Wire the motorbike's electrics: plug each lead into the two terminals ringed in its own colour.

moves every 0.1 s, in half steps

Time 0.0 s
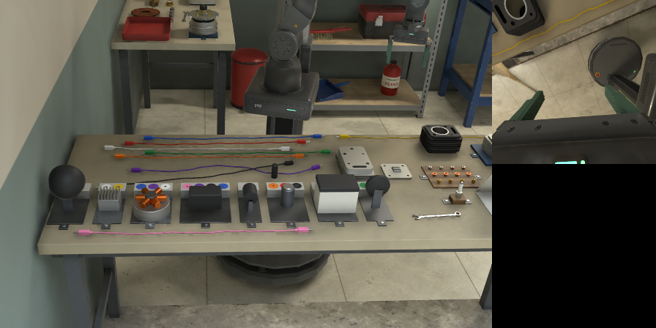C531 R645690737500600500402500521110e573585772

R498502500
B502497503
B509488512
B518477523
B526466534
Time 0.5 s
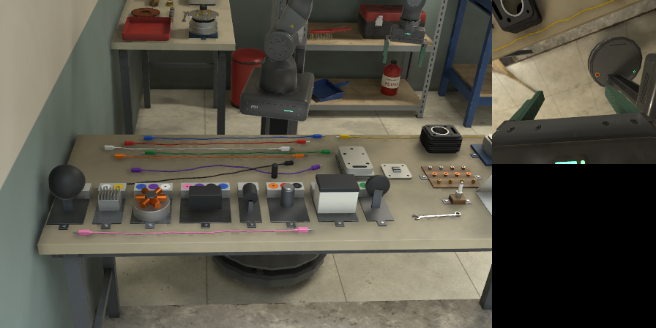C531 R640690738499600500401499516110e568585770

B532458541
B536454547
B538452549
B537454548
B534458543
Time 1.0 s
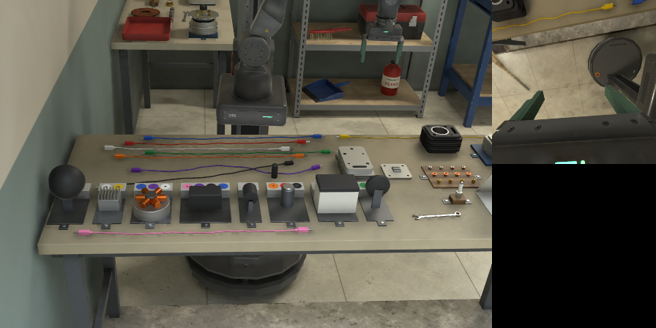C531 R620690740500600500400500499110e545585760

B528465536
R500502500 B520473527
B512484516
hold
hold
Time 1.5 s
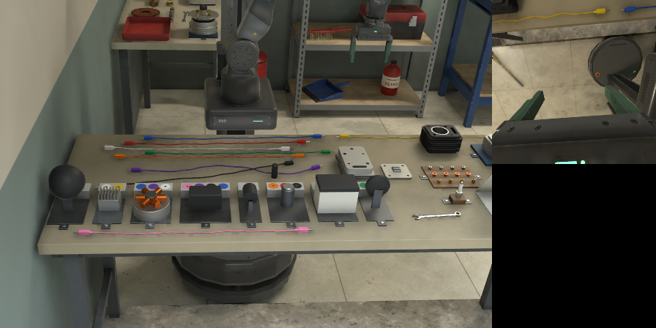C531 R613690740500600500400500492110e534585753

hold
hold
hold
hold
hold
E499500
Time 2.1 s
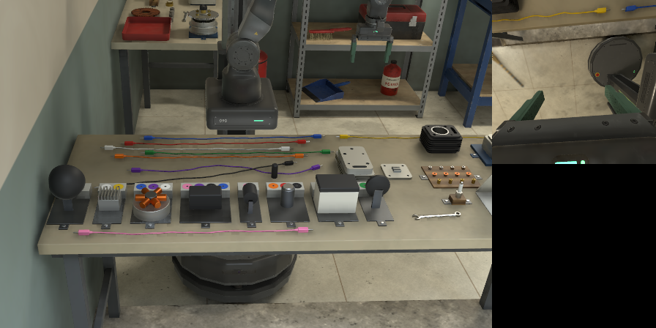C531 R613690740500600500400500492110e534585753

E486500
E462500
E439500
E433500
E449500
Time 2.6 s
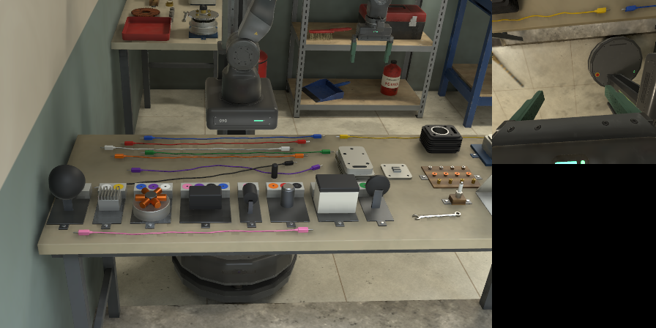C531 R613690740500600500400500492110e534585753

hold
hold
hold
hold
hold
hold
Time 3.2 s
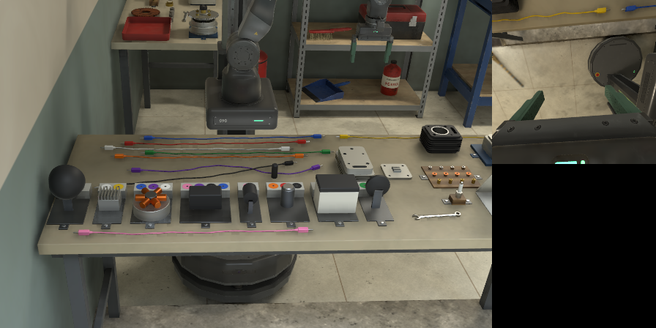C531 R613690740500600500400500492110e534585753

R474504476502494500460
R447504452506486500460
R424504433508480499460
R413506422510478501500
R406508413510476503460
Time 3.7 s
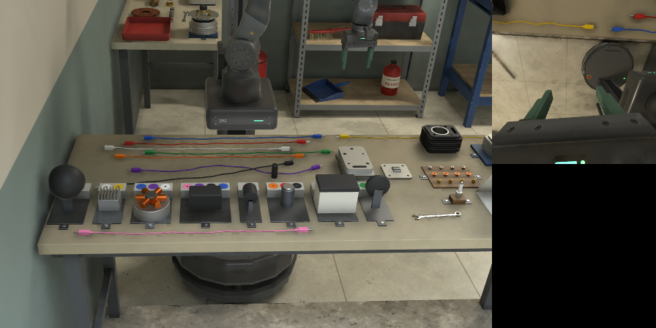C531 R597691725499600507403501477067e525583749

R402510409510474505460
R398510409510474505467
R398508409510474505500
R398508407510472507500
R398510407510472507500
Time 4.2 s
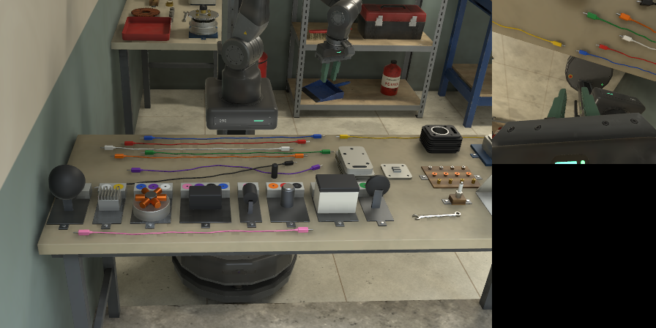C531 R570693700493598516411501454026e519582743

R398510407508474507500
R398508407507474509500
R400508407507472509500
R400510407507472509500
R398508407507474509500
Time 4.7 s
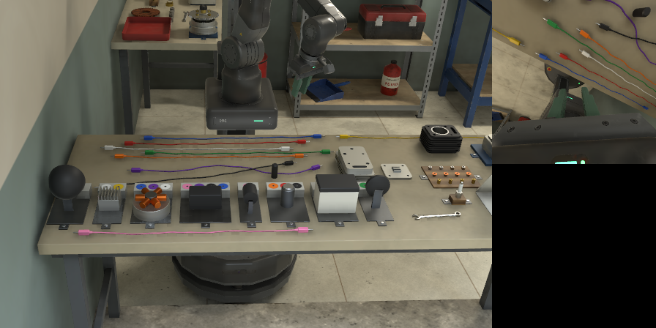C531 R544695675483596521425501434026e520584731

R398508407507474511500
R398508407507472511500
R398510407505472510500
R398510407505472510500
R400508409505472512500
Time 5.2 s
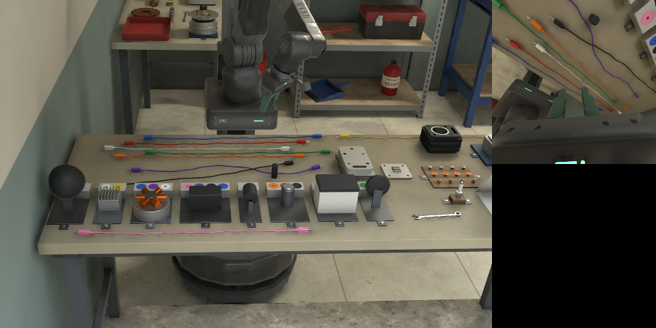C531 R518697650470593522444501417026e520589713

R400508409505474512500
R400508407503474512500
R398508407503472512500
R400508407503472512500
R400508407503472512500
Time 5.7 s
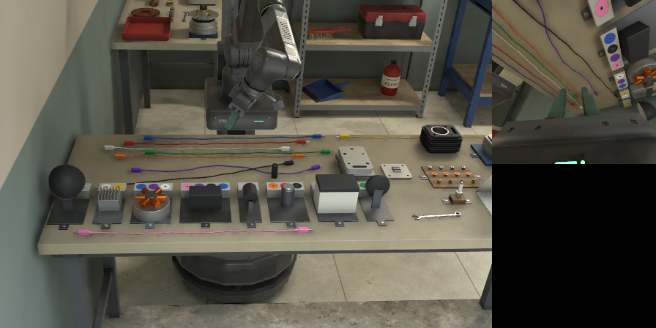C531 R491698626457588517465501406026e515598695

R400508407501472512500
R400508407501472514500
R400508407499472514500
R400508407499472512500
R400508407499472512500
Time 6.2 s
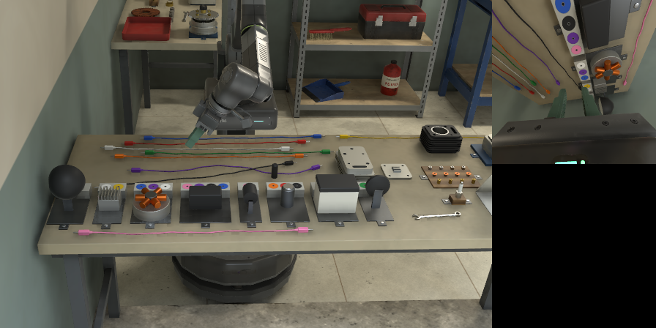C531 R465700601445583506490501401026e507609679

R402508407499472514500
R402508407499474514500
R402506407497474514500
R402508407497472514500
R406506411497472512500
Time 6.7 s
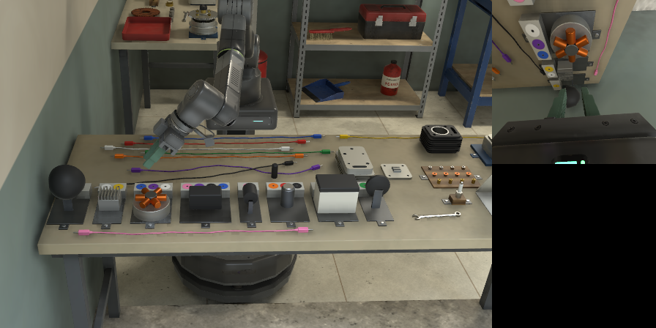C531 R439703576436577492514501401026e496624666

R414506416495474512500
R427504427495478510500
R442504442495482510500
R468502466
hold
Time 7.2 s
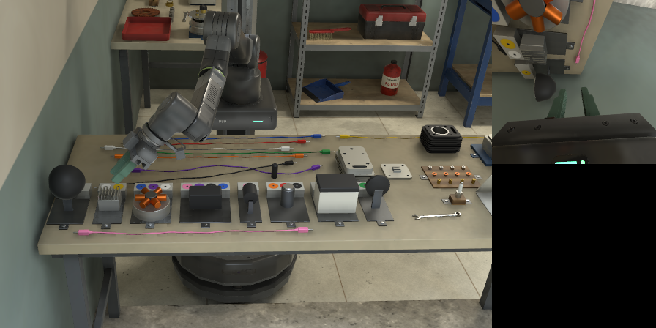C531 R423704561434572481528500404026e487638658

R502498500
R502500502
hold
hold
R504500502
R506500502
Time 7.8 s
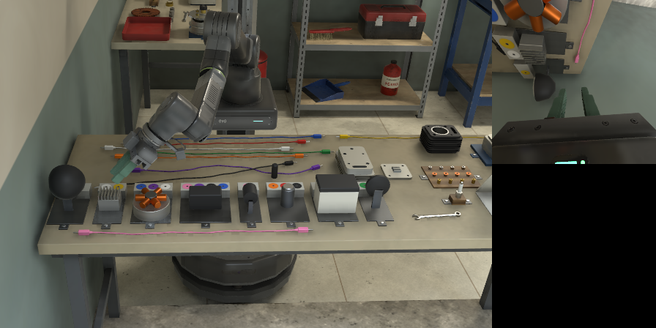C531 R423704561433572480528500404026e487638658

hold
hold
hold
R486518503502498498500
R470538504502496494500
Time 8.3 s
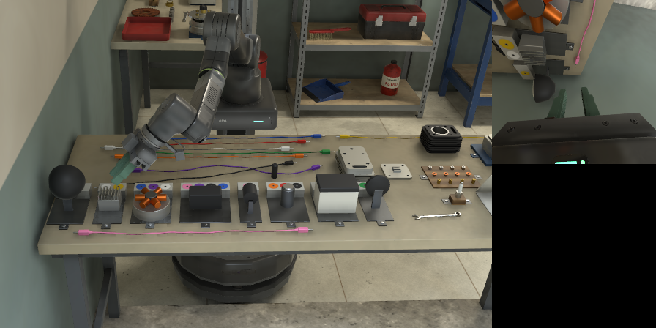C531 R422706561434573480529501404026e487639657

R454560501502496494500
R448572496500496494500
R457582487500496498500
R467578482498496504500
R485568479497496510500
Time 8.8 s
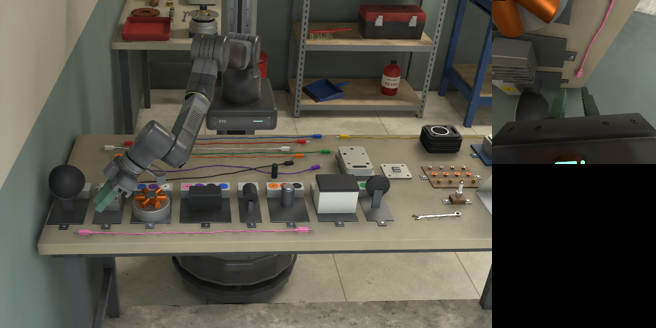C531 R411726558436574478533500405026e479653653

R495550480495498510500
R503528488498500506500
hold
R502498502
hold
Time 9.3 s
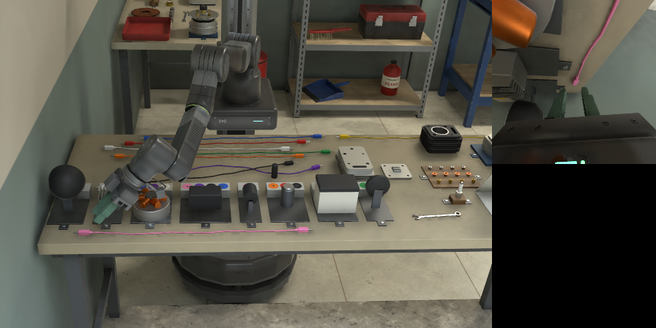C531 R411731555434571477533500406026e479661650

R500502502
R488510497498500502500
R477518490498498502500
R471526488
R471528488
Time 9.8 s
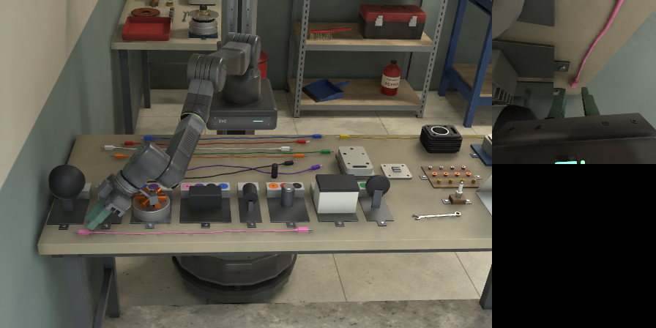C531 R405735553433571476534500406026e477668649

R478528492
R486524497
R494514500498498502500
hold
hold
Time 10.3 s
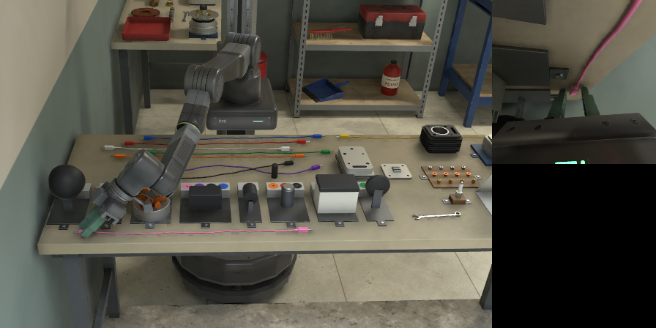C531 R402739552433570475534500406026e475676648

R502498502500500500473
hold
hold
hold
hold
hold
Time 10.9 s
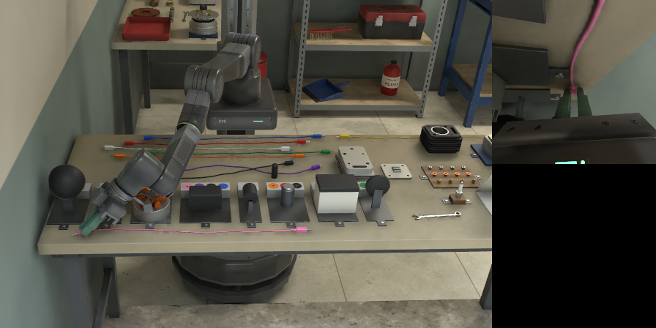C531 R402739552433570475534500406011e475676648

hold
hold
R502498504
hold
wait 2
R504474504502500494500
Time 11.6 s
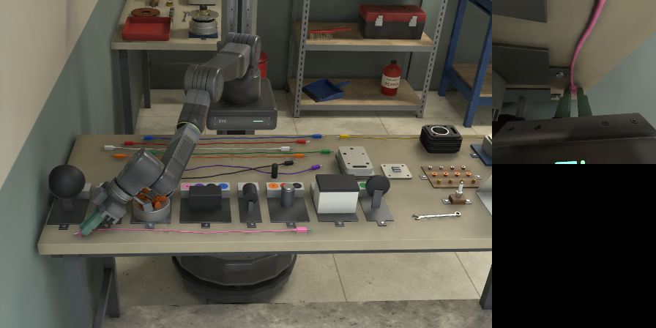C531 R402739552434571476534500406011e475676648

R507446509505502488500
R522426524505506484500
R541432543507510480500
R564444565508516478500
R581466580506522476500
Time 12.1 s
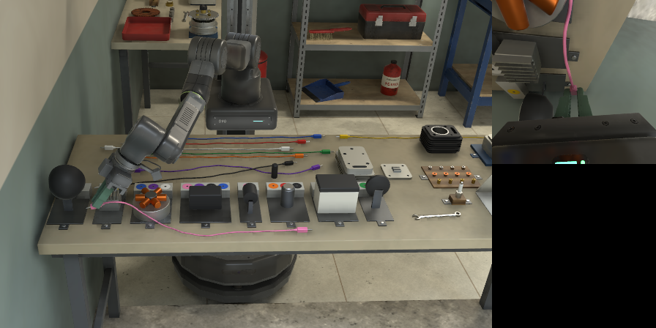C531 R412723562444582485525500403011e477656652

R592480589506528476500
R594486591506532474500
R592490587504540466500
R589490578501548460500
R578492564497552456500
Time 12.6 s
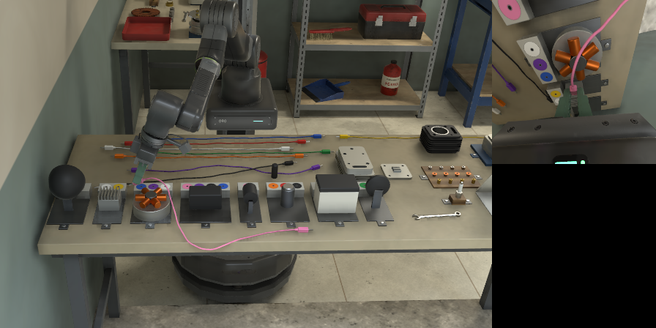C531 R436719584469595502490499401011e485631662

R569492553493554453500
R559494542489554455500
R552494536483554457500
R548496529479554458500
R544496525477556460500
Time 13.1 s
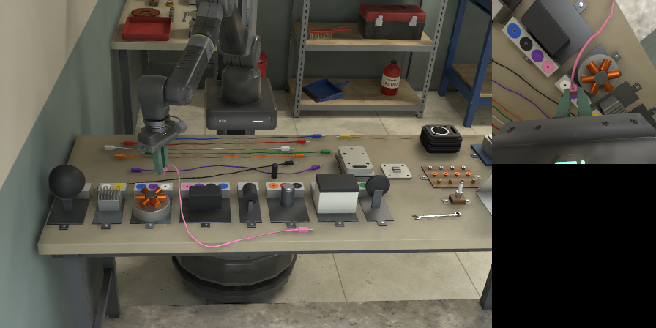C531 R450717594508599494443500418011e482619672

R543496523472554464500
R541498521468554468500
R541500521464552471500
R541506521462552475500
R541514521459550477500
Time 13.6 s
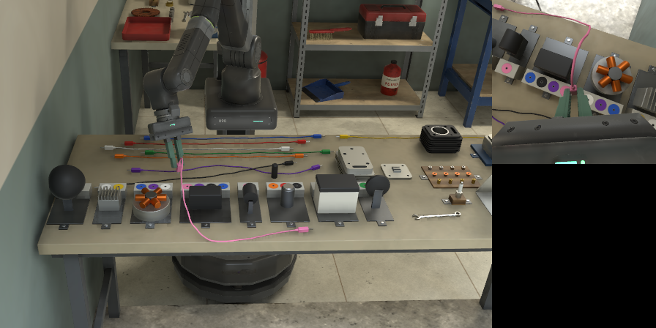C531 R461718599522586455411500455011e481606686

R539522519459546481500
R525536514467534488500
R513544509476520492500
R506534504486508497500
hold
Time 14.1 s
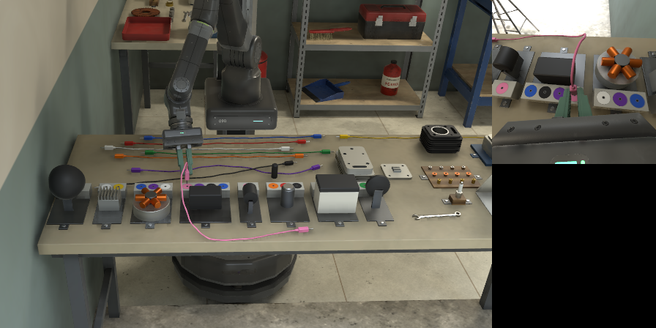C531 R465726602517572432403500476011e479605688

hold
R502500502500500498500
hold
R502500500500500500500
hold
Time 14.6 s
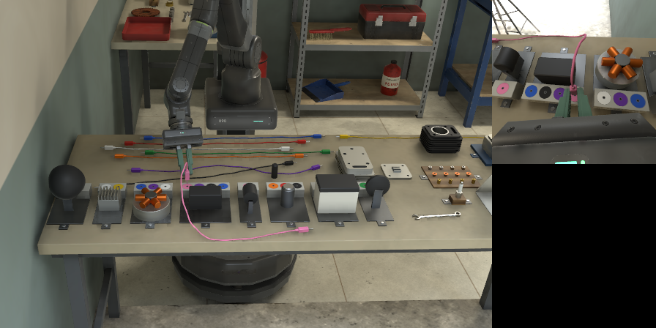C531 R465726601517572433403500476011e479605688

R502500502
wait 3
R500502502
hold
R502502502
hold
hold
R502504502
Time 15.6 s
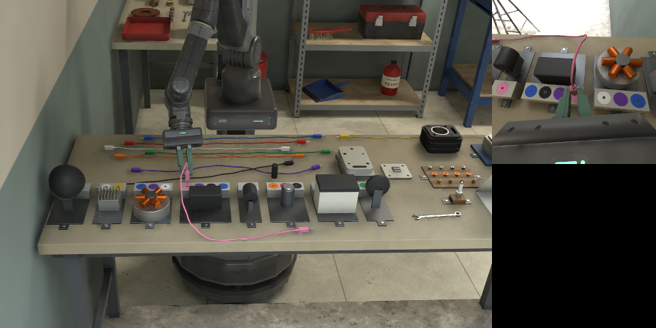C531 R465726602517572433403500476011e479605687

R502508502500500498500
R502510502
R502512500
R500512502
R500512502
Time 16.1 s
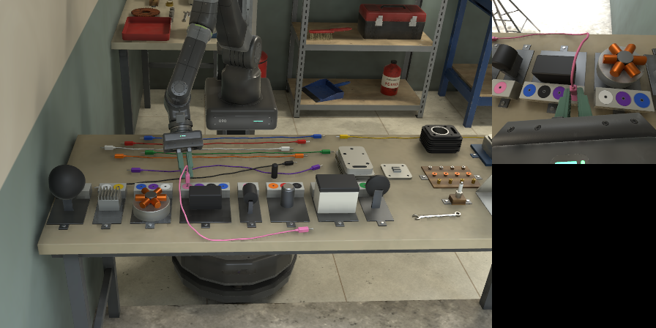C531 R466728601518572433403501476011e478607686

R502512504
R502514504
R502518504
R502520504
R502520504
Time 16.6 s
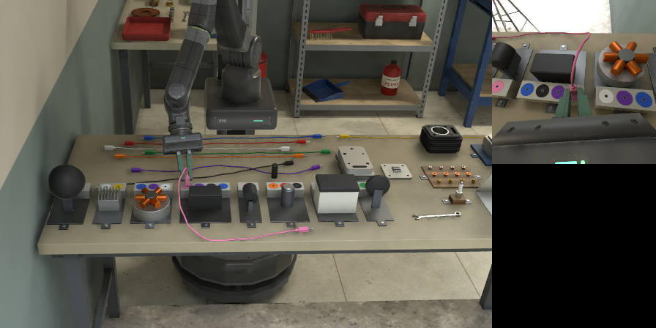C531 R465730601518571432403501476011e476608685

R502524502
R502528502
R502530502
R502530502
R502534502
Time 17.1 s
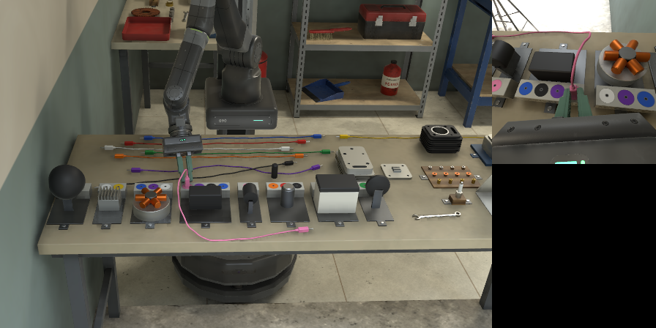C531 R465731601518570431403501476011e475609684

R502504500502500500500
R502504502504500500500
hold
hold
hold
hold
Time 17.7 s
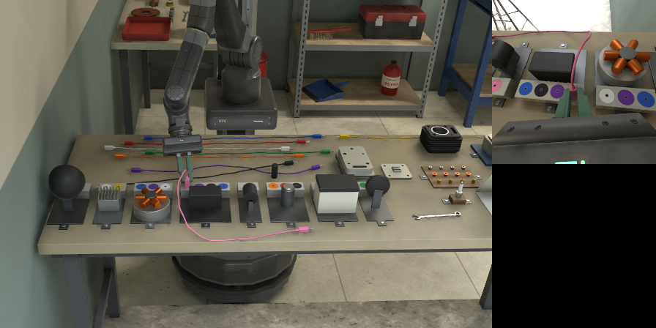C531 R465731601518571432403501476010e476609684

R502500504504500500500
R502498504
hold
hold
hold
R502500502500500500500
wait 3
R502500502500500500512
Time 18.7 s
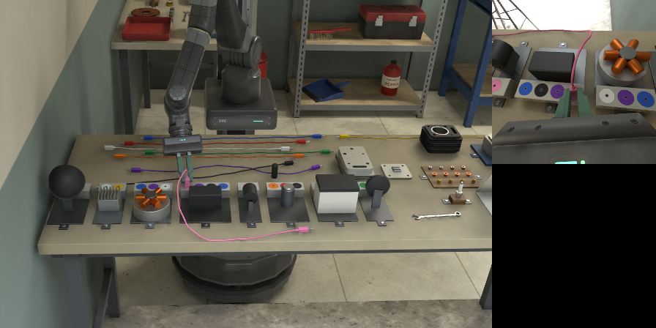C531 R465731601517572433403501476010e477608684

hold
hold
hold
R499494510
R496478526
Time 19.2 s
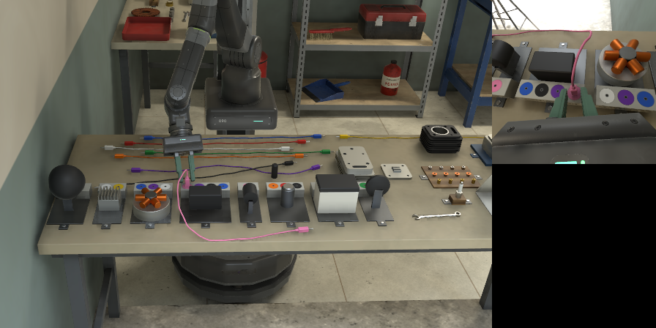C531 R465731602518572433403501476022e477608685

R493460544504500502500
R494450562514500505500
R502454558524504506500
R518470531528514506500
R532486502530522504500
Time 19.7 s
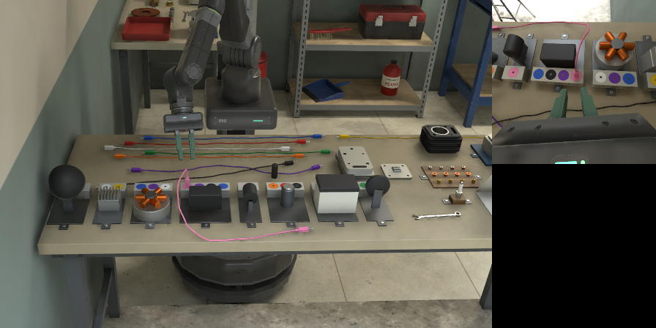C531 R465720614512581443402501480022e485597696

R541492491528526504500
R545494483528532504500
R552496474530538502500
R558500466530540498500
R565502458532546496500
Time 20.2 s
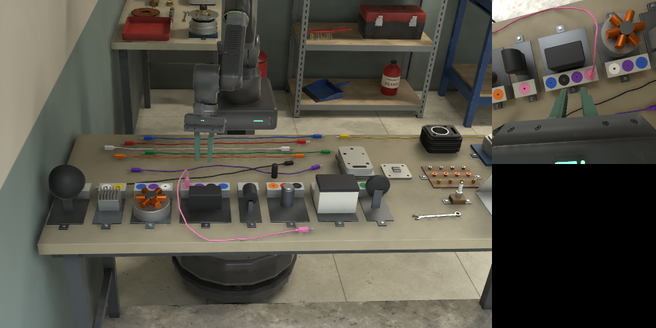C531 R478718608497594467401501510022e499599691

R573502453537554493500
R580502449537556487500
R582502450535556482500
R580502451534556478500
R580502449532556476500
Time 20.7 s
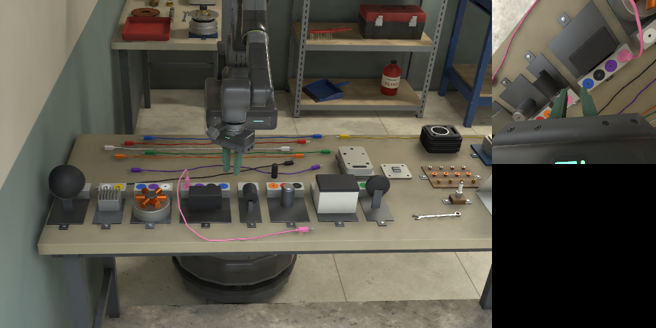C531 R499718594501600501418500558022e508614674

R580502449528556472500
R578502449526556468500
R578502449522556465500
R578504447519554463500
R578504447515554461500
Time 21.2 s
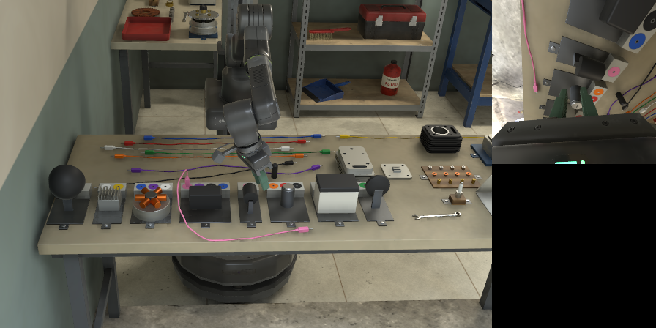C531 R521719580534593516458500591022e509634659

R574510445511554459500
R568524441507550458500
R558538440505544458500
R536548448502528466500
R515548463500514478500
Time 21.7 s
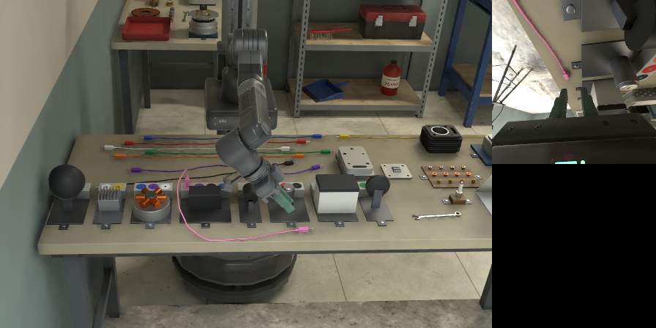C531 R537726565567574503496499600022e506650651

R503530480497506488500
R500510494
hold
hold
hold
hold
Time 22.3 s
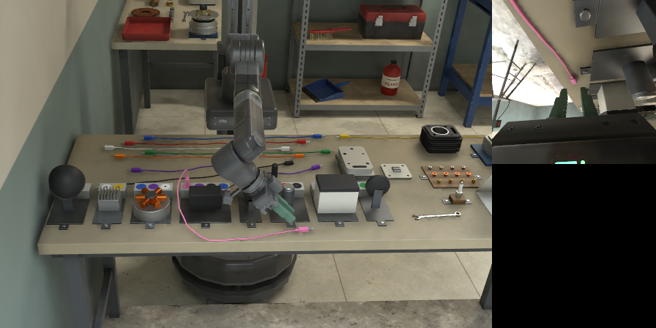C531 R538730562571570501499500600022e505655650

R498500502
hold
R498502502
hold
hold
hold
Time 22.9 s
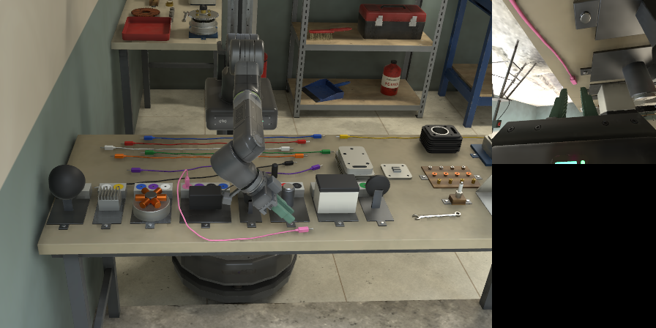C531 R537730562571570501499500600022e504655649

R514510501500498500500
R528520502502496500500
R536530502502496500500
R534530500500496502500
R526532502
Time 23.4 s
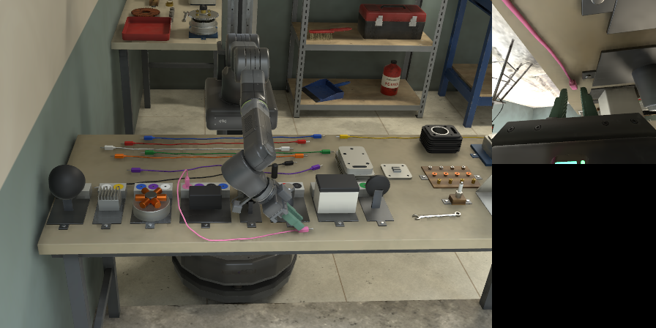C531 R545737562570571504495499600022e508660648

R518526501
R508518503
R504506502
hold
R500498502498500500477
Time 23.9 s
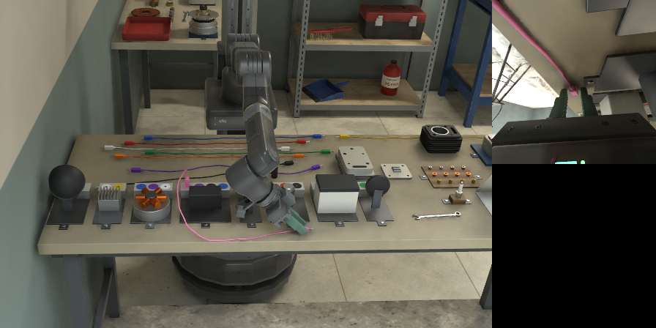C531 R546740562570571504495500600022e510663648

hold
hold
hold
hold
hold
R500474502500500502500
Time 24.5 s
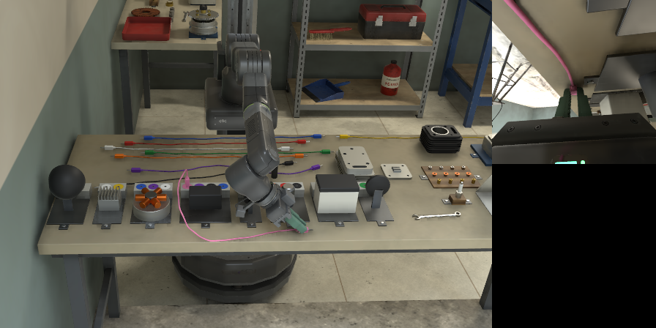C531 R546739562570571503495500600010e510662648

R500448502502500504500
R500426504499498508500
R497420508499494514500
R489418517498478524500
R478424529496462532500
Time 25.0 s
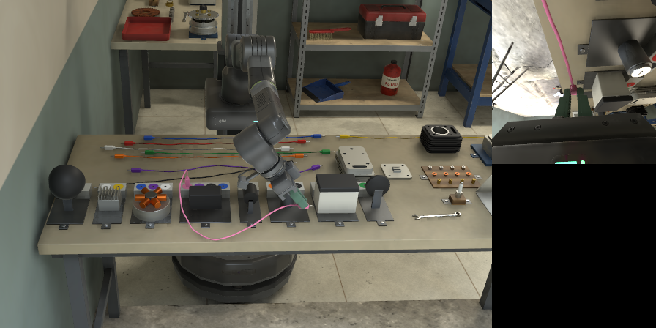C531 R545719564559580509484500599010e512652651

R471444536492452535500
R467464542487446537500
R465482546483442539500
R465492546481442537500
R465498546478440533500
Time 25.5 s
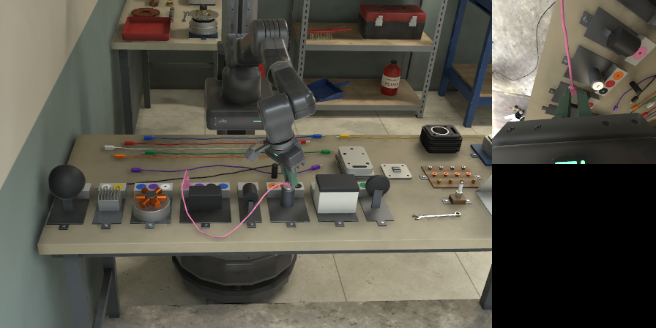C531 R536711575522596516439501579010e520642656

R463502546474440530500
R463502546470442528500
R463502546468442524500
R463502544467442520500
R463502544465442516500
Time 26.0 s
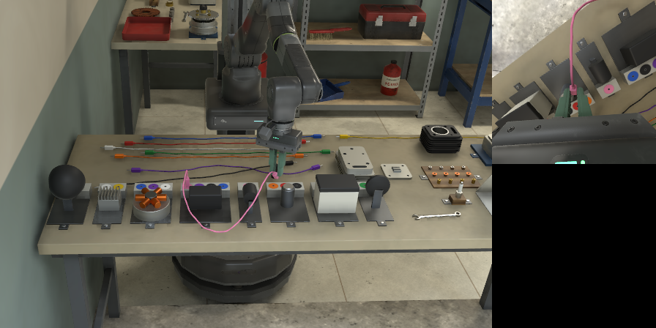C531 R526712586498600492406501535010e522618673

R461502543463442511500
R461502543461442507500
R461504541462444503500
R463508540462444499500
R470510534466450496500
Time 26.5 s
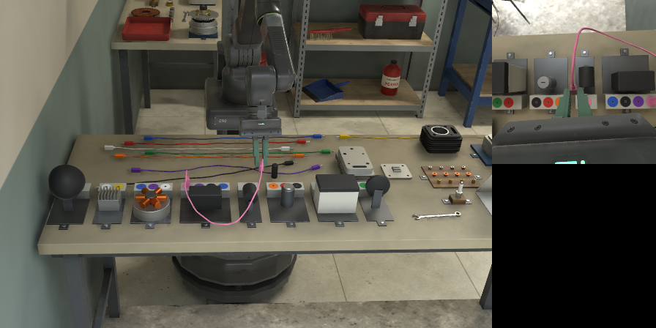C531 R516713597508591458402501482010e515601690

R474512528472460494500
R476514526474464492500
R478520525476466492500
R480526523479468490500
R483530521481470489500
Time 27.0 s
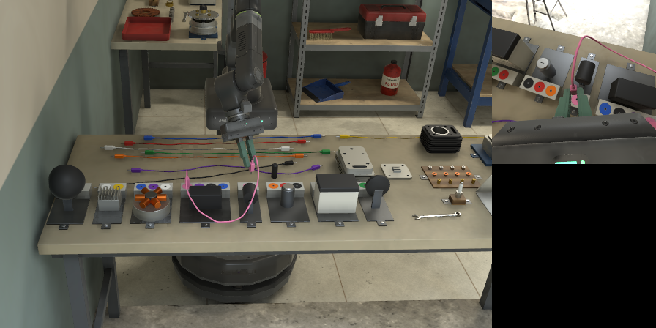C531 R510718603530578446412501453010e504598693

R487536515481476491500
R493546510484484493500
R500542504490492493500
R500522502
hold
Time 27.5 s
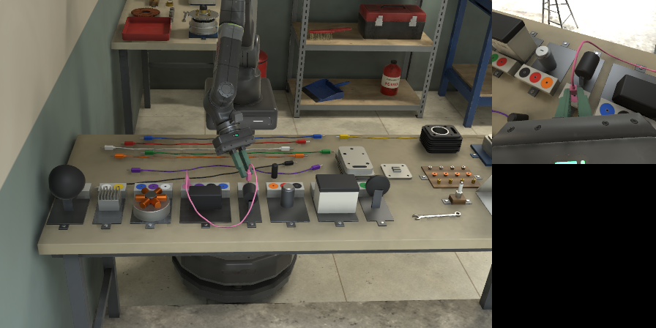C531 R508726604540571442417501444010e495604685

hold
R502500502
hold
hold
R502502502
hold
hold
R502500502
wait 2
R500506502498500502500
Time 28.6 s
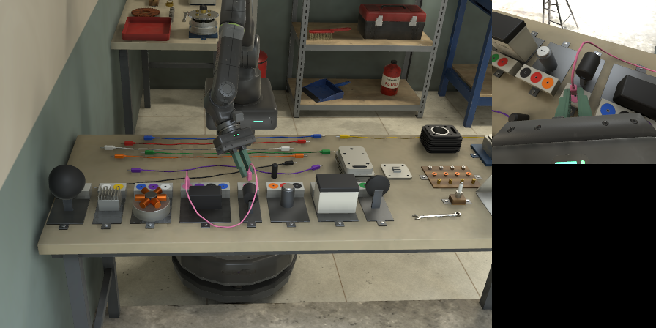C531 R509726604540571442417501444010e495604686

R500510502498500504500
R500512502498500502500
R500512502
R500514502
R500514502
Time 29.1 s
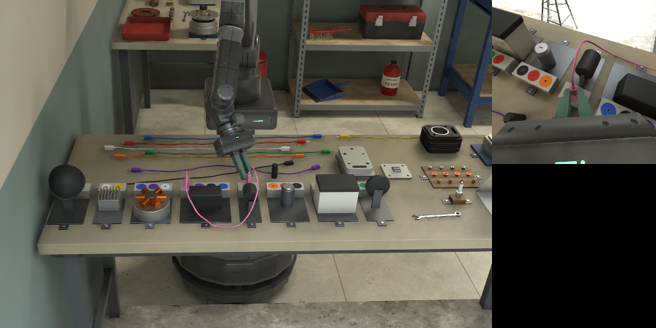C531 R509729604539571441417499444010e495605684

R502514502
R502516502
R502520502
R502520502
R502524502
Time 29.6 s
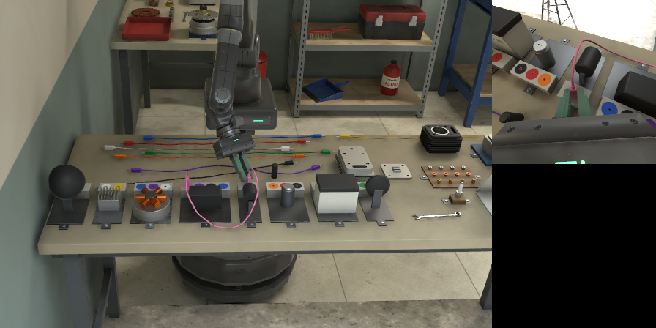C531 R508730604539570440417499444010e494606682

R502526502
R502530502
R502530502
R502532502
R502504500502500502500
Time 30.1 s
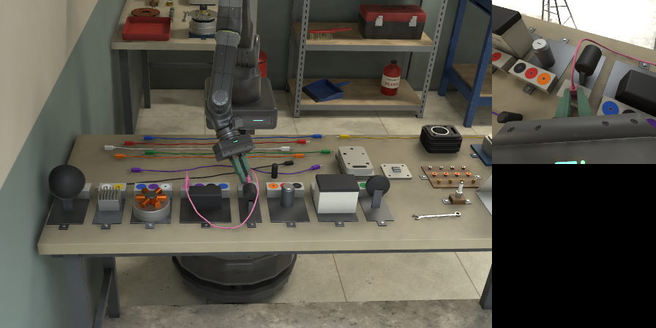C531 R508731604540569439417499444010e493607681

hold
hold
hold
hold
hold
R502500502502500502500
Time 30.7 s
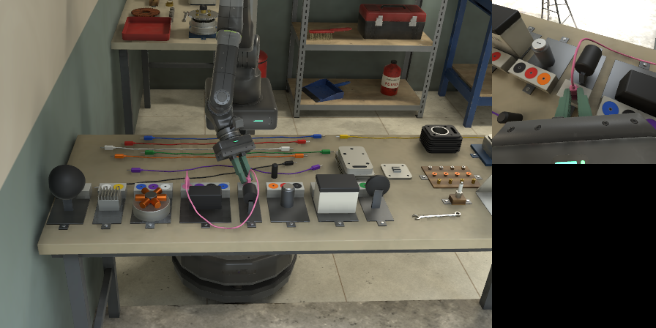C531 R509731604539570440417499444010e494607682

R502498502
hold
hold
hold
R500498502500500500511
hold
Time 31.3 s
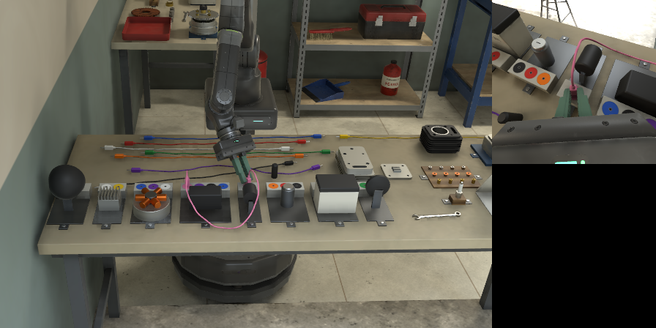C531 R509731604539571441417499444010e494606682

hold
hold
hold
hold
R495492512
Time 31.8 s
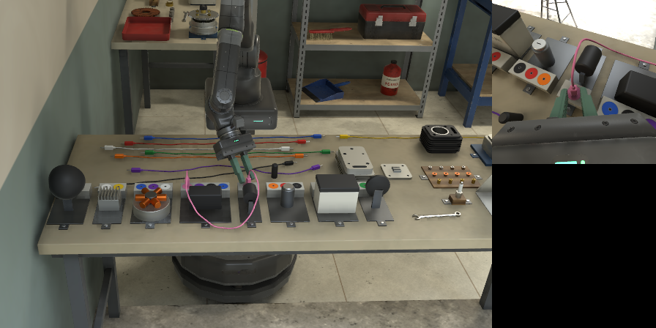C531 R508731604539571441417499444021e494606682

R486474527502500500500
R481454549508500503500
R483444565517500509500
R499432566525500516500
R522416554527500518500
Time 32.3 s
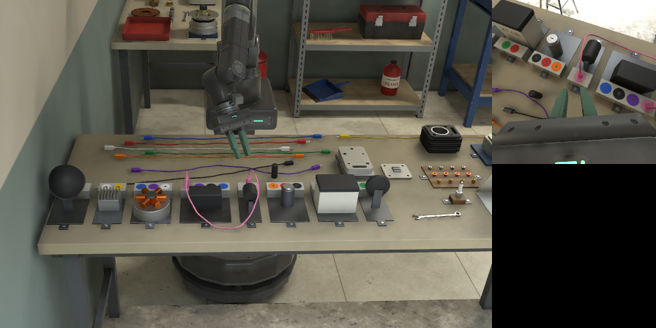C531 R506716618533581451417500444021e498595698

R539400541527500518512
R550390532527500518500
R554384524525500518500
R557382522523500516500
R554382524523500516500
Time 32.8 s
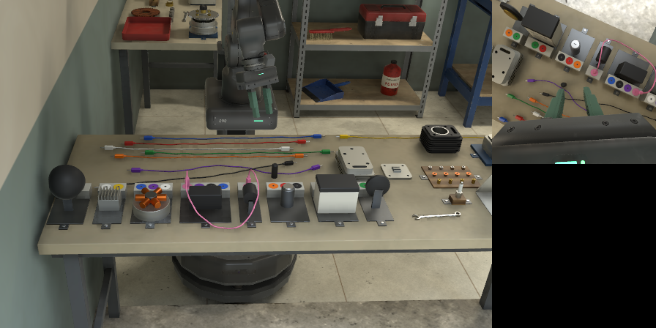C531 R519685625519594471417500444033e507585722

R554382524523500514500
R551394522519500511500
R539416517515500509500
R525446512512498507500
R512478505
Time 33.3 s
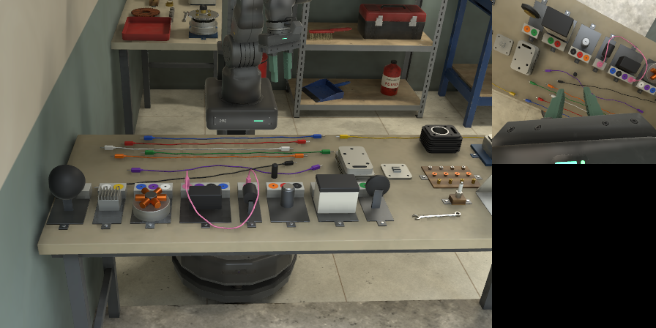C531 R529662630509598485417499444033e510584728

R504498502502500500500
hold
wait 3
R498502500
hold
R498502502
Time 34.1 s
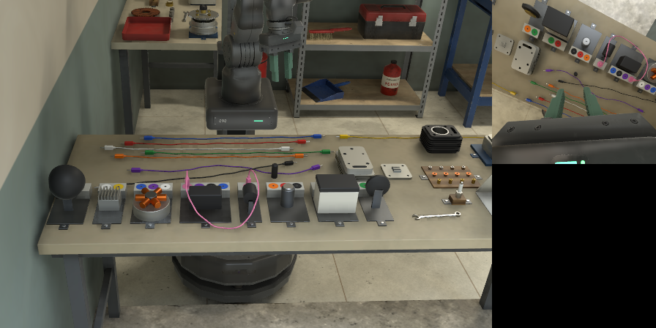C531 R529662630510598486417500444033e510584727

hold
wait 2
R500506502
R500514502e500512500
R500524502e500524500
R500532500e500534500
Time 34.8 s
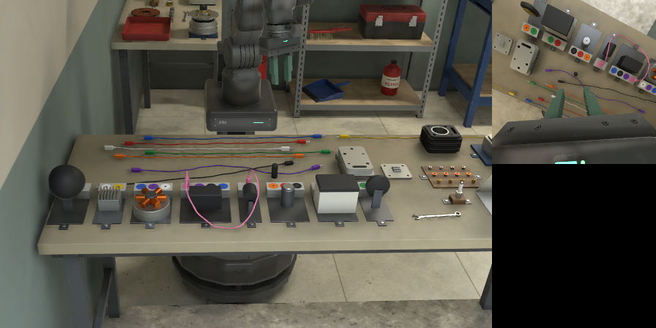C531 R529665630510598486417500444033e510586727

R498540500e500538500
R498548502e500542500
R500552502e500542500
R500548502e500542500
R500546502e500542500
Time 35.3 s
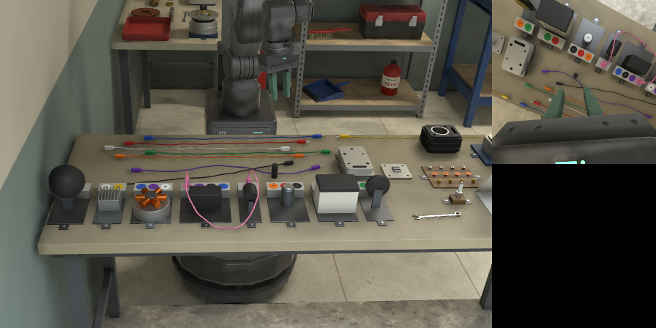C531 R529678629510598486417500444033e510597727

R498544504e500542502
R500544504e500542502
R500540502e500542502
R500542502e500542500
R498542502e500542500
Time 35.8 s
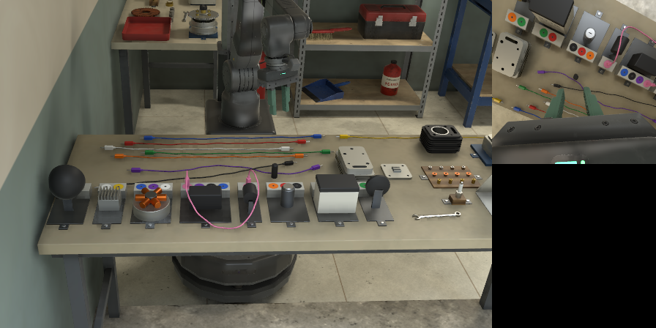C531 R529689630510598486417500444033e510608727

R498544502e500542500
R500544502e500542500
R500542502e500542500
R500542502e500542500
R500544502e500542500
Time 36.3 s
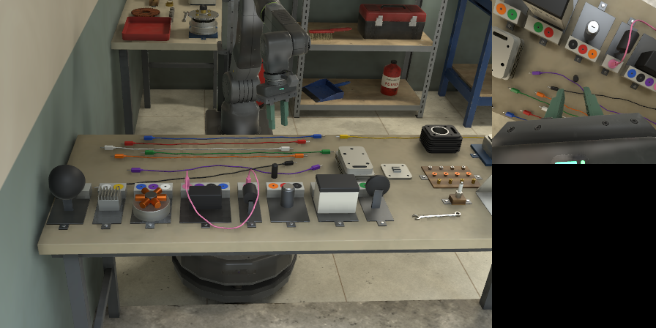C531 R529700630510598486417500444033e510620727

R500542502e500542502
R498542502e500542500
R498542502e500542500
R500544502e500542500
R500542502e500542500
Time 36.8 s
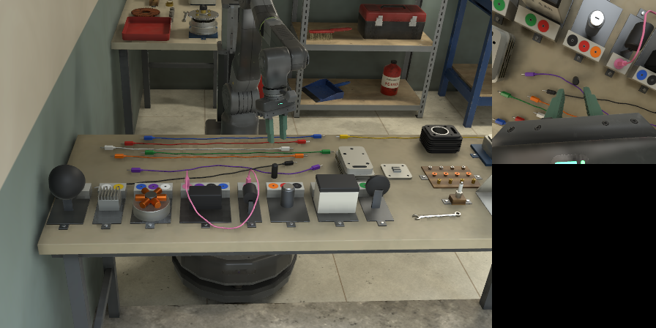C531 R529712630510598486417500444033e510631727

R500542502e500542500
R500542500e500542500
R500540500e500542502
R500534502e500542504
R498524502e498534504
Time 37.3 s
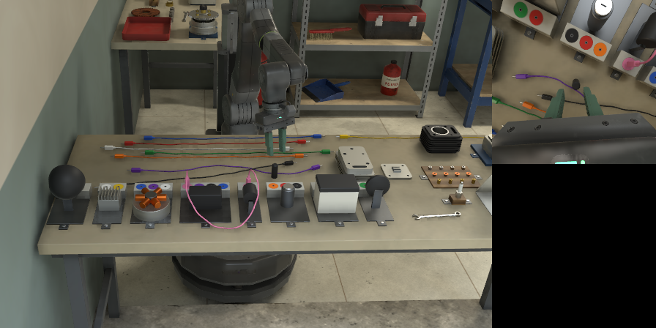C531 R529722630510598486417500444033e510643727

R498514502e500520502
hold
R500504502
hold
hold
hold
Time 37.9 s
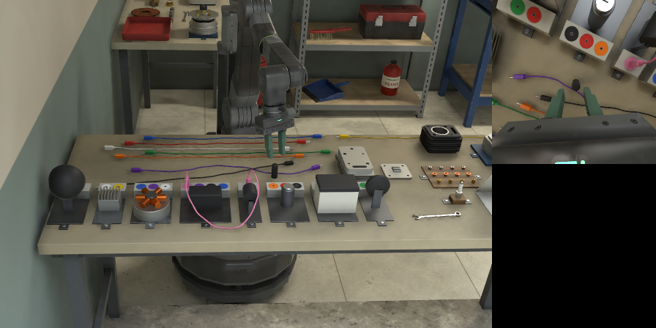C531 R529724630510598486417500444033e510645727

R500520496
R499536492
R499544492
R498540498
R500538502
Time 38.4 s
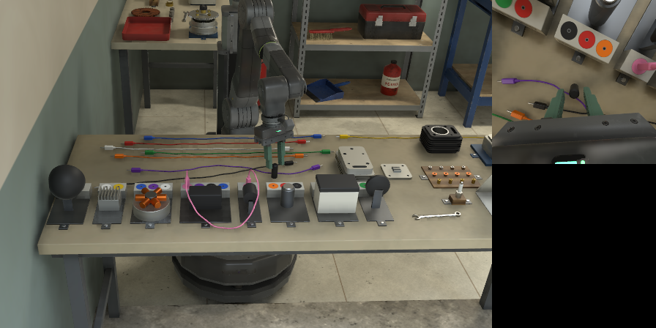C531 R529733628510598486417500444033e511646724

R500534502
R500522502
hold
hold
R500500500500500500466
hold
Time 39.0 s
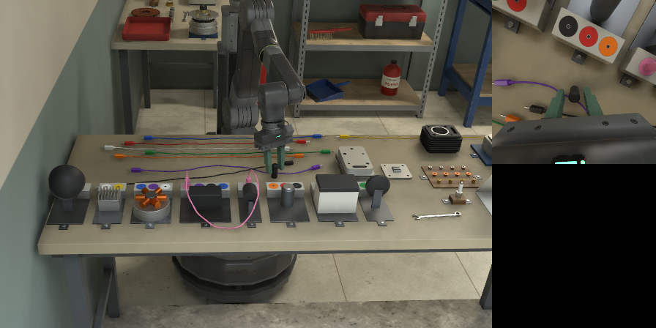C531 R529736628510598486417500444033e512646723

hold
hold
hold
hold
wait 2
R498480502
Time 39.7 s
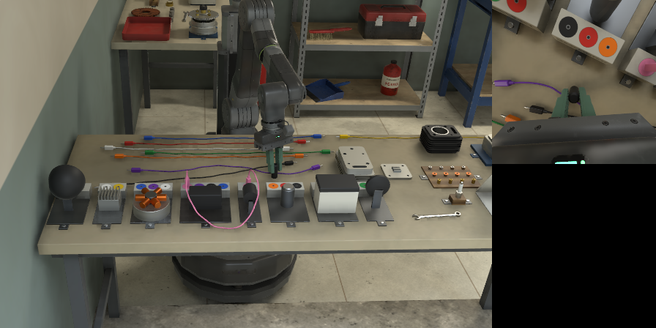C531 R529736628510599486417500444018e512647722

R502458502
R514436501
R532428496
R563436490
R589456484
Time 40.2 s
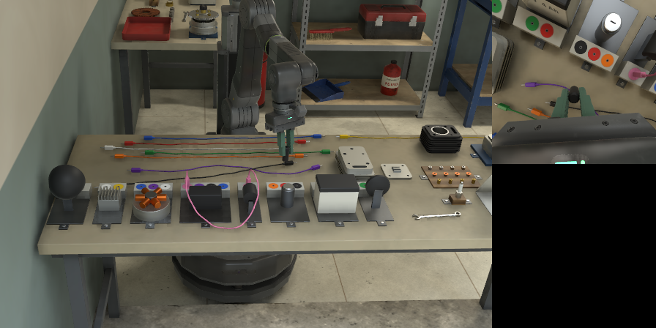C531 R539719626509599486417500444018e513646725

R612480482
R620496480
R624502479
R624502479
R624502481
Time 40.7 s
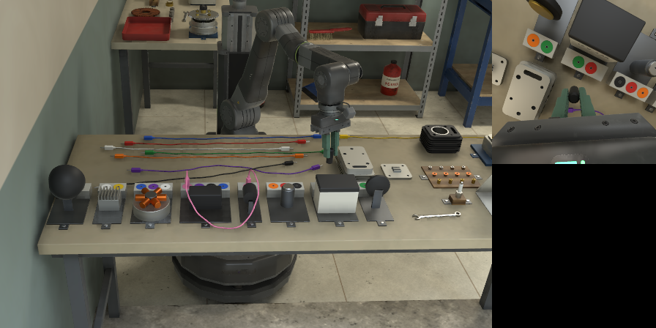C531 R572718621509599486417499444018e527652714

R624502480
R624502481
R622502480
R622502480
R622504478
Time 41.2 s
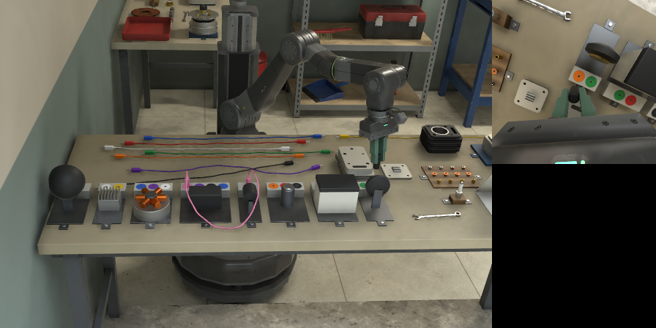C531 R606718615509599486417499444018e547665703

R616510480
R603520483
R577540487
R549558491
R520562495
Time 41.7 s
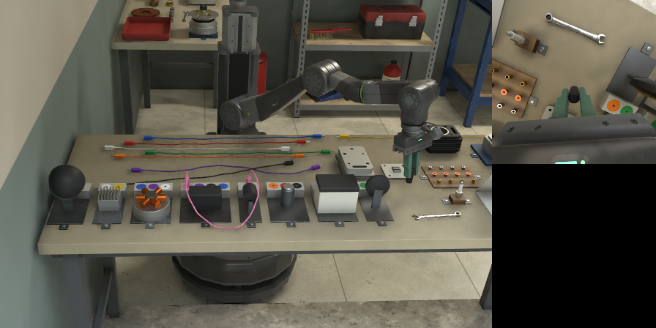C531 R627728612509599486417500444018e566687693

R506558500
R498544504
R498532504
R498518502
hold
hold
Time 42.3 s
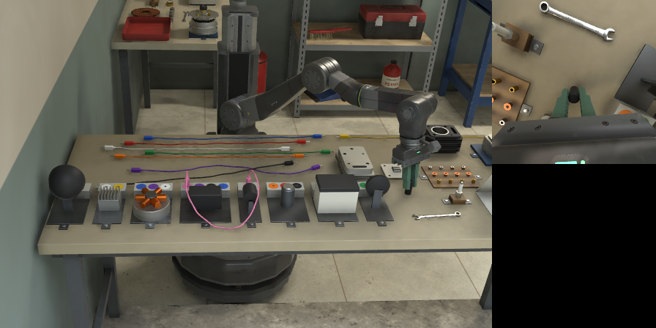C531 R628736612510598485417500444018e566685694

R498500502
hold
hold
hold
R498500502500500500513
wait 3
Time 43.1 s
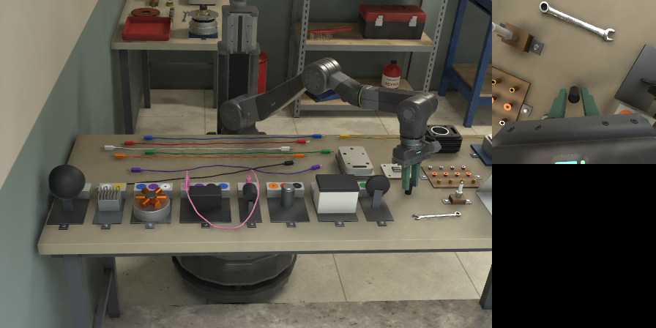C531 R628736612509599486417500444031e566686694

hold
hold
R498492502498500498500
R496470504494500496500
R489446509492500493500
R483428521490500493500
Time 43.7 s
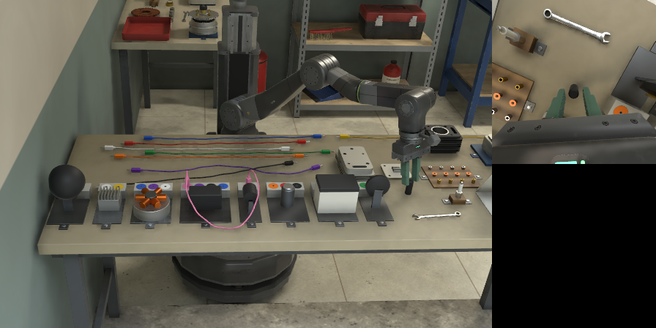C531 R627730612512598483417500444031e563681696

R466430534494504496500
R441442548502516500500
R416462550510530505489
R398482547521546510500
R391496543529556512500
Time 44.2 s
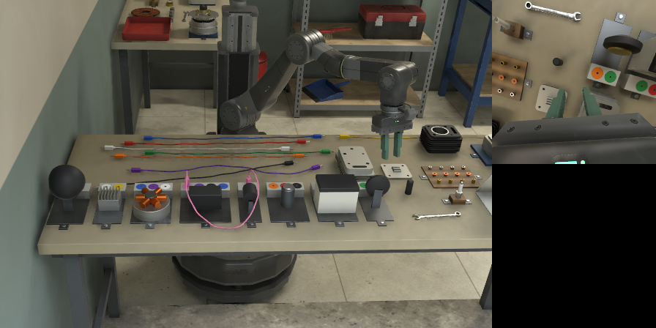C531 R610717623507599485407501463031e551665706

R387502536533560510500
R387504534536562504500
R387506532538562501500
R389506532536562497500
R389504532535560492500
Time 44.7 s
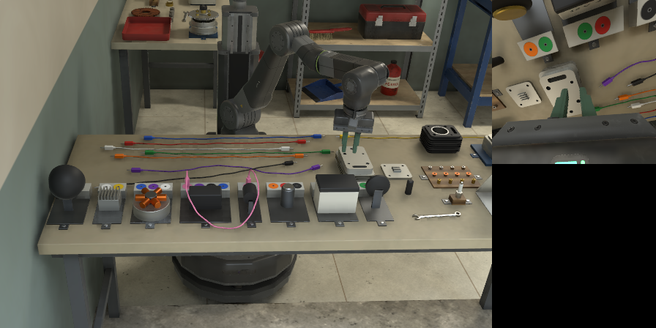C531 R581718632504599516402501519020e536659706

R389504534533560490500
R389504532533560486500
R389506532531562482500
R388506530528562478500
R392512531526558476500
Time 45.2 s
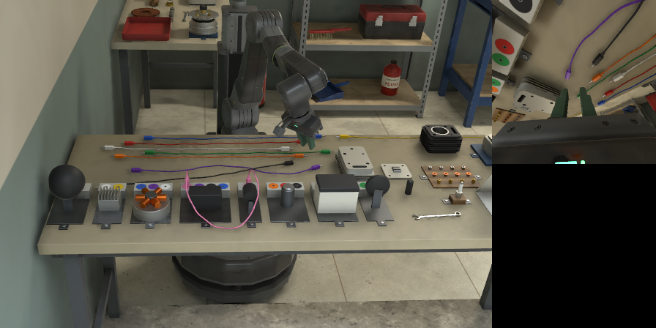C531 R551720640533588534428500569020e516651711

R400526529524554472500
R416544524520546471500
R449554514516528475500
R479552507509512483500
R496532502
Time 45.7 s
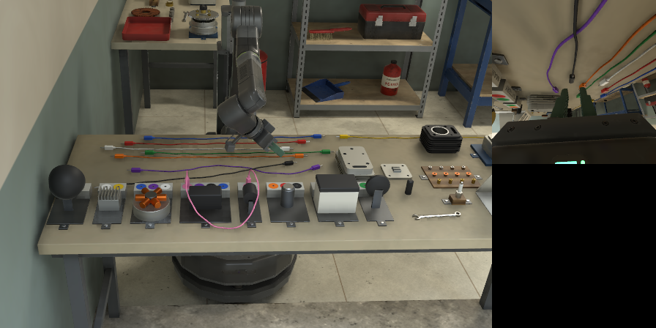C531 R533730644563571531456500590020e504650711

R498508502500500498500
hold
R500502502
R508506505500504502500
R521512510500514502500
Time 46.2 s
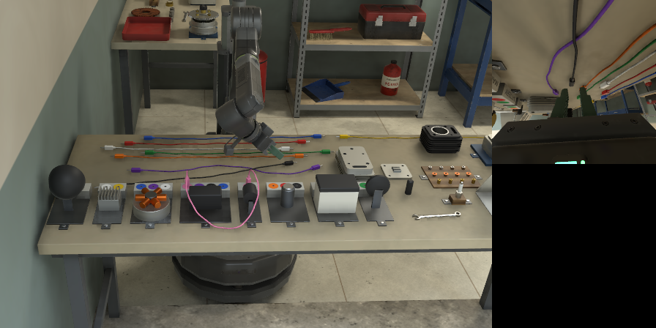C531 R533732644564571531457500590020e504650711

R533518514500522500500
R533526512498522500500
R527532510500516502500
R522530508500508500500
R514524505
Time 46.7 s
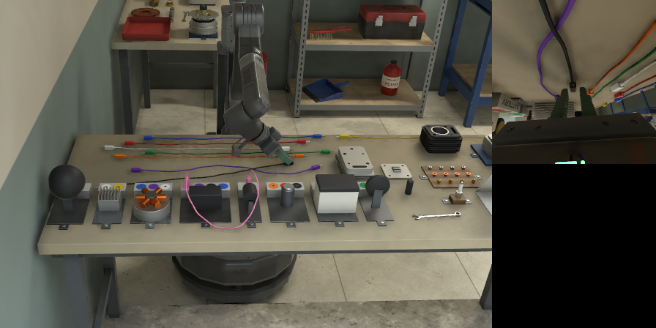C531 R541738647567571521471500596020e505648715

R506514504
hold
hold
R498502502500500500480
hold
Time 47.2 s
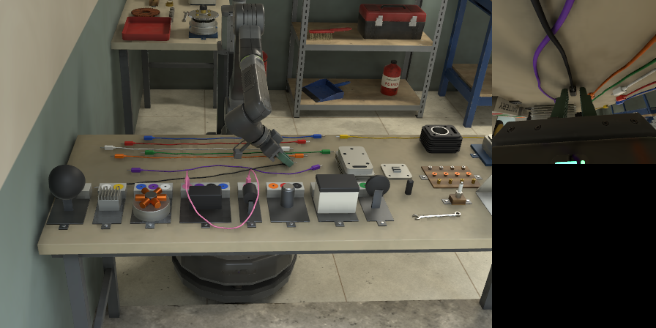C531 R542740647568571521471500596020e505649715

hold
hold
hold
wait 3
R502474502498500506500
R508444505495496514500
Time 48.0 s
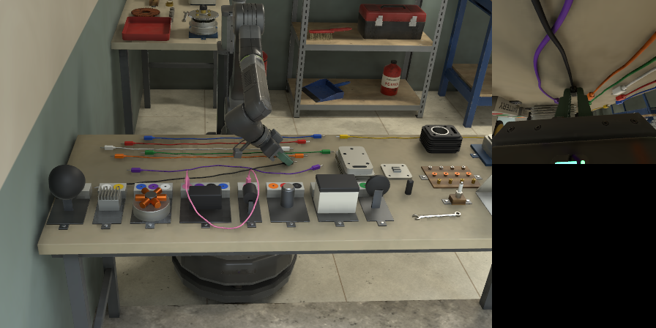C531 R542738647567572520471500596010e506648716

R525426512490486525500
R547426521485474537500
R566440529481464543500
R576460531477456545500
R563476516473452544500
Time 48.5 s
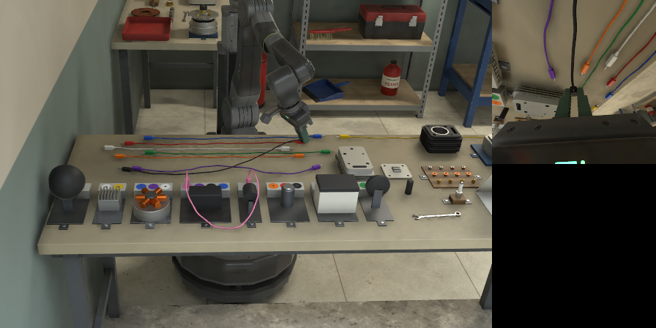C531 R555721653533592520447500585010e512645729

R544482499469450540500
R520488475465450536500
R499492456462450533500
R478494438458452531500
R465494425456452527500
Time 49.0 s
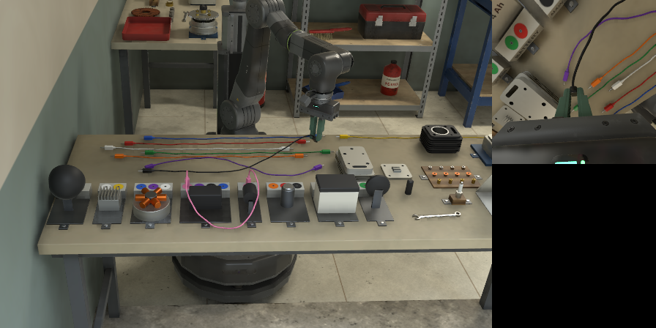C531 R559717645496600494415500552010e519646730

R458496417452450523500
R454498415451450519500
R452500412449452513500
R452508408447454508500
R460520413452460505500
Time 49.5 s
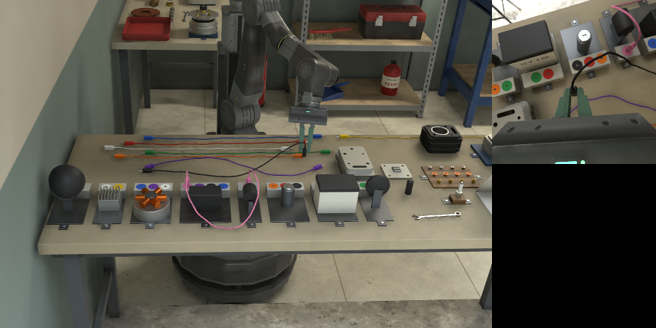C531 R548717621495585448400500509010e515644732

R469532422460468501500
R482542439472482498500
R491544457482492499500
R496530478
R496512494
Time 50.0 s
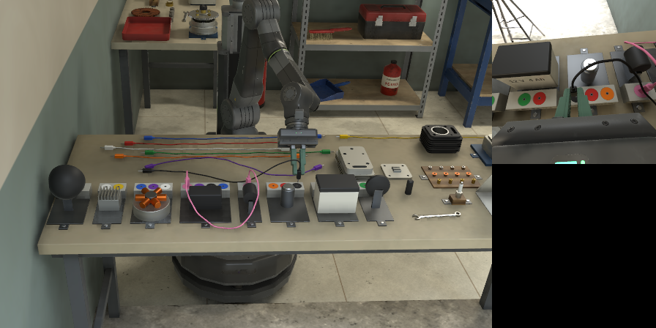C531 R545726606504572430400499493010e516646726

hold
hold
R498502502
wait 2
R496500502
hold
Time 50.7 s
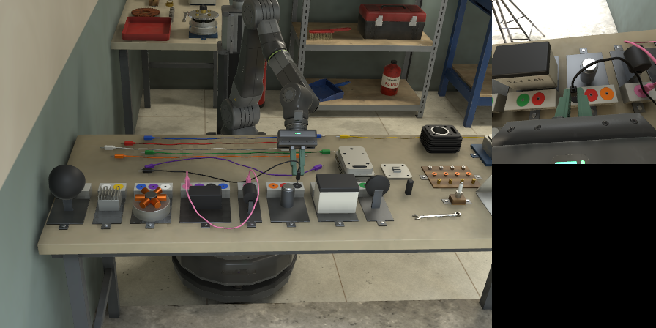C531 R544726606504572430400499493010e515646726

hold
hold
R500506500498500498500
R498512500
R498518500
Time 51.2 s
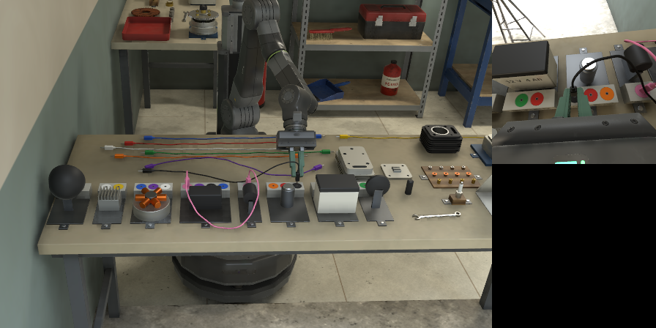C531 R544727606505571430400500493010e515646726

R498518502
R500520502
R498524502
R498530502
R498534502
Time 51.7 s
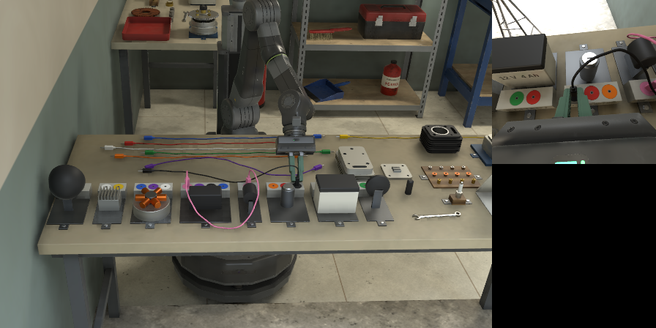C531 R544731606505570429400500493011e516647724

R498532502
hold
R498516502
R498500502
R498496502
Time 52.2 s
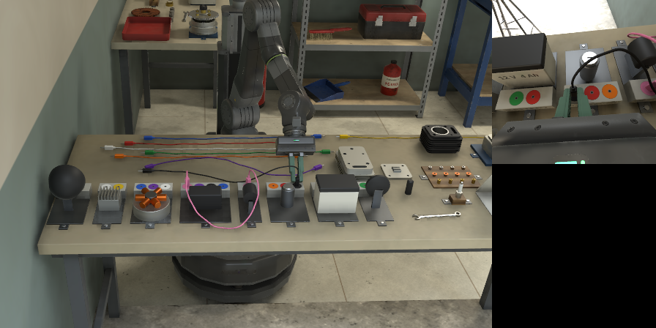C531 R544731606505571430400500493010e516647724

hold
hold
R498500502
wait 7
R500500502500500500510
R498502502500500500509
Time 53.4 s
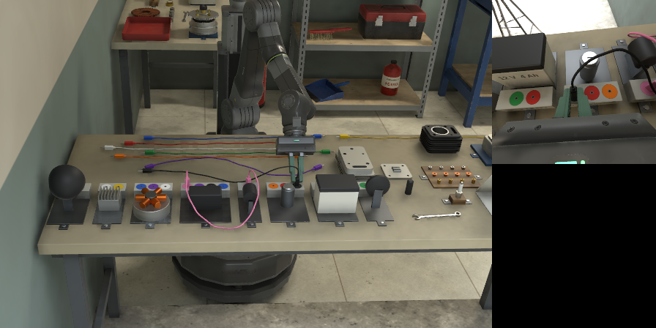C531 R544731606505571430400500493010e516647724

hold
hold
R500500502
R499488514
R498468532
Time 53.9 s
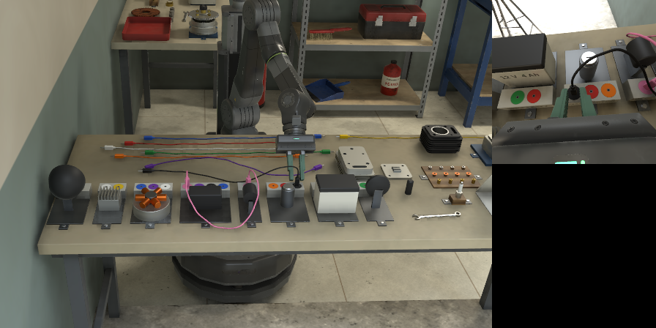C531 R544729608505571430400500493019e516646725

R494450552508500501500
R491446568520500501500
R469456564532490504500
R439474548540474507500
R416488532544462507500
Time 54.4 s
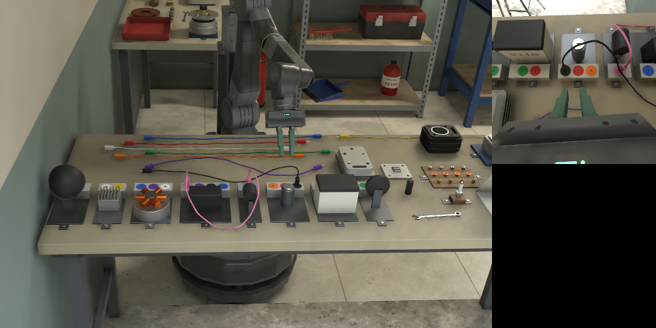C531 R534718622509586450402499481019e509643738

R398496523545452509500
R385502516543446515500
R377504514541444521500
R375504513540444525500
R373506511538444529500
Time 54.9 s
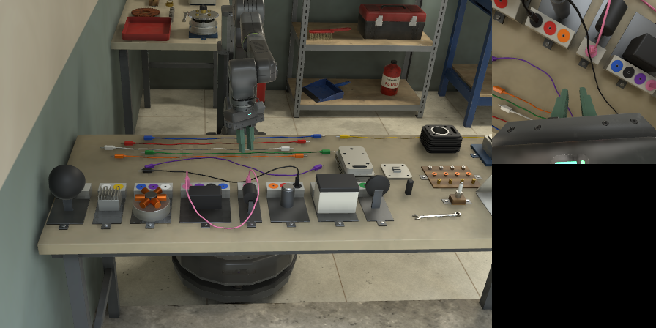C531 R504718626508599491423500436019e505645725

R373506511534444532500
R375506511530444534500
R375504513525444538500
R375504513521444542500
R375504513517444543500
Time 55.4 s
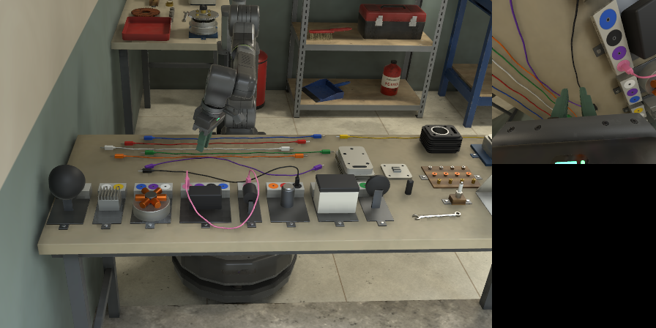C531 R471719628474596509465500406019e502649713

R377506512513444547500
R379512512509446549500
R387524512505448548500
R403538509501456546500
R441554506499470538500
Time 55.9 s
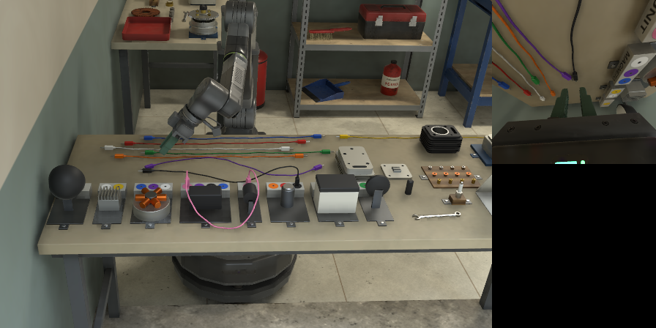C531 R442725631436577494509500400019e499648717

R476556502498486526500
R494534500497494514500
R498512500
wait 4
R502500502
hold
R502500502
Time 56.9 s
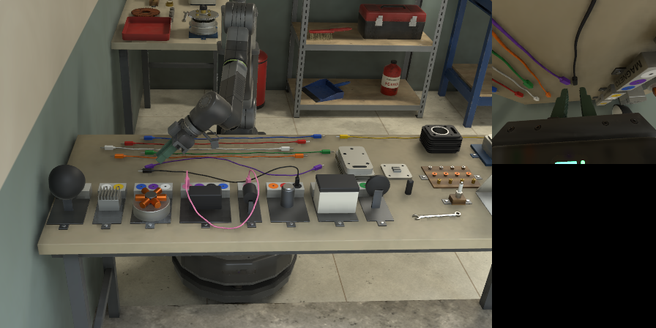C531 R441731631430571490513499401019e499648716

hold
hold
R490514499500502500500
R480526497502504500500
R476536494
R478536494500502502500
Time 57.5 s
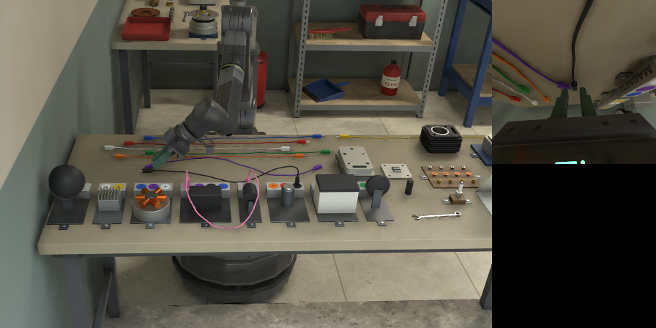C531 R437736630430571492511501401019e497650712

R482530499
R486520499
R482510501
R478506500
R484502501
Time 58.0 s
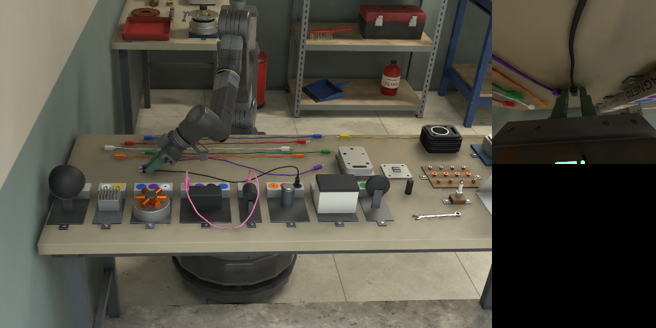C531 R432740629430571493511500401019e495652708

hold
hold
R502500502500500500480
hold
hold
hold
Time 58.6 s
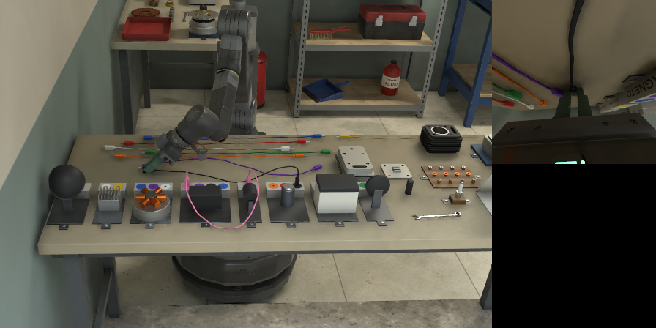C531 R432739629430571493511500401010e495652708

hold
hold
R502474500501502492500
R506446498499508484500
R523432494498522470500
R539436487499538458500
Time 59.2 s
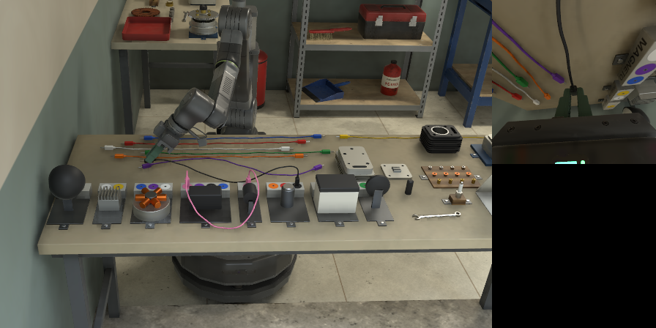C531 R435728628442581499500499400010e495650711

R553452482497546450500
R558468480493550449500
R558480480487554451500
R560486478483556453500
R562490478479556456500
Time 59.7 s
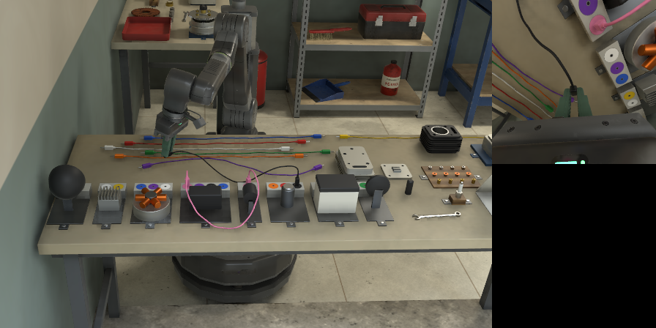C531 R450721622485599507453499412010e492654703

R560490480475556458500
R560490480469556462500
R562490478464556465500
R562492478462554469500
R560494478460554473500
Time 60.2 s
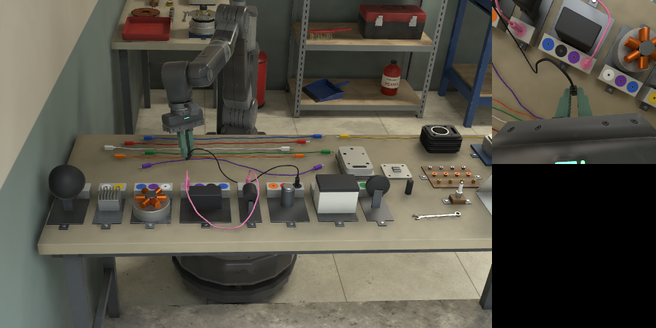C531 R466718616514596476416499447010e493650713

R560496476457554477500
R560500472453554481500
R559514464453552487500
R553526458455546491500
R535538458464530494500
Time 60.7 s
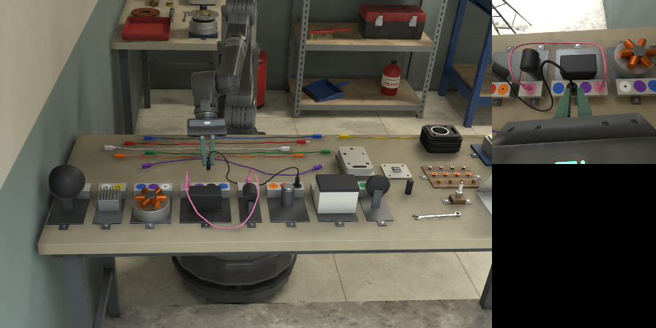C531 R481721606507576435401500490010e499645728

R518542465478514498500
R506530478490504501500
R502512494
hold
hold
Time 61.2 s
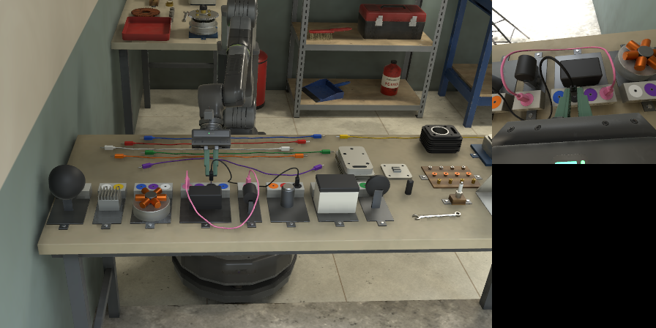C531 R483726602505571430400500493010e500645725

R500502502
R500506502500500498500
R500512502500500496500
R500514502
R500512502
R500512502
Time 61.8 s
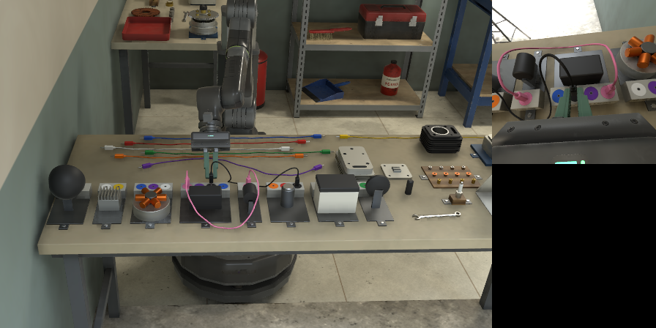C531 R482728602506571430400501493010e500646724

R500514502
R500516502
R500518502
R500518504
R500520502
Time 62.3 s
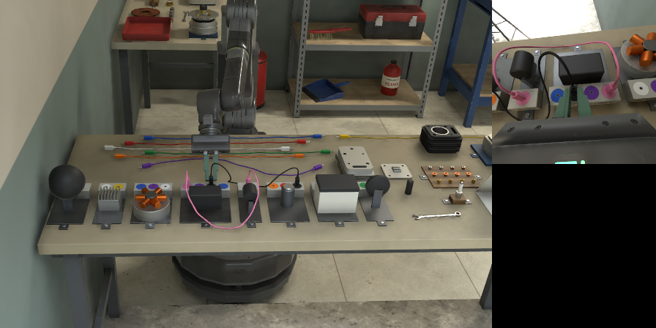C531 R482730602506570429400501493010e500646723

R500524502
R500528502
R500528502
R500530502
R500534502
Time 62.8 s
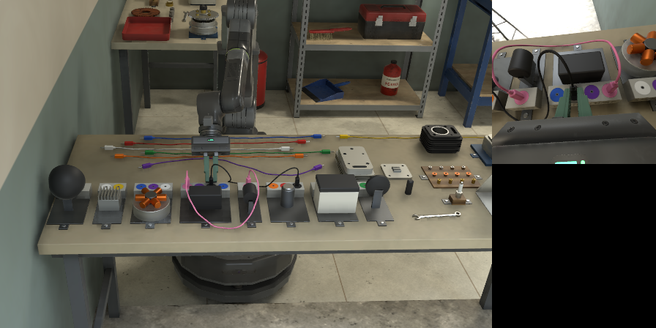C531 R482731602506569428400501493010e500646722

R500504498500500500500
R500504500504500498500
hold
R500504500502500500500
hold
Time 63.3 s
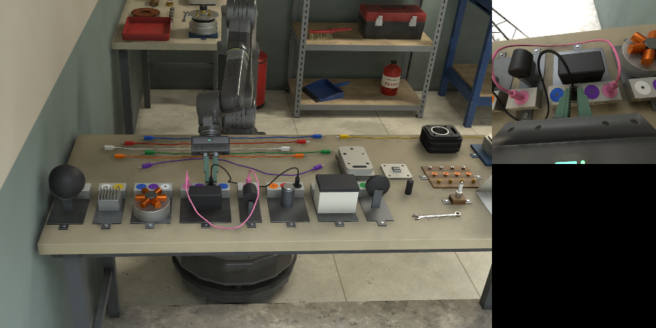C531 R482731602506570429400501493010e500646723

hold
R500502502504500500500
R500500502
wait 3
R500498504500500500510
R500498504500500500509
hold
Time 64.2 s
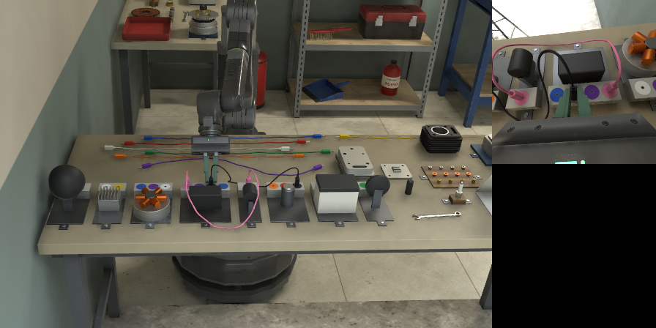C531 R482731602506571430400501493010e500646723

hold
hold
hold
R499492510
R498474528
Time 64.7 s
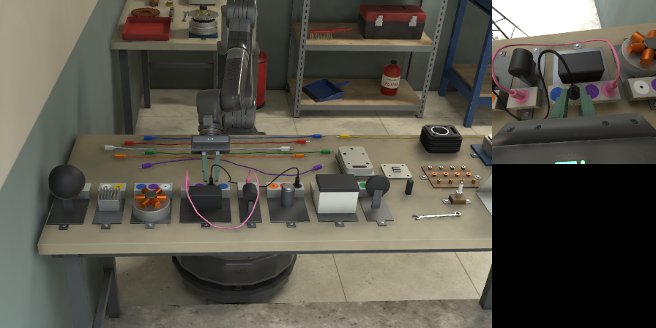C531 R482730603506571430400501493019e500646724

R497458550508500503500
R495448568520498503500
R485456567532486504500
R470472556540464507500
R461488541543448509500
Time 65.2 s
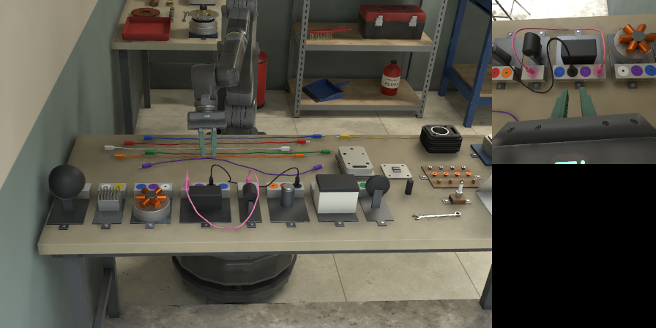C531 R479719618510584447402500481019e499643734

R457496535541442513500
R456500531539440517500
R456502527537438521500
R456504525532438524500
R456504525528440526500
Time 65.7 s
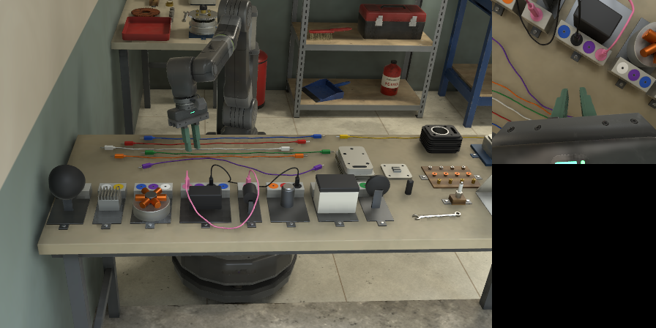C531 R467718626512598486427500432019e494647719

R456504525524440530500
R456504525522440532500
R458502525518440535500
R458502525513440537500
R458504525509440537500
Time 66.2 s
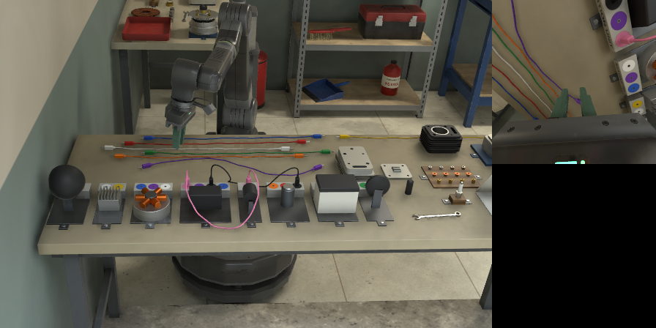C531 R455719632484599504474500403019e495648716

R458506525505440538500
R458508525499440540500
R458508525495440540500
R458516523491442541500
R458526523487444541500
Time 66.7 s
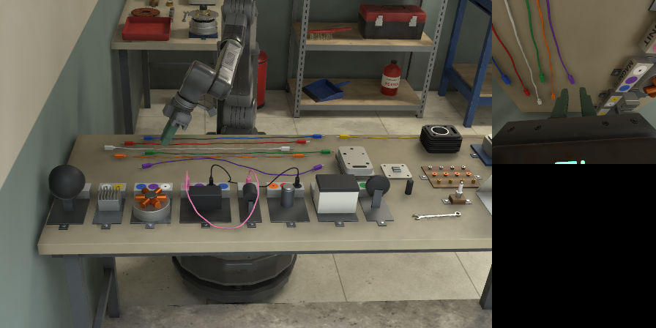C531 R443721638452586485530500405019e498644730

R469538520485454537500
R481550515484470529500
R493548508489484519500
hold
R500508500498498502500
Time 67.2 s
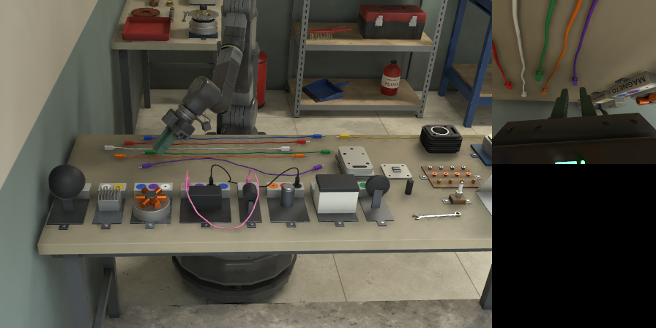C531 R438731641440571463553500415019e498643736

R500502500
hold
R494506496500502500500
R483516489500504500500
R473526482500506500500
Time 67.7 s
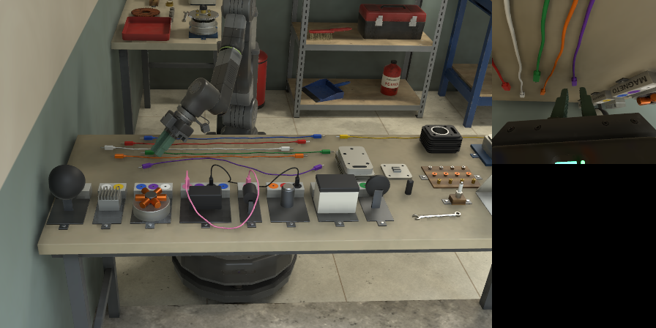C531 R437732640440571463552500415019e497643734

R469530480500508500500
R475532482
R483530489
R490522495
R496512500
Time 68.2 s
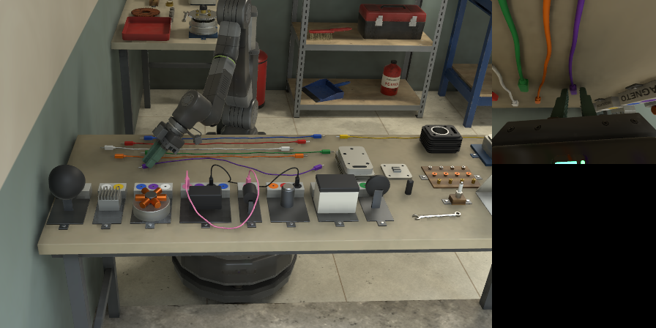C531 R431739635439571465549500413019e494646724

hold
hold
R502500500500500500480
hold
R500502502
R500502502
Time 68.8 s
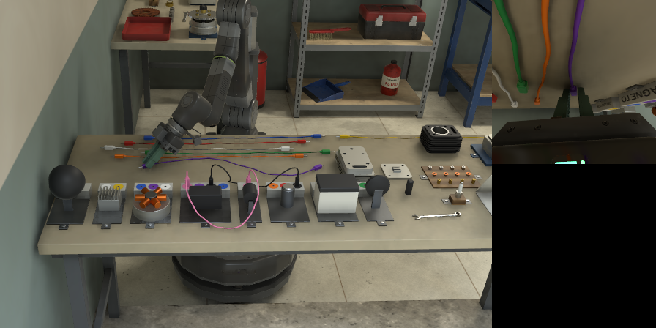C531 R431740635439571465549500413011e494646724

hold
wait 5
R502504500
hold
hold
R500476500502504494500
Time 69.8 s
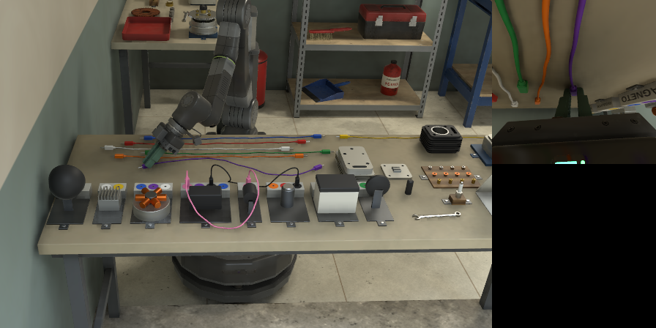C531 R430739636439571466549500413011e494646724

R500448496507512484500
R503436486510528473500
R510444479515544463500
R512458473513554455500
R514470471509556455500
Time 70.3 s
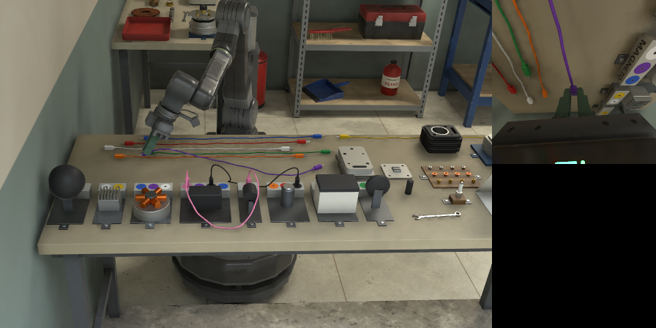C531 R432725630457590492516499401011e493648718

R510478473503558456500
R510482473499558458500
R510486475495558458500
R510488475491558459500
R510490475485560461500
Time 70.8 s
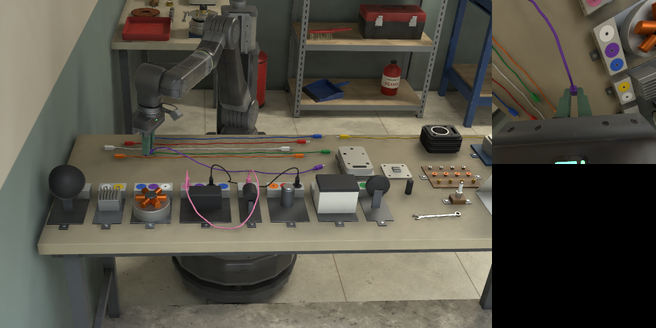C531 R435721623494600502462499407011e485655703

R512490473481560463500
R512492473476558464500
R512494471472558468500
R512496471470558472500
R514496471466558474500
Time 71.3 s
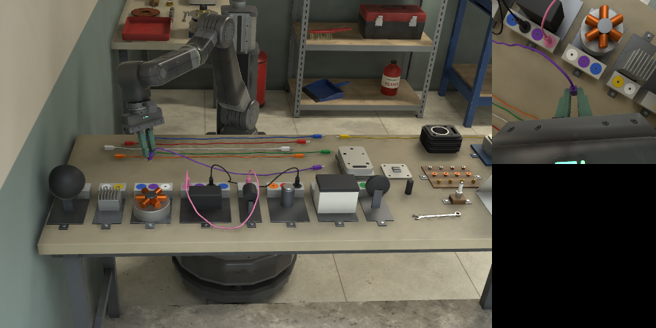C531 R438719614519595474419500441011e480655705

R514498467461558477500
R512502465461558483500
R513512461459556487500
R513522457459552491500
R511532459468536496500
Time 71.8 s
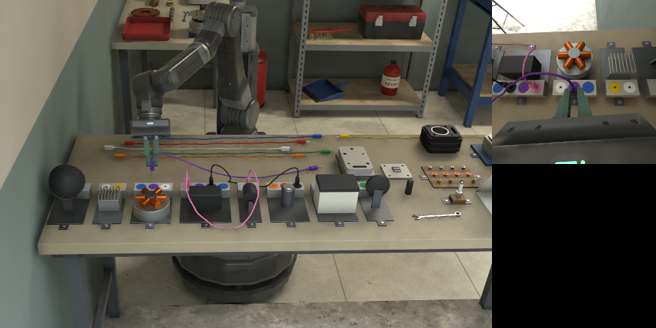C531 R441722603508575435401500488011e485649716

R509538463480518499500
R504528478490506499500
R500510494
hold
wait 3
R504500502
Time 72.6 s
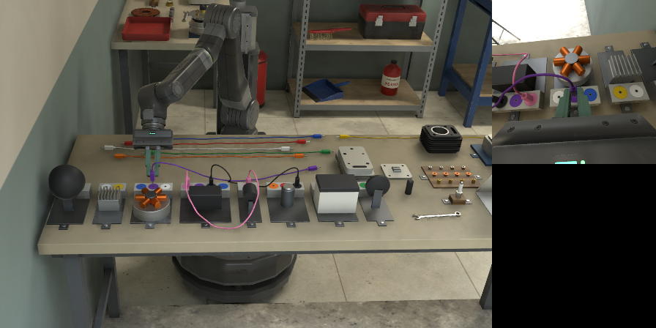C531 R441726599505571430400500493011e485650714

hold
hold
hold
R502504502
R502510502498500498500
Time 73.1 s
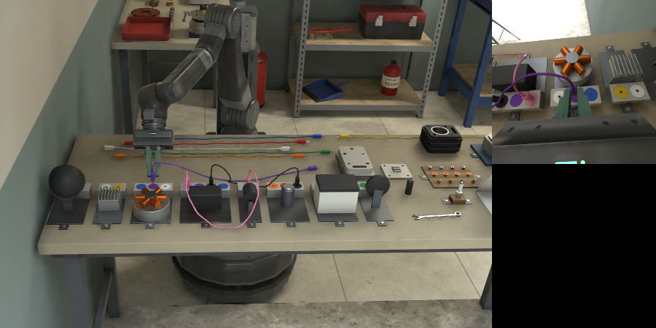C531 R442727599505571430400500493011e485650714

R502514502
R500518502
R500520502
R502526502
R502530502
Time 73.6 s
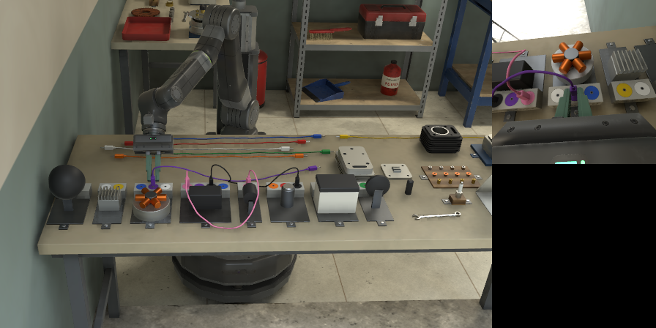C531 R442730599506569428400501493011e484651713

R502534502
R502536502
R502528502506500498500
R502514502
R502498502
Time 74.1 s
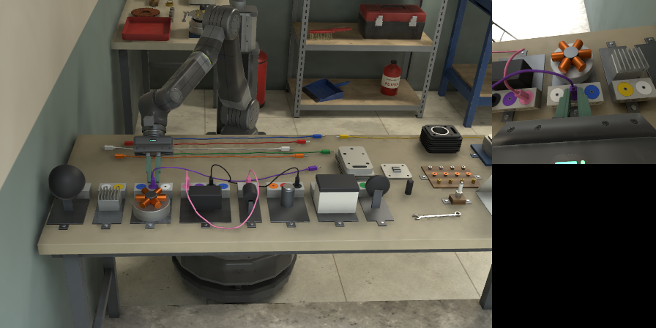C531 R442731599506569428400501493010e484651712

R502494502
hold
hold
R502500502
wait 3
R502500504500500500510
R502500504500500500509
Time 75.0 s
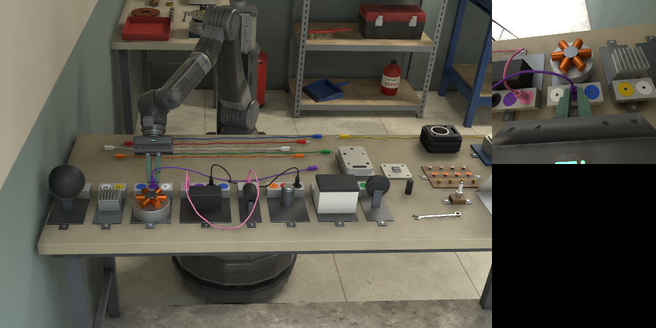C531 R442731599506571430400501493010e484651712

hold
hold
hold
hold
R502500502
R501484516500500502500
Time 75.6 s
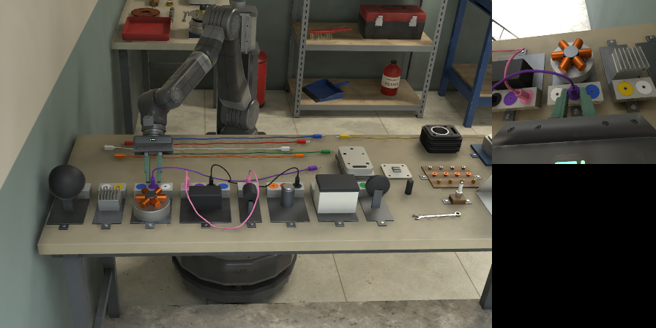C531 R442731599506571430400501493019e484651712

R500462536502500504500
R500448560512502503500
R505444573524502502500
R541458567538514501500
R586476556548530499500
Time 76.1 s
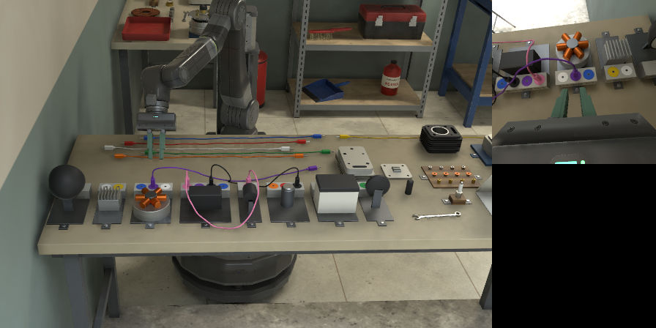C531 R444719614502581442400501497019e490646724

R619490542550540495500
R630498533547544493500
R634504527545546489500
R637506526543546485500
R636506527541546481500
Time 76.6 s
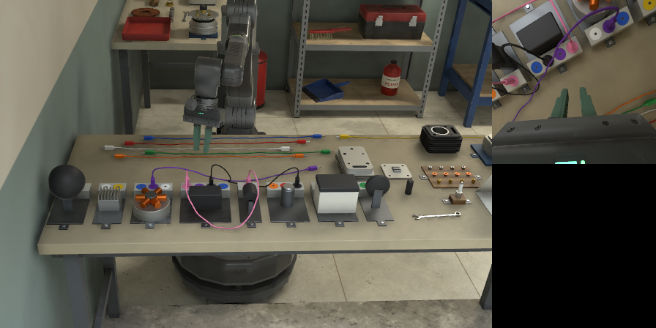C531 R477718623494598482407501537019e501646723

R638504528542546479500
R638504528540546475500
R639506526536544470500
R636504527532544466500
R636504527531546464500
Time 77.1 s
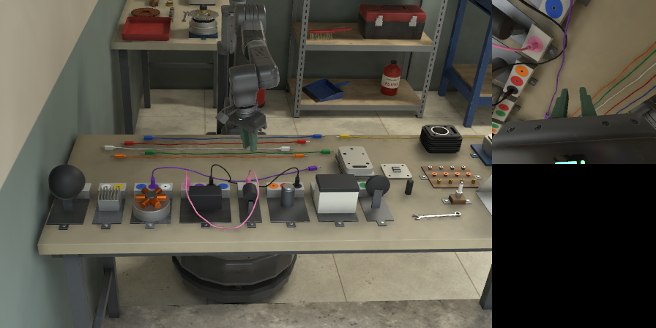C531 R513718631516598515431501572019e507649714

R636504528529546462500
R635506525525546460500
R627516525523542457500
R613530522519538457500
R579548516515528463500
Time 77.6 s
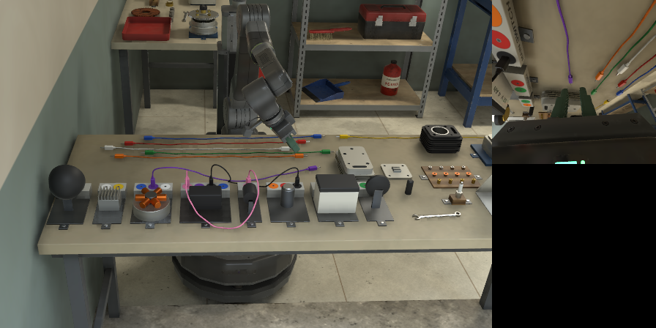C531 R546722637555581521464500593019e509649715

R541558509510514471500
R516544503505506480500
R504520500
hold
hold
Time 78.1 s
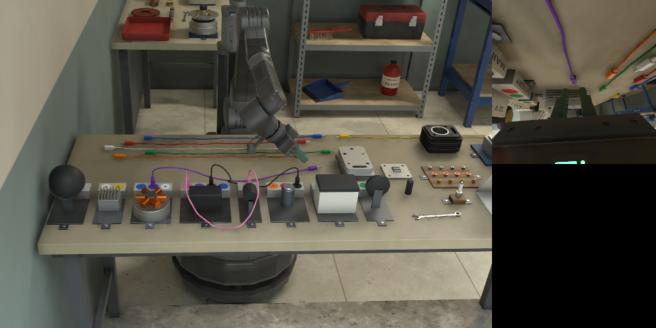C531 R552730638568571521471500596019e509650712

hold
hold
hold
R498502502
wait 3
R514512505500496500500
R526522508500494500500
R531530510500492500500
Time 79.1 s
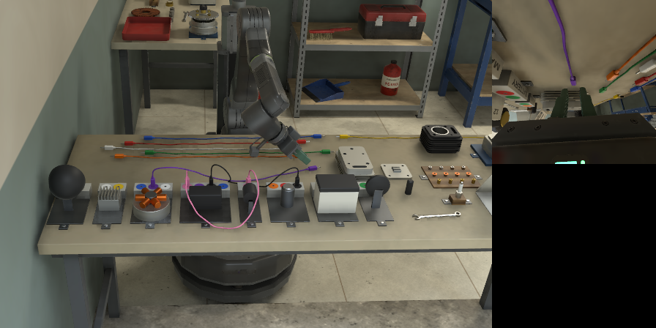C531 R554732639567571522468500595019e510651710

R529532510500494500500
R523532510500496500500
R516528507
R508518505
hold
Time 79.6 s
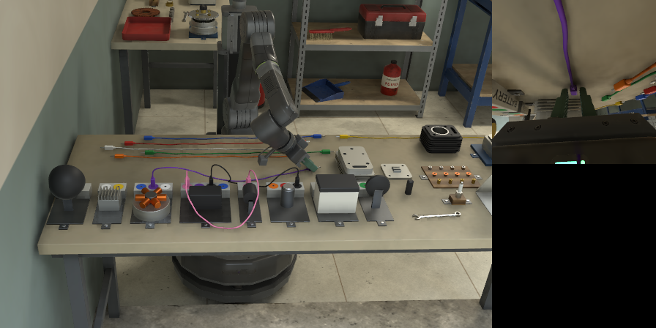C531 R560740641566571525465500594019e513652708

hold
R500500500500500500480
hold
hold
hold
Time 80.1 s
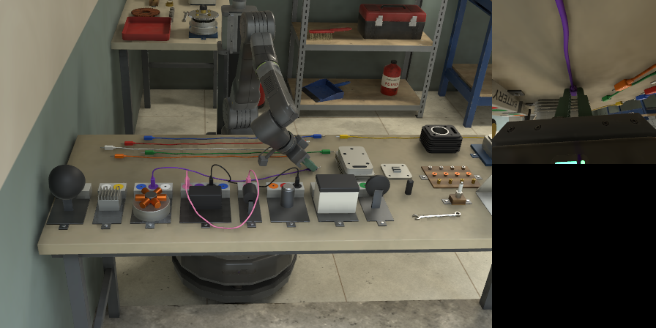C531 R560740641566571525465500594010e513652707

hold
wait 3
R498474502498500506500
R492446499493496514500
R470432494488486525500
R445434484486476533500
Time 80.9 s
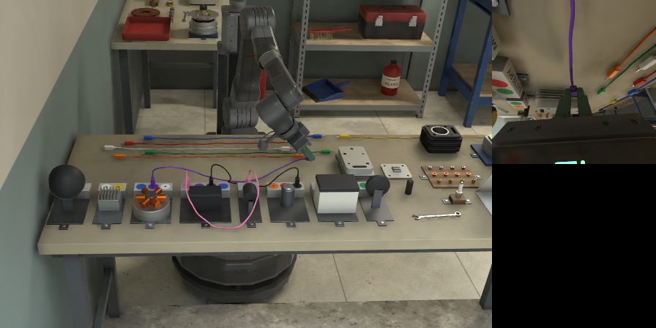C531 R556728639555580524459501591010e513650712

R420450474479466541500
R400468467473458544500
R390482464469454544500
R386488462467454542500
R384490462463452540500
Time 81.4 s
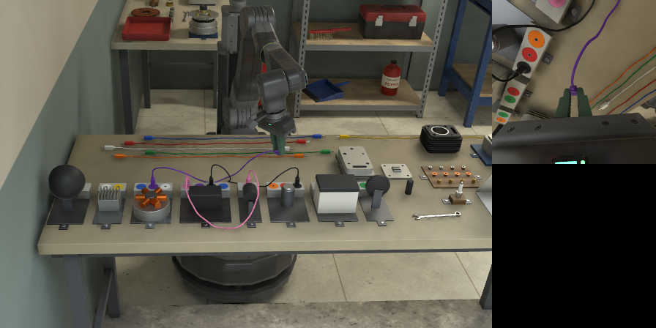C531 R529721629513598512427501568010e513650713

R384492462459452535500
R384492462456452531500
R384492462454452527500
R382492462450452523500
R382492462448452520500
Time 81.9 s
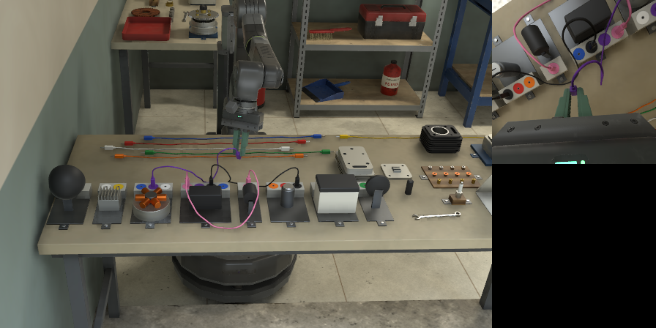C531 R498718618492595471405501530010e506646725

R384494460447452516500
R393500456449454511500
R409516452454460505500
R429532451460470503500
R457544455470484502500
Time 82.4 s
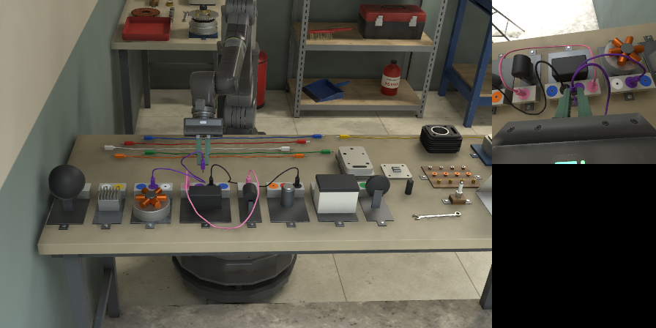C531 R475721606504575434400500494010e499645728

R480544465482494501500
R495530480492498499500
R500510496496500500500
R500502502
hold
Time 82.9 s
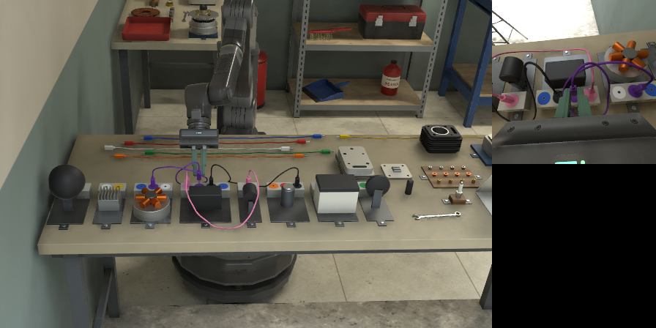C531 R474726602505571430400500493010e498646723

hold
hold
R502506502
R502512500502500500500
R502516500
R502518500
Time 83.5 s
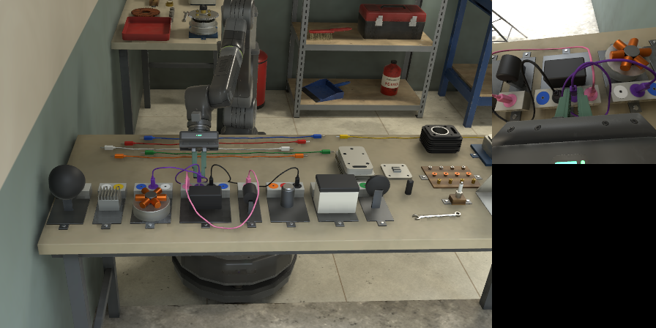C531 R474728601505572430400500493010e498646722

R502520502
R500524502
R500532502
R500534502
R500538500
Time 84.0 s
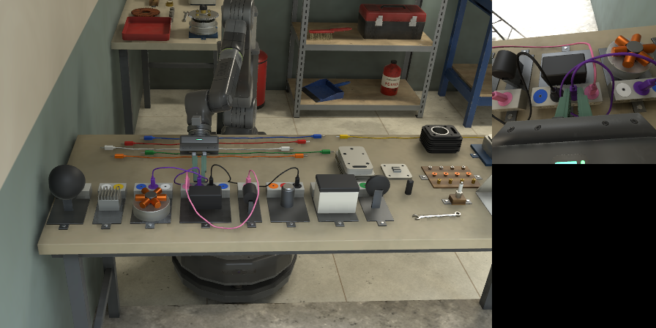C531 R474732602505570429400500493011e497647721

hold
R502514500
R502498500
R502496502
R500494502
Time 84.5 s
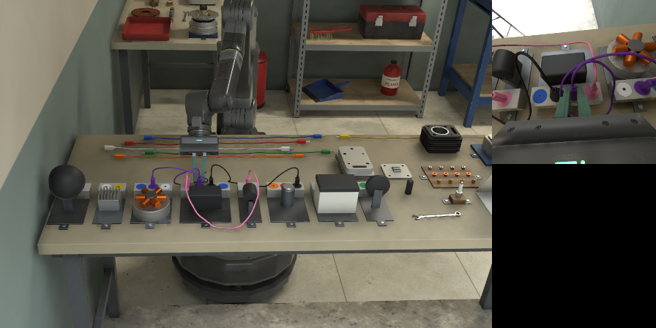C531 R474731601505572431400500493010e497647721

hold
hold
R502500502
hold
hold
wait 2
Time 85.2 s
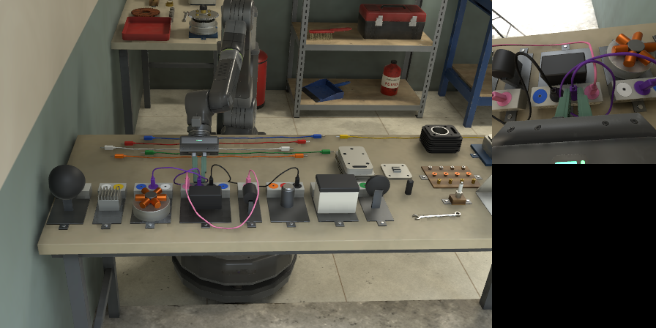C531 R474731601505572431400500493010e497647721

hold
hold
hold
R500500502500500500512
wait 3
R502498506
R500480522
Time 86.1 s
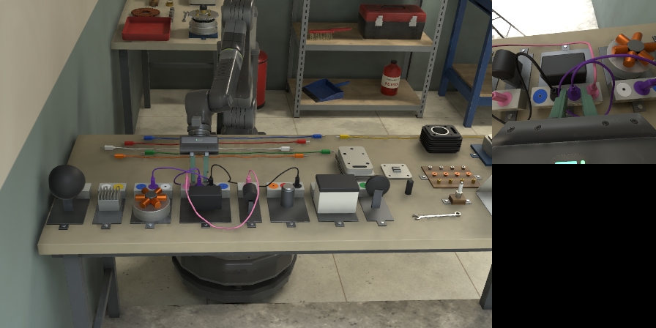C531 R474731602505572431400500493022e497647721

R499460542502500498500
R498446560512500499500
R505448571526504500500
R535462573540518499500
R565478571550534497500
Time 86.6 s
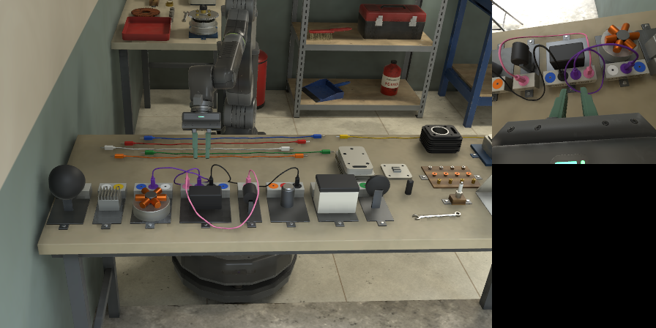C531 R476719617502583444400502499022e500643735

R586492566550546495500
R592500561549552493500
R594502557547554487500
R597504553543554483500
R599504553542554477500
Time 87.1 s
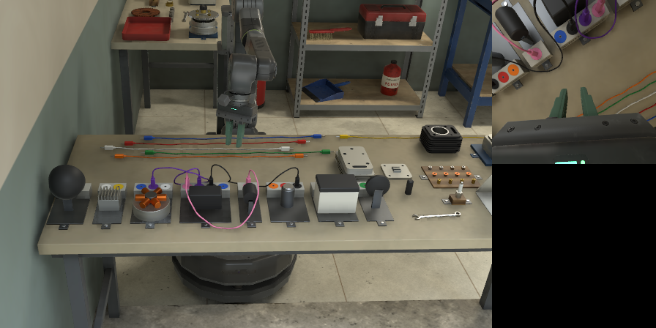C531 R500717633494599485410501544022e505644733

R598504555540554473500
R596504555538552469500
R596504555534552466500
R596504555531554464500
R596502555527554460500
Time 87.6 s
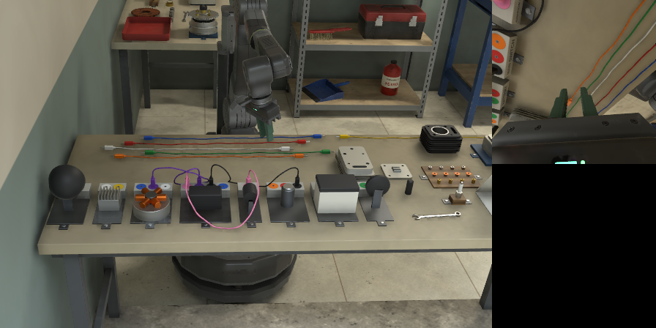C531 R525718648522597514443501582022e507644731

R596502555521552457500
R596502555517552455500
R596504555513554453500
R593508553509554451500
R589522550505550450500
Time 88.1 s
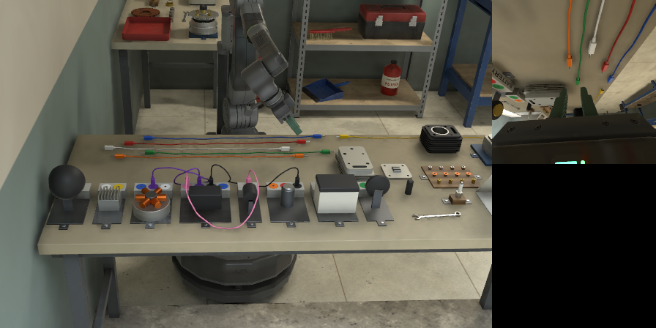C531 R550719662564577506488502599022e503642746

R577538545501544452500
R548552529501530460500
R521556513500514472500
R506538500499506486500
hold
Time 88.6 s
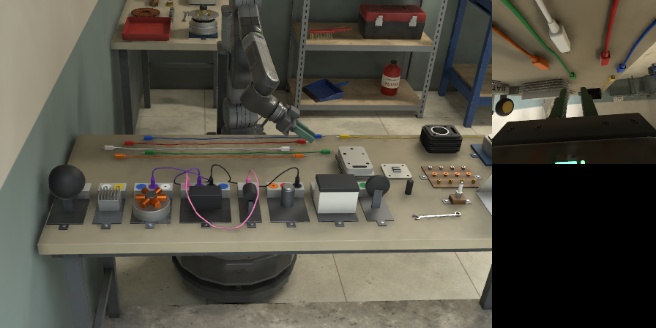C531 R561730669583554490512501599022e502642750

R500502502
hold
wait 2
R500504500
hold
R500504500
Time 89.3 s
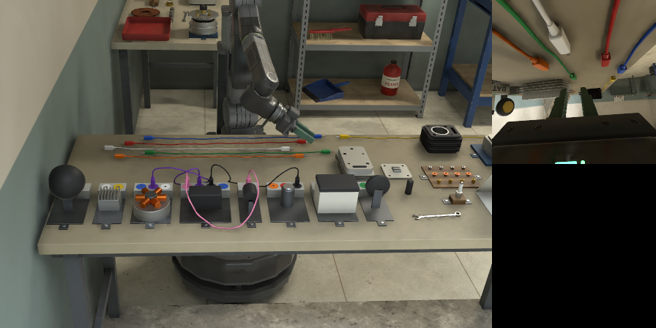C531 R561730669583554490512501599022e502642749

hold
hold
R502504500500498500500
R518512497500496500500
R534522494502494500500
R543528493502494500500
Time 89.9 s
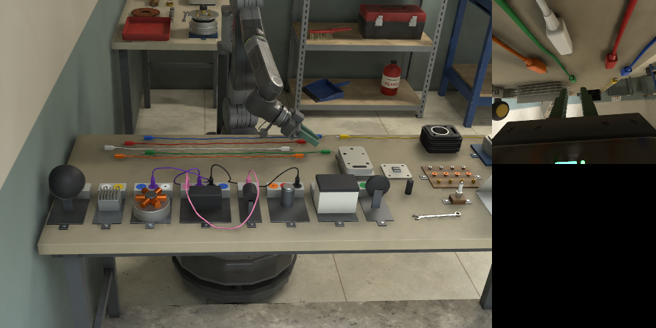C531 R566733668584554493509500600022e504642745

R543532493500494500500
R532534496
R520530497
R510520501
hold
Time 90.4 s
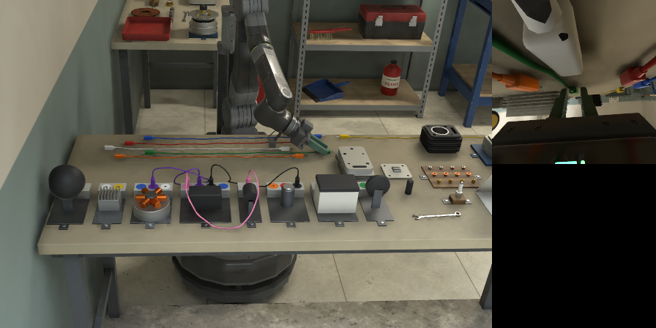C531 R573739667584554494507500600022e507643737

hold
R498500500500500500477
hold
hold
hold
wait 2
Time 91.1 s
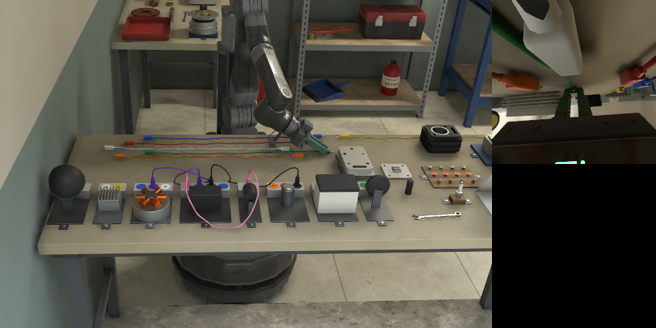C531 R573739667584554494507500600011e507643737

hold
hold
R500476500500500502500
R500448500500500506500
R500426502501498510500
R502418496501494514500
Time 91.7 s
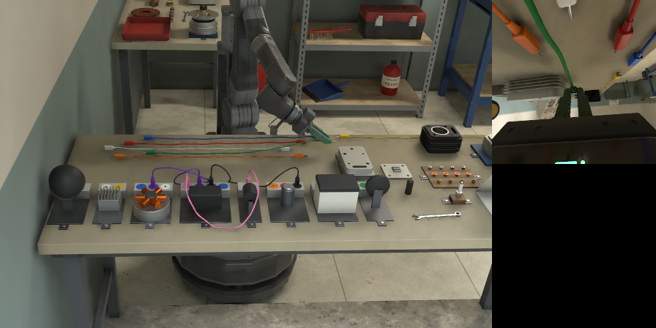C531 R573727667581559496506500600011e505642744

R509418481500482524500
R516426467500468534500
R521446455495456542500
R522466449493450544500
R524484448489448543500
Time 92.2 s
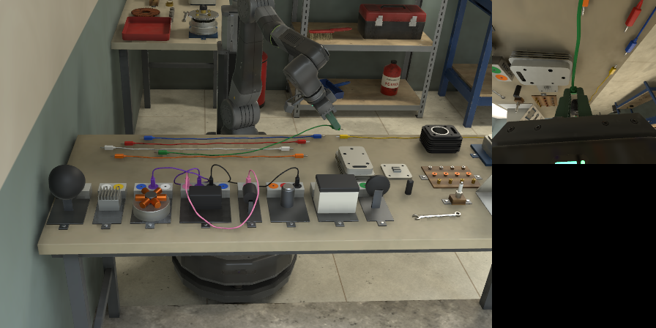C531 R578712656553583516470500596011e511644735

R524494446485446541500
R522500447479446539500
R522504447475446536500
R522504449472446534500
R522504447470446532500
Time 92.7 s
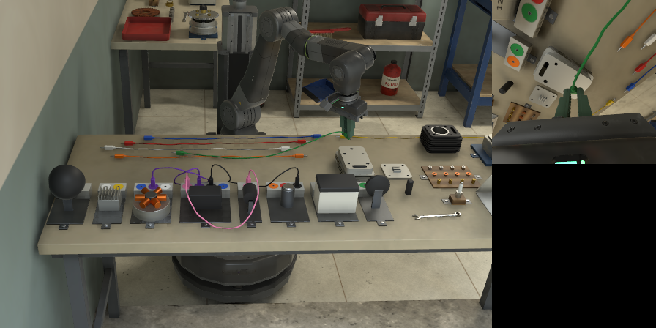C531 R584711642512598513427500569011e530652716

R520502447466446528500
R518502447462446525500
R518504447458446521500
R518508445457446517500
R518516441455446511500
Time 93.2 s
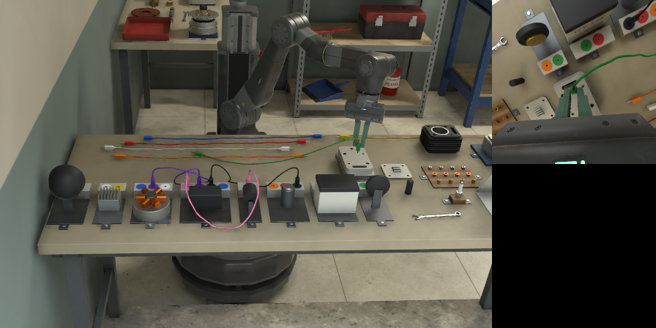C531 R590713627494597477403500525011e540656715

R516524439455448507500
R514536439458456503500
R512546441464466501500
R507552452474480498500
R502550468484492497500
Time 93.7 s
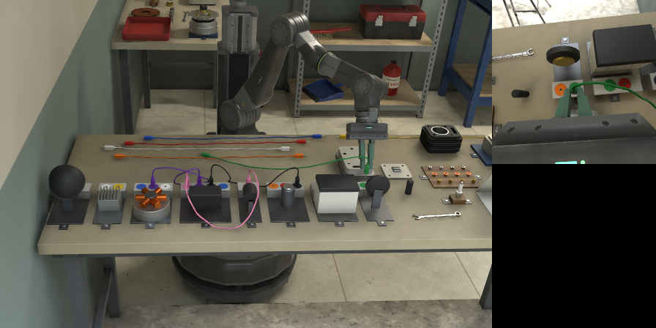C531 R594724612503585448400499493011e539655715

R497530486
R496512498
R496502502500500500500
hold
R498500502
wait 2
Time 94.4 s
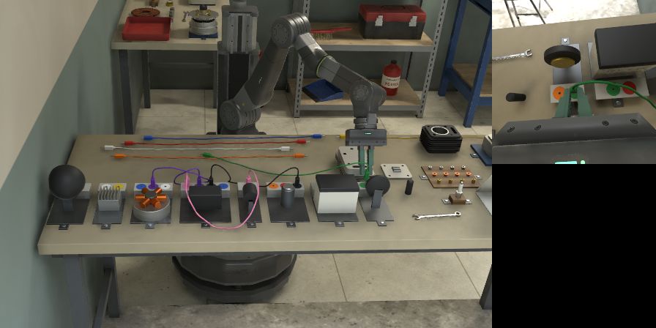C531 R594726610503585447400500493011e540656714

R498504502
R496508502500500502500
R496514502
R498518502
R498520502
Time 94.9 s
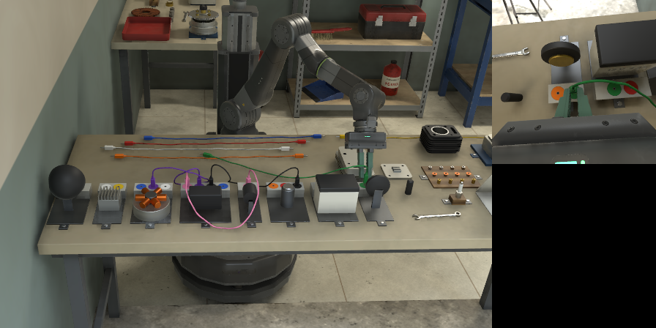C531 R594729610503584446400499493011e540656714

R498524504
R498530504
R498534504
R498534502
hold
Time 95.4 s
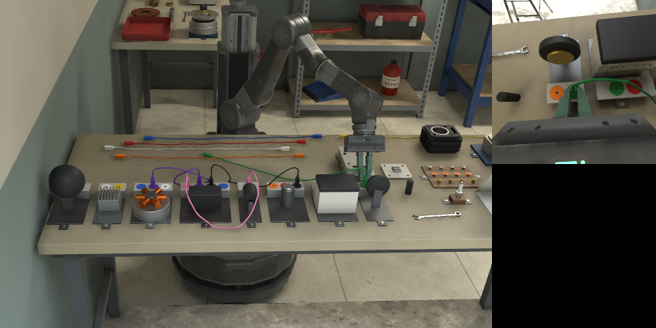C531 R594731610503583444400499493011e540657714

R498514502
R498498502
R498496502
hold
hold
R498496504500500500510
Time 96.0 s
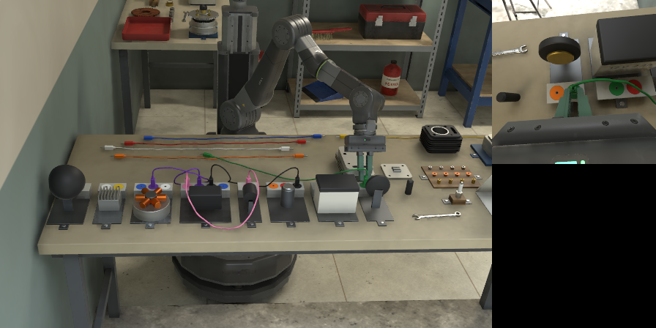C531 R594731610503585447400499493010e541657713

R498496504498500500509
hold
R498496504500500500500
hold
hold
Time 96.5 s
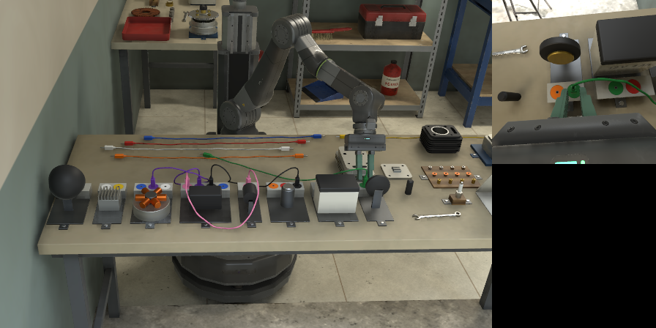C531 R594730611503584446400499493019e540657714

R497488510
R496466524502500498500
R495448544508500497500
R490438561520498499500
R463448568532490504500
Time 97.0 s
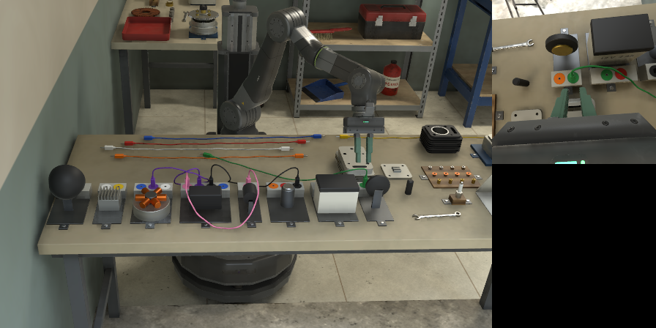C531 R592719621504589455400500491019e536653719

R423470563540478505500
R390488553540468507500
R373498543535462508500
R367504539533460510500
R363506537533460512500
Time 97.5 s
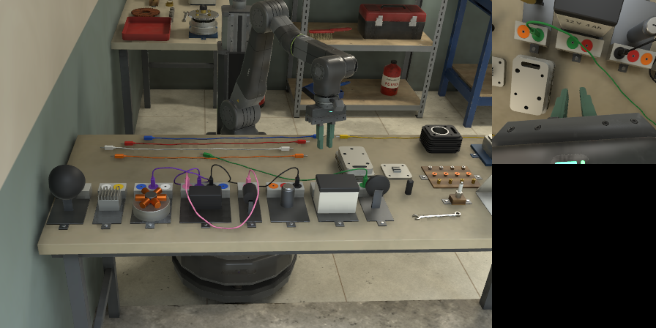C531 R562717633505599488408499461019e522648724

R363506537533460514500
R363506537531460518500
R363506537529458520500
R363506537527458522500
R363506537524460526500
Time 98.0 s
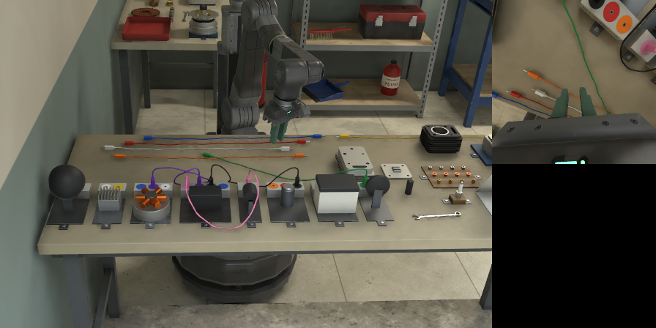C531 R526718642488598512429500430019e514646724

R363506537522460528500
R365508537522460530500
R367510535522460532500
R380520532523464540500
R396538527525468550500
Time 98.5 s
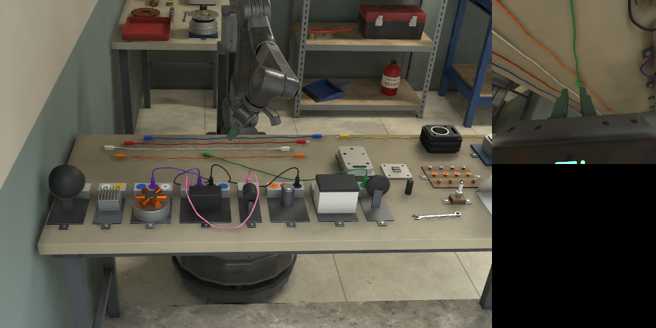C531 R493721650453586522457500410019e510646725

R429550519524478556500
R463552509522488552500
R488542503515494537500
R498522500507498519500
hold
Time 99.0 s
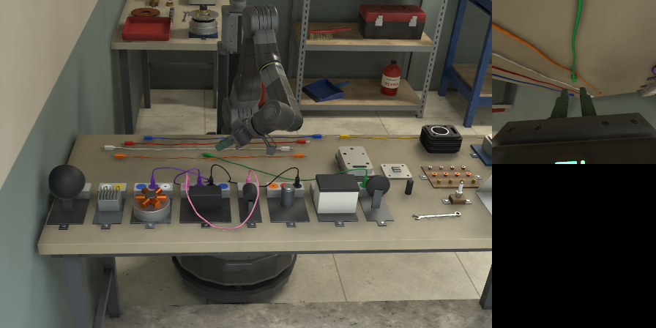C531 R486730652427563527465500406019e515649715

hold
hold
R498502502
hold
R496500504
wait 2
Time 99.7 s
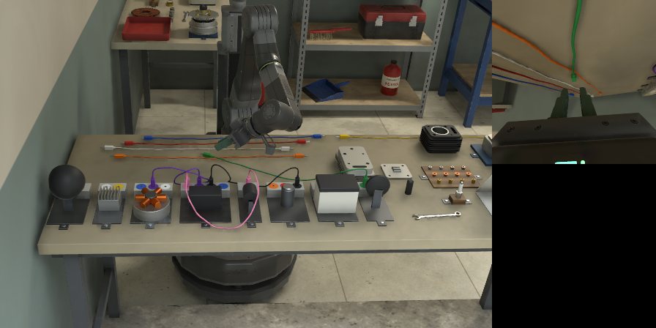C531 R485730652427563527465500406019e514649715

hold
R485512507500502500500
R471524512500504500500
R465530514500504500500
R465532514500504500500
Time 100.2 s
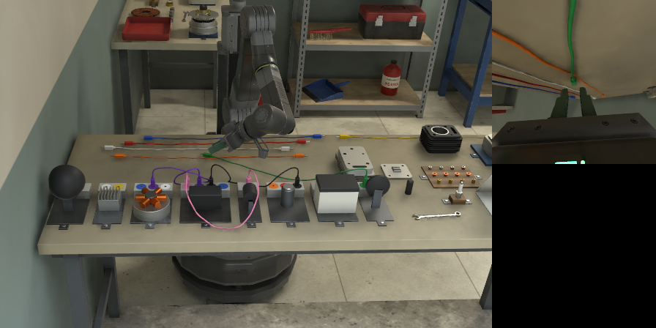C531 R479734654428563529463500407019e513650714

R473532512
R481528509
R492518505
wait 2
R500502502500500500480
hold
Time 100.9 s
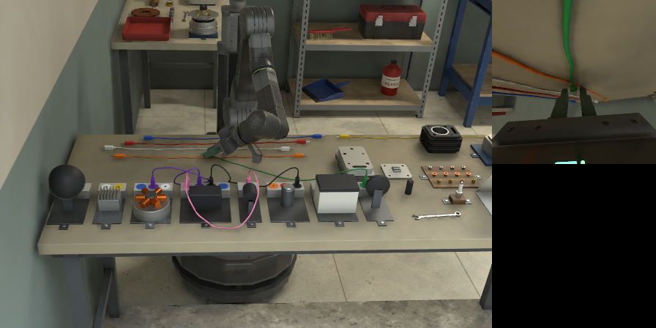C531 R476739655428563529462500408020e512650712

hold
hold
hold
hold
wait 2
R500478500498500494500
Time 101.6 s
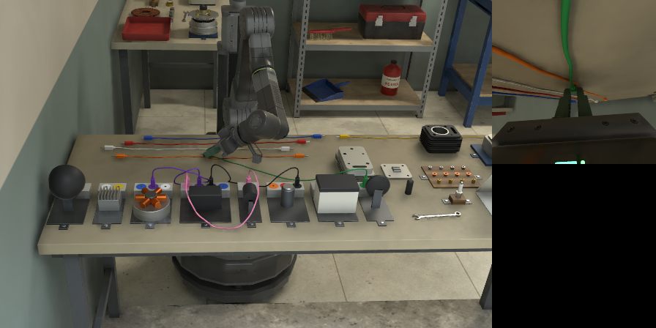C531 R476739655428563529462500407011e512650712

R506452498495502488500
R523434494489508479500
R545434483486516471500
R572448471482526465500
R595466462479532460500
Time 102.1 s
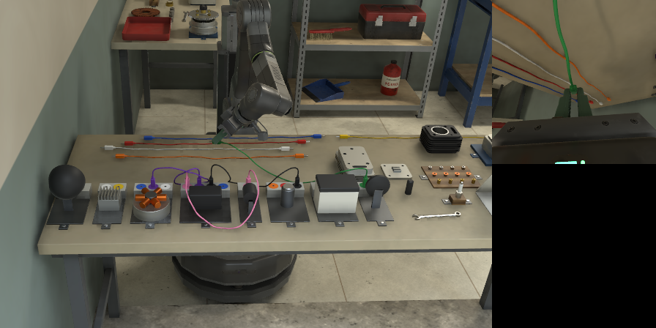C531 R486724651447580529452500412011e510647720

R607482457475536460500
R611488456471538462500
R615492456468538464500
R615492456464538465500
R615492454462540467500
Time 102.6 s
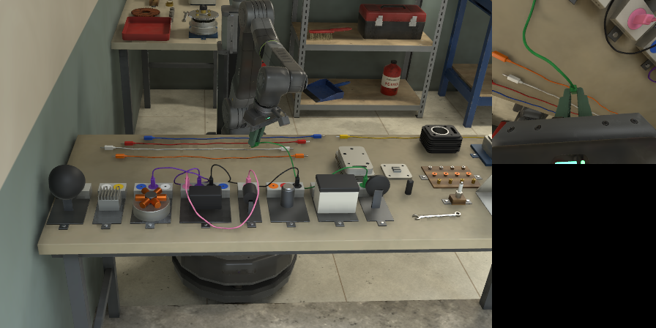C531 R515720640485598516425500434011e512647720

R615492454460540469500
R617494454458538473500
R615494456457538477500
R615494454455538479500
R616494452453538483500
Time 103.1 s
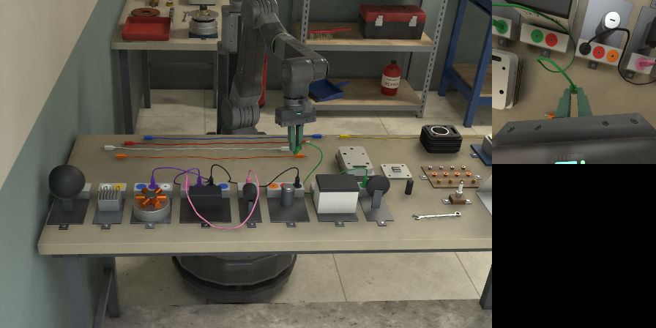C531 R546717627508598479407500464011e515646727

R610498451453538487500
R602506451457534489500
R584522450460526493500
R564536450466520496500
R537544458476510496500
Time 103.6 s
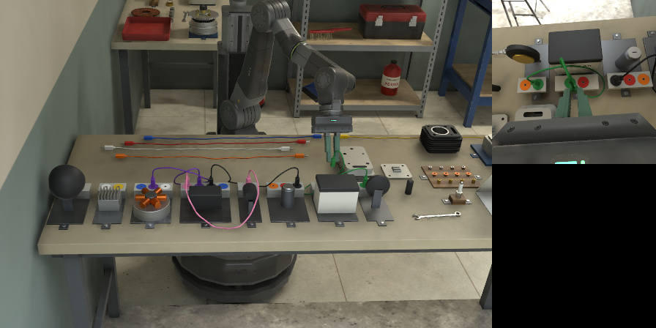C531 R571720614505583444400500492011e524648724

R516544467484504497500
R501530482
hold
R498502502
hold
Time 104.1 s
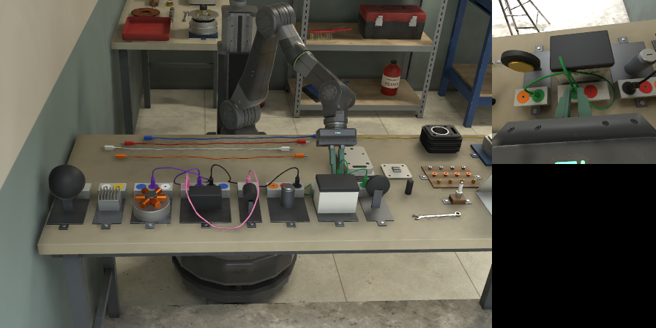C531 R573726609505579438400501493011e527650721

hold
hold
R498498500
hold
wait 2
R498504502
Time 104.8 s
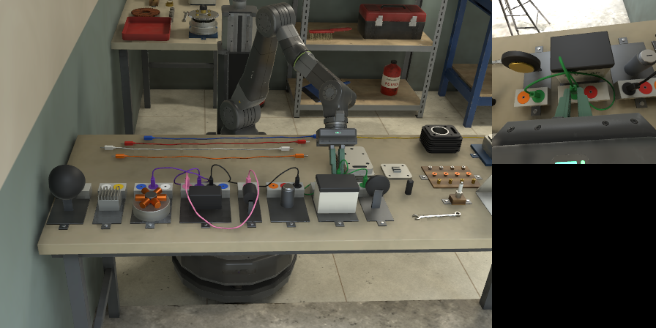C531 R573726609505579438400501493011e527650720

R498508502
R496512502
R498512502
R498512502
R498512502
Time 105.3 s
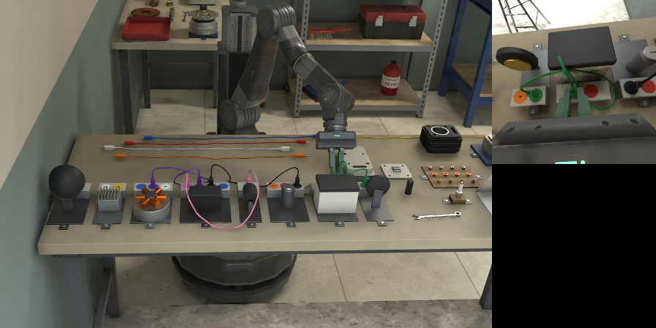C531 R573728609505578438400501493011e528650720

R498512502
R498516504
R498516502
R498520502502500500500
R498520502
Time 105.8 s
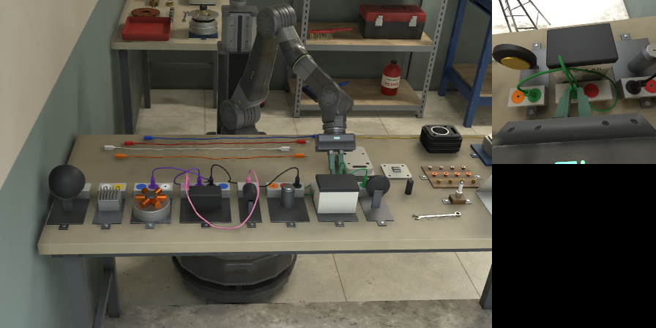C531 R573730609505578437400501493011e528650719

R498524502
R498526502
R498530502
R498532502
R498532502
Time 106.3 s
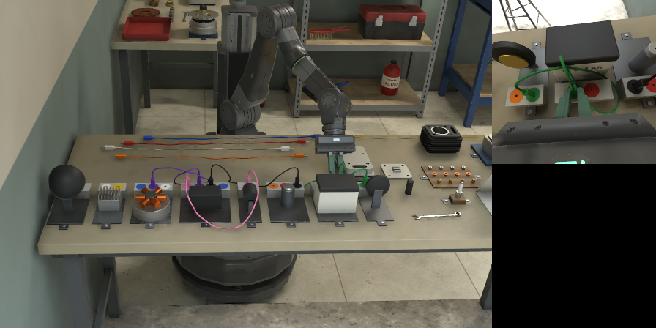C531 R573731609505577436400501493011e528651719

R498536502
R500504500502500500500
R498504500504500500500
hold
hold
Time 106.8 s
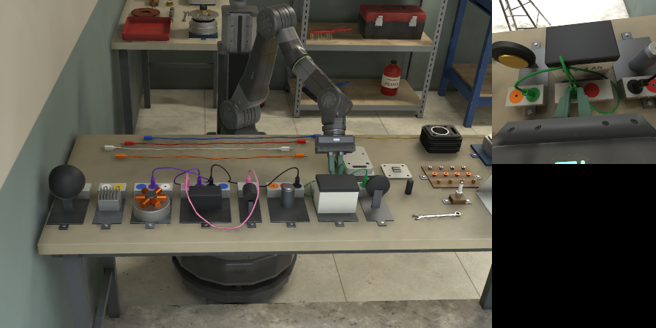C531 R573731609505577437400501493011e528651719

hold
hold
R498502502504500500500
R498498502
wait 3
R498498502500500500510
R498498502500500500509
hold
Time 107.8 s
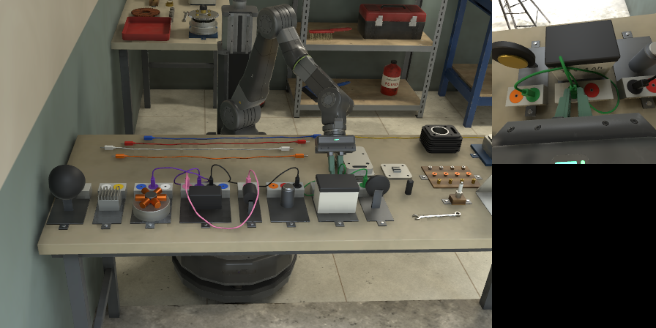C531 R573731609505579438400501493011e528651719

hold
hold
hold
R497490512
R496470528
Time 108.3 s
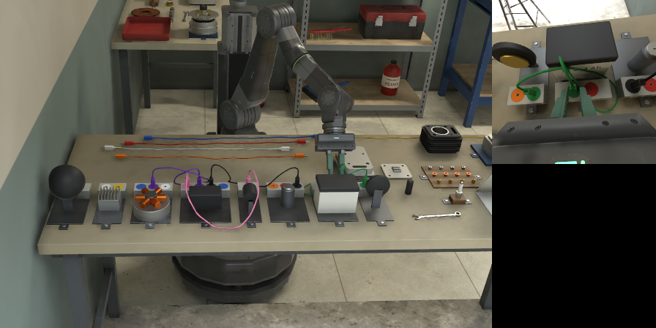C531 R573729611505579438400501493020e528650720

R495452550508502503500
R491444568520504501500
R481452579528516496500
R462470586531538486500
R448488585530554476500
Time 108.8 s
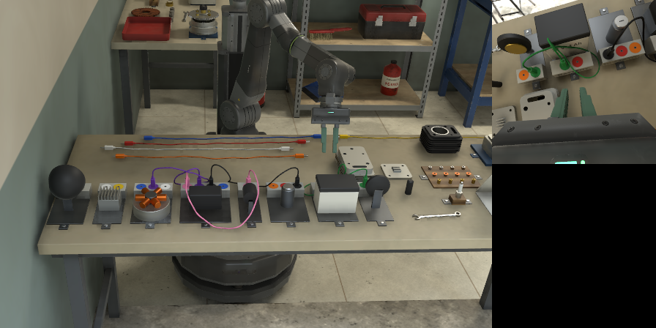C531 R567718629500589455401507512020e521646731

R442500578526558466500
R441504570527558460500
R441504566529554456500
R443504564533548456500
R448504561537544456500
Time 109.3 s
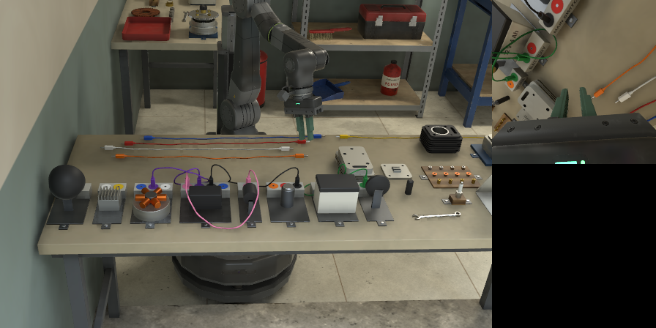C531 R552718648519595477427529562020e507642744

R450504559543542457500
R452504557545542459500
R452504555545542461500
R452506555547544463500
R452516553545544463500
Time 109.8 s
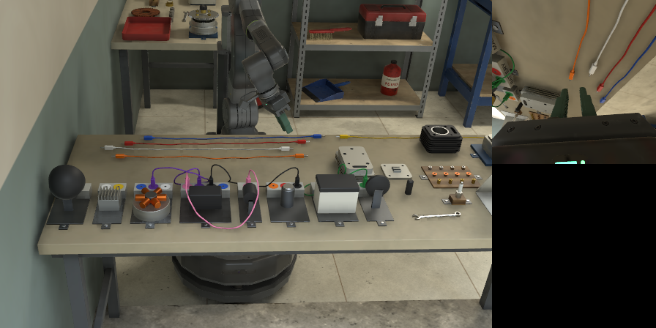C531 R539719662550587501469516594020e502642750

R452528551541546463500
R461542543532538466500
R476556526518524471500
R491552511507512480500
R498528504503504492500
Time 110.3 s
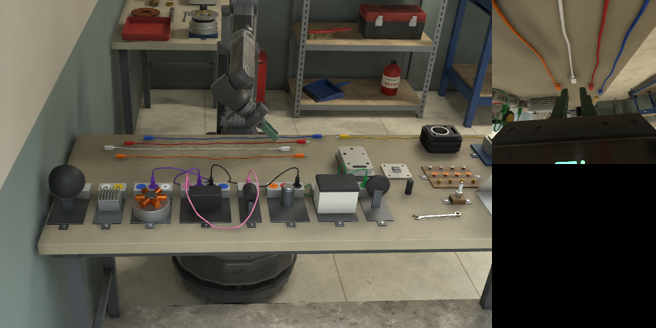C531 R532730670571570503496501600020e502642749

hold
hold
hold
R500502500500500500500
R502504500
R512514501
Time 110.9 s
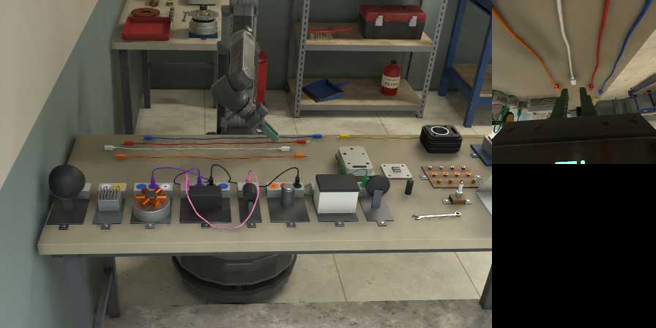C531 R532731670571571503495500600020e502642748

R524524500502498500500
R532530500
R532532500
R526532500
R518528499
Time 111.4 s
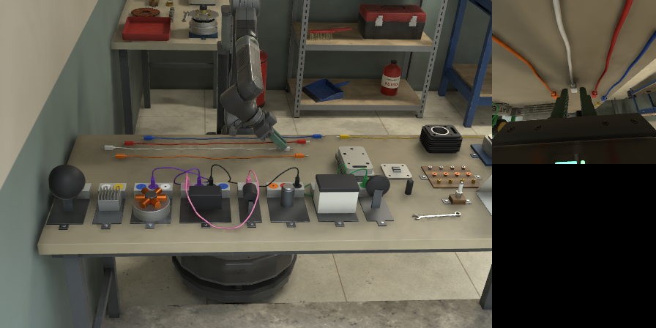C531 R539738670571571504495499600020e502642744

R508518501
hold
hold
R500502502500500500480
hold
hold
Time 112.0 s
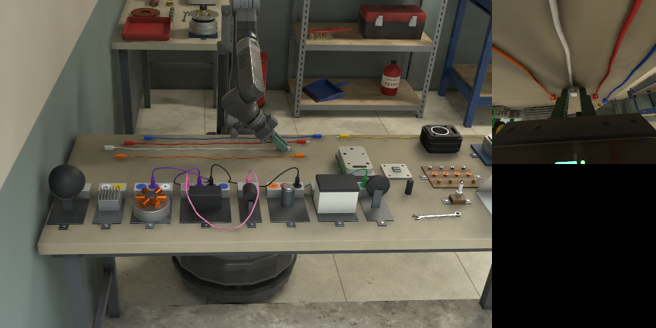C531 R540740670571571504495499600011e503642742

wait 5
R502502500
hold
hold
R500502500
hold
R500498500498500502500
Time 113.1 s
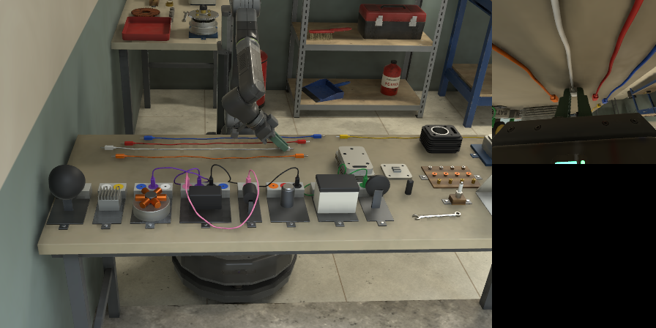C531 R540740670571571504494499600010e503642742

R498474500498498506500
R494450496497496512500
R475434484496486524500
R452434469496476534500
R427450451493464542500
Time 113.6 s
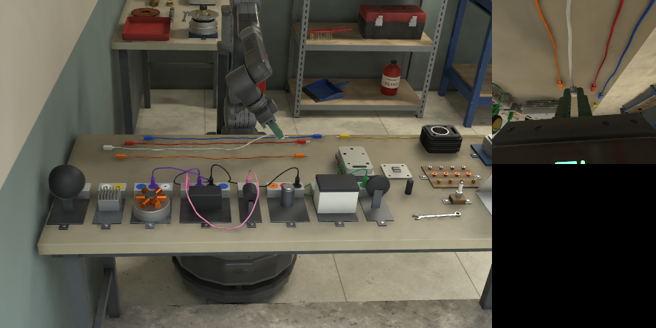C531 R533725665554584509481501598010e502642747

R408470437489454545500
R399486429485448545500
R395492429481448543500
R393494428477448543500
R391492428473446540500
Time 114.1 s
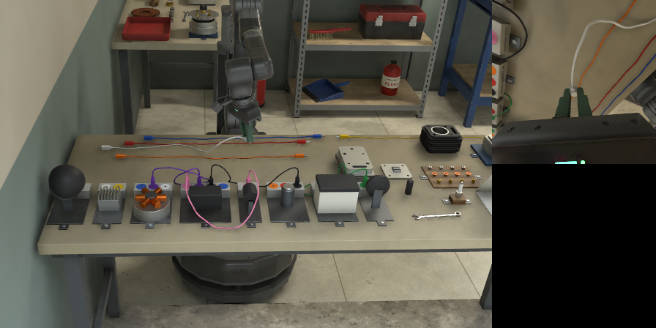C531 R506720646512599509438501579010e504644732

R391492428467446536500
R393492428464446534500
R393494428462446531500
R391494428458446527500
R391492428456446521500
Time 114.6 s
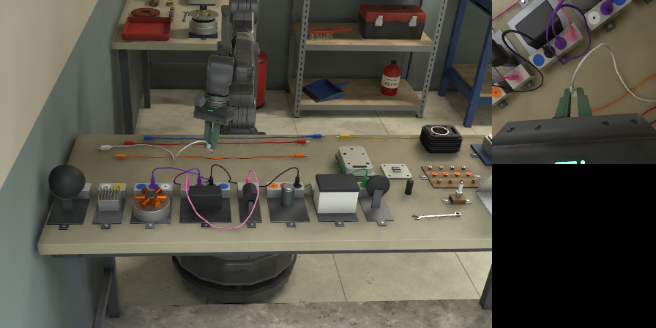C531 R477718626490596474408501540011e502644730

R393492428455446517500
R395498427453448513500
R403504429453452509500
R420518432459462507500
R440532436466472504500
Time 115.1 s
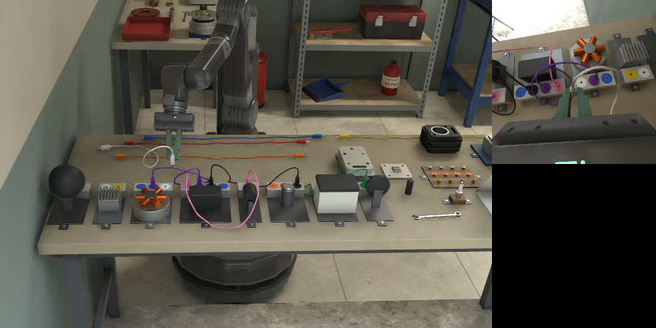C531 R453718607501578437400500498011e494646724

R466544445476482500500
R487544461484492499500
R499528480
R500510496496500502500
hold
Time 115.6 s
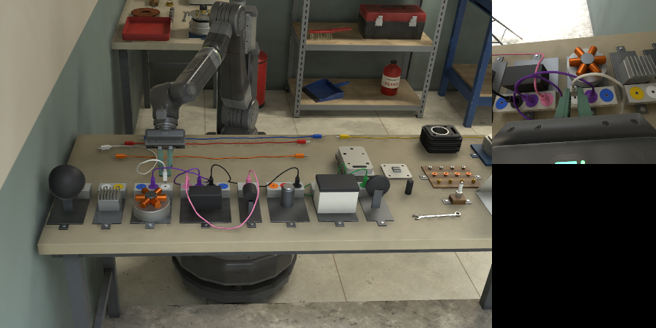C531 R450726599505571430400500492011e489649716

hold
hold
hold
hold
R504500502
hold
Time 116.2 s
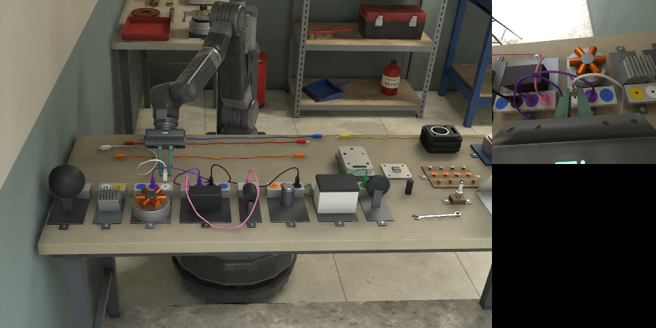C531 R450725599505571430400500493011e489649716

hold
hold
R500508502
R500514504
R500518504502500500500
R500518504
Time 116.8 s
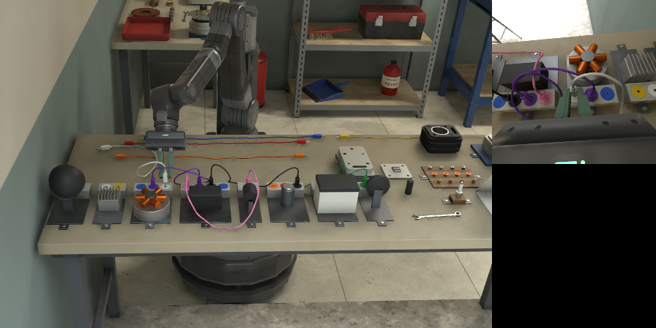C531 R450728600505571430400500492010e489649716

R500522502
R502526502
R502530502
R502534502
R502536502
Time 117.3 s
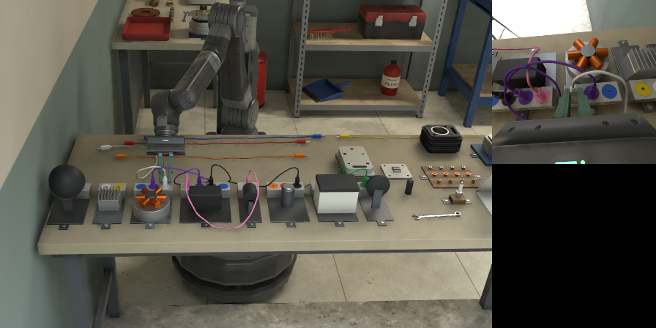C531 R450731600505570429400499493011e488649714

hold
R502514502
R502498502
R502494502
hold
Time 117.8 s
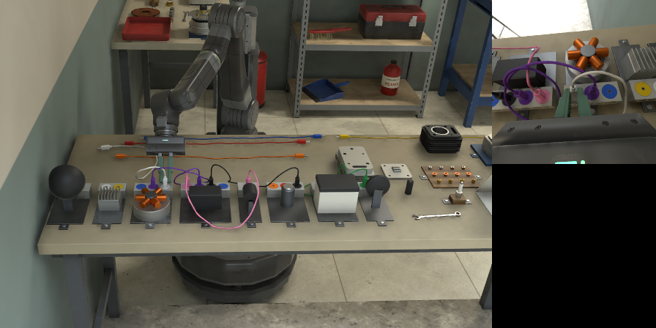C531 R450731600505572431400500493010e488650714

hold
R502500502
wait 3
R502500504500500500510
R502500504500500500509
hold
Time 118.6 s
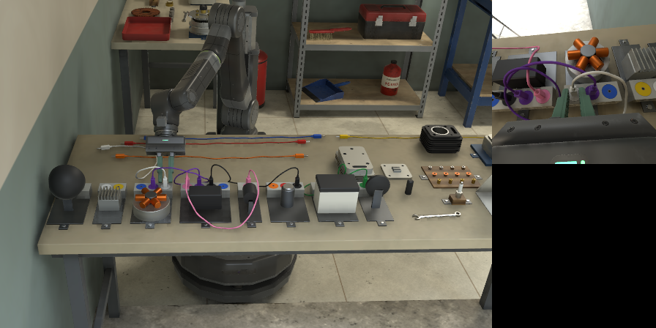C531 R450731600505572431400499493020e488650714

hold
R500500502
R499484516
R499464536502500498500
R498448558510498499500
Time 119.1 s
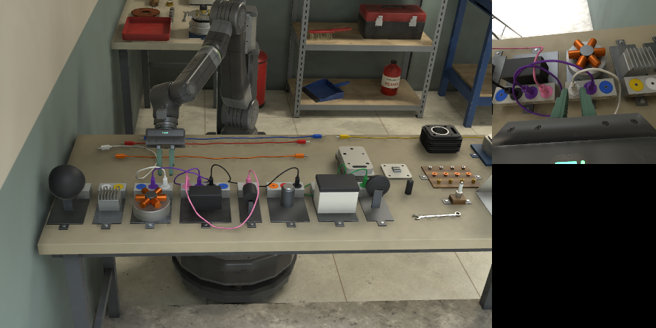C531 R450726605506573432400500492019e489648718

R493446572522496504500
R478458579529480512500
R460476579531460522500
R447492574530448532500
R443500568525444538500
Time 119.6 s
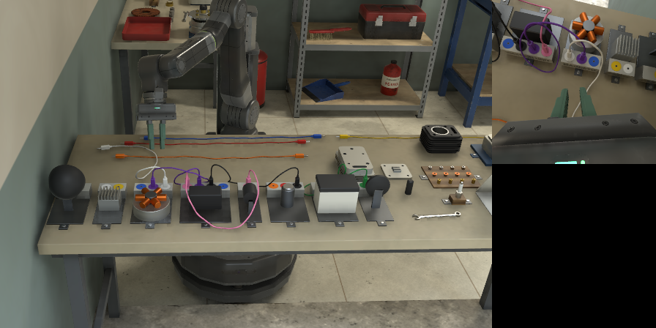C531 R440718624506588454408487462019e490646726

R446504562523446544500
R446506560523450548500
R448504559527452550500
R448504557529454550500
R450502555531456550500
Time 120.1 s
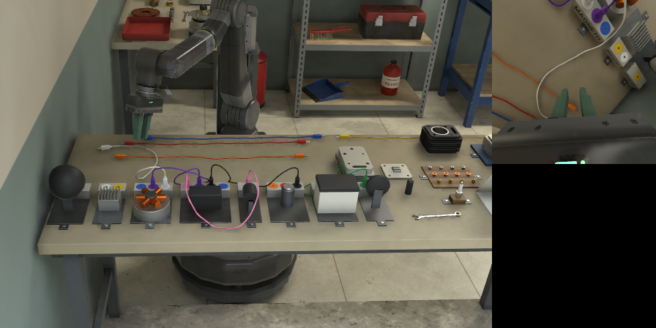C531 R425718640483595473446468422019e490645728

R450504557531456550500
R450504557533456546500
R448504557533454544500
R448504557533452542500
R450508557531450540500
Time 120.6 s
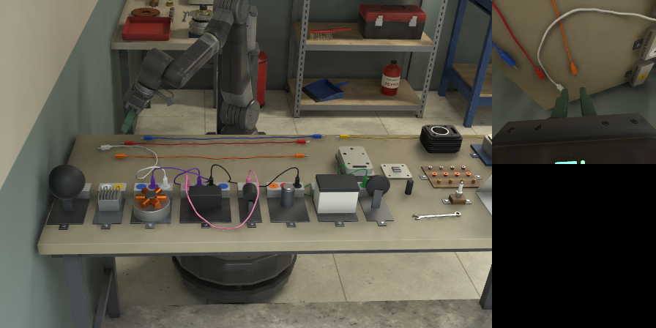C531 R411719655453587486498483402019e492644733

R450518557525448540500
R450532557519446541500
R463546542512460535500
R482556523502478526500
R495546508497490516500
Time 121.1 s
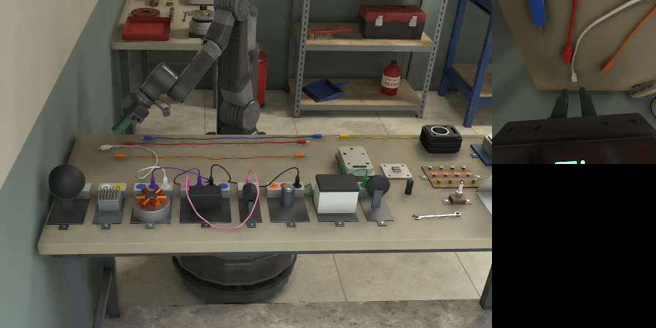C531 R402730665435572476534499406019e493643739

hold
hold
hold
R488512495502502500500
R475522490
R467530486
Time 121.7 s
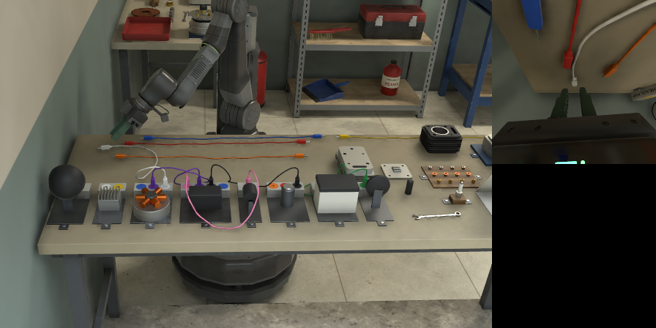C531 R399733664434571476534500406019e490644735

R469532486
R477532490
R484528495
R494518498
hold
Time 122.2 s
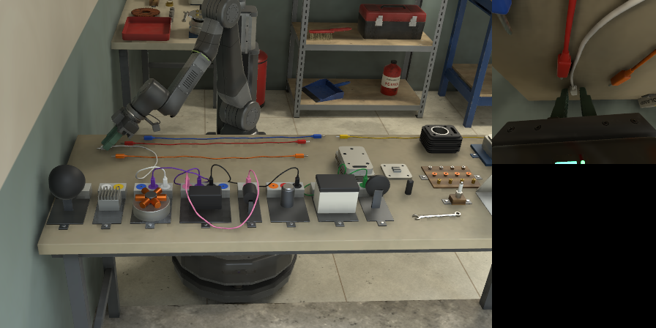C531 R393740661434571476534500406019e483646729

hold
R502500502500500500480
hold
hold
hold
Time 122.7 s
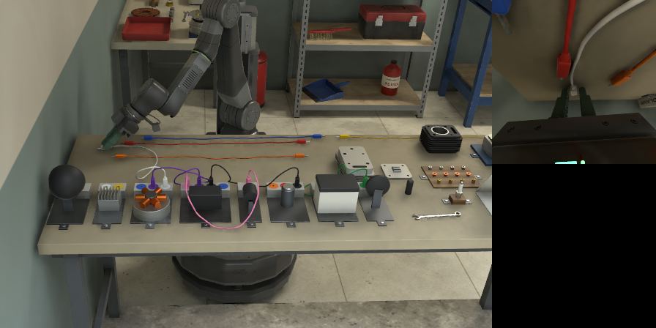C531 R393740661434571476534500406011e483646729

hold
hold
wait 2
R500474500502502496500
R500446496505508488500
R506436478508522472500
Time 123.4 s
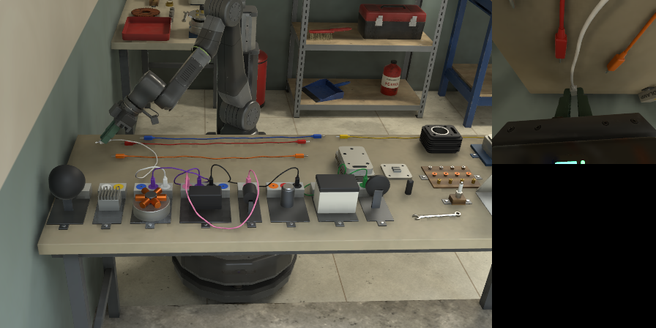C531 R393732661437575480530500405010e485645730

R513440459509538461500
R518454445507548454500
R518468441503554454500
R516482439499556454500
R516488441495556456500
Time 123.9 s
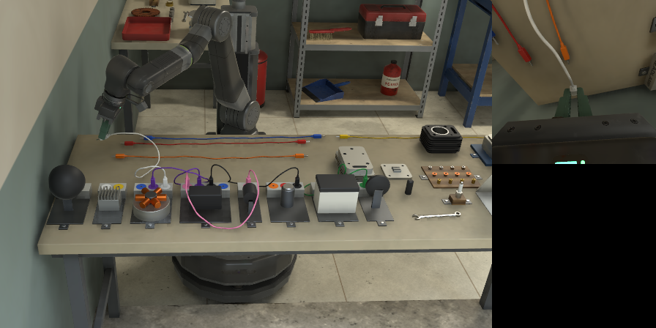C531 R397722645471596504484500401010e477652713

R516492443489556457500
R516490443485556459500
R516490443481556463500
R516492443476556464500
R518492443472558466500
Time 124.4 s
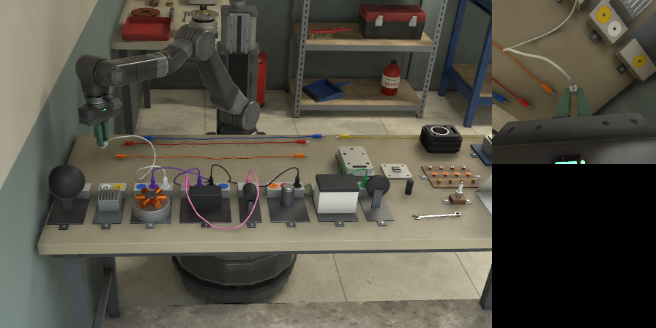C531 R401720629507600493436500423010e464664699

R518492441468558468500
R518492441466556474500
R516492441463556477500
R518496437459556481500
R519502433457556485500
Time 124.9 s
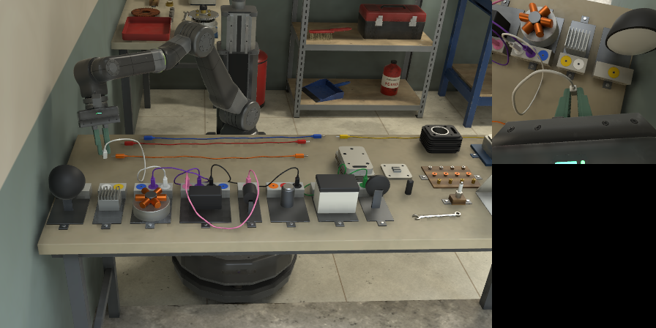C531 R406718612516588455406500466010e463662702

R517514431457552489500
R515526431460544493500
R510538443470528498500
R507540460480514501500
R503530480
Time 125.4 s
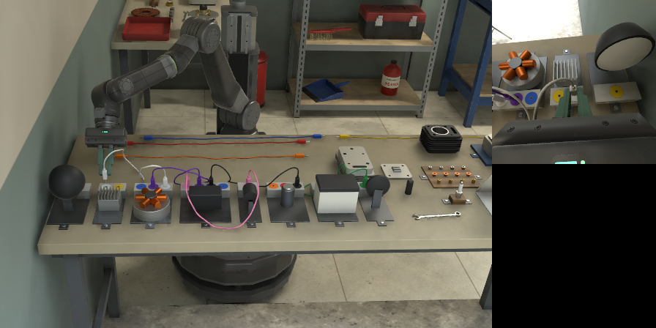C531 R409726597505571430400500493010e468659704

hold
hold
hold
R502500502
hold
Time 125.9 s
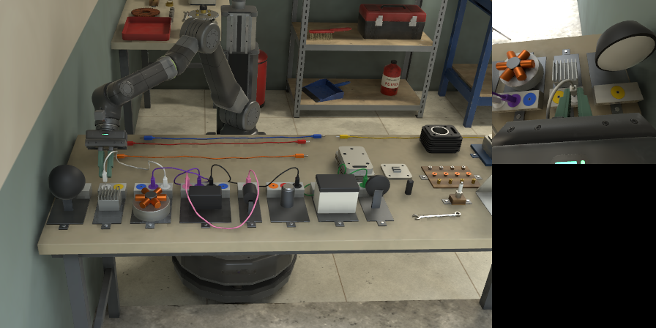C531 R409727597504571430400500493010e468659704

hold
hold
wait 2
R502502502
R502506504498500498500
R502512504
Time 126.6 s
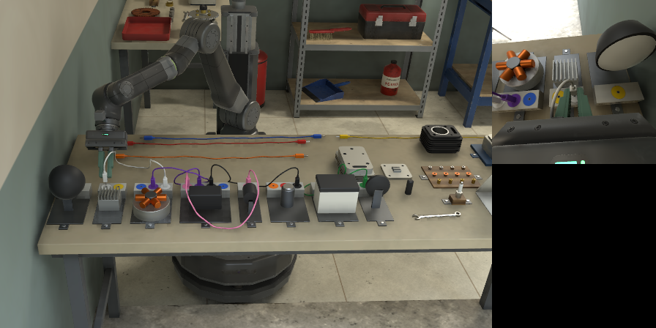C531 R409727597505571430400500493010e468659704

R502516502
R504520500
R502524502
R502530502
R502534502502500500500
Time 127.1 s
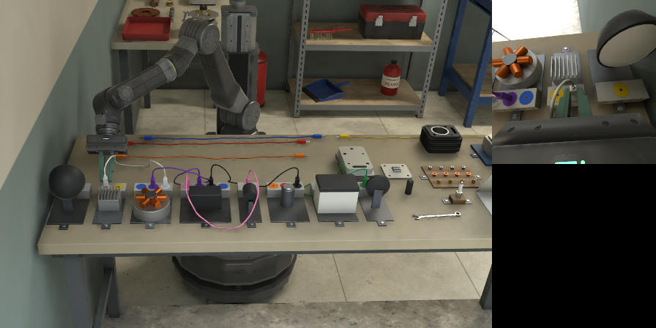C531 R409731597505570428400500493010e467660703

R502536502
hold
R502514502
R502498502
R502494502
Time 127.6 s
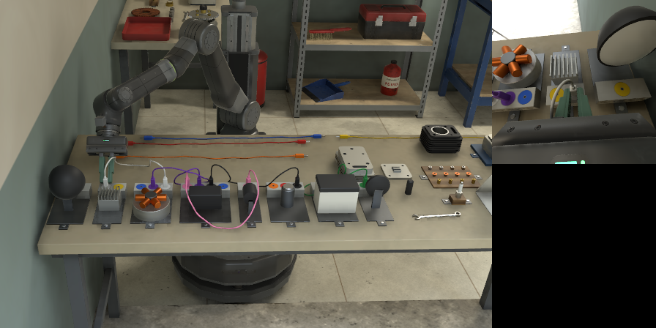C531 R409732597505570429400500493010e467660703

hold
hold
R502498504
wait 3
R502498504500500500510
hold
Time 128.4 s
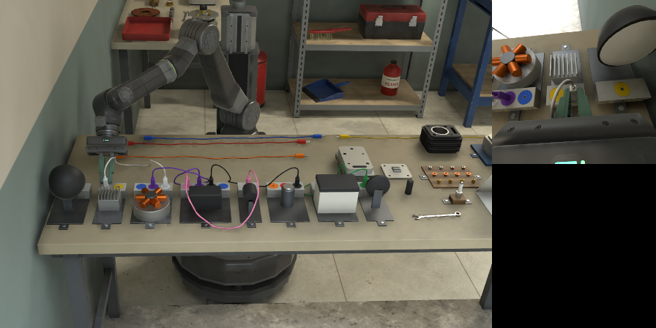C531 R409732597505571430400500493010e467660703

hold
hold
R501496508
R500476524
R501456544506500502500
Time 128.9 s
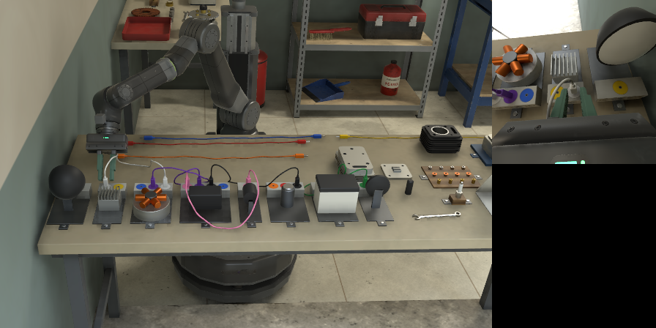C531 R408729599505571430400500493020e468659705

R500446562516500503500
R501452572528492502500
R504466580540474505500
R510482583547460509500
R515494579547452513500
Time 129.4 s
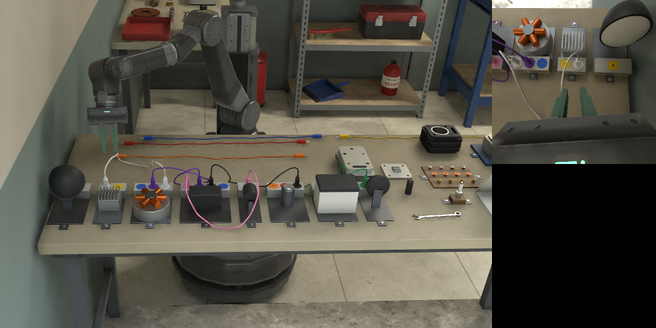C531 R409718618510588453403499477020e470656710

R517498575545448515500
R517502571543446519500
R515502569541444523500
R517504569538444527500
R517504571534446530500
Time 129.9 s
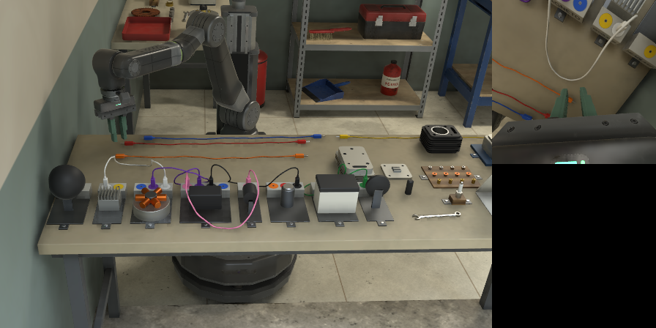C531 R412718637504600494425499433020e473655709

R519502571530446532500
R517502569528446536500
R517502569523446540500
R519504569519446541500
R519506569515446543500
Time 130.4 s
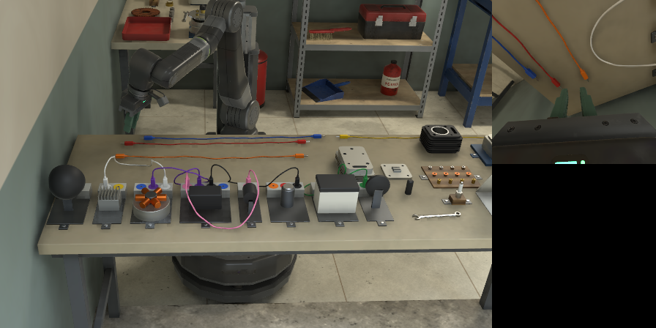C531 R417719656468594510467499405020e488647723

R517514567511448545500
R516524565507450547500
R514538555503458544500
R512552535501472536500
R507554517500486524500
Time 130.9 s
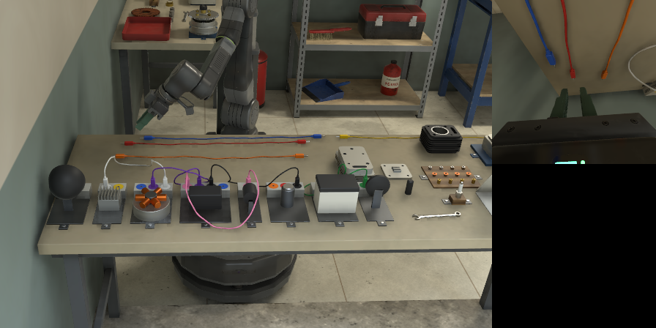C531 R420726670433574495508500400020e499642744

R502534506
hold
hold
hold
R486512499
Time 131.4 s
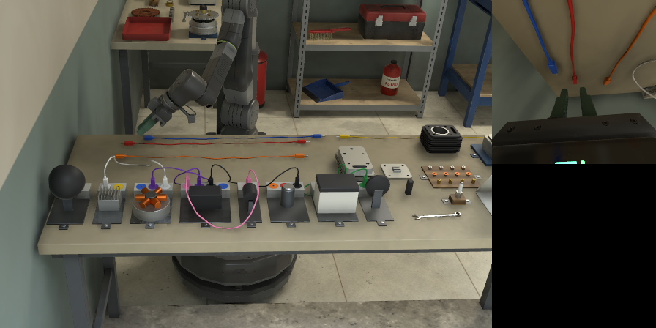C531 R420730671430571493510500400020e498642743

R472524496
R464532494
R466534496500502500500
R472534498
R482530499
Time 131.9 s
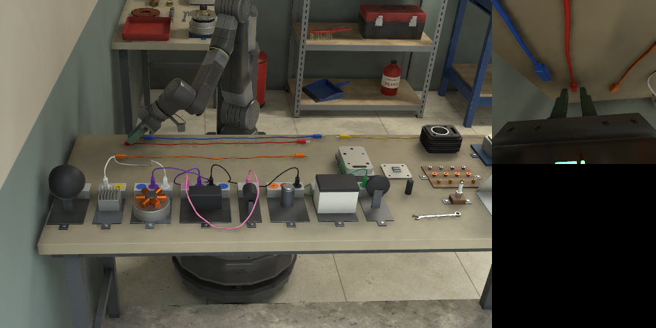C531 R411738670430571494509500400020e493644735

R492518499
hold
hold
R502500500498500500479
hold
hold
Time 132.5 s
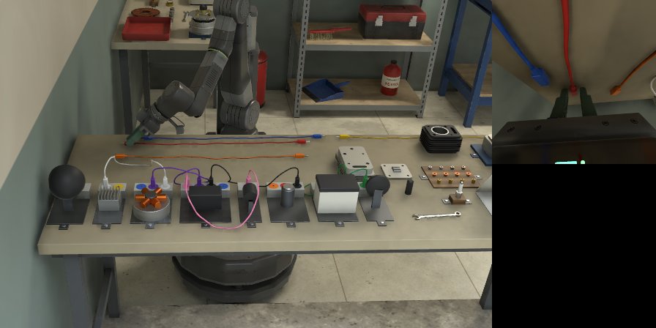C531 R411740670430571493509499400014e492644734

hold
hold
hold
R502476500502500496500
R506448498503502490500
R527434490501510480500
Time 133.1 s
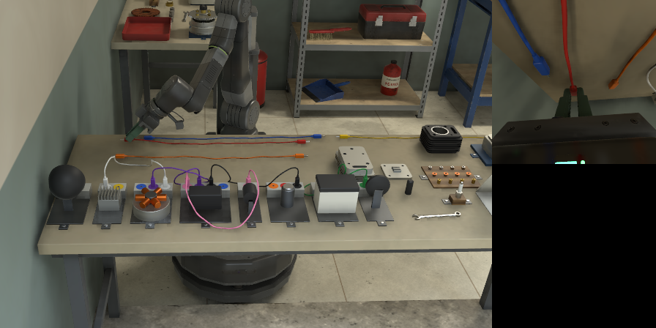C531 R411734669432573494508500400010e494643736

R554436476500520470500
R583452462500530464500
R602472453499536462500
R614488448495542462500
R618494446493544461500
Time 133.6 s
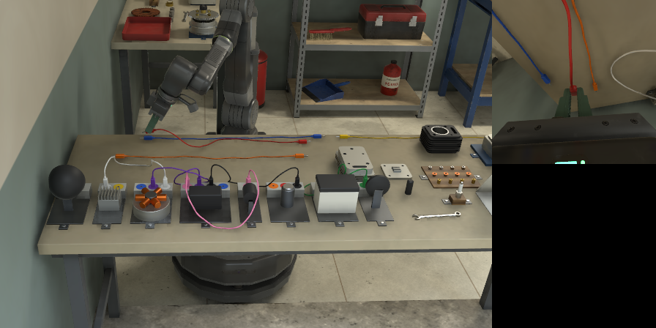C531 R433723659458591508481499402010e496644734

R618496446489544463500
R618496448487544463500
R618496448482544465500
R618496446480544467500
R618494448478544468500
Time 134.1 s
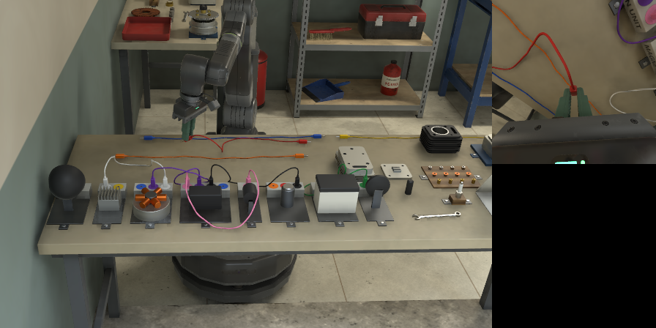C531 R465721645492600504444499417010e498645728

R618494448474544470500
R618496448472544472500
R618496448470544474500
R618496446468546476500
R618496446467546478500
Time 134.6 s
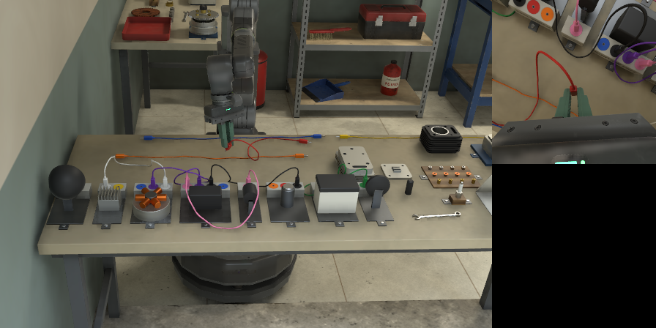C531 R496719631513596477416499446010e502643734

R618496446465544482500
R616496448465544486500
R610500445463542487500
R602508445465538492500
R584522444466532494500
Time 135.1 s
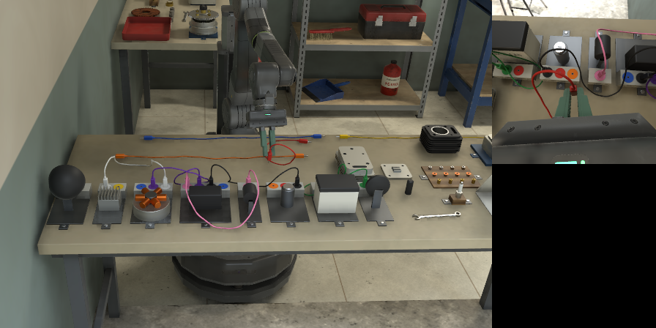C531 R526718617509582444402499481010e507643737

R564536446470524496500
R539544453478512496500
R519544463486504497500
R505532480
R500514496496500500500
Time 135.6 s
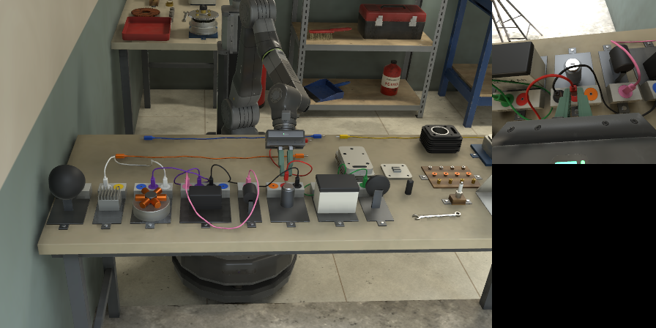C531 R536727606505572431400499493010e513646727

R500502502498500500500
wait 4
R498502502
hold
R498502502
hold
hold
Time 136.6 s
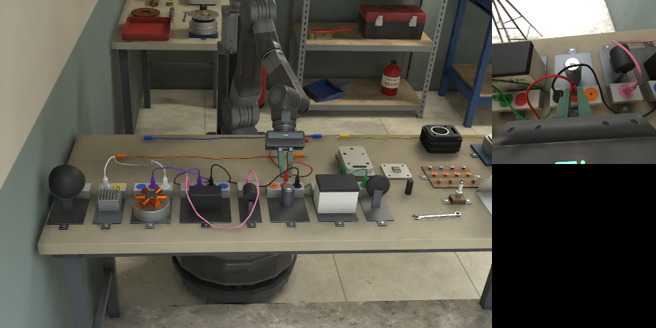C531 R536727606505571430400499493010e513646726

R498502502500500498500
R496504502498500496500
R498510502
R500516502
R500520502
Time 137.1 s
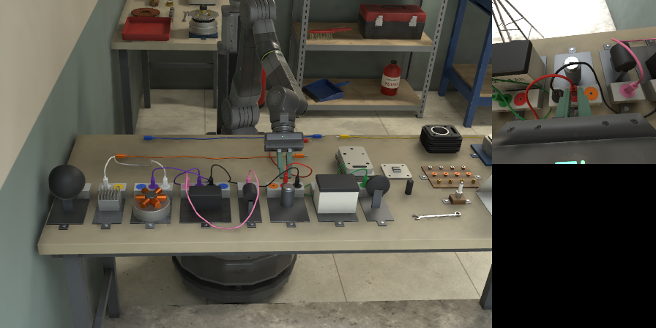C531 R536729606506571429400501493010e513646726

R498526502
R498530502
R498534502
R498532502
hold
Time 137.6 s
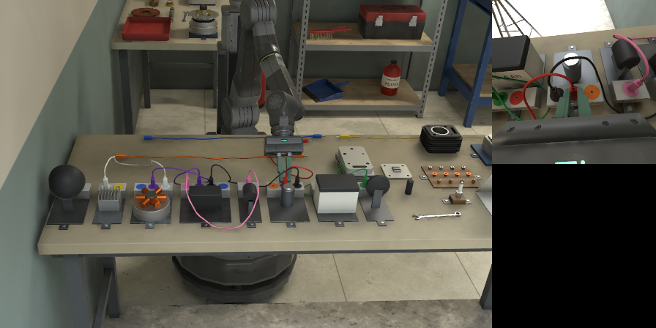C531 R536731606506569428400501492010e513646724

R498516502
R498500502
R498496502
hold
hold
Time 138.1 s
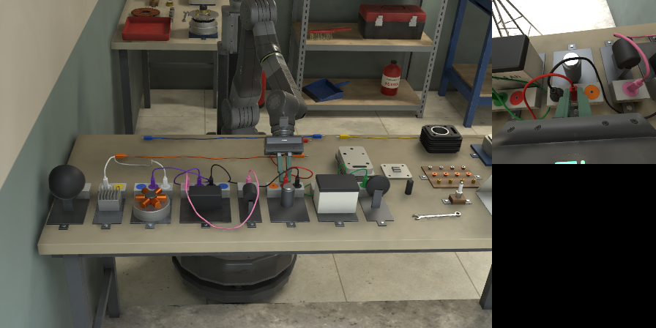C531 R536731606506571430400501493010e513646725

R500500502
hold
hold
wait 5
R500502502500500500510
R500502502500500500509
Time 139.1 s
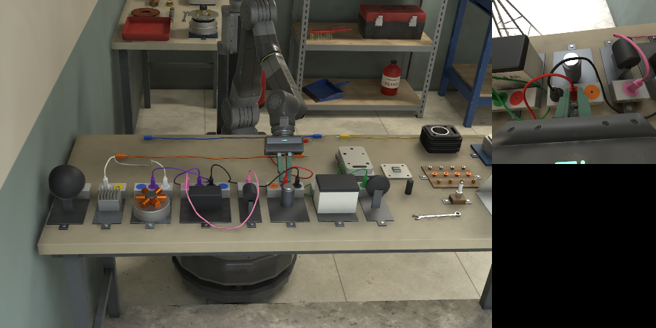C531 R536731606506571430400501493010e513646725

hold
hold
hold
R497488514
R496466534502500502500
R494450556510502503500
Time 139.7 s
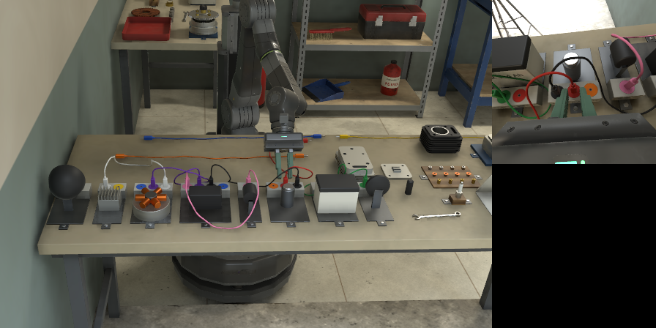C531 R535728609505571430400501493019e512645729

R495444572520504501500
R504456588528516494500
R513474603535538486500
R519490608534552476500
R521500602530558466500
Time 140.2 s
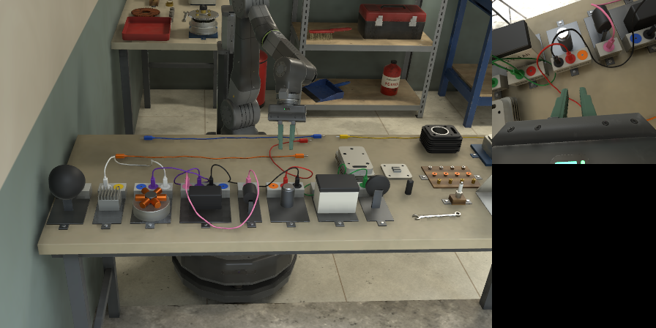C531 R537718632499586449402509518019e506642745

R521504596531556460500
R522504590535550456500
R520504586539546455500
R518504581543542455500
R517504577547540455500
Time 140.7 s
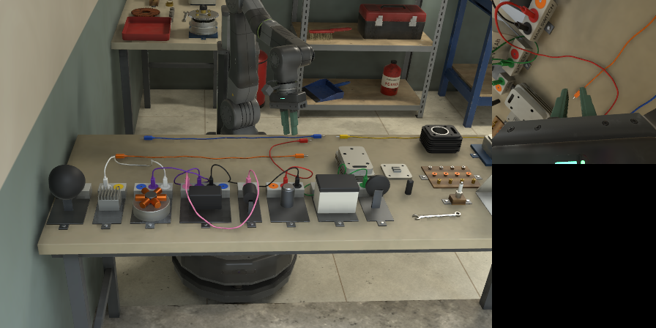C531 R542718656517596477429528564019e501642754

R517504573549538457500
R517504571549540457500
R517506571549540459500
R515514569547542459500
R515528567545542457500
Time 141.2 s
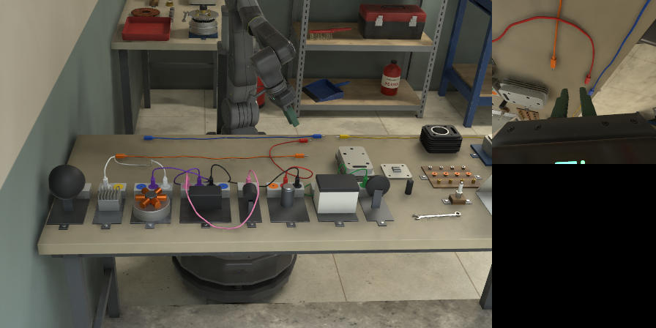C531 R546720675550587505467513594019e499642760

R510544553535534460500
R506558532522522469500
R503548514511510481500
R500524504
hold
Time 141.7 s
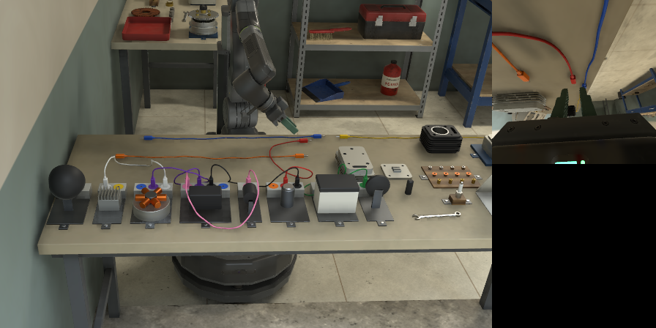C531 R548730683570571510486500599019e500642759

hold
hold
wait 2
R500504498
hold
hold
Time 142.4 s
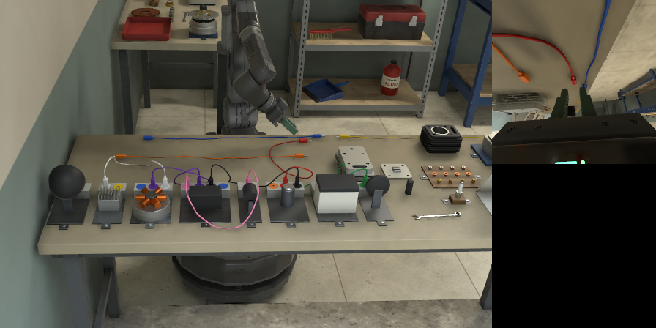C531 R548730683570571510486500599019e500642758

hold
R514512503500498500500
R528524504500496500500
R534532504500494500500
R532534504
R524532504500496498500
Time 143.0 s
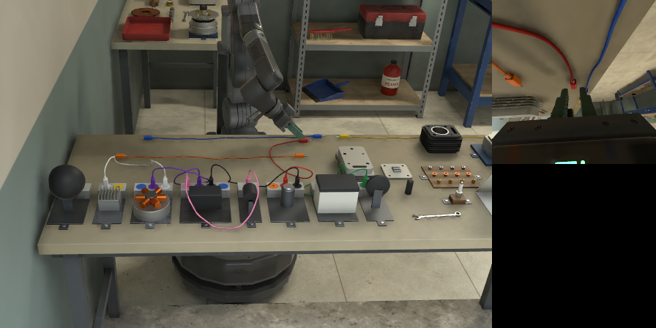C531 R554736684569571512483500599019e501642754

R516528503
R508518501500500500500
hold
hold
R500502500500500500480
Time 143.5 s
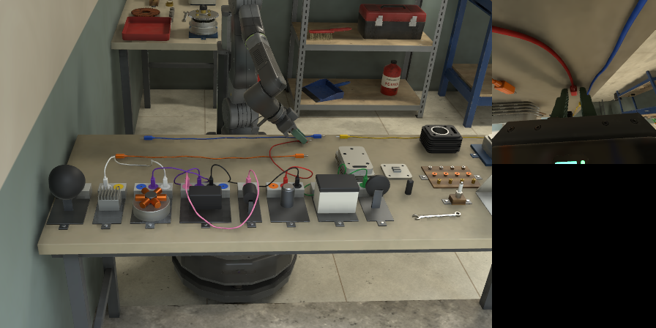C531 R556740684570571513482500598019e502642751

hold
hold
hold
hold
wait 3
R500474498498498506500
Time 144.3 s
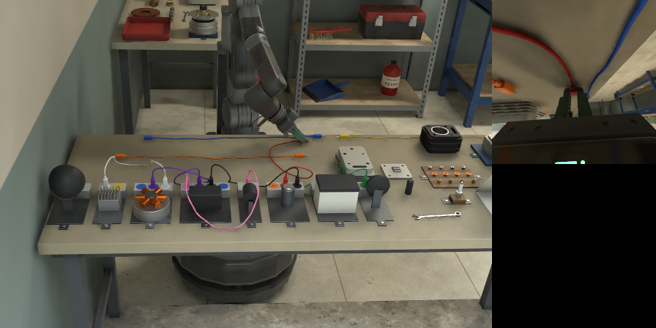C531 R556740684570571513482500598010e502642750

R501446492497496514500
R502432474492482530500
R505434450489468541500
R511450429485458547500
R510470418481452547500
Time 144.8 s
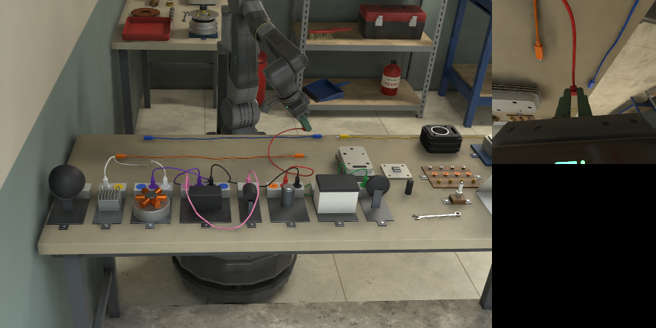C531 R558724675543588517462501592010e504642748

R510484416475450544500
R510490416471448540500
R508492416467448538500
R508492414463448536500
R506492416460448531500
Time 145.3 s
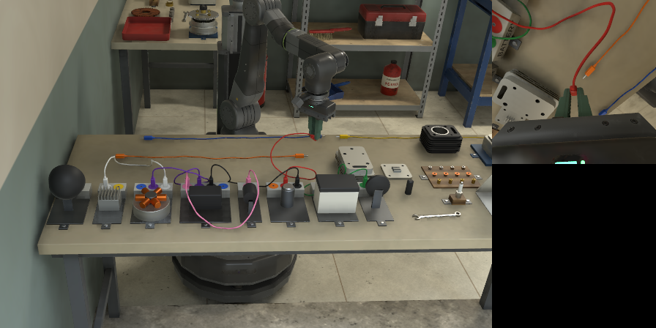C531 R560720652502600501423500564010e517645732

R506492416458448527500
R506492416454448523500
R506492414453448519500
R504496412449448514500
R504504408449450511500
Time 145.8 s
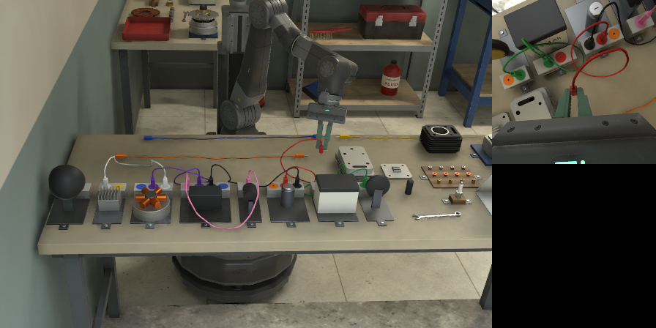C531 R563717628491590458402500520010e521646730

R504516410452456505500
R504530418458464501500
R500540436470478498500
R501544458482490497500
R497530480490496497500
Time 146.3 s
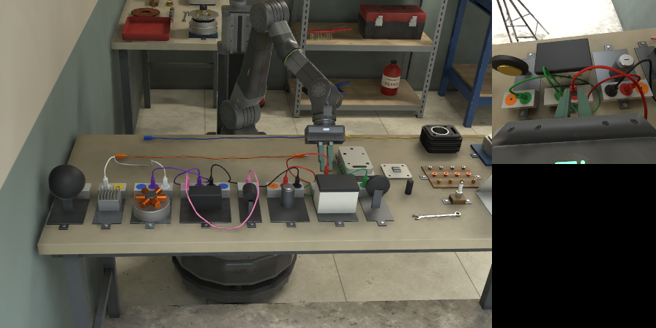C531 R565725609504572431400500494010e523648724

R496512496
hold
R498502502
hold
hold
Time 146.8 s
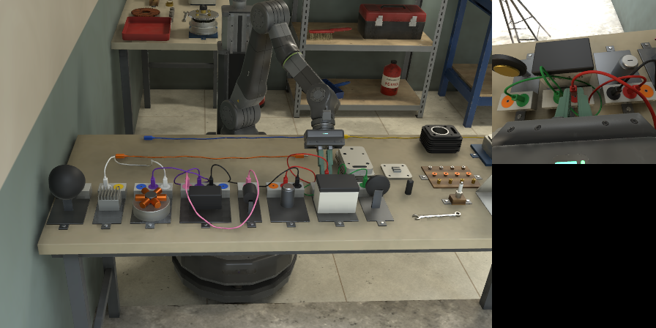C531 R565726608505571430400500493010e523648723

R498508502
R496514502502500500500
R496516502
R498516502
R500520502
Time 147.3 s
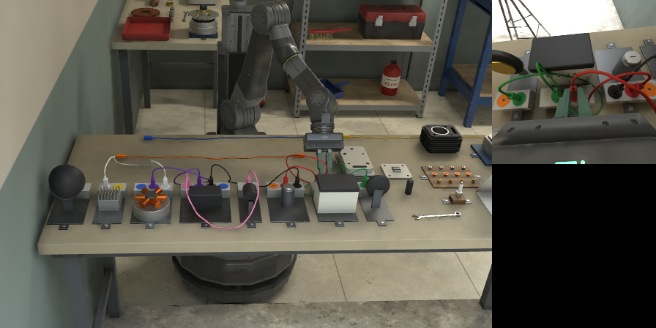C531 R564729608505571430400500493010e523648722

R498526502
R498532502
R498536502
R498540502
hold
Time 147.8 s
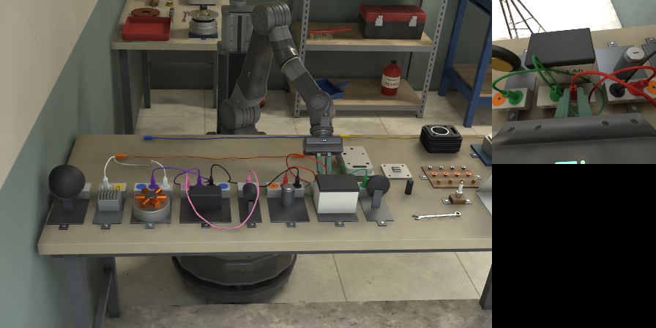C531 R564732608506569428400500492011e524649721

R498516502
R498500502
R498496502
R498496502
hold
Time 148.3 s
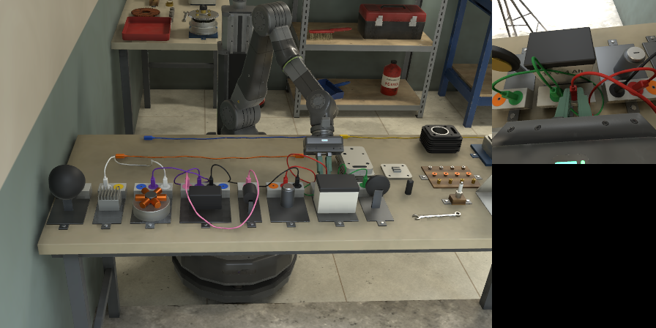C531 R565732608505572431400500493010e524649721

hold
R498500502
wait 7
R498500502500500500510
R498500502500500500509
hold
hold
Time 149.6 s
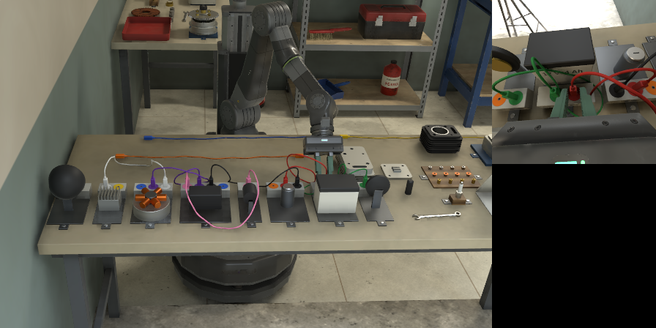C531 R564731608505572431400500493019e524649721

R498498506
R496480522
R495460540502502500500
R494448558512502501500
R495450570524504502500
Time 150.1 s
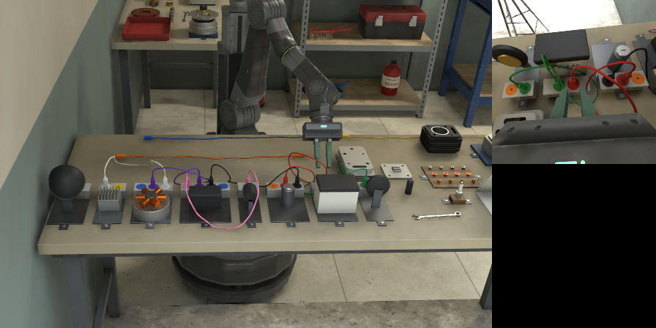C531 R563723617504576435400500494019e520646728

R496464584538518499500
R498478592548536497500
R498492592550546495500
R498498590549550491500
R496502586545552487500
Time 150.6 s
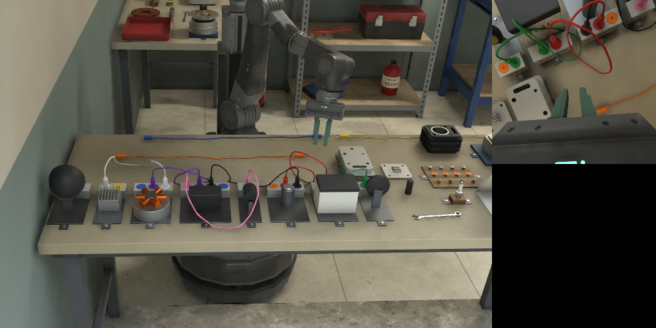C531 R563718640492596472405501530019e519645733

R498504584543554483500
R496504584542554479500
R496502584540554477500
R494502584536554472500
R496504584532554468500
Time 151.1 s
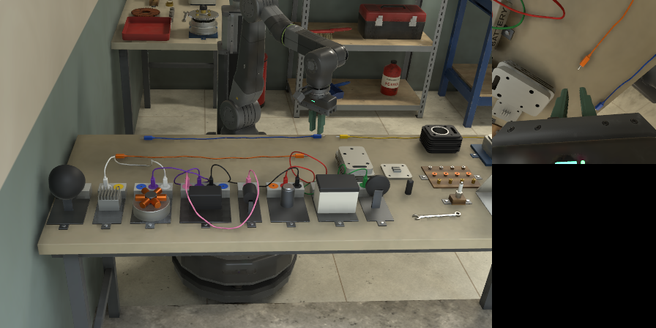C531 R562718662509599507430501572019e514644737

R496504584530554466500
R496504582527552464500
R494506580521552459500
R494510580517552457500
R495524578515550455500
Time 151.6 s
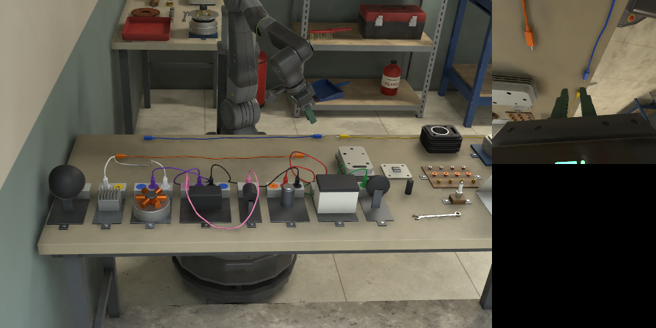C531 R561720684550586513473501596019e499642757

R495538568511544455500
R495550544506528464500
R499552520504514476500
R500534504503504488500
R500514500500500496500
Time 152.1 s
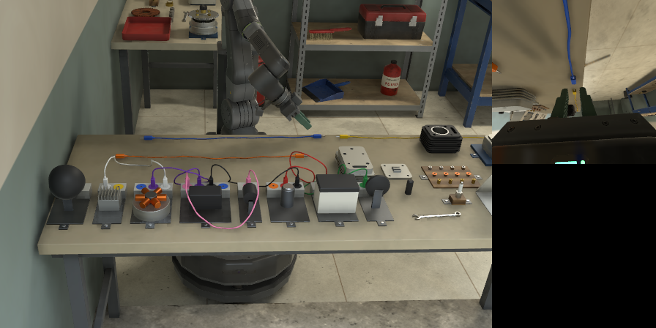C531 R560730692571571506492500600019e495643767

hold
R500502500500500500500
R502502500
R514512501
R526522502502498500500
R534528500
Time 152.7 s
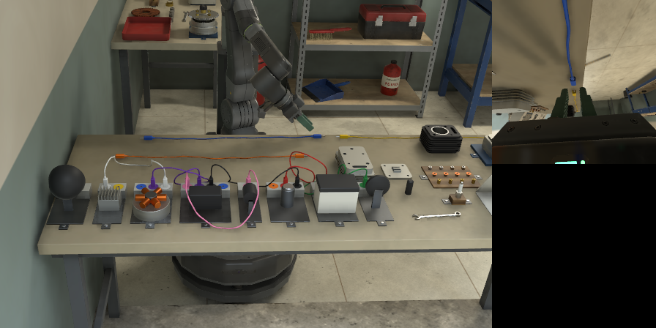C531 R563732693571571506491500600019e495643765

R532532500
R524530502
R516526501
R508516501
hold
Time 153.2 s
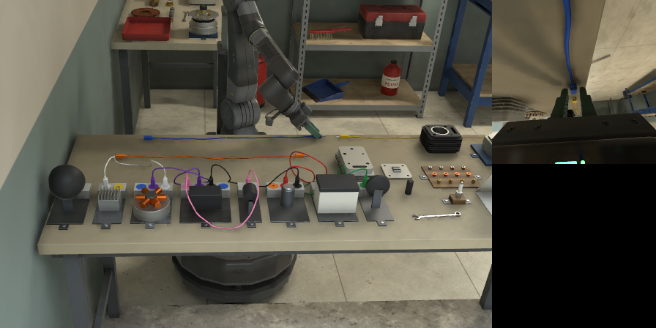C531 R569739693571571507491500600019e498642759

hold
R498502500500500500480
hold
hold
R500502500
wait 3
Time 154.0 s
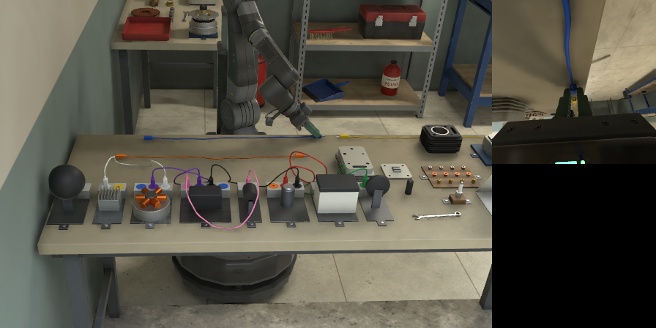C531 R569739693571571507491500600010e498642759

hold
R498474498500498506500
R494446494497496514500
R477432478496486526500
R459434455496476534500
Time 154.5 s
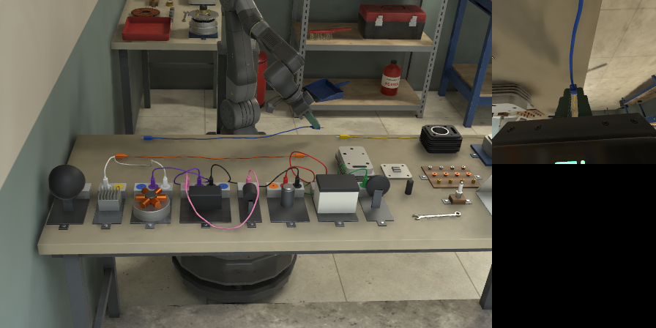C531 R565727690560580510484500599010e495642762

R437452429491464539500
R422474414487454543500
R412488408483450545500
R408492405479448545500
R406494405475448542500
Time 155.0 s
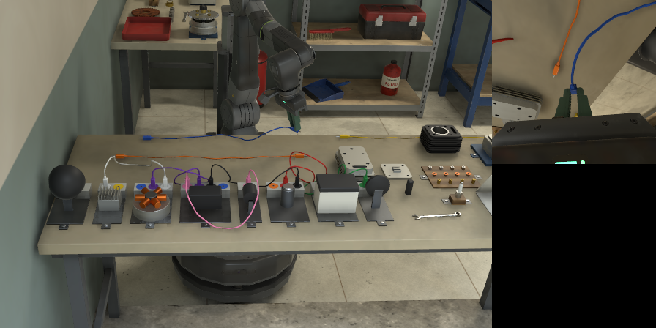C531 R544720666519597512444501583010e505642747

R406494405471448540500
R404494405467446536500
R404494403464446532500
R404494403460446529500
R402494405458446525500
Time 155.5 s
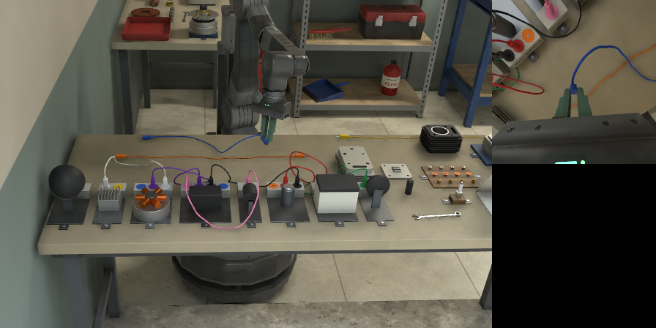C531 R520718640491598482412501547010e507643739

R402494405454448521500
R404494403453448517500
R408498405455450513500
R414506408455454509500
R430520415460462505500
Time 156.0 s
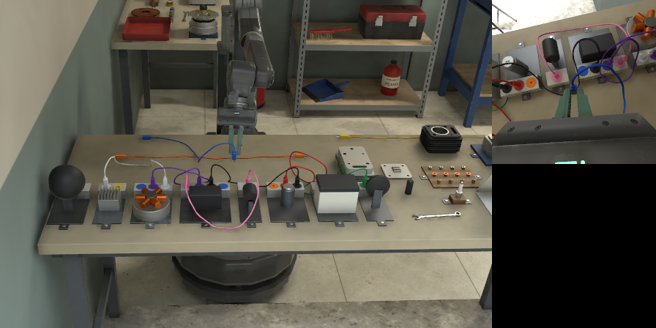C531 R496717615498582442400501503010e504643738

R449532424466472502500
R470544440476484500500
R487546457484492501500
R498530478
hold
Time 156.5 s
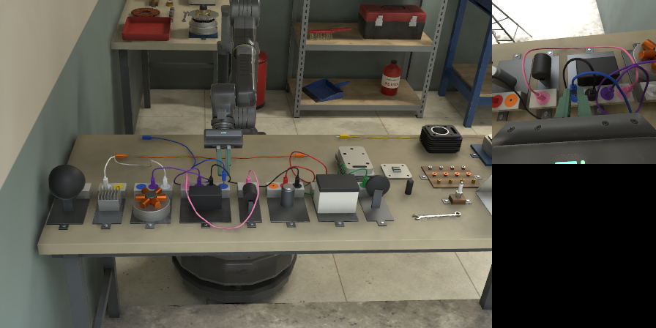C531 R491726603505572431400500492010e502645727

hold
hold
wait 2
R500502502
R500502504
hold
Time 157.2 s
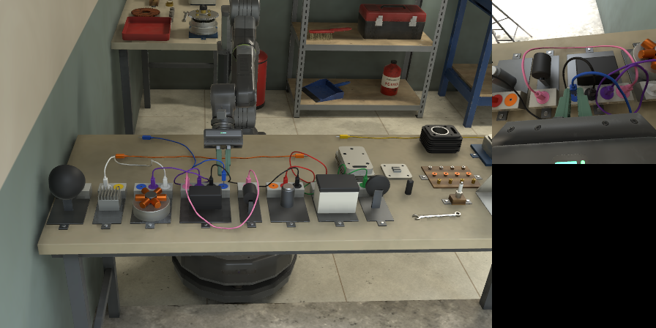C531 R491726603505572431400500492010e502645727

hold
hold
R500504502498500500500
R500508502
R498510502
R498512500
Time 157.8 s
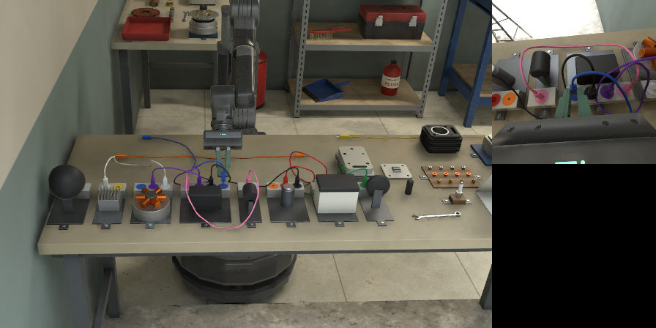C531 R491727603505571430400500492010e502645726

R500512502
R500512502
R500512502
R500516502
R500516502
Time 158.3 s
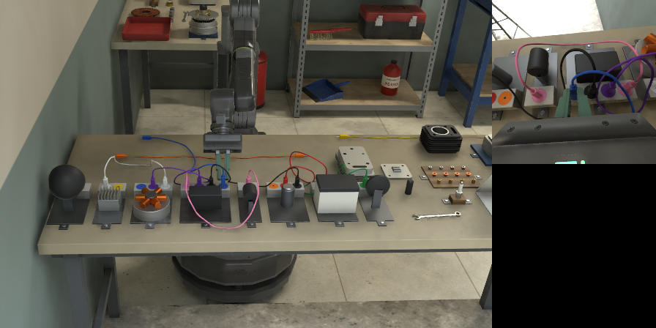C531 R491730603505571429400500492010e502645725

R502516502
R502520500
R500522500
R500524500
R500524500
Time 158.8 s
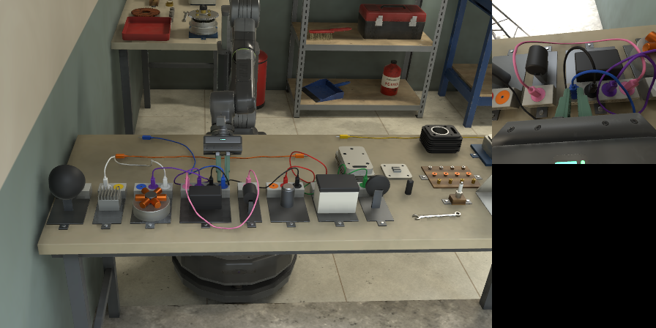C531 R491731603505570429400500492010e502645724

R500528500
R500534500
R500504498500500500500
R500504500504500500500
hold
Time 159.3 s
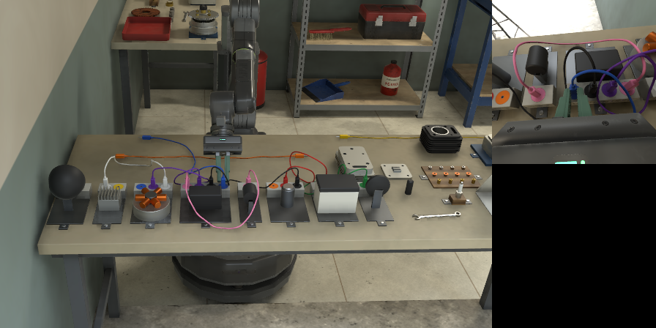C531 R491731603505570429400500492010e502645725

hold
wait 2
R500502502504500500500
R500500502
hold
R500498502
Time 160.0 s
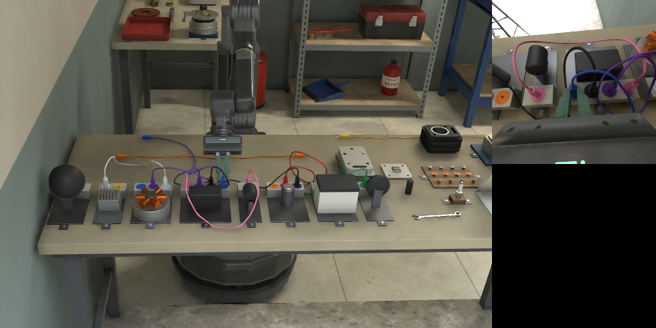C531 R491731603505571430400500492010e502645725

hold
hold
R500500502500500500510
hold
hold
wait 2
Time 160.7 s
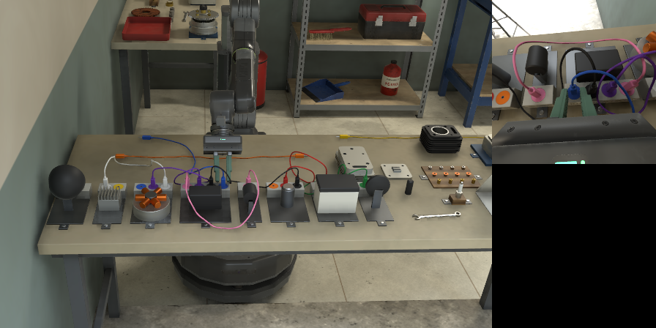C531 R491731603505571430400500492020e502645724

hold
R501492512
R500474528
R497458548506500500500
R496450562516500501500
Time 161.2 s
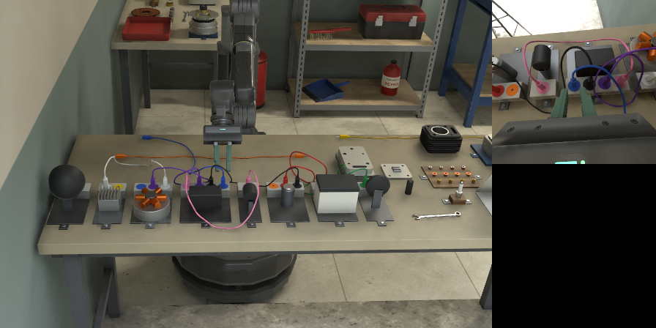C531 R490725610505574432400500492020e502644731

R485456573530492502500
R464470582542476505500
R448484587547462509500
R438494584547452511500
R434500580547448515500
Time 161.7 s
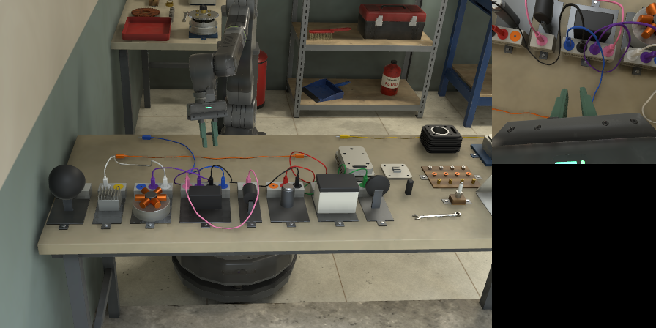C531 R478718632512594467407499463020e500643738

R430504577545448519500
R430506577541448523500
R433506576538448527500
R433504576536446531500
R433504576532446534500
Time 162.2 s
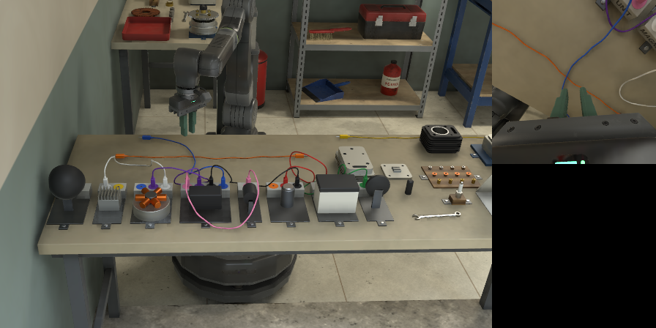C531 R460718652495600504435500424020e498644733

R430506577527448538500
R430504577525448540500
R433504576521448542500
R435506576517448545500
R435516574513448547500
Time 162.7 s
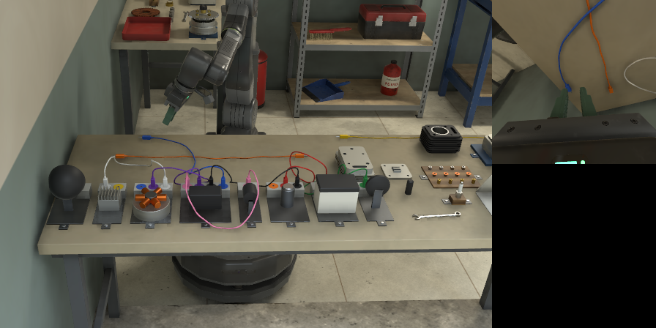C531 R442719672455589510477499403020e500642745

R437532570511452549500
R454546553507462545500
R476556528504476534500
R493550512501488520500
R500528502499496508500
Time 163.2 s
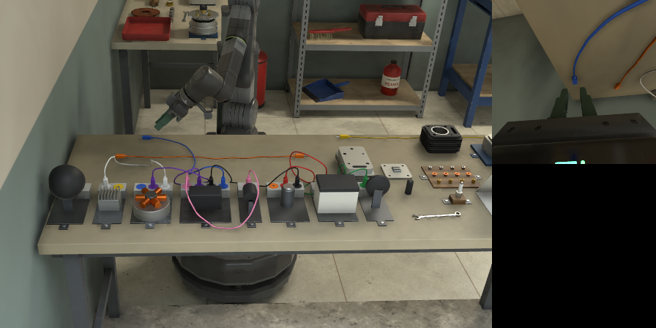C531 R433730681430571499501500400020e502642754

hold
R500502500
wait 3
R498502498
hold
hold
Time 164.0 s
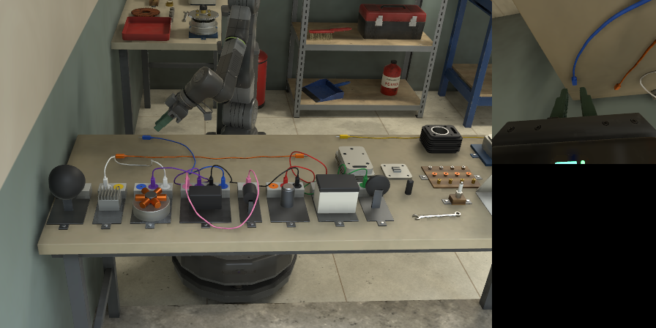C531 R433730681430571499501500400020e502642753

hold
R486512499500502502500
R472524498
R464532500502504500500
R466532500
R474532498
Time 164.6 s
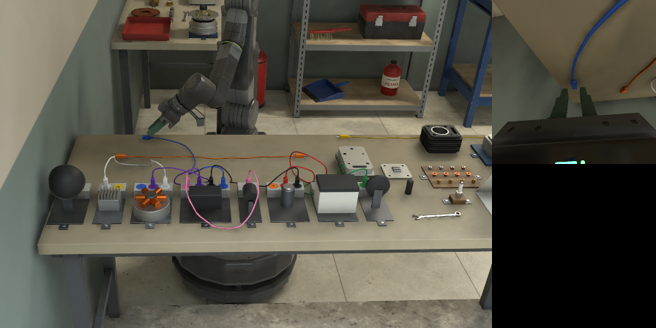C531 R426736680429571501499501400020e499642746

R482528501
R492518501
hold
hold
R500500500500500500479
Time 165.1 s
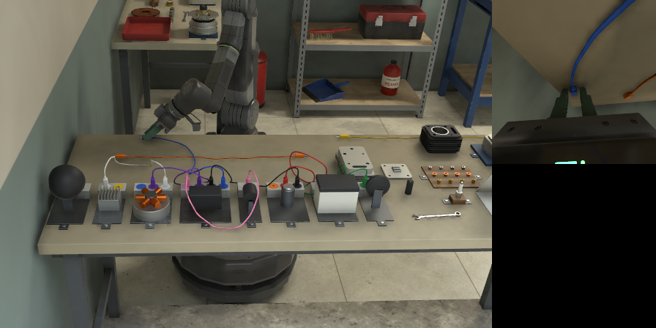C531 R424740680429571501499501400020e498642742

hold
hold
hold
hold
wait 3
R502474498498502494500
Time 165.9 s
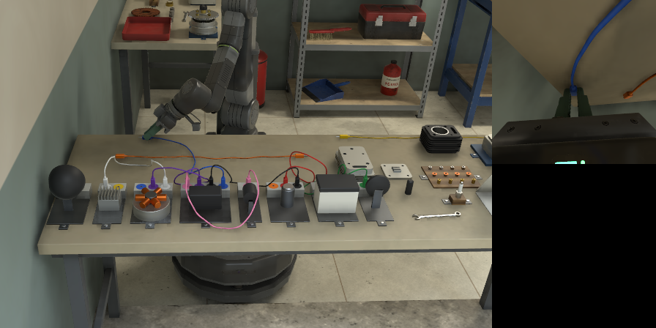C531 R424740680429571501499501400010e498642742

R501446492497506486500
R502430472496518472500
R504434446495532460500
R509452422491544451500
R512470413488548449500
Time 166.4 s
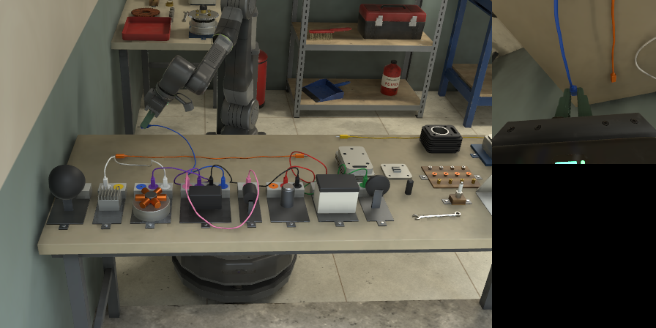C531 R425724670454588510477499403010e496643738

R510484408481550451500
R510488408477552454500
R510490408473554458500
R510490408469554460500
R510490408464554463500
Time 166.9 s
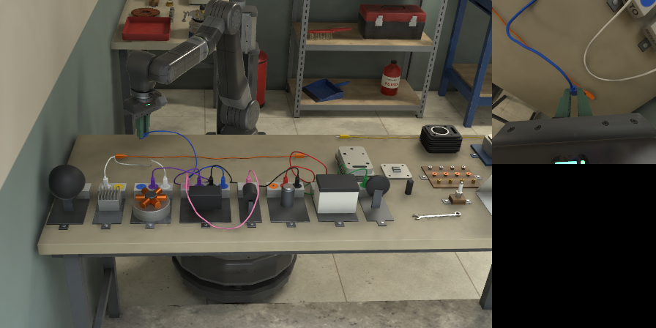C531 R428720645498600501434499425010e484649718

R512488409460552467500
R512488409456552471500
R512490409454554475500
R512494407451554479500
R513498405451552485500
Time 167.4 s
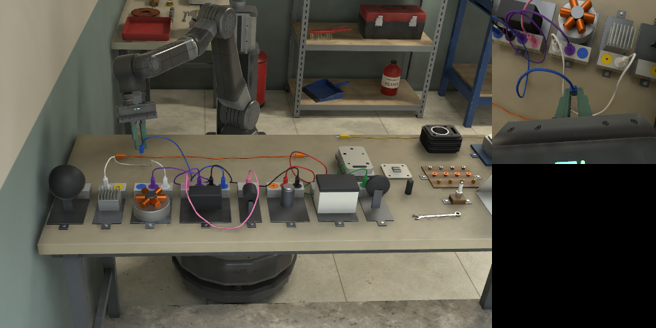C531 R431718620515590459406500466010e481651715

R512512409453546489500
R510528414458536493500
R507540434470524498500
R505542456482512501500
R501528480490504501500
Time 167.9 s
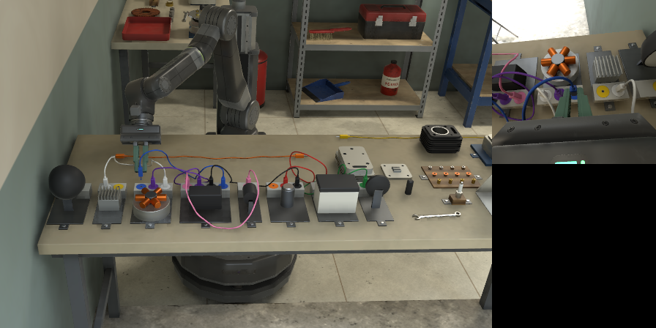C531 R433725600505572431400500493010e482652712

hold
R502502502
hold
hold
hold
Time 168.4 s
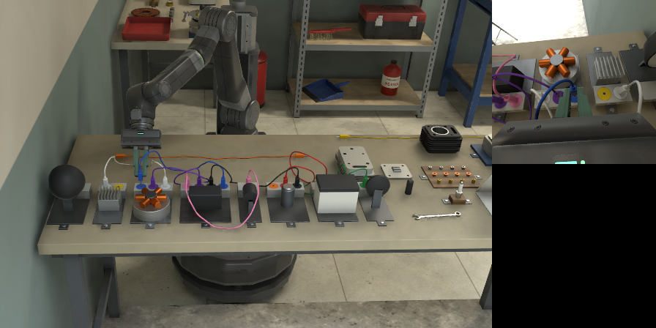C531 R433726599505571430400500493010e481652711

R502500504
R504498504
hold
hold
hold
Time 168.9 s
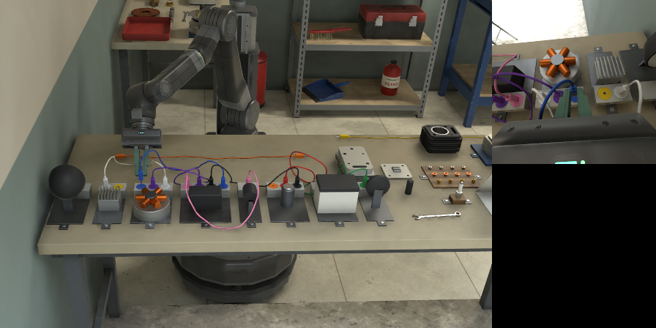C531 R433726599505571430400500493010e482652712

R502508500
R500514500
R500518500500500498500
R500516502
R502518502
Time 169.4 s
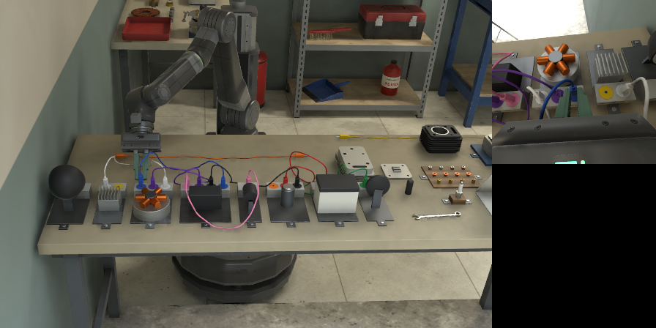C531 R433729599505571430400501493010e481652710

R502524504
R502532502502500500500
R502534502
R502534502
hold
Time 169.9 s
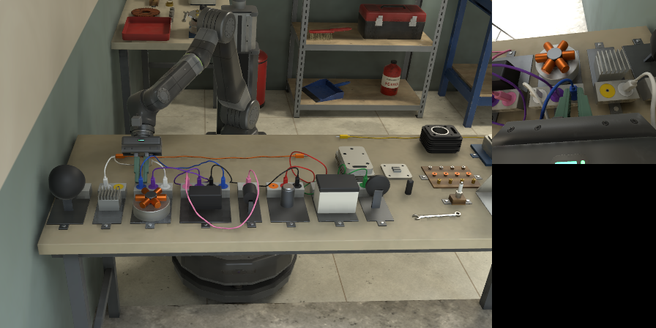C531 R433732599505569428400500493010e480653710

R502514502
R502500502
R502496502
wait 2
R502496504500500500510
R502496504500500500509
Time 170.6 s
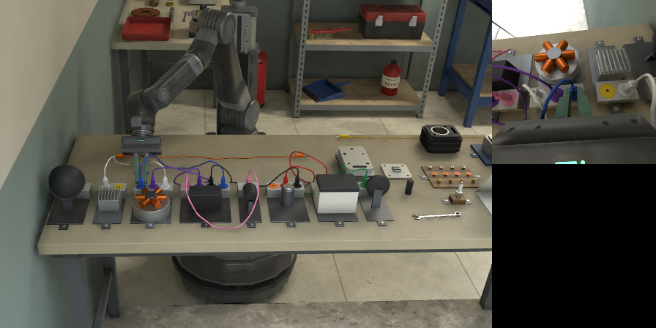C531 R433732599505571430400501493010e480653710

hold
hold
hold
hold
R501492510
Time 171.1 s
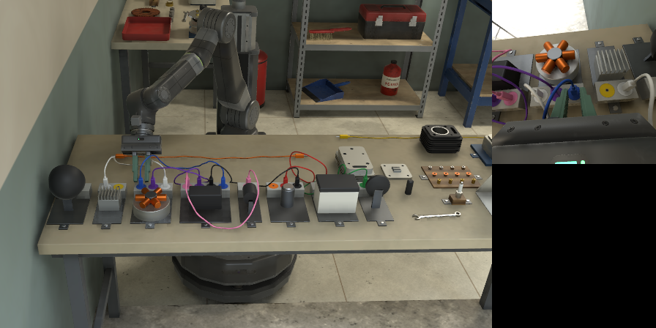C531 R433731599505571430400501493019e481653710

R500474528500500502500
R499456548506500502500
R498448564518498501500
R493454570530488504500
R487472567542470507500
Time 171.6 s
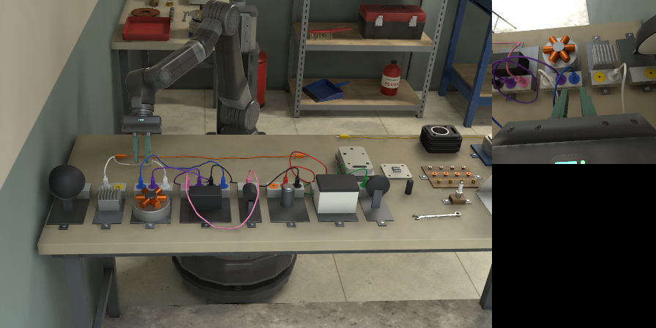C531 R432720612506579439401499490019e484649718

R484488559547456509500
R482496553549450513500
R485498549545448517500
R485500547543446519500
R483502547539446523500
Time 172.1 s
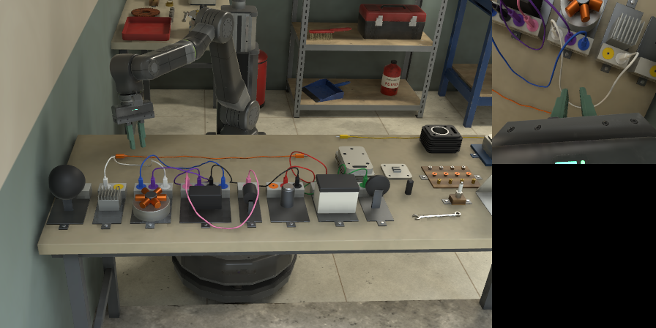C531 R427718625511598481415499447019e478653709

R483504545536446527500
R485504543532446530500
R485504543530446534500
R485502543525446538500
R485504543521446540500
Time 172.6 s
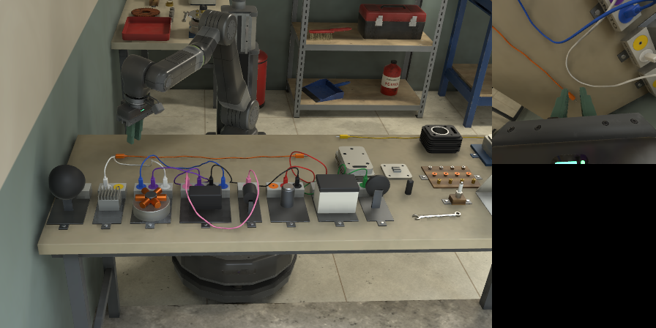C531 R422718637484598509451500413019e483653708

R483508543517446541500
R485510543513446543500
R485516543509448545500
R485524541505450548500
R488538533503460544500
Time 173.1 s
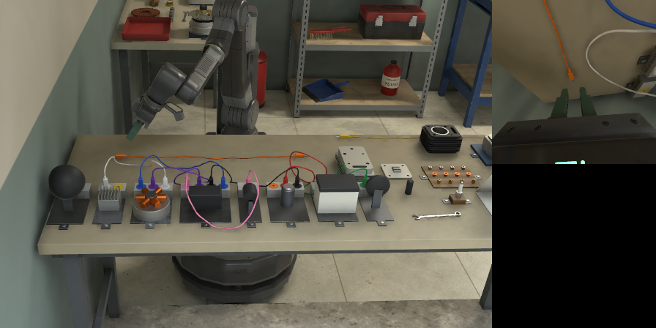C531 R417722648442582501498500400019e492646724

R494550522500474534500
R499546510498486522500
R502524504
hold
hold
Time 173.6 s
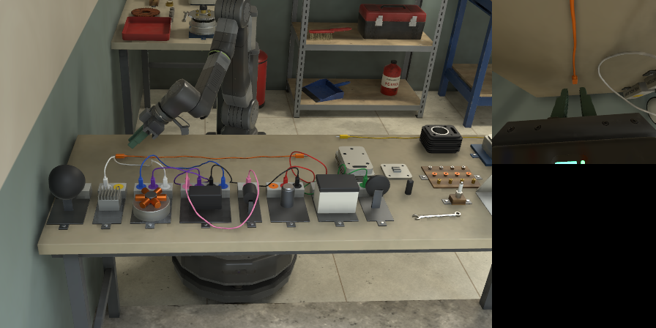C531 R417730650430571492512500401019e493645727

hold
hold
R486512499500502500500
R472524496500504500500
R464532496498506500500
R466534496
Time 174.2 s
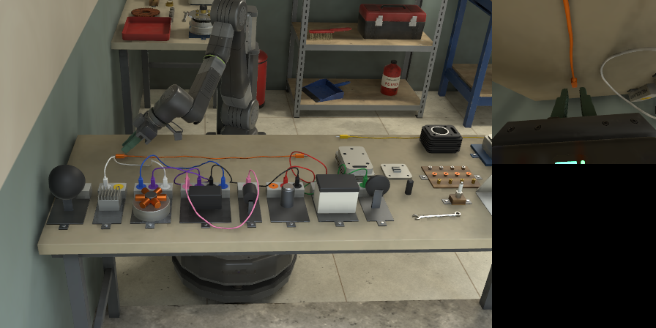C531 R411735649430571494508500400019e490647722

R474534498500502500500
R484530499
R494518500
hold
hold
R500500502500500500480
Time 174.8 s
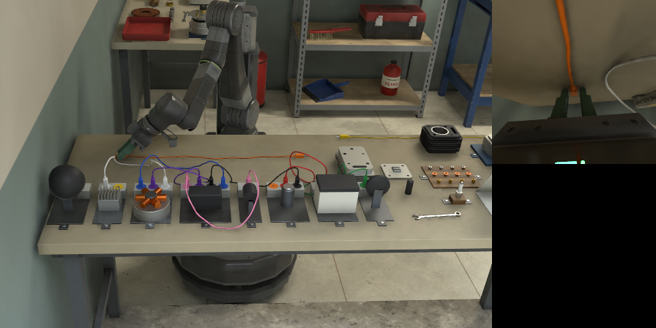C531 R408740649430571494508500400019e487649718

hold
hold
hold
hold
hold
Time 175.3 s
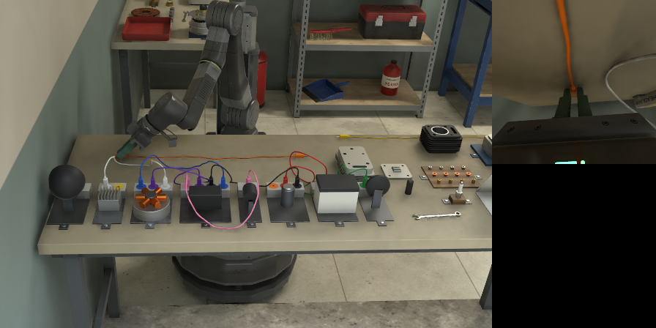C531 R407740649430571495508500400010e487649718

hold
hold
R504474500500502494500
R508448501499504488500
R528432494500512478500
R555434484500522470500
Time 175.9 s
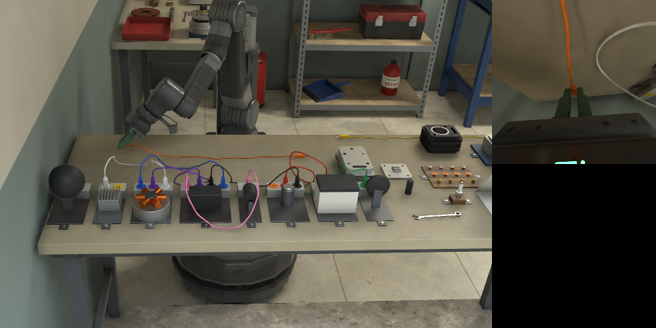C531 R411729648438579498501499400010e489647721

R588450472499532462500
R611472468497540460500
R621486462493544457500
R625490463489546457500
R625494463485548459500
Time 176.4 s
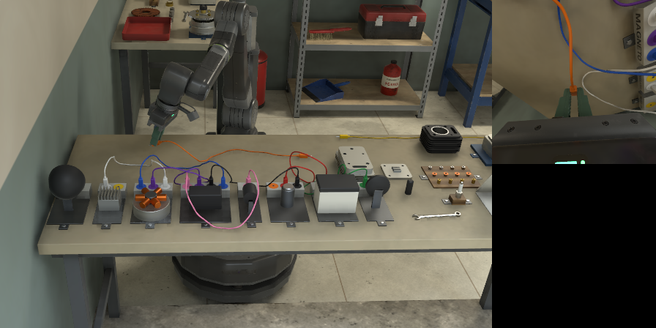C531 R441722639473596509464499407010e493648717

R625494463483548461500
R627494463481548463500
R627492463476548464500
R627492463472548466500
R625492463468548468500
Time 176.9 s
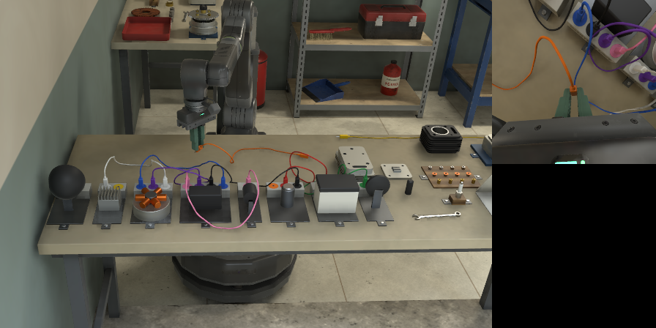C531 R474719628506600492428499431010e497647719

R627494463466548472500
R627494463466550476500
R627494461463550479500
R625494461461548481500
R619498460459546485500
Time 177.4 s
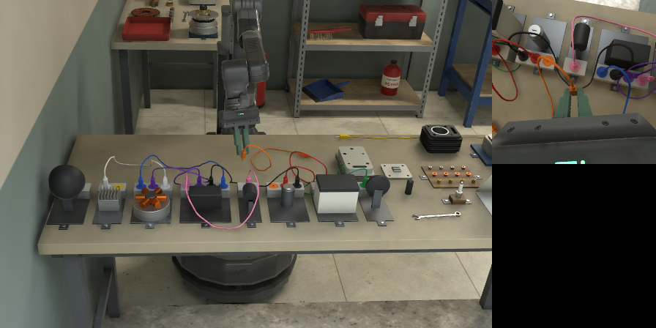C531 R508717618514589456405499469010e504644733

R609504457461544489500
R593518454465536492500
R573534453468526494500
R545544457474514496500
R522546465484504497500
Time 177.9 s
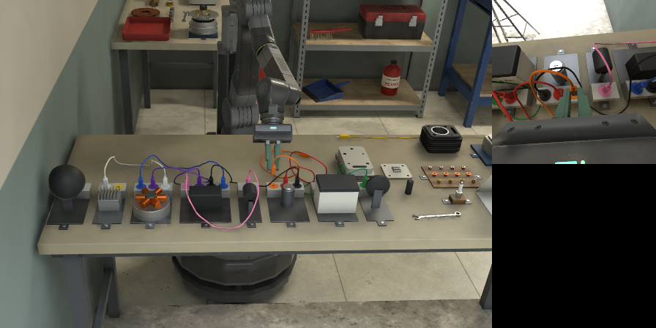C531 R527724607504573431400499493010e510644730

R505530480492500497500
R500512494
hold
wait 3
R498502500
R496502500
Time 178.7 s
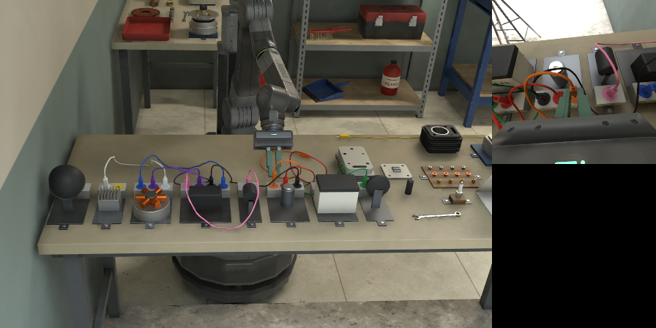C531 R527727605505571430400500493010e511645727

hold
hold
hold
R500504504
R500508506
R500514506
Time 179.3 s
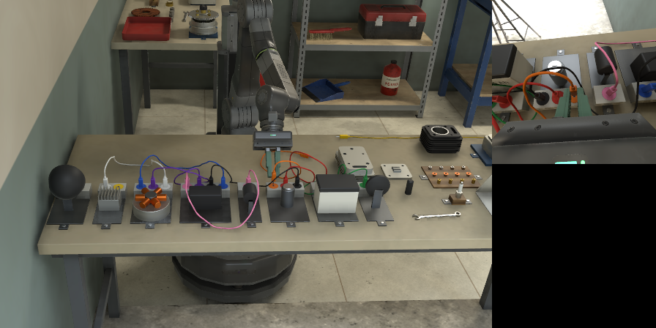C531 R527727605505571430400500493010e511645727

R500518504
R500522502
R500528502
R498532502
R498536502
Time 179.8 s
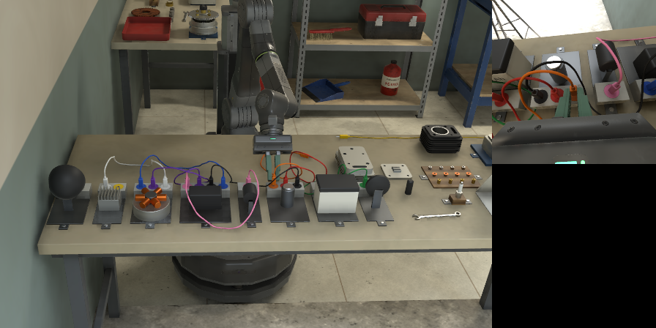C531 R527731605505570428400500493010e511646725

R498538502
R498530502506502500500
R498514502
R498500502
R500496502
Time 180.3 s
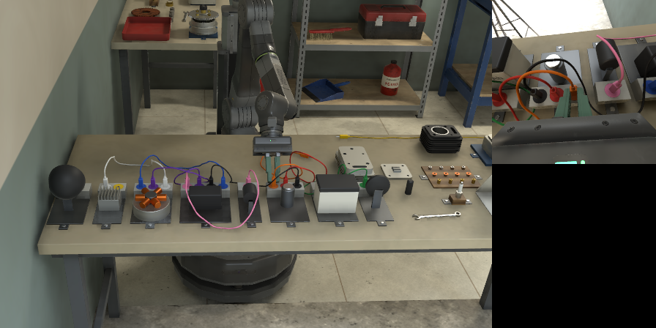C531 R527732605505571429400501493010e511646725

hold
hold
R500500502
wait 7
R500502502500500500510
R500502502500500500509
hold
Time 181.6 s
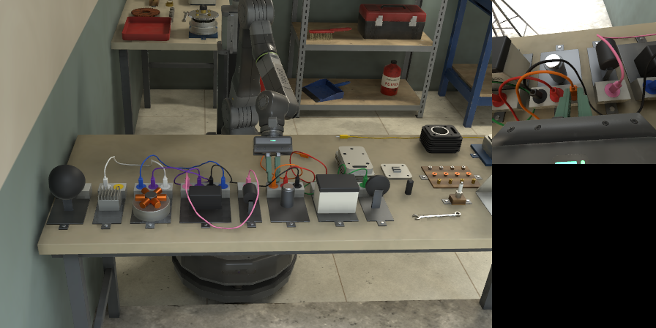C531 R527732605505571430400500494014e511646725

hold
hold
R499488514
R496466532
R494450554508500501500
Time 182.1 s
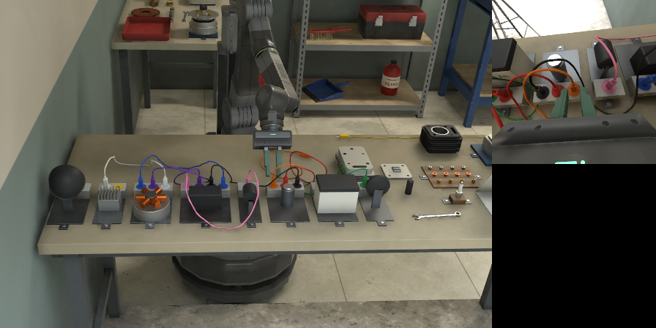C531 R527727609505572431400500494019e510645729

R495446570520502501500
R505456575528518496500
R515474575531542488500
R521490568529556482500
R524496560526562474500
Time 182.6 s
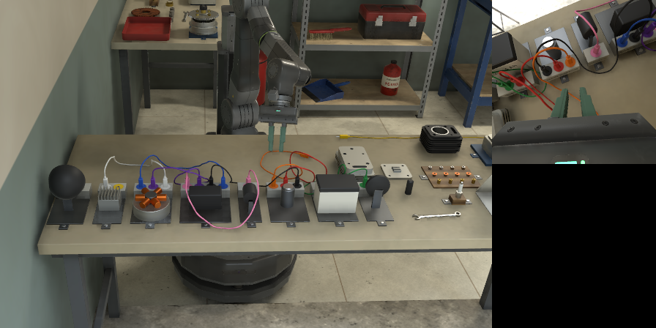C531 R529718628495586450404509525019e507642742

R524502552524560468500
R523502548523556461500
R521504546521554457500
R521502546521550453500
R521502546523546452500
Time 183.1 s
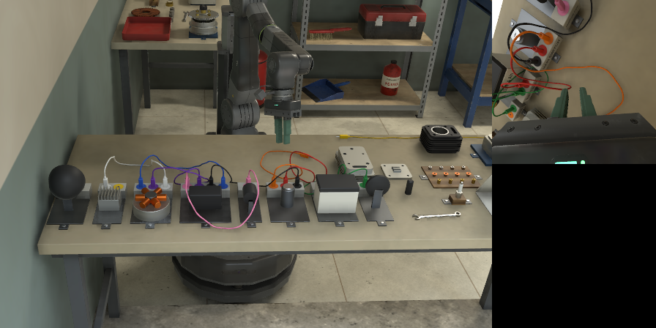C531 R535718641510595469437530571019e505642745

R519502543526546450500
R519502541528544450500
R519502541528544450500
R519502541527544452500
R519502543527546454500
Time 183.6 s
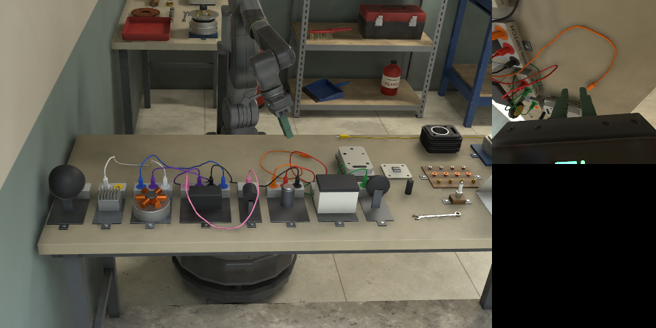C531 R540718652542589482487526596019e502642751

R519506541525548454500
R519506541523550455500
R519516541519552457500
R517528543513554457500
R514542535505544462500
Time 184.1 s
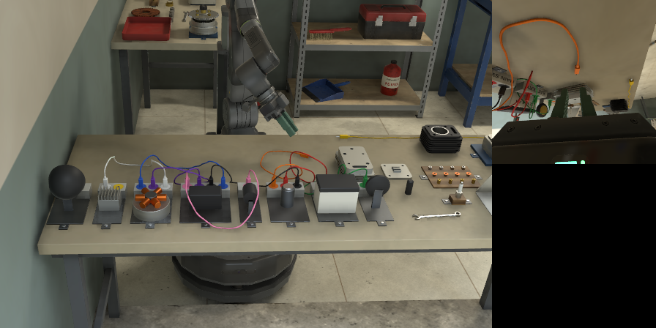C531 R545723663564570470539504592019e499642764

R507556521498526472500
R502548506497512484500
R500524502498504494500
hold
R500502500500500500500
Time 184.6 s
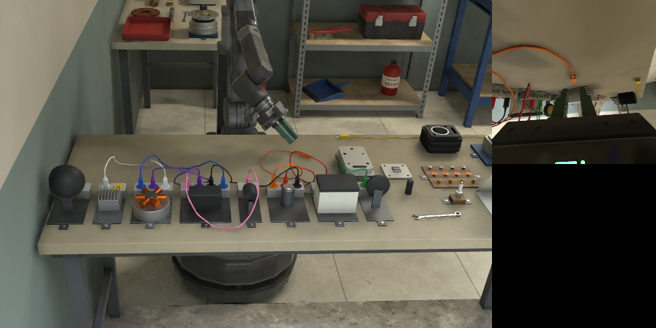C531 R546730665568563463547500588019e499643765

hold
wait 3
R500504500
hold
hold
R502504498
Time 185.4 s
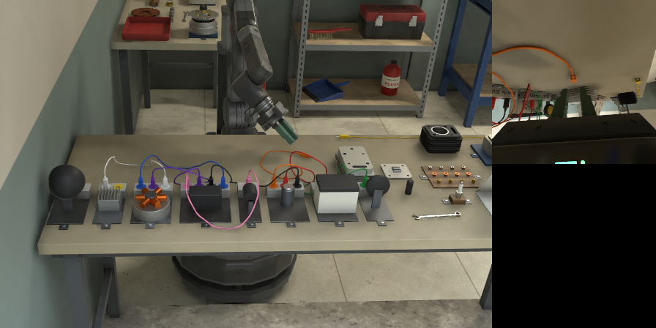C531 R546730665568563463548500588019e499643765

R515512491500498500500
R527522484
R533530480
R533532480
R527532486500498500500
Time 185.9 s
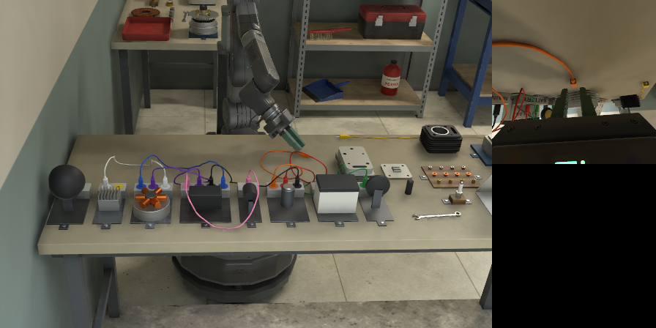C531 R553736661569563463547500588019e501642756

R519530491
R508520495
hold
hold
R498500502500500500480
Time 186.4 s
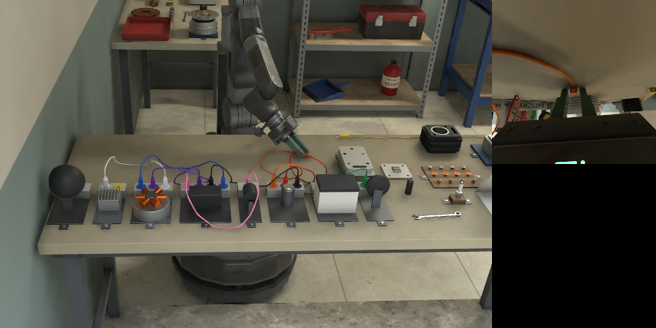C531 R555740660569563464546500589019e502642751

hold
hold
hold
hold
hold
R500476500502500502500
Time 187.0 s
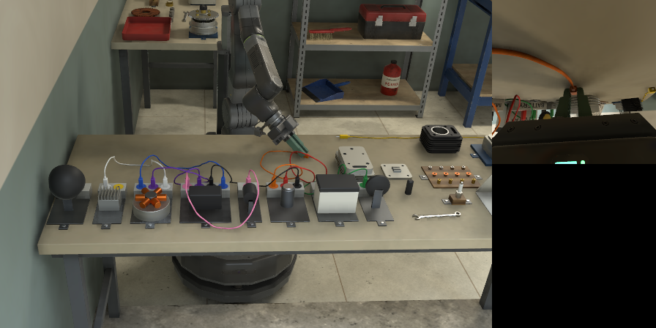C531 R555739660569563464546500589010e502642751

R500446500504500504500
R502426500503498508500
R506418494505494512500
R519418483509480521500
R530426474512464529500
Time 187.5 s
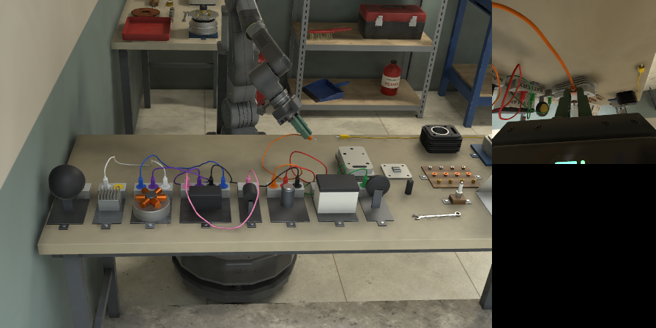C531 R557720658564571472540501592010e499642758

R539448465511450537500
R543468461509444539500
R547486459505442540500
R547496459501440540500
R547502461495440538500
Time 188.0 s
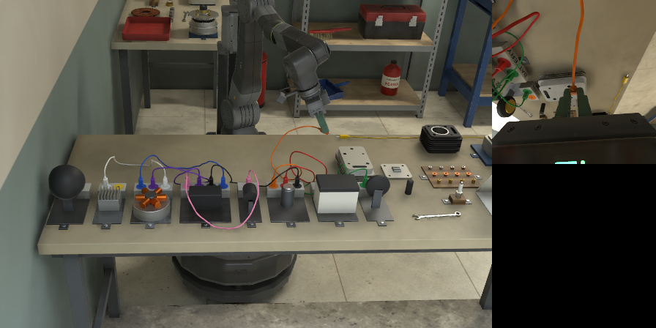C531 R569711648539592504490500599011e513644732

R547504461492440535500
R545504463486440535500
R545504461482440535500
R543502463478442533500
R543502461476442530500
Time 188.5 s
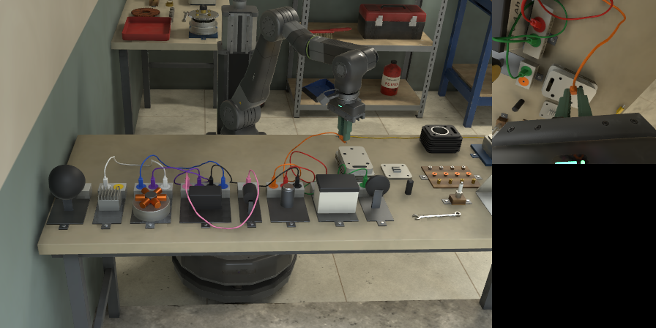C531 R581712637504600502438500579011e532653716

R541502463472442528500
R543504461468440524500
R541504461465440520500
R539506457463442517500
R539514453461442513500
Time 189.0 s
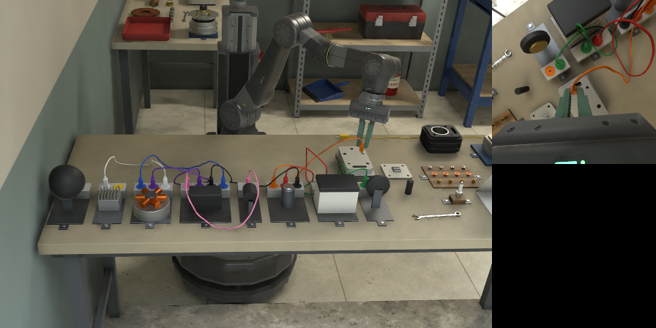C531 R593713626489595470406500534011e542656716

R540522451459442509500
R534536448462450503500
R528546448466460500500
R517554457476476498500
R506550470486490499500
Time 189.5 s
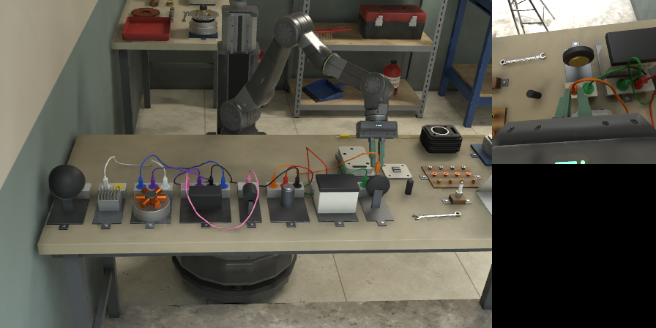C531 R602722613503580440400499494011e543657716

R499532484494498498500
hold
hold
R498500502
hold
hold
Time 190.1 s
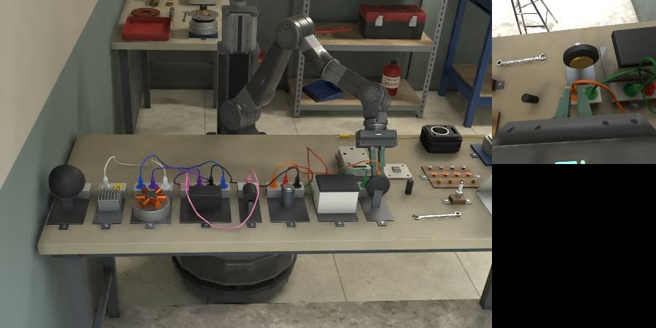C531 R602727610504579438400500493011e543657715

R496504504498500500500
R496508504
R496512504
R498514502
R498520502
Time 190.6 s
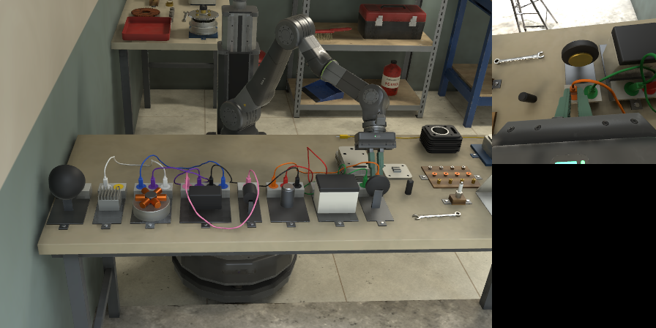C531 R602729611504578438400500493011e543657715

R498524502
R498530502
R498536502
R498536500
hold
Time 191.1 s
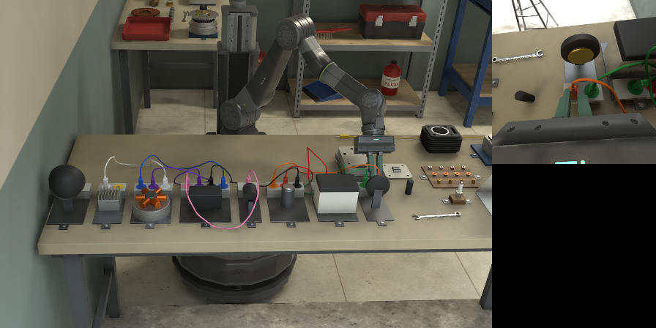C531 R602731611505576436400500493011e544658715

R498516500
R498500500
R498496500
hold
hold
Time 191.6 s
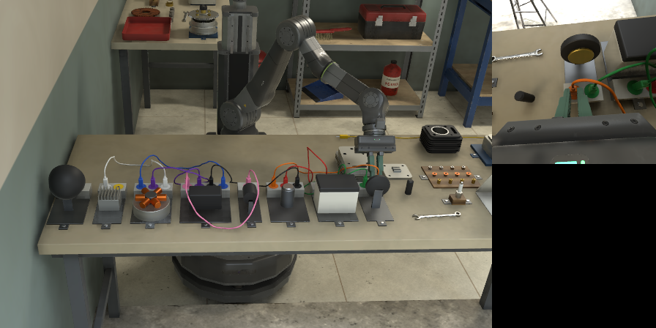C531 R602731611504578438400500493010e544658714

R498496502500500500511
hold
hold
hold
R497490512
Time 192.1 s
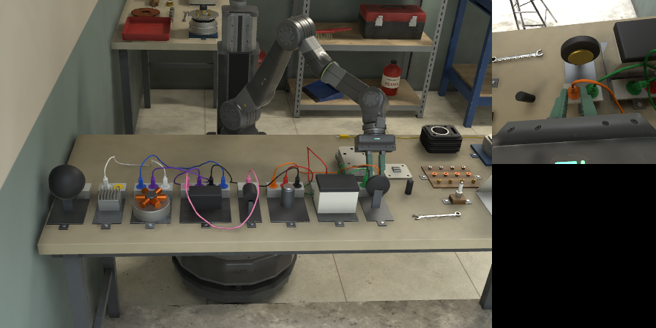C531 R602730611504579438400500493021e544658714

R496472528
R497452548508500501500
R500442564520498501500
R527448546528482502500
R568462503530460504500
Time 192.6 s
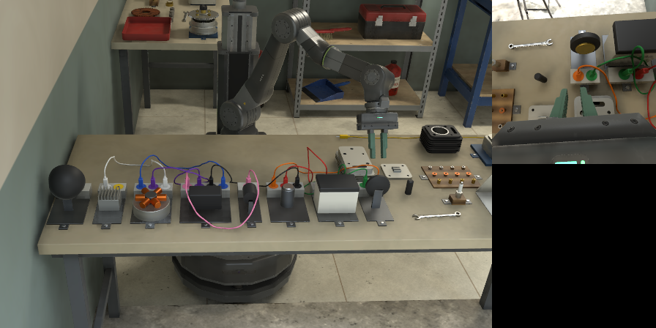C531 R606718622508587451401500484021e541654720

R599484463526444506512
R606500445518438507500
R584520452510448505500
R550540469506468502500
R521538485502486500500
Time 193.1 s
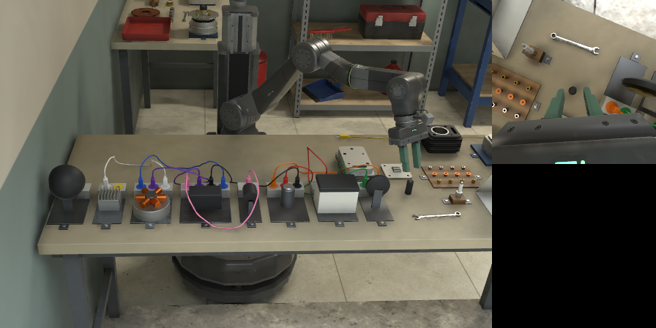C531 R627722611520593469416499445033e557672703

R506520496
hold
hold
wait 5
R496498504
hold
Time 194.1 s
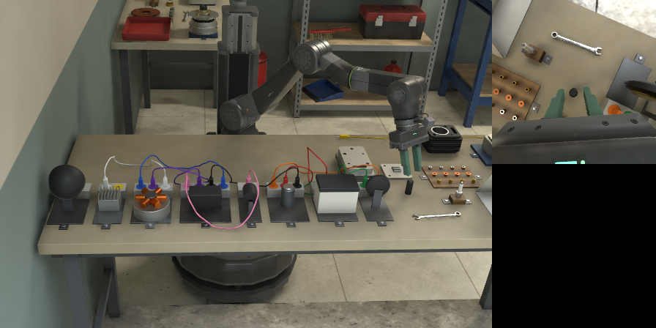C531 R627723611520593469417500445033e558672702

hold
hold
R500518502
R502536504
R502544504
R500540504
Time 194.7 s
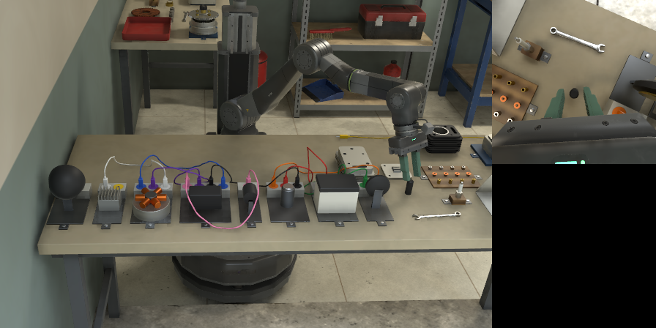C531 R628729611520593469417500444033e558673702

R498538502500500498500
R498534502
R496520502
R498506502
hold
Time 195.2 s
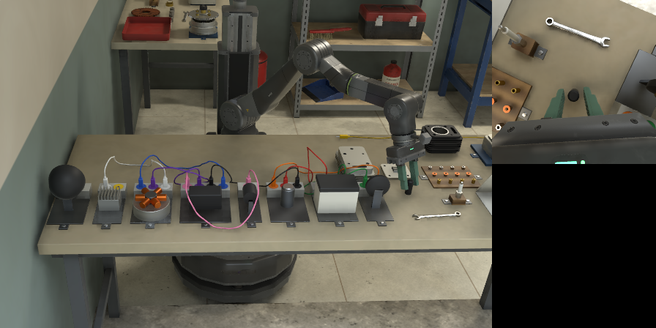C531 R628736611521593469417500444033e558673702

R498500502500500500466
hold
hold
hold
hold
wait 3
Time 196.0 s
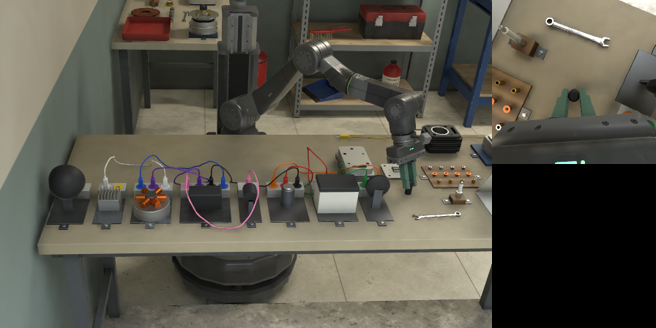C531 R628736611521593469417500444018e558673702

R498478502
R496454504
R487432511
R474422524
R453426543
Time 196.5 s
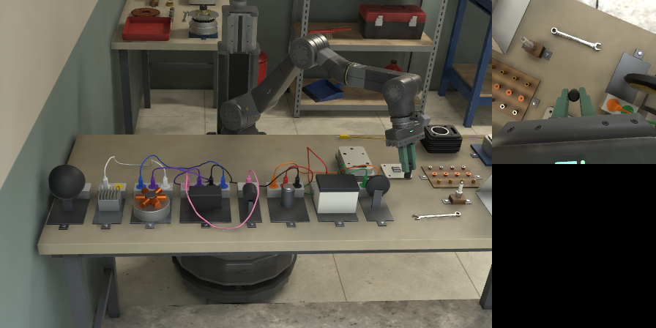C531 R624721615521593469417500444018e555669705

R432442561
R415460576
R406476582
R400486581500500502500
R395488575
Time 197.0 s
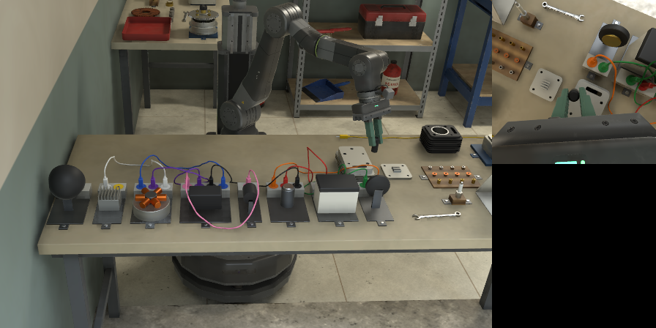C531 R600713634521592468417500444018e534651723

R388488560
R381492546
R376496527
R373500513
R372504501
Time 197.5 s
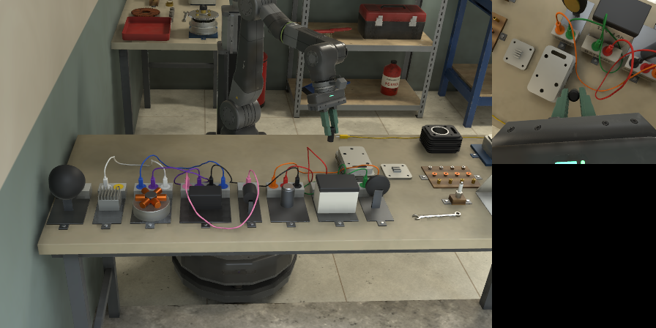C531 R568711643521592468417500444018e512643740

R370508489
R376514473
R382522460
R393532448
R408542445
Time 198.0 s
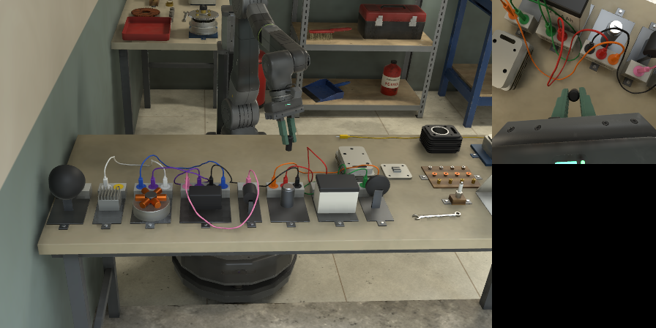C531 R537716633521593469417500444018e506642741

R433558457
R458570473
R481570487
R494562496
R500550502
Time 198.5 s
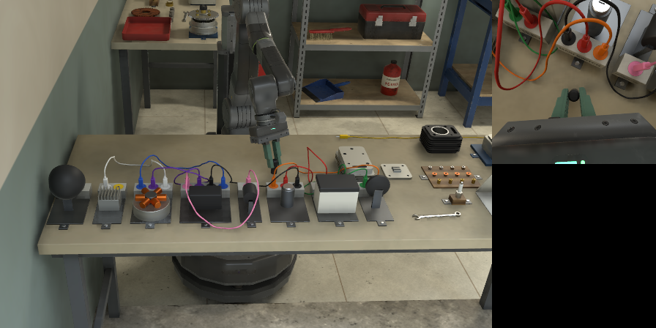C531 R529733627521593469417500444018e508644732

R502534502
R502518502
hold
hold
R500502502500500500500
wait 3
R500502500500500500513
hold
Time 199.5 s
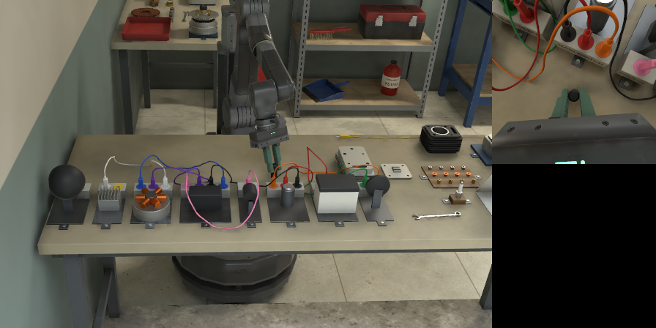C531 R529736628521592468417500444018e508644731

hold
hold
hold
hold
R500492502
R500468502
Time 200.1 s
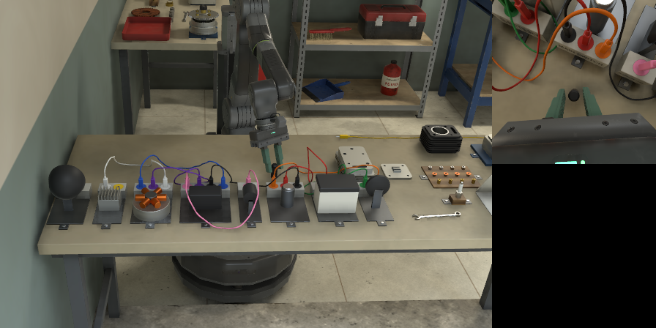C531 R529735628521593468417500444031e508644731

R500444502502500500500
R500422502
R513420515504494502500
R543440545511480509500
R571468571521468515489
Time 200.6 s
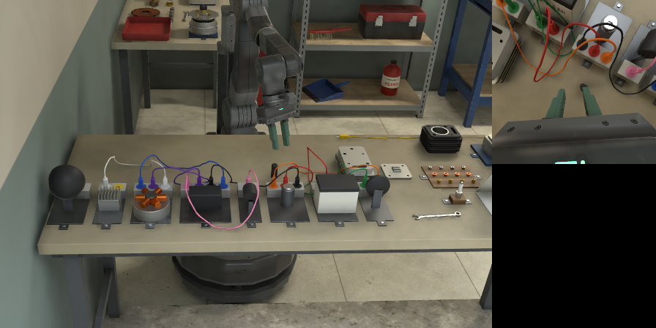C531 R535717634519595476423500437031e507643737

R586490584525462522500
R592504591524460524500
R594510593522458526500
R594512595520458527500
R594512595520458529500
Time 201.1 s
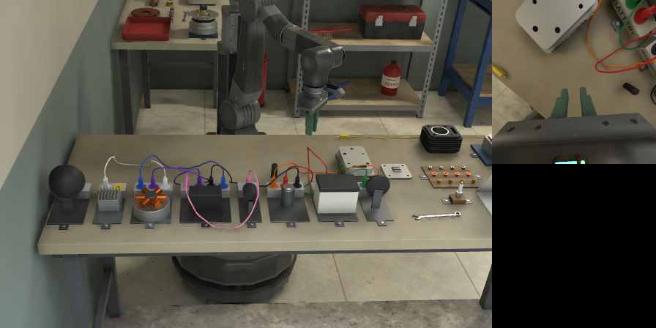C531 R559717658499600499451499413020e513643738

R594510595518458529500
R596512593514458531500
R596512595512460531500
R594512595510460533500
R588518588508460535500
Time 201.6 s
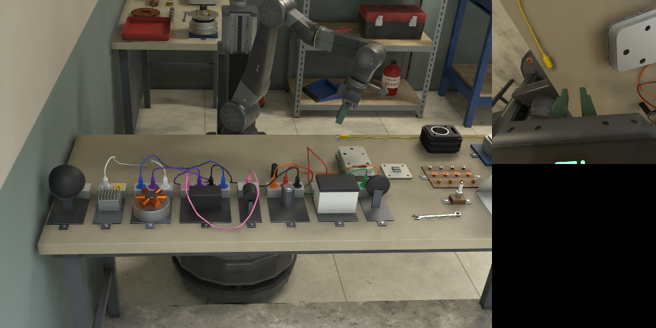C531 R585719683468595504487500401020e529647737

R581532582506464534500
R564546565504472532500
R537558539500484528500
R515554517501492520500
R502532504
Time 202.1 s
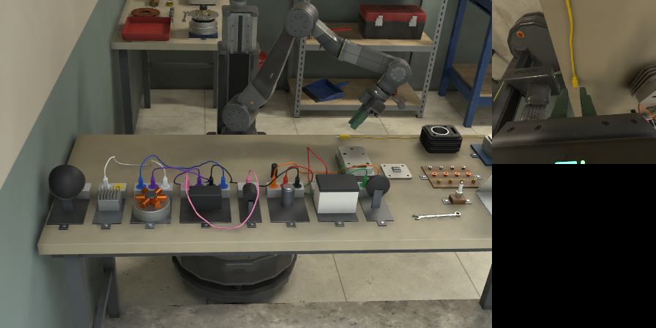C531 R597731695445584497506501400020e550654737

hold
hold
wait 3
R500502500
hold
hold
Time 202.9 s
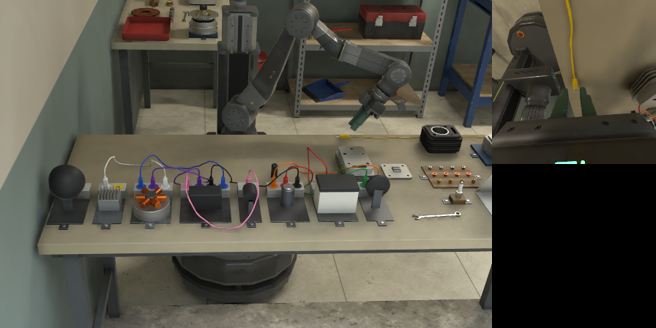C531 R597732695446584498506501400020e551655737

R498502500
hold
R496504500
R486516499498500500500
R472530496498498500500
R468538496
R472538496
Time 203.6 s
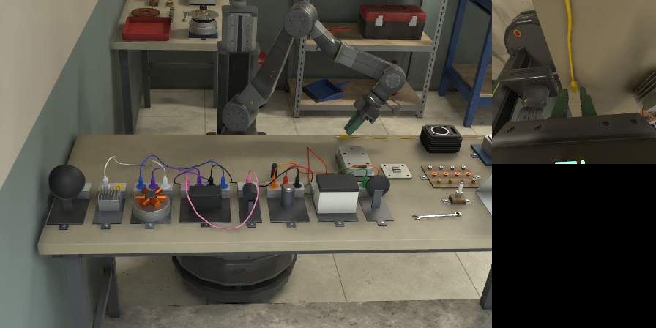C531 R592737694445584496507500400020e549654737

R484526499
R494512500
hold
R498500500500500500480
R498500500
hold
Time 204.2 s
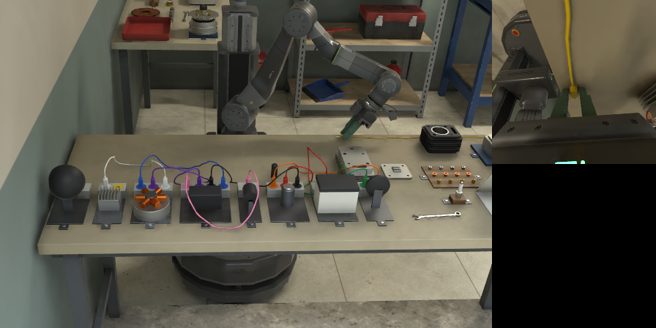C531 R590740694445584496507500400020e549654737

hold
hold
hold
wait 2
R496474500500500494500
R488446499501502486500
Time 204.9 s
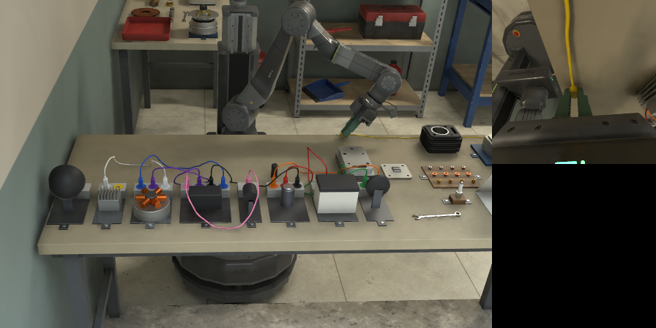C531 R590736694448585497506500400010e547653737

R460430497499508480500
R432436493500514478500
R401454489500520476500
R381476486500524478500
R369490485498526478500
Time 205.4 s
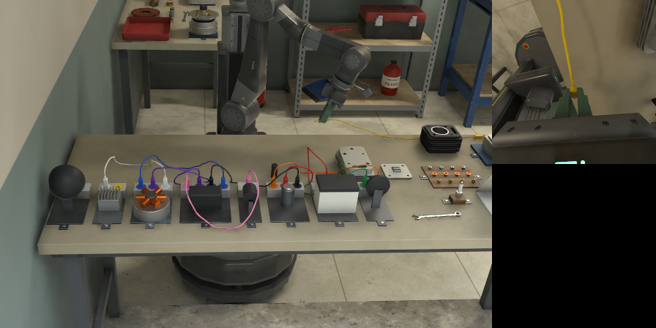C531 R567724691467594503490500401010e520644743

R367496485497526480500
R365496485495526480500
R365496483493526479500
R365496483493528481500
R365498483493528481500
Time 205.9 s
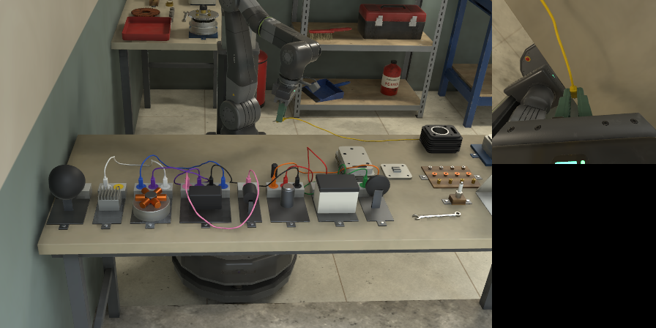C531 R531723686488599505465501406010e495642759

R367498483491526481500
R367496483489526483500
R369496483489526485500
R369498483489526485500
R369498481489528485500
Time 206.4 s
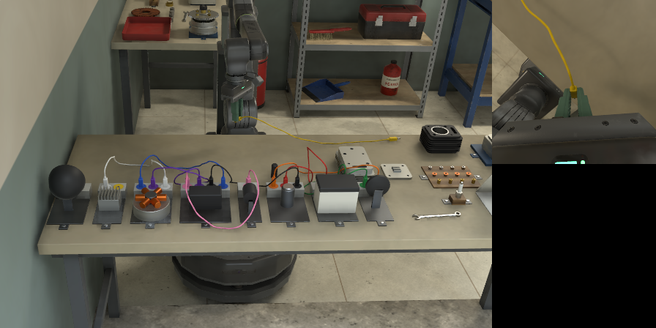C531 R496721682506600496443501418010e498644774

R367498481487528485500
R365498481485526485500
R365498483485526487500
R363496480485528487500
R363496480485528487500
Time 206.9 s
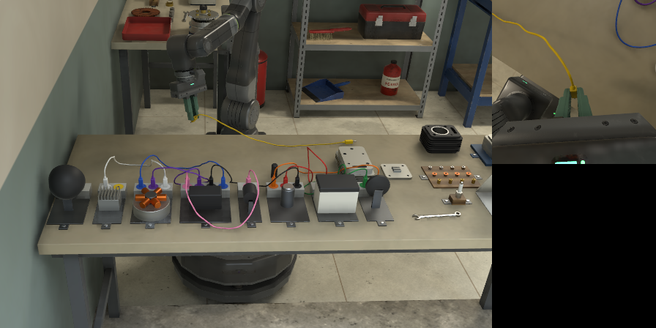C531 R460720677518596480424500435010e506642762

R363498480485528489500
R365500479483528489500
R368498467481528489500
R373498451481528491500
R389498428479530490500
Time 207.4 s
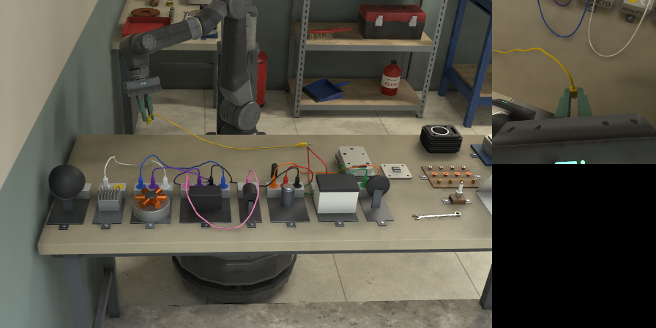C531 R426719667520589459410501456010e492643743

R406498409478530492500
R419496392478528494500
R430496383478528494500
R434498381476528494500
R434496379476528496500
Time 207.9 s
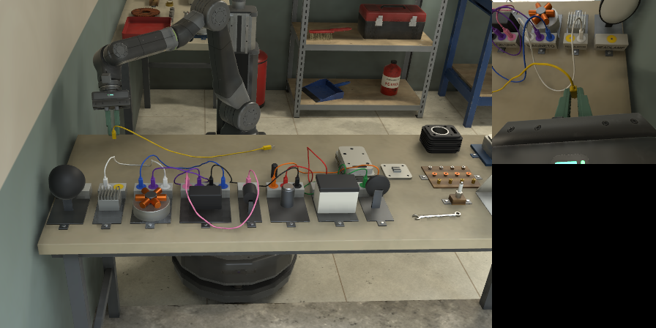C531 R405718639512578438402501481010e474648727

R434496379476528498500
R436498379478528498500
R442500384478526498500
R446506388478524500500
R457518401478520502500
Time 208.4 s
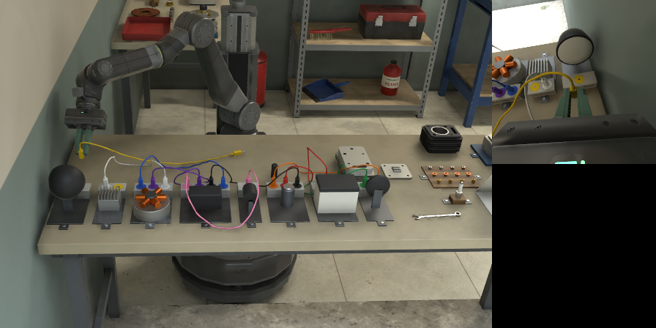C531 R388718608497564424400501504010e463658712

R470532412480516503500
R487542433484510501500
R499544450488504501500
R504530472
hold
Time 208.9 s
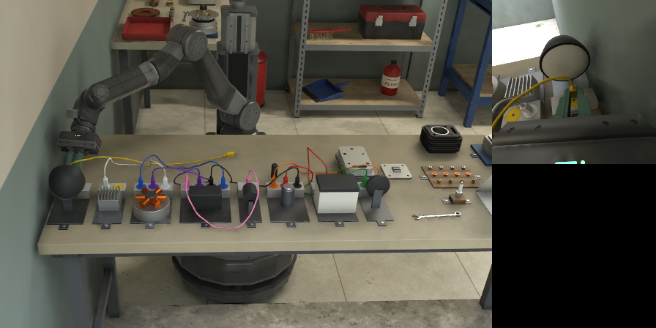C531 R385727594491556418401500511010e458665702

R504502500
hold
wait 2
R504500502498500500500
R506500502
hold
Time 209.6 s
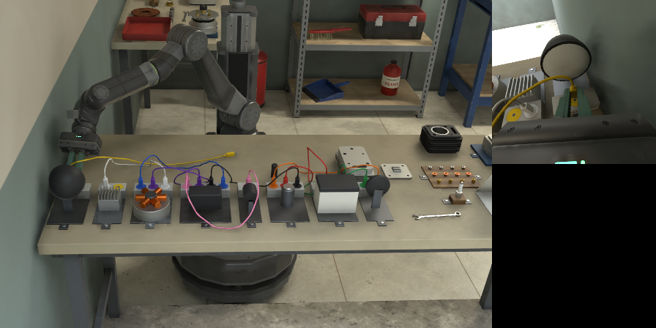C531 R386727595492555417401501511010e458665702

R502498502
hold
hold
R502502504
R500506504
R500510502
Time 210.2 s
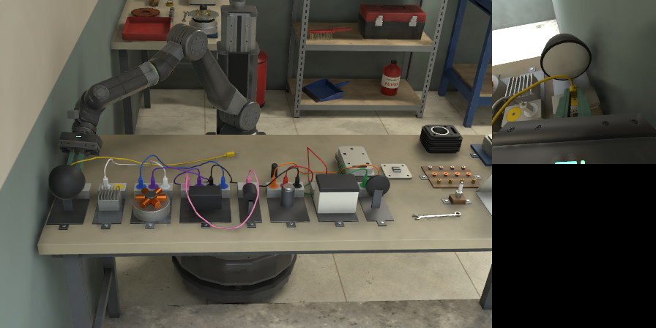C531 R386727595492555417401501510010e458665702

R500516502
R502518502
R502524504
R502532504
R502534504
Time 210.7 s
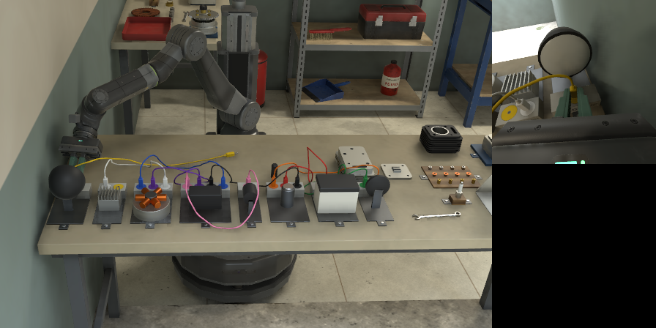C531 R386730595491553416401500511010e457665702

R500538502
hold
R500514502
R502498502
R502494502506500498500
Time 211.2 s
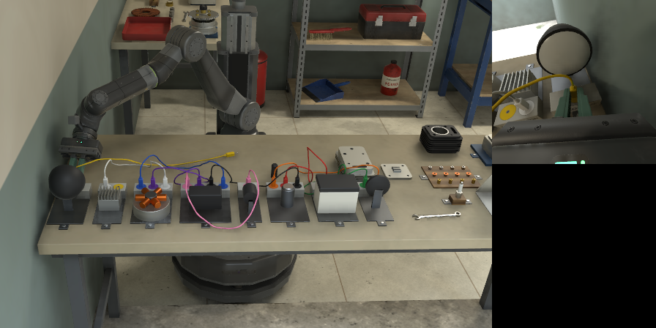C531 R386731595492555417401501510010e457666702

hold
hold
R502498502
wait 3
R502498504500500500510
R502498504500500500509
hold
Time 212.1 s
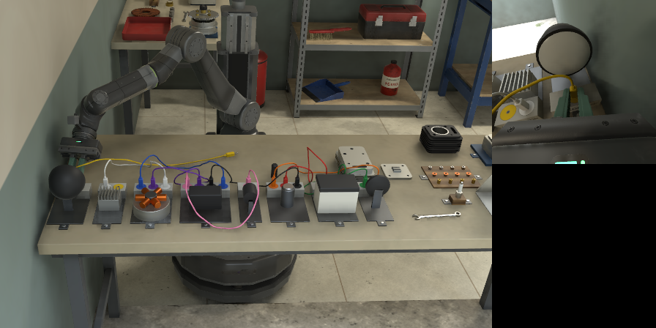C531 R386731595492556417401501510020e457666702

hold
R502502502
R503488520500500502500
R505470544502500502500
R507454567512500501500
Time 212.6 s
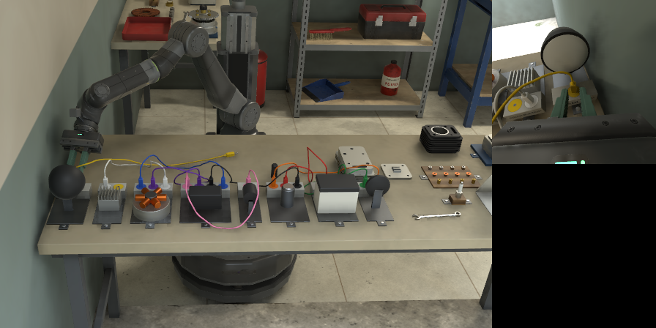C531 R386727601491557418401500510019e459663705

R513450577524502498500
R543460577536512495500
R581476574547522491500
R612490564549530489500
R622498557547534487500
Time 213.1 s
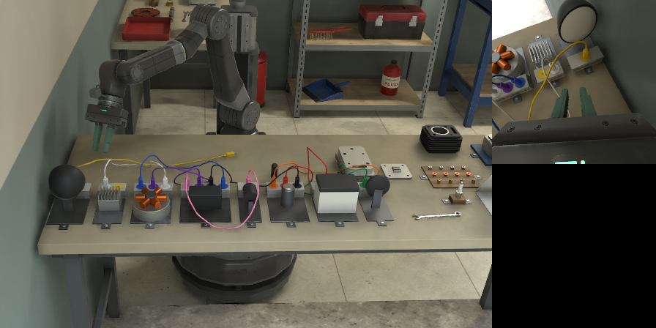C531 R404719620485583446404500527019e475652716

R629502553543536485500
R629502553541536483500
R630502555542536479500
R631502553542536477500
R631504553538536475500
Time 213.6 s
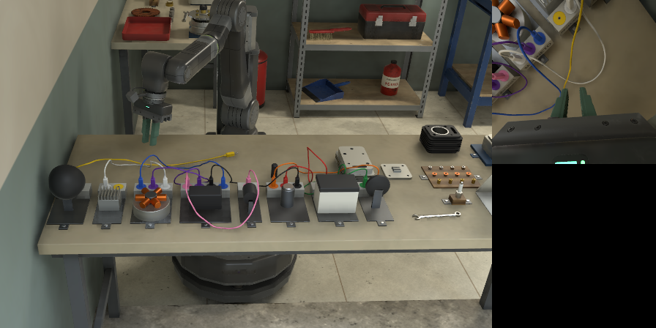C531 R438719634490598485418500557019e489647721

R631504553536536470500
R631502553534536468500
R631502553532536466500
R629504553531536462500
R625508551531534458500
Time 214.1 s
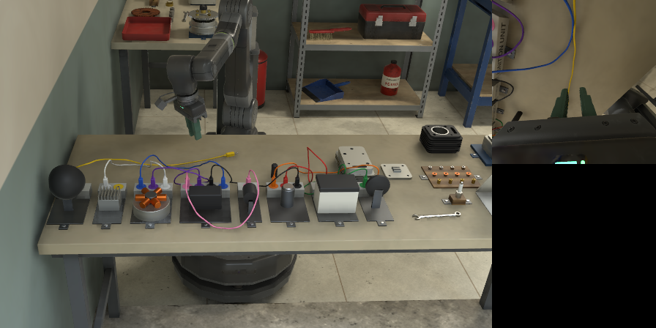C531 R471720648519597513442501581019e495646725

R609522544534528450500
R588538536534524442500
R555548520530516444500
R526548508525506452500
R508536503516502469500
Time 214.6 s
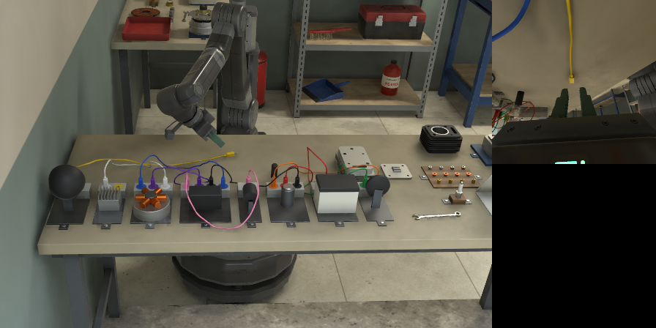C531 R487730655561573531454500589019e490649715

hold
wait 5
R500502502
hold
hold
R514514505500504500500
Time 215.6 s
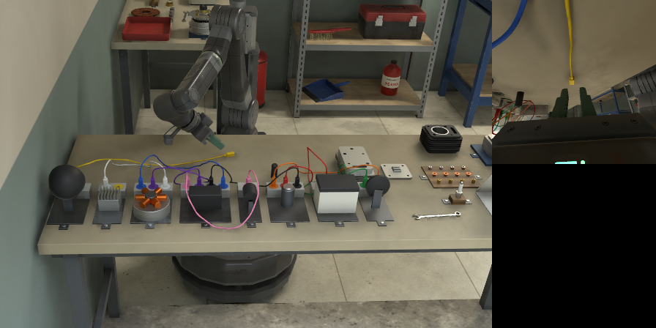C531 R487730655563571532455500589019e489650712

R527524510500508500500
R535530512500508500500
R533532512500506500500
R523532510500504500500
R516528507
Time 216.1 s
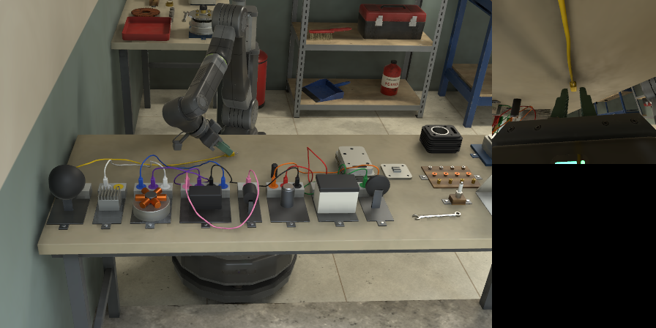C531 R494738657565571528460500592019e491649714

R508516505
R504506502
hold
R500502502500500500480
hold
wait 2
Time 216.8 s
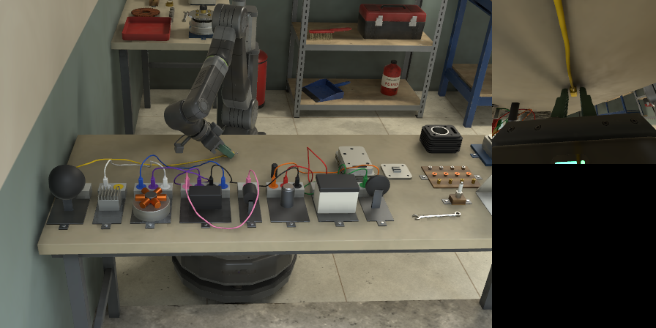C531 R495740658565571528460500592011e491650713

hold
hold
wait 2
R500474500498500504500
R494446500493498512500
R474430496489492521500
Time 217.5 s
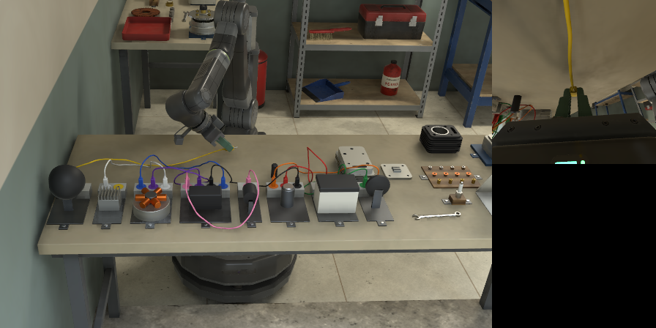C531 R494732657560575527459500591010e492648717

R449428490486482529500
R419442482482472535500
R399458479477466539500
R385470476473462538500
R378474473469458538500
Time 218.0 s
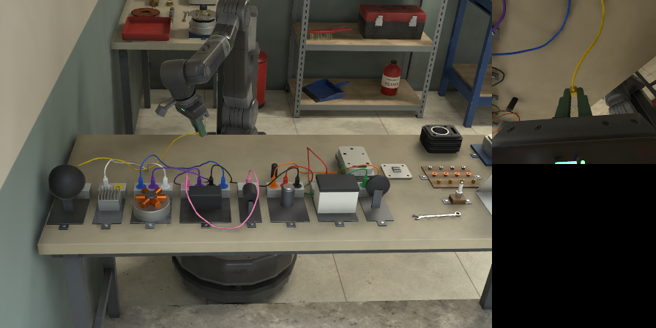C531 R469719651526594521434501576010e494647722

R374478471467458536500
R376478471464458534500
R376480469460456531500
R378480463458456529500
R387486446454456527500
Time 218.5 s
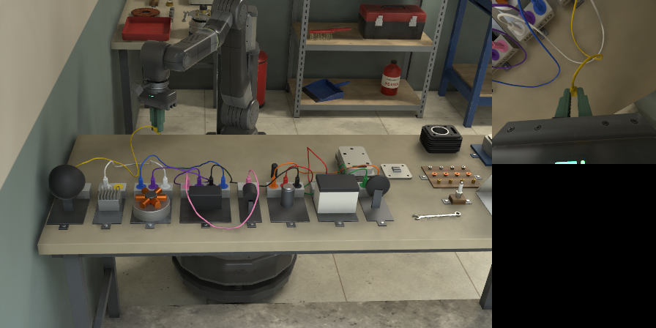C531 R436712642496599489410501544010e490646725

R403496427450454523500
R422506404449454518500
R442512390449458514500
R458520387453462509500
R467526393458466505500
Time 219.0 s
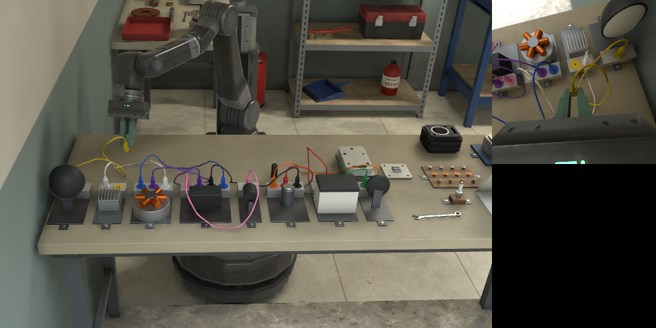C531 R420715615497585447400500506011e482649718

R476538406464474501500
R485546421470482500500
R494548441478490500500
R501544460484496499500
R503528480
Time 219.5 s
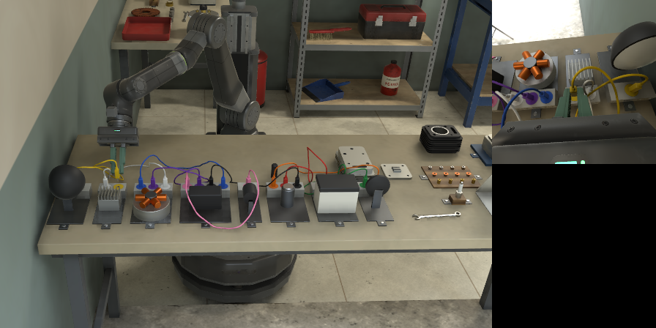C531 R417725598505571430400500494011e473656707

R502512494
hold
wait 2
R502506500500500502500
R502512500
R502518500
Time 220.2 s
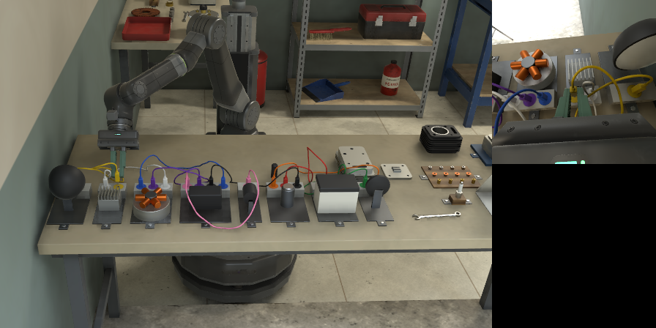C531 R417727597504571430400500494010e473657706

R502518502
R502520502
R500524502
R500532502
R500536502
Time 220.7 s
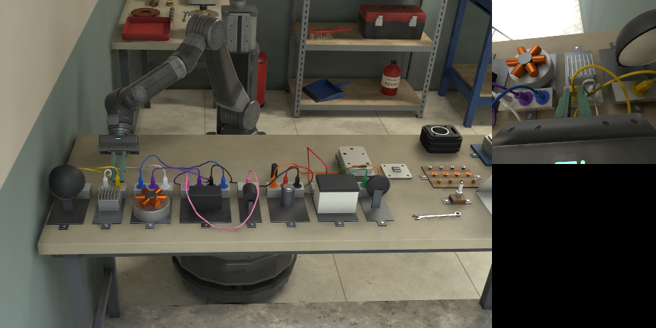C531 R417730597504570429400500493011e472657705

R500538502504500500500
hold
R500516502
R500500502
R500496502
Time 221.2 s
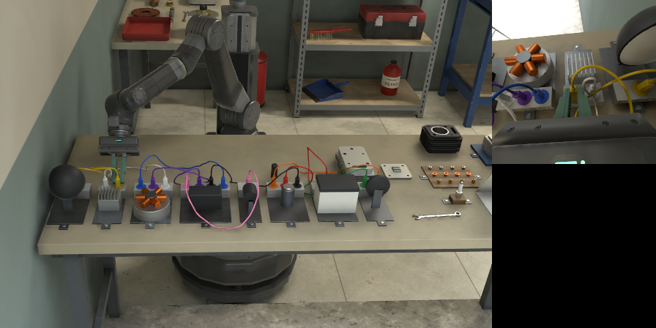C531 R417732597505570429400500493010e472657705

hold
hold
R500496502500500502510
R500496502500500502509
hold
hold
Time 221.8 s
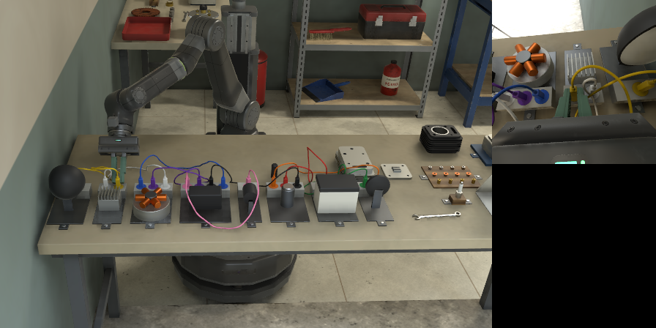C531 R417731597504571430400499493019e472657705

hold
hold
R501490512
R502474528
R501458548506500500500
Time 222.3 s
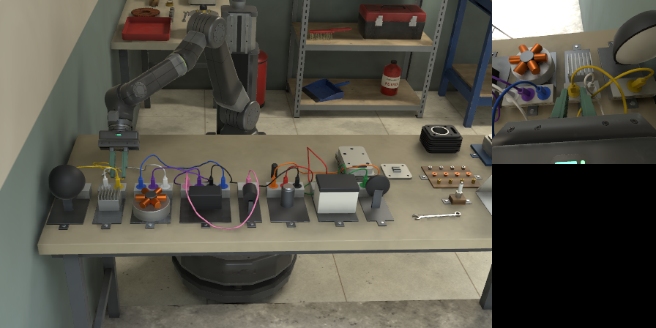C531 R417727601504572430400499493019e473656707

R498448562516500501500
R503440572526506500500
R517434579532514500500
R531428580534522500540
R539422581532530498540
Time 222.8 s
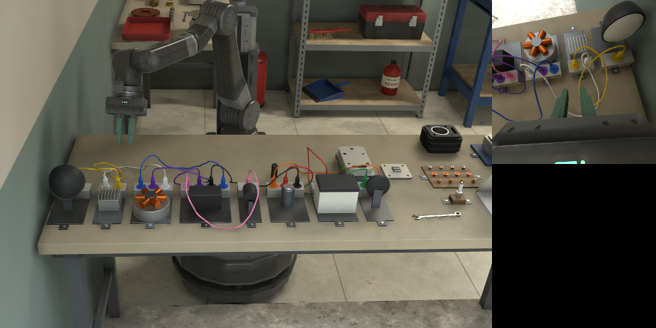C531 R420710621497587450400500505019e481649719

R537430573528530498540
R530444558520526497540
R522464536514518497540
R511484515506508498529
hold
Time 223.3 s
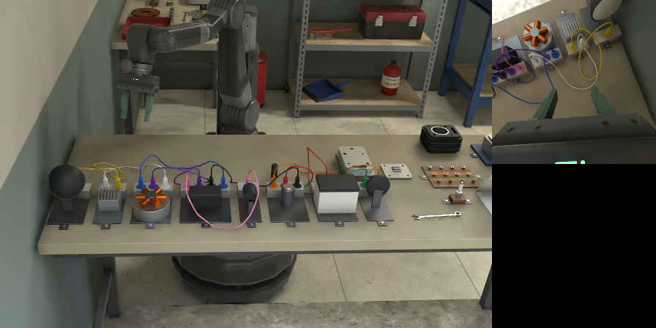C531 R425699631491593463402499522059e488646726

hold
hold
R502502502
hold
hold
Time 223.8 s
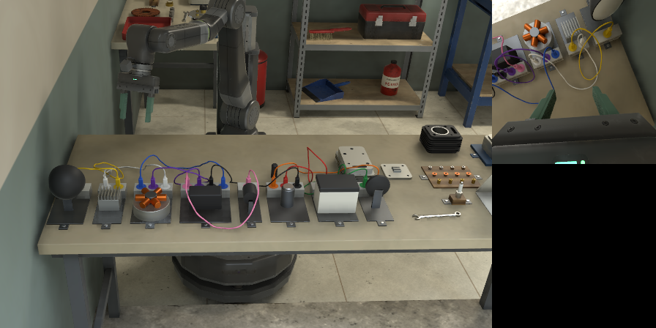C531 R425699631491593463402499522065e488646726

hold
hold
hold
hold
hold
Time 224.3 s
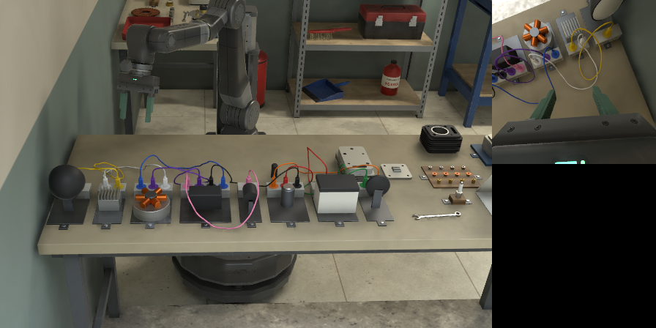C531 R425699631491593463402499522065e488646726

done
